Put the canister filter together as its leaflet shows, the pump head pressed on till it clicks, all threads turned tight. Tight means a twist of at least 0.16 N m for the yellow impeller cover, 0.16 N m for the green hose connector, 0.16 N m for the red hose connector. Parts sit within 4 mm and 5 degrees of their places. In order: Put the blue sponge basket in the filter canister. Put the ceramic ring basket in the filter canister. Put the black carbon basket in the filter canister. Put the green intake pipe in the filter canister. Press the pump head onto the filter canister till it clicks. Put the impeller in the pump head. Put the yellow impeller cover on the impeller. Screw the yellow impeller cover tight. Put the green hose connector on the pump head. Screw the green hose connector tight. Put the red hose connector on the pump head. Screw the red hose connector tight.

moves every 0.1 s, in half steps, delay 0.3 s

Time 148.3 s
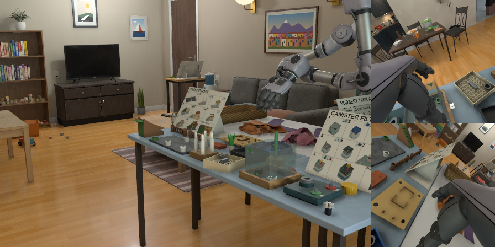C512 R607590788500600500445500584096t515488623i526605624m505606625r484606622l460602603e689499747 L588574681480596518578504562096t515512623i526395624m505394625r484394622l460398603e671539628

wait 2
Rr501490501l500498501
Rr504458494l505476507
Rr505436467l511447495
Rr504447447l512439468
Rr501476456l508460453
Rr500496477l502488464
Rr500499493l499501484
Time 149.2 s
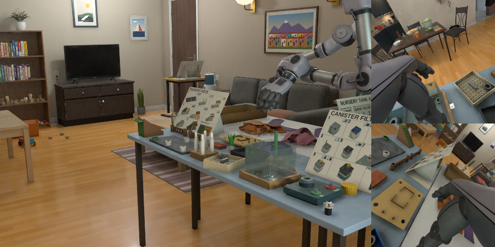C512 R607590788500600500445500584096t515488623i526605624m505606625r488565615l466577610e689499747 L588574681480596518578504562096t515512623i526395624m505394625r484394622l460398603e671539628

Rr500500495l500501494
Rt500503501i500497501m500496500l500500496 L501496497
Rt500507501i499493501m500493500 L501490493501498502500
Rt500510501i499490501m500490500r500500499 L503478486503496503500
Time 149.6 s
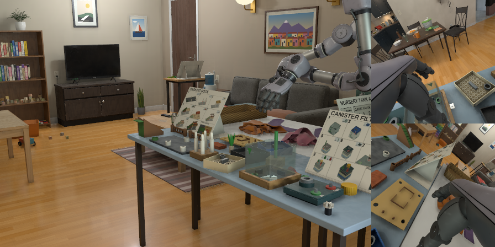C512 R607590788500600500445500584096t515488623i526605624m505606625r489540571l473537564e689499747 L588574681480596518578504562096t515512623i526395624m505394625r484394622l460398603e671539628

Rt500511501i499489500m500489500 L505466481507494506500
Rt500511500i499490500m500489500 L509454473507492508500
Rt500511500i499490500m500489500 L511444468508490510500
Rt500511500i499490500m500489500 L512438465510490509500
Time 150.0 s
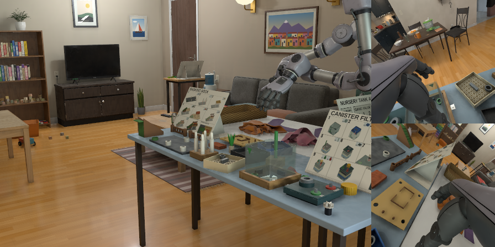C512 R607590788500600500445500584093t515492624i525600626m505601625r489540567l473538560e689499747 L588572681479596518577505563096t515512623i526395624m505394625r484394622l460398603e671539626

Rt500511500i499490500m500489500 L513436462510490509500
Rt500511500i499490500m500489500 L513440467509490507500
Rt500510500i499489500m500489500 L512450471509490507500
Rt500509500i500495500m500493500 L511462478507494506500
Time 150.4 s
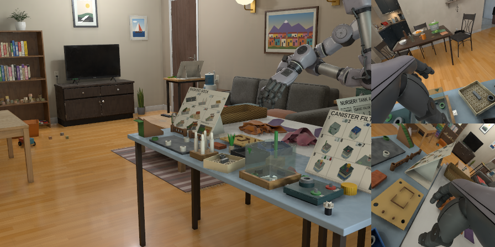C512 R607590788500600500445500584063t515508624i524585626m505586625r489540566l473538560e689499747 L590560674472593523573505568096t515512623i526395624m505394625r484394622l460398603e673537620

Rt500502500i499494500m500495500 L509472484504496505500
Rt500503500m500496500 L503486492
Rt500500499i500498500m500499500
Rt501511498i500494499m500495499r500500499l500500499 L500498500
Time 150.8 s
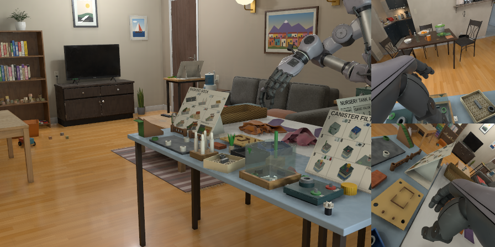C512 R607590788500600500445500584041t515518625i523574626m505574625r489540566l473538560e689499747 L592550669466590527568504573096t515512623i526395624m505394625r484394622l460398603e675534614

Rt500501500i500499500m500499500r500501500l500499500
Rt500502500i500498499m500498499r500501500 L500500500
Rt499498501i500502500m500501500r500500501l500500501 B501503501
B504512505
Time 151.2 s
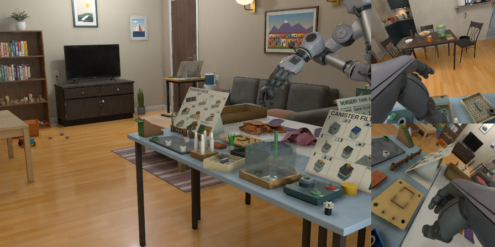C512 R607590788500600500445500584034t515522624i523570626m505570625r489540566l473538560e689500747 L592547667465589527567504574096t515512623i526395624m505394625r484394622l460398603e675533613

B507525510
B511537515
B514547518
B516555521
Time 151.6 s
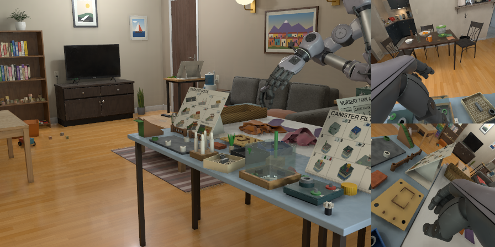C512 R606590788500600500445500584029t515525624i522569625m505568625r489540566l473537560e687500746 L592547667465590527567504574096t515512623i526395624m505394625r484394622l460398603e673533612

B518562524
B519566526
B519565526
B517562524
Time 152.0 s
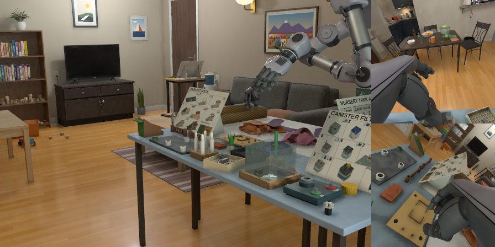C512 R581590777500600500441500581029t515525624i522569625m505569625r489540567l473538560e665500739 L573547655463589525563504577096t515512623i526395624m505394625r484394622l460398603e658533605

B516557522
B514550519
B511538515
B508527511
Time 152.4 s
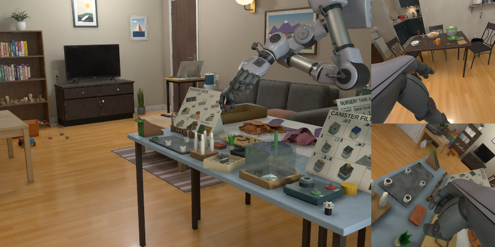C512 R547590758500600500435500576029t515525624i522569625m505569625r489540567l473538560e634500727 L548547636461589523557504582096t515512623i526395624m505394625r484394622l460398603e637533592

B505515506
hold
hold
hold
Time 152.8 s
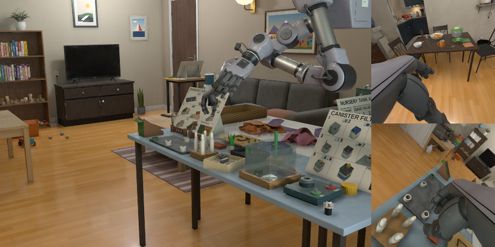C512 R527590745500600500432500573029t515525624i522569625m505569625r489540567l473538560e614500718 L534547623461589521554504584096t515512623i526395624m505394625r484394622l460398603e623533583

hold
hold
hold
hold
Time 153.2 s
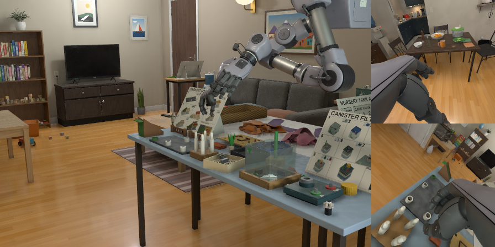C512 R525590744500600500432500573029t515525624i522569625m505569625r489540567l473538560e613500717 L532547622461590521553504584096t515512623i526395624m505394625r484394622l460398603e623533583

R501502504503500501500
R504506516505498502500
R506510532513498506500
R512518547518496508500
R515520559524492512500
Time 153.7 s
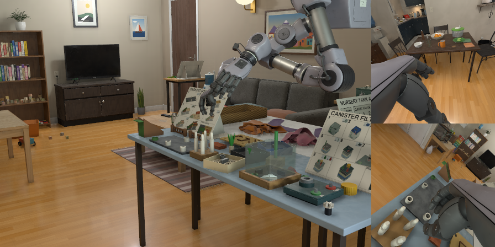C512 R525590744499600501431499573029t515525624i522569625m505569625r489540567l473538560e613499717 L532547622460589521553504585096t515512623i526395624m505394625r484394622l460398603e622533583

R520524572530490516500
R521522575535486518500
R529520577537482522500e546558497
R528510571536476526500
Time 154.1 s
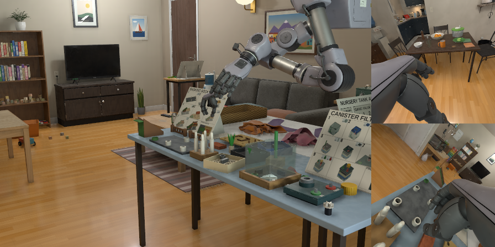C512 R527593753494599512429487570029t515525624i522569625m505569625r489540567l473538560e616503718 L532547622460589521553504584096t515512623i526395624m505394625r484394622l460398603e622533583

R530498559534468532500
R536494537528462532500e574572479
R547488516521456530500e578570473
R560490493511452522500
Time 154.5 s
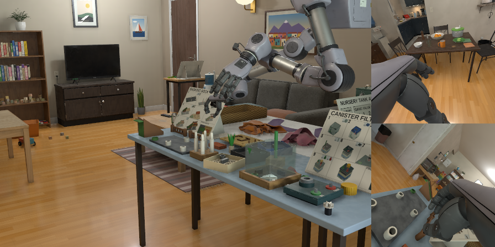C512 R531596770476591534426460554029t515525624i522569625m505569625r489540567l473538560e624514719 L532547622460589521553504584096t515512623i526395624m505394625r484394622l460398603e622533583

R579498477506450509500
R597510461500450496500
R613520455496452484500
R630530454491458471500
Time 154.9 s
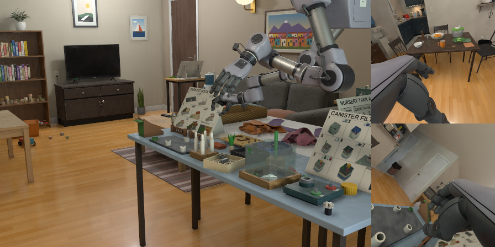C512 R541594773446578533423439519029t515525624i522569625m505569625r489540567l473538560e640528714 L532547622461590521553504584096t515512623i526395624m505394625r484394622l460398603e622534583

R638532458489466461500
R642530463489474455500
R643524469490482452500
R637518476490490454500
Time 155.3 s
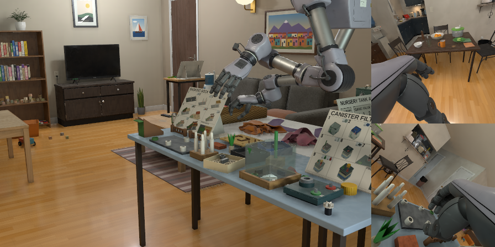C512 R565599764451586513413451495029t515525624i522569625m505569625r489540567l473538560e658538706 L532547622461590521553504584096t515512623i526395624m505394625r484394622l460398603e622534583

R619510480492496458500
R604504484493498462500
R580500490494500470500
R556498495496502478500
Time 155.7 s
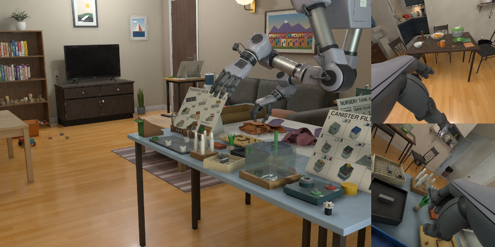C512 R592604758476597504404477487029t515525624i522569625m505569625r489540567l473538560e673542700 L532547622461590521553504584096t515512623i526395624m505394625r484394622l460398603e622533583

R529496497499502487500
R510498498
hold
hold
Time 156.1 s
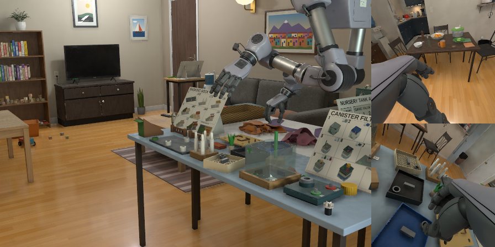C512 R610604755498600500401498487029t515525624i522569625m505569625r489540567l473538560e680543697 L532547622461590521553504584096t515512623i526395624m505394625r484394622l460398603e622534583

hold
R499506498e501506502 L500506500e500506500
R500522500e501522502 L500522500e500522500
R500538500e501538502 L500538500e500538500
R500542500e501544502 L500542500e500544500
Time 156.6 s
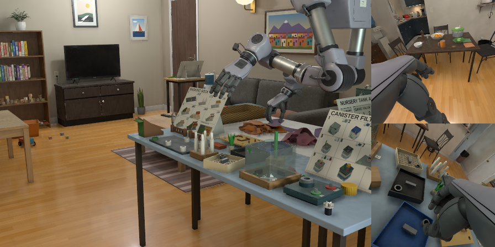C512 R612604755500600500401500488029t515525624i522569625m505569625r489540567l473538560e680543696 L532547622460589521553504585096t515512623i526395624m505394625r484394622l460398603e622534583

R500538500e502540499 L500538500e500542500
R500526500e502528499 L500526500e500528500
hold
hold
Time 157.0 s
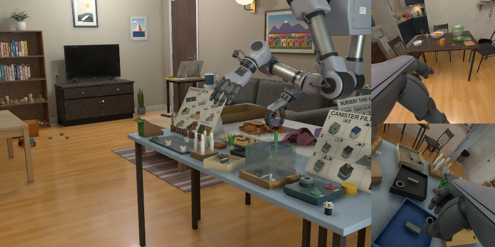C512 R612611755500600500401500487029t515525624i522569625m505569625r489540567l473538560e680549696 L532555622460589521553504585096t515512623i526395624m505394625r484394622l460398603e623540583

hold
hold
hold
R500536500
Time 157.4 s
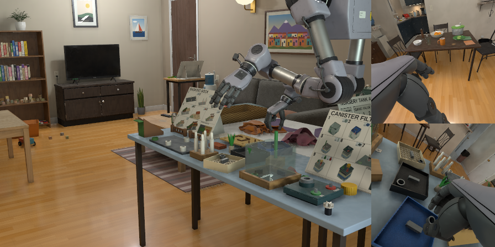C512 R612614755500600500401500488029t515525624i522569625m505569625r489540567l473538560e680552696 L532557622460589521553504584096t515512623i526395624m505394625r484394622l460398603e622543583

R500570500498498501500
R502588499
R501582502
R501572502
R500556500
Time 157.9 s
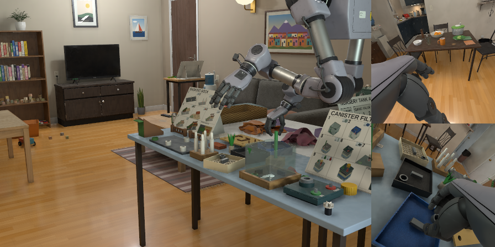C512 R612621755500600500401500487029t515525624i522569625m505569625r489540567l473538560e679552697 L532557622460589521553504585096t515512623i526395624m505394625r484394622l460398603e623543583

R500532500
hold
hold
hold
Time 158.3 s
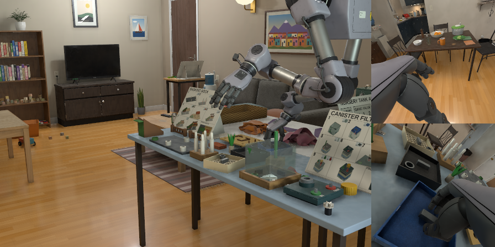C512 R612636755500600499401500487029t515525624i522569625m505569625r489540567l473538560e676551702 L532557622460589521553504585096t515512623i526395624m505394625r484394622l460398603e623543583

Rt500502500i500499500m500499500
Rt500506500i500495500m500496500
hold
Rt500505500i500495500m500496500
Rt500504500i500495500m500496500
Rt500504500i500495500m500496500
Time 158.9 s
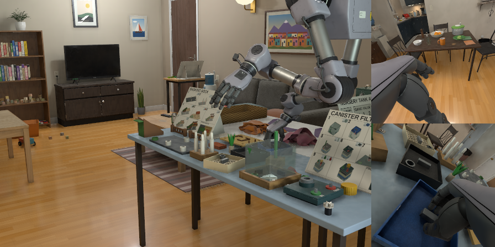C512 R612637755500600500401500487026t515527624i522568625m505568625r489540567l473538560e675551703 L532557622460589521553504585096t515512623i526395624m505394625r484394622l460398603e623543583

Rt500504500i500495500m500496500
Rt500504500i500495500m500496500
Rt500500499i500499500m500496501
Rt500502499i500498499m500501500
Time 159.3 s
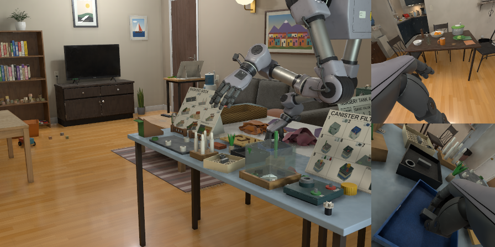C512 R612637755500600500401500487015t515533624i522562625m505562625r489540567l473538560e675551703 L532557622460589521553504585096t515512623i526395624m505394625r484394622l460398603e622543583

Rt501510497i500495498m500497498r500500498l500500498
Rt502519494i499491497m500494496r500500497
R500498500t503523492i499489497m500491496l500500497
R500482500t503521492i499489496r500500497
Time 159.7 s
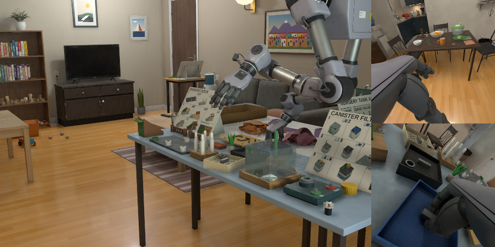C512 R612637755500600500401500487012t515533624i522560625m505560626r489540567l473538560e675551703 L532557622460589521553504585096t515512623i526395624m505394625r484394622l460398603e622543583

R500460500i499488496m500491496r500500497l500500498
R500436500l500500498
R498414501r500500497l500500498
R499398503
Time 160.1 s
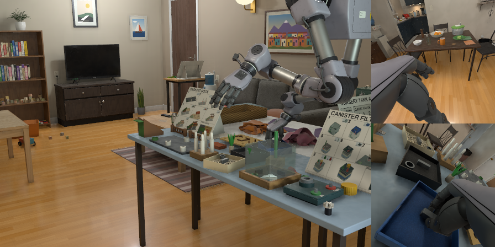C512 R612635755500600500401500487008t515536624i522559626m505560625r489540563l473538557e676552702 L532557622460589521553504585096t515512623i526395624m505394625r484394622l460398603e622543583

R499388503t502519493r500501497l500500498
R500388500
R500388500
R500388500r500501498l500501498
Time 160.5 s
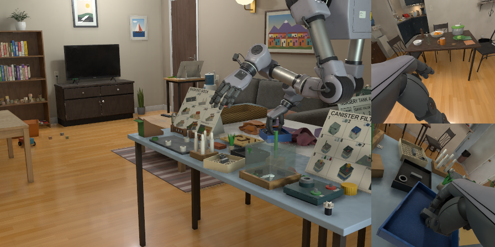C512 R612619755500600500401500487008t515537624i521559626m505559625r489540560l473538555e680552697 L532557622460590521553504584096t515512623i526395624m505394625r484394622l460398603e622543583

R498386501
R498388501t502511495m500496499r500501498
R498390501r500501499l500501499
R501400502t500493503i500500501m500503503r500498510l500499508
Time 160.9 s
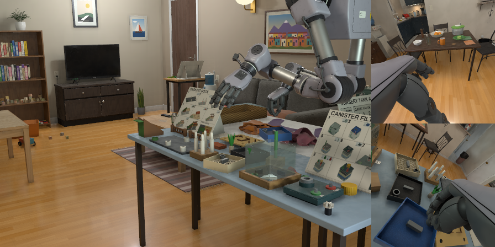C512 R612593755500600500401500487000t515546621i521554624m505553622r488542557l473538553e681552696 L532557622460589521553504584096t515512623i526395624m505394625r484394622l460398603e622543583

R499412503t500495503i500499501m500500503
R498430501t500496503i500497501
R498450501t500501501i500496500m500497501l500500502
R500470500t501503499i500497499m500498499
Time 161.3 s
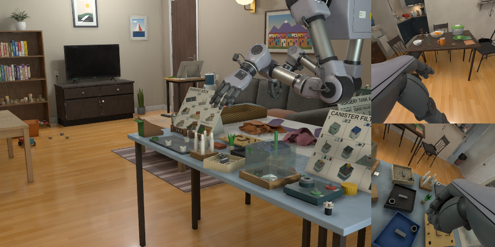C512 R612571755500600500401500487000t515544622i521555625m505554624r489541561l473538555e679552699 L532557622460589521553504584096t515512623i526395624m505394625r484394622l460398603e623543583

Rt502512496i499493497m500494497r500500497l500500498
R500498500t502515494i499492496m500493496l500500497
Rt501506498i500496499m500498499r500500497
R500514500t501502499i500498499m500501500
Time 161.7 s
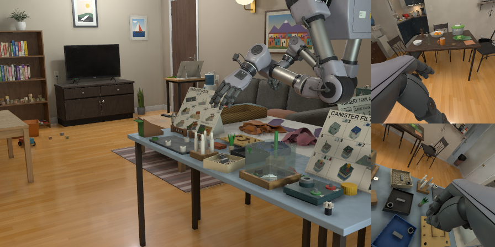C512 R612562755500600500401500487000t515541624i521552626m505552625r489540566l473538560e676551703 L532557622460589521553504585096t515512623i526395624m505394625r484394622l460398603e623543583

R500546500499500503500t501494500i500505500m500507501r500500501l500500501
R497580499497500503500t500485501i501515501m500515501r500500502l500500502
R497602499497500503500t500482501i502518501m500517501r500500503l500500503
R495612498i501512500
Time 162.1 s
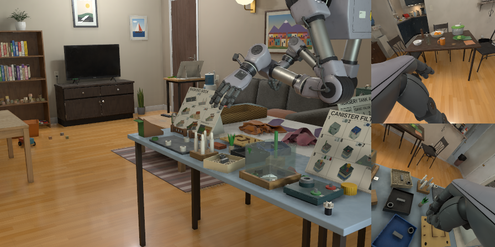C512 R612563755500600500401500487000t515543624i521553625m505551624r489540563l473538557e676551703 L532557622460589521553504585096t515512623i526395624m505394625r484394622l460398603e623543583

R497616497l500500501
R497614497501502502500
R497618499502502499500
R497614499504502499500
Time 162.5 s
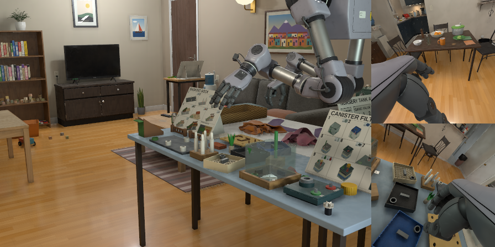C512 R611585755498600497401498487028t515525624i522569626m505568625r489540566l473538560e681552699 L532557622460590521553504585096t515512623i526395624m505394625r484394622l460398603e622543583

R495598498504502499500
R497580497504502499500
R497562499504502499500
R498544501
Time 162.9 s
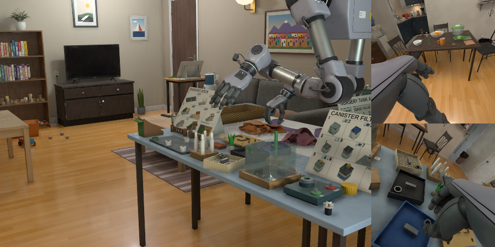C512 R610608755499600498401499488030t515524624i522569625m505569625r489540566l473538560e681552696 L532557622460589521553504585096t515512623i526395624m505394625r484394622l460398603e623543583

R498526501
R498514501
hold
R500502500
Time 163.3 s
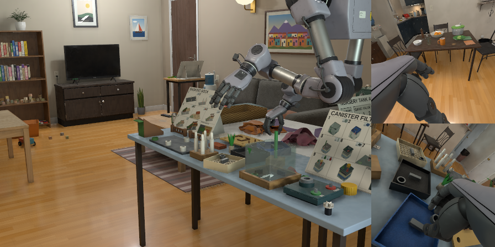C512 R610619755500600499401500489030t515524624i522569625m505569625r489540566l473538560e678552697 L532557622460589521553504585096t515512623i526395624m505394625r484394622l460398603e623543583

hold
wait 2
R500536500
R500572500
R502580499
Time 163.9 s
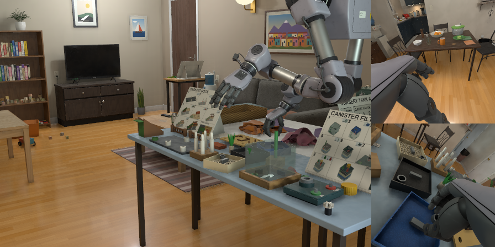C512 R610622755500600500401500489030t515524624i522569625m505569625r489540566l473538560e678552697 L532557622460589521553504585096t515512623i526395624m505394625r484394622l460398603e623543583

R500562500502500499500
R500532500
R500510500
hold
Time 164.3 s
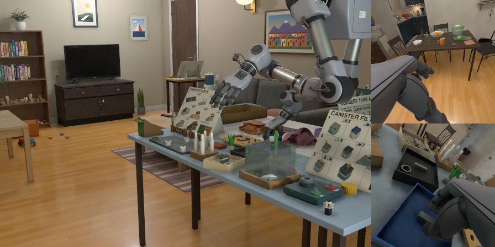C512 R610634755500600499401500489030t515524624i522569625m505569625r489540566l473538560e675552700 L532557622460589521553504585096t515512623i526395624m505394625r484394622l460398603e623543583

hold
Rt500502500i500499500m500498500
Rt500506500i500495500m500495500
Rm500495500
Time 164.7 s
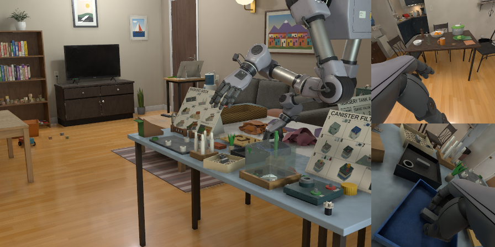C512 R610637755500600500401500489030t515524624i522569625m505569625r489540566l473538560e674551702 L532557622460589521553504585096t515512623i526395624m505394625r484394622l460398603e623543583

Rt500505500i500495500m500495500
Rt500504500i500495500m500495500
Rt500504500i500495500m500495500
Rt500504500i500495500m500495500
Rt500505500i500495500m500494500
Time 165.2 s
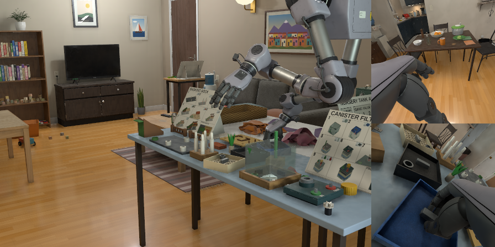C512 R610637755500600500401500489019t515530624i522564625m505563625r489540566l473538560e674551702 L532557622460589521553504585096t515512623i526395624m505394625r484394622l460398603e623543583

Rt500501500i500498500m500499500
Rt501510497i500496498m500496497r500500499l500500499
Rt502519492i499492496m500492495r500500497l500500497
Rt503526489i499488495m500488494
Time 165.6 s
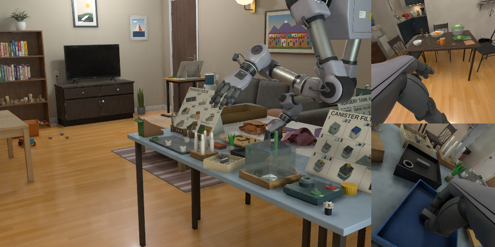C512 R610637755500600500401500489011t515533625i521559626m505559626r489540566l473538560e674551702 L532557622460589521553504585096t515512623i526395624m505394625r484394622l460398603e622543583

R500498500t503524490r500500497
R498482501i499487496r500500497l500500498
R500464500l500500498
R506444493i499487495r500500497l500500498
R514430488500498500500r500501497l500500498
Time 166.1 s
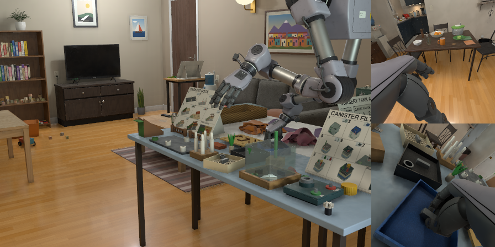C512 R610637755500600500401500489008t515536624i521559625m505558625r489540563l473538557e674551702 L532557622460589521553504585096t515512623i526395624m505394625r484394622l460398603e623543583

R531420475500496500500
R542418466498496501500r500501497l500501498
R552422458497496499500
R556422456499494498500
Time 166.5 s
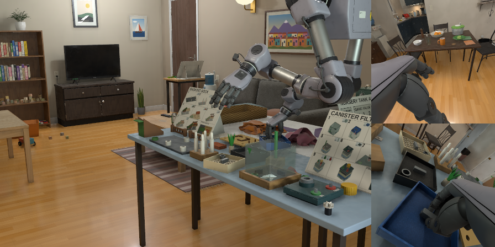C512 R611629754500600500401500489007t515536624i521558625m505558625r489540560l473538555e678552697 L532557622460589521553504585096t515512623i526395624m505394625r484394622l460398603e622543583

R556426456r500501499l500501498
R559426453498496501500
R560428450498496501500
R560432450498494501500
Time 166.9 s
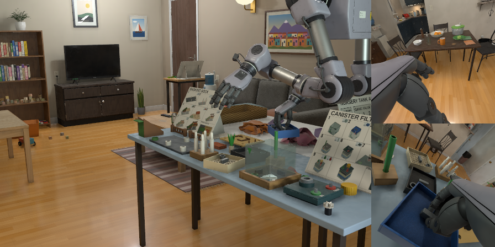C512 R621610745500600501401500485006t515536623i521557625m505557625r488541557l473538553e690552687 L532557622461590521553504584096t515512623i526395624m505394625r484394622l460398603e622543583

R557438454
R553448460497496499500
R539464467499496498500
R529476476
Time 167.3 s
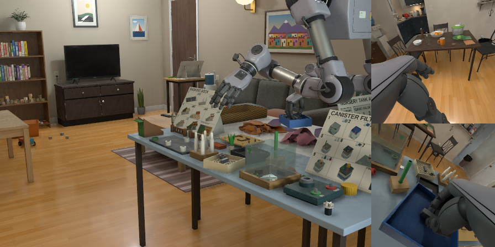C512 R633595736500600501402500482006t515536623i521557625m505557625r488542556l472539551e704549678 L532557622461590521553504584096t515512623i526395624m505394625r484394622l460398603e622543583

R519488484
R513494490498498501500
hold
hold
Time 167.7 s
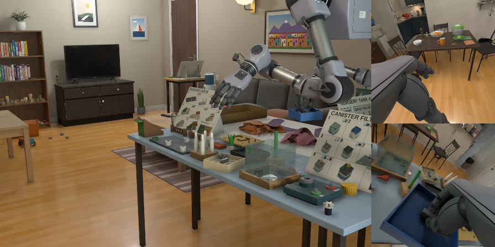C512 R642586728500600501402500480006t515537623i521557625m505557625r488542556l472539551e716544674 L532557622460589521553504584096t515512623i526395624m505394625r484394622l460398603e622543583

R500500500
hold
hold
B500503502
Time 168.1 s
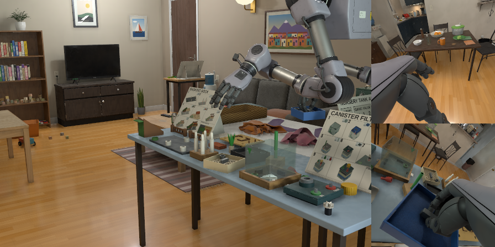C512 R644586727500600500402500479006t515537623i521557625m505557625r488542556l472539551e719543674 L532557622460590521553504585096t515512623i526395624m505394625r484394622l460398603e622543583

B500511507
B499522514
B499535522
B498546529
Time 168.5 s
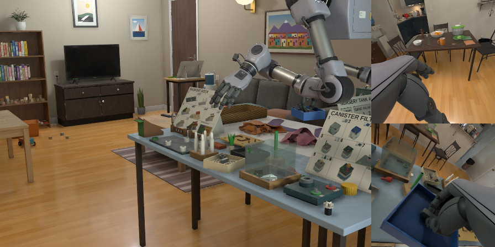C512 R644586727500600500402500479006t515537623i521557625m505557625r488542556l472539551e719543674 L532557622460589521553504585096t515512623i526395624m505394625r484394622l460398603e622543583

B497555535
B497562540
B497566542
B496568543
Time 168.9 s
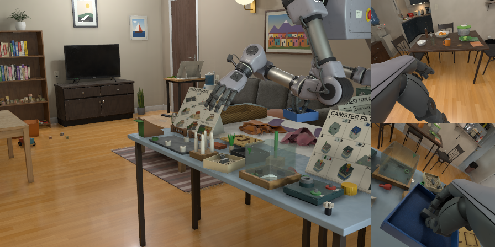C512 R630586717500600500404500473006t515537623i521557625m505557625r488542556l472539551e708543669 L524557606459589518548504587096t515512623i526395624m505394625r484394622l460398603e617543572

B496569545
B496567544
B496562540
B497556536
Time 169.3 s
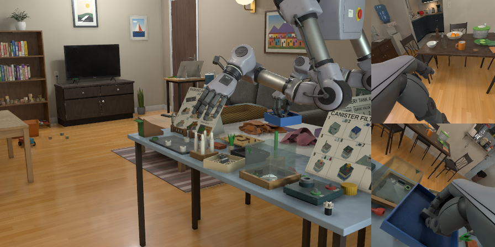C512 R604586695500600500407500462006t515537623i521557625m505557625r488542556l472539551e687543656 L512557572457589514538504593096t515512623i526395624m505394625r484394622l460398603e608543549

B498547530
Rt502521491r500501500l500501500 B499536523
B499526517
B499514509
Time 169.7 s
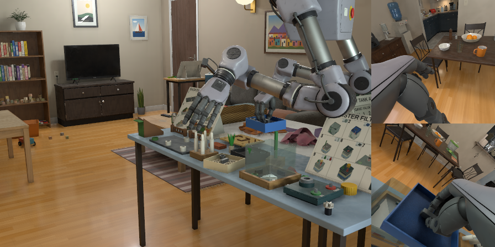C512 R580586669500600500413500451006t515537623i521557625m505557625r488542556l472539551e668543641 L504557536456589508526504596096t515512623i526395624m505394625r484394622l460398603e602543525

hold
hold
hold
hold
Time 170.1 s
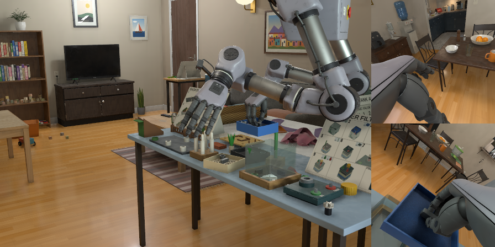C512 R571586657500600500415500447005t515537623i521557625m505557625r488543556l472540551e660543634 L502557520456589506521504598096t515512623i526395624m505394625r484394622l460398603e600543515

hold
R504500499
R525504492498498501500
R548510485496494501500
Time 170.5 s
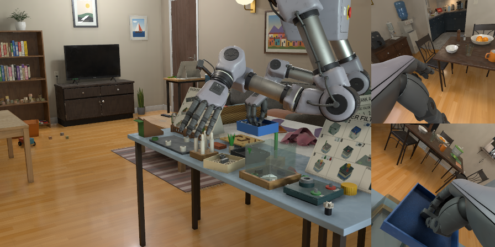C512 R572586658500600500415500447005t515537623i521557625m505557625r488543556l472540551e660543634 L502557521456589506521504598096t515512623i526395624m505394625r484394622l460398603e601543515

R562522482494492502500
R555534482494494502500
R538538487496496501500
R521534494
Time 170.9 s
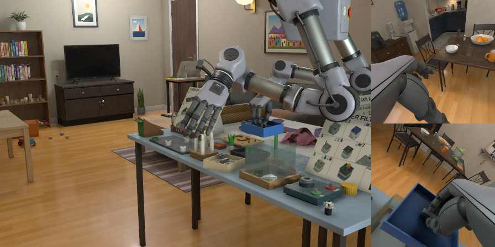C512 R578587656499600498417499445005t515537623i521557625m505557625r488543556l472540551e667539636 L502557521456590506521504598096t515512623i526395624m505394625r484394622l460398603e600543515

R508524499
R504514500
R502506499
hold
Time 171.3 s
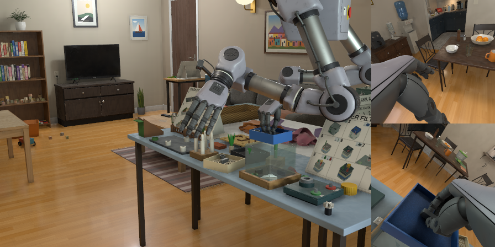C512 R585595653498600496418497443005t515537623i521557625m505557625r488543556l472540551e675533638 L502557521456589506521504598096t515512623i526395624m505394625r484394622l460398603e600543515

hold
R500500500
hold
hold
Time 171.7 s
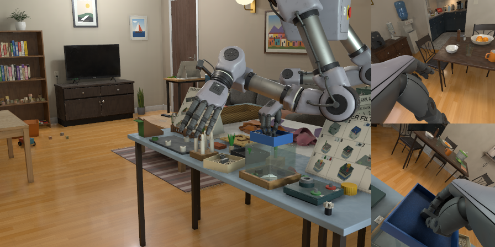C512 R585596653498600496418497443005t515537623i521557625m505557625r488543556l472540551e675533637 L502557521456589506521504598096t515512623i526395624m505394625r484394622l460398603e600543515

R501504502498500501500
R501508502496500501500
R501514502t503520492i499488495
R500520500
R500520500
R500516500
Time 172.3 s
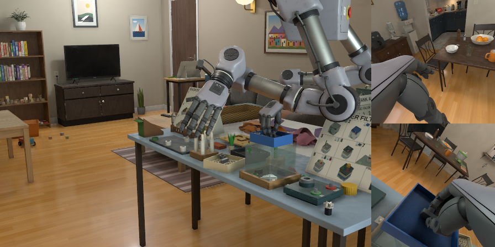C512 R585597653498600495418495443005t515537623i521557625m505557625r488543556l472540551e676533639 L502557521456589506521504598096t515512623i526395624m505394625r484394622l460398603e601543515

R500508500
hold
hold
hold
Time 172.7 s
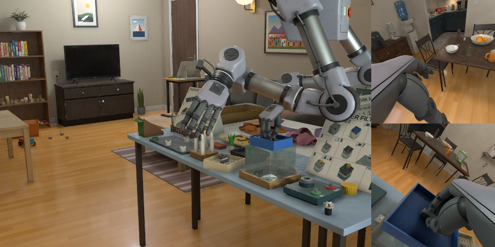C512 R585601653498600495418495443005t515537623i521557625m505557625r488543556l472540551e674534638 L502557521456589506521504598096t515512623i526395624m505394625r484394622l460398603e601543515

hold
R500532500
R500566500
R500584500
R500582500
R501584502
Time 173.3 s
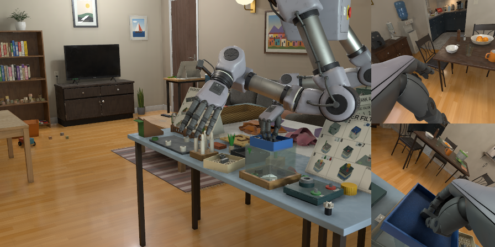C512 R585603653498600495418495443005t515537623i521557625m505557625r488543556l472540551e673534637 L502557521456589506521504598096t515512623i526395624m505394625r484394622l460398603e601543515

R500578500501500502500
R500560500
R500540500
R500520500
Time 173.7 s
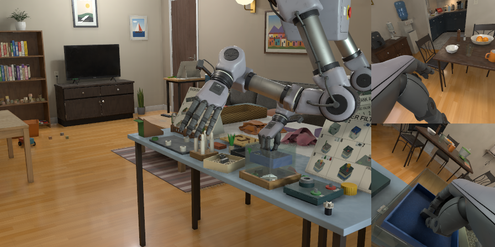C512 R585621653498600494418495443005t515537623i521557625m505557625r488543556l472540551e666539634 L502557521456589506521504598096t515512623i526395624m505394625r484394622l460398603e601543515

hold
hold
hold
hold
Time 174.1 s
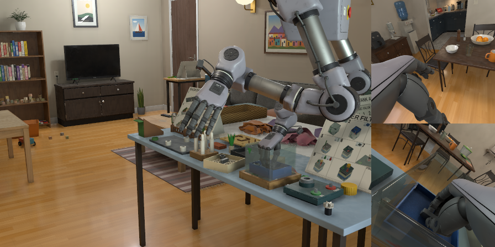C512 R585631653497600495418494443005t515537623i521557625m505557625r488543556l472540551e662542634 L502557521456589506521504598096t515512623i526395624m505394625r484394622l460398603e601543515

hold
hold
hold
R501498502
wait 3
R500502500t501510497i500494498m500495498
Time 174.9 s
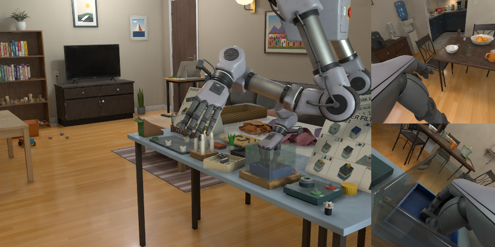C512 R585631653497600495418495443005t515537623i521557625m505557625r488543556l472540551e662542634 L502557521456589506521504598096t515512623i526395624m505394625r484394622l460398603e601543515

Rt500499500i500499500m500499500
Ri500501500m500501500
R500494500
R500470500t500500499i500501500m500501500
R500438500i500501500m500501500
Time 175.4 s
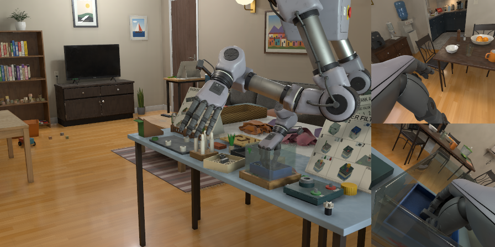C512 R585631654497600495418495443007t515536624i521557625m505557625r488543556l472540551e662542635 L502557521456589506521504598096t515512623i526395624m505394625r484394622l460398603e601543515

R500414500t500496500i500505500m500505500
R500400500t500491501i501509500m500509500r500498504l500499504
R501400502500506500500t500491501i501509500m500509500r500497507
R496404506500514500500l500499504
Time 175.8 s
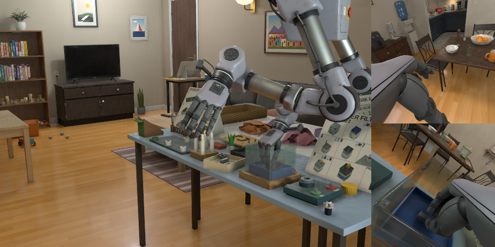C512 R585625654497600495418495443010t515534623i521559625m505559625r488543556l472540551e665540635 L502557521456589506521504598096t515512623i526395624m505394625r484394622l460398603e600543515

R487432520499532498500m500503500r500499505l500499504
R474458538501550497500r500500504l500499504
R467478552502562499500
R461490559502564499500l500499502
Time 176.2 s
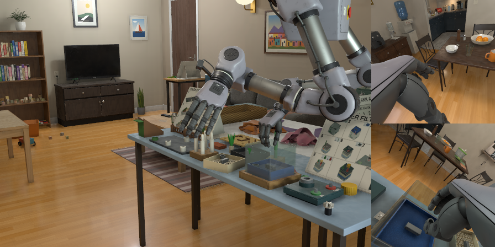C512 R585605654497600495416495447027t515526624i522568625m505568625r489540562l473539555e674534636 L502557521456590506521504598096t515512623i526395624m505394625r484394622l460398603e600543515

R458500566502564499500
R455510570503564497500
R455520570503562497500
R453530571503562497500
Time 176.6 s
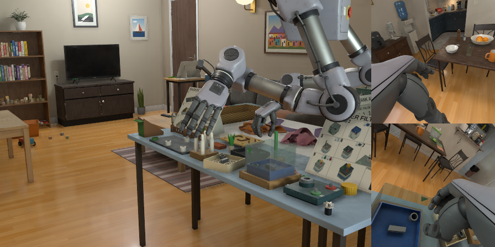C512 R579599664497600497402496483029t515525624i522569625m505569625r489540566l473538559e673534634 L502557521456589506521504598096t515512623i526395624m505394625r484394622l460398603e601543515

R454544572503562497500
R457556569503560497500
R463564558503552497500
R471562542504540499500
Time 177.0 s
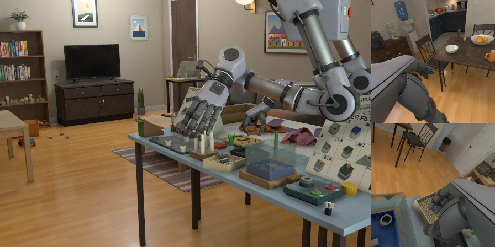C512 R570602678498600498404499528029t515525624i522569625m505569625r489540566l473537559e661542630 L502557521456589506521504598096t515512623i526395624m505394625r484394622l460398603e601543515

R481556527502526499500
R487546516502516499500
R493528509502510499500
R498518505
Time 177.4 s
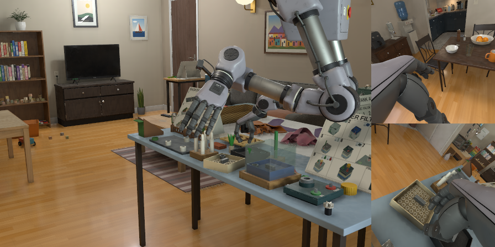C512 R563614690500600499420500560029t515525624i522569625m505569625r489540566l473537559e647548631 L502557521456589506521504598096t515512623i526395624m505394625r484394622l460398603e601543515

R499508503
R501506502
hold
hold
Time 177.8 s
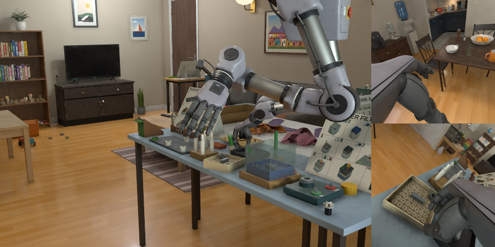C512 R561621693500600500426500567030t515525624i522569625m505569625r489540566l473537559e642549631 L502557521456589506521504598096t515512623i526395624m505394625r484394622l460398603e601543515

hold
B504500500
B516503500
B531508500
B543511500
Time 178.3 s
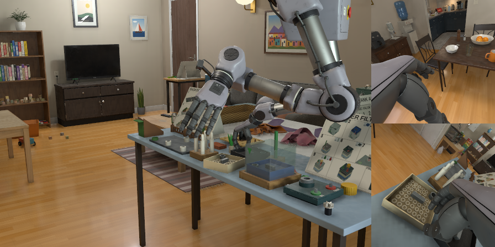C512 R561621693500600500426500567030t515525624i522569625m505569625r489540566l473537559e642549631 L502557521456589506521504598096t515512623i526395624m505394625r484394622l460398603e601543515

B544511500
B534508500
B518505500
hold
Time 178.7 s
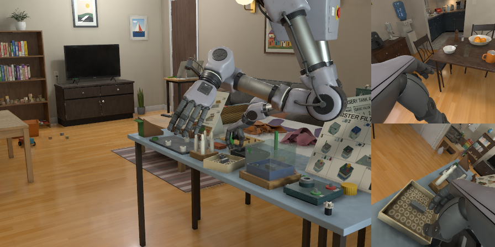C512 R550621695500600500426500567030t515525624i522569625m505569625r489540566l473537559e631549634 L491557523456589506521504598096t515512623i526395624m505394625r484394622l460398603e590543518

hold
hold
hold
hold
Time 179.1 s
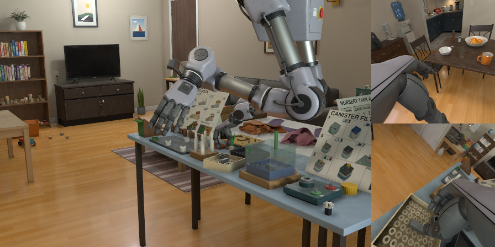C512 R540621698500600500425500567030t515525624i522569625m505569625r489540566l473537559e621549636 L481557525456589506521504598096t515512623i526395624m505394625r484394622l460398603e580543520

hold
R500538500
R500572500
R501580497
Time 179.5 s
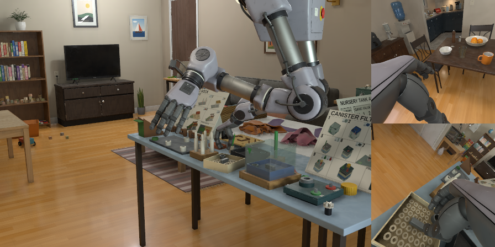C512 R541621698500600500425500567030t515525624i522569625m505569625r489540566l473537559e622549636 L482557525456589506521504598096t515512623i526395624m505394625r484394622l460398603e581543520

R499560498
R501534497
hold
hold
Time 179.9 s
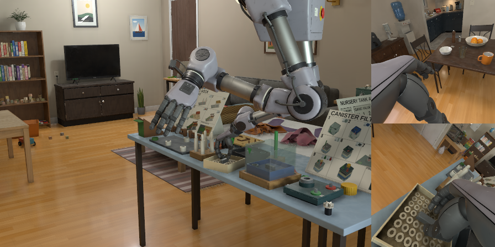C512 R541633698500600500425500567030t515525624i522569625m505569625r489540566l473537559e618550638 L482557525456589506521504598096t515512623i526395624m505394625r484394622l460398603e581543520

R500500500
Ri500499500m500499500
Rt500504500i500496500m500495500
hold
Ri500496500m500495500
Rt500503500i500496500m500495500
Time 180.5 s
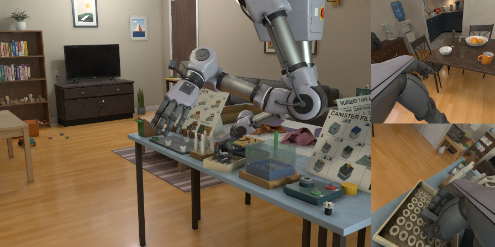C512 R541637697500600500425500567029t515525624i522568625m505569625r489540566l473537559e616551638 L482557525456589506521504598096t515512623i526395624m505394625r484394622l460398603e581543520

Rt500503500i500496500m500495500
Rt500503500i500496500m500495500
Rt500503500i500496500m500495500
Rt500503500i500496500m500499500
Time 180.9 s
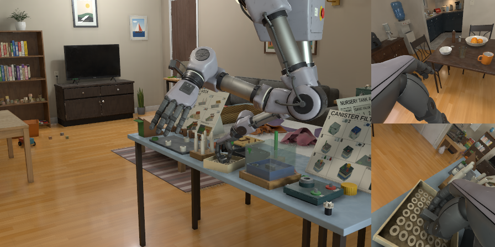C512 R541637697500600500425500567019t515529624i522563625m505562625r489540566l473537559e616551638 L482557525456589506521504598096t515512623i526395624m505394625r484394622l460398603e581543520

Rt500503500i500496500m500501499
Rt500499500
Rt501508498i500496499m500494498r500500499l500500499
Rt502517494i499492496m500489496r500500497l500500498
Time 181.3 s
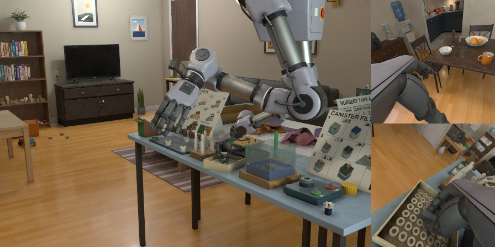C512 R541637697500600500425500567012t515532624i522559625m505559626r489540566l473537559e616551638 L482557525456589506521504598096t515512623i526395624m505394625r484394622l460398603e581543520

Rt503525490i499488495m500486495l500500497
R502498499m500488495r500500497
R500486500t503523491r500500497l500500498
R501472502l500500498
R499462503i499488495r500500497l500500498
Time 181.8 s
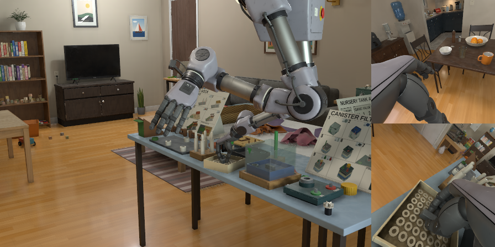C512 R541637697500600500425500567009t515534624i521558625m505558625r489540563l473537558e616551638 L482557525456589506521504598096t515512623i526395624m505394625r484394622l460398603e581543520

R499462503m500488494r500501497l500500498
R498472501
Rr500501497l500501498
hold
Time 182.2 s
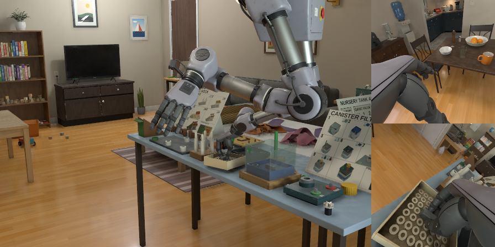C512 R541633697500600500426500567009t515534624i521558625m505557625r489540560l473537555e618550637 L482557525456589506521504598096t515512623i526395624m505394625r484394622l460398603e580543520

hold
R498498501r500501499l500501499
hold
hold
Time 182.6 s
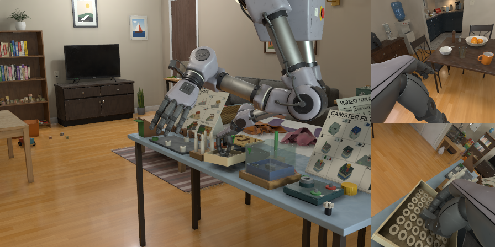C512 R541629697500600500426500567009t515534624i521558625m505557625r488542557l473538553e619550637 L482557525456589506521504598096t515512623i526395624m505394625r484394622l460398603e580543520

R498498501r500501500l500501499
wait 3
R510470494500498500500
R523438489500494500500
R538412483500488500500
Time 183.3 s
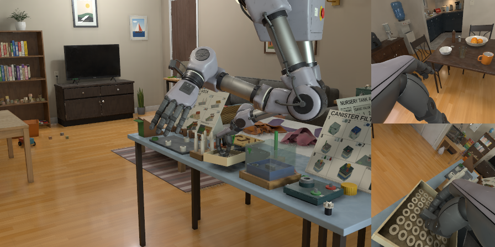C512 R541629697500600500425500567009t515534624i521558625m505557625r488543556l472540551e619550637 L482557525456589506521504598096t515512623i526395624m505394625r484394622l460398603e581543520

R546404481500482500500
R552402479500478500500
R559406476500474500500
R567412473502468499500
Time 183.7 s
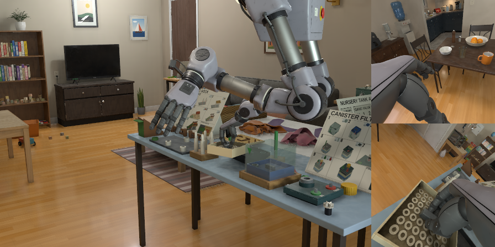C512 R546616695500600500422500562009t515534624i521558625m505557625r488543556l472540551e627548635 L482557525456590506521504598096t515512623i526395624m505394625r484394622l460398603e580543520

R574418468502460499500
R578434463500450500500t502522491i499489496m500487493
R581446450500440500500
R575470440500436500500
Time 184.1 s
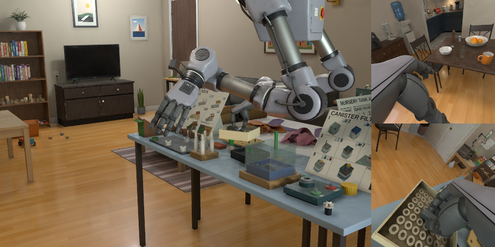C512 R557600690500600501412499548009t515534624i521558625m505557625r488543556l472540551e647539637 L482557525456590506522504598096t515512623i526395624m505394625r484394622l460398603e580543520

R565490431498434501500
R552512425498432501500
R542522421500434500500
R532530418500440500500
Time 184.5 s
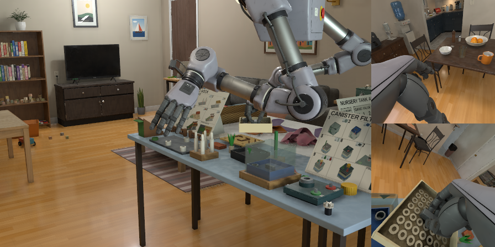C512 R575588679499600503400499505008t515534624i521558625m505557625r488543556l472540551e671516654 L482557525456590506521504598096t515512623i526395624m505394625r484394622l460398603e580543520

R525528421498446501500
R514522438498458501500
R509514451498468501500
R504508468498480501500
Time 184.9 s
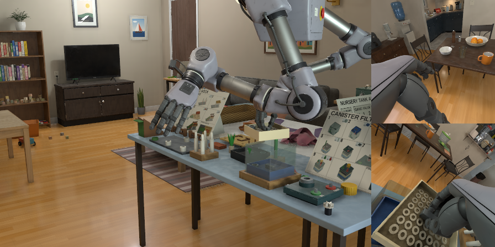C512 R583593663498600503408499462008t515534624i521558625m505557625r488543556l472540551e675509653 L482557525456590506521504598096t515512623i526395624m505394625r484394622l460398603e580543520

R503504481498490501500
R502500495500496500500
R501500497
hold
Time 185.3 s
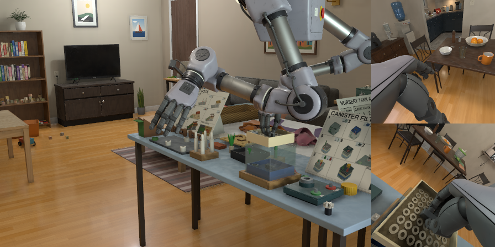C512 R584596653496600502417498444008t515534624i521558625m505557625r488543556l472540551e673513643 L482557525456589506521504598096t515512623i526395624m505394625r484394622l460398603e581543520

hold
hold
R503502501497496499500
R504506500
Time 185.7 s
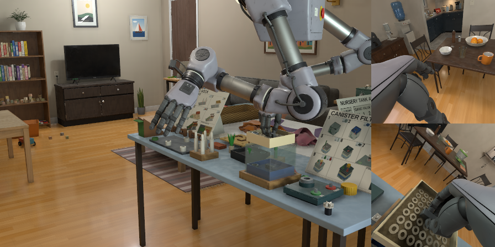C512 R584596653496600502418498443008t515534624i521558625m505557625r488543556l472540551e673514642 L482557525456589506521504598096t515512623i526395624m505394625r484394622l460398603e581543520

R503512501498496501500
R499518498
R498518501
R500516500
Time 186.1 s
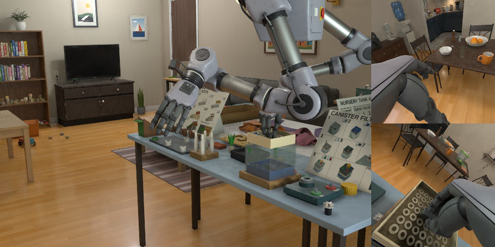C512 R585597653497600500419498442008t515534624i521558625m505557625r488543556l472540551e673514644 L482557525456589506521504598096t515512623i526395624m505394625r484394622l460398603e580543520

hold
hold
hold
hold
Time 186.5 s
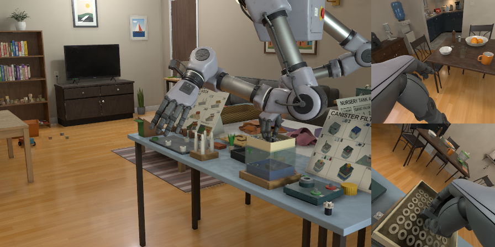C512 R585601653496600500419497441008t515534624i521558625m505557625r488543556l472540551e671516643 L482557525456589506521504598096t515512623i526395624m505394625r484394622l460398603e581543520

hold
hold
hold
R502498499
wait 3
R500530500t501522492m500486493
R500562500
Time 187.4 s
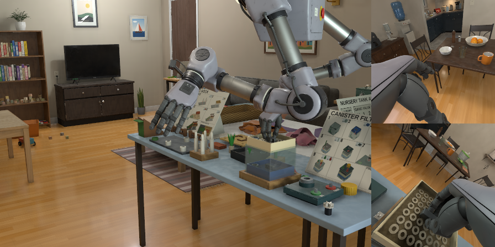C512 R585601653496600500419497441008t515534624i521558625m505557625r488543556l472540551e671516642 L482557525456589506521504598096t515512623i526395624m505394625r484394622l460398603e581543520

R498578501
R500574500
R500556500
R500536500
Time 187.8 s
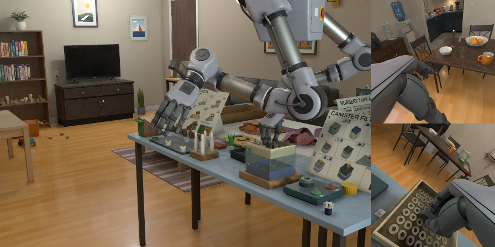C512 R585610653496600500419497441009t515534624i521558625m505557625r488543556l472540551e668520640 L482557525456589506521504598096t515512623i526395624m505394625r484394622l460398603e581543520

R501516502
hold
hold
hold
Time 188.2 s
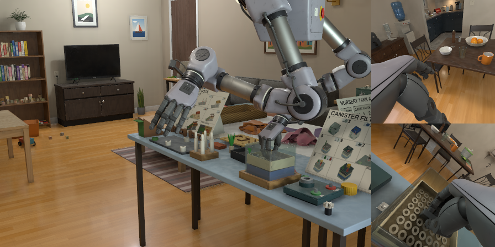C512 R585621653496600500419497441009t515534624i521558625m505557625r488543556l472540551e662526637 L482557525456589506521504598096t515512623i526395624m505394625r484394622l460398603e581543520

R500502500t500512496i500495498m500493496
Rt500499500i500499500m500499500
Ri500501500m500501500
R500496500
R500470500t500500499i500501500m500501500
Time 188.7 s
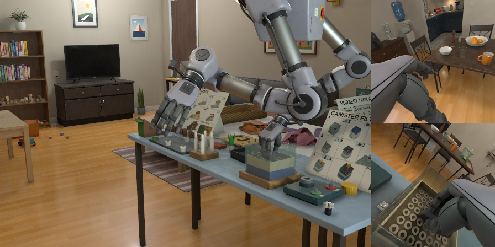C512 R585621653496600500419497441009t515534624i521558625m505557625r488543556l472540551e662527637 L482557525456589506521504598096t515512623i526395624m505394625r484394622l460398603e581543520

R500438500t500499500i500501500m500501500
R501410502t500496500i500505500m500505500
R499404509499500498500t500492500i501509500m500510500r500498504l500499504
R496420538497496497500t500494500i501509500m500510500r500499505l501498505
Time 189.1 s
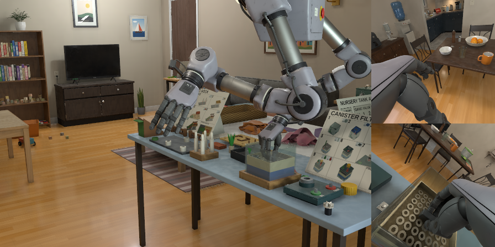C512 R585620653496600500419497441013t515531624i522559625m505558625r488543556l472540551e663526637 L482557525456589506521504598096t515512623i526395624m505394625r484394622l460398603e581543520

R489450569493494494500r500499505l501498506
R487480596495494493500r500499505l500499504
R486502605496498495500r500499505l500500503
R486514605499500496500r500499504l500500502
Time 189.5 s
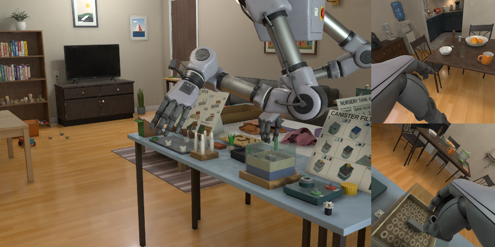C512 R585601655497600500420498440027t515525624i522567625m505567625r488542559l473539554e671516648 L482557525456590506521504598096t515512623i526395624m505394625r484394622l460398603e580543520

R485520609499502496500
R485526603499504496500r500499501
R486530605501506497500
R486534605502508499500
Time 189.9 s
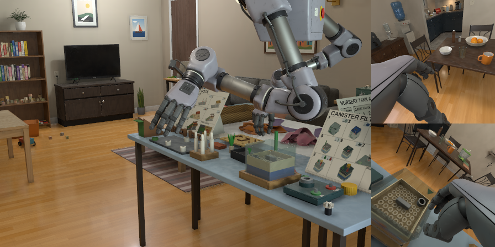C512 R582600676501600497421499438030t515524624i522569625m505569625r489541565l473538559e666508682 L482557525456590506521504598096t515512623i526395624m505394625r484394622l460398603e580543520

R488538600502510499500
R486542600504512500500
R488544595505512502500
R489544586505510502500
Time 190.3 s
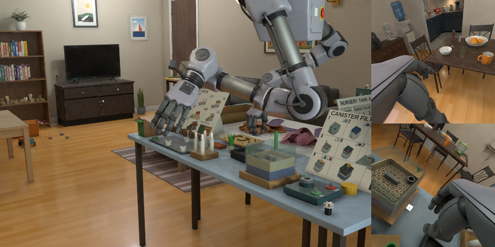C512 R579606697503600496419500441030t515524624i522569625m505569625r489540566l473538559e657509692 L482557525456589506521504598096t515512623i526395624m505394625r484394622l460398603e581543520

R491540575505510502500
R494534554503508503500
R496528538503508501500
R498518522
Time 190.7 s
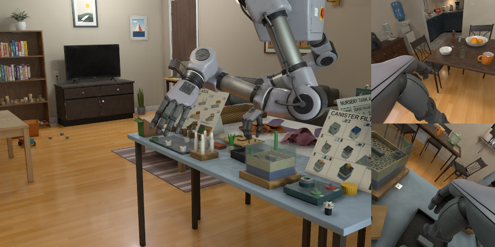C512 R577615717502600498415500448030t515524624i522569625m505569625r489540566l473538559e647520693 L482557525456589506521504598096t515512623i526395624m505394625r484394622l460398603e581543520

R498512512
R500506506503502501500
hold
hold
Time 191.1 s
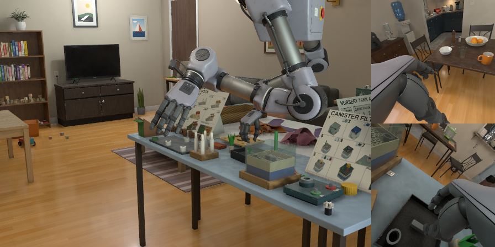C512 R576621726500600499412500453030t515524624i522569625m505570625r489540566l473538559e640525692 L482557525456589506521504598096t515512623i526395624m505394625r484394622l460398603e581543520

hold
R499538503
R501574502
R497580497
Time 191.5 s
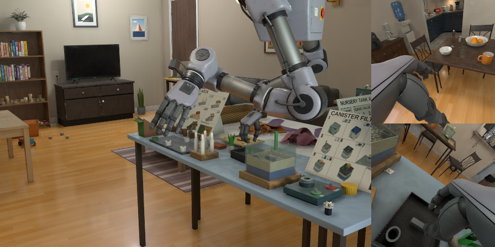C512 R576621727500600500412500453030t515524624i522569625m505569625r489540566l473538559e639526692 L482557525456589506521504598096t515512623i526395624m505394625r484394622l460398603e581543520

R499562498
R500536500
hold
hold
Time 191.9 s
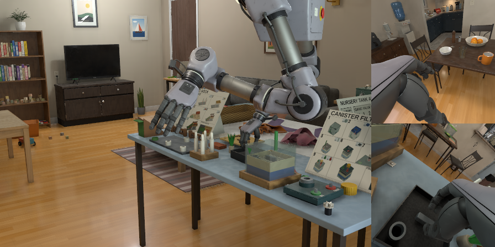C512 R576633727500600500412499453030t515524624i522569625m505570625r489540566l473538559e630533689 L482557525456589506521504598096t515512623i526395624m505394625r484394622l460398603e581543520

hold
Ri500499500m500498500
Rt500504500i500496500m500495500
hold
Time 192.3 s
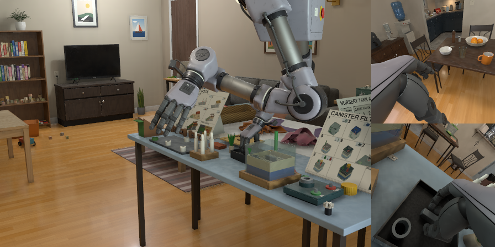C512 R576637727500600500412500453030t515524624i522569625m505570625r489540566l473538559e625535688 L482557525456589506521504598096t515512623i526395624m505394625r484394622l460398603e581543520

Ri500496500m500495500
Rt500503500i500496500m500495500
Rt500503500i500496500m500495500
Rt500503500i500495500m500495500
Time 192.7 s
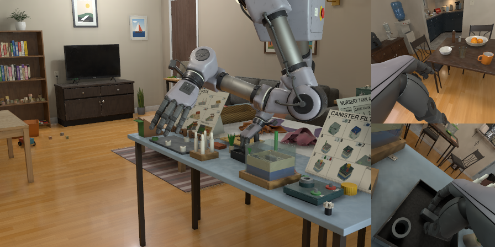C512 R576637727500600500412500453023t515528624i522566625m505565625r489540566l473538559e625535688 L482557525456589506521504598096t515512623i526395624m505394625r484394622l460398603e581543520

Rt500503500i500495500m500495500
Rt500503500i500495500m500499500
Rt500503500i500495500
Rt500499500i500498500m500499499
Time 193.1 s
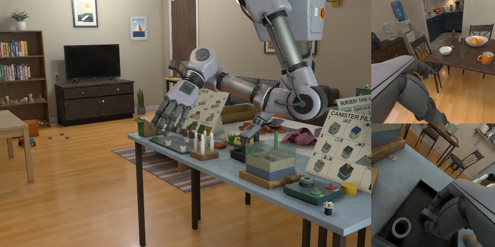C512 R576637727500600500412500453016t515530624i522562625m505560625r489540566l473538559e625535688 L482557525456589506521504598096t515512623i526395624m505394625r484394622l460398603e581543520

Rt501508497i500496498m500493497r500500499
Rt502518494i499491496m500489496r500500497l500500498
Rt503525490i499488495m500488494
R500496500t503524491m500489495r500500497l500500497
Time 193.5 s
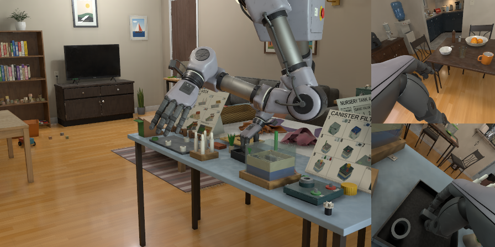C512 R576637727500600500412500453012t515532624i521558626m505559626r489540566l473538559e625535688 L482557525456589506521504598096t515512623i526395624m505394625r484394622l460398603e581543520

R500480500t503524491m500488495r500500497
R499460503500502500500l500500498
R497434503500514500500m500488494r500500497l500500498
R492414501500530500500i499488495r500501497l500500498
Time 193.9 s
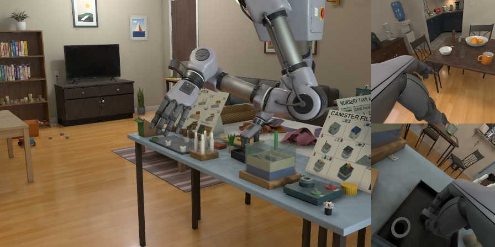C512 R576637727500600500412500453009t515533623i521557625m505557625r489540563l473538557e625535688 L482557525456589506521504598096t515512623i526395624m505394625r484394622l460398603e581543520

R481410497500546500500
R467418494500558500500r500501498l500501498
R458432491498560501500
R456442492499560503500r500501498l500501498
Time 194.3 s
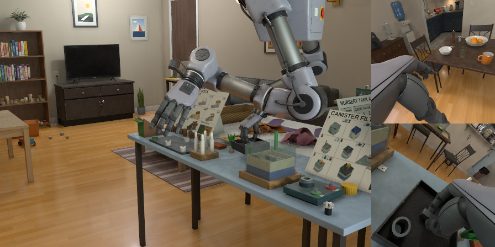C512 R575622727501600501406501466008t515534624i521557625m505557625r489541559l473538554e638528690 L482557525456590506522504598096t515512623i526395624m505394625r484394622l460398603e580543520

R454450493501558502500
R451454491501560502500
R445456492501566502500r500501499l500501499
R441460493501568502500
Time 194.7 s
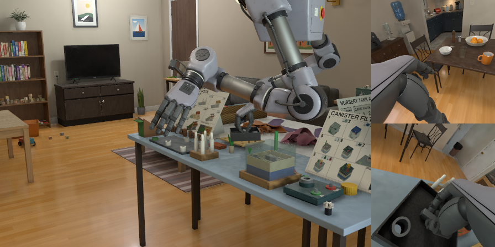C512 R567609726501600500400501507008t515534624i521557625m505557625r488542557l473539552e650521688 L482557525456589506521504598096t515512623i526395624m505394625r484394622l460398603e581543520

R437462493503572501500
R439466494502572499500
R437470493502574499500
R437476493499572498500
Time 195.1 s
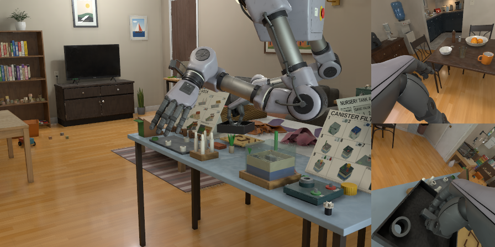C512 R557601724500600499411500546008t515534624i521557625m505557625r488543556l472539551e648530677 L482557525456589506521504598096t515512623i526395624m505394625r484394622l460398603e581543520

R436482491499570498500
R436486491501570497500
R434492490501570497500
R434498490499568498500
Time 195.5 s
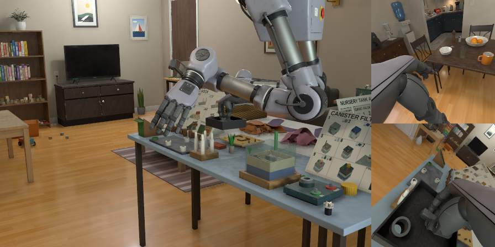C512 R543594723499600500450500587008t515534624i521557625m505557625r488543555l472540551e629546660 L482557525456589506521504598096t515512623i526395624m505394625r484394622l460398603e581543520

R441504491499562498500
R447508491499556498500
R460512492499544498500
R472514494499532498500
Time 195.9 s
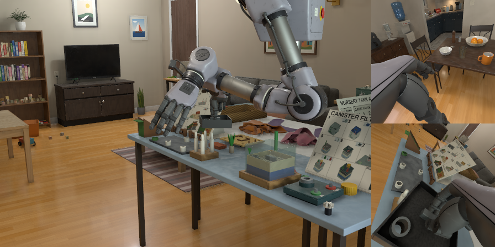C512 R530593721499600500497500600008t515534624i521557625m505557625r488543555l472540551e601552649 L482557525456589506521504598096t515512623i526395624m505394625r484394622l460398603e581543520

R485512495499520498500
R490508497500510500500
R496504500500504500500
R498502501500502500500
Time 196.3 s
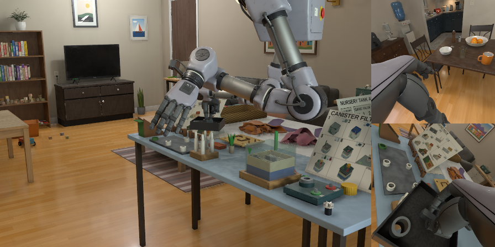C512 R523595720500600500526500597008t515534624i521557625m505557625r488543555l472540551e584551648 L482557525456589506521504598096t515512623i526395624m505394625r484394622l460398603e581543520

hold
hold
R500498500501496497500
R498498501502494495500
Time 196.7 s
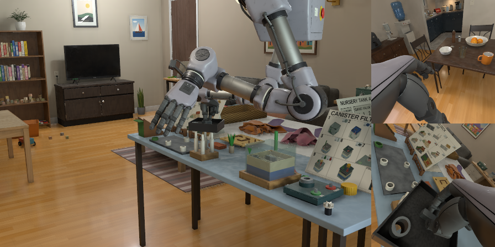C512 R522596720500600500529500596008t515534624i521557625m505557625r488543555l472540551e582550648 L482557525456589506521504598096t515512623i526395624m505394625r484394622l460398603e581543520

R498498501500494496500
hold
R501498502
hold
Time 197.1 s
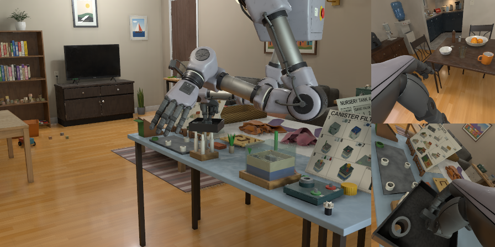C512 R522596720502600501526498596008t515534624i521557625m505557625r488543555l472540551e582550648 L482557525456589506521504598096t515512623i526395624m505394625r484394622l460398603e581543520

hold
R500498500501500497500
B498505494
B494514482
B490526468
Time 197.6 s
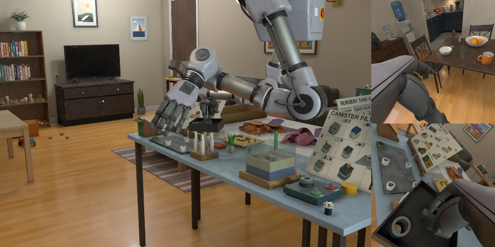C512 R522596720502600501526499597008t515534624i521557625m505557625r488543555l472540551e581550648 L482557525456589506521504598096t515512623i526395624m505394625r484394622l460398603e581543520

R500502496 B487536456
B485545446
B482553437
B480559428
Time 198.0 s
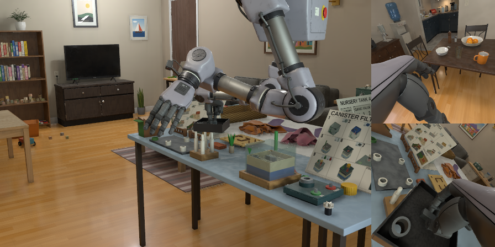C512 R530596716504600501532498595008t515534624i521557625m505557625r488543555l472540551e583550642 L478557524456590509527504596096t515512623i526395624m505394625r484394622l460398603e577543514

B479564422
B479566420
B479567420
B480566420
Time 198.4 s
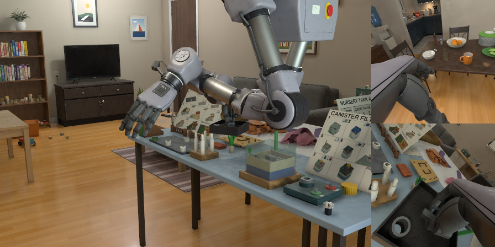C512 R550596700503600500549498587008t515534624i521557625m505557625r488543555l472540551e589550620 L463557522459590516545504589096t515512623i526395624m505394625r484394622l460398603e560543495

B481562425
B482556432
Rt502523491i499489496m500488493l500501500 B483549440
B485542448
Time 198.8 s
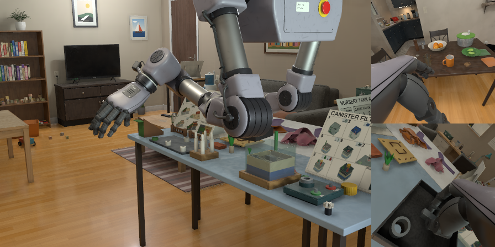C512 R569596680503600499565498576008t515534624i521557625m505557625r488543555l472540551e590550590 L447557523463590524562504578096t515512623i526395624m505394625r484394622l460398603e533543475

B489531461
B492521473
B496510487
hold
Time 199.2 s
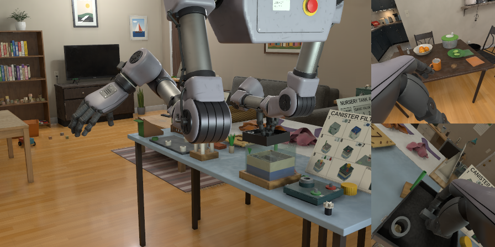C512 R582596658503600499579498562008t515534624i521557625m505557625r488543555l472540551e586550567 L432557527468590531576504565096t515512623i526395624m505394625r484394622l460398603e510543464

hold
hold
hold
hold
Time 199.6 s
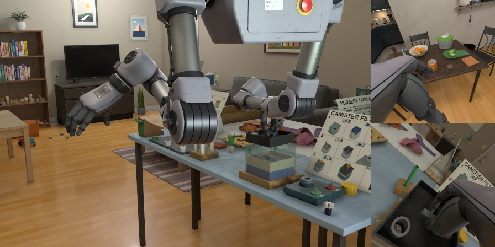C512 R584596654503600499581498559008t515534624i521557625m505557625r488543555l472541551e584550561 L430557529470590533578504562096t515512623i526395624m505394625r484394622l460398603e503543462

R503502501503500501500
R504506500504502505500
R506514500
R503520501
R500520500
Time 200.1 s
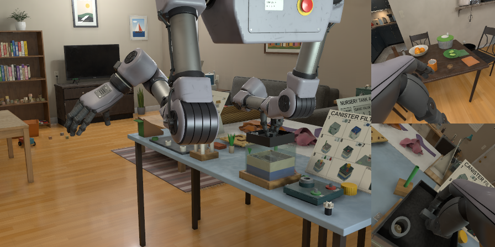C512 R584596654503600499581498559008t515534624i521557625m505557625r488543555l472541551e585550561 L430557529469589533578504562096t515512623i526395624m505394625r484394622l460398603e503543462

R500514500
R500508500
hold
hold
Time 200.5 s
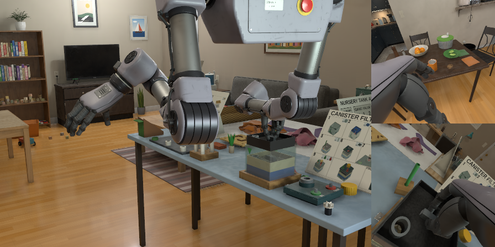C512 R585600654501600500581499558008t515534624i521557625m505557625r488543555l472541551e586550560 L430557529469589533578504562096t515512623i526395624m505394625r484394622l460398603e503543462

hold
hold
hold
R501498502
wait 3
R500528500
R500554500
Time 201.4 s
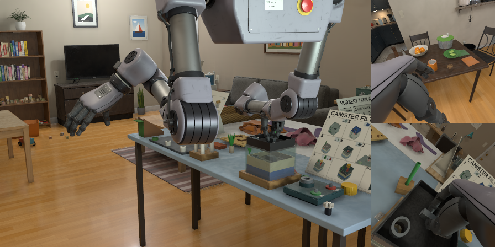C512 R585601654501600500581499558008t515534624i521557625m505557625r488543555l472541551e586550560 L430557529469589533578504562096t515512623i526395624m505394625r484394622l460398603e503543462

R500552500
R498528501
R499512503
hold
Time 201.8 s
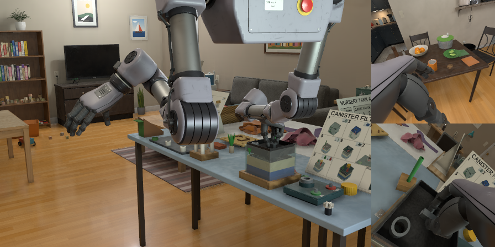C512 R585607654501600500581499558008t515534624i521557625m505557625r488543555l472541551e586550561 L430557529469589533578504562096t515512623i526395624m505394625r484394622l460398603e503543462

hold
R500496500
hold
R500500500t501518494i499491497m500491496
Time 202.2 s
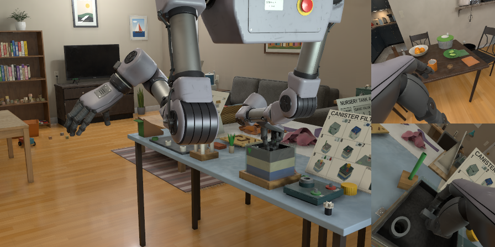C512 R585611654501600500581499558008t515534624i521557625m505557625r488543555l472541551e586550562 L430557529469589533578504562096t515512623i526395624m505394625r484394622l460398603e503543462

Rt500506498i500497499m500497499
Rt500499500i500501500m500501500
R500500500
R500496500i500501500
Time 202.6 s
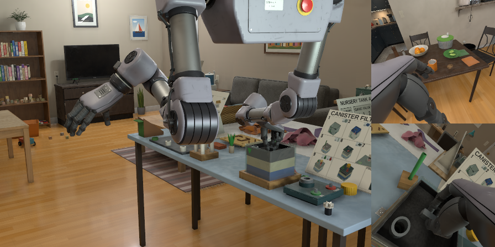C512 R585611654501600500581499558009t515534624i521557625m505557625r488543555l472541551e586550562 L430557529469589533578504562096t515512623i526395624m505394625r484394622l460398603e503543462

R500470500t500499500i500501500m500501500
R503442503501496502500t500498500i500503500m500503500
R518436523505482517500t500493500i501507500m500509500r500499503l500499502
R537450543506468532500t500491500i501510500m500511500r500499505l501498505
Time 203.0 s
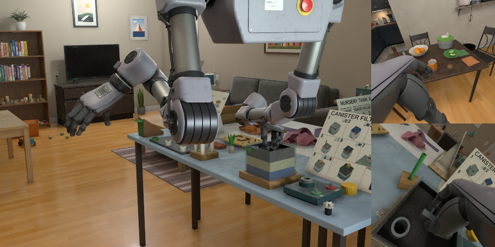C512 R585611654501600501581499558013t515531624i521559625m505558625r488543555l472541551e586550562 L430557529469589533578504562096t515512623i526395624m505394625r484394622l460398603e503543462

R555462567514460540500t500494500r500499506l501497506
R558474580520462544500r500499506l500498506
R562484585526468543500i500502500r500499505
R565490586531472539500r500499504
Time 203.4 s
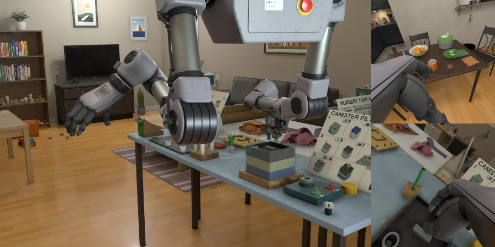C512 R588600659490599503574506567025t515526624i522565625m505566625r488542558l472539553e594551561 L430557528470590533578504562096t515512623i526395624m505394625r484394622l460398603e503543462

R559494578533480534500l500500501
R551496568532488530500
R540498553526494522500
R531500539521498515500
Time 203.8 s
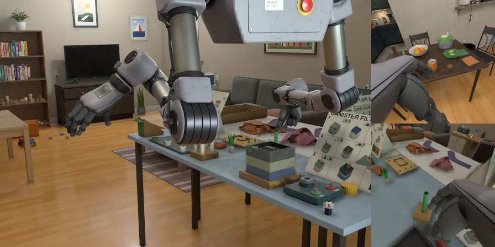C512 R600596678458589514551510586032t515523624i523570625m505570625r489540565l473538559e620546568 L430557529470590533578504562096t515512623i526395624m505394625r484394622l460398603e503543462

R520502524515500511500
R513502512509500507500
R507500506505500502500
R503500503
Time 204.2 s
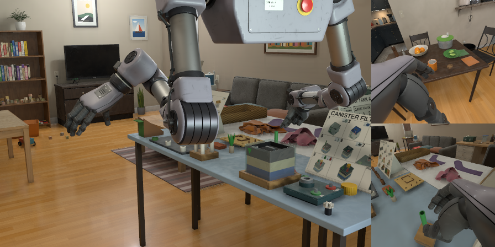C512 R606595688445580525545503589032t515523624i523570625m505570625r489540566l473537559e628542573 L430557529470589533578504562096t515512623i526395624m505394625r484394622l460398603e503543462

R501502502
hold
hold
hold
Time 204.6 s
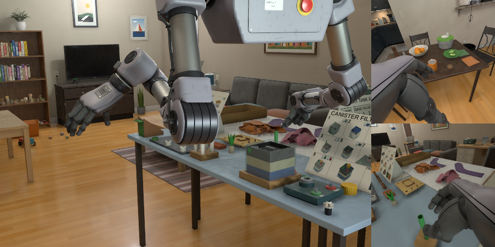C512 R608595690443577529545500589032t515523624i523570625m505570625r489540566l473537559e629541574 L430557529469589533578504562096t515512623i526395624m505394625r484394622l460398603e503543462

R487524522
R471548542
R461552542
R467544524
R482528509
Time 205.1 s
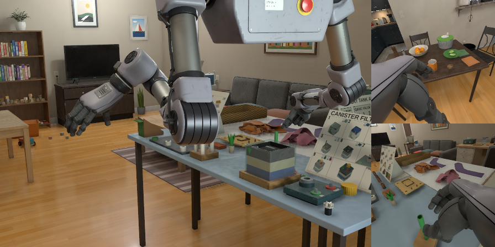C512 R607597691443577529545500589032t515523624i523570625m505570625r489540566l473537559e626541576 L430557528470590533578504562096t515512623i526395624m505394625r484394622l460398603e503543462

R493510503
hold
hold
Rt500501500i500498500m500498500
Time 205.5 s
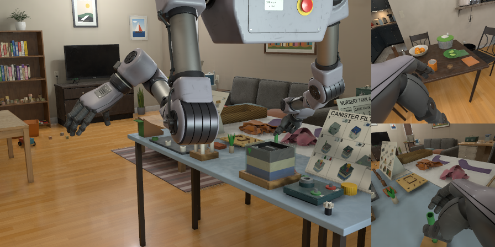C512 R601606697443577529545500589032t515523624i523570625m505570625r489540566l473537559e615540585 L430557529469589533578504562096t515512623i526395624m505394625r484394622l460398603e503543462

Rt500504500i500495500m500495500
Rm500495500
Rt500504500i500495500m500495500
Rt500503500i500495500m500495500
Rt500503500i500495500m500495500
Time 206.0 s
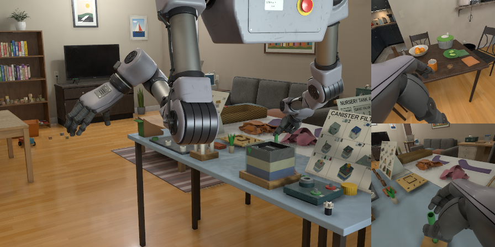C512 R601606697443577529545500589031t515523624i522569625m505569625r489540566l473537559e614540585 L430557529469589533578504562096t515512623i526395624m505394625r484394622l460398603e503543462

Rt500503500i499495500m500495500
Rt500504500i499495500m500495500
Rt500504500i499495500m500495500
Rt500504500i499494500m500494500
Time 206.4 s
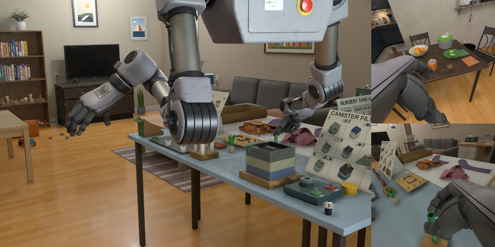C512 R601606697443577529545500589019t515528624i522562625m505562625r489540566l473537559e614540585 L430557529469589533578504562096t515512623i526395624m505394625r484394622l460398603e503543462

Rt500499500i499494500m500500499
Rt501505499i500497499m500497498
R500502500t501514496i500495497m500494497r500500498l500500498
Rt502522493i499493496m500491496r500500497
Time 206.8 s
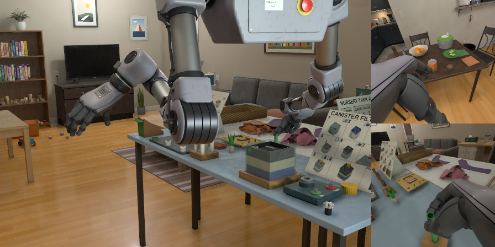C512 R601606697443577529545500589012t515530625i521557626m505557626r489540566l473537559e614540585 L430557529469589533578504562096t515512623i526395624m505394625r484394622l460398603e503543462

R500496500t501517495i500494497m500493497l500500497
R500474500i499493497r500500497
R500450500m500492496r500500497l500500498
R501434502t502516495l500500498
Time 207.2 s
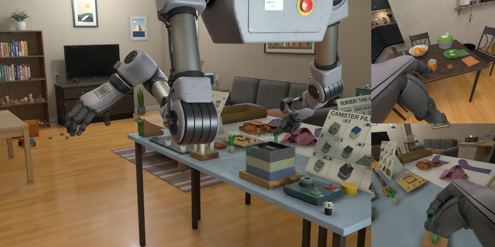C512 R601606697443577529545500589010t515532624i521556625m505556625r489540564l473538558e614540585 L430557529469589533578504562096t515512623i526395624m505394625r484394622l460398603e503543462

R500438500t502518494i499491497m500491496r500500497l500500498
R498460501t502520493m500490496l500500498
Rt502521492i499490496m500490495r500501497l500501498
Rl500501498
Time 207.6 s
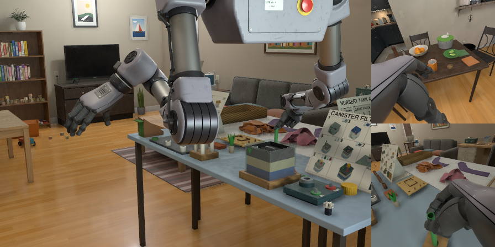C512 R601597697443577529545500589009t515532624i521556625m505556625r489540560l473538555e618541582 L430557529470590533578504562096t515512623i526395624m505394625r484394622l460398603e503543462

Rt502520493r500501498l500501498
Rm500489495r500501499
hold
Rr500501499l500501499
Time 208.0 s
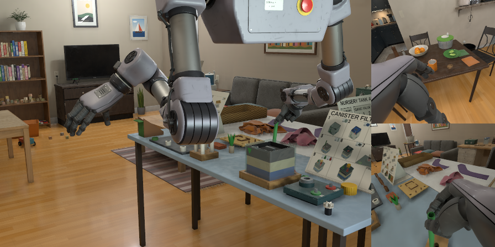C512 R601592697443577529545500589009t515533624i521556625m505556625r488541557l473538553e620541581 L430557529469589533578504562096t515512623i526395624m505394625r484394622l460398603e503543462

hold
R496488495
R485466484500498500500
R473444474500496500500
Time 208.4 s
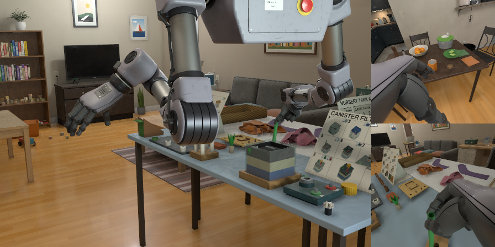C512 R601592697443577529545500589009t515533624i521556625m505556625r488542556l473539551e620541581 L430557529469589533578504562096t515512623i526395624m505394625r484394622l460398603e503543462

R460428464499494498500
R450422460499490498500
R443424454499488498500
R441436450499486496500
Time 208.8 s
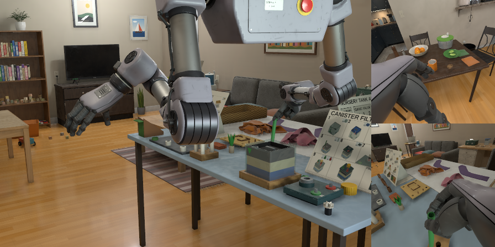C512 R598586695443577528544500590009t515533624i521556625m505556625r488543556l472540551e623542577 L430557529470590533578504562096t515512623i526395624m505394625r484394622l460398603e503543462

R437444444499484496500
R435458435499484496500
R439472428500482496500
R443488422500482494500
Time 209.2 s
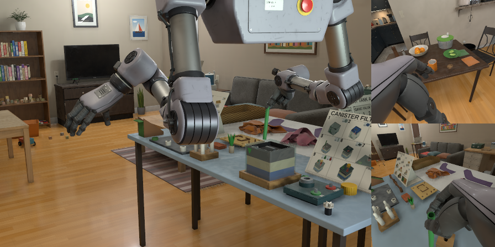C512 R588573687443578525539499592009t515533624i521556625m505556625r488543556l472540551e625543571 L430557529469589533578504562096t515512623i526395624m505394625r484394622l460398603e503543462

R458500426502484495500
R471508434503488497500
R483512447501492497500
R490508465
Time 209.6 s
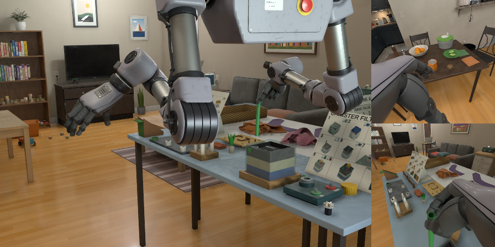C512 R574565670444581518527498596009t515533624i521556625m505556625r488543556l472540551e620547562 L430557529469589532578504562096t515512623i526395624m505394625r484394622l460398603e503543462

R496504480500496500500
R499502487500498500500
R500502494m500488494l500501500
R499500496500500500500
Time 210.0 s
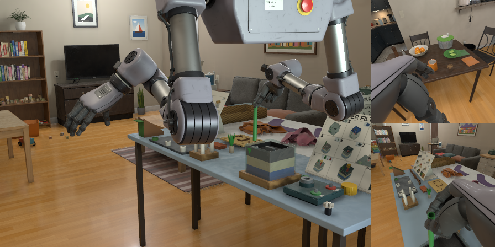C512 R570566659445582516522496598009t515533624i521556625m505556625r488543556l472540551e617550552 L430557529469589533578504562096t515512623i526395624m505394625r484394622l460398603e503543462

R500500500
hold
hold
hold
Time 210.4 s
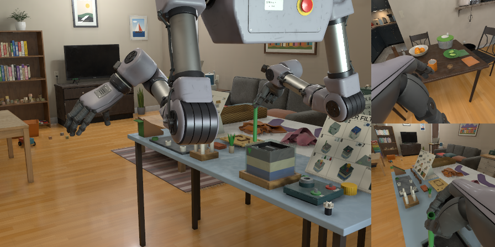C512 R570567657445582515521496598009t515533624i521556625m505556625r488543556l472540551e618550550 L430557529469589533578504562096t515512623i526395624m505394625r484394622l460398603e503543462

R499504498
R497510497501500497500
R497522497
R497534499
R502536499
R502530499
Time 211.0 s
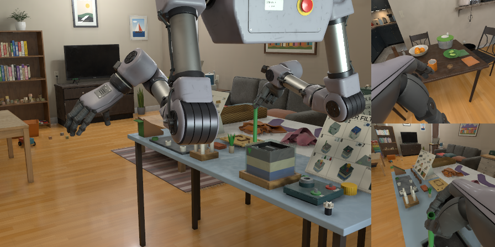C512 R570568657445582516521495598009t515533624i521556625m505556625r488543556l472540551e617550550 L430557529470589533578504562096t515512623i526395624m505394625r484394622l460398603e503543462

R500518500
hold
hold
hold
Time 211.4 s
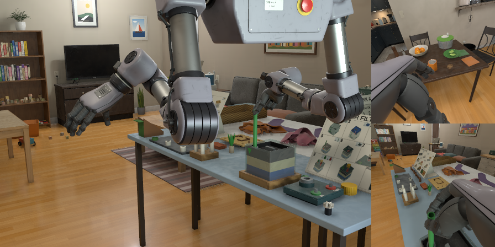C512 R570574657446582516521495598009t515533624i521556625m505556625r488543556l472540551e615550548 L430557529469589533578504562096t515512623i526395624m505394625r484394622l460398603e503543462

R502522499
R502544499
R502558499
R500556500
R500556500
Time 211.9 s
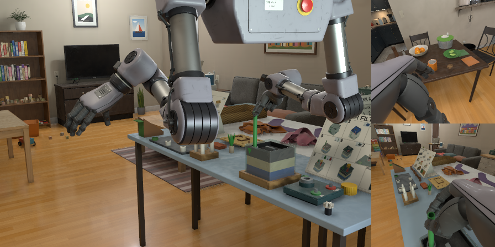C512 R570576657446582516521495598009t515533624i521556625m505556625r488543556l472540551e615550548 L430557529469589533578504562096t515512623i526395624m505394625r484394622l460398603e503543462

R500556500
R500556500
R500556500
R500556500t501520493i499491496m500488493
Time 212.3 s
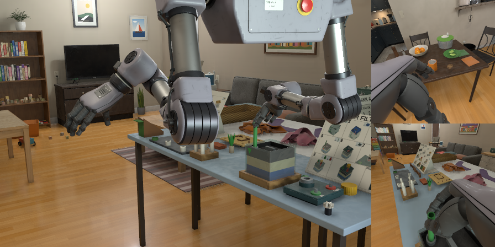C512 R570588657446582516521495598009t515533624i521556625m505556625r488543556l472540551e613551546 L430557529469589533578504562096t515512623i526395624m505394625r484394622l460398603e503543462

R500552500
R500540500
R500530500
R500516500
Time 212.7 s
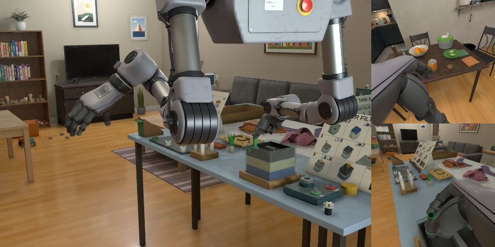C512 R570599657446582516521495598009t515533624i521556625m505556625r488543556l472540551e610551547 L430557529469589533578504562096t515512623i526395624m505394625r484394622l460398603e503543462

hold
hold
Rt501515496i499493498m500491496
Rt500505499i500498500m500497499
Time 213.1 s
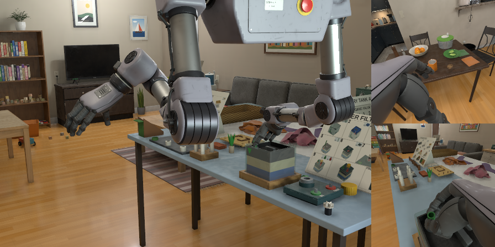C512 R570606657445582516521495598008t515533624i521556625m505556625r488543556l472540551e609551548 L430557529469589533578504562096t515512623i526395624m505394625r484394622l460398603e503543462

R502504499t500499500i500501500m500501500
R502500499
R506482498m500501500
R514460492501498497500t500500499i500501500m500501500
R530448477503486486500t500498500i500503500m500503500
R546446458502472471500t500494500i501509500m500509500r500499503l500499502
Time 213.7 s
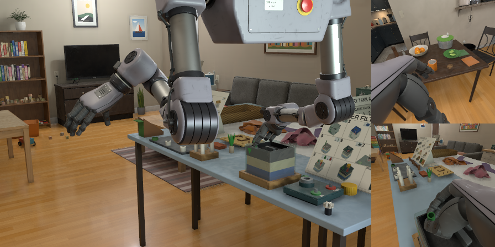C512 R570606657446582516521495598012t515530624i521557625m505558625r488543556l472540551e609551548 L430557529469589533578504562096t515512623i526395624m505394625r484394622l460398603e503543462

R562462439503462464500t500491500i501512499m500512500r500498506l501498505
R566480428503460464500t500489500i501514500m500513500r500498508l501497506
R568498421501460465500t500489500i501512500m500512500l500498506
R567508424503460469500t500489500i501511500m500511500r500499504
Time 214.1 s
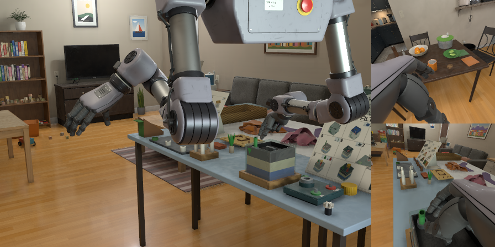C512 R577596651456589511507492599021t515527624i522563625m505563625r488542557l472540552e618550544 L430557529470590533578504562096t515512623i526395624m505394625r484394622l460398603e503543462

R568520423502460471500t500488500i501511500m500511500r500500503
R568528423500460472500t500488500i501511500m500511500l500500501
R564542427500462474500t500490500i501510500m500510500r500500501
R559552431502464478500m500507500
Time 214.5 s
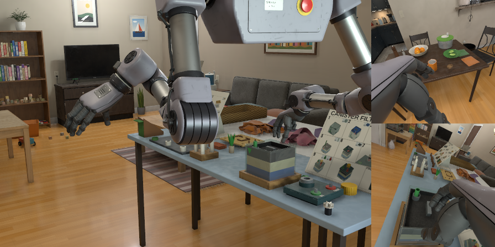C512 R592596635477597503477491597050t515514624i523579625m505578625r489540564l473537558e637542535 L430557529470590533578504562096t515512623i526395624m505394625r484394622l460398603e503543462

R548558442500472483500t500498500
R540562454499476487500
R525554471501484491500
R515540483500490496500
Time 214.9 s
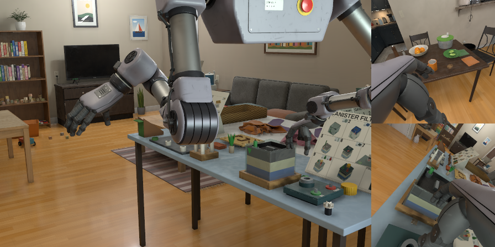C512 R604604621492600501454496589071t515503624i524589625m505589625r489540566l473537559e650532529 L430557529470590533578504562096t515512623i526395624m505394625r484394622l460398603e503543462

R507526491499494496500
R505516496
R502508499
R500504500500500500500
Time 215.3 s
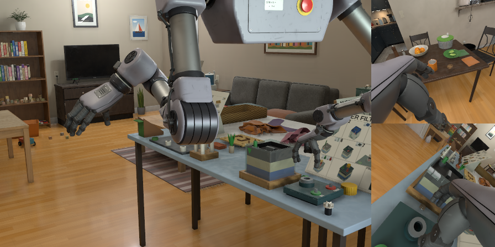C512 R610615614499600500442499582072t515503624i524590625m505590625r489540566l473537559e650531527 L430557528469589533578504562096t515512623i526395624m505394625r484394622l460398603e503543462

hold
hold
hold
R502540499
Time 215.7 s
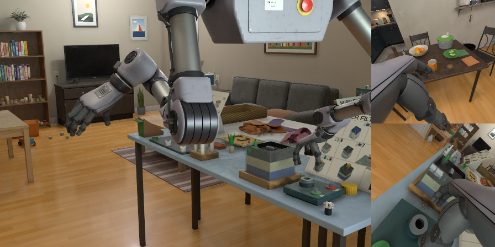C512 R611617614500600500441500581072t515503624i524590625m505590625r489540566l473537559e649532527 L430557529469589533578504562096t515512623i526395624m505394625r484394622l460398603e503543462

R500578500
R497586499
R498566501
R502536499
hold
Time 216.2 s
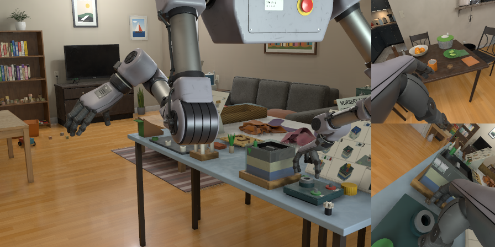C512 R611625614500600500441500581072t515503624i524590625m505590625r489540566l473537559e645536528 L430557529469589533578504562096t515512623i526395624m505394625r484394622l460398603e503543462

hold
hold
Rt500503500i500497500m500498500
Rt500506500i499493500m500495500
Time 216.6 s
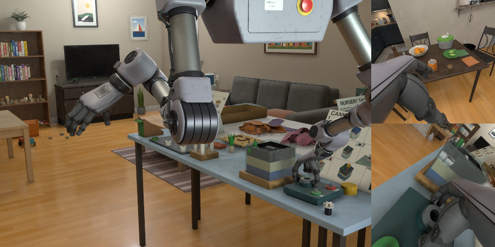C512 R611634614500600500441500581072t515503624i524590625m505590625r489540566l473537559e639540530 L430557529469589533578504562096t515512623i526395624m505394625r484394622l460398603e503543462

Rt500506500
Rt500506500i499494500m500495500
Rt500505500i499494500m500495500
Rt500505500i499494500m500495500
Rt500499500i500495500m500495500
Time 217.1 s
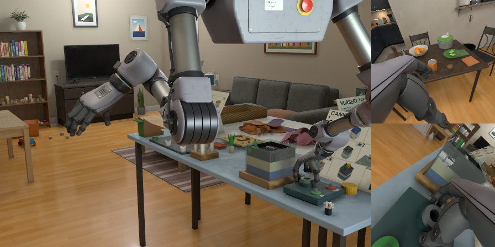C512 R611634614500600500441500581063t515508624i524584625m505586625r489540566l473537559e639540530 L430557529469589533578504562096t515512623i526395624m505394625r484394622l460398603e503543462

Rt500499500i500495500m500495500
Ri500499500m500495500
Ri500501500m500495500
Rm500495500
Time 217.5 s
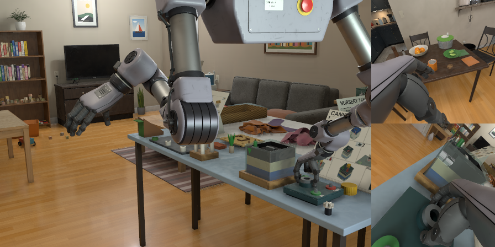C512 R611634613500600500441500581054t515510624i523578625m505580625r489540566l473537559e639540530 L430557529469589533578504562096t515512623i526395624m505394625r484394622l460398603e503543462

Rt501510500i500496500m500497499
Rt502530495i499486498m500488496r500500498l500501498
Rt504546487i498477495m500480493r500500497l500500497
R500498500t504550483i498475494m500476491
R501486502t505550481i498473492m500474490r500500497l500500498
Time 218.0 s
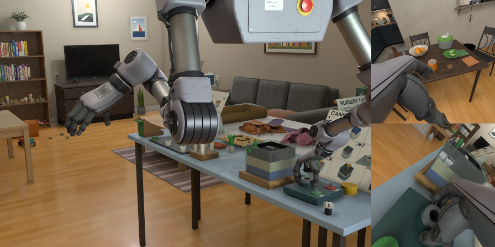C512 R611634614500600500441500581050t515511624i523577625m505576625r489540566l473537559e639540530 L430557529469589533578504562096t515512623i526395624m505394625r484394622l460398603e503543462

R501472502m500473490r500500497l500500498
R501462502t506550481l500500498
R499458503r500500497l500500498
R498472501
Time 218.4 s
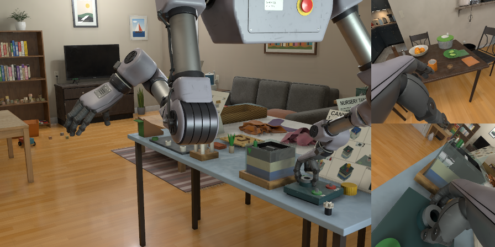C512 R611633613500600500442500581046t514514624i523575625m505576625r489540562l473538556e640539529 L430557528469589533578504562096t515512623i526395624m505394625r484394622l460398603e503543462

Rr500501497l500501498
hold
hold
R501466502499510498500r500501499l500501499
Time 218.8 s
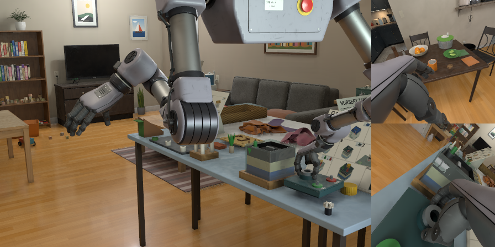C512 R611626614500600500442500581046t514514624i523575625m505575625r489540559l473538554e644536528 L430557529470589533578504562096t515512623i526395624m505394625r484394622l460398603e503543462

R501436502499524498500
R503412501499540498500
R501406502499550498500r500501499l500501499
R495402509500558500500
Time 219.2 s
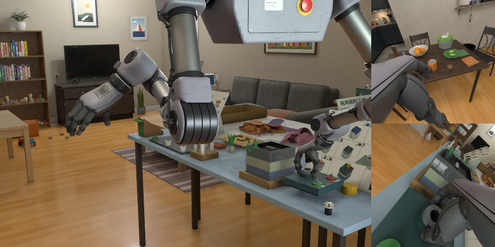C512 R611622614500600500445500584046t514514624i523575625m505575625r488541557l473539552e644536527 L430557529469589533578504562096t515512623i526395624m505394625r484394622l460398603e503543462

R490406519500562500500
R485418532499562498500
R480432547499562498500
R472448561497564499500
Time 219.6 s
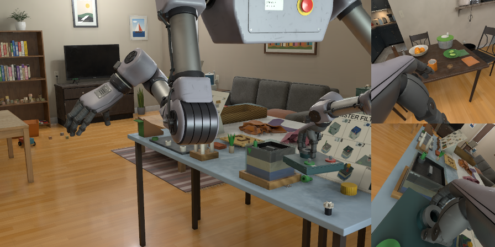C512 R611606614500600500474501597046t514514624i523575625m505575625r488542556l472540551e648531520 L430557528470590533578504562096t515512623i526395624m505394625r484394622l460398603e503543462

R467462569497566499500
R466476576497564499500
R465488579497562499500
R461494587497564499500
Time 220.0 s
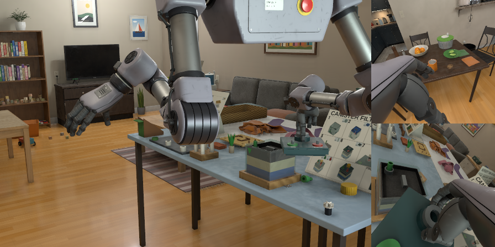C512 R607591625500600499525501597046t514514624i523575625m505575625r488543556l472540551e634541523 L430557528469589533578504562096t515512623i526395624m505394625r484394622l460398603e503543462

R456498591498562501500
R458498588498554501500t508550481m500474490
R462498578499544498500
R469498562499532498500
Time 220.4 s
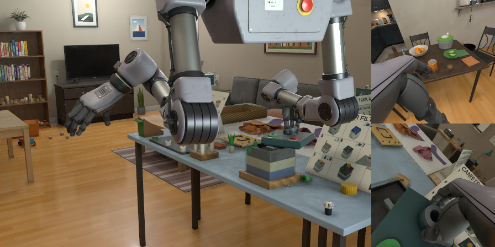C512 R600589641499600499565501576046t514514624i523575625m505575625r488543556l472540551e609551541 L430557528469589532578504562096t515512623i526395624m505394625r484394622l460398603e503543462

R477498546498520501500
R488500529498512501500
R493500516500506500500
R496500506500504500500
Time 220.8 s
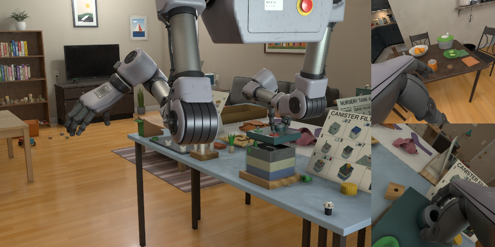C512 R592589655500600499584501555046t516514625i523575625m505575625r488543556l472540551e593551562 L430557529469589533578504562096t515512623i526395624m505394625r484394622l460398603e503543462

hold
R500498504
R499498503499500503500
Rt504550480
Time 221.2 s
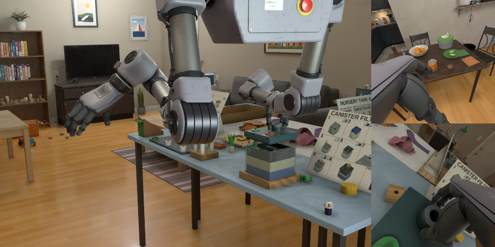C512 R591590658500600498586501551046t516514625i523575625m505575625r488543556l472540551e590549567 L430557528469589533578504562096t515512623i526395624m505394625r484394622l460398603e503543462

hold
hold
R501500497500494500500
R501506497500492500500
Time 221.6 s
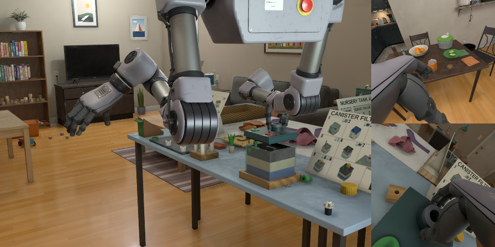C512 R591590659499600498586502550046t515514625i523575625m505575625r488543556l472540551e590549568 L430557529469589533578504562096t515512623i526395624m505394625r484394622l460398603e503543462

R501520497498494501500
R500532500
R500534500
R500528500
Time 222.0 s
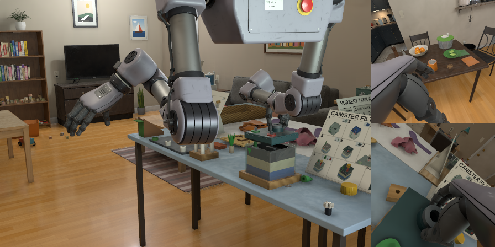C512 R591591658499600498585501553046t514514624i523575625m505575625r488543556l472540551e590549566 L430557528469590533578504562096t515512623i526395624m505394625r484394622l460398603e503543462

R500514500
hold
hold
R499492498
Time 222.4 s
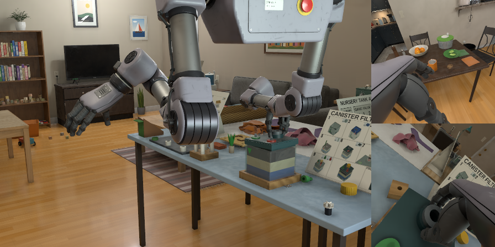C512 R591597658499600498584502554046t514514624i523575625m505575625r488543556l472540551e590550566 L430557529469589533578504562096t515512623i526395624m505394625r484394622l460398603e503543462

R498478501
R499466503
R498462505
R501468502
R501476502
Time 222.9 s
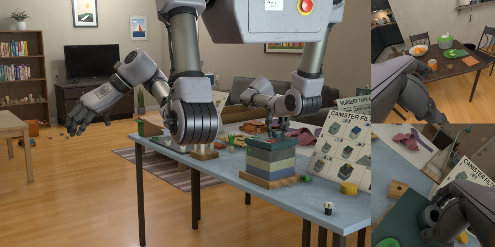C512 R591596658499600497584502553046t514514624i523574625m505575625r488543556l472540551e590550566 L430557528470590532578504562096t515512623i526395624m505394625r484394622l460398603e503543462

R501484502
R499488503
hold
hold
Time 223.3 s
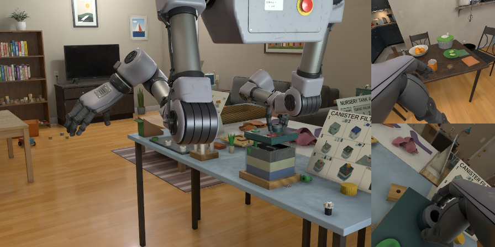C512 R591590658499600498584502554046t514514624i523574625m505575625r488543556l472540551e590549567 L430557528469589533578504562096t515512623i526395624m505394625r484394622l460398603e503543462

hold
R501504502500504500500
R500512504502506499500t507550481
R499524503502506499500
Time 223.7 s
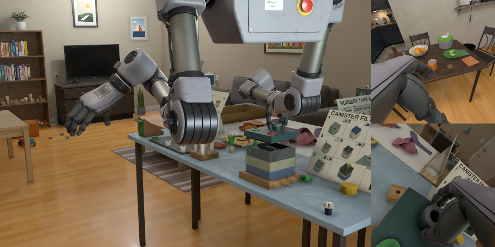C512 R591589658499600498584502554046t514514624i523574625m505575625r488543556l472540551e590549567 L430557528469589533578504562096t515512623i526395624m505394625r484394622l460398603e503543462

R500532500
R500534500
R500528500
R501516502
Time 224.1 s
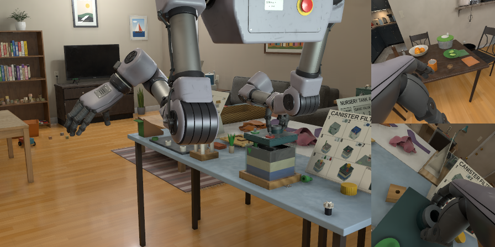C512 R591593659500600499586501551046t515514624i523575625m505575625r488543556l472540551e590549567 L430557529469589533578504562096t515512623i526395624m505394625r484394622l460398603e503543462

hold
hold
R501492497
R501480497
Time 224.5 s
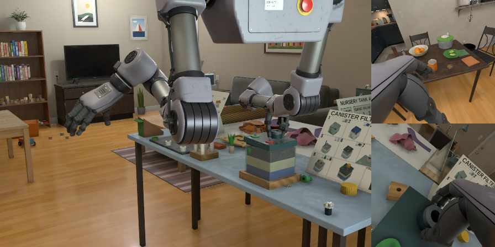C512 R591597659500600499586501550046t514513624i523574625m505575625r488543556l472540551e590549567 L430557529469589533578504562096t515512623i526395624m505394625r484394622l460398603e503543462

R502468499
R501464502
R501468502
R500476500
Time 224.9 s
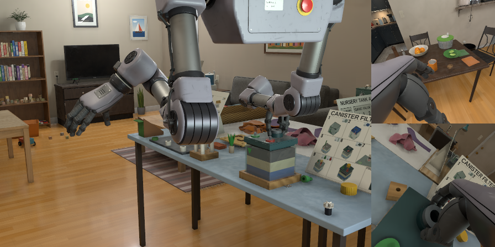C512 R591595658500600499586501551046t515514624i523574625m505575625r488543556l472540551e590549567 L430557528470590533578504562096t515512623i526395624m505394625r484394622l460398603e503543462

R502484499
R500490500
hold
R501494502
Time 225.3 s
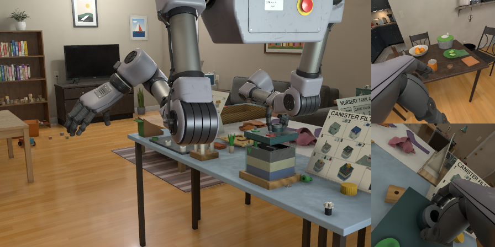C512 R591590658500600499586500551046t515514624i523574625m505575625r488543556l472540551e590549567 L430557529469589533578504562096t515512623i526395624m505394625r484394622l460398603e503543462

hold
hold
hold
R498502501496498500500
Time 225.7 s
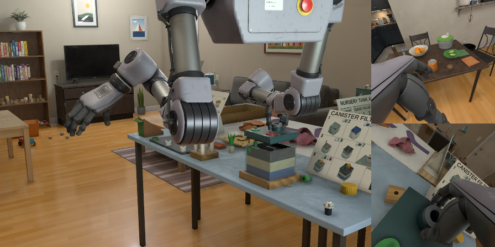C512 R591589658500600499586500551046t515514624i523574625m505575625r488543556l472540551e590549567 L430557528469589533578504562096t515512623i526395624m505394625r484394622l460398603e503543462

R498510501
R498522501496498500500
R499534498
R500536500
R500528500
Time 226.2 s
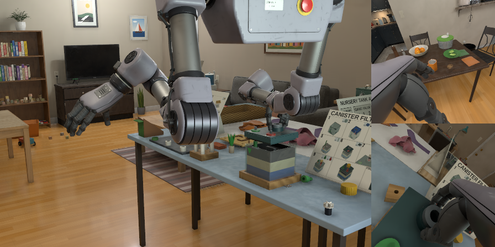C512 R591590658501600497586501551046t515514624i523574625m505575625r488543556l472540551e590549568 L430557529469589533578504562096t515512623i526395624m505394625r484394622l460398603e503543462

R501514502
hold
R500500500
hold
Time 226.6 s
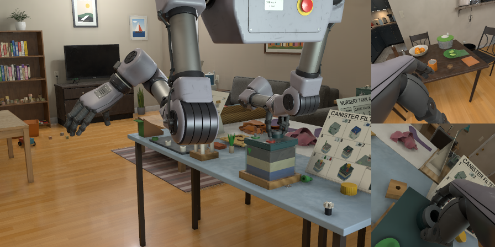C512 R591598658501600496586501552046t515514624i523574625m505575625r488543556l472540551e589549567 L430557528469590533578504562096t515512623i526395624m505394625r484394622l460398603e503543462

R500502500
R500508500503500497500
R499516498506500493500
R499522498505500491500
R499528498505500491500
R499528496t505551480m500476490
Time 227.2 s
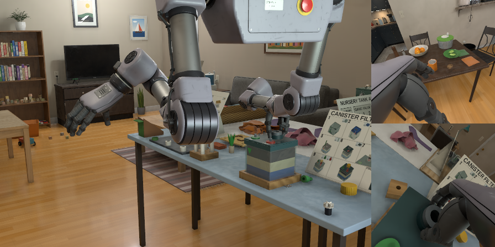C512 R591598658501600497586500552046t515513624i523574625m505575625r488543556l472540551e589549567 L430557529469589533578504562096t515512623i526395624m505394625r484394622l460398603e503543462

hold
R501520497499498498500
R501512497496498501500
R501506497494498502500
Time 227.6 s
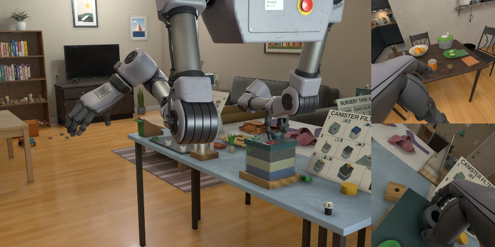C512 R591599659505600500586496551046t514513624i523573625m505574625r488543556l472540551e588549566 L430557529470589533578504562096t515512623i526395624m505394625r484394622l460398603e503543462

R499500498495498504500
R499498498497498503500
hold
hold
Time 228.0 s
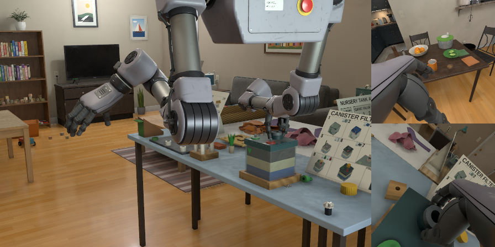C512 R591599659502600498586499551046t514513624i523573625m505574625r488543556l472540551e589549567 L430557529470590533578504562096t515512623i526395624m505394625r484394622l460398603e503543462

hold
R500504500t503540490i499481496m500481494
Rt501514498i499494499m500493498
Rt501500500i500501500m500501500
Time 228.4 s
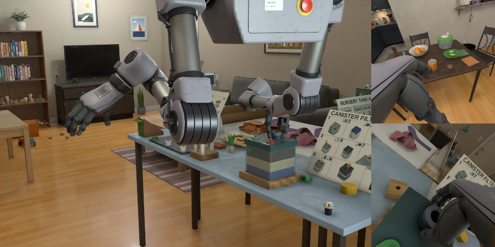C512 R591599658501600497586500551046t515513624i523573625m505574625r488543556l472540551e589549567 L430557529469589533578504562096t515512623i526395624m505394625r484394622l460398603e503543462

R499504498t500500499
Ri500501500m500501500
R499498498t499500500i500501500
R499476498t500498500i500503500m500502500
R502452495500498500500t500495500i501507500m500507500r500499503l500499502
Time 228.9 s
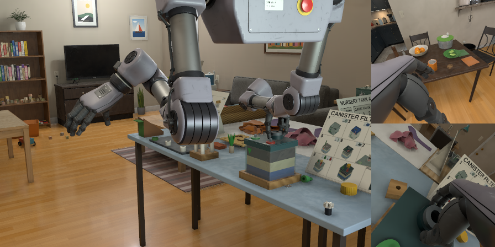C512 R591599659501600497586501551050t515510624i523575625m505576625r488543556l472540551e589549567 L430557529469589533578504562096t515512623i526395624m505394625r484394622l460398603e503543462

R519448477500490500500t500495500i501511500m500511500r500498506l501498505
R538464450500480500500t500495500i501512500m500512500r500497507l501497506
R549494424500476500500t500498501i501507500m500507500r500499506l500499505
R548518410502478499500i500502500m500502500r500500504l500500504
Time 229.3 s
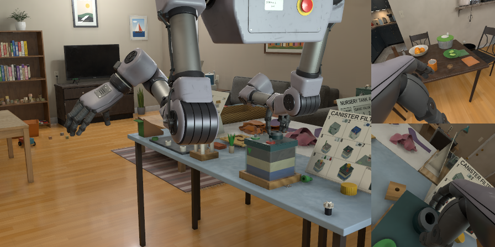C512 R592592658501600497585501552058t515507624i524580625m505580625r488542557l472539552e590549567 L430557529469589533578504562096t515512623i526395624m505394625r484394622l460398603e503543462

R541534402501482502500m500499500r500500503
R536538402501484502500t501501500
R533540400500484500500
R531542399500484500500
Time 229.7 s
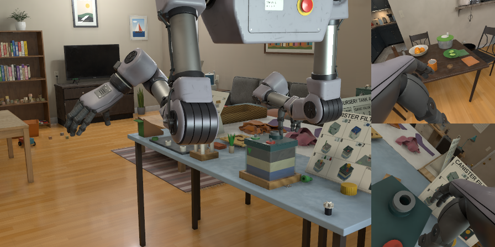C512 R601592642501600498576500565070t514504624i524589625m505589625r489540565l473538558e601552551 L430557529470590533578504562096t515512623i526395624m505394625r484394622l460398603e503543462

R527542401501484502500
R526542399501484502500
R523540400501486502500
R520540399501486502500
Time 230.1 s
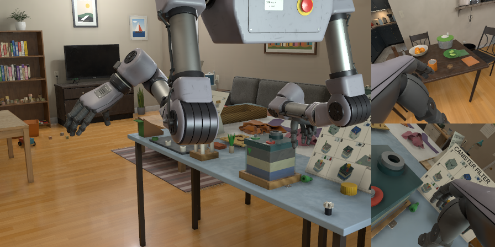C512 R607600621501600498568500574069t515505624i524589625m505588625r489540566l473538559e612549528 L430557529470590533578504562096t515512623i526395624m505394625r484394622l460398603e503543462

R519540398500486500500
R519540396500486500500
R515538397503486501500
R513538398501488502500
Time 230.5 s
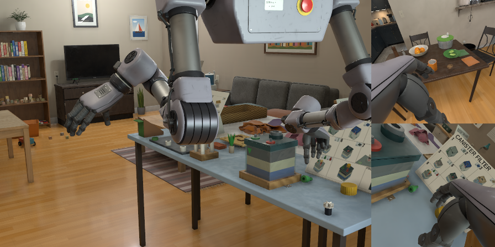C512 R612609600501600499559501580069t515505624i524589625m505588625r489540566l473538559e619541507 L430557529470590533578504562096t515512623i526395624m505394625r484394622l460398603e503543462

R510532406501488502500
R507524420501488502500
R506516435501490502500
R504512451
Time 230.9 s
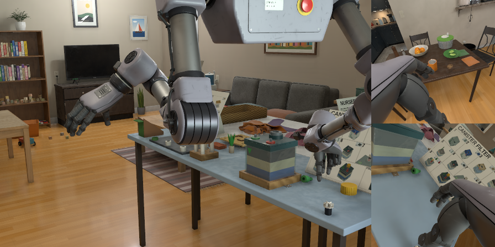C512 R615616579501600499552500586069t515505624i524589625m505588625r489540566l473538559e621529491 L430557528469590532578504562096t515512623i526395624m505394625r484394622l460398603e503543462

R503506471500496500500
R500502483
R501500491
hold
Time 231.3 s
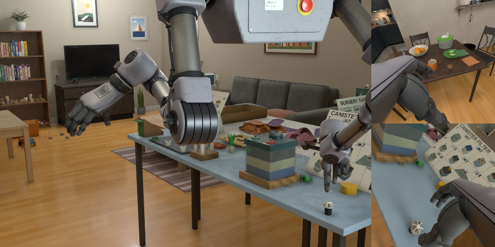C512 R616619567500600500547500589069t515505624i524589625m505588625r489540566l473538559e623521484 L430557529470590533578504562096t515512623i526395624m505394625r484394622l460398603e503543462

hold
hold
hold
R499538507t500504500i500495500m500497500
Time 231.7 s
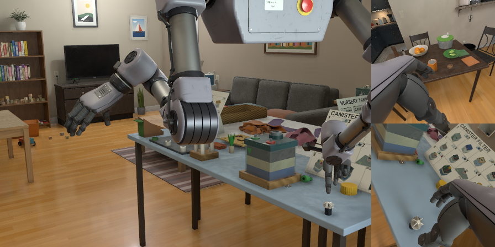C512 R616620565500600500546500589069t515505624i524589625m505588625r489540566l473538559e623520483 L430557529469589533578504562096t515512623i526395624m505394625r484394622l460398603e503543462

R499572513t500508500i499492500m500493500
R498578512t500511500i499489500m500490500
R500562504t500505500i499495500m500495500
R502534499t500504500i500495500m500495500
R500512500t500503500m500497500
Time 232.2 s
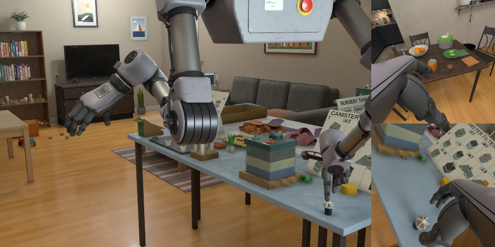C512 R616627566501600500546500589062t515508624i524585625m505586625r489540566l473538559e623525487 L430557529469589533578504562096t515512623i526395624m505394625r484394622l460398603e503543462

Rt500509499i500495500m500495499r500500499
Rt499500500i500499500m500499500r500500501
R500500500t500501500i500498500m500498500
Rt500502500i500496500m500496500r500500501
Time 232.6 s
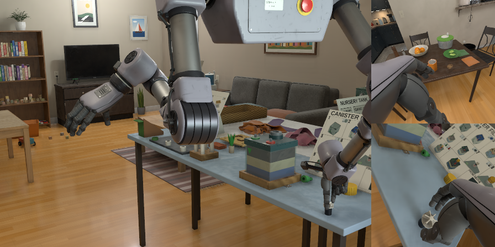C512 R616635567501600500546500589048t515515624i523577625m505578625r489540566l473538559e623529492 L430557529469589533578504562096t515512623i526395624m505394625r484394622l460398603e503543462

Rt500504500m500496500
Rt500504500i500496500m500496500
Rt500503500i500496500m500496500
Rt500503500i500496500m500496500
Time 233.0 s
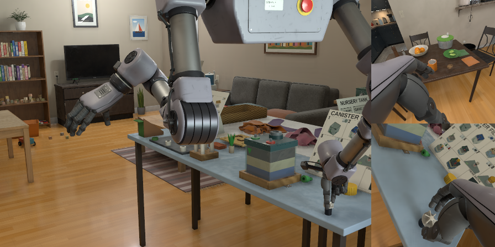C512 R616635567500600500546500589042t515518624i523574625m505575625r489540567l473538559e623529492 L430557529469589533578504562096t515512623i526395624m505394625r484394622l460398603e503543462

Rt500503500i500496500m500496500
Rt500504500i500496500m500496500
Ri500496500m500496500
Rt500499500i500496500m500496500
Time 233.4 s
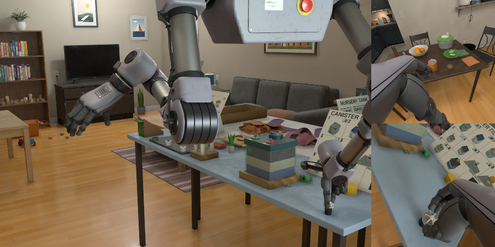C512 R616635567500600500546500589031t515523624i522568625m505569625r489540567l473538559e623529492 L430557529469589533578504562096t515512623i526395624m505394625r484394622l460398603e503543462

Rt500506499i500498499m500498499r500500499
Rt501512497i500496498m500497498r500500497l500500497
R500498500t501517496i500496498m500496498
R500484500t501514497i500494499m500495498r500500497
R500470500m500494498r500500497l500500498
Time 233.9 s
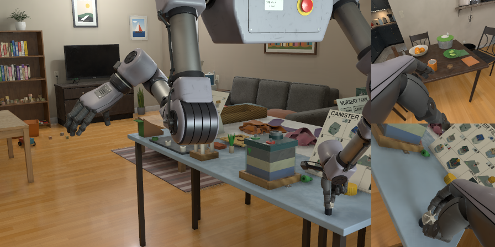C512 R616635567500600500546500589027t515524624i522565625m505566625r489540566l473538559e623529492 L430557529469589533578504562096t515512623i526395624m505394625r484394622l460398603e503543462

R499462498i499493498m500493498r500500497l500500498
R500464500r500500497l500500498
R500476500r500500497l500501498
hold
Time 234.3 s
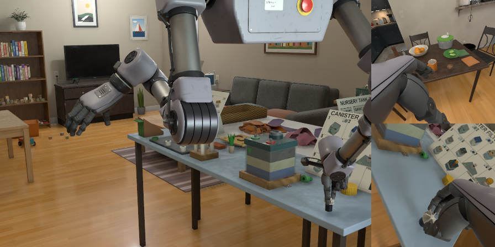C512 R616632567500600500546500589025t515526624i522566625m505567625r489540563l473538556e623527490 L430557529469589533578504562096t515512623i526395624m505394625r484394622l460398603e503543462

Rr500501497l500501498
hold
R500496504500498500500
R493482526500490500500r500501499l500501498
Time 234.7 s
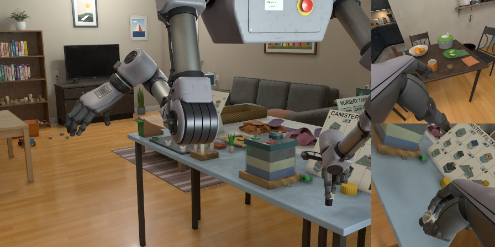C512 R616627567500600500546500589025t515526624i522565625m505566625r489540559l473539554e623525488 L430557529469589533578504562096t515512623i526395624m505394625r484394622l460398603e503543462

R487462553500482500500
R480446575500478500500
R475436588500476500500t502513497r500502499
R472436591500476500500
R473436595499476498500
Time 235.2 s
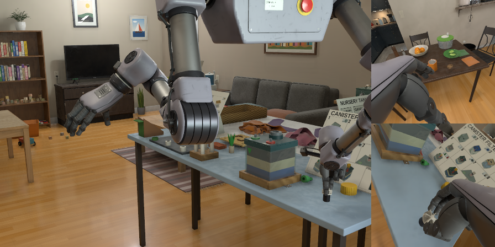C512 R615624572500600500540500592025t515526624i522565625m505566625r488541556l472540551e624525489 L430557529469589533578504562096t515512623i526395624m505394625r484394622l460398603e503543462

R473436595499476498500
R473438595499476498500
R473438595499478498500
R474438597499478498500
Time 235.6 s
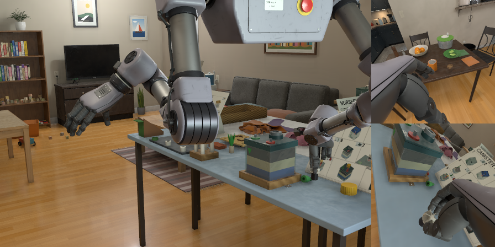C512 R609611590500600500524500597025t515526624i522565625m505566625r488543556l472540551e625530495 L430557529469589533578504562096t515512623i526395624m505394625r484394622l460398603e503543462

R473440599499478498500
R473442599500476500500
R471444600500476500500
R473448599499478498500
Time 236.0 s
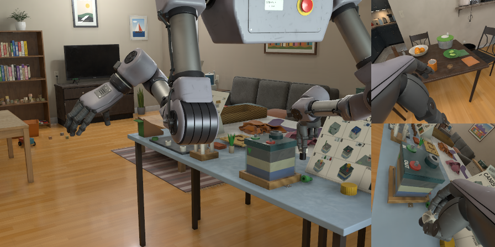C512 R604598610501600499508501600025t515526624i522565625m505566625r488543556l472540551e629538510 L430557529469589533578504562096t515512623i526395624m505394625r484394622l460398603e503543462

R472454602499478498500
R472458604500476500500
R473468599502478499500
R476480585502482499500
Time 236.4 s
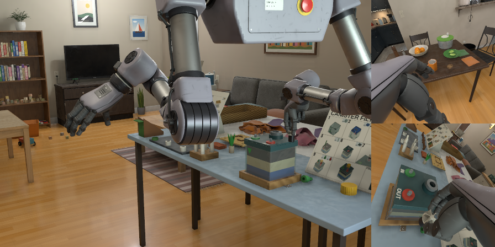C512 R598587630502600499491501600025t515526624i522565625m505566625r488543556l472540551e631544532 L430557529469589533578504562096t515512623i526395624m505394625r484394622l460398603e503543462

R478496565500484500500
R486504546500488500500
R493508526500494500500
R495506515502496499500
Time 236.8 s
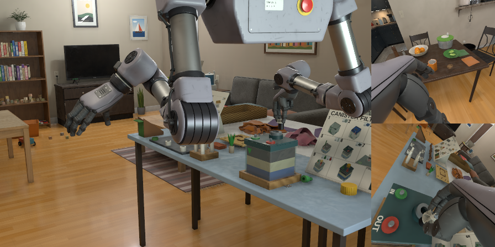C512 R593580648503600499477501597025t515526624i522565625m505566625r488543556l472540551e627546553 L430557529469589533578504562096t515512623i526395624m505394625r484394622l460398603e503543462

R499504507
R499504503
hold
hold
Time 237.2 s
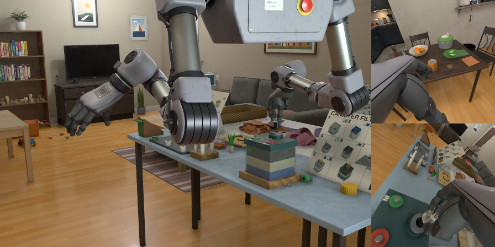C512 R591581657503600499469502595025t515526624i522565625m505566625r488543556l472540551e624547560 L430557529469589533578504562096t515512623i526395624m505394625r484394622l460398603e503543462

hold
R502502499
R502508499501500502500
R502520499
R502528499
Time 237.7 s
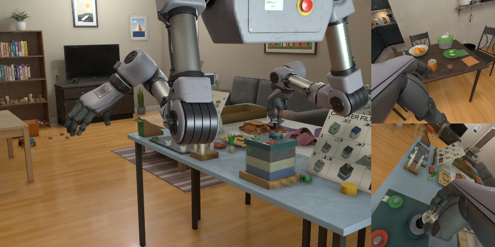C512 R590582658503600500469501595025t515526624i522565625m505566625r488543556l472540551e624547560 L430557529469589533578504562096t515512623i526395624m505394625r484394622l460398603e503543462

R500532500
R500532500
R500528500
R499520498
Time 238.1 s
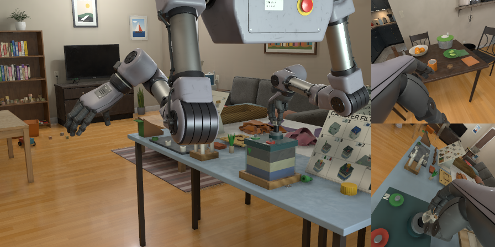C512 R591585658502600500469501595025t515526624i522565625m505566625r488543556l472540551e624547559 L430557529469589533578504562096t515512623i526395624m505394625r484394622l460398603e503543462

R500510500
R500504500
hold
Rt500513497i500494499
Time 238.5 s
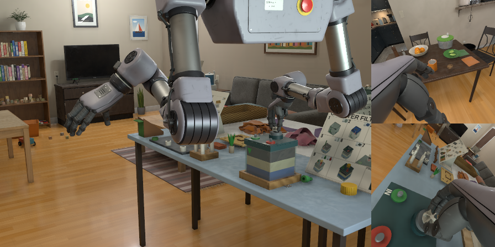C512 R591591658502600500469501595025t515526624i522565625m505566625r488543556l472540551e622548557 L430557529469589533578504562096t515512623i526395624m505394625r484394622l460398603e503543462

Rt500510497i500496499m500495498
R500500500t500503500i500499500m500498500
Rt501500500i500500499m500501500
R500502500t501499500i500501500
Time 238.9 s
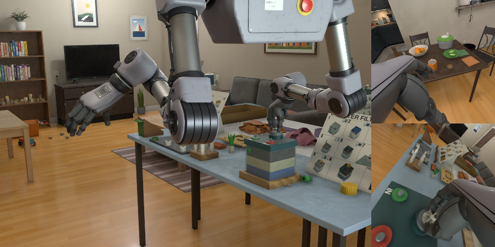C512 R591592658502600500469501595025t515526624i522565625m505566625r488543556l472540551e622548557 L430557529469589533578504562096t515512623i526395624m505394625r484394622l460398603e503543462

R500496500i500501500
R500472500498496501500t500499500i500501500m500501500
R506446498496490500500t500497500i500503500m500503500
R525438488490474502500t500493500i501507500m500508500r500499503l500499502
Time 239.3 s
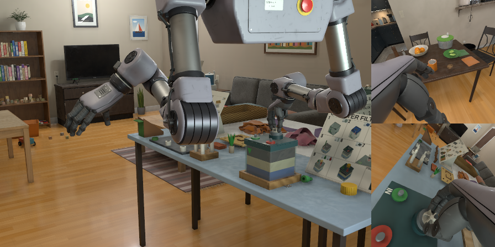C512 R591592658502600500469501595028t515524624i522567625m505567625r488543556l472540551e622548557 L430557529469589533578504562096t515512623i526395624m505394625r484394622l460398603e503543462

R546448471484458504500t500491500i501511501m500511500r500497506l501498505
R568478454483450507500t500489500i501512500m500512500r500497506l501497506
R577508445487454510500t499489500i501512500m500512500r500498507l500498505
R583534439490462513500t499488500i501512500m500511500l500500504
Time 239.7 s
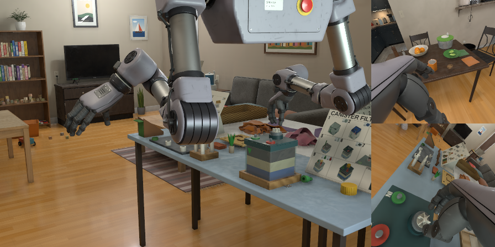C512 R591585657502600499464502593031t516523624i522569625m505569625r488543556l472540551e629544560 L430557529470589533578504562096t515512623i526395624m505394625r484394622l460398603e503543462

R583544439493470514500i501509500m500508500
R582552441497478514500t500495500m500505500r500500502
R579558445500484511500l500500501
R577562445501490508500
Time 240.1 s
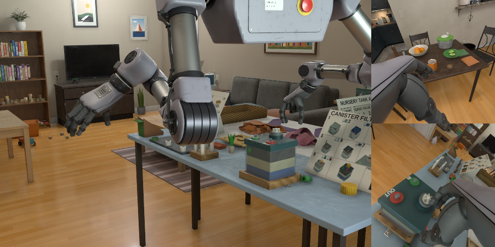C512 R605582647500599489436508577058t515510624i524583625m505584625r489540563l473537557e660522562 L430557529470590533578504562096t515512623i526395624m505394625r484394622l460398603e503543462

R577564444502494506500
R577564444505496502500
R573566445507498501500
R568566449508500499500
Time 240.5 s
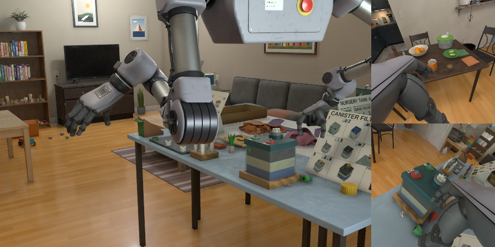C512 R621593636494599488425504566072t515503624i524590625m505590625r489540566l473538559e672504562 L430557529470590533578504562096t515512623i526395624m505394625r484394622l460398603e503543462

R566566450509502494500
R561564452510502492500
R552558458507504491500
R539546469505504491500
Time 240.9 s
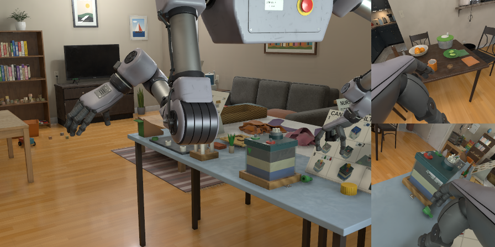C512 R636606624492599492423499564072t515503624i524590625m505590625r489540566l473537559e674502558 L430557529470590533578504562096t515512623i526395624m505394625r484394622l460398603e503543462

R528532478504502494500
R518520486504500494500
R510512492
R506506498
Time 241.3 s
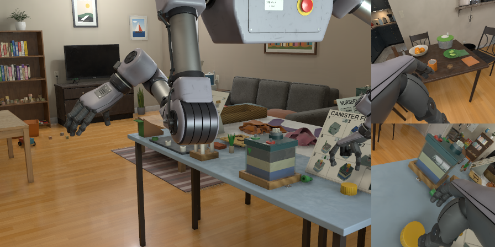C512 R648619615497600498425499566072t515503624i524590625m505590625r489540566l473537559e672508551 L430557529469589533578504562096t515512623i526395624m505394625r484394622l460398603e503543462

R502502499500502500500
hold
hold
R500500500
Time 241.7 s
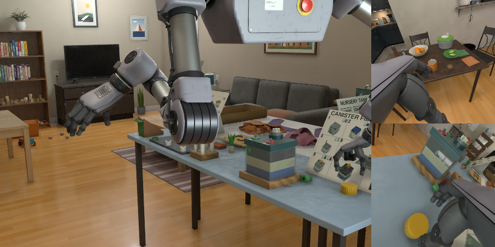C512 R651623613500600500425500566072t515503624i524590625m505590625r489540566l473537559e671510550 L430557529469589533578504562096t515512623i526395624m505394625r484394622l460398603e503543462

hold
R500508500
R500540500
R500574500
R497582497
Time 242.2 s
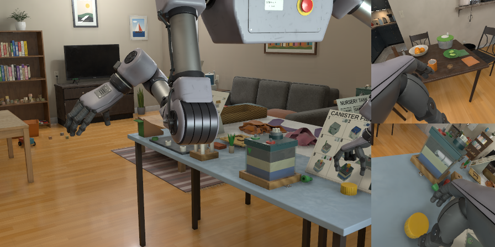C512 R651623613500600500426500567072t515503624i524590625m505590625r489540566l473537559e671510550 L430557529469589533578504562096t515512623i526395624m505394625r484394622l460398603e503543462

R497566499
R500536500
hold
hold
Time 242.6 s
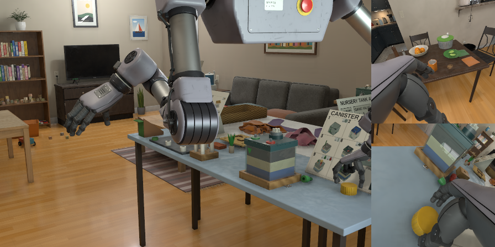C512 R651637613499600500426500567072t515503624i524590625m505590625r489540566l473537559e661523550 L430557529469589532578504562096t515512623i526395624m505394625r484394622l460398603e503543462

hold
hold
Rt500502500i500497500m500498500
Rt500505500i499494500m500495500
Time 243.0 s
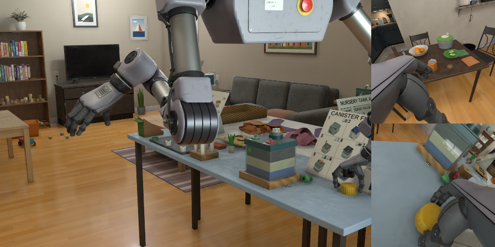C512 R651640613500600500426500567072t515503624i524590625m505590625r489540566l473537559e657527551 L430557529469589533578504562096t515512623i526395624m505394625r484394622l460398603e503543462

Rt500505500
Rt500505500i499494500m500495500
Rt500505500i499494500m500495500
Rm500495500
Rt500504500i500495500m500495500
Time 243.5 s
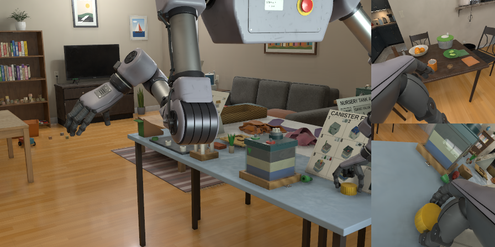C512 R651640613500600500426500567064t515507624i524585625m505586625r489540566l473537559e657527551 L430557529469589533578504562096t515512623i526395624m505394625r484394622l460398603e503543462

Rt500504500i500495500m500495500
Rt500499500i500500501m500495500
Ri500501500m500495500
Rt501511499i500495499m500496499r500500499l500500499
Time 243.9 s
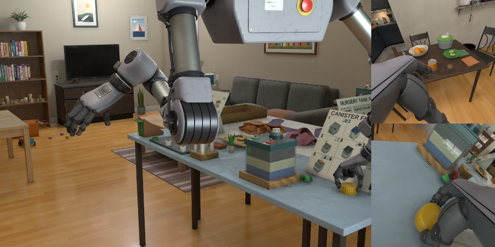C512 R651640613500600500426500567054t515511624i523579625m505580625r489540566l473537559e657527551 L430557529469589533578504562096t515512623i526395624m505394625r484394622l460398603e503543462

Rt501524497i499489498m500492498r500500497l500500498
R502498499t502533494i499485498m500489497l500500497
R500486500t502530494m500487496r500500497
R501470502t503530494i499484498m500485496r500500497l500500498
R502462499i499484497l500500498
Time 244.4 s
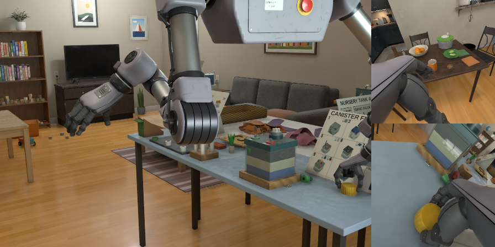C512 R651640613500600500426500567051t515512624i523578625m505578625r489540565l473538558e657527551 L430557529469589533578504562096t515512623i526395624m505394625r484394622l460398603e503543462

R502464499r500500497l500500498
R499478498
R498490501r500501497l500501498
hold
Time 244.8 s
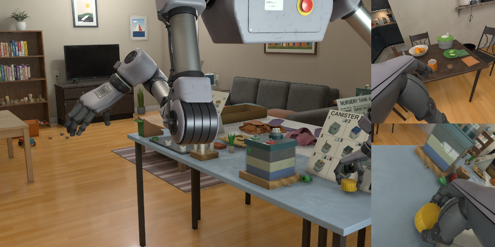C512 R651635613500600500426500567049t514513624i523577626m505577625r489540561l473538556e662523549 L430557529470589533578504562096t515512623i526395624m505394625r484394622l460398603e503543462

hold
R484478513500486504500t504531493r500501498l500501498
R464454527502472510500
R449432544503462512500
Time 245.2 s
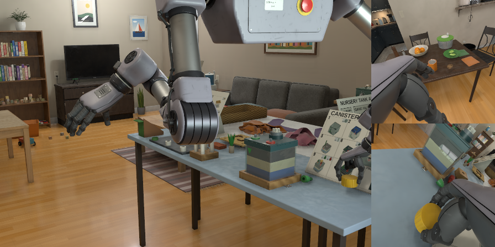C512 R651632612500600500426500567049t514513625i523577625m505577625r488541559l473538554e664520549 L430557529469589533578504562096t515512623i526395624m505394625r484394622l460398603e503543462

R441426547501458513500r500501499l500501499
R434424550501454513500
R434426550502454510500
R432428551503454507500
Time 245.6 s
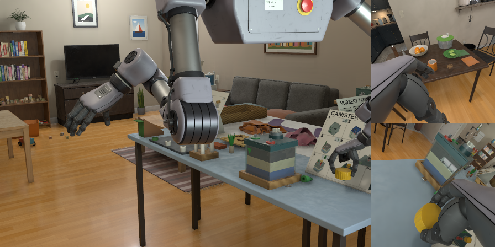C512 R645624617495600501416495554049t515513624i523577625m505577625r488542556l472539551e666516553 L430557529470589533578504562096t515512623i526395624m505394625r484394622l460398603e503543462

R432426555503454507500
R431430553504456505500
R429432554504456500500
R426434553504456499500
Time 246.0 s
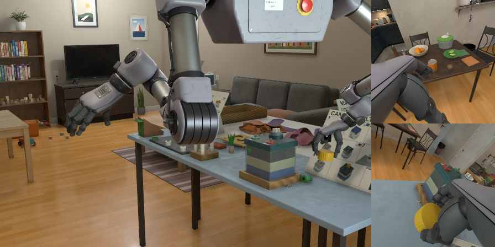C512 R631608628488599499404489524049t515513625i523577625m505577625r488543556l472540551e667513562 L430557529469589533578504562096t515512623i526395624m505394625r484394622l460398603e503543462

R423436556503456497500
R422442559504456494500
R420448560505456491500
R423460556504458490500
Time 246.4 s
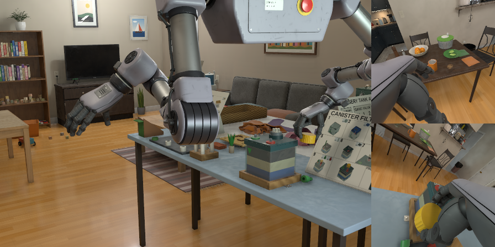C512 R616594639487599498401487492049t515513625i523577625m505577625r488543556l472540551e659519572 L430557529469589532578504562096t515512623i526395624m505394625r484394622l460398603e503543462

R431474549504462490500
R444492537503472490500
R457504528501480491500
R474510517500488494500
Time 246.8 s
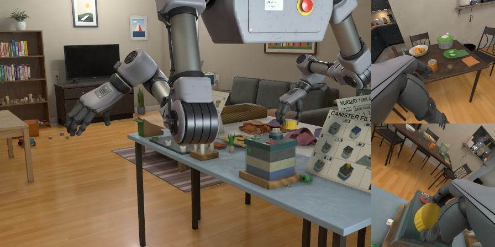C512 R602584650492600499407492464049t515513625i523577625m505577625r488543556l472540551e638530586 L430557529469589532578504562096t515512623i526395624m505394625r484394622l460398603e503543462

R487510510501492497500
R494506502501496497500
hold
R498502501
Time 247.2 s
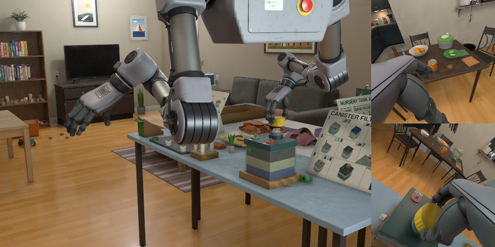C512 R592582657498600499415498448049t515513625i523577625m505577625r488543556l472540551e621532595 L430557529469589532578504562096t515512623i526395624m505394625r484394622l460398603e503543462

hold
hold
hold
R502504499
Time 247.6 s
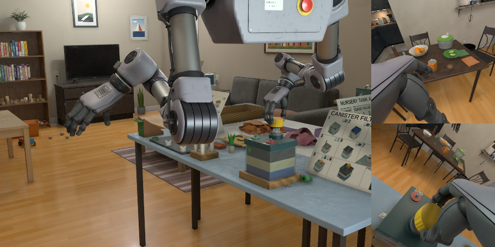C512 R591583658500600499416499446049t515513625i523577625m505577625r488543556l472540551e619533595 L430557529469589533578504562096t515512623i526395624m505394625r484394622l460398603e503543462

R502510499501500502500
R501522497
R501530497
R499532498
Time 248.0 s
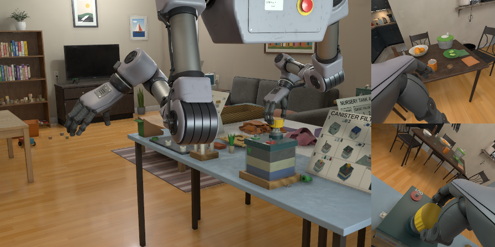C512 R591584658500600500416499446049t515513625i523577625m505577625r488543556l472540551e619533595 L430557529469589533578504562096t515512623i526395624m505394625r484394622l460398603e503543462

R500526500t502530493
R500516500
hold
hold
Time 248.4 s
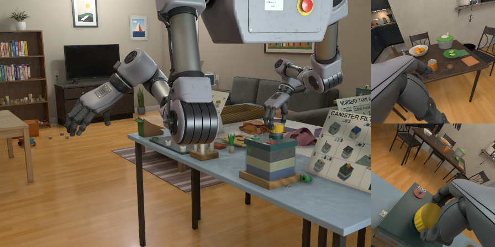C512 R591590657499600500416499446049t515513625i523577625m505577625r488543556l472540551e617533595 L430557529469589533578504562096t515512623i526395624m505394625r484394622l460398603e503543462

R501504502500544500500t502528494m500486496
R499504503500590500500t502525495i499486497m500487496
R498504501500612500500t500523496i499487498m500488497
R499504503500614500500t500521496m500489497
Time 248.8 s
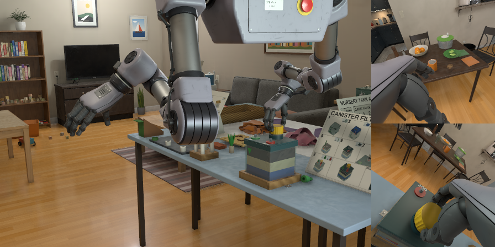C512 R591591658499600500415499447049t515514624i523578625m505577625r488543556l472540551e617533595 L430557529469589533578504562096t515512623i526395624m505394625r484394622l460398603e503543462

R499504503503612501500t500521497i499488499m500490498
R499504503503612501500t500520497
R499502503503612501500i499489499m500491498
R500504504503610501500t500520497
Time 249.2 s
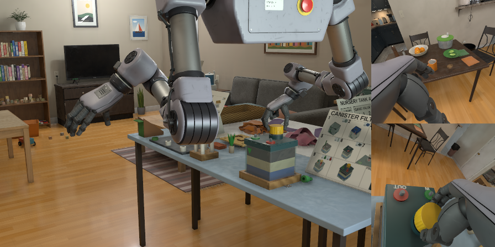C512 R591591658500600499402500521049t515513624i523578625m505577625r488543556l472540551e632537580 L430557528470590533578504562096t515512623i526395624m505394625r484394622l460398603e503543462

R500504504503610501500
R501502504502612499500i499491498m500493498
R501502504501614497500
R501504504501616497500i500492499m500493499
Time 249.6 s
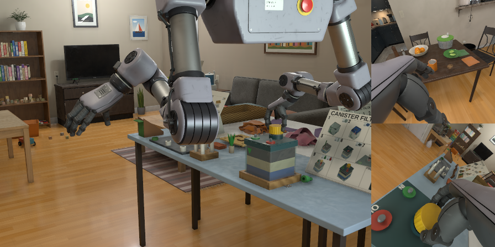C512 R591591658500600500445500584050t515512624i523577625m505576625r488543556l472540551e631543563 L430557528469590533578504562096t515512623i526395624m505394625r484394622l460398603e503543462

R501504504501614497500t501520497
R503502503501614497500
R503502503501614497500
R503502503501616497500
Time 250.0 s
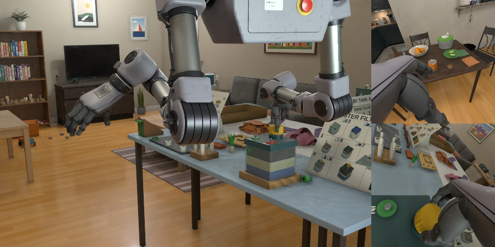C512 R591591658500600500512500599050t514511624i523576625m505576625r488543556l472540551e611550556 L430557528469589532578504562096t515512623i526395624m505394625r484394622l460398603e503543462

R503502501499616498500t504521498
R503502501499612498500
R503502501499612498500
R503502501499606498500
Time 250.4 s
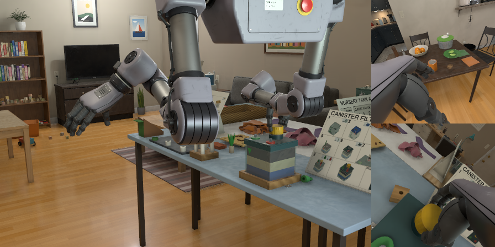C512 R591591659500600500586500552050t512511624i523576625m505576625r488543556l472540551e592550564 L430557528469589533578504562096t515512623i526395624m505394625r484394622l460398603e503543462

R501502502499568498500
R501502502499530498500
Rt506520498m500492498
hold
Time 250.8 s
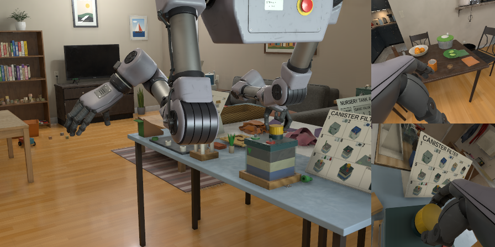C512 R592591658500600500598500480050t512512624i523576625m505577625r488543556l472540551e583543582 L430557529469589533578504562096t515512623i526395624m505394625r484394622l460398603e503543462

Rt504515498i499494499m500494498
R501502504500502500500t501505500i500498500m500498500
Rt499500500i500501500m500501500
R501502504500502500500t500499500
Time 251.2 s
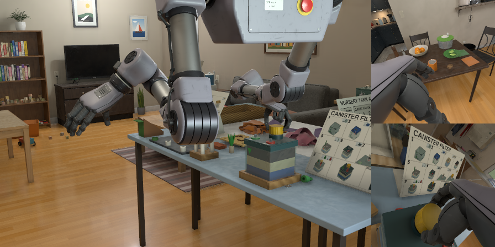C512 R592591658501600499597499474050t513512624i523577625m505577625r488543556l472540551e582541585 L430557528469589533578504562096t515512623i526395624m505394625r484394622l460398603e503543462

Rt500499500i500501500m500501500
Ri500501500m500501500
R500500500500494500500t500497500i500503500m500503500
R501500502500456500500t501494500i501508500m500508500r500499503l500499502
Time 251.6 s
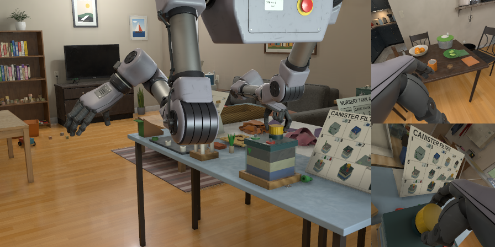C512 R592591658501600499596499473054t512510624i523578625m505579626r488543556l472540551e582541586 L430557529469589533578504562096t515512623i526395624m505394625r484394622l460398603e503543462

R500502500500414500500t502495500i501507500m500507500r500498506l501498505
R499502498500392500500t502499500m500504500r500497507l501497506
R497500499500386500500t502502500r500498506l500498505
R499498503502384499500t501503500r500500505l500500504
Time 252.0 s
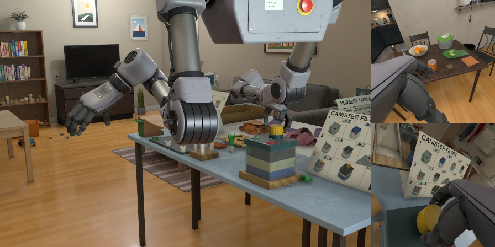C512 R592591659501600499600499492063t513506624i524583626m505584626r488542557l472539552e583542583 L430557529469589533578504562096t515512623i526395624m505394625r484394622l460398603e503543462

R500500500502384499500
R499500498503388501500
R499498498501388502500r500500501l500500501
R499498498501386502500
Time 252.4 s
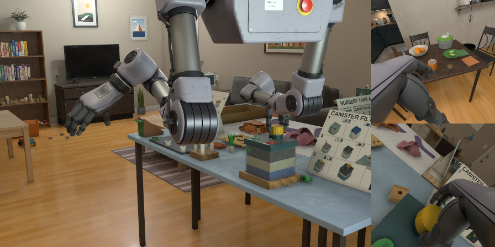C512 R591591659502600499575499567064t515507624i524586625m505586626r489540565l473537558e591550565 L430557529470590533578504562096t515512623i526395624m505394625r484394622l460398603e503543462

R500498500501386502500
R500498500501388502500
R499498498501388502500
R499498498499386503500
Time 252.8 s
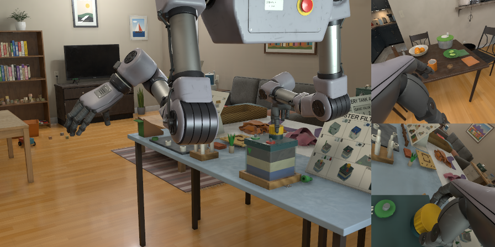C512 R591592659502600500514500599064t515507624i524586625m505586626r489540566l473538559e609551556 L430557529470590533578504562096t515512623i526395624m505394625r484394622l460398603e503543462

R499498498499390503500
R500496500499392503500
R502496499497392503500
R502496499496390501500
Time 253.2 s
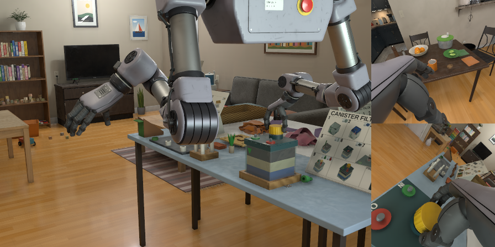C512 R591592658502600501431501572064t515508624i524586625m505586626r489540566l473538559e630544563 L430557529470590533578504562096t515512623i526395624m505394625r484394622l460398603e503543462

R502496499496386501500
R499498498496384501500
R499498498496392501500
R497496499498430501500
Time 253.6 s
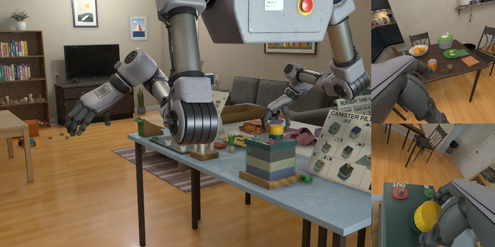C512 R592591658501600501400501504064t515508624i524586625m505586626r489540566l473538559e632537579 L430557529469589533578504562096t515512623i526395624m505394625r484394622l460398603e503543462

hold
R501500497497494499500
hold
hold
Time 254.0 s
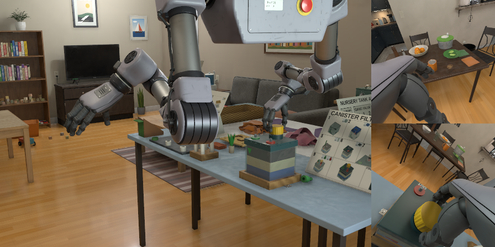C512 R591591658499600501415500448064t515508624i524586625m505586626r489540566l473538559e617534595 L430557529469589533578504562096t515512623i526395624m505394625r484394622l460398603e503543462

Rt500502500i500499500m500498500
Rt500506500i500495500m500495500
Rm500495500
Rt500505500i500495500m500495500
Rt500504500i500495500m500495500
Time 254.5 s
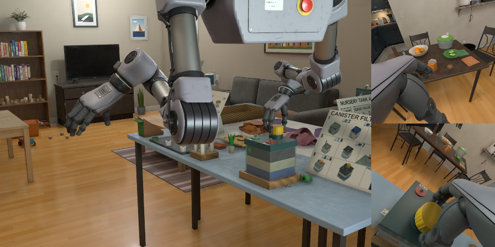C512 R591591658500600500416500445064t515508624i524586625m505586626r489540566l473538559e616533595 L430557529469589533578504562096t515512623i526395624m505394625r484394622l460398603e503543462

Rt500499500m500498500
Rt500505500i500498500m500497499r500500499
Rt501512499i500495499m500495498r500500497l500500498
R503500501500508500500t501519498i499493499m500492498
R503502501500544500500i499492499r500500497l500500497
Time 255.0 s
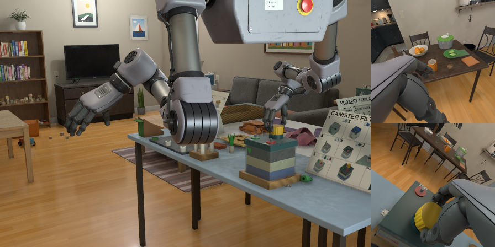C512 R591591658500600500416500445053t515513624i523580626m505580626r489540566l473538559e616533595 L430557529469589533578504562096t515512623i526395624m505394625r484394622l460398603e503543462

R501502502502586499500t501518497i499490499m500490498r500500497
R500502500502606499500t501517497l500500498
R500502500500610500500r500500497l500500498
R498502501501614502500r500500497l500500498
R498502501503612501500
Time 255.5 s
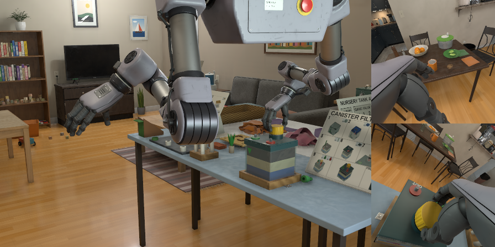C512 R591591658500600500407500464050t515515624i524580625m505580625r489540563l473538557e624535589 L430557529470589533578504562096t515512623i526395624m505394625r484394622l460398603e503543462

R498502501503610501500r500501497l500501498
R499502503503608501500
R499502503502612499500
R499502503502614499500i499492499m500492498r500501499l500501498
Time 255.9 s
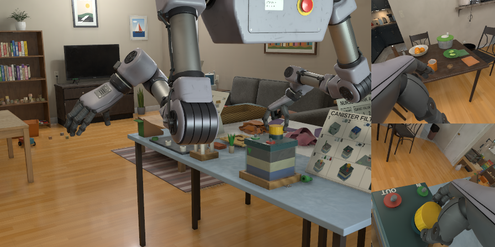C512 R591591658501600499409501541050t515515624i523580625m505579625r489540559l473538555e635539571 L430557528470590533578504562096t515512623i526395624m505394625r484394622l460398603e503543462

R499502503501612497500
R499502503501614497500
R500502504501612497500
R500502504501614497500i500494499m500494499r500501499l500501499
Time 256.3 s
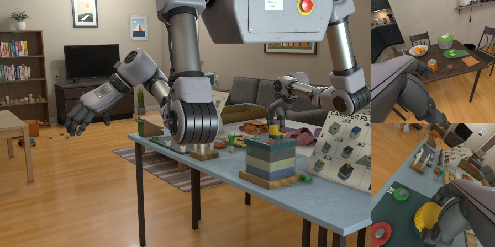C512 R591591658499600499472501596050t515513624i523578625m505578625r488541557l473539553e623547558 L430557528469589532578504562096t515512623i526395624m505394625r484394622l460398603e503543462

R500500504499616498500
R500500504499614498500
R501500504499614496500
R501500504499612496500
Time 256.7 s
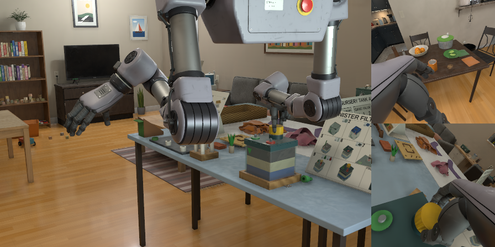C512 R591592658499600500550501587050t514513624i523578625m505578625r488542556l472539551e600551558 L430557528469589532578504562096t515512623i526395624m505394625r484394622l460398603e503543462

R501500504499614498500
R501500504499606498500t505520497m500493499
R501500504499568498500
R501500502499528498500
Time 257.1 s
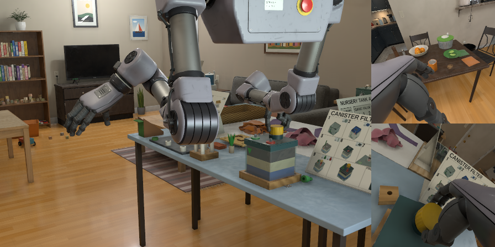C512 R591592658499600500597501524050t512513624i523578625m505578625r488543555l472540550e586547573 L430557528469589533578504562096t515512623i526395624m505394625r484394622l460398603e503543462

Rt506519498i499493500m500491499
R501500502
Rt504514499i500495500m500494499
R501500504500502500500t501505499i500498499m500498499
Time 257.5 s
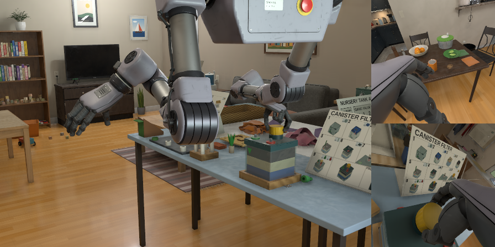C512 R591592658500600500597500475050t512514624i523578625m505579625r488543555l472540550e583541585 L430557529469589533578504562096t515512623i526395624m505394625r484394622l460398603e503543462

Rt499500500i500500499m500500499
R501500504500502500500t499499500i500501500m500501500
R501500502i500501500m500501500
Rt501500500i500502500m500501500
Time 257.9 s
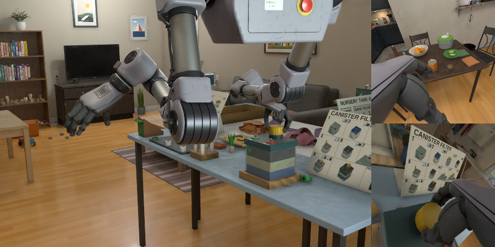C512 R591591658500600500597500474050t514514624i523579625m505579625r488543555l472540550e582541585 L430557528469589533578504562096t515512623i526395624m505394625r484394622l460398603e503543462

R500500500500494500500t501498500i500503500m500503500
R500500500500456500500t501494500i500505500m500505500r500499503l500499503
R497502499498414501500t501495500r500497506l500499504
R498504494498390501500t501497500i500503500r500498508l500499504
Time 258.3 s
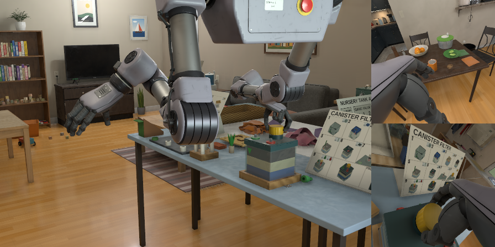C512 R591592659500600500596500473054t513512624i524580625m505581625r488543555l472540550e582541585 L430557529469589533578504562096t515512623i526395624m505394625r484394622l460398603e503543462

R499500498500386500500t501500500r500498506l500499505
R500498500502388499500r500500505l500499504
R499500498502386499500l500499504
R499500496503388501500r500500502
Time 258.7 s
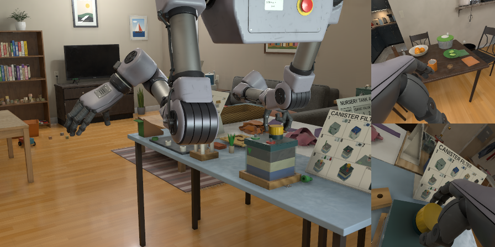C512 R591592658499600499597501522063t514507624i524585625m505586625r489540561l473539554e586547574 L430557528469590532578504562096t515512623i526395624m505394625r484394622l460398603e503543462

R501498497503386501500
R502498499501384502500
R502498499501388502500
R500498500501388502500
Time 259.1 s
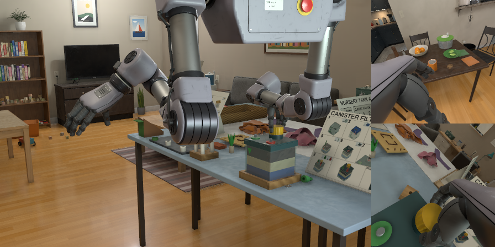C512 R591592658501600499553500585063t515507624i524585625m505586625r489540566l473538559e599551559 L430557529470590533578504562096t515512623i526395624m505394625r484394622l460398603e503543462

R501498497499386503500
R502498499499388503500
R502498499499392503500
R500498500499390503500
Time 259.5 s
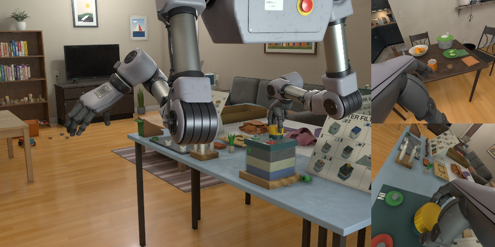C512 R591592658501600500474501597063t515507624i524585625m505586625r489540566l473538559e621548557 L430557529470590533578504562096t515512623i526395624m505394625r484394622l460398603e503543462

R500498500499390503500
R501496502499388503500
R501498502497388503500
R500498500497386503500
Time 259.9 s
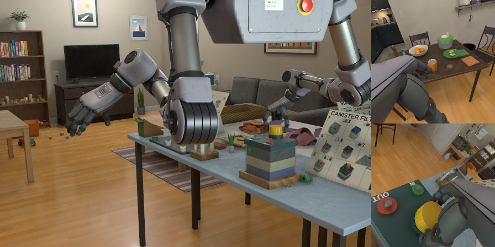C512 R591592658502600500414502550063t515507624i524585625m505586625r489540566l473538559e634540570 L430557529470590533578504562096t515512623i526395624m505394625r484394622l460398603e503543462

R498498501496392501500
R497496499498428501500
hold
R503500497497494499500
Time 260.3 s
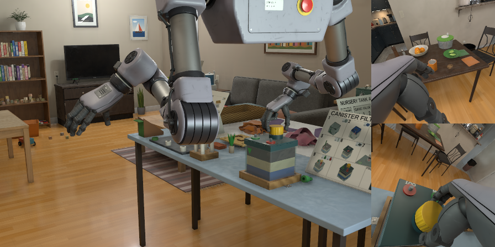C512 R592592658501600501401501484063t515507624i524585625m505586625r489540566l473538559e625535588 L430557529469589533578504562096t515512623i526395624m505394625r484394622l460398603e503543462

hold
hold
Rt500502500i500497500m500498500
Rt500506500i499494500m500495500
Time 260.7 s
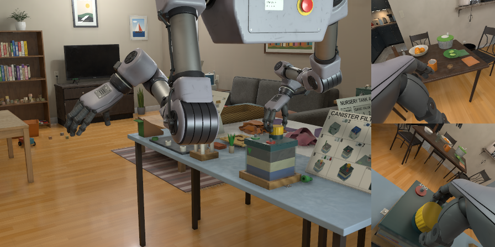C512 R592591658500600500416500446063t515507624i524585625m505586625r489540566l473538559e616533595 L430557528469590532578504562096t515512623i526395624m505394625r484394622l460398603e503543462

hold
Rt500505500i499495500m500495500
Rt500504500i500500501m500499500
Rt500504500i500501500m500501500
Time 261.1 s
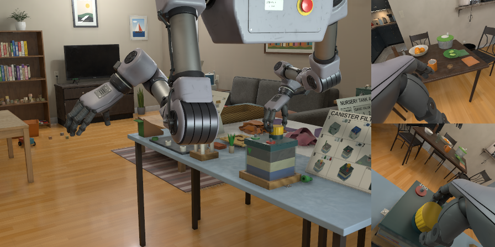C512 R592591658500600500416500445059t515509624i524583625m505584625r489540566l473538559e616533596 L430557529469589533578504562096t515512623i526395624m505394625r484394622l460398603e503543462

Rt500502500i500498500m500498500
R500500500t501508499i499493499m500494499r500500498l500500499
Rt501514498i499490499m500490498r500500497l500500497
Rt501516498i499490499
R500500500500508500500t501517497i499490499m500490498r500500497
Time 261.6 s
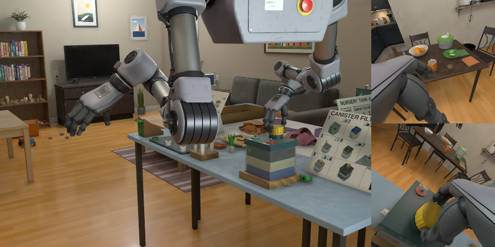C512 R592591658500600500416500445053t515514624i524582625m505582625r489540566l473538559e616533596 L430557529469589533578504562096t515512623i526395624m505394625r484394622l460398603e503543462

R501502502502546499500i499490499r500500497l500500498
R501502502502586499500l500500498
R500502500500606500500r500500497l500500498
R500502500500612500500l500501498
R500502500501614502500r500501497l500501498
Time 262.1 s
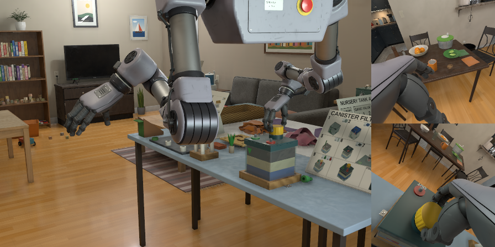C512 R591592658500600500410500456050t515515624i523580625m505580625r489540562l473538556e619534593 L430557529469589533578504562096t515512623i526395624m505394625r484394622l460398603e503543462

R498502501503614501500
R499502503502608499500r500501498l500501498
R499502503502610499500
R499502503502612499500
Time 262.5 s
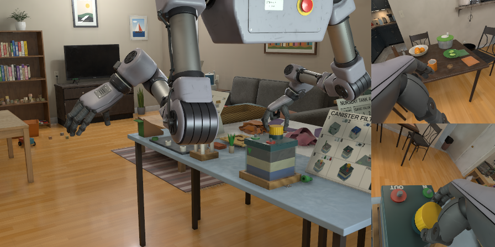C512 R591592658501600499405501532050t515515624i523579625m505580625r489540559l473539553e634538575 L430557528470590533578504562096t515512623i526395624m505394625r484394622l460398603e503543462

R499502503502610499500m500493499r500501499l500501499
R499502503502612499500
R501502502501614497500
R501502502499614498500
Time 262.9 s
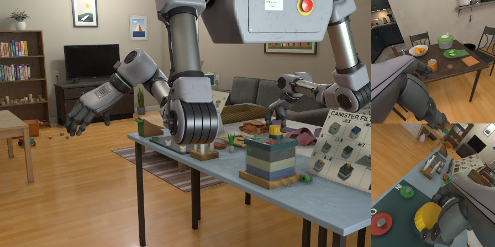C512 R591592658500600499454501589050t515514624i523578625m505579625r488541557l472540551e627545560 L430557528469590532578504562096t515512623i526395624m505394625r484394622l460398603e503543462

R500502504499612498500
R501502504499614496500
R501502502499614496500
R501502502499612498500
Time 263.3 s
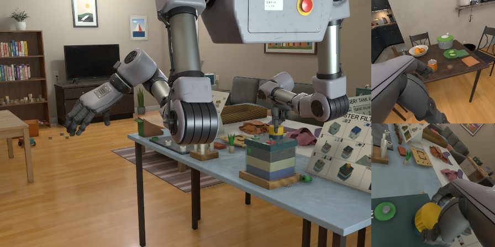C512 R591592658499600500531501595050t514514624i523578625m505579625r488542556l472540551e606551556 L430557528469589532578504562096t515512623i526395624m505394625r484394622l460398603e503543462

R501502502499614498500
R501502502499612498500
R501500502497608499500t504519498i500493499r500501500
R501500502497568499500
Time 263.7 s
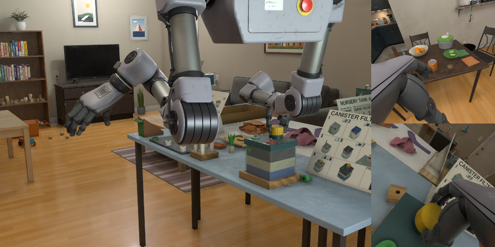C512 R591592658499600500586501551050t513513624i523577625m505578625r488542556l472540551e589549568 L430557528469589533578504562096t515512623i526395624m505394625r484394622l460398603e503543462

hold
hold
Rt505519497
Rt504514499i500494500m500494499
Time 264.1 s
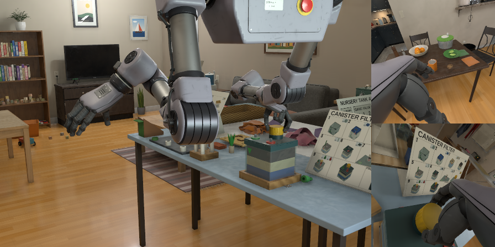C512 R591592658500600500597500476050t512514624i523578625m505579625r488543556l472540551e583542584 L430557529469589533578504562096t515512623i526395624m505394625r484394622l460398603e503543462

R501500502500502500500t501505500i500498500m500498500
R501502502500504500500t499500500i500501500m500501500
Rt500499500
Ri500501500m500501500
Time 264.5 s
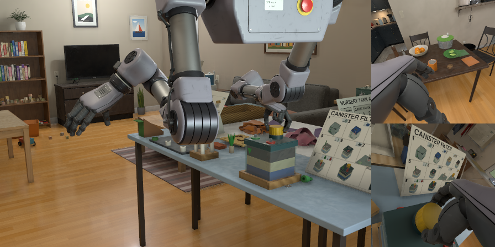C512 R591592658500600500597500475050t513514624i523578625m505579625r488543556l472540551e582541585 L430557528469589533578504562096t515512623i526395624m505394625r484394622l460398603e503543462

Rt501499500i500501500m500501500
R500500500500492500500t500497500i500503500m500503500
R500500500500456500500t501494500i501506500m500506500r500499503l500499502
R498500501500414500500t501496500m500504500r500499505l501498505
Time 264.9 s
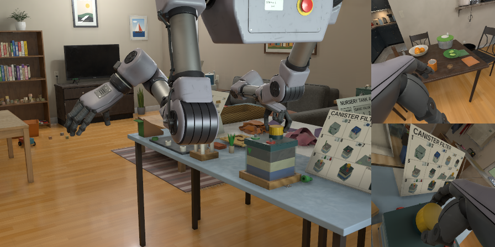C512 R591592658500600500596500473053t513512624i523579625m505581625r488543556l472540551e582541585 L430557529469589533578504562096t515512623i526395624m505394625r484394622l460398603e503543462

R499502496500392500500t502498500r500499505l501498506
R499500496500388500500r500499505l500498506
R499500498500384500500r500499505l500499504
R499500498502386499500r500499504
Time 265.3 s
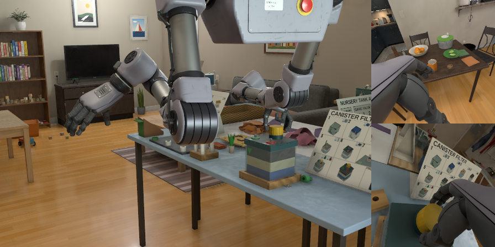C512 R591592659500600500599500512063t514507624i524585625m505586625r488542559l473539554e584545579 L430557529469590533578504562096t515512623i526395624m505394625r484394622l460398603e503543462

R499500498503386501500r500499503
R501498497501386502500l500500501
R502498499501386502500
R502498499501386502500
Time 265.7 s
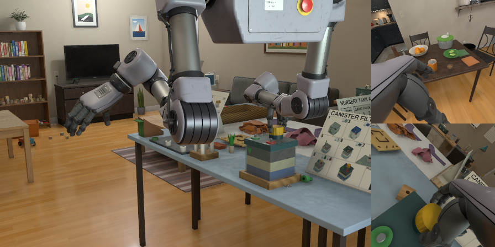C512 R591592658501600499561500580063t515507624i524586625m505586625r489541565l473537559e594551562 L430557529470590533578504562096t515512623i526395624m505394625r484394622l460398603e503543462

R501500497501384502500
R501498497501388502500
R500498500499390503500
R500498500499390503500
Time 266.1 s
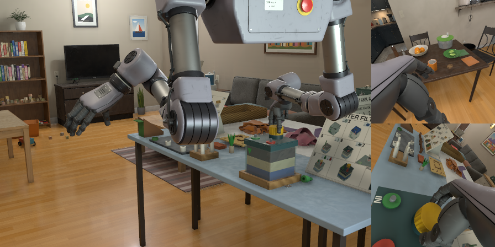C512 R591592658501600499484501599063t515507624i524586625m505586625r489540566l473537560e615550556 L430557529470590533578504562096t515512623i526395624m505394625r484394622l460398603e503543462

R500498500499390503500
R502498499499388503500
R503498501497390503500
R501498502497388503500
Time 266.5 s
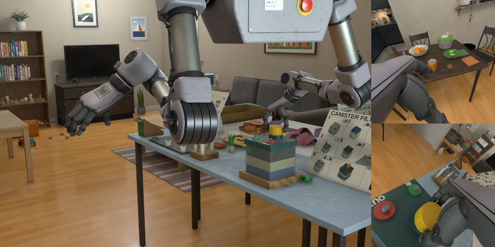C512 R591592658502600500419501558063t515507624i524586625m505586625r489540566l473537560e633542566 L430557529470589533578504562096t515512623i526395624m505394625r484394622l460398603e503543462

R498496501497386503500
R498496501498392501500
R497496499498430501500
hold
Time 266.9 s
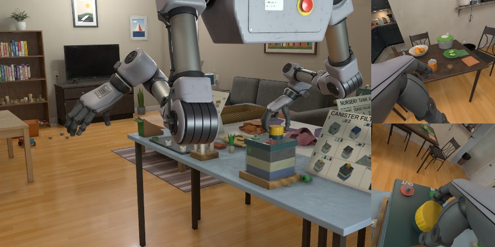C512 R592592658500600501401501484063t515507624i524586625m505586625r489540566l473537560e629536584 L430557529469589533578504562096t515512623i526395624m505394625r484394622l460398603e503543462

R501500497497494499500
hold
hold
Rt500503500i500498500m500498500
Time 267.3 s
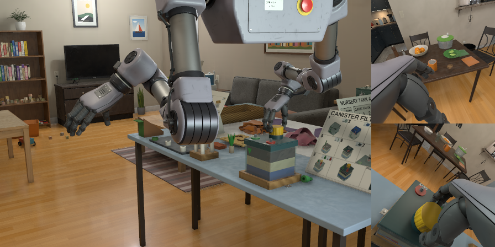C512 R591592658500600500416500446063t515507624i524586625m505586625r489540566l473537560e616533595 L430557529469589533578504562096t515512623i526395624m505394625r484394622l460398603e503543462

Rt500506500i499495500m500495500
hold
Rt500505500i499495500m500495500
Rt500504500i500499500m500495500
Rt500504500m500499500
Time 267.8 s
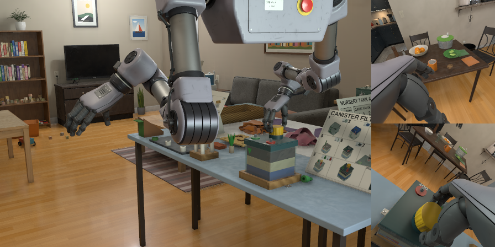C512 R591592658500600500416500445061t515509624i524585625m505585625r489540566l473537560e616533596 L430557529469589533578504562096t515512623i526395624m505394625r484394622l460398603e503543462

Ri500498500m500498500
Rt501510499i500494500m500495499r500500498l500500498
Rt501516498i499491499m500491498r500500497
Rt501516498i499491499l500500497
R502500499500508500500t501517498i499490499m500490498r500500497
R500502500500546500500r500500497l500500498
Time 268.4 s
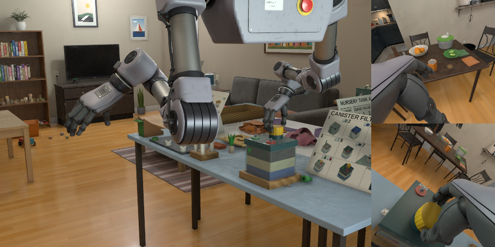C512 R591592658500600500416500445052t515514624i524581625m505581626r489540566l473537560e616533596 L430557529469589533578504562096t515512623i526395624m505394625r484394622l460398603e503543462

R500504500500586500500l500500498
R500504500500608500500t501517497i499490499r500500497l500500498
R500502500500612500500
R500502500500612500500r500501497l500501498
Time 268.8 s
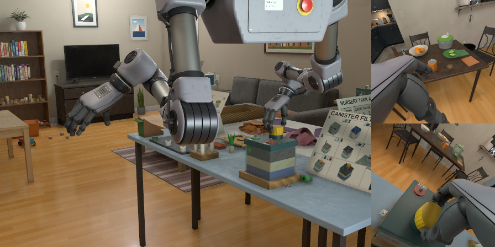C512 R591592658500600500410500455050t515515624i523580625m505580625r489540562l473537556e619534593 L430557529469589533578504562096t515512623i526395624m505394625r484394622l460398603e503543462

R500504500503610501500
R498504501503608501500
R498502501503610501500r500501498l500501498
R498502501502610499500
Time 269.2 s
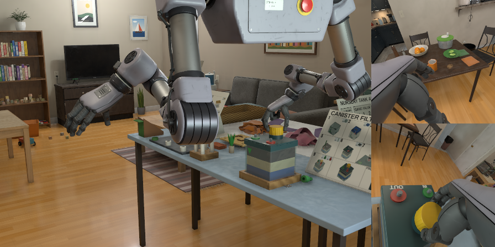C512 R591592658501600499405501532050t515515624i523580625m505579625r489540559l473538554e634538575 L430557528470590533578504562096t515512623i526395624m505394625r484394622l460398603e503543462

R499502503502610499500
R499502503501612497500
R499502503501614497500i499492499m500493498r500501500l500501499
R499502503501616497500
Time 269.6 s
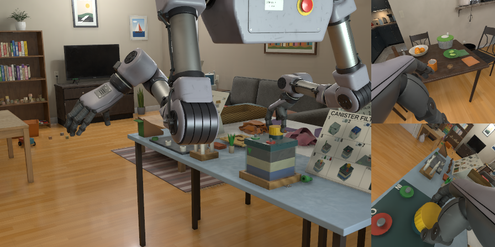C512 R591592658500600499455501589050t515514624i523579625m505579625r488542556l473539552e627545560 L430557528469590533578504562096t515512623i526395624m505394625r484394622l460398603e503543462

R499502503499614498500
R499502503499614498500
R500502504499612498500
R501502502499614498500
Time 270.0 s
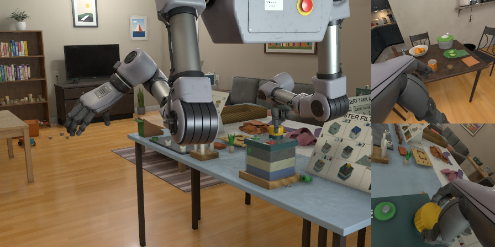C512 R591592658499600500532501595050t514513624i523578625m505578625r488543556l472540551e606551556 L430557528469589532578504562096t515512623i526395624m505394625r484394622l460398603e503543462

R501502502499614498500
R501502502499614498500t505519497m500493499
R501502502497606499500
R501500502497570499500
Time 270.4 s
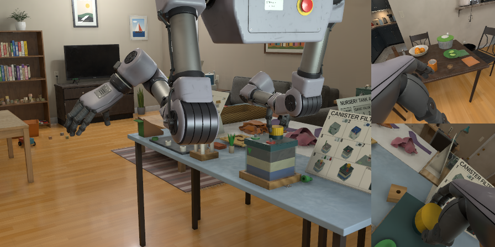C512 R591592658499600500585501552050t513513624i523578625m505578625r488543556l472540551e589549568 L430557528469589532578504562096t515512623i526395624m505394625r484394622l460398603e503543462

R501500502497530499500
R501500502499506498500t506519497
hold
hold
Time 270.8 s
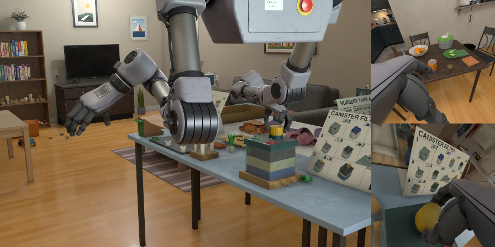C512 R591592658499600500598501480050t513514624i523578625m505579625r488543556l472540551e583542584 L430557529469589533578504562096t515512623i526395624m505394625r484394622l460398603e503543462

R501502504500502500500t503514499i499494500m500494499
Rt501505500i500498500m500498500
R501500504500502500500t500499500i500501500m500501500
hold
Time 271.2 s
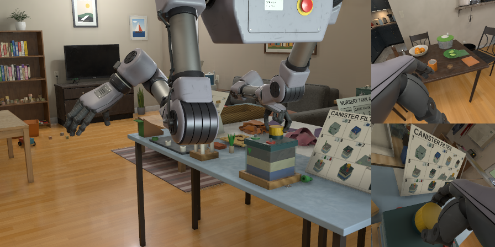C512 R591592658500600500597500474050t514514624i523579625m505579625r488543556l472540551e582541585 L430557528469589533578504562096t515512623i526395624m505394625r484394622l460398603e503543462

Ri500501500m500501500
R499500503500492500500t501500500i500501500m500501500
R498500501500456500500t500498500i500503500m500503500
R497502499500416500500t501494500i501506500m500506500r500499503l500499502
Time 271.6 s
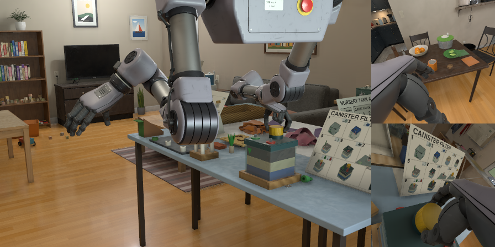C512 R591592658500600500596500473053t513512624i523580625m505580625r488543556l472540551e582541585 L430557529469589533578504562096t515512623i526395624m505394625r484394622l460398603e503543462

R499504496500396500500t501495500r500499505l500499504
R499502498500388500500t501497500m500503500r500499505l500499505
R501498497500388500500r500499506l500499505
R501500497500390500500m500499500r500499505l500499504
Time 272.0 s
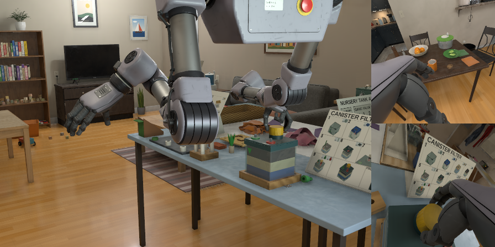C512 R591592659500600500600500501058t514510624i524583625m505584625r488543556l472540551e584545579 L430557529469589533578504562096t515512623i526395624m505394625r484394622l460398603e503543462

R499500498501390502500t500501500r500499504l500499504
R499500498503388501500r500499502
R501498497503388501500
R501500497501388502500
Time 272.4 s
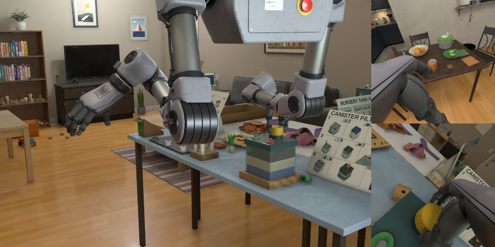C512 R591592658500600499570501572064t515507624i524586625m505586625r489541564l473538557e594551562 L430557529470590533578504562096t515512623i526395624m505394625r484394622l460398603e503543462

R502498499499390503500
R499498498499388503500
R499498498499390503500
R502500499499390503500
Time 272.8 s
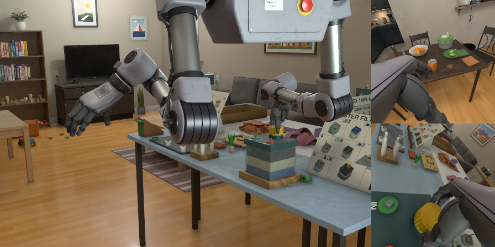C512 R591592658501600500508500600063t515508624i524586625m505586625r489540566l473538559e614550556 L430557528470590533578504562096t515512623i526395624m505394625r484394622l460398603e503543462

R503498501499394503500
R502498499499394503500
R500498500497392503500
R500498500497394503500
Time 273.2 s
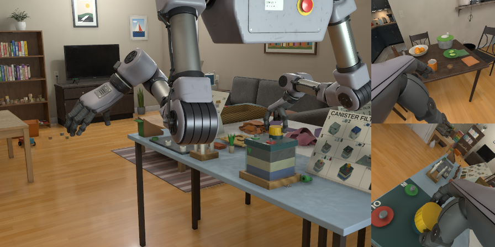C512 R591592658502600500428501569063t515508624i524586625m505586625r489540566l473538559e632542565 L430557529470590533578504562096t515512623i526395624m505394625r484394622l460398603e503543462

R498496501497432503500
hold
R501500497498496501500
hold
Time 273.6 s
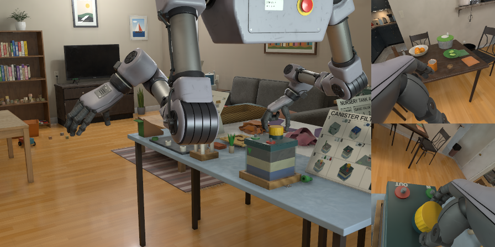C512 R592592658501600501400501501063t515508624i524586625m505586625r489540566l473538559e630537582 L430557529469589533578504562096t515512623i526395624m505394625r484394622l460398603e503543462

Rt500503500i500498500m500498500
Rt500506500i500495500m500495500
Rm500495500
Rt500505500i500495500m500495500
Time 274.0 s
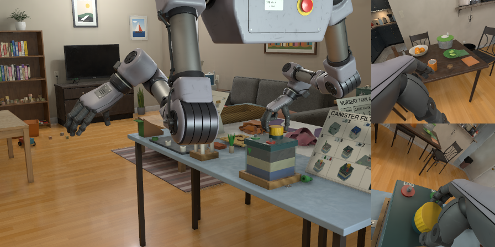C512 R591592658500600500401500489063t515508624i524586625m505586625r489540566l473538559e628536585 L430557529469589533578504562096t515512623i526395624m505394625r484394622l460398603e503543462

Rt500504500i500495500m500495500
Rt500499500i500499500m500495500
Rt501505500i500498500m500498499
Rt501513499i500495500m500496499r500500497l500500497
R502500499500506500500t501519498i499492499m500493498
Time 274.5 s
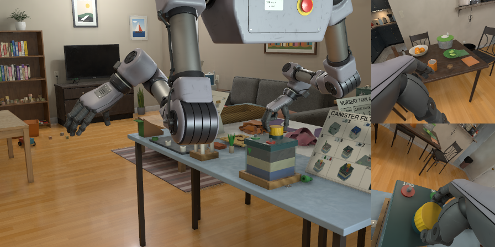C512 R591592658500600500401500490053t515512624i524581625m505579626r489540566l473538559e628536585 L430557529469589533578504562096t515512623i526395624m505394625r484394622l460398603e503543462

R500502500500540500500r500500497
R500502500499578498500t501518497i499490499m500490498r500500497l500500498
R500502500500598500500l500500498
R498502501502602499500t502517497r500500497l500500498
R498502501503604501500r500501497l500500498
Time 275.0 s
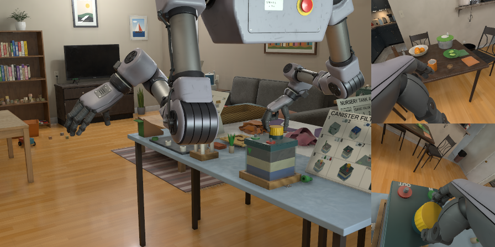C512 R591592658500600500400500507050t514515624i524580625m505579625r489540562l473538557e630536582 L430557529470589533578504562096t515512623i526395624m505394625r484394622l460398603e503543462

R498502501503600501500
R498502501502602499500m500492498r500501497l500501498
R498502501501604497500
R499502503502606499500
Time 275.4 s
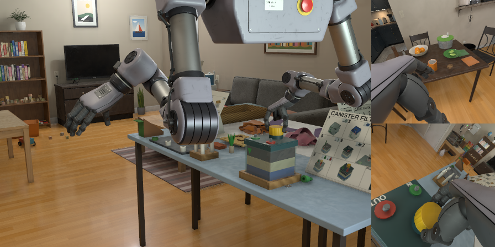C512 R591592658500600499430500571050t515514624i523579625m505578625r488541559l473538554e634541567 L430557529470589533578504562096t515512623i526395624m505394625r484394622l460398603e503543462

R499502503502604499500r500501499l500501498
R499502503499606498500
R499502503499608498500
R499502503499606498500
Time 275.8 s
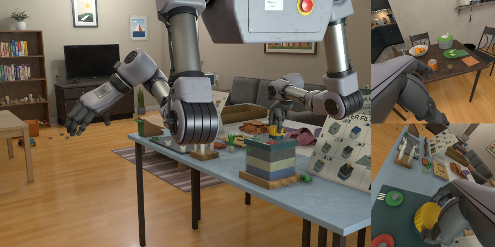C512 R591592658499600500486500599050t515514624i523579625m505578625r488541556l473539553e619549556 L430557528469589532578504562096t515512623i526395624m505394625r484394622l460398603e503543462

R499502503501598497500
R499500503500564496500
hold
R499500503
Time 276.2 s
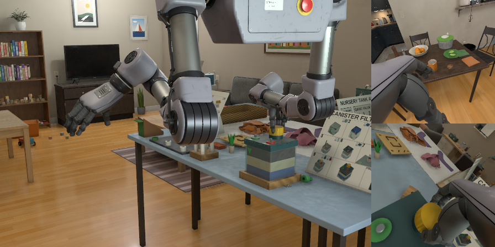C512 R591592658499600500564501577050t514513624i523578625m505578625r488542556l472540551e599551559 L430557528469589532578504562096t515512623i526395624m505394625r484394622l460398603e503543462

hold
R499500503500504500500t505524496i499491499m500492499r500501500l500501500
R499500503500518500500t505530494i499488498m500488498
R499502503500534500500t506531493i499487498m500488497
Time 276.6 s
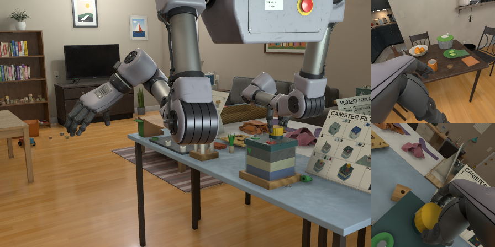C512 R591592658500600500577500563050t513513624i523578625m505578625r488542556l472540551e592550563 L430557528469589533578504562096t515512623i526395624m505394625r484394622l460398603e503543462

R500502504500540500500t505532493i499486498m500487497
R500502504500540500500t506532493
R499502503500538500500
R501502502500540500500t508532493i499487498
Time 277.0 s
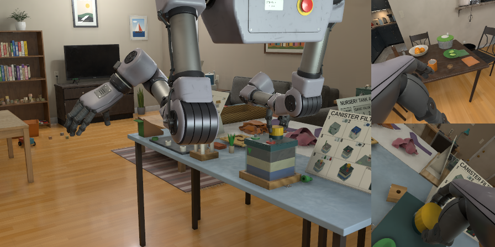C512 R591592658500600500584500554049t513514624i523578625m505578625r488543556l472540551e590550565 L430557528469589533578504562096t515512623i526395624m505394625r484394622l460398603e503543462

R501502502500540500500
R501502502497538499500
R501502502497524499500t510532493
hold
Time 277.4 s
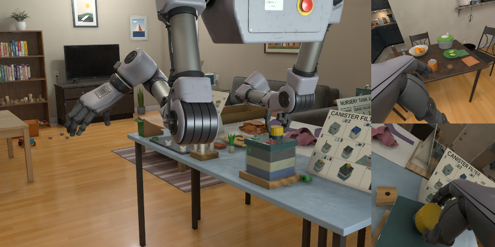C512 R591592658500600501596500529049t511514624i523578625m505578625r488543556l472540551e587548571 L430557528469589533578504562096t515512623i526395624m505394625r484394622l460398603e503543462

hold
R501502502500502500500
R501502502500504500500
R501502502500514500500t511532493
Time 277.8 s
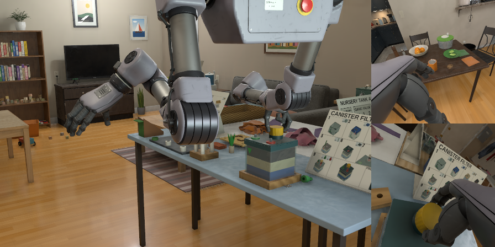C512 R591592658500600500599500513049t512514624i523578625m505578625r488543556l472540551e585546576 L430557528469589533578504562096t515512623i526395624m505394625r484394622l460398603e503543462

R501502502500522500500
R501502502500520500500
R501502502
Rt514532493
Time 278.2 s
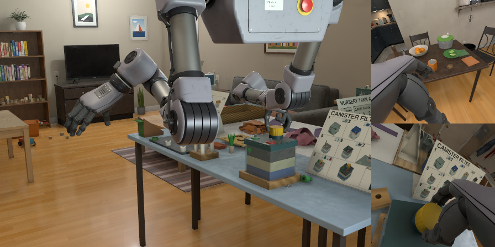C512 R591592658500600500600500508049t511514624i523578625m505578625r488543556l472540551e585546576 L430557528469589533578504562096t515512623i526395624m505394625r484394622l460398603e503543462

hold
R501502502500506500500
R501502502500516500500
R501502502500524500500t515532492m499486496
R501502502500520500500
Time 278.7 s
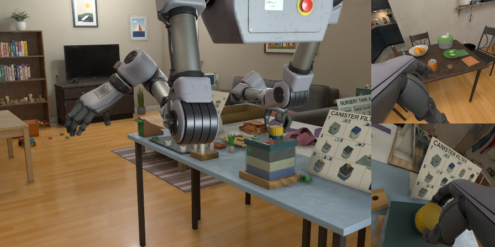C512 R591592658500600500600500503049t511514624i523577625m505578625r488543556l472540551e584545578 L430557528469589533578504562096t515512623i526395624m505394625r484394622l460398603e503543462

R499502503500512500500t517532492m499486496
hold
hold
R501502504500508500500t510517498i499493499m499493498
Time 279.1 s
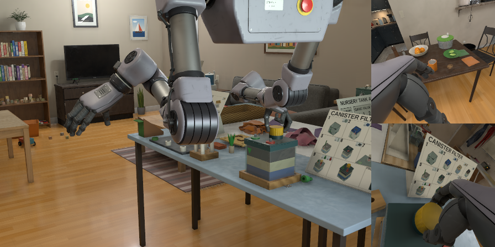C512 R591593658500600500600500494049t510514624i523578625m505578625r488543556l472540551e584544580 L430557528469589533578504562096t515512623i526395624m505394625r484394622l460398603e503543462

Rt500499500i500499500m500499500
Ri500501500m500501500
Rt501500500
R498500501500506500500t501501500i500502500m500501500
Rt501500500m500501500
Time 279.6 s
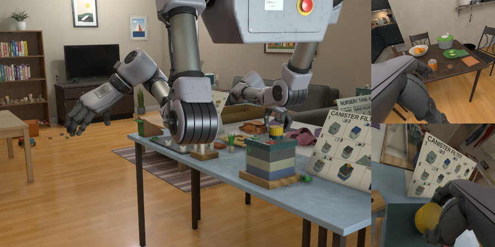C512 R591593658500600500600500493050t509513624i523578625m505579625r488543556l472540551e584544580 L430557528469589533578504562096t515512623i526395624m505394625r484394622l460398603e503543462

Rt501496500i500505500m500505500
R500496500500500500500t504493500i501508500m500509500r500498504l500499504
R500478500500498500500t504492500i501510500m500510500r500499505
R502456499500494500500t504495500i501506500m500505500r500499505l500499504
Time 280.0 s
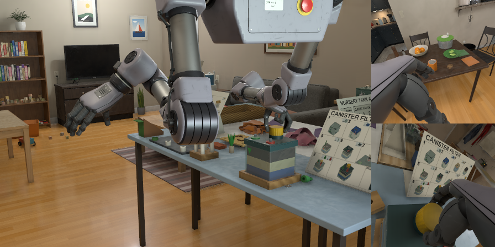C512 R591593659500600500599500490054t509511624i523580625m505580625r488543556l472540551e583543581 L430557529469589533578504562096t515512623i526395624m505394625r484394622l460398603e503543462

R509438494504476500500r500499506l500499504
R517434489508456499500t501500501l500499504
R530460479511444500500r500499504l500499504
R542492477512438502500l500499502
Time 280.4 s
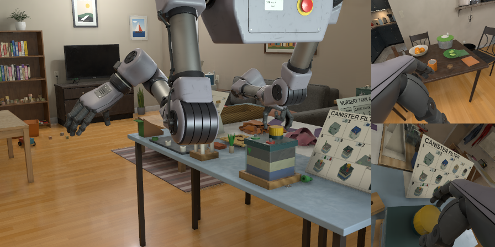C512 R591590659500600500600500490070t513504624i524588625m505589625r488542560l472539554e584543581 L430557529469589533578504562096t515512623i526395624m505394625r484394622l460398603e503543462

R552518473510436503500t501501500
R553532470510436504500
R555546470511436506500
R556554469509438507500
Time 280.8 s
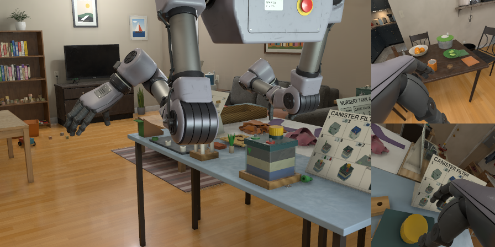C512 R595579656498600506598500521071t514503625i524589625m505590625r489541565l473538559e593549568 L430557529470589533578504562096t515512623i526395624m505394625r484394622l460398603e503543462

R559564470510436509500
R559568470509436512500
R560574467507436512500
R562578467505436513500
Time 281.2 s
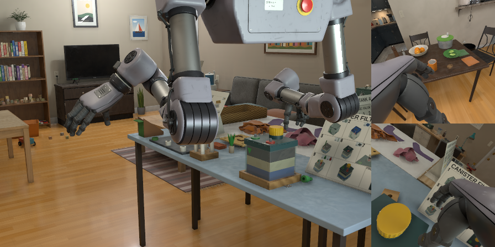C512 R606587650492599510578500563070t515504625i524589625m505590625r489540566l473538559e617550549 L430557529470590533578504562096t515512623i526395624m505394625r484394622l460398603e503543462

R562582467503438514500
R561580469503440512500
R553568477502450510500
R545556484502460510500
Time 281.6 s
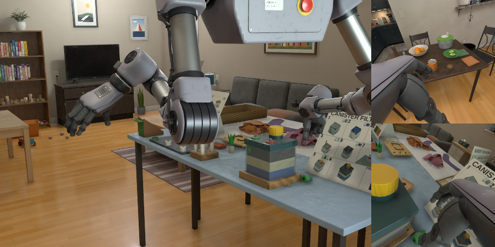C512 R618601644481598509542500591070t515504625i524589625m505590625r489540566l473538559e645538540 L430557529470590533578504562096t515512623i526395624m505394625r484394622l460398603e503543462

R536546488501468508500
R530540488500472504500
R523534489499476503500
R519528493500480504500
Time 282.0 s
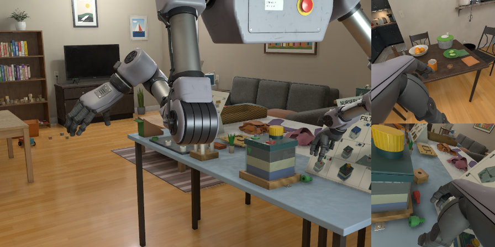C512 R629617638470595500501501600070t515504625i524589625m505590625r489540566l473538559e654531543 L430557529470590533578504562096t515512623i526395624m505394625r484394622l460398603e503543462

R515522494499484503500
R509516496499488503500
R505512496499492503500
R502506499500494500500
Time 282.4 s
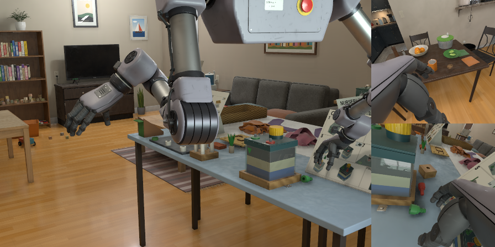C512 R634625635468594494483500599070t515504625i524589625m505590625r489540566l473538559e656528551 L430557529469589533578504562096t515512623i526395624m505394625r484394622l460398603e503543462

R502502499
hold
hold
hold
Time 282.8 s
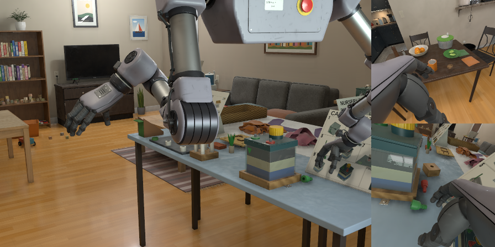C512 R636627635467594492477500597070t515504625i524589625m505590625r489540566l473538559e655529554 L430557529469589533578504562096t515512623i526395624m505394625r484394622l460398603e503543462

B500499501
B494494510
B484485525
B473474542
R506500498 B464465556
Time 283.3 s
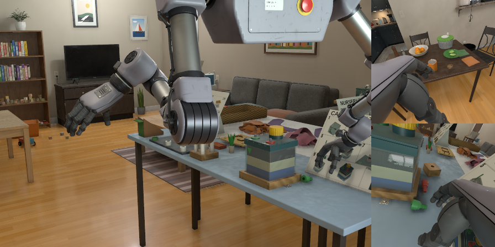C512 R635627635467594492476500597070t515504625i524589625m505590625r489540566l473538559e655529554 L430557528469589533578504562096t515512623i526395624m505394625r484394622l460398603e503543462

B459460564
B457458568
B459460565
B465466555
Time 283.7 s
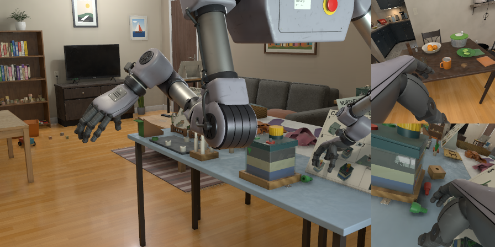C512 R634627639469594488464500593070t515504625i524589625m505590625r489540566l473538559e663529561 L445557507466590528570504572096t515512623i526395624m505394625r484394622l460398603e521543452

B473474543
B484485526
hold
hold
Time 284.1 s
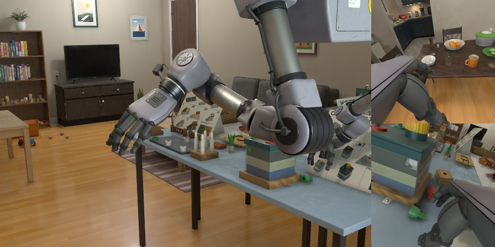C512 R632627644471594483448500586070t515504625i524589625m505590625r489540566l473538559e674529572 L468557481461589522556504583096t515512623i526395624m505394625r484394622l460398603e555543440

hold
hold
hold
hold
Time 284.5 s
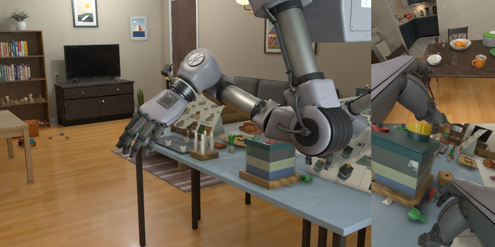C512 R631627645472594482446500584070t515504625i524589625m505590625r489540566l473538559e677529576 L472557478460589521554504584096t515512623i526395624m505394625r484394622l460398603e563543438

Rt500502500i500497500m500497500
R500502500t500506500i499494500m500493500
Rt500509500i499490500m500490500
Rt500511500i499489500m500489500
Rt500511500i499489500m500489500
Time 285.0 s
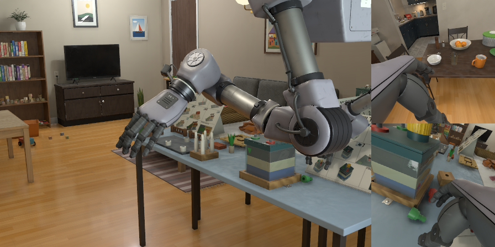C512 R632627645472594482446500584070t515505625i524589625m505589625r489540566l473538559e676529576 L472557478460589521554504584096t515512623i526395624m505394625r484394622l460398603e563543439

R496504501t500510500i500495500m500495500
R479520506t500503500i500495500m500495500
R463536510500498500500t500503500
R462546509t500502499m500497499
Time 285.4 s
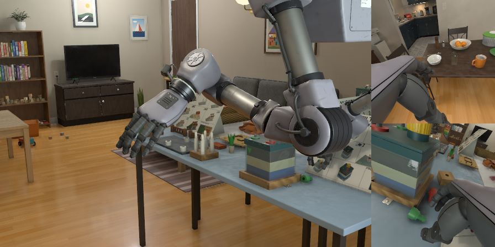C512 R632628645472594482446500584043t515517625i523575625m505575625r489540566l473538559e676529576 L472557478460589521554504584096t515512623i526395624m505394625r484394622l460398603e563543439

R478546504500498500500t501512498i499494499m500494498r500500498l500500498
R491546499t499500500i500499500m500499500r500499500l500500501
R492540497t499499501m500501501l500500501
R497526497t499495501
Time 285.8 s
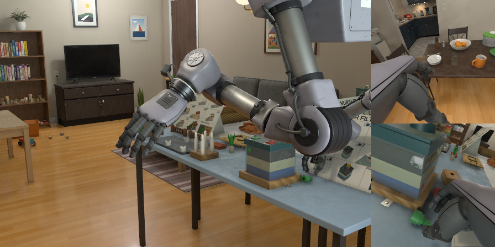C512 R625635647471594481445500583035t515522624i523572625m505571625r489540566l473538559e667535577 L472557478460589521553504584096t515512623i526395624m505394625r484394622l460398603e563543439

R499510498r500500501
Ri500501500
hold
Rt500503500i500498500m500499501
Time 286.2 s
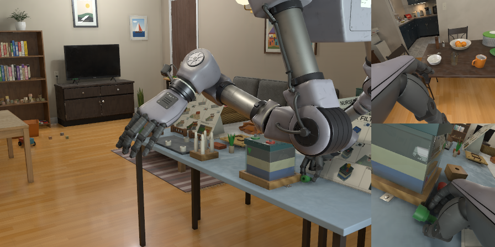C512 R624641646471594481445500583033t515523625i523571625m505570625r489540566l473538560e658538581 L472557478460589521553504584096t515512623i526395624m505394625r484394622l460398603e563543439

Rt500506500i500495500m500496500
Rm500496500
Rt500505500i499495500m500495500
Rt500505500i499495500m500495500
Ri499495500
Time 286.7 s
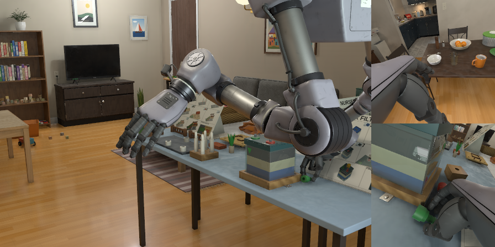C512 R624641646471594482445500583028t515526625i522568625m505569625r489540566l473538560e658538581 L472557478460589521553504584096t515512623i526395624m505394625r484394622l460398603e563543438

Rt500504500i499494500m500495500
Rt500505500i500496500m500496500
Rt500500499i500499500m500496501
Rt500500499i500500499m500496500
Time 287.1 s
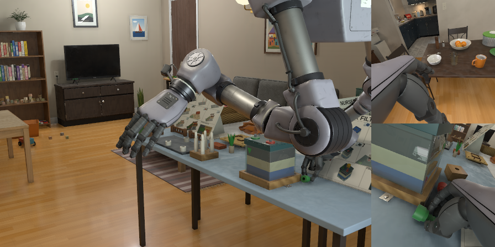C512 R624641646472594481445500583018t515531625i522563626m505564625r489540566l473538560e658538581 L472557478460589521554504584096t515512623i526395624m505394625r484394622l460398603e563543438

Rm500495500
Rt501504499i500496499m500499499
Rt501510498i499494499m500498499r500501498l500500498
Rt502515496i499492498m500497498r500500497
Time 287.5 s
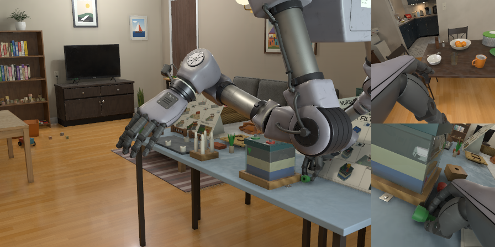C512 R624641647472594481445500583015t515531624i522562626m505560625r489540566l473538560e658538581 L472557478460589521554504584096t515512623i526395624m505394625r484394622l460398603e563543438

R501500497t501516496i499492498m500495498l500500497
R502486499m500494498r500500497
R500470500t501513496m500493497r500500497l500500498
R501458502t501508498i500496499m500494498l500500498
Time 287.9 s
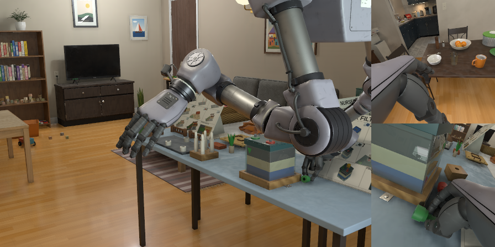C512 R624642646472594481445500583012t515533624i522560625m505559625r489540565l473538558e658538581 L472557478460589521554504584096t515512623i526395624m505394625r484394622l460398603e563543438

R500460500r500500497l500500498
R500474500l500500498
R497490499r500501497l500501498
hold
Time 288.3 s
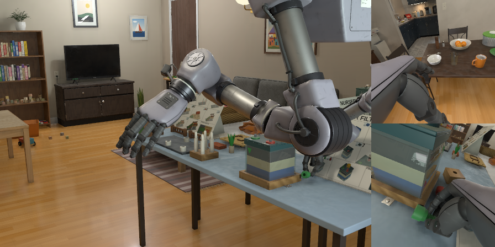C512 R624637646472594481445500583010t515534624i521559625m505560625r489540561l473538556e664536578 L472557478461589521554504584096t515512623i526395624m505394625r484394622l460398603e563543438

Rt500509497r500501498l500501498
R500500496
R496500469499502503500
R491500435497502503500r500501499l500501499
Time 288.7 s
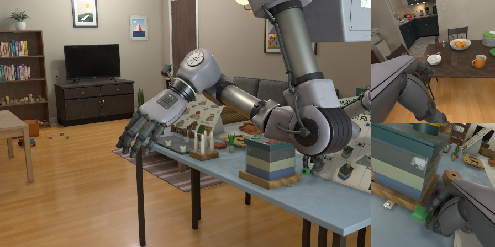C512 R624633646472594481445500583011t515533624i521559625m505559625r488541558l473539553e667535576 L472557478460589521554504584096t515512623i526395624m505394625r484394622l460398603e563543438

R489506403495502504500
R484508390496504506500
R486508394
R487508408497504503500
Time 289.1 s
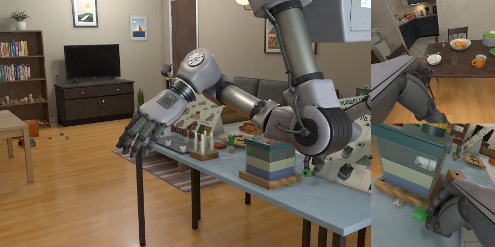C512 R623633640471594481445500584011t515533624i521559625m505559625r488541557l473539552e671535572 L472557478461589521554504584096t515512623i526395624m505394625r484394622l460398603e563543439

R490506431497502503500r500501499l500501499
R494504447497502503500
R496502467
R496502480499500503500
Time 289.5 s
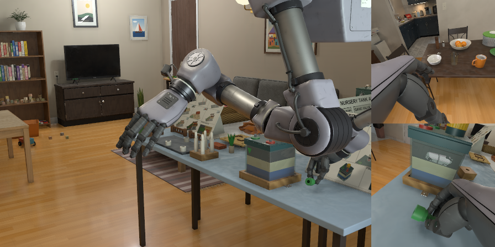C512 R620635617467592479448501585011t515533624i521559625m505559625r488542556l472540551e676535556 L472557478460589521553504584096t515512623i526395624m505394625r484394622l460398603e563543438

hold
R501500497
hold
hold
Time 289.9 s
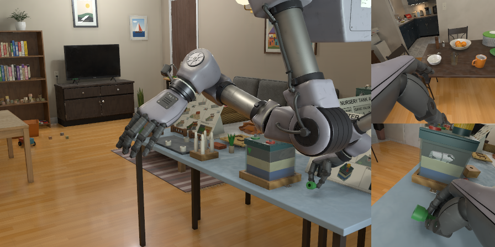C512 R619635610465591479448500586011t515533624i521559625m505559625r488543555l472541551e677534550 L472557477460589521553504584096t515512623i526395624m505394625r484394622l460398603e563543439

hold
R500512500
R500524500
R500530500
R500528500
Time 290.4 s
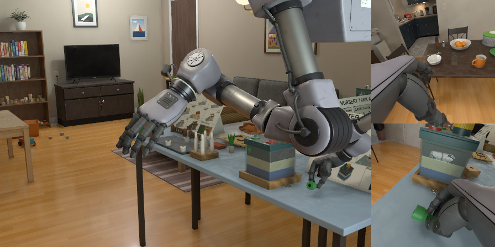C512 R619635610465591478448501586011t515533624i521559625m505559625r488543555l472541551e677534550 L472557478460589521554504584096t515512623i526395624m505394625r484394622l460398603e563543439

R500516500
R500506500
hold
hold
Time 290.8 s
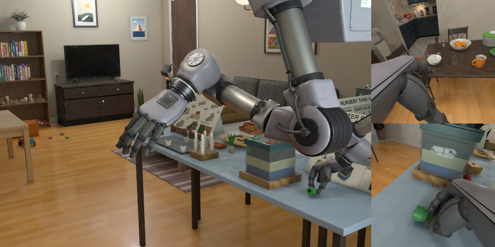C512 R619641610465591478448500586011t515533624i521559625m505559625r488543555l472541551e673537551 L472557478460589521553504584096t515512623i526395624m505394625r484394622l460398603e563543439

Rt500506498i500497499m500496498
R502500499t500502500i500499500m500499500
Rt500499500i500501500m500501500
R500498500
Ri500502500m500501500
R498498501t500499500m500502500
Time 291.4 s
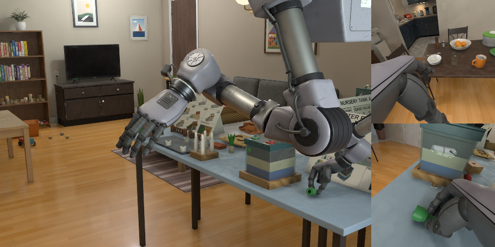C512 R619641610465591478448500586011t515533624i521559625m505559625r488543555l472541551e673537552 L472557478460589521553504584096t515512623i526395624m505394625r484394622l460398603e563543438

R498484501t500497500i500504500m500503500
R500468500497500499500t500493500i501508500m500507500r500498504l500498503
R504460500487498499500t500490500i501510500m500510500r500497506l500499504
R509464501474496500500t500489500i501511500m500511500r500498508l500499504
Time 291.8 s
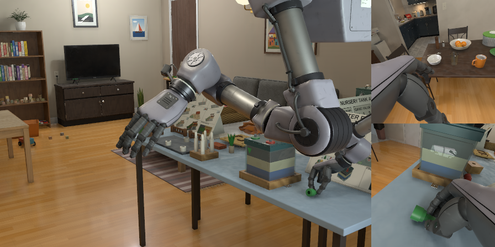C512 R619641610466591478448501585014t514532624i522560625m505561625r488543555l472541551e673537552 L472557478460589521554504584096t515512623i526395624m505394625r484394622l460398603e563543438

R517474504466494507500i501508500m500509500l500499505
R524486501463492515500m500505500r500500505
R529494502469494525500l500499504
R526496500481500533500i500501500l500499502
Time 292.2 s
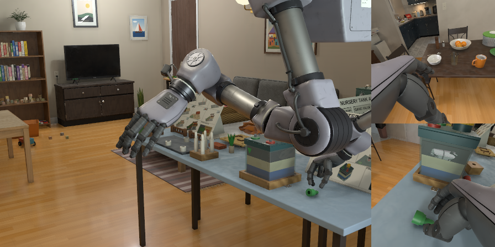C512 R620634610466589470447509584033t514523624i523570625m505570625r489540561l472539554e678533553 L472557477461589521554504584096t515512623i526395624m505394625r484394622l460398603e563543438

R523496499493506535500
R521496498503508533500t501500500
R517498500507508527500
R511500500508506520500
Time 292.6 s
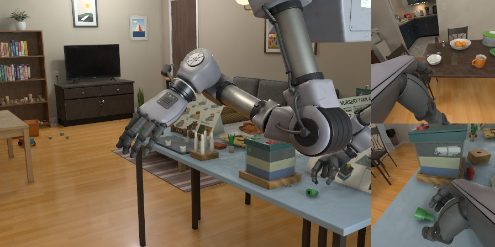C512 R625632609455575451442517580042t514518624i523575625m505575625r489540566l473538559e679530566 L472557478461589521554504584096t515512623i526395624m505394625r484394622l460398603e563543438

R506500500505504513500
R504500499503504507500
hold
hold
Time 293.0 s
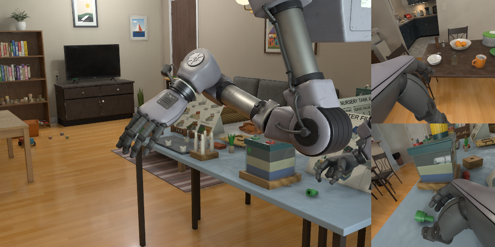C512 R628631609439566456444503583042t515518624i523575625m505575625r489540566l473538559e676531569 L472557478460589521554504584096t515512623i526395624m505394625r484394622l460398603e563543438

hold
hold
hold
hold
R499502498
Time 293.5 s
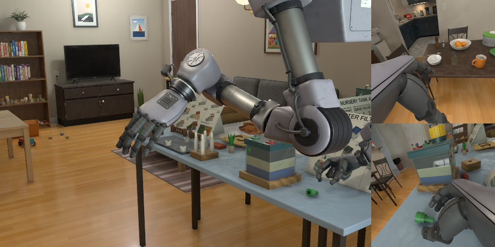C512 R628631609436564458446500584042t515518624i523575625m505575625r489540566l473538559e675532570 L472557478460589521554504584096t515512623i526395624m505394625r484394622l460398603e563543438

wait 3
R468504500500496500500
R440512500500492500500
R436522497500492500500
R456532492
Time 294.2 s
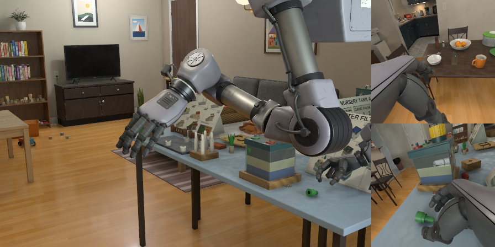C512 R628631609436564458446500584042t515518624i523575625m505575625r489540566l473538559e675532570 L472557478460589521553504584096t515512623i526395624m505394625r484394622l460398603e563543438

R474540489500498500500
R481540490
R489524494
hold
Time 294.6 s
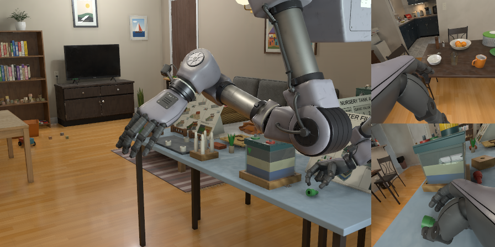C512 R617635608438564456442500581042t515518624i523575625m505575625r489540566l473538559e668537569 L472557478460589521553504584096t515512623i526395624m505394625r484394622l460398603e563543439

hold
hold
Rt500501500i500498500m500498500
Rt500505500i500495500m500495500
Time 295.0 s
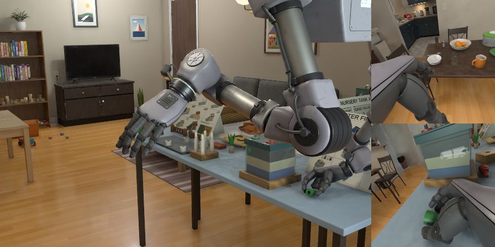C512 R614640606438564455442500581042t515518624i523575625m505575625r489540566l473538559e660541572 L472557478460589521553504584096t515512623i526395624m505394625r484394622l460398603e563543439

Rm500495500
Ri499495500m500495500
Rt500504500i499495500m500495500
Ri499495500m500495500
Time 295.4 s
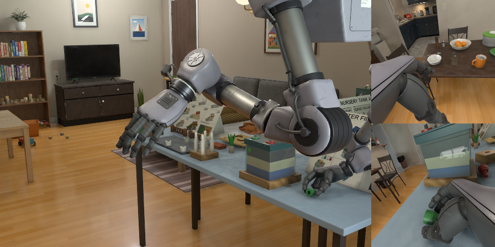C512 R615640606438564455442500581037t515521624i523572625m505572625r489540566l473538559e660541572 L472557478460589521554504584096t515512623i526395624m505394625r484394622l460398603e563543438

Rt500504500i499494500m500495500
Rt500504500i499494500m500495500
Rt500499500i500496500m500499500
Rt500506499i500497499m500497499
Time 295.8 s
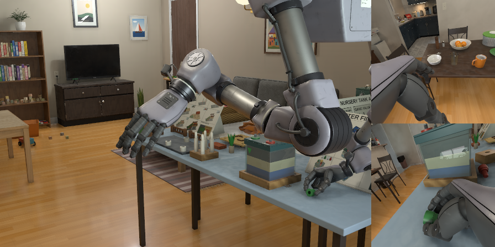C512 R615640606438564455442500581027t515525624i522566626m505567625r489540566l473538559e660541572 L472557478460589521554504584096t515512623i526395624m505394625r484394622l460398603e563543438

Rt501513497i500495498m500495498r500500497l500500498
Rt501519495i499493497m500493497
R500498500r500500497l500500497
R500486500t501518495i499490497m500491496r500500497
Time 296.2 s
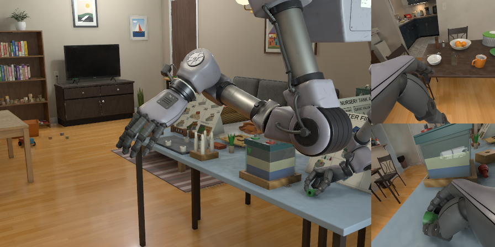C512 R614640606438564455442500581025t515524625i522564626m505565626r489540566l473538559e660541572 L472557478460589521554504584096t515512623i526395624m505394625r484394622l460398603e563543438

R501470502l500500498
R502460499r500500497l500500498
R500460500r500500497l500500498
R497474499
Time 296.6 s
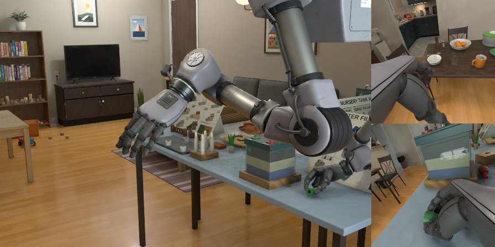C512 R614639606438564455442500581023t515527624i522564625m505565625r489540562l473538556e662540571 L472557478460589521554504584096t515512623i526395624m505394625r484394622l460398603e563543438

Rm500491497r500501497l500501498
hold
hold
R491484495507490495500t503517495r500501499l500501498
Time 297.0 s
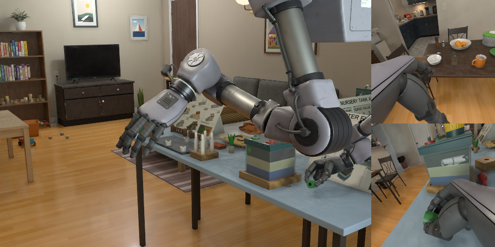C512 R614632606438564455442500581022t515527624i522564625m505564625r488540558l473538554e671536567 L472557478461589521554504584096t515512623i526395624m505394625r484394622l460398603e563543438

R479464491515480490500
R468442491525472486500
R460428497532466483500
R451416507542462481500
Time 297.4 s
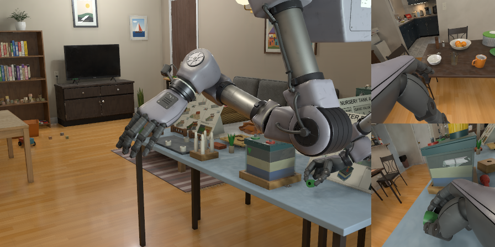C512 R613630606441567455438499578022t515527624i522564625m505564625r488542556l473539552e673535566 L472557477460589521554504584096t515512623i526395624m505394625r484394622l460398603e563543439

R445412520548460481500
R442412532551462482500
R442416545553466483500
R441420556556468484500
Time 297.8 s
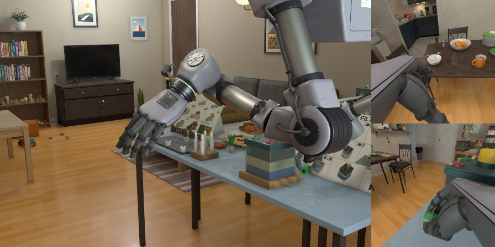C512 R606615606462584462420491559022t516527624i522564625m505564625r488542556l472539551e683528563 L472557478461589521554504584096t515512623i526395624m505394625r484394622l460398603e563543438

R444430563558472483500
R442438571558474483500
R443444572559478485500t500517495r500501500l500501500
R444452574561480486500
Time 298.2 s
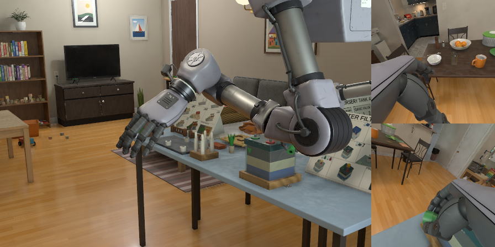C512 R595599617480597490407484533022t516527624i522564625m505564625r488542556l472539551e683527563 L472557477460589521554504584096t515512623i526395624m505394625r484394622l460398603e563543438

R442460577563482486500
R442474577563484486500
R445488574564486487500
R454508563560490489500
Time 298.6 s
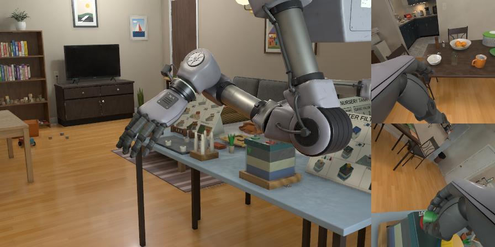C512 R583588634489595529402485511022t515527624i522564625m505564626r488543556l472540551e671537562 L472557478460589521553504584096t515512623i526395624m505394625r484394622l460398603e563543439

R462524552552494490500
R473534535539496491500
R481536523527498493500
R492530512518498497500
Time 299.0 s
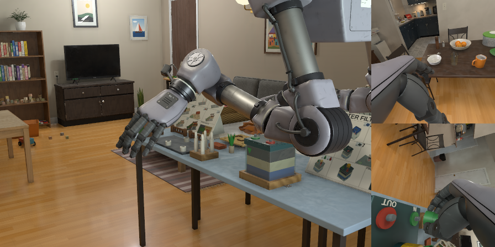C512 R573585650492576565400492498022t515527624i522564625m505564626r488543556l472540551e652547558 L472557478460589521553504584096t515512623i526395624m505394625r484394622l460398603e563543439

R498520505
R499512503504500500500
hold
R500502500502500499500
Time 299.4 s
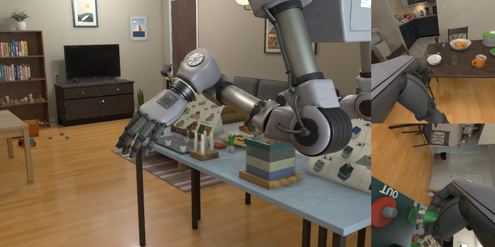C512 R570591655493563577400496495022t515527624i522564625m505564626r488543556l472540551e642550554 L472557478460589521553504584096t515512623i526395624m505394625r484394622l460398603e563543439

hold
hold
hold
R498504501497500499500
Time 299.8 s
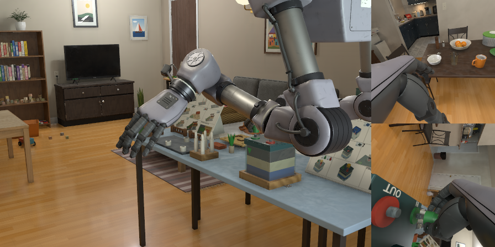C512 R569592655493562578400496495022t515527624i522564625m505564626r488543556l472540551e641550554 L472557478460589521553504584096t515512623i526395624m505394625r484394622l460398603e563543439

R498506501497500497500
R498508501
R500510500
R500512500t502517495
R500512500
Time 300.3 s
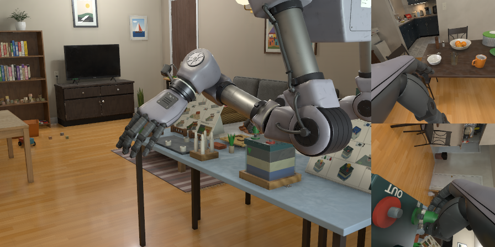C512 R569593655494563577400498494022t515527624i522564625m505564626r488543556l472540551e641551554 L472557478460589521554504584096t515512623i526395624m505394625r484394622l460398603e563543438

hold
hold
R500500500
hold
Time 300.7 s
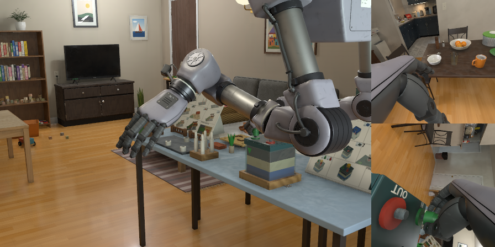C512 R569595655494563577400498495022t515527624i522564625m505564626r488543556l472540551e640551554 L472557478460589521554504584096t515512623i526395624m505394625r484394622l460398603e563543438

Rt501513497i500494498m500492497
R500502500t500504499i500498499m500497499
Rt500499500i500501500m500501500
R500502500
Ri500501500m500501500
Rt500499500i500501500m500501500
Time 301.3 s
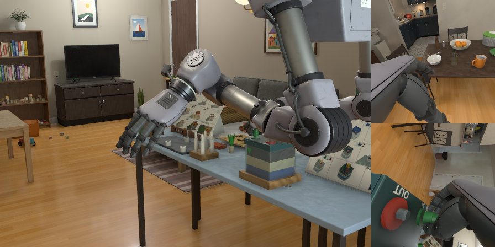C512 R569596655494563577400498495023t515526624i522564625m505565626r488543556l472540551e640551554 L472557478460589521553504584096t515512623i526395624m505394625r484394622l460398603e563543438

R500500500497498499500t500497500i500503500m500503500
R501500504486488497500t500493500i501509500m500508499r500499503l500499502
R503498507473476496500t500493500i501509500r500499505l500499504
R504494511460462490500t500496500r500499505l500499504
R504494511449452486500m500502500r500499505l500499505
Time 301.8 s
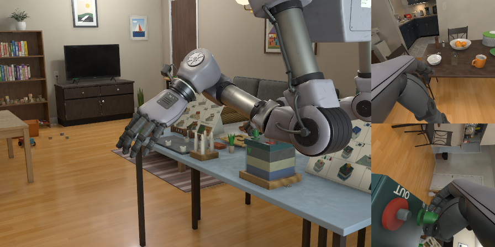C512 R569596655494563577400498494026t515525624i522565625m505567626r488543556l472540551e640551555 L472557478460589521554504584096t515512623i526395624m505394625r484394622l460398603e563543438

R503492512443448482500t500501500r500499504l500499504
R501492514444448477500r500498504l500499504
R499492513448450473500
R498494512454452471500
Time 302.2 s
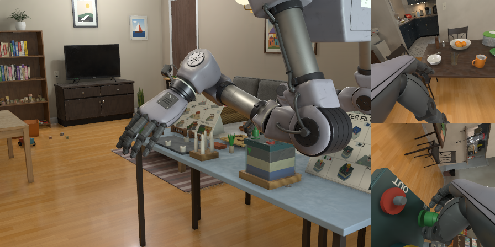C512 R570596655484581556404500472041t515518624i523574625m505574625r488542562l473539555e645546572 L472557477461590521554504584096t515512623i526395624m505394625r484394622l460398603e563543438

R497494508461460472500r500500501
R496496506471470477500
R497498503482478481500
R498498501488484486500
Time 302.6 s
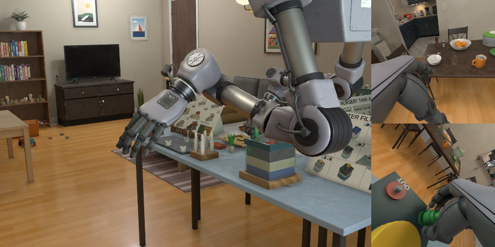C512 R570596657487597518420500440040t515519624i523574625m505574625r489540565l473538559e630538595 L472557478460589521553504584096t515512623i526395624m505394625r484394622l460398603e563543439

R500498500492492490500
R500500500496496495500
R500500500
R500500500499498498500
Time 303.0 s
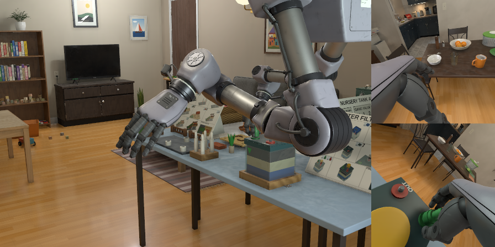C512 R570595657497600502432500427040t515519624i523574625m505574625r489540566l473538559e614531604 L472557478460589521553504584096t515512623i526395624m505394625r484394622l460398603e563543439

hold
hold
hold
Rt500501500i500499500m500498500
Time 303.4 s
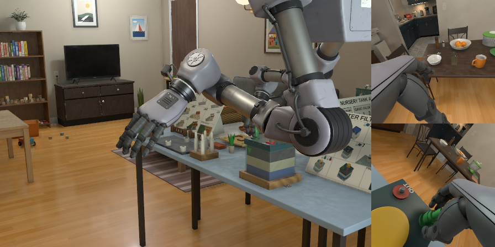C512 R570595657500600500433500426040t515519624i523574625m505574625r489540566l473538559e612529605 L472557477460589521553504584096t515512623i526395624m505394625r484394622l460398603e563543438

Rt500505500i500496500m500495500
hold
Ri500496500m500495500
Rt500504500i500496500m500495500
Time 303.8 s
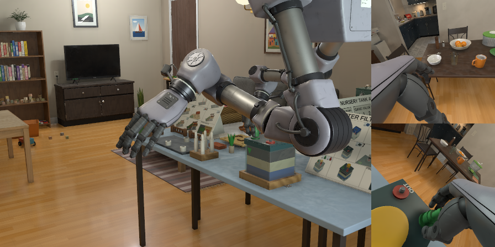C512 R570595657500600500433500425040t515519624i523574625m505574625r489540566l473538559e611529605 L472557478460589521554504584096t515512623i526395624m505394625r484394622l460398603e563543438

Ri500496500m500495500
Rt500504500i500496500m500495500
Rt500499500i500496500m500495500
Ri500496500m500500499
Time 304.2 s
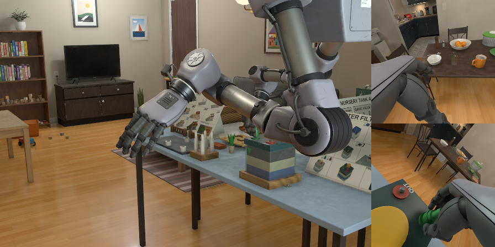C512 R570595657500600500433500425028t515525624i522569625m505567625r489540566l473538559e611529605 L472557478460589521554504584096t515512623i526395624m505394625r484394622l460398603e563543438

Ri500496500m500501499
Rt500502500i500500499m500498499
Rt500508499i500498499m500495499r500500499l500500499
Rt501511498i500496499m500493499r500500497l500500497
Rt501509498
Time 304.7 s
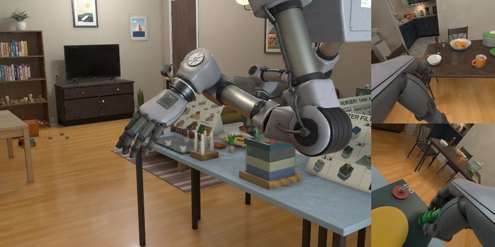C512 R570595657500600500433500425026t515524624i522564625m505566625r489540566l473538559e611529605 L472557477460589521553504584096t515512623i526395624m505394625r484394622l460398603e563543438

R500500500500508500500t501509498i500495499r500500497
R500502500500544500500t501511497m500493497r500500497l500500498
R501504502502584499500l500500498
R500504500500608500500t500512497i500494498m500493497r500500497l500500498
R500502500500614500500t500513497i499493498m500491497r500501497l500501498
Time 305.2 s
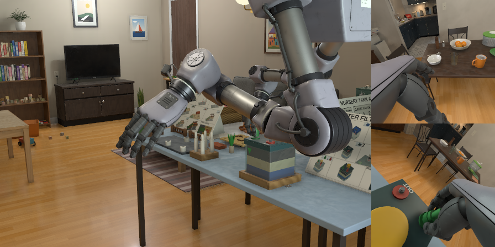C512 R570595657500600500432500427023t515526624i522564625m505564626r489540563l473538556e612529605 L472557478460589521554504584096t515512623i526395624m505394625r484394622l460398603e563543439

R500502500501612502500t500515496i499492498l500501498
R500502500501610502500m500490497r500501497l500501498
R501502502501610502500r500501498l500501498
R501502502502610499500t502515496r500501498
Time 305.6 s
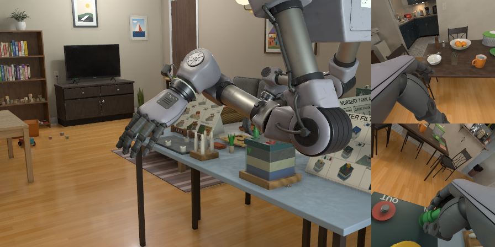C512 R569595657501600500401501485022t515527624i522564625m505564625r489540559l473538554e630539593 L472557477461590521554504584096t515512623i526395624m505394625r484394622l460398603e563543438

R503502501502612499500
R503504501502610499500
R503504501501610497500
R502502499501612497500
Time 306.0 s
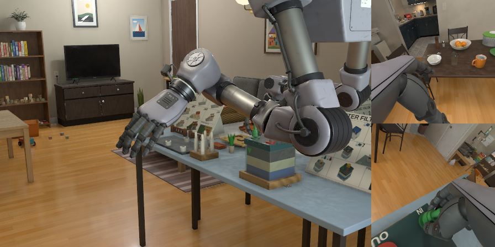C512 R569595657500600499414500552022t515527624i522564625m505564625r488542557l472539552e633547576 L472557477460589521553504584096t515512623i526395624m505394625r484394622l460398603e563543439

R502502499501616497500
R502504499501614497500
R502504499500614496500
R502502499499614496500t500516495r500501500l500501499
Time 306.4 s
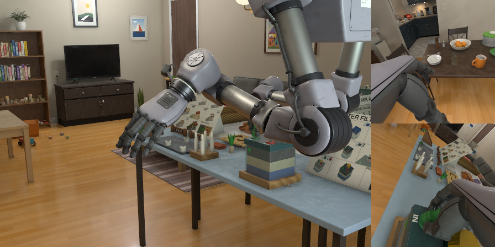C512 R569595658499600499486501599022t516527624i522564625m505563625r488542556l472540551e619550566 L472557478460589521553504584096t515512623i526395624m505394625r484394622l460398603e563543439

R501502497499614498500
R501502497499612498500
R501502497499612498500
R501502497497604499500
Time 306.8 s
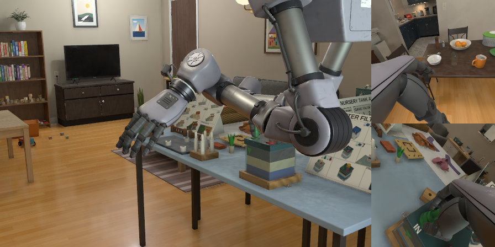C512 R570596658499600500562501579022t516527624i522563625m505563625r488542556l472540551e601546570 L472557478460589521553504584096t515512623i526395624m505394625r484394622l460398603e563543439

R501500497497566499500
R501500497497528499500
hold
hold
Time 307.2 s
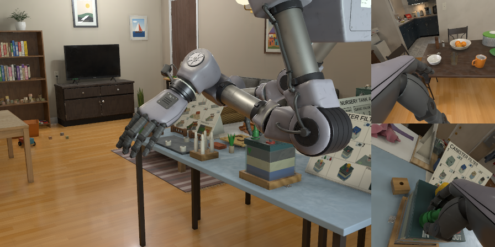C512 R570596658499600501599501513022t515527624i522563625m505563625r488543556l472541551e587534586 L472557478460589521554504584096t515512623i526395624m505394625r484394622l460398603e563543438

R499502498500502500500t501513497i500496499m500493497
Rt500504499i500499499m500498499
R499502498500502500500t500499500i500501500m500501500
hold
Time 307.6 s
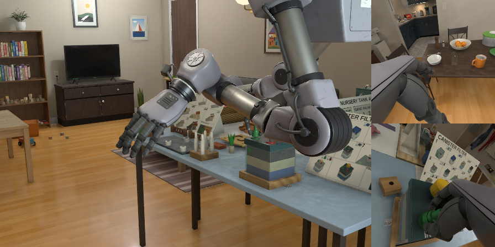C512 R570596658500600500600500500022t515526624i522563625m505563625r488543556l472541551e585531589 L472557478460589521554504584096t515512623i526395624m505394625r484394622l460398603e563543438

Rt500499500i500501500m500501500
R499502498498494501500t500499500i500501500m500501500
R499502498498456501500t500497500i500503500m500503500
R498500501500414500500t500496500i500504500m500504500
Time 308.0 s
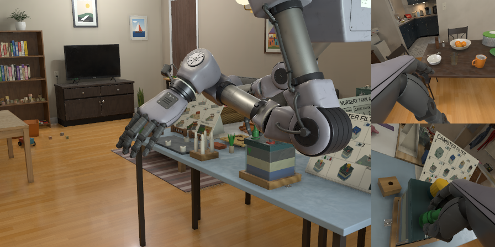C512 R570596658500600501600500499025t515525624i522564625m505565626r488543556l472541551e585531589 L472557478460589521554504584096t515512623i526395624m505394625r484394622l460398603e563543439

R499502498502392499500t500498500
R500500500502386499500i500503500m500504500r500498504l500499504
R500498500502388499500t500501500i500502500m500502500r500497506
R501498502501388502500r500497507l500499504
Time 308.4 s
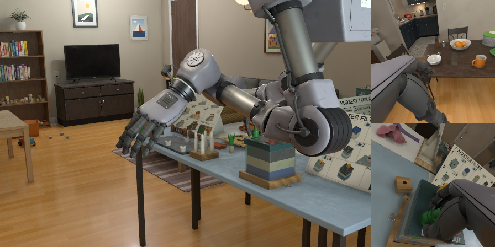C512 R570596657500600499592500538031t515522624i522568625m505568626r488543556l472541551e589537582 L472557477461590521553504584096t515512623i526395624m505394625r484394622l460398603e563543439

R501498502501386502500r500499506l500499504
R501498502503386501500i500501500r500500504l500499504
R500498500503386501500l500499504
R500498500501386502500r500500501l500499503
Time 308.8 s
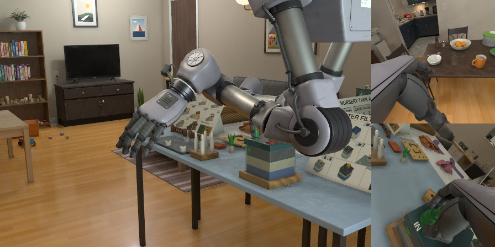C512 R569596657500600499547501588034t515522624i523570625m505571626r489540562l472539554e604547568 L472557477461590521554504584096t515512623i526395624m505394625r484394622l460398603e563543438

R500496500499386503500
R500496500499386503500
R500498500500390504500
R499498503500392504500
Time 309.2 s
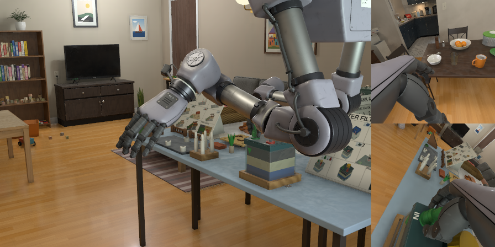C512 R569596657501600500459501591034t515522624i523571625m505571626r489540566l473538559e621550566 L472557477461590521554504584096t515512623i526395624m505394625r484394622l460398603e563543438

R501496502499390503500
R501496502498390501500
R501496502498386501500
R499496503497386503500
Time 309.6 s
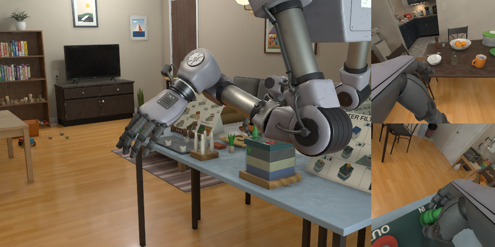C512 R569596657501600501407501536034t515522624i523571625m505571626r489540566l473538560e634546579 L472557478461590521554504584096t515512623i526395624m505394625r484394622l460398603e563543438

R501496502496386501500
R500496500498396501500
R497494499498430501500
hold
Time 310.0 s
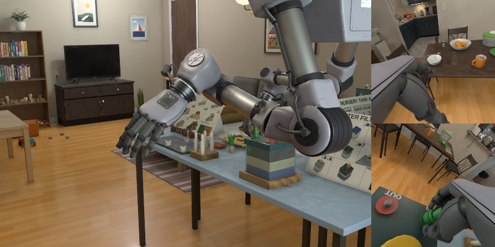C512 R570596657500600501409500458034t515522624i523571625m505571626r489540566l473538560e626537596 L472557478460589521553504584096t515512623i526395624m505394625r484394622l460398603e563543438

hold
R502500499499500498500
Rt500501500i500499500m500498499
Rt500504500i500496500m500494499
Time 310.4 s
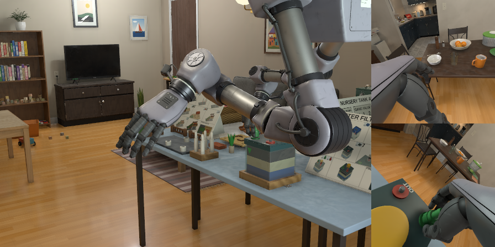C512 R570596657499600500433500426034t515522624i523571625m505571626r489540566l473538560e612529605 L472557478460589521553504584096t515512623i526395624m505394625r484394622l460398603e563543439

Rm500495500
Rt500504500i500496500m500496500
Rt500504500i500496500m500496500
Rt500499500i500496500m500498500
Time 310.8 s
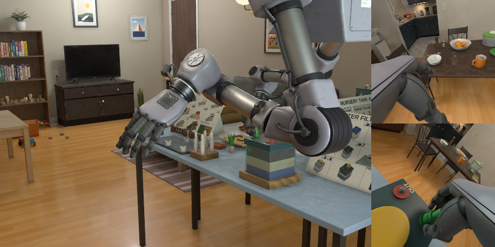C512 R570596657500600500433500426029t515524624i522569625m505567625r489540566l473538560e611529605 L472557478460589521553504584096t515512623i526395624m505394625r484394622l460398603e563543438

Ri500496500m500501500
Ri500496500m500501500
Rt501505499i500499499m500497499
Rt501510498i500497499m500494498r500500498l500500498
R501500502500506500500i500498499m500495499r500500497
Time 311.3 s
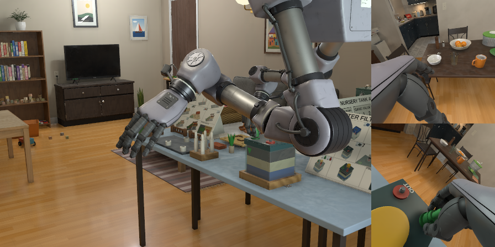C512 R570596657500600500433500426025t515524624i522564625m505566625r489540566l473538560e611529605 L472557477460589521554504584096t515512623i526395624m505394625r484394622l460398603e563543438

R499500503500544500500t501509498i500496499m500495498l500500497
R499502503500584500500t501510498i500495499m500494498r500500497
R500502500500608500500t500511497i499493498r500500497l500500498
R500502500501614502500t500513497m500493497l500500498
R500502500503614501500t500514496i499492497m500492497r500500497l500500498
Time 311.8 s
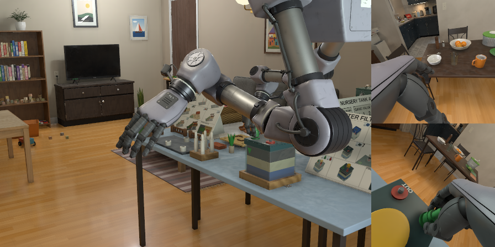C512 R570596657500600500430500428023t515527624i522564625m505565625r489540563l473538558e615531603 L472557478460589521553504584096t515512623i526395624m505394625r484394622l460398603e563543438

R501502502503610501500t500515496m500491497l500500498
R501502502501610502500t501515496r500501497l500501498
R501502502501612502500l500501498
R501502502502612499500
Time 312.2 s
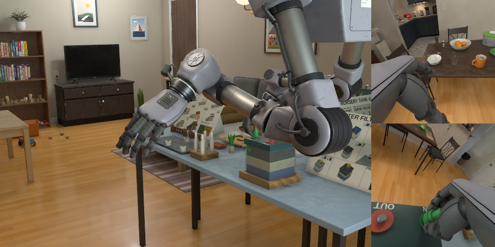C512 R569596657501600500400501505022t515528624i522564625m505565625r489540560l473538555e633541589 L472557477461590521554504584096t515512623i526395624m505394625r484394622l460398603e563543438

R501502502501612497500r500501499l500501498
R503502501501612497500
R503502501501612497500
R503502501501614497500t500515496r500501499l500501499
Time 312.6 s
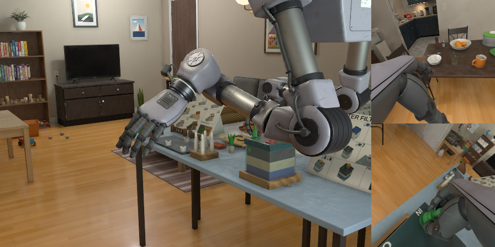C512 R569596657500600499433500574021t515528624i522564624m505564625r488541557l473539553e630548572 L472557477460589521553504584096t515512623i526395624m505394625r484394622l460398603e563543439

R503502501501614497500
R502502499501614497500
R504502499501610497500
R504502499499612498500
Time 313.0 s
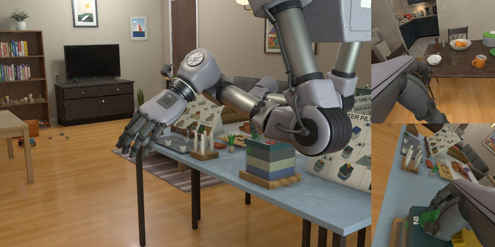C512 R569596657499600499506501600021t515527624i522563624m505564625r488542556l472540551e614550565 L472557477460589521553504584096t515512623i526395624m505394625r484394622l460398603e563543439

R504502499499610498500
R504502499499612498500
R503500497499604498500
R503500497499568498500
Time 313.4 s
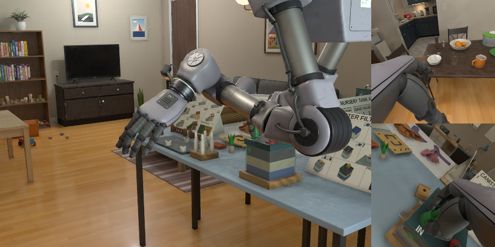C512 R569596658499600500576501565021t515527624i522563624m505564625r488543556l472540551e597544573 L472557478460589521553504584096t515512623i526395624m505394625r484394622l460398603e563543439

hold
Rt501513496i500495499m500493497
Rt501515496i500494499m500492497
Rt501512497i500495499m500494498
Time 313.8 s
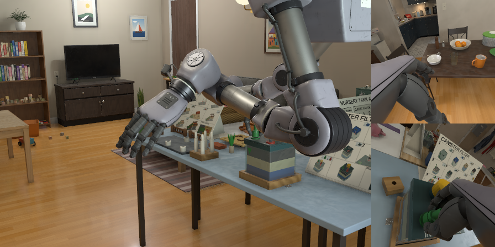C512 R570596658500600501600500505022t515527624i522563624m505564625r488543556l472540551e586532588 L472557478460589521554504584096t515512623i526395624m505394625r484394622l460398603e563543438

R501500497498500501500t500504499i500498499m500498499
R499502498498502501500t499500500i500500499m500501500
Rt500499500i500501500
Ri500501500m500501500
Rt500499500i500501500m500501500
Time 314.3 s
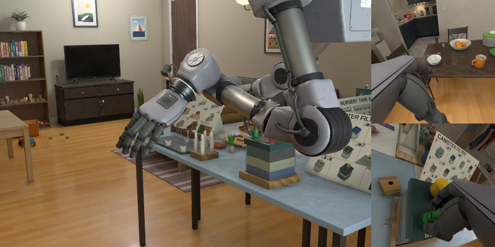C512 R570596658500600500600500499023t515526624i522563625m505564625r488543556l472540551e585531589 L472557478460589521554504584096t515512623i526395624m505394625r484394622l460398603e563543438

R500500500500492500500t500497500i500503500m500503500
R500500500500454500500i500504500m500503500
R500502500501414502500
R499502498501392502500t500499500m500503500r500498504l500498504
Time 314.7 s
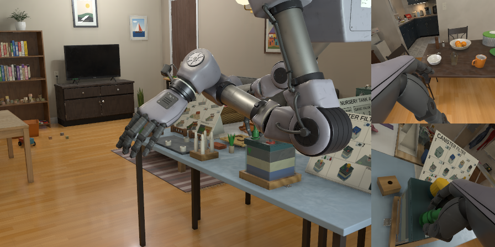C512 R570596657500600500600500499026t515525624i522565625m505566625r488543556l472540551e585531590 L472557478460589521554504584096t515512623i526395624m505394625r484394622l460398603e563543438

R500500500502388499500t500501500i500502501r500497506l500499504
R499498503502388499500t500501500r500498508l500499504
R500500500503386501500l500499505
R500498500503386501500i500501500r500500504
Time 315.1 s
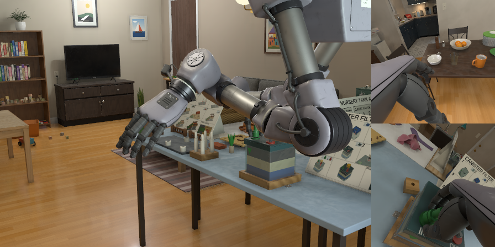C512 R570596657500600499583501555032t515522624i522569625m505569625r488541558l473539553e593541578 L472557477461590521553504584096t515512623i526395624m505394625r484394622l460398603e563543439

R500498500501386502500l500499504
R498496501501384502500r500500502
R501496502501388504500
R500498500501388504500
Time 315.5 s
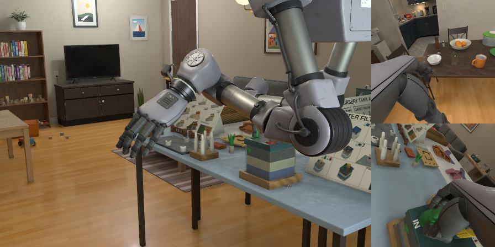C512 R569597657501600499518501598033t515523624i523570625m505571625r489540565l473538558e608549566 L472557477461590521554504584096t515512623i526395624m505394625r484394622l460398603e563543438

R500498500501388502500
R498496501501388502500
R499494503499388503500
R501496502499388503500
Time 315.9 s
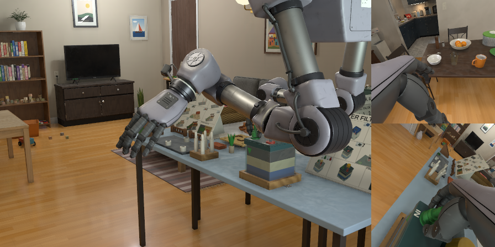C512 R570597657501600500442501582033t515523624i523571625m505571625r489540566l473538560e626550568 L472557477461590521554504584096t515512623i526395624m505394625r484394622l460398603e563543438

R501496502499390503500
R500496500497386503500
R499494503497384503500
R499496503498388501500
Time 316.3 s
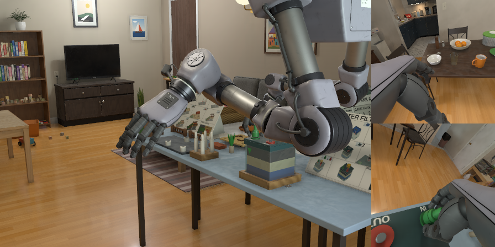C512 R570597657502600501401501517033t515523624i523571625m505571625r489540566l473538560e634544584 L472557478461589521554504584096t515512623i526395624m505394625r484394622l460398603e563543438

R500496500498396501500
R497496499498432501500
hold
R502500499499494498500
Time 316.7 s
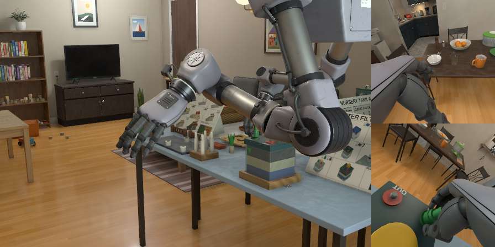C512 R570597657500600501419501441033t515523624i523571625m505571625r489540566l473538560e621535600 L472557478460589521553504584096t515512623i526395624m505394625r484394622l460398603e563543439

hold
hold
hold
hold
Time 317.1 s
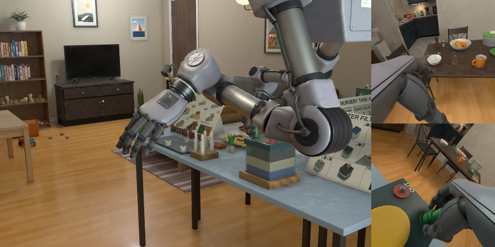C512 R570596657500600500433500425033t515523624i523571625m505571625r489540566l473538560e611529605 L472557477460589521553504584096t515512623i526395624m505394625r484394622l460398603e563543439

Rt500503500i500496500m500496500
Rt500505500i500495500m500495500
Ri500495500m500495500
Rt500504500i500495500m500495500
Rt500499500i500495500m500495500
Ri500497500m500499500
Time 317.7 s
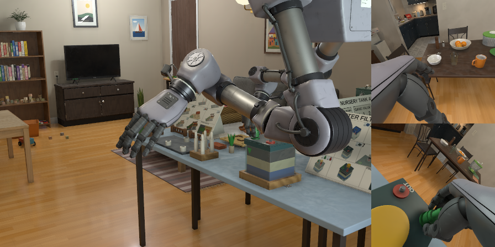C512 R570596657500600500433500425028t515525624i522568625m505568625r489540566l473538560e611529605 L472557478460589521554504584096t515512623i526395624m505394625r484394622l460398603e563543438

Rt501507498i500497499m500497498r500500499l500500499
Rt501515496i500496498m500495497r500500497l500500497
Rt502520495i499493498m500492497
Rt501518495r500500497
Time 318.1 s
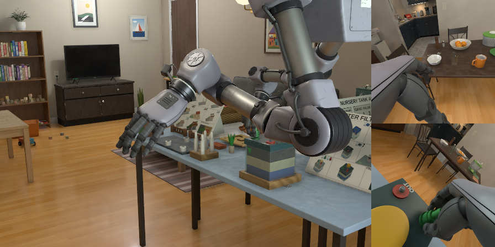C512 R570596657500600500433500425024t515525625i522564626m505565626r489540566l473538560e611529605 L472557477460589521554504584096t515512623i526395624m505394625r484394622l460398603e563543438

R500500500500524500500i499492498m500492497r500500497l500500498
R498502501500566500500t501516496l500500498
R498502501500598500500r500500497l500500498
R498502501501610502500r500500497l500500498
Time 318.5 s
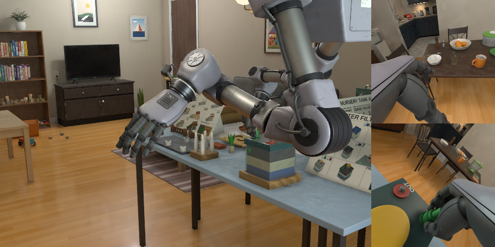C512 R570596657500600500433500425022t515528624i522564625m505565625r489540563l473538557e611529605 L472557478460589521554504584096t515512623i526395624m505394625r484394622l460398603e563543439

R498502501501610502500
R500502500501612502500r500501497l500501498
R499502503503614501500
R499502503502610499500
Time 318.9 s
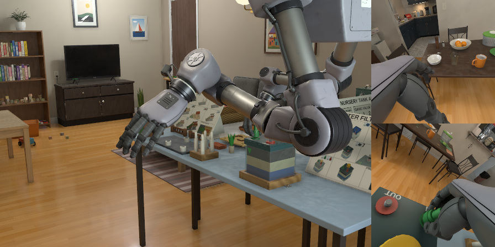C512 R570596657501600500403501475021t515528624i522564625m505564625r489540560l473538555e628538595 L472557477461590521554504584096t515512623i526395624m505394625r484394622l460398603e563543438

R501502502502610499500r500501499l500501498
R501502502502612499500
R501502502502610499500
R501502502501612497500r500501499l500501499
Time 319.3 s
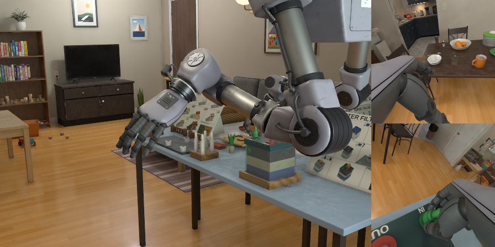C512 R569596657500600499409501542021t515528624i522564625m505565625r488541557l473539553e634546578 L472557477461590521553504584096t515512623i526395624m505394625r484394622l460398603e563543439

R501502502501614497500
R503502501503612497500
R503502501500614496500
R503502501500614496500
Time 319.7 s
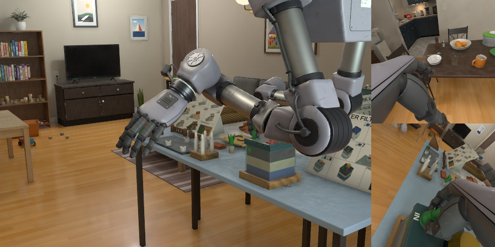C512 R569596657499600499477501597021t515528624i522564625m505565625r488542556l472540551e621550566 L472557477460589521553504584096t515512623i526395624m505394625r484394622l460398603e563543439

R503502501499612496500
R502502499499612498500
R504502499499612498500
R504502499499612496500
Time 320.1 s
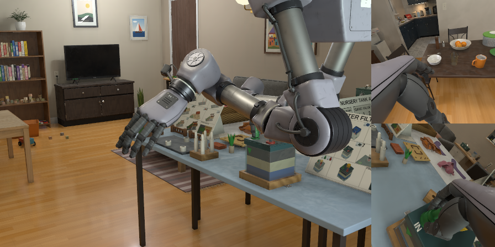C512 R569596658499600500554501584021t514528624i522563625m505564625r488543555l472540550e603547569 L472557478460589521553504584096t515512623i526395624m505394625r484394622l460398603e563543439

R504500499497590497500
R504500499497548499500
R503500497499514498500t503517495
hold
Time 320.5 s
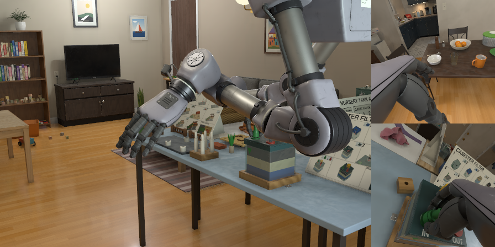C512 R570597658499600501598501521021t514528624i522563625m505564625r488543555l472540550e588536584 L472557478460589521553504584096t515512623i526395624m505394625r484394622l460398603e563543439

hold
R502502499498500501500t501509498i500496499m500496499
R502502499498502501500t499500500i500499500m500501500
Rt499499500i500501500
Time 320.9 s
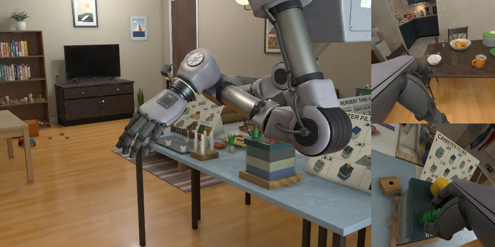C512 R570596658500600501600500500021t515527624i522563625m505564625r488543555l472540550e585531589 L472557478460589521553504584096t515512623i526395624m505394625r484394622l460398603e563543438

Rm500501500
Rt500500499i500502500m500501500
R499500498500492500500t500499500m500502500
R500500500500454500500t500496500i501505500m500505500r500500501
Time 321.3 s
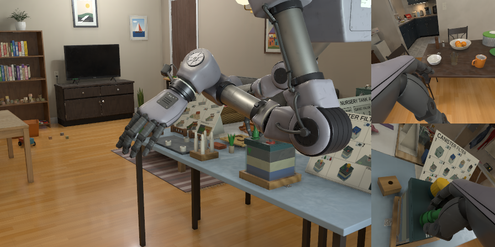C512 R570596658500600500600500499025t514525625i522564625m505565625r488543555l472540550e585531589 L472557478460589521554504584096t515512623i526395624m505394625r484394622l460398603e563543439

R500502500500414500500t501496500i501505500r500498505l500499504
R499502498500392500500t501498500r500498507l501498506
R497500499502386499500t501500500r500498508l501498506
R498498501503386501500t500501500i500501500l500499505
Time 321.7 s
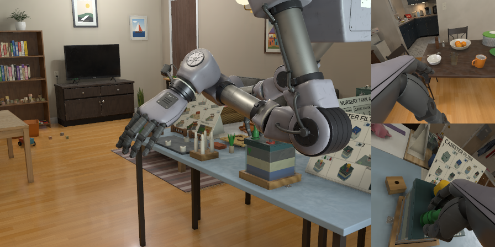C512 R570596658500600500599500511028t514524624i522566625m505567625r488543555l472540550e587533587 L472557478460589521554504584096t515512623i526395624m505394625r484394622l460398603e563543439

R500500500501386502500t500501500r500500504
R500498500501386502500t500501500r500500502l500500502
R500498500503386501500
R500498500503386501500
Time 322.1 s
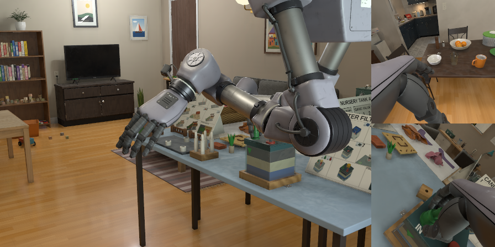C512 R569597657500600499555501583034t515522624i523571625m505570625r489540564l473538558e600546571 L472557477461590521554504584096t515512623i526395624m505394625r484394622l460398603e563543439

R500498500501386502500l500500501
R498496501501388502500
R498496501501390504500
R500496500500390504500
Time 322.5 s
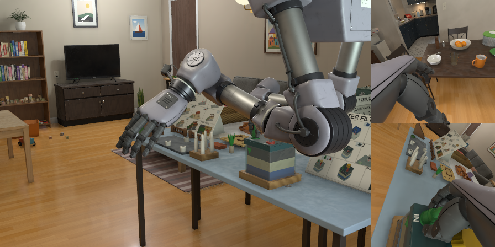C512 R570597657501600499487501599033t515523624i523571625m505570625r489540566l473538559e617550565 L472557477461590521554504584096t515512623i526395624m505394625r484394622l460398603e563543438

R501498502499388503500
R499496503499388503500
R498496501499386503500
R501496502498388501500
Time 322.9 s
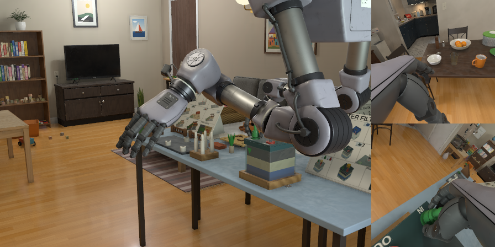C512 R570597657501600500416501554033t515523624i523571625m505570625r489540566l473538560e632548575 L472557477461590521554504584096t515512623i526395624m505394625r484394622l460398603e563543438

R501496502498386501500
R499496503496388501500
R500496500496396501500
R497494499498430501500
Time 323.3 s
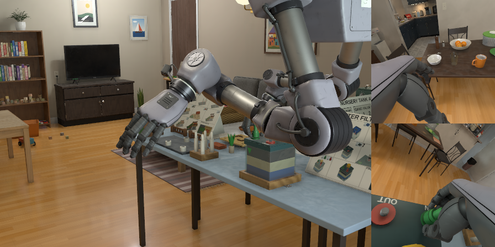C512 R570597657501600501403501476033t515523624i523571625m505570625r489540566l473538560e630540592 L472557477460589521554504584096t515512623i526395624m505394625r484394622l460398603e563543438

hold
R501500497499494498500
hold
hold
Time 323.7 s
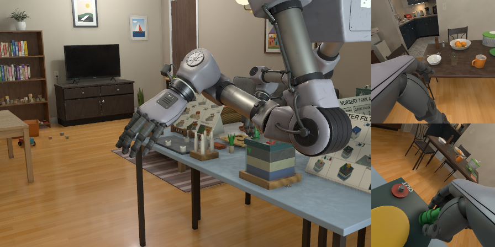C512 R570596657499600501433500426033t515523624i523571625m505571625r489540566l473538560e612530605 L472557478460589521553504584096t515512623i526395624m505394625r484394622l460398603e563543439

Rt500502500i500498500m500498500
Rt500505500i499495500m500495500
Rt500505500
Rt500505500i499494500m500495500
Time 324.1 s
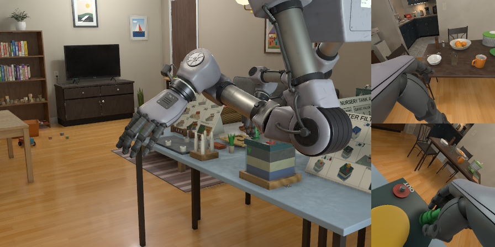C512 R570596657500600500433500425033t515523624i523571625m505570625r489540566l473538560e611529605 L472557478460589521553504584096t515512623i526395624m505394625r484394622l460398603e563543439

Rt500499500i499494500m500495500
Ri499494500m500498500
Rt500505499i500498499m500498499
Rt501514497i500497498m500497498r500500498l500500498
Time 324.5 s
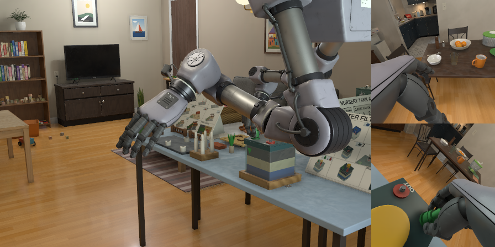C512 R570596657500600500433500426024t515526625i522565626m505566626r489540566l473538560e611529605 L472557478460589521554504584096t515512623i526395624m505394625r484394622l460398603e563543438

Rt501519495i500495497m500494497r500500497
Ri499493498l500500497
R498500501500508500500m500493497r500500497
R498502501500544500500i499492498m500492497r500500497l500500498
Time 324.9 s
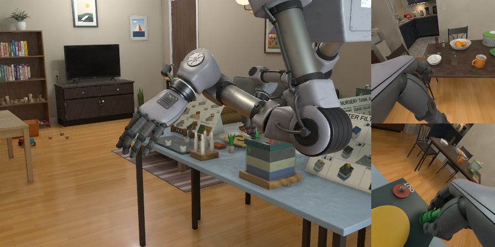C512 R570596657500600500433500426022t515527624i522564625m505565625r489540565l473538559e611529605 L472557478460589521554504584096t515512623i526395624m505394625r484394622l460398603e563543438

R498502501500582500500l500500498
R500502500500604500500t501517495i499491497r500500497l500500498
R498502501501614502500l500500498
R498502501501614502500r500501497l500501498
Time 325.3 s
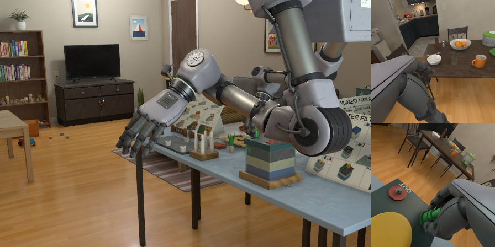C512 R570596657501600500420501440021t515528624i522564625m505565625r489540561l473538556e615531603 L472557478461590521554504584096t515512623i526395624m505394625r484394622l460398603e563543439

R501502502501612502500l500501498
R501502502503610501500
R501502502503610501500t502517495r500501499l500501498
R501502502502612499500
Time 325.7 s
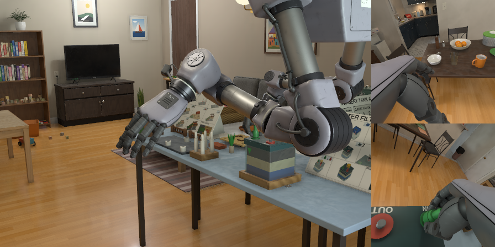C512 R569597657501600499401501515021t515528624i522564625m505564625r488541558l473538554e633541589 L472557477461590521554504584096t515512623i526395624m505394625r484394622l460398603e563543438

R501502502502612499500
R501502502501614497500r500501499l500501499
R503502503501612497500
R503502501501612497500
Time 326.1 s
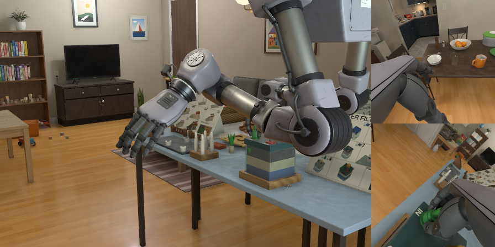C512 R569597657500600499432501573021t515528624i522564625m505564625r488542557l472540552e631548573 L472557477460589521553504584096t515512623i526395624m505394625r484394622l460398603e563543439

R503502501501614497500
R503502501500614496500
R503502501500612496500
R504502500501614497500
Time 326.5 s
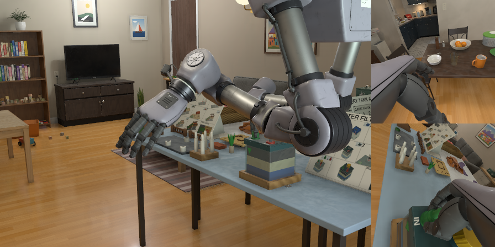C512 R569597657498600499516501599021t515528624i522564625m505564625r488543556l472540551e614550565 L472557477460589521553504584096t515512623i526395624m505394625r484394622l460398603e563543439

R504502499499614498500
R504502499499614498500
R504500499499606496500
R503500497499568496500
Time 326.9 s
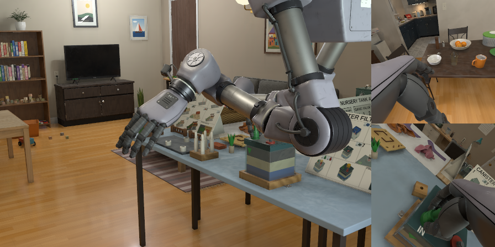C512 R569597658499600501582501557021t515528624i522563625m505564625r488543556l472540551e597544573 L472557478460589521553504584096t515512623i526395624m505394625r484394622l460398603e563543439

R504500499497528499500
hold
hold
Rt501514497i500495499m500494498
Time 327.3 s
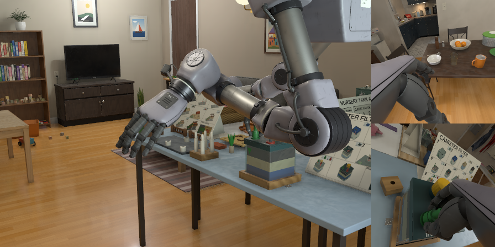C512 R570597658500600501600500500021t515528624i522563625m505564625r488543556l472540551e585532588 L472557478460589521554504584096t515512623i526395624m505394625r484394622l460398603e563543438

R501502497500500500500t500505499i500498499m500498499
Rt500499500i500501500m500501500
hold
Ri500501500m500501500
R502500499500492500500t500500499i500501500m500501500
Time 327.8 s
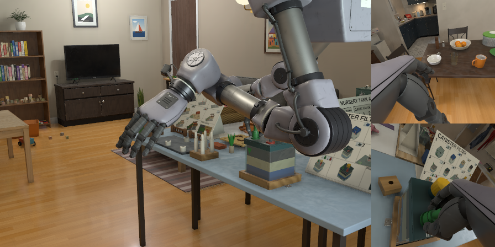C512 R570597658500600500600500499022t515527624i522563625m505564625r488543556l472540551e585531589 L472557478460589521554504584096t515512623i526395624m505394625r484394622l460398603e563543438

R500502500500456500500t500498500i500503500m500503500
R500502500500414500500t500496500i500504500m500504500
R499502498500390500500
R500498500500384500500t500498500m500502500
R498498501502388499500t500501500i500502500m500502500r500498505l500499504
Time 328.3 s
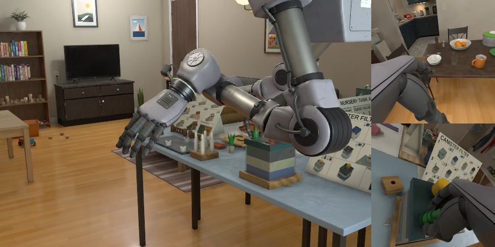C512 R570597658500600500599500510027t515524624i522565625m505566625r488543556l472540551e587533587 L472557478460589521554504584096t515512623i526395624m505394625r484394622l460398603e563543439

R500498500503388501500r500497506
R500500500501384502500r500497507l500499504
R501498502503384501500i500501500r500499506l500499504
R498496501503384501500l500499504
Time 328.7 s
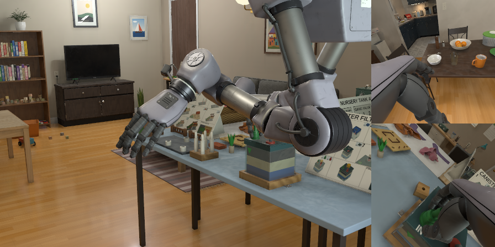C512 R570597657500600499563501577033t515521624i522569625m505570625r488542557l472540551e600546571 L472557478461590521554504584096t515512623i526395624m505394625r484394622l460398603e563543438

R499496498501386502500l500499504
R500496500501386502500l500499502
R499496503501388504500r500500501l500499501
R498496501500388504500
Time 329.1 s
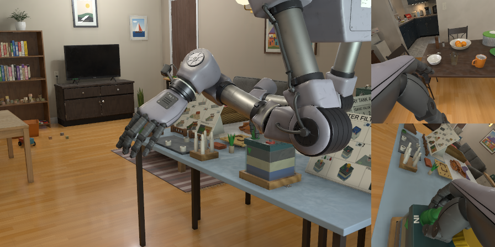C512 R569597657501600499488501599033t515523624i523570625m505571625r489540565l473539557e617550565 L472557477461590521554504584096t515512623i526395624m505394625r484394622l460398603e563543438

R500496500499390503500
R501496502499388503500
R501496502499390503500
R499494503499388503500
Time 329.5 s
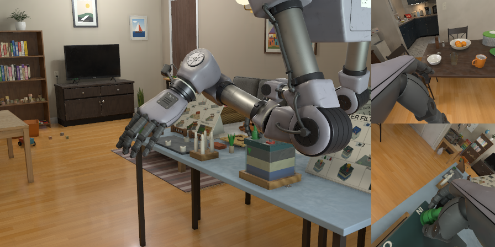C512 R569597657501600500427501568033t515523624i523571625m505571625r489540566l473538559e632547575 L472557477461590521554504584096t515512623i526395624m505394625r484394622l460398603e563543438

R498496501498386501500
R499496503498386501500
R498496501498396501500
R498494501498432501500
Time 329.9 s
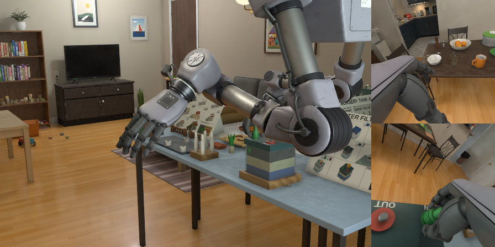C512 R570597657501600501400501497033t515523624i523571625m505571625r489540566l473538559e630540592 L472557478461589521554504584096t515512623i526395624m505394625r484394622l460398603e563543438

R499496498
hold
hold
Rt500502500m500499500
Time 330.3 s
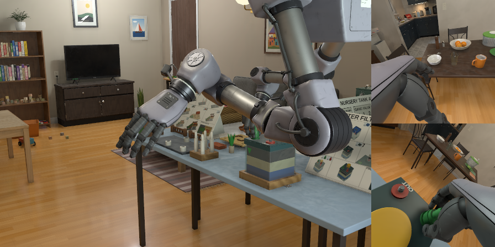C512 R569597657499600501431500427033t515523624i523571625m505571625r489540566l473538559e612530605 L472557478460589521553504584096t515512623i526395624m505394625r484394622l460398603e563543439

Rt500505500i500497500m500496500
hold
Rt500505500i500497500m500496500
Rt500499500i500497500m500496500
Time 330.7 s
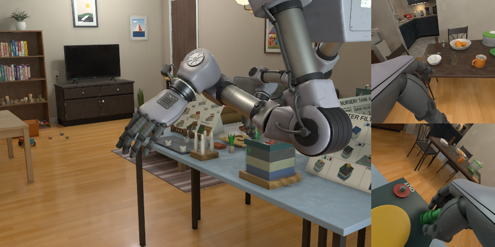C512 R570597657500600500433500426033t515523624i523571625m505571625r489540566l473538559e611529605 L472557478460589521553504584096t515512623i526395624m505394625r484394622l460398603e563543438

Rt500499500i500497500m500496500
Ri500496500m500500501
Rm500501500
Ri500496501
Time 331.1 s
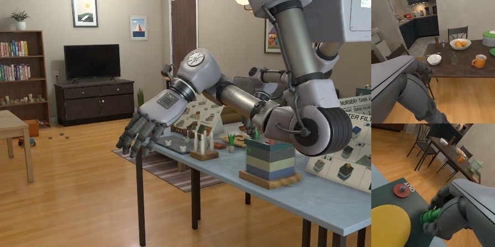C512 R570597657500600500433500426025t515525625i522566625m505565625r489540566l473538559e611529605 L472557478460589521554504584096t515512623i526395624m505394625r484394622l460398603e563543439

Rt500504499i500500499m500497499
Rt500508498i500498499m500495498r500501498l500500499
Rt500509498r500500497l500500497
R500500500500506500500t501510498i500496499m500495498
R498500501500542500500t501511498i500495499m500494499r500500497
R498502501500582500500t501511497m500494498r500500497l500500498
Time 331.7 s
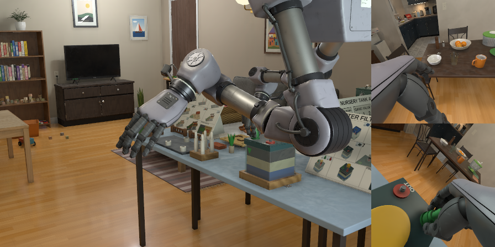C512 R570597657500600500433500426024t515526624i522564625m505565625r489540566l473538559e611529605 L472557477460589521554504584096t515512623i526395624m505394625r484394622l460398603e563543438

R500502500500604500500l500500498
R500502500501612502500t500512496i500494498m500493497r500500497l500500498
R498502501501614502500t501514496i499493498m500492497l500501498
R499502503501614502500t501516496m500491497r500501497l500501498
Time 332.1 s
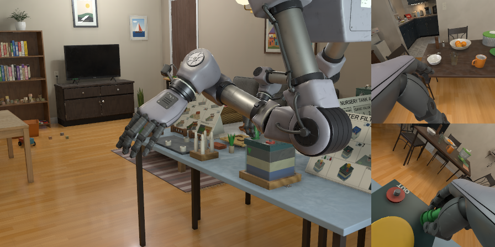C512 R570597657501600500420501440022t516528624i522564625m505565625r489540562l473537556e620534601 L472557478461589521554504584096t515512623i526395624m505394625r484394622l460398603e563543438

R499502503503610501500r500501497l500501498
R501502502503610501500l500501498
R501502502502610499500m500492497r500501498
R501502502502612499500
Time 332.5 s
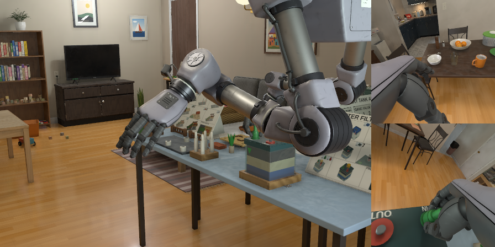C512 R569597657501600499401501514021t515528624i522564625m505564625r489540559l473538554e634543585 L472557477461590521554504584096t515512623i526395624m505394625r484394622l460398603e563543438

R501502502501612497500
R503502501501612497500r500501500l500501499
R503502501501612497500
R503502501503604497500
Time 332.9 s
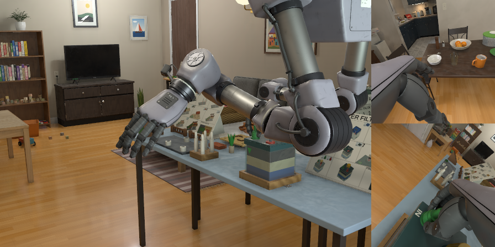C512 R569597657499600499447501585021t515528624i522564625m505564625r488542556l472539552e627550569 L472557477460589521553504584096t515512623i526395624m505394625r484394622l460398603e563543439

R503500501503570497500
hold
Rt503514496i500495499
R504500500499500498500t503516495i500494498
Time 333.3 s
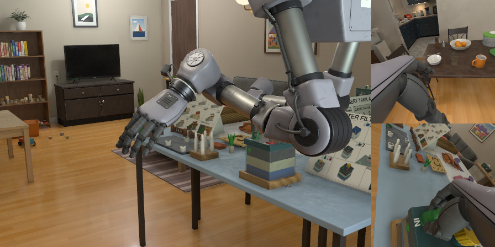C512 R569597657499600500522501598021t515528624i522563625m505564625r488543556l472540551e610549565 L472557478460589521553504584096t515512623i526395624m505394625r484394622l460398603e563543439

R504502500499506498500t504519494i499492498m500489496
R504502500497538499500t505526491i499489496m500486494
R504502499497568499500t505527490
R504502499499568498500t505528490i499488496m500485494
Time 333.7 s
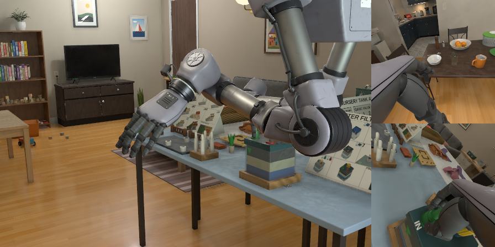C512 R569597658499600501534500594021t514527624i522563625m505565625r488543556l472540551e607549566 L472557478460589521553504584096t515512623i526395624m505394625r484394622l460398603e563543439

R506502498499552498500
R506502498500542500500t508528490m500484493
R505502496499542498500t509529490i499490497
R505502496499540498500
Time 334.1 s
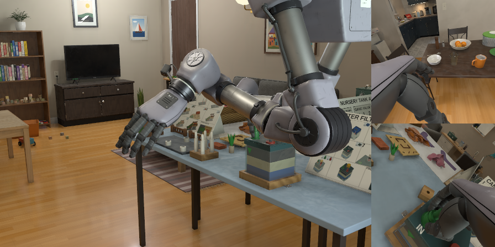C512 R569597658500600500564500577021t512528624i522562624m505565625r488543556l472540551e600546571 L472557478460589521553504584096t515512623i526395624m505394625r484394622l460398603e563543439

R505502496497540499500t512529490
R505502496498540501500
R503502497498538501500t515529489i499489496
R500502500500524500500i499488496m500488495
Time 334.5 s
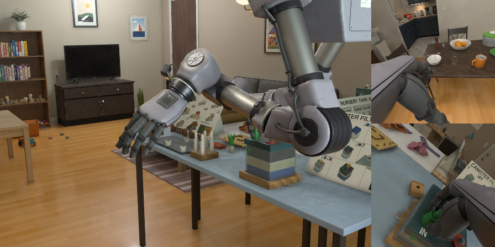C512 R569597658500600501583499555020t509528624i522561625m505565625r488543556l472540551e594542576 L472557478460589521553504584096t515512623i526395624m505394625r484394622l460398603e563543439

hold
hold
hold
R499502503498504501500t511522493i499490497m500491496
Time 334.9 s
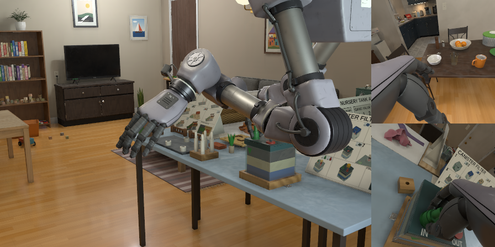C512 R570597657500600500594500535019t510528624i522563625m505562624r488543556l472540551e591538580 L472557477460589521554504584096t515512623i526395624m505394625r484394622l460398603e563543438

Rt504508499i500497499m500497499
Rt500499500i500501500m500501500
R499502503
Rt501500500i500501500m500501500
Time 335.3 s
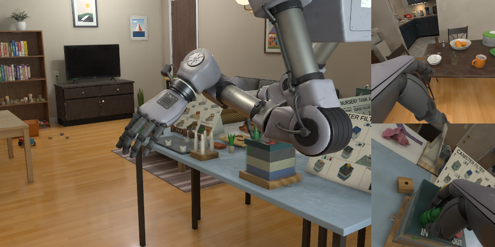C512 R570597657500600500594500533019t510528624i522563625m505562624r488543556l472540551e590538581 L472557477460589521554504584096t515512623i526395624m505394625r484394622l460398603e563543438

Rt501500500i500501500m500501500
Rt501498500i500503500m500503500
R500496500t503494500i501507500m500508500r500499503l500499502
R500476500t505491500i501509500m500511500r500498506l500499504
R503452501500496500500t505490500i501511500m500512500r500497507l500499505
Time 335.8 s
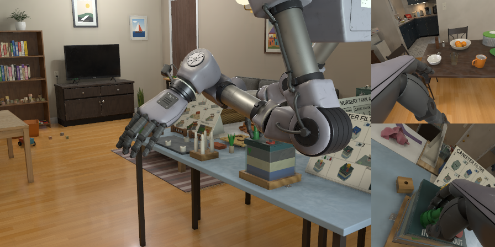C512 R570597657500600500595500532024t509525624i522565625m505564625r488543556l472540551e590538581 L472557478460589521554504584096t515512623i526395624m505394625r484394622l460398603e563543439

R515430505493486505500t503490500i501511500m500511500r500499506l500499505
R533424508486474508500t501491500i501511500m500511500r500500504l500499504
R563448513479458513500r500500503l500499504
R586474515477446518500
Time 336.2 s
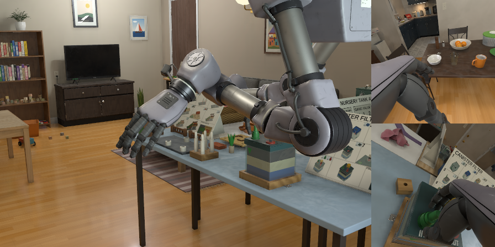C512 R570594657500600500595500532039t513519624i523572625m505573625r488541560l473539553e591538581 L472557478460589521554504584096t515512623i526395624m505394625r484394622l460398603e563543439

R597494515478438520500
R590498516482436520500
R584500516486434519500
R581500515490434519500
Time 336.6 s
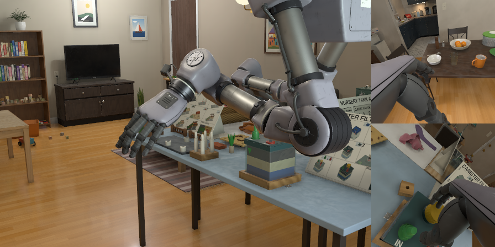C512 R578582659494599489585511552061t514509624i524584625m505585625r489540565l473538559e605543582 L472557478461589521554504584096t515512623i526395624m505394625r484394622l460398603e563543438

R579504514497434520500
R575510511502436521500
R563530507507436519500
R550554506514436518500
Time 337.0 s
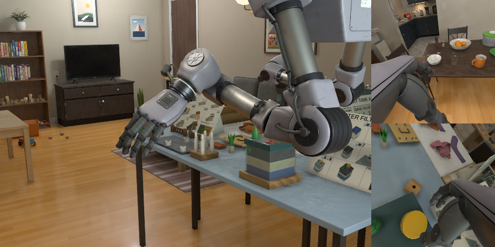C512 R597581661490596473550528582062t514508624i524585625m505586625r489540566l473538560e636543586 L472557478461590521554504584096t515512623i526395624m505394625r484394622l460398603e563543438

R529576502522438517500
R513590499527440515500
R502602495535442512500
R500606494540448510500
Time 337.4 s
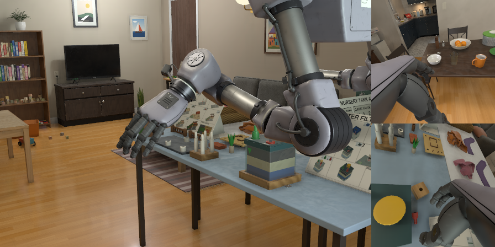C512 R611585663492595471504530595062t514508624i524585625m505586625r489540566l473538560e665532586 L473557478461590521554504584096t515512623i526395624m505394625r484394622l460398603e563543438

R503604492539458506500
R502596495536468503500
R499574498526480500500
R499554498519490499500
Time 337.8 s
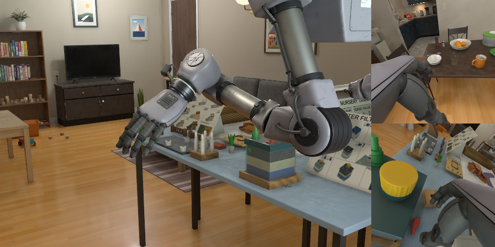C512 R613604664493599487460509591062t514508624i524585625m505586625r489540566l473538560e666535578 L472557478460589521553504584096t515512623i526395624m505394625r484394622l460398603e563543439

R502534499511494500500
R501522497506496500500
R501510502
R500506500
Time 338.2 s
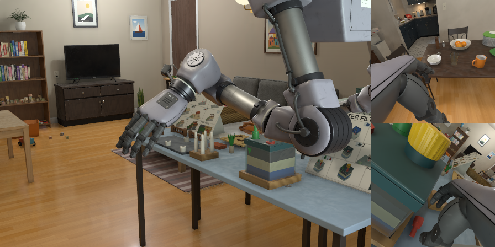C512 R613622664492599508442488580062t514508624i524585625m505586625r489540566l473538560e659541573 L472557478460589521553504584096t515512623i526395624m505394625r484394622l460398603e563543439

hold
hold
hold
R495538504
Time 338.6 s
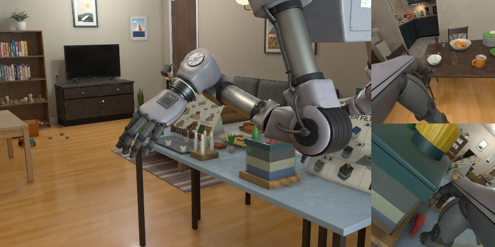C512 R613625664492599511440486579062t514508624i524585625m505586625r489540566l473538560e657541573 L472557477460589521553504584096t515512623i526395624m505394625r484394622l460398603e563543439

R490572508
R486580508
R494564507
R501536504
R501512502
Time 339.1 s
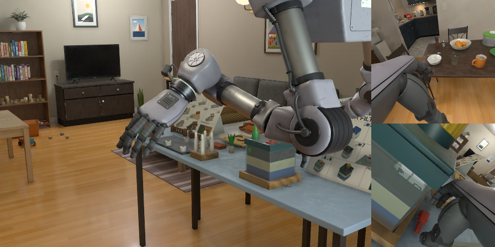C512 R613630664492599511440486579062t514508624i524585625m505586625r489540566l473538560e651543576 L473557478461590521553504584096t515512623i526395624m505394625r484394622l460398603e563543439

hold
hold
Rt501504500i500498500m500499500
R500500500t501507500i499495500m500495500
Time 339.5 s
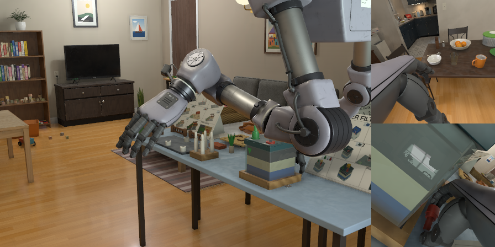C512 R612641665491599511440486579062t514508624i524585625m505586625r489540566l473538560e643543582 L472557478460589521553504584096t515512623i526395624m505394625r484394622l460398603e563543439

hold
Rt500505500i500495500m500495500
Rt500504500i500495500m500496500
Ri500495500m500496500
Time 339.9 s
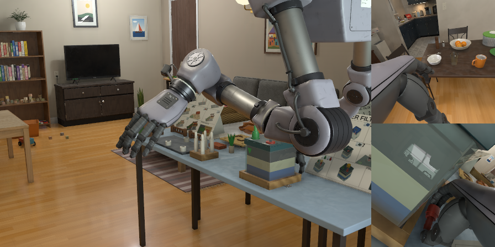C512 R612641665492599511440486579057t515511624i524583625m505584625r489540566l473538560e643543582 L472557478460589521554504584096t515512623i526395624m505394625r484394622l460398603e563543438

Rt500499500i500500501m500496500
Rt500501500i500499500m500500501
Rt500508500i500497500m500498500r500500499l500500499
Rt501514499i499493499m500496499r500500497l500500497
R500498500t501515498m500494498
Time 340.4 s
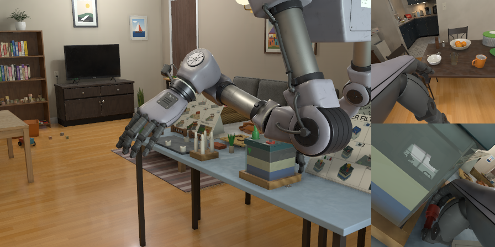C512 R612641665492599511440486579049t515514624i523578626m505578625r489540566l473538560e643543582 L472557478460589521554504584096t515512623i526395624m505394625r484394622l460398603e563543438

R500484500t501515497i499491498m500492498r500500497
R500468500r500500497l500500498
R502460499l500500498
R500462500r500500497l500500498
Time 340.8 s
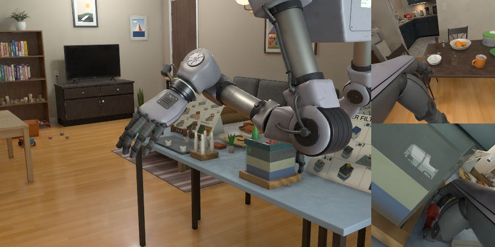C512 R612641665492599511440486579046t515517624i523578626m505578625r489540563l473538557e643543581 L472557478460589521554504584096t515512623i526395624m505394625r484394622l460398603e563543438

R500474500i499492499r500501497l500500498
hold
R500500500r500501497l500501498
hold
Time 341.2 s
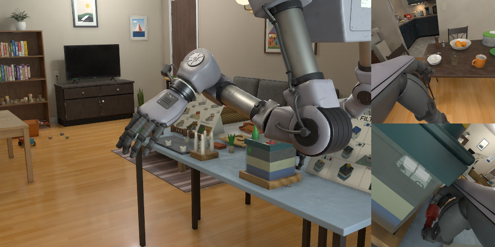C512 R612633665492599511440486579046t515517624i523577625m505577625r489540560l473538555e649543577 L472557478461589521554504584096t515512623i526395624m505394625r484394622l460398603e563543438

R502498499
R516484485r500501499l500501498
R532466472
R549450457500498500500
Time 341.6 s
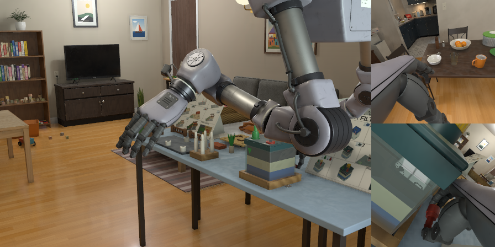C512 R612632665492599511440486579046t515517624i523577625m505578625r488541557l473539553e650543577 L472557478460589521554504584096t515512623i526395624m505394625r484394622l460398603e563543438

R552440451500492500500
R547434440501474502500
R534440435501454502500
R517462431500442500500
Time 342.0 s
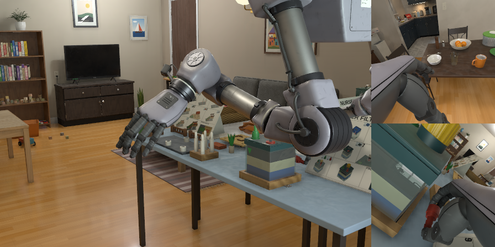C512 R617626660492599511440486579046t515517624i523577625m505578625r488542556l472540551e661541571 L472557477461590521554504584096t515512623i526395624m505394625r484394622l460398603e563543438

R505490431500440500500
R493514429501440502500
R490526426501436502500
R483536425501432502500
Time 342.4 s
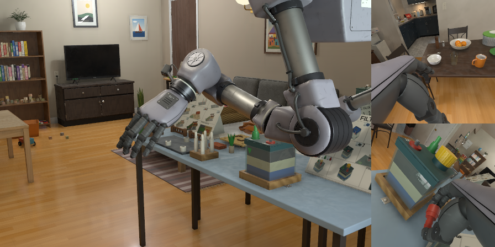C512 R625615645489599509418486555046t515517624i523577625m505578625r488542556l472540551e682526570 L473557478461590521554504584096t515512623i526395624m505394625r484394622l460398603e563543438

R480542424501430502500
R477550421501428502500
R477554421501428502500
R476550430499436503500
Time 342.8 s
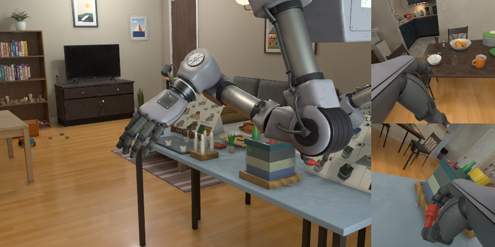C512 R623621630486599505402486514046t515517624i523577625m505578625r488542556l472540551e684523573 L472557478460590521553504584096t515512623i526395624m505394625r484394622l460398603e563543439

R481542441499446503500
R486530454501456502500
R489520466500466500500
R494510479500480500500
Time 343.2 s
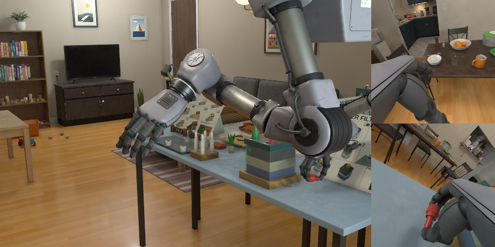C512 R618631614484599499407484468046t515517624i523577625m505578625r488542556l472540551e673533571 L472557477460589521553504584096t515512623i526395624m505394625r484394622l460398603e563543439

R496504489500488500500
R500502494
hold
R500500500497498499500
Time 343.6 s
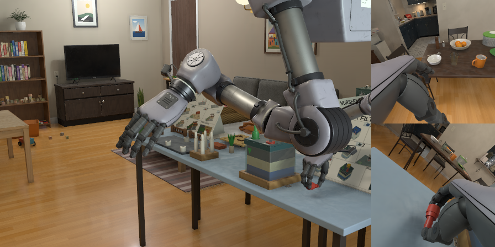C512 R617635608484599496416484449046t515517624i523577625m505578625r488542556l472540551e666538570 L472557478460589521553504584096t515512623i526395624m505394625r484394622l460398603e563543439

Rt502515498r500501500l500501500
R500500500500500500500
hold
hold
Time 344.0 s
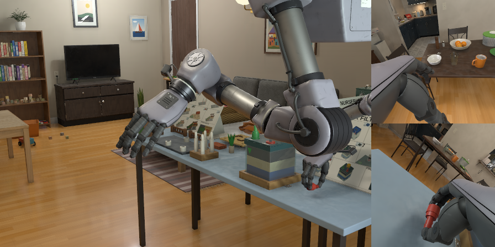C512 R617635607484599495417484447046t515517624i523577625m505578625r488542556l472540551e665539570 L472557477460589521553504584096t515512623i526395624m505394625r484394622l460398603e563543439

R498510501
R500520500
R498526501
R500524500
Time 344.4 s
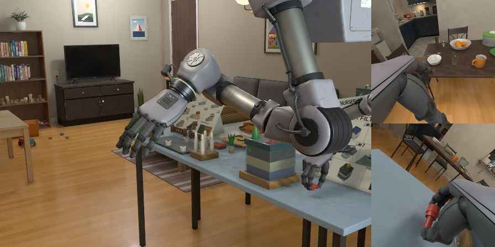C512 R617635607484599495417484447046t515517624i523577625m505577625r488543556l472540551e665539570 L472557478460589521554504584096t515512623i526395624m505394625r484394622l460398603e563543438

R500516500
hold
hold
hold
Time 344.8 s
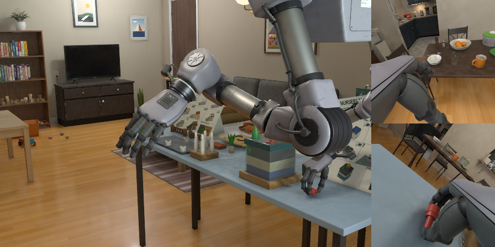C512 R616640608484599495417484447046t515517624i523577625m505577625r488543556l472540551e661541571 L472557478460589521553504584096t515512623i526395624m505394625r484394622l460398603e563543439

R500498500t501512499i500494500m500494499
Rt500504500i500498500m500498500
R500498500t500499500i500501500m500501500
hold
Rt500499500i500501500m500501500
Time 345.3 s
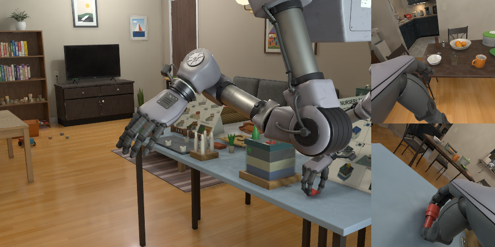C512 R617641607484599495417484447046t515517624i523577625m505577625r488543556l472540551e660541571 L472557478460589521553504584096t515512623i526395624m505394625r484394622l460398603e563543439

R500498500i500501500m500501500
R500482500t500497500i500503500m500503500
R501464502498502501500t500493500i501506500m500506500r500499503l500499502
R503460503489514500500t500494500r500499505l501498505
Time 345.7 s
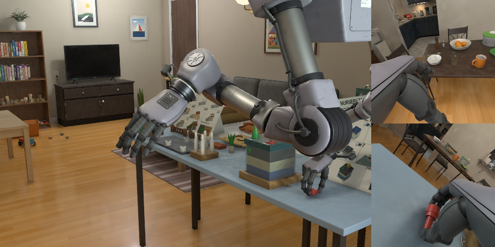C512 R617640607484599495417484447050t515514624i523579625m505579625r488543556l472540551e661541571 L472557478460589521554504584096t515512623i526395624m505394625r484394622l460398603e563543438

R505466502477530501500r500499505l501497506
R508478503468544500500r500499505l500498506
R515488505461552500500r500499505
R515494505460554501500r500499504
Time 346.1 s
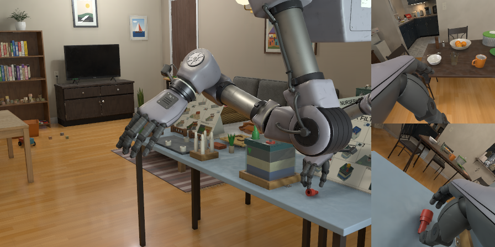C512 R617634608484598492413482453061t515509625i524584625m505585625r488542559l473539554e666538570 L472557478461589521554504584096t515512623i526395624m505394625r484394622l460398603e563543438

R517498506460554501500r500499503l500500501
R519500505460554501500
R519500505460554501500
R521500504460554501500
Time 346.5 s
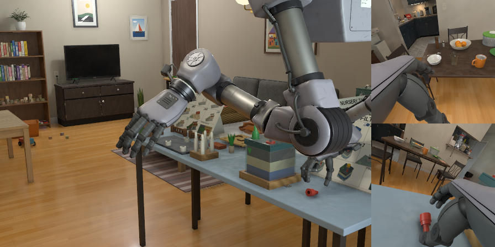C512 R619631608477593472403474494062t515508625i524585625m505585625r489541565l473537559e669535573 L472557478461589521554504584096t515512623i526395624m505394625r484394622l460398603e563543438

R520502503461554500500
R522502502461556500500
R522504502462556502500
R520504501467550504500
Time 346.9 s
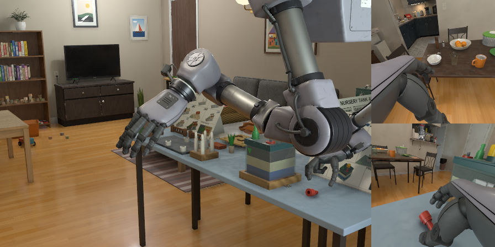C512 R623631608463583458410479538062t515508625i524585625m505585625r489540566l473537559e670534574 L472557478461589521554504584096t515512623i526395624m505394625r484394622l460398603e563543438

R515504500472544505500
R513502499477534503500
R510500498484526502500
R504500500490516502500
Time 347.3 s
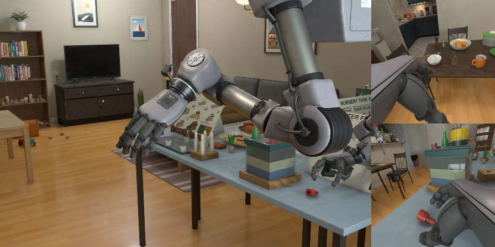C512 R626631609445570456431491572062t515508625i524585625m505585625r489540566l473537559e673533572 L472557478461589521554504584096t515512623i526395624m505394625r484394622l460398603e563543438

R502500499494508500500
R500500500498504501500
hold
hold
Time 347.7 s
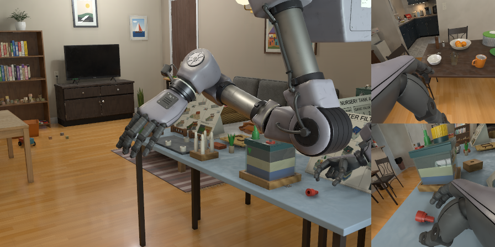C512 R628631609436565458444499583062t515508625i524585625m505585625r489540566l473537559e675532570 L472557477461589521554504584096t515512623i526395624m505394625r484394622l460398603e563543438

hold
R468506500500498500500t500503500i500497500m500497500
R440512500500496500500t500507500i500495500m500495500
R435524498500496500500t500510500m500495500
R455532494500496500500t500504500i500495500m500495500
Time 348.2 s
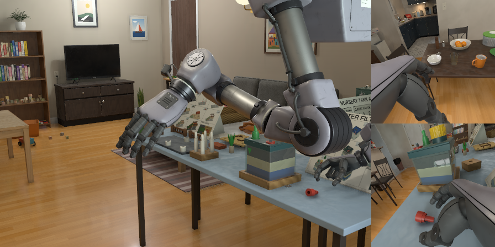C512 R628631609436564459445499584062t515508625i524585625m505585625r489540566l473537559e675532570 L472557478460589521554504584096t515512623i526395624m505394625r484394622l460398603e563543438

R473538491t500504500i500495500m500495500
R481538490t500500499i500499500m500499500
R490526491499500498500t500506499i500498499m500498499r500500499l500500499
R497510497t500501500i500498500m500498500r500499500l500500501
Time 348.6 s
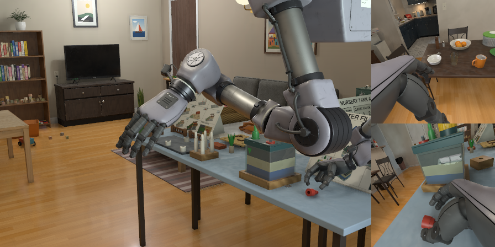C512 R618634608437564457444500583050t515515625i524580625m505580625r489540566l473537559e668537569 L472557478460589521553504584096t515512623i526395624m505394625r484394622l460398603e563543439

R502502499t500502500m500498500r500500499l500500501
Rt500506500i500495500m500496500r500500498l500500499
Rt500501500i500498500m500498500r500501500l500501500
Rt500504500i500496500m500496500r500500501l500501500
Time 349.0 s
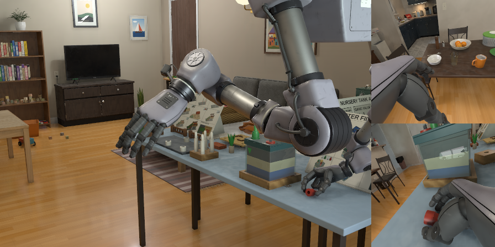C512 R614640606437564456443500582044t515519624i523577625m505577625r489540566l473537559e661541571 L472557478460589521553504584096t515512623i526395624m505394625r484394622l460398603e563543439

Rt500503500i500496500m500496500l500500501
Rm500496500
Rt500503500i500495500m500496500
Rt500503500i500496500m500496500
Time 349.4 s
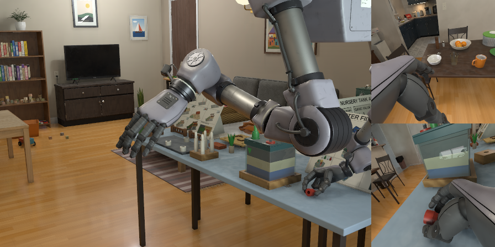C512 R614641606437564456443500582037t515522624i523573625m505573625r489540565l473538559e661541571 L472557478460589521553504584096t515512623i526395624m505394625r484394622l460398603e563543438

Rt500503500i500496500m500496500
Rt500503500i500495500m500496500
Rt500499500i500499500m500501500
Rt500507498i500497499m500498499r500500499l500500499
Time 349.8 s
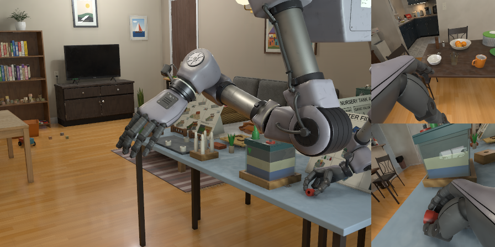C512 R614641606437564456443500582029t515525624i522568625m505569625r489540566l473538560e661541571 L472557478460589521554504584096t515512623i526395624m505394625r484394622l460398603e563543438

Rt501514496i500495498m500495498r500500497l500500497
Rt502518495i499493497m500492497
R501498502t502515496i499492498r500500497
R501484502t502515496r500500497l500500498
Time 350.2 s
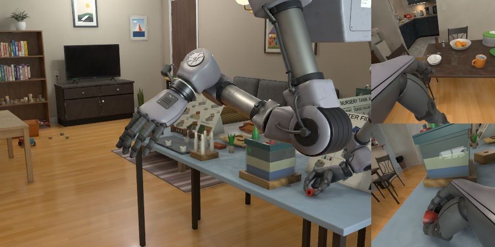C512 R614641607437564456443500582026t515526624i522566625m505567625r489540566l473538560e661541571 L472557478460589521554504584096t515512623i526395624m505394625r484394622l460398603e563543438

R500468500l500500498
R501460497r500500497l500500498
R499460498r500501497l500500498
R498474501
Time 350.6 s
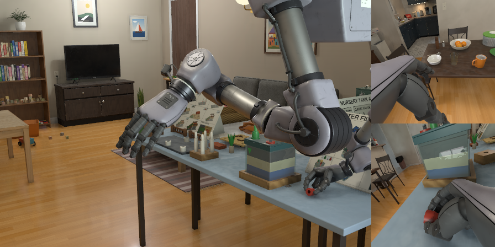C512 R614639607437564456443500582023t515528624i522566625m505566625r489540562l473538557e662540570 L472557478460589521553504584096t515512623i526395624m505394625r484394622l460398603e563543438

Rr500501498l500501498
hold
R500500500r500501498l500501498
R498496501502498499500
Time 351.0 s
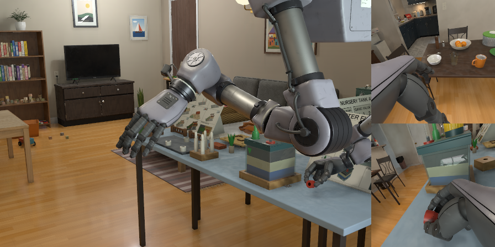C512 R614632607438565456443500582023t515528624i522566625m505566625r488541558l473538554e672536566 L472557478461590521554504584096t515512623i526395624m505394625r484394622l460398603e563543438

R489478511511488496500
R478456520522476491500r500501499l500501499
R466436529535466486500
R459430532543462483500
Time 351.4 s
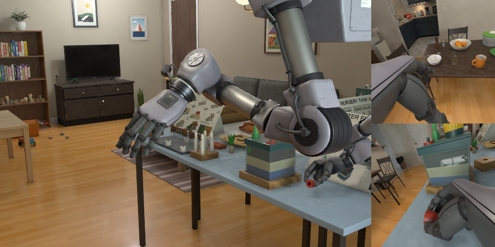C512 R614632607438565456443500582023t515528624i522566625m505566625r488542556l473539552e672536566 L472557477460589521554504584096t515512623i526395624m505394625r484394622l460398603e563543438

R455426533549460483500
R458432530550462484500
R460432529553462487500
R462438528553464487500
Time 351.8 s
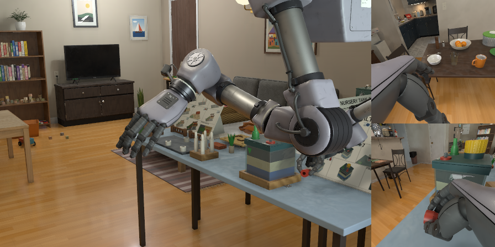C512 R609621612454580461426489566023t515528624i522566625m505566625r488543556l472540551e679530567 L472557478461589521554504584096t515512623i526395624m505394625r484394622l460398603e563543438

R461442526556466489500
R460446524556468490500
R464452523556470490500
R467456524559472491500
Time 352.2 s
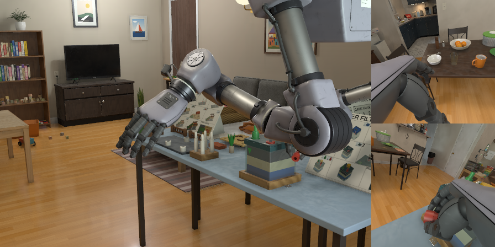C512 R602609618469593479411480541023t515528624i522566625m505566625r488543556l472540551e683525568 L472557478461589521554504584096t515512623i526395624m505394625r484394622l460398603e563543438

R467460524562474493500
R467464524562476493500
R467472524562478493500
R468480523562478493500
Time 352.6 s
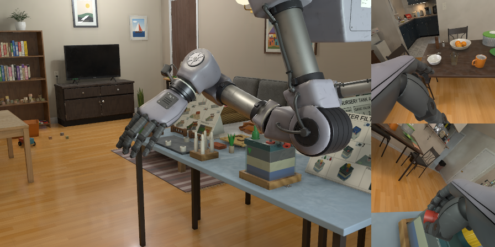C512 R594597626478596517403477507023t515528624i522566625m505566625r488543556l472540551e682527565 L472557478460589521553504584096t515512623i526395624m505394625r484394622l460398603e563543438

R471490520556482495500
R475500519551486497500
R482510514540490497500
R487514510529492497500
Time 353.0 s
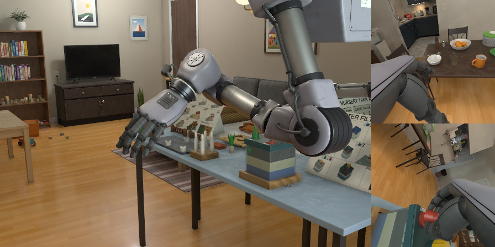C512 R587591632477582553403485481023t515528624i522566625m505566625r488543556l472540551e677534557 L472557478460589521553504584096t515512623i526395624m505394625r484394622l460398603e563543439

R492510507519496499500
R495508504511498500500
R498506501
R500504500502500499500
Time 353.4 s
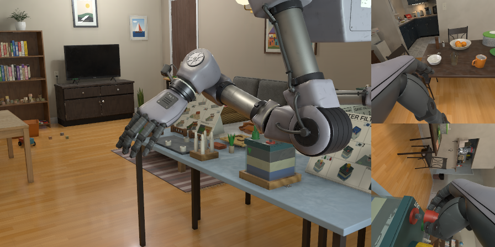C512 R583591636474564572405494470023t515528624i522566625m505566625r488543556l472540551e670539551 L472557477460589521553504584096t515512623i526395624m505394625r484394622l460398603e563543439

hold
R500500500
hold
hold
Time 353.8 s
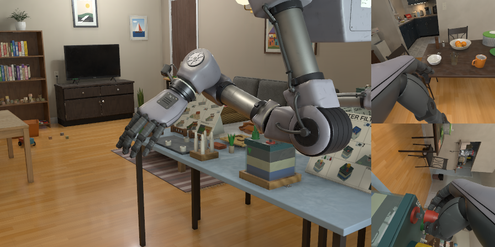C512 R582592637473560575405496469023t515528624i522566625m505566625r488543556l472540551e668540550 L472557478460589521553504584096t515512623i526395624m505394625r484394622l460398603e563543439

R501502502499500498500
R501504502499500496500
R501508502497500497500
R500510500
R500512500
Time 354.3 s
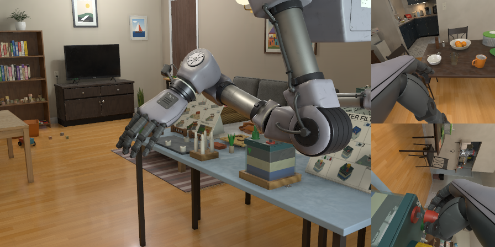C512 R582592637474560575405497469023t515528624i522566625m505566625r488543556l472540551e668540550 L472557478460589521554504584096t515512623i526395624m505394625r484394622l460398603e563543438

R498510501
R500508500
Rt501514496i499491497l500501500
hold
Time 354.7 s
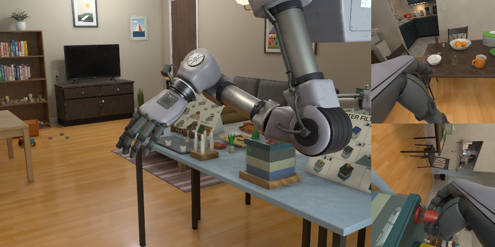C512 R582595637474561575405497469023t515528624i522566625m505566625r488543556l472540551e667541550 L472557478460589521554504584096t515512623i526395624m505394625r484394622l460398603e563543438

hold
Rt501511497i500493498m500494498
R500502500t501504499i500498499m500498499
Rt500499500i500501500m500501500
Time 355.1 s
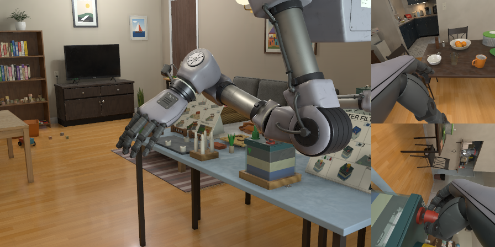C512 R582595637474561575405497469023t515528624i522565625m505566625r488543556l472540551e667541550 L472557478460589521553504584096t515512623i526395624m505394625r484394622l460398603e563543438

hold
Rt500499500i500501500m500501500
R500500500497496499500i500501500m500501500
R501498504484484493500t500497500i500503500m500503500
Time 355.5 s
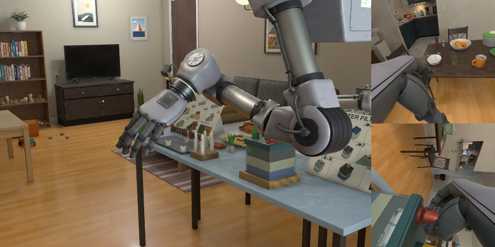C512 R582596637474561575405497469026t515526624i522567625m505567625r488543556l472541551e666541550 L472557478460589521553504584096t515512623i526395624m505394625r484394622l460398603e563543439

R501496508468470485500t500494500i501506500m500506500r500499503l500499502
R501494513455456475500t500493500r500499505l500499504
R498494512448446467500t500496500i500504500r500499506l500499504
R496492512448444461500r500499506l500499505
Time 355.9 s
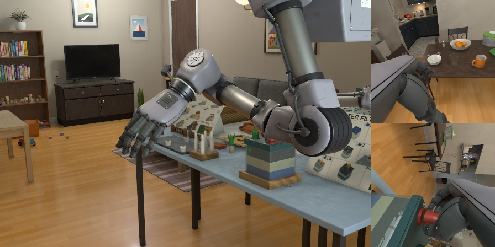C512 R582596637472565571406498465028t515525624i522568625m505569625r488543556l472541551e668540554 L472557477460590521554504584096t515512623i526395624m505394625r484394622l460398603e563543438

R496492512451446457500r500499505l500499504
R496494510457450457500r500499504l500499503
R493496509465454460500l500499502
R493498503476466467500
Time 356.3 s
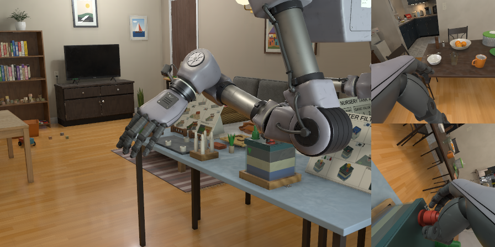C512 R582596638471589535423500436039t515519624i523574625m505574625r488541562l473539555e663537577 L472557478460589521553504584096t515512623i526395624m505394625r484394622l460398603e563543439

R494498500483474473500
R498498501490482480500i500501500
R498498501495490487500
hold
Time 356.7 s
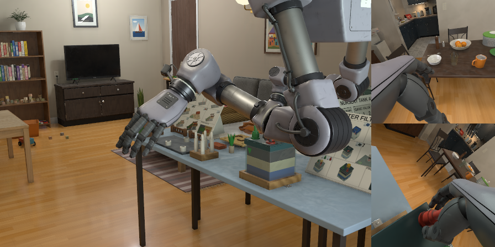C512 R582596638490599506447499415040t515519624i523574625m505574625r489540566l473538559e638540590 L472557478460589521553504584096t515512623i526395624m505394625r484394622l460398603e563543439

R497500499499498496500
hold
hold
hold
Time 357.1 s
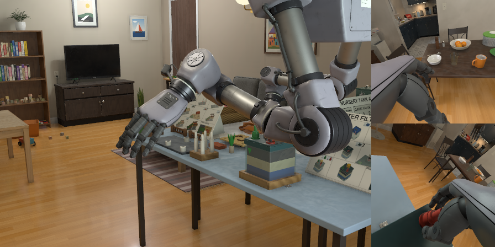C512 R582595638499600500454500411040t515519624i523575625m505574625r489540566l473538559e628540592 L472557478460589521553504584096t515512623i526395624m505394625r484394622l460398603e563543439

Rt500502500i500497500m500497500
Rt500504500i500496500m500496500
hold
Rt500503500i500496500m500496500
Rt500503500i500496500m500496500
Ri500496500m500496500
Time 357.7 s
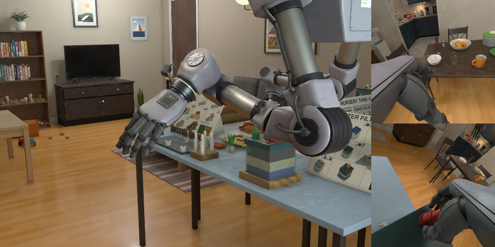C512 R582595638500600500455500411036t515521624i523572625m505572625r489540566l473538559e628540592 L472557478460589521554504584096t515512623i526395624m505394625r484394622l460398603e563543438

Rt500503500i500496500m500496500
Ri500496500m500496500
Rt500498500i500496500m500496500
Ri500496500m500501500
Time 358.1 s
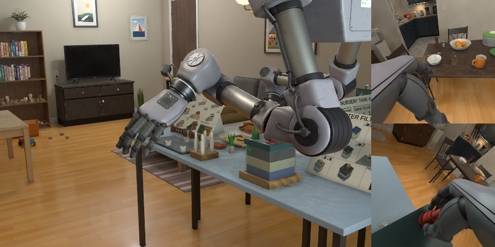C512 R582595638500600500455500411029t515524624i522568625m505568625r489540566l473538559e628540592 L472557478460589521554504584096t515512623i526395624m505394625r484394622l460398603e563543438

Rt500503500i500499500m500499500
Rt501510499i500497499m500496499r500500499l500500499
Rt501513498i500496499m500494498r500500497l500500497
Rt501509498m500495498
R500502500500524500500t501510497i500495498m500494497r500500497
R500502500500566500500r500500497l500500498
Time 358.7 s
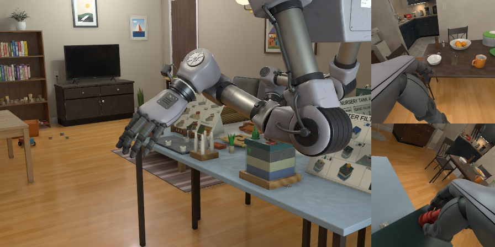C512 R582595638500600500455500411024t515525624i522564625m505565625r489540566l473538559e628540592 L472557478460589521554504584096t515512623i526395624m505394625r484394622l460398603e563543438

R500502500500598500500m500495498l500500498
R500502500500610500500t501511497i500494498r500500497l500500498
R500502500501612502500t502513497i499493498m500493498r500501497l500501498
R500502500501612502500t502514496i499492498m500492497l500501498
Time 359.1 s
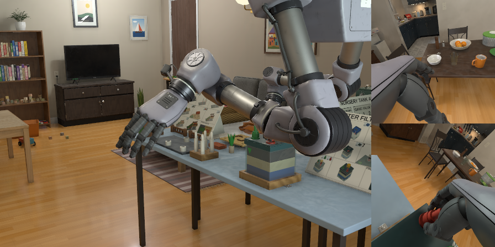C512 R582596638501600500438500422023t515527624i522564625m505564625r489540562l473538556e634540591 L472557478461589521554504584096t515512623i526395624m505394625r484394622l460398603e563543438

R500502500501614502500r500501498l500501498
R500502500503612501500t502514497r500501498l500501498
R500502500503612501500
R501502502502614499500
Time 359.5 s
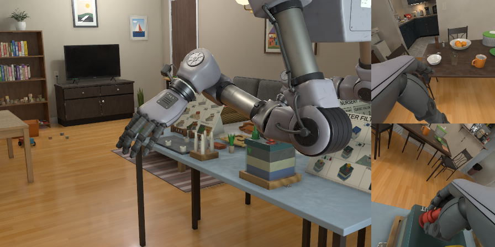C512 R581596638501600500402501479022t515527624i522564625m505564625r488541558l473538554e653541580 L472557478461590521554504584096t515512623i526395624m505394625r484394622l460398603e563543438

R501502502502612499500
R501502502502612499500
R503502501501612497500
R502502499501614497500
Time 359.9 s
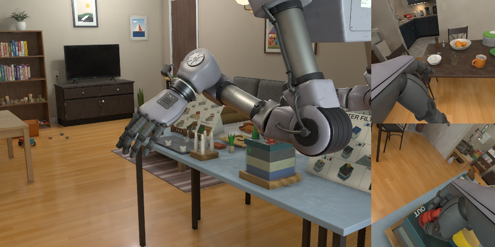C512 R581596638500600499417500555022t515527624i522564625m505564625r488542556l472540551e650547561 L472557477460589521553504584096t515512623i526395624m505394625r484394622l460398603e563543439

R502502499501614497500
R502502499501612497500
R502502499500612496500
R502502499499612496500
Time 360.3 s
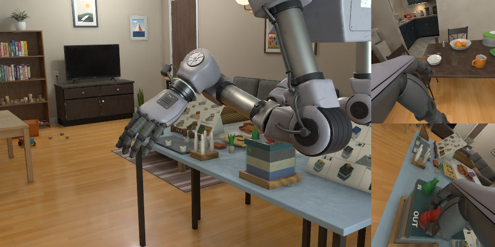C512 R581596639499600499491501600022t515527624i522564625m505564625r488542556l472540551e631552548 L472557477460589521553504584096t515512623i526395624m505394625r484394622l460398603e563543439

R502502499499610498500
R502502499499612498500
R501500497499588496500
R501500497499548496500
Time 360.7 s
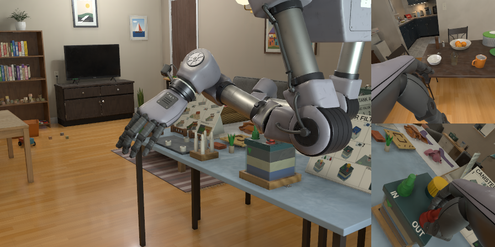C512 R581596639499600500565501576022t515527624i522564625m505563625r488542556l472540551e612551552 L472557478460589521553504584096t515512623i526395624m505394625r484394622l460398603e563543439

hold
hold
Rt501515496m500494498r500501499l500501499
Rt500508498i500496499m500497499
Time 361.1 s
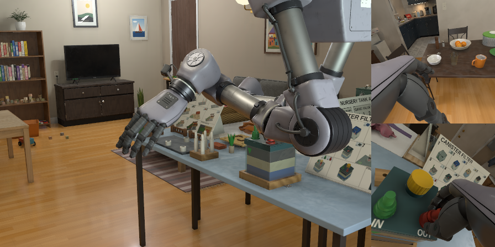C512 R582596639500600501596500527022t515527624i522564625m505564625r488542556l472540551e602548563 L472557478460589521554504584096t515512623i526395624m505394625r484394622l460398603e563543438

R502502499500502500500t500499500i500499500m500499500r500499500l500499500
Ri500501500m500501500r500499501l500499501
hold
Rt501500500i500502500m500502500
Rt500499500
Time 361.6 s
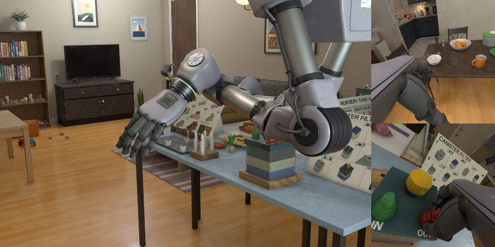C512 R582596639500600500597500526023t515526624i522564625m505564625r488543555l472540550e602548564 L472557478460589521554504584096t515512623i526395624m505394625r484394622l460398603e563543439

R500500500500476500500t500497500i500503500m500503500
R498500501498434501500t500497500m500503500
R499502498498402501500t500498500i500503500m500503500r500500501l500500501
R499500498500390500500t500501500i500502500m500503500r500499505l500499504
R500498500503386501500t500501500i500502500r500499505l500498505
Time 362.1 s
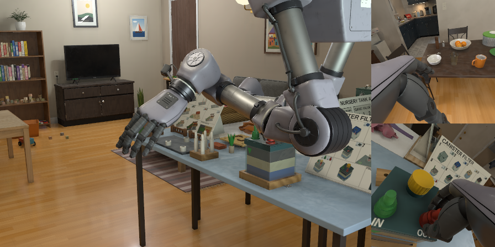C512 R582596639500600500593500536029t515523624i522567625m505567625r488542556l472539551e603548563 L472557478460589521554504584096t515512623i526395624m505394625r484394622l460398603e563543438

R500498500503388501500r500499506l500498505
R500498500503388501500r500499505l500499504
R500498500501388502500r500499504l500500503
R500498500501388502500m500501500
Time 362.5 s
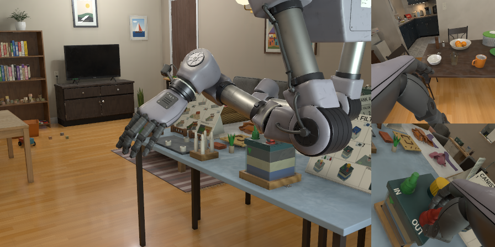C512 R581596639500600499541501591032t515523624i523570625m505570625r489541561l473538556e615552550 L472557477461590521554504584096t515512623i526395624m505394625r484394622l460398603e563543438

R500498500501388502500r500500501
R499498498501386502500
R500496500499386503500
R500498500497388503500
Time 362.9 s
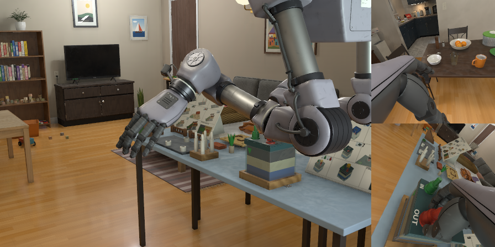C512 R581596638501600500464501593033t515523624i523570625m505571625r489540565l473538559e634552549 L472557478461590521554504584096t515512623i526395624m505394625r484394622l460398603e563543438

R500496500497388503500
R500496500499390503500
R500496500499388503500
R499496503496388501500
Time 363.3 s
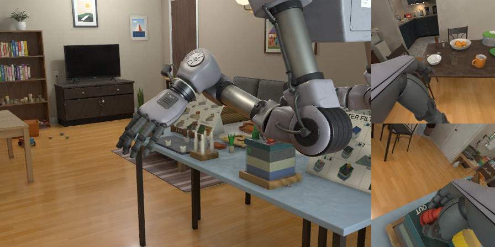C512 R582596638501600500408501539033t515523624i523570625m505571625r489540566l473538559e653546564 L472557478461590521554504584096t515512623i526395624m505394625r484394622l460398603e563543438

R499496503496386501500
R498496501498386501500
R500498500498386501500
R499498498497410499500
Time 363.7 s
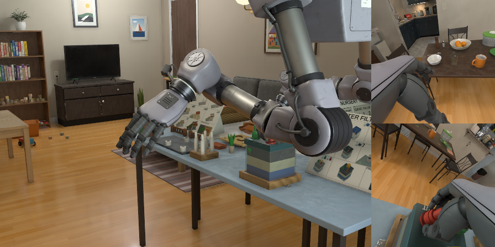C512 R582596638501600501404501472033t515523624i523570625m505571625r489540566l473538559e650541582 L472557478460589521554504584096t515512623i526395624m505394625r484394622l460398603e563543439

R498496501497452499500
R502498499
hold
hold
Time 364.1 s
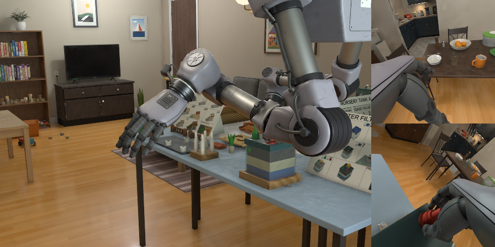C512 R581596638499600501449500414033t515523624i523570625m505571625r489540566l473538559e630540591 L472557478460589521553504584096t515512623i526395624m505394625r484394622l460398603e563543439

Rt500503500i500497500m500497500
Rt500505500i500496500m500496500
Rm500496500
Rt500501500i500496500m500496500
Rt500499500i500496500m500496500
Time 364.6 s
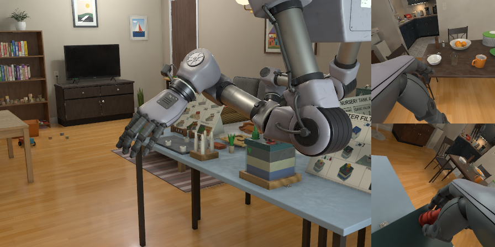C512 R582596638500600500454500411032t515523624i523570625m505571625r489540566l473538559e628540592 L472557478460589521553504584096t515512623i526395624m505394625r484394622l460398603e563543439

Ri500496500m500496500
Rt500501500i500501500m500501500
Rt500509498i500498499m500499499r500500499
Rt501516496i500495498m500496498r500500497l500500497
Rt501518495i499492498m500492497
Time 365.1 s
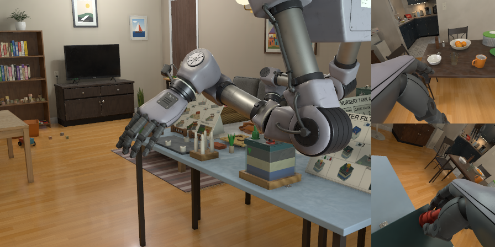C512 R582596638500600500454500411026t515525625i522565625m505565625r489540566l473538559e628540592 L472557477460589521554504584096t515512623i526395624m505394625r484394622l460398603e563543438

R500500500500522500500r500500497
R498502501500564500500t502516496r500500497l500500498
R500502500500598500500l500500498
R500502500500612500500i499492498r500500497l500500498
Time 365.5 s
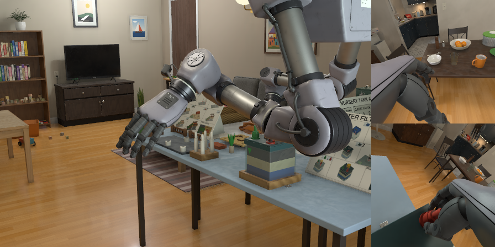C512 R582596638500600500453500412022t515527624i522564625m505565625r489540563l473538557e628540592 L472557478460589521554504584096t515512623i526395624m505394625r484394622l460398603e563543439

R498502501501614502500r500501497l500501498
R498502501501612502500
R500502500501614502500r500501498l500501498
R500502500503610501500
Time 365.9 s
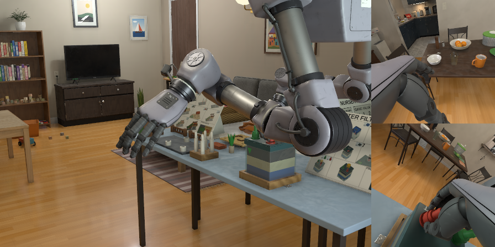C512 R582596638501600500408501460022t515528624i522565625m505565625r489540560l473538554e645540586 L472557477461590521554504584096t515512623i526395624m505394625r484394622l460398603e563543438

R500502500503612501500r500501498l500501498
R501502502502614499500
R501502502502610499500
R501502502501612497500
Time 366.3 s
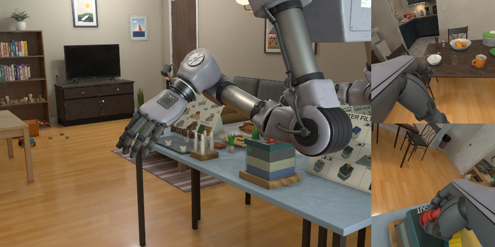C512 R581596638500600499407500538022t515528624i522565625m505565625r488541557l473539552e655543571 L472557478461589521553504584096t515512623i526395624m505394625r484394622l460398603e563543438

R501502502501612497500
R501502502501614497500
R503502501501612497500
R503502501500614496500
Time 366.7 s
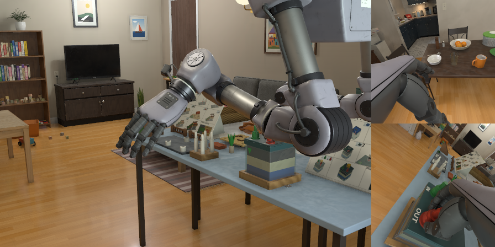C512 R581596638499600499452501588022t515528624i522565625m505565625r488542556l472539551e642550552 L472557477460589521553504584096t515512623i526395624m505394625r484394622l460398603e563543439

R503502501500612496500
R502502499500614496500
R504502499499614498500
R504502499499612498500
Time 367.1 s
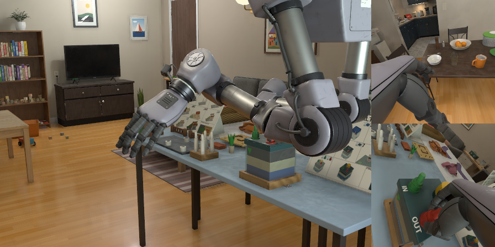C512 R581596639499600500539501592022t515528624i522564625m505564624r488542556l472539551e621552548 L472557477460589521553504584096t515512623i526395624m505394625r484394622l460398603e563543439

R502502499499590496500
R502502499499546496500
hold
hold
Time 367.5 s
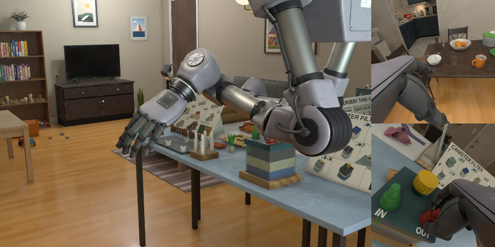C512 R581596639499600501593501537022t515527624i522564625m505564624r488542556l472539551e605550559 L472557478460589521553504584096t515512623i526395624m505394625r484394622l460398603e563543439

hold
Rt501508498i500496499m500497499
R501502497497502499500t501500500i500499500m500499500
Rt500499500i500501500m500501500
Ri500501500
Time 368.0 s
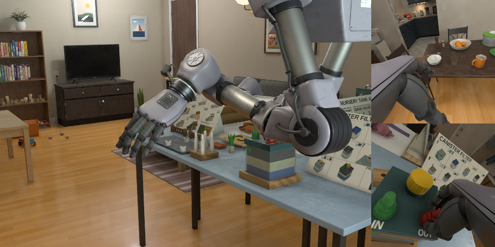C512 R582596639500600501597500526022t515527624i522564625m505564625r488542556l472539551e602548564 L472557478460589521554504584096t515512623i526395624m505394625r484394622l460398603e563543438

Rt499500500i500501500m500502500
R500500500500492500500t500499500i500501500
R500500500501456502500t500497500i500504500m500504500
R500500500501416502500t500496500m500503500
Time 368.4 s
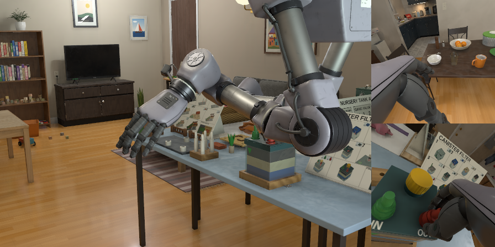C512 R582596639500600500597500525025t515525624i522566625m505565625r488542556l472539551e602548564 L472557478460589521554504584096t515512623i526395624m505394625r484394622l460398603e563543439

R501502497500394500500t500498500i500504500r500499503l500499502
R500500500502388499500m500502500r500499505l500499504
R498498501503388501500t500501500r500498506l500499505
R500498500501388502500r500499506l500499505
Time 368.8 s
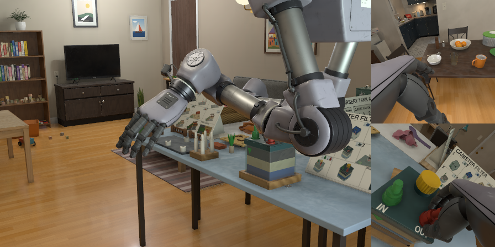C512 R582596639500600499585501552031t515523624i522569625m505569625r488542556l472539551e606550558 L472557478460589521553504584096t515512623i526395624m505394625r484394622l460398603e563543439

R500498500501386502500r500499505l500499504
R500498500503386501500
R500498500501388502500r500500502l500500502
R500498500501388502500m500500501
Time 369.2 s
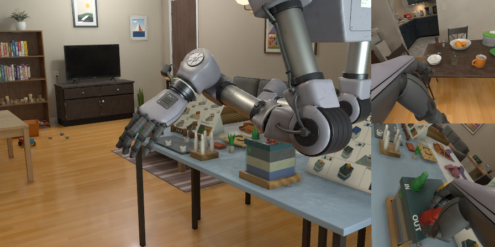C512 R581597638500600499523501597033t515522624i523571625m505571625r489540562l473538556e622552547 L472557477461590521554504584096t515512623i526395624m505394625r484394622l460398603e563543438

R500496500499386503500
R499498498499386503500
R500496500499386503500
R500496500499388503500
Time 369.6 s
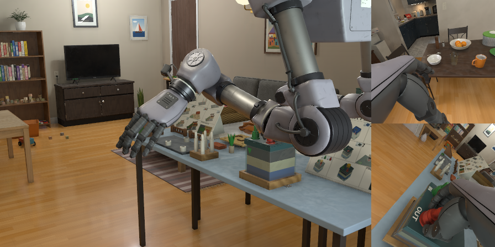C512 R581597638502600500438501579033t515523624i523571625m505571625r489540566l473538559e642550553 L472557478461590521554504584096t515512623i526395624m505394625r484394622l460398603e563543438

R500498500497388503500
R500498500496388501500
R501496502498386501500
R501496502498386501500
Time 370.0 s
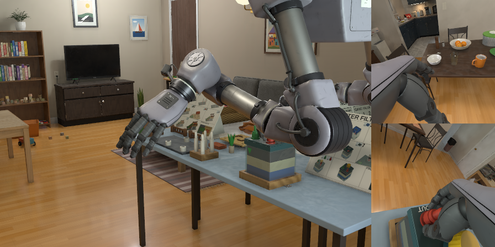C512 R582596638502600501402501520033t515523624i523571625m505571626r489540566l473538560e655543572 L472557478461590521554504584096t515512623i526395624m505394625r484394622l460398603e563543438

R501498502498386501500
R498496501498396501500
R497496499496430500500
R499498498497472499500
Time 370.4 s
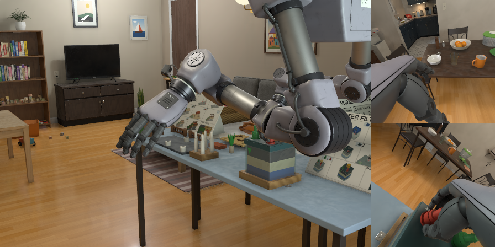C512 R582596638500600501423501436033t515523624i523571625m505571626r489540566l473538560e643541587 L472557478460589521553504584096t515512623i526395624m505394625r484394622l460398603e563543439

R502500499499494498500
hold
Rt500502500i500498500m500497500
Rt500505500i500495500m500494500
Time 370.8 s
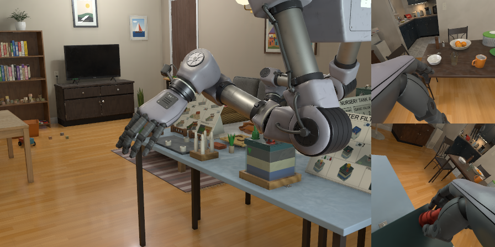C512 R582596638499600500454500411033t515523624i523571625m505571626r489540566l473538560e628540592 L472557478460589521553504584096t515512623i526395624m505394625r484394622l460398603e563543439

Rt500505500
Rt500505500i499495500m500494500
Rt500499500i499495500m500494500
R500500500i499495500m500499500
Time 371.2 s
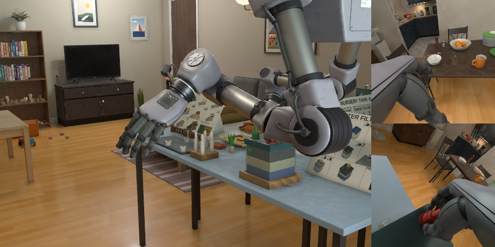C512 R582596638500600500455500411028t515525625i522568625m505567626r489540566l473538560e628540592 L472557478460589521553504584096t515512623i526395624m505394625r484394622l460398603e563543439

Rt501505499i500498500m500497499
Rt501513497i500497498m500495497r500500499l500500498
Rt502519495i500494497m500492496r500500497
Rt501515496i500494498m500493497l500500497
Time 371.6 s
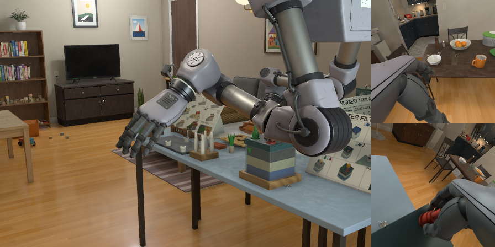C512 R582596638500600500455500411025t515524625i522564626m505564626r489540566l473538560e628540592 L472557477460589521553504584096t515512623i526395624m505394625r484394622l460398603e563543438

R500500500500506500500r500500497
R500500500500544500500t501513497r500500497l500500498
R500502500500584500500l500500498
R500502500500606500500t501514497m500492497r500500497l500500498
R500502500500612500500t502515496i499493498m500491497r500501497l500500498
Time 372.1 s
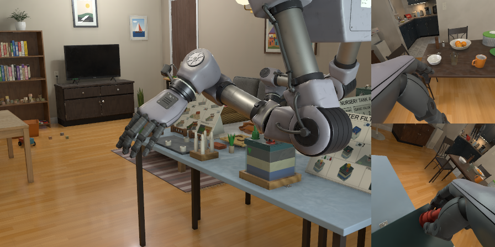C512 R582596638500600500454500411022t515527624i522564625m505564626r489540563l473538557e628540592 L472557478460589521554504584096t515512623i526395624m505394625r484394622l460398603e563543439

R500502500501612502500t502517495i499492497m500490496l500501498
R500502500501614502500t502518495r500501498l500501498
R500502500501612502500r500501498l500501498
R500502500503614501500t502517495i499491498l500501498
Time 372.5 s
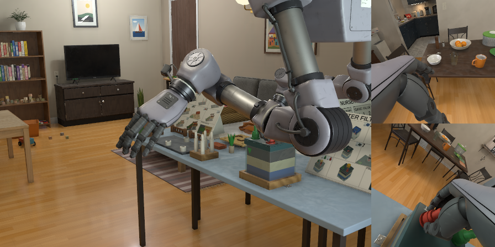C512 R581596638501600500408501460022t514527624i522564625m505564626r489540559l473538554e647541585 L472557478461590521554504584096t515512623i526395624m505394625r484394622l460398603e563543438

R501502502502612499500
R501502502502612499500r500501499l500501499
R501502502502612499500
R502502499501612497500
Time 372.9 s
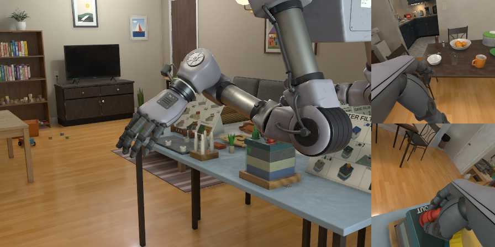C512 R581596638500600499407500537022t515528624i522564625m505564626r488542557l473539552e654544568 L472557478461589521553504584096t515512623i526395624m505394625r484394622l460398603e563543438

R503502501501612497500
R503502501501612497500
R502502499501614497500
R502502499500616496500
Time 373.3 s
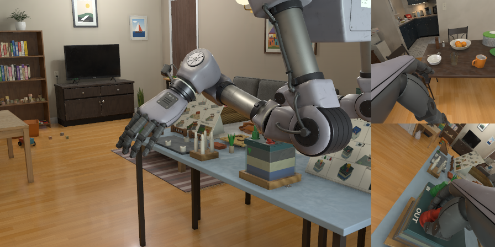C512 R581596639499600499453500588022t515528624i522564625m505564625r488543556l472540551e639551551 L472557477460589521553504584096t515512623i526395624m505394625r484394622l460398603e563543439

R502502499499614496500
R502502499499612498500
R502502499499612498500
R501502497499602496500
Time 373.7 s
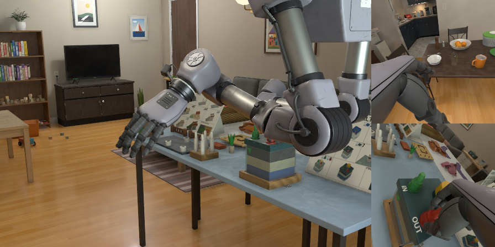C512 R581596639499600500540501592022t515527624i522564625m505564625r488543556l472540551e618552548 L472557478460589521553504584096t515512623i526395624m505394625r484394622l460398603e563543439

R501500497499568496500
hold
hold
hold
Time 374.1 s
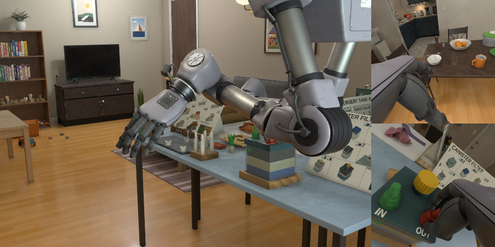C512 R582596639499600501589501546022t515527624i522564625m505564625r488543556l472540551e604549561 L472557478460589521553504584096t515512623i526395624m505394625r484394622l460398603e563543439

R502502499498502501500t501514497i500494498m500493498
Rt500505499i500498499m500498499
Rt500499500i500501500m500501500
hold
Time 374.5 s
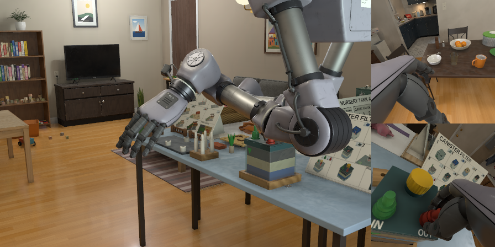C512 R582596639500600500597500526022t515527624i522564625m505564625r488543556l472540551e602548564 L472557478460589521554504584096t515512623i526395624m505394625r484394622l460398603e563543438

Ri500501500m500501500
R499500498500492500500t500499500i500501500m500501500
R498500501500456500500t500498500i500503500m500503500
R500500500500416500500t500496500i501506500m500506500r500499503l500499502
R499502498500394500500t500497500r500498506l500498505
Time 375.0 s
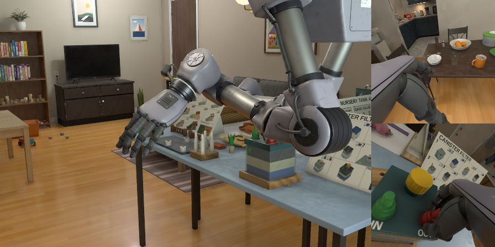C512 R582597639500600500597500525025t515525624i522565625m505565626r488543556l472540551e602548564 L472557478460589521554504584096t515512623i526395624m505394625r484394622l460398603e563543438

R499500498501386502500t500499500i500503500r500498508l501498506
R500498500503388501500t500501500l500499505
R500498500503388501500r500499504l500500504
R500498500501388502500
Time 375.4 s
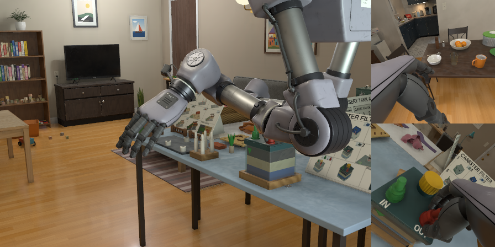C512 R582597639500600499580500560032t515522624i522569625m505569626r488542557l472539552e609551554 L472557478460589521554504584096t515512623i526395624m505394625r484394622l460398603e563543439

R500498500501388502500r500500502
R500498500501388502500
R499498498501386502500
R500496500499388503500
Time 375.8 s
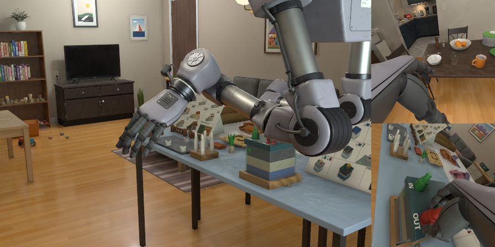C512 R581597638501600499512501599034t515523624i523571625m505571626r489540564l473538558e627552547 L472557477461590521554504584096t515512623i526395624m505394625r484394622l460398603e563543438

R500498500499390503500
R498498501499388503500
R500498500499388503500
R500496500497386503500
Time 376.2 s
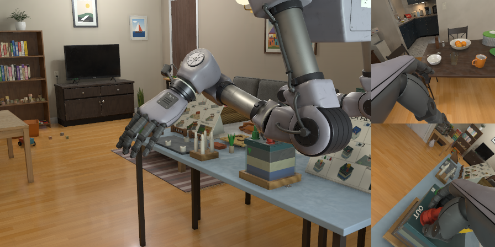C512 R582597638502600500430501572034t515523624i523571625m505571626r489540566l473538559e647549557 L472557477461590521554504584096t515512623i526395624m505394625r484394622l460398603e563543438

R501496502496386501500
R501496502496388501500
R500498500498386501500
R501498502498388501500
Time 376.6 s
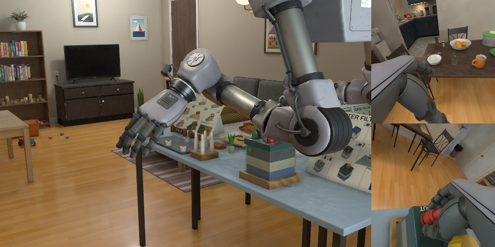C512 R582597638501600501400501500034t515523624i523571625m505571626r489540566l473538559e654542576 L472557478461590521554504584096t515512623i526395624m505394625r484394622l460398603e563543438

R498498501497394499500
R498496501497430499500
R499496498497472499500
hold
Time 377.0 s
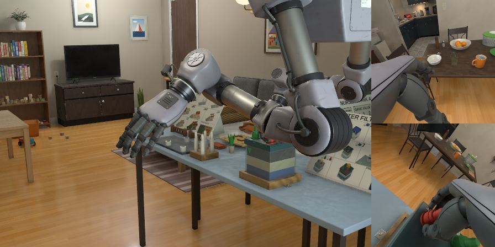C512 R582597638500600501430501429034t515523624i523571625m505571626r489540566l473538559e638541589 L472557478460589521553504584096t515512623i526395624m505394625r484394622l460398603e563543439

hold
Rt500502500i500498500m500498500
Rt500505500i500495500m500494500
Rt500505500
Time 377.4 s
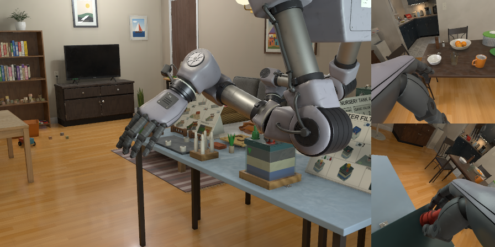C512 R582596638499600500455500411034t515523624i523571625m505571626r489540566l473538559e628540592 L472557478460589521553504584096t515512623i526395624m505394625r484394622l460398603e563543439

Rt500505500i500495500m500494500
Rt500499500i500495500m500494500
Ri500495500m500499500
Ri499495500
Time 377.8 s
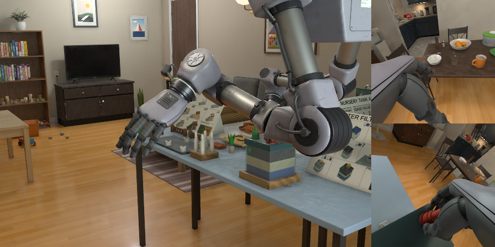C512 R582596638500600500455500411028t515525625i522568625m505568626r489540566l473538559e627540592 L472557478460589521553504584096t515512623i526395624m505394625r484394622l460398603e563543438

Rt500509498i500498499m500496498
Rt501515496i500497498m500493497r500500497l500500498
Rt501511498m500494498
R500500500500508500500t501511498i500495499m500494498r500500497l500500497
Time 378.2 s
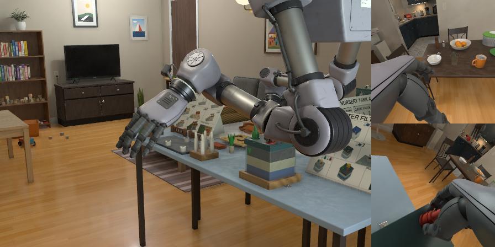C512 R582596638500600500455500411024t515525625i522563626m505565626r489540566l473538559e627540592 L472557477460589521554504584096t515512623i526395624m505394625r484394622l460398603e563543438

R498502501500544500500t501512498i500494499m500493498r500500497
R498502501500584500500t501513497m500493497l500500498
R500502500500606500500t501513497i499493498m500492497r500500497l500500498
R500502500500614500500t501515496m500491497r500500497l500500498
R500502500501612502500t501516495i499492497m500490496l500501498
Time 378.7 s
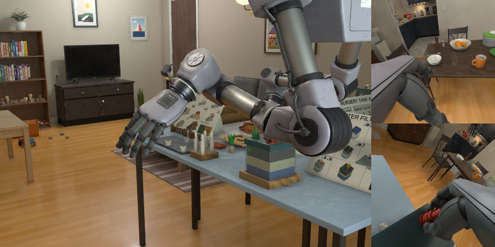C512 R582596638500600500445500417022t515527624i522563625m505564626r489540562l473538556e631540591 L472557478460589521554504584096t515512623i526395624m505394625r484394622l460398603e563543438

R501502502503610501500t501517495i499491497r500501497l500501498
R501502502503610501500l500501498
R501502502503614501500l500501498
R501502502503614501500r500501499
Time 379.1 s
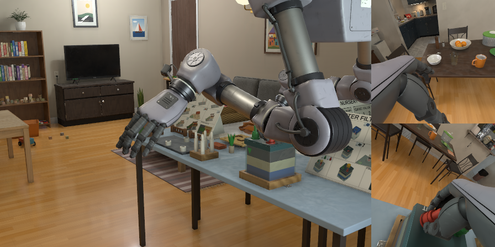C512 R581596638501600499402501480022t515527624i522563625m505564626r489540559l473538554e651541581 L472557477461590521554504584096t515512623i526395624m505394625r484394622l460398603e563543438

R501502502502612499500
R503502501502610499500
R503502501501612497500
R503502501501612497500
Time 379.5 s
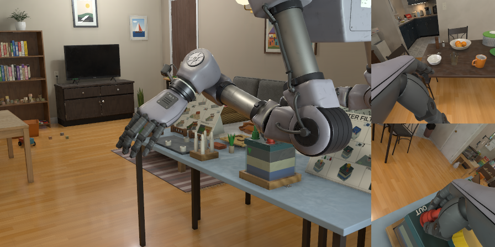C512 R581597638500600499417500556021t515527624i522563625m505564625r488542557l472540552e652546563 L472557477460589521553504584096t515512623i526395624m505394625r484394622l460398603e563543438

R503502501501614497500
R503502501501612497500
R502502499501612497500
R504502499499612498500
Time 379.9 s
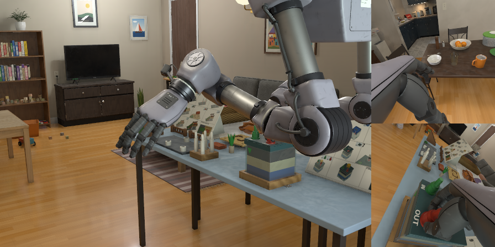C512 R581597639499600499481501598021t515527624i522563625m505564625r488542556l472540551e633552548 L472557477460589521553504584096t515512623i526395624m505394625r484394622l460398603e563543439

R504502499499614498500
R502502499499612496500
R501502497499602496500
R501500497499568498500
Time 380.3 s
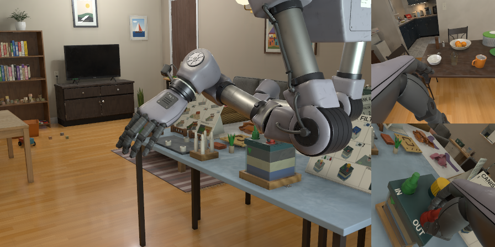C512 R581597639499600500549500587021t515527624i522563625m505564625r488542556l472540551e614552550 L472557478460589521553504584096t515512623i526395624m505394625r484394622l460398603e563543439

hold
Rt501515496i499493498m500491497r500501499l500501499
Rt501517496
Rt500513496i500494498m500493497
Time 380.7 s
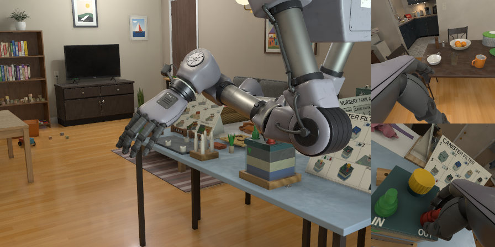C512 R582597639500600501595500531021t515527624i522563625m505564625r488542556l472540551e602548563 L472557478460589521554504584096t515512623i526395624m505394625r484394622l460398603e563543439

R501502497498502501500t500504499i500498499m500497499r500499501l500499501
Rt500499500i500501500m500500499r500499501
Rm500501500
Ri500501500m500501500
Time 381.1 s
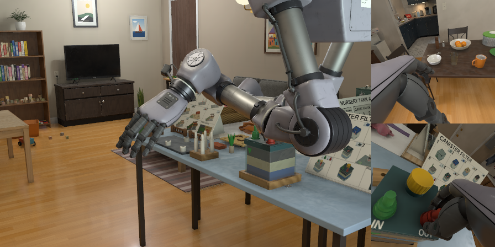C512 R582597639500600500597500526022t515527624i522563625m505564625r488543555l472541551e602548564 L472557478460589521554504584096t515512623i526395624m505394625r484394622l460398603e563543438

Rt500499500i500501500m500501500
R500500500500492500500t500497500i500503500m500503500
R500500500500456500500t500496500i501506500m500505500r500499503l500499502
R498500501501416502500m500505500r500499505l500499504
R499502498500392500500t500499500i500503500r500499505l500498505
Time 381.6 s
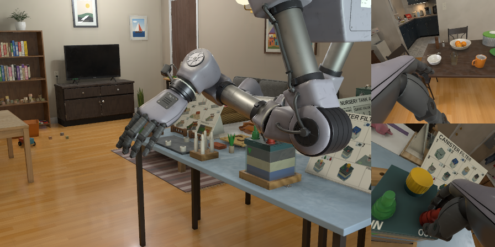C512 R582597639500600500597500525025t515525625i522565625m505565625r488542556l472540552e602548564 L472557478460589521554504584096t515512623i526395624m505394625r484394622l460398603e563543438

R500500500502388499500t500501500r500499506l500499505
R500498500503388501500r500499505l500499504
R500498500501388502500
R500498500501386502500
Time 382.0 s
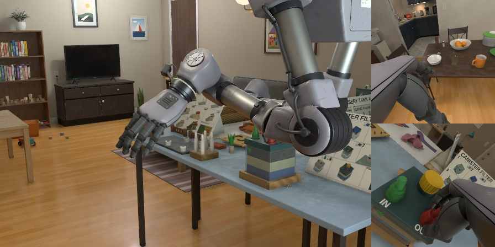C512 R582597639500600499574501568035t515521625i523571625m505571625r489541561l473538555e609551554 L472557477461590521553504584096t515512623i526395624m505394625r484394622l460398603e563543438

R499498503501388504500r500500501
R500498500501388504500
R500496500501386502500
R500496500501388502500
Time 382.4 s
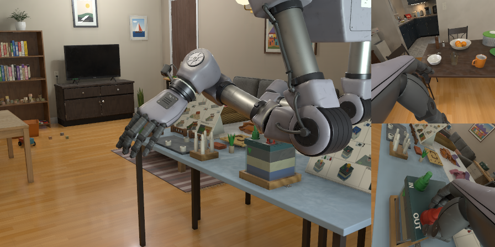C512 R581597638501600499503501600033t516523625i523571625m505571625r489540565l473537559e627552547 L472557477461590521554504584096t515512623i526395624m505394625r484394622l460398603e563543438

R500496500499386503500
R500496500499388503500
R500496500499386503500
R500498500499386503500
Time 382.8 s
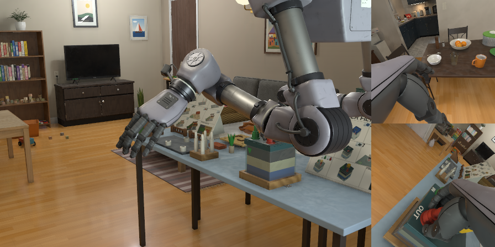C512 R581597638502600500430501572033t515523625i523571625m505571625r489540566l473537559e647549557 L472557477461590521554504584096t515512623i526395624m505394625r484394622l460398603e563543438

R500498500497388503500
R501496502497388503500
R501496502498386501500
R501496502498386501500
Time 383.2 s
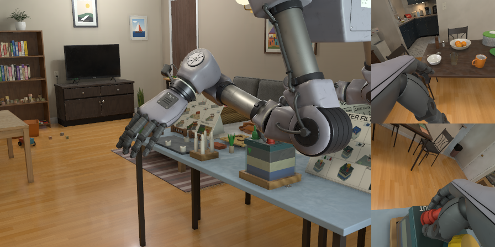C512 R582597638502600501400501500033t515523625i523571625m505571625r489540566l473537559e654542576 L472557478461590521554504584096t515512623i526395624m505394625r484394622l460398603e563543438

R498496501498394501500
R498496501497430499500
R497498499
hold
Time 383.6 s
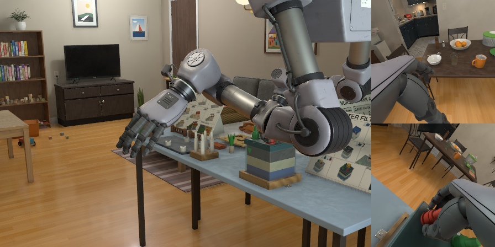C512 R582597638500600501430501429033t515523625i523571625m505571625r489540566l473537559e637541589 L472557478460589521553504584096t515512623i526395624m505394625r484394622l460398603e563543439

hold
R500498500500500500500t500502500i500499500m500498500
R500500500t500505500i500496500m500495500
Rm500495500
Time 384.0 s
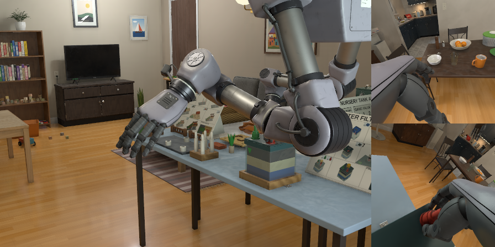C512 R582597638500600500455500411033t515523625i523571625m505571625r489540566l473537559e627540592 L472557478460589521553504584096t515512623i526395624m505394625r484394622l460398603e563543439

Rt499505500i500496500m500495500
Rt499500500i500496500m500495500
Ri500496500m500495500
Ri500496500m500500499
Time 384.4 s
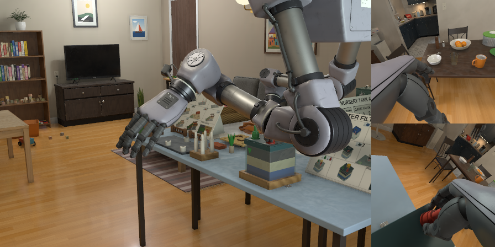C512 R582597638500600500455500411027t515525625i522568625m505567625r489540566l473537559e627540592 L472557478460589521554504584096t515512623i526395624m505394625r484394622l460398603e563543438

Ri500495500
Rt500504499i500500499m500498499
Rt501510498i500497499m500494499r500500499l500500499
Rt501515496i500495498m500492498r500500497l500500497
hold
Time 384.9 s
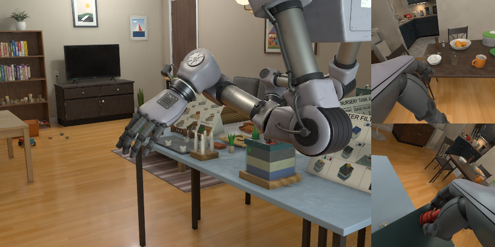C512 R582597638500600500455500411025t515524625i522563626m505565625r489540566l473537559e627540592 L472557477460589521554504584096t515512623i526395624m505394625r484394622l460398603e563543438

R500500500500506500500r500500497
R498502501500544500500r500500497l500500498
R498502501502584499500i500494499l500500498
R500502500500606500500t501514496i499494498m500492497r500500497l500500498
R500502500501612502500t501515496i499492498m500491497r500500497l500501498
R500502500501610502500t501517495m500490496l500501498
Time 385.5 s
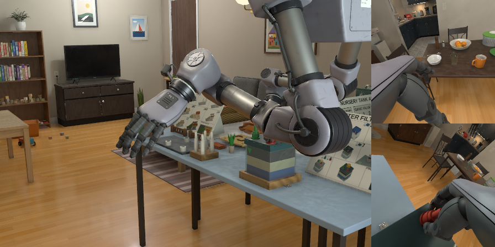C512 R582597638500600500451500413022t515527624i522563625m505564625r489540563l473537556e631540591 L472557478460589521553504584096t515512623i526395624m505394625r484394622l460398603e563543438

R500502500501612502500r500501497l500501498
R501502502501612502500l500501498
R501502502502612499500
R501502502502610499500r500501499l500501499
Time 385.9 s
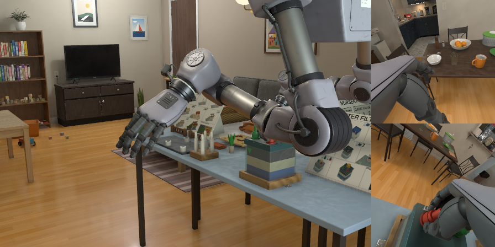C512 R581597638501600500405501468021t515527624i522563625m505564625r489540559l473538554e651541581 L472557478461590521554504584096t515512623i526395624m505394625r484394622l460398603e563543438

R501502502502610499500
R503502501502612499500
R503502501501612497500
R503502501501612497500
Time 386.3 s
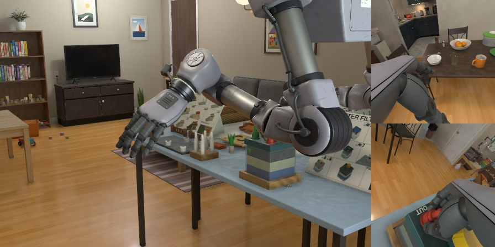C512 R581597638500600499415501553021t515527624i522563625m505564625r488541557l472539551e652546564 L472557477460589521553504584096t515512623i526395624m505394625r484394622l460398603e563543438

R503502501501606497500
R502500499503568497500
hold
hold
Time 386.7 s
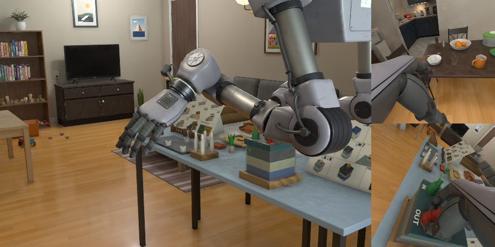C512 R581597639499600499479501598021t515527624i522563625m505564625r488542556l472540551e634552548 L472557477460589521553504584096t515512623i526395624m505394625r484394622l460398603e563543439

hold
R504502500497538499500t504520495i499491497m500487495r500501500l500501500
R504502500497572499500t505526491i499488495m500484493
R502502499499572498500t506528491
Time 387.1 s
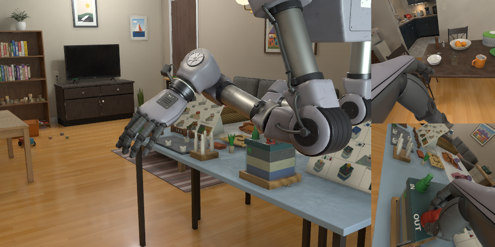C512 R581597639499600501508499600021t513527624i522563625m505564625r488542556l472540551e626552546 L472557478460589521553504584096t515512623i526395624m505394625r484394622l460398603e563543439

R503502497499552498500t508528490i499489496
R503502497499542498500t510528490m500483492
R503502497499540498500
R503502497500540500500t511528490
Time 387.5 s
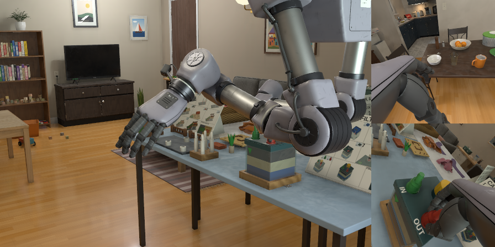C512 R581597639499600500538500592021t511527624i522561624m505564625r488543556l472540551e617552549 L472557478460589521553504584096t515512623i526395624m505394625r484394622l460398603e563543439

R503502497500540500500
R500502500498542501500i499486495m500486494
R498502501498538501500
R498502501500524500500t513528490
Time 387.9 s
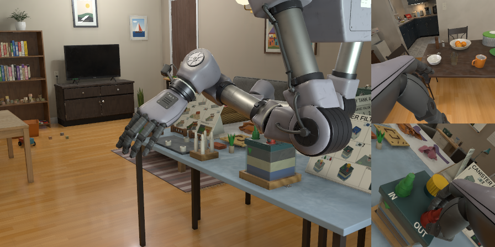C512 R582597639500600501566499575020t511528624i522563625m505562624r488543556l472540551e611551552 L472557478460589521554504584096t515512623i526395624m505394625r484394622l460398603e563543439

R498502501500510500500
Rt516528490
hold
R498502501500504500500t517528490
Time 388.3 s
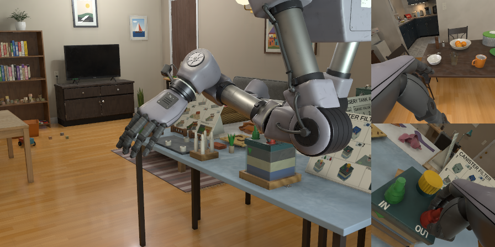C512 R582597639500600501582500557019t508528624i522562625m505562625r488543556l472540551e607550556 L472557478460589521554504584096t515512623i526395624m505394625r484394622l460398603e563543438

R498502501500516500500
R498502501498526501500t518529490
R498502501498522501500
R496502501500510500500t519529489
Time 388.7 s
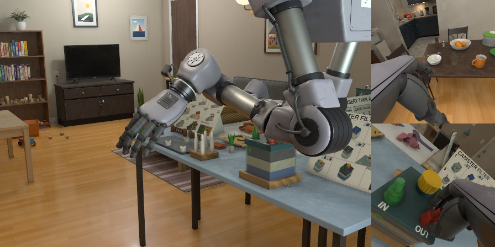C512 R582597639500600500583500556019t508528624i522562625m505562625r488543556l472540551e607550556 L472557478461590521554504584096t515512623i526395624m505394625r484394622l460398603e563543438

hold
hold
hold
R496500510t514527490i498484494m500495497
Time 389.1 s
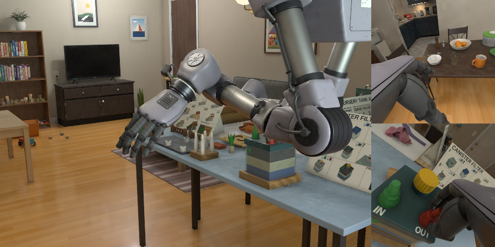C512 R582597638500600500589500546019t509528624i522563625m505561624r488543556l472540551e605550559 L472557477460589521554504584096t515512623i526395624m505394625r484394622l460398603e563543438

Rt507513497i499492498m500498499
R496500512501504502500t499500500i500499500m500501500
Rt499499500i500501500
Rm500501500
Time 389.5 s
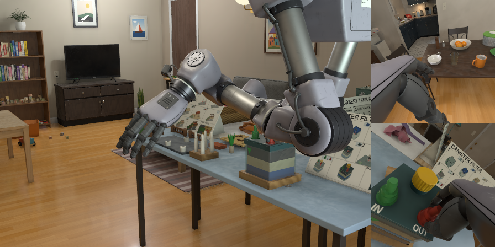C512 R582597637501600499589500546016t514529624i522564625m505555622r488543556l472540551e605550558 L472557477461590521554504584096t515512623i526395624m505394625r484394622l460398603e563543438

Rt502500500i500501500m500501500
Rt502500500i500502500m500502500
Rt503496500i500505500m500507501r500500501l500500501
R496496506t504493500i501509500m500516502r500498505l500499504
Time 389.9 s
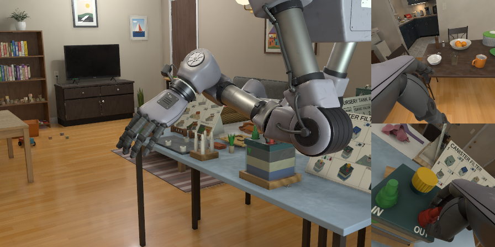C512 R582597638500600499590500544021t511526624i522565625m505557622r488543556l472540551e605549559 L472557477461590521554504584096t515512623i526395624m505394625r484394622l460398603e563543439

R498476505500496500500t505489500i501511500m500522502r500497506l500499504
R501450502501496502500t502489500i501512500m500521501r500498507l500499504
R503426503503500514500t500490500i501511500r500499505l500499504
R509410505507504527500t499491500i501511500m500508500
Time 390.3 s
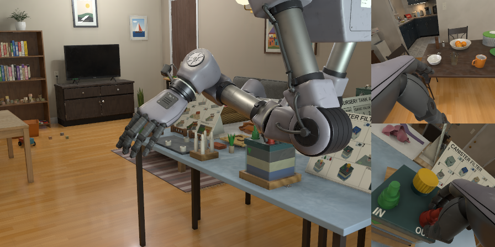C512 R582597639500600500590500544035t514521624i523572625m505568624r488541559l472540553e605549560 L472557478460589521553504584096t515512623i526395624m505394625r484394622l460398603e563543439

R511404506509504538500t500492500i501509500m500506500r500500502l500499503
R510414503508502542500t500495500i500505500m500504501l500499502
R503432497507498538500
R501450493507496527500
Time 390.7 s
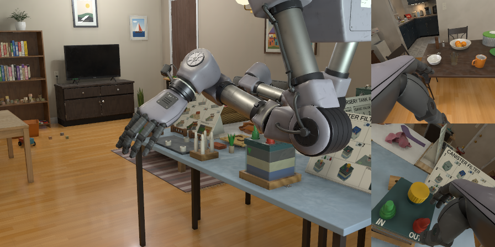C512 R582583639490600503589508544060t515510624i524584625m505585625r489540565l473539558e607550559 L472557478460589521554504584096t515512623i526395624m505394625r484394622l460398603e563543438

R500472494505496517500
R499484496502498510500
R499494498500498506500
hold
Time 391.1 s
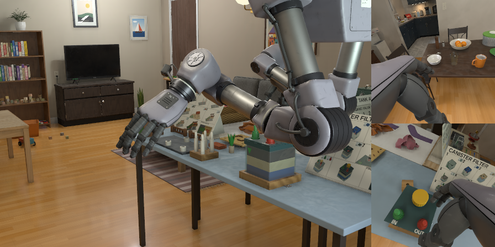C512 R582567639464593508584528546070t515505624i524589625m505589626r489540566l473538560e616551560 L472557478461589521554504584096t515512623i526395624m505394625r484394622l460398603e563543438

hold
hold
hold
hold
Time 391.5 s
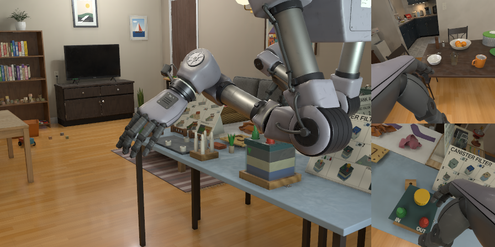C512 R582566639460591508582532547070t515505624i524589625m505589626r489540566l473538560e618551560 L472557477461590521554504584096t515512623i526395624m505394625r484394622l460398603e563543438

hold
hold
hold
hold
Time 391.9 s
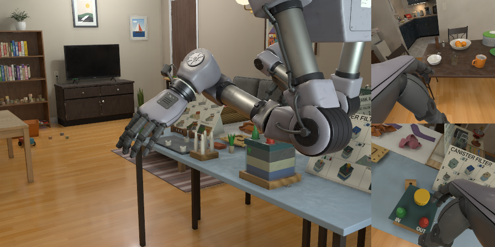C512 R582566639460591508582532547070t515505624i524589625m505589626r489540566l473538560e618551560 L472557478460589521554504584096t515512623i526395624m505394625r484394622l460398603e563543439

hold
hold
hold
hold
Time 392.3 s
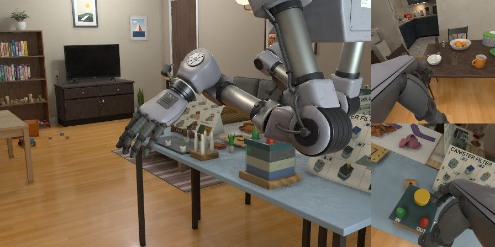C512 R582566639460591508582532547070t515505624i524589625m505589626r489540566l473538560e618551560 L472557478460589521553504584096t515512623i526395624m505394625r484394622l460398603e563543439

done
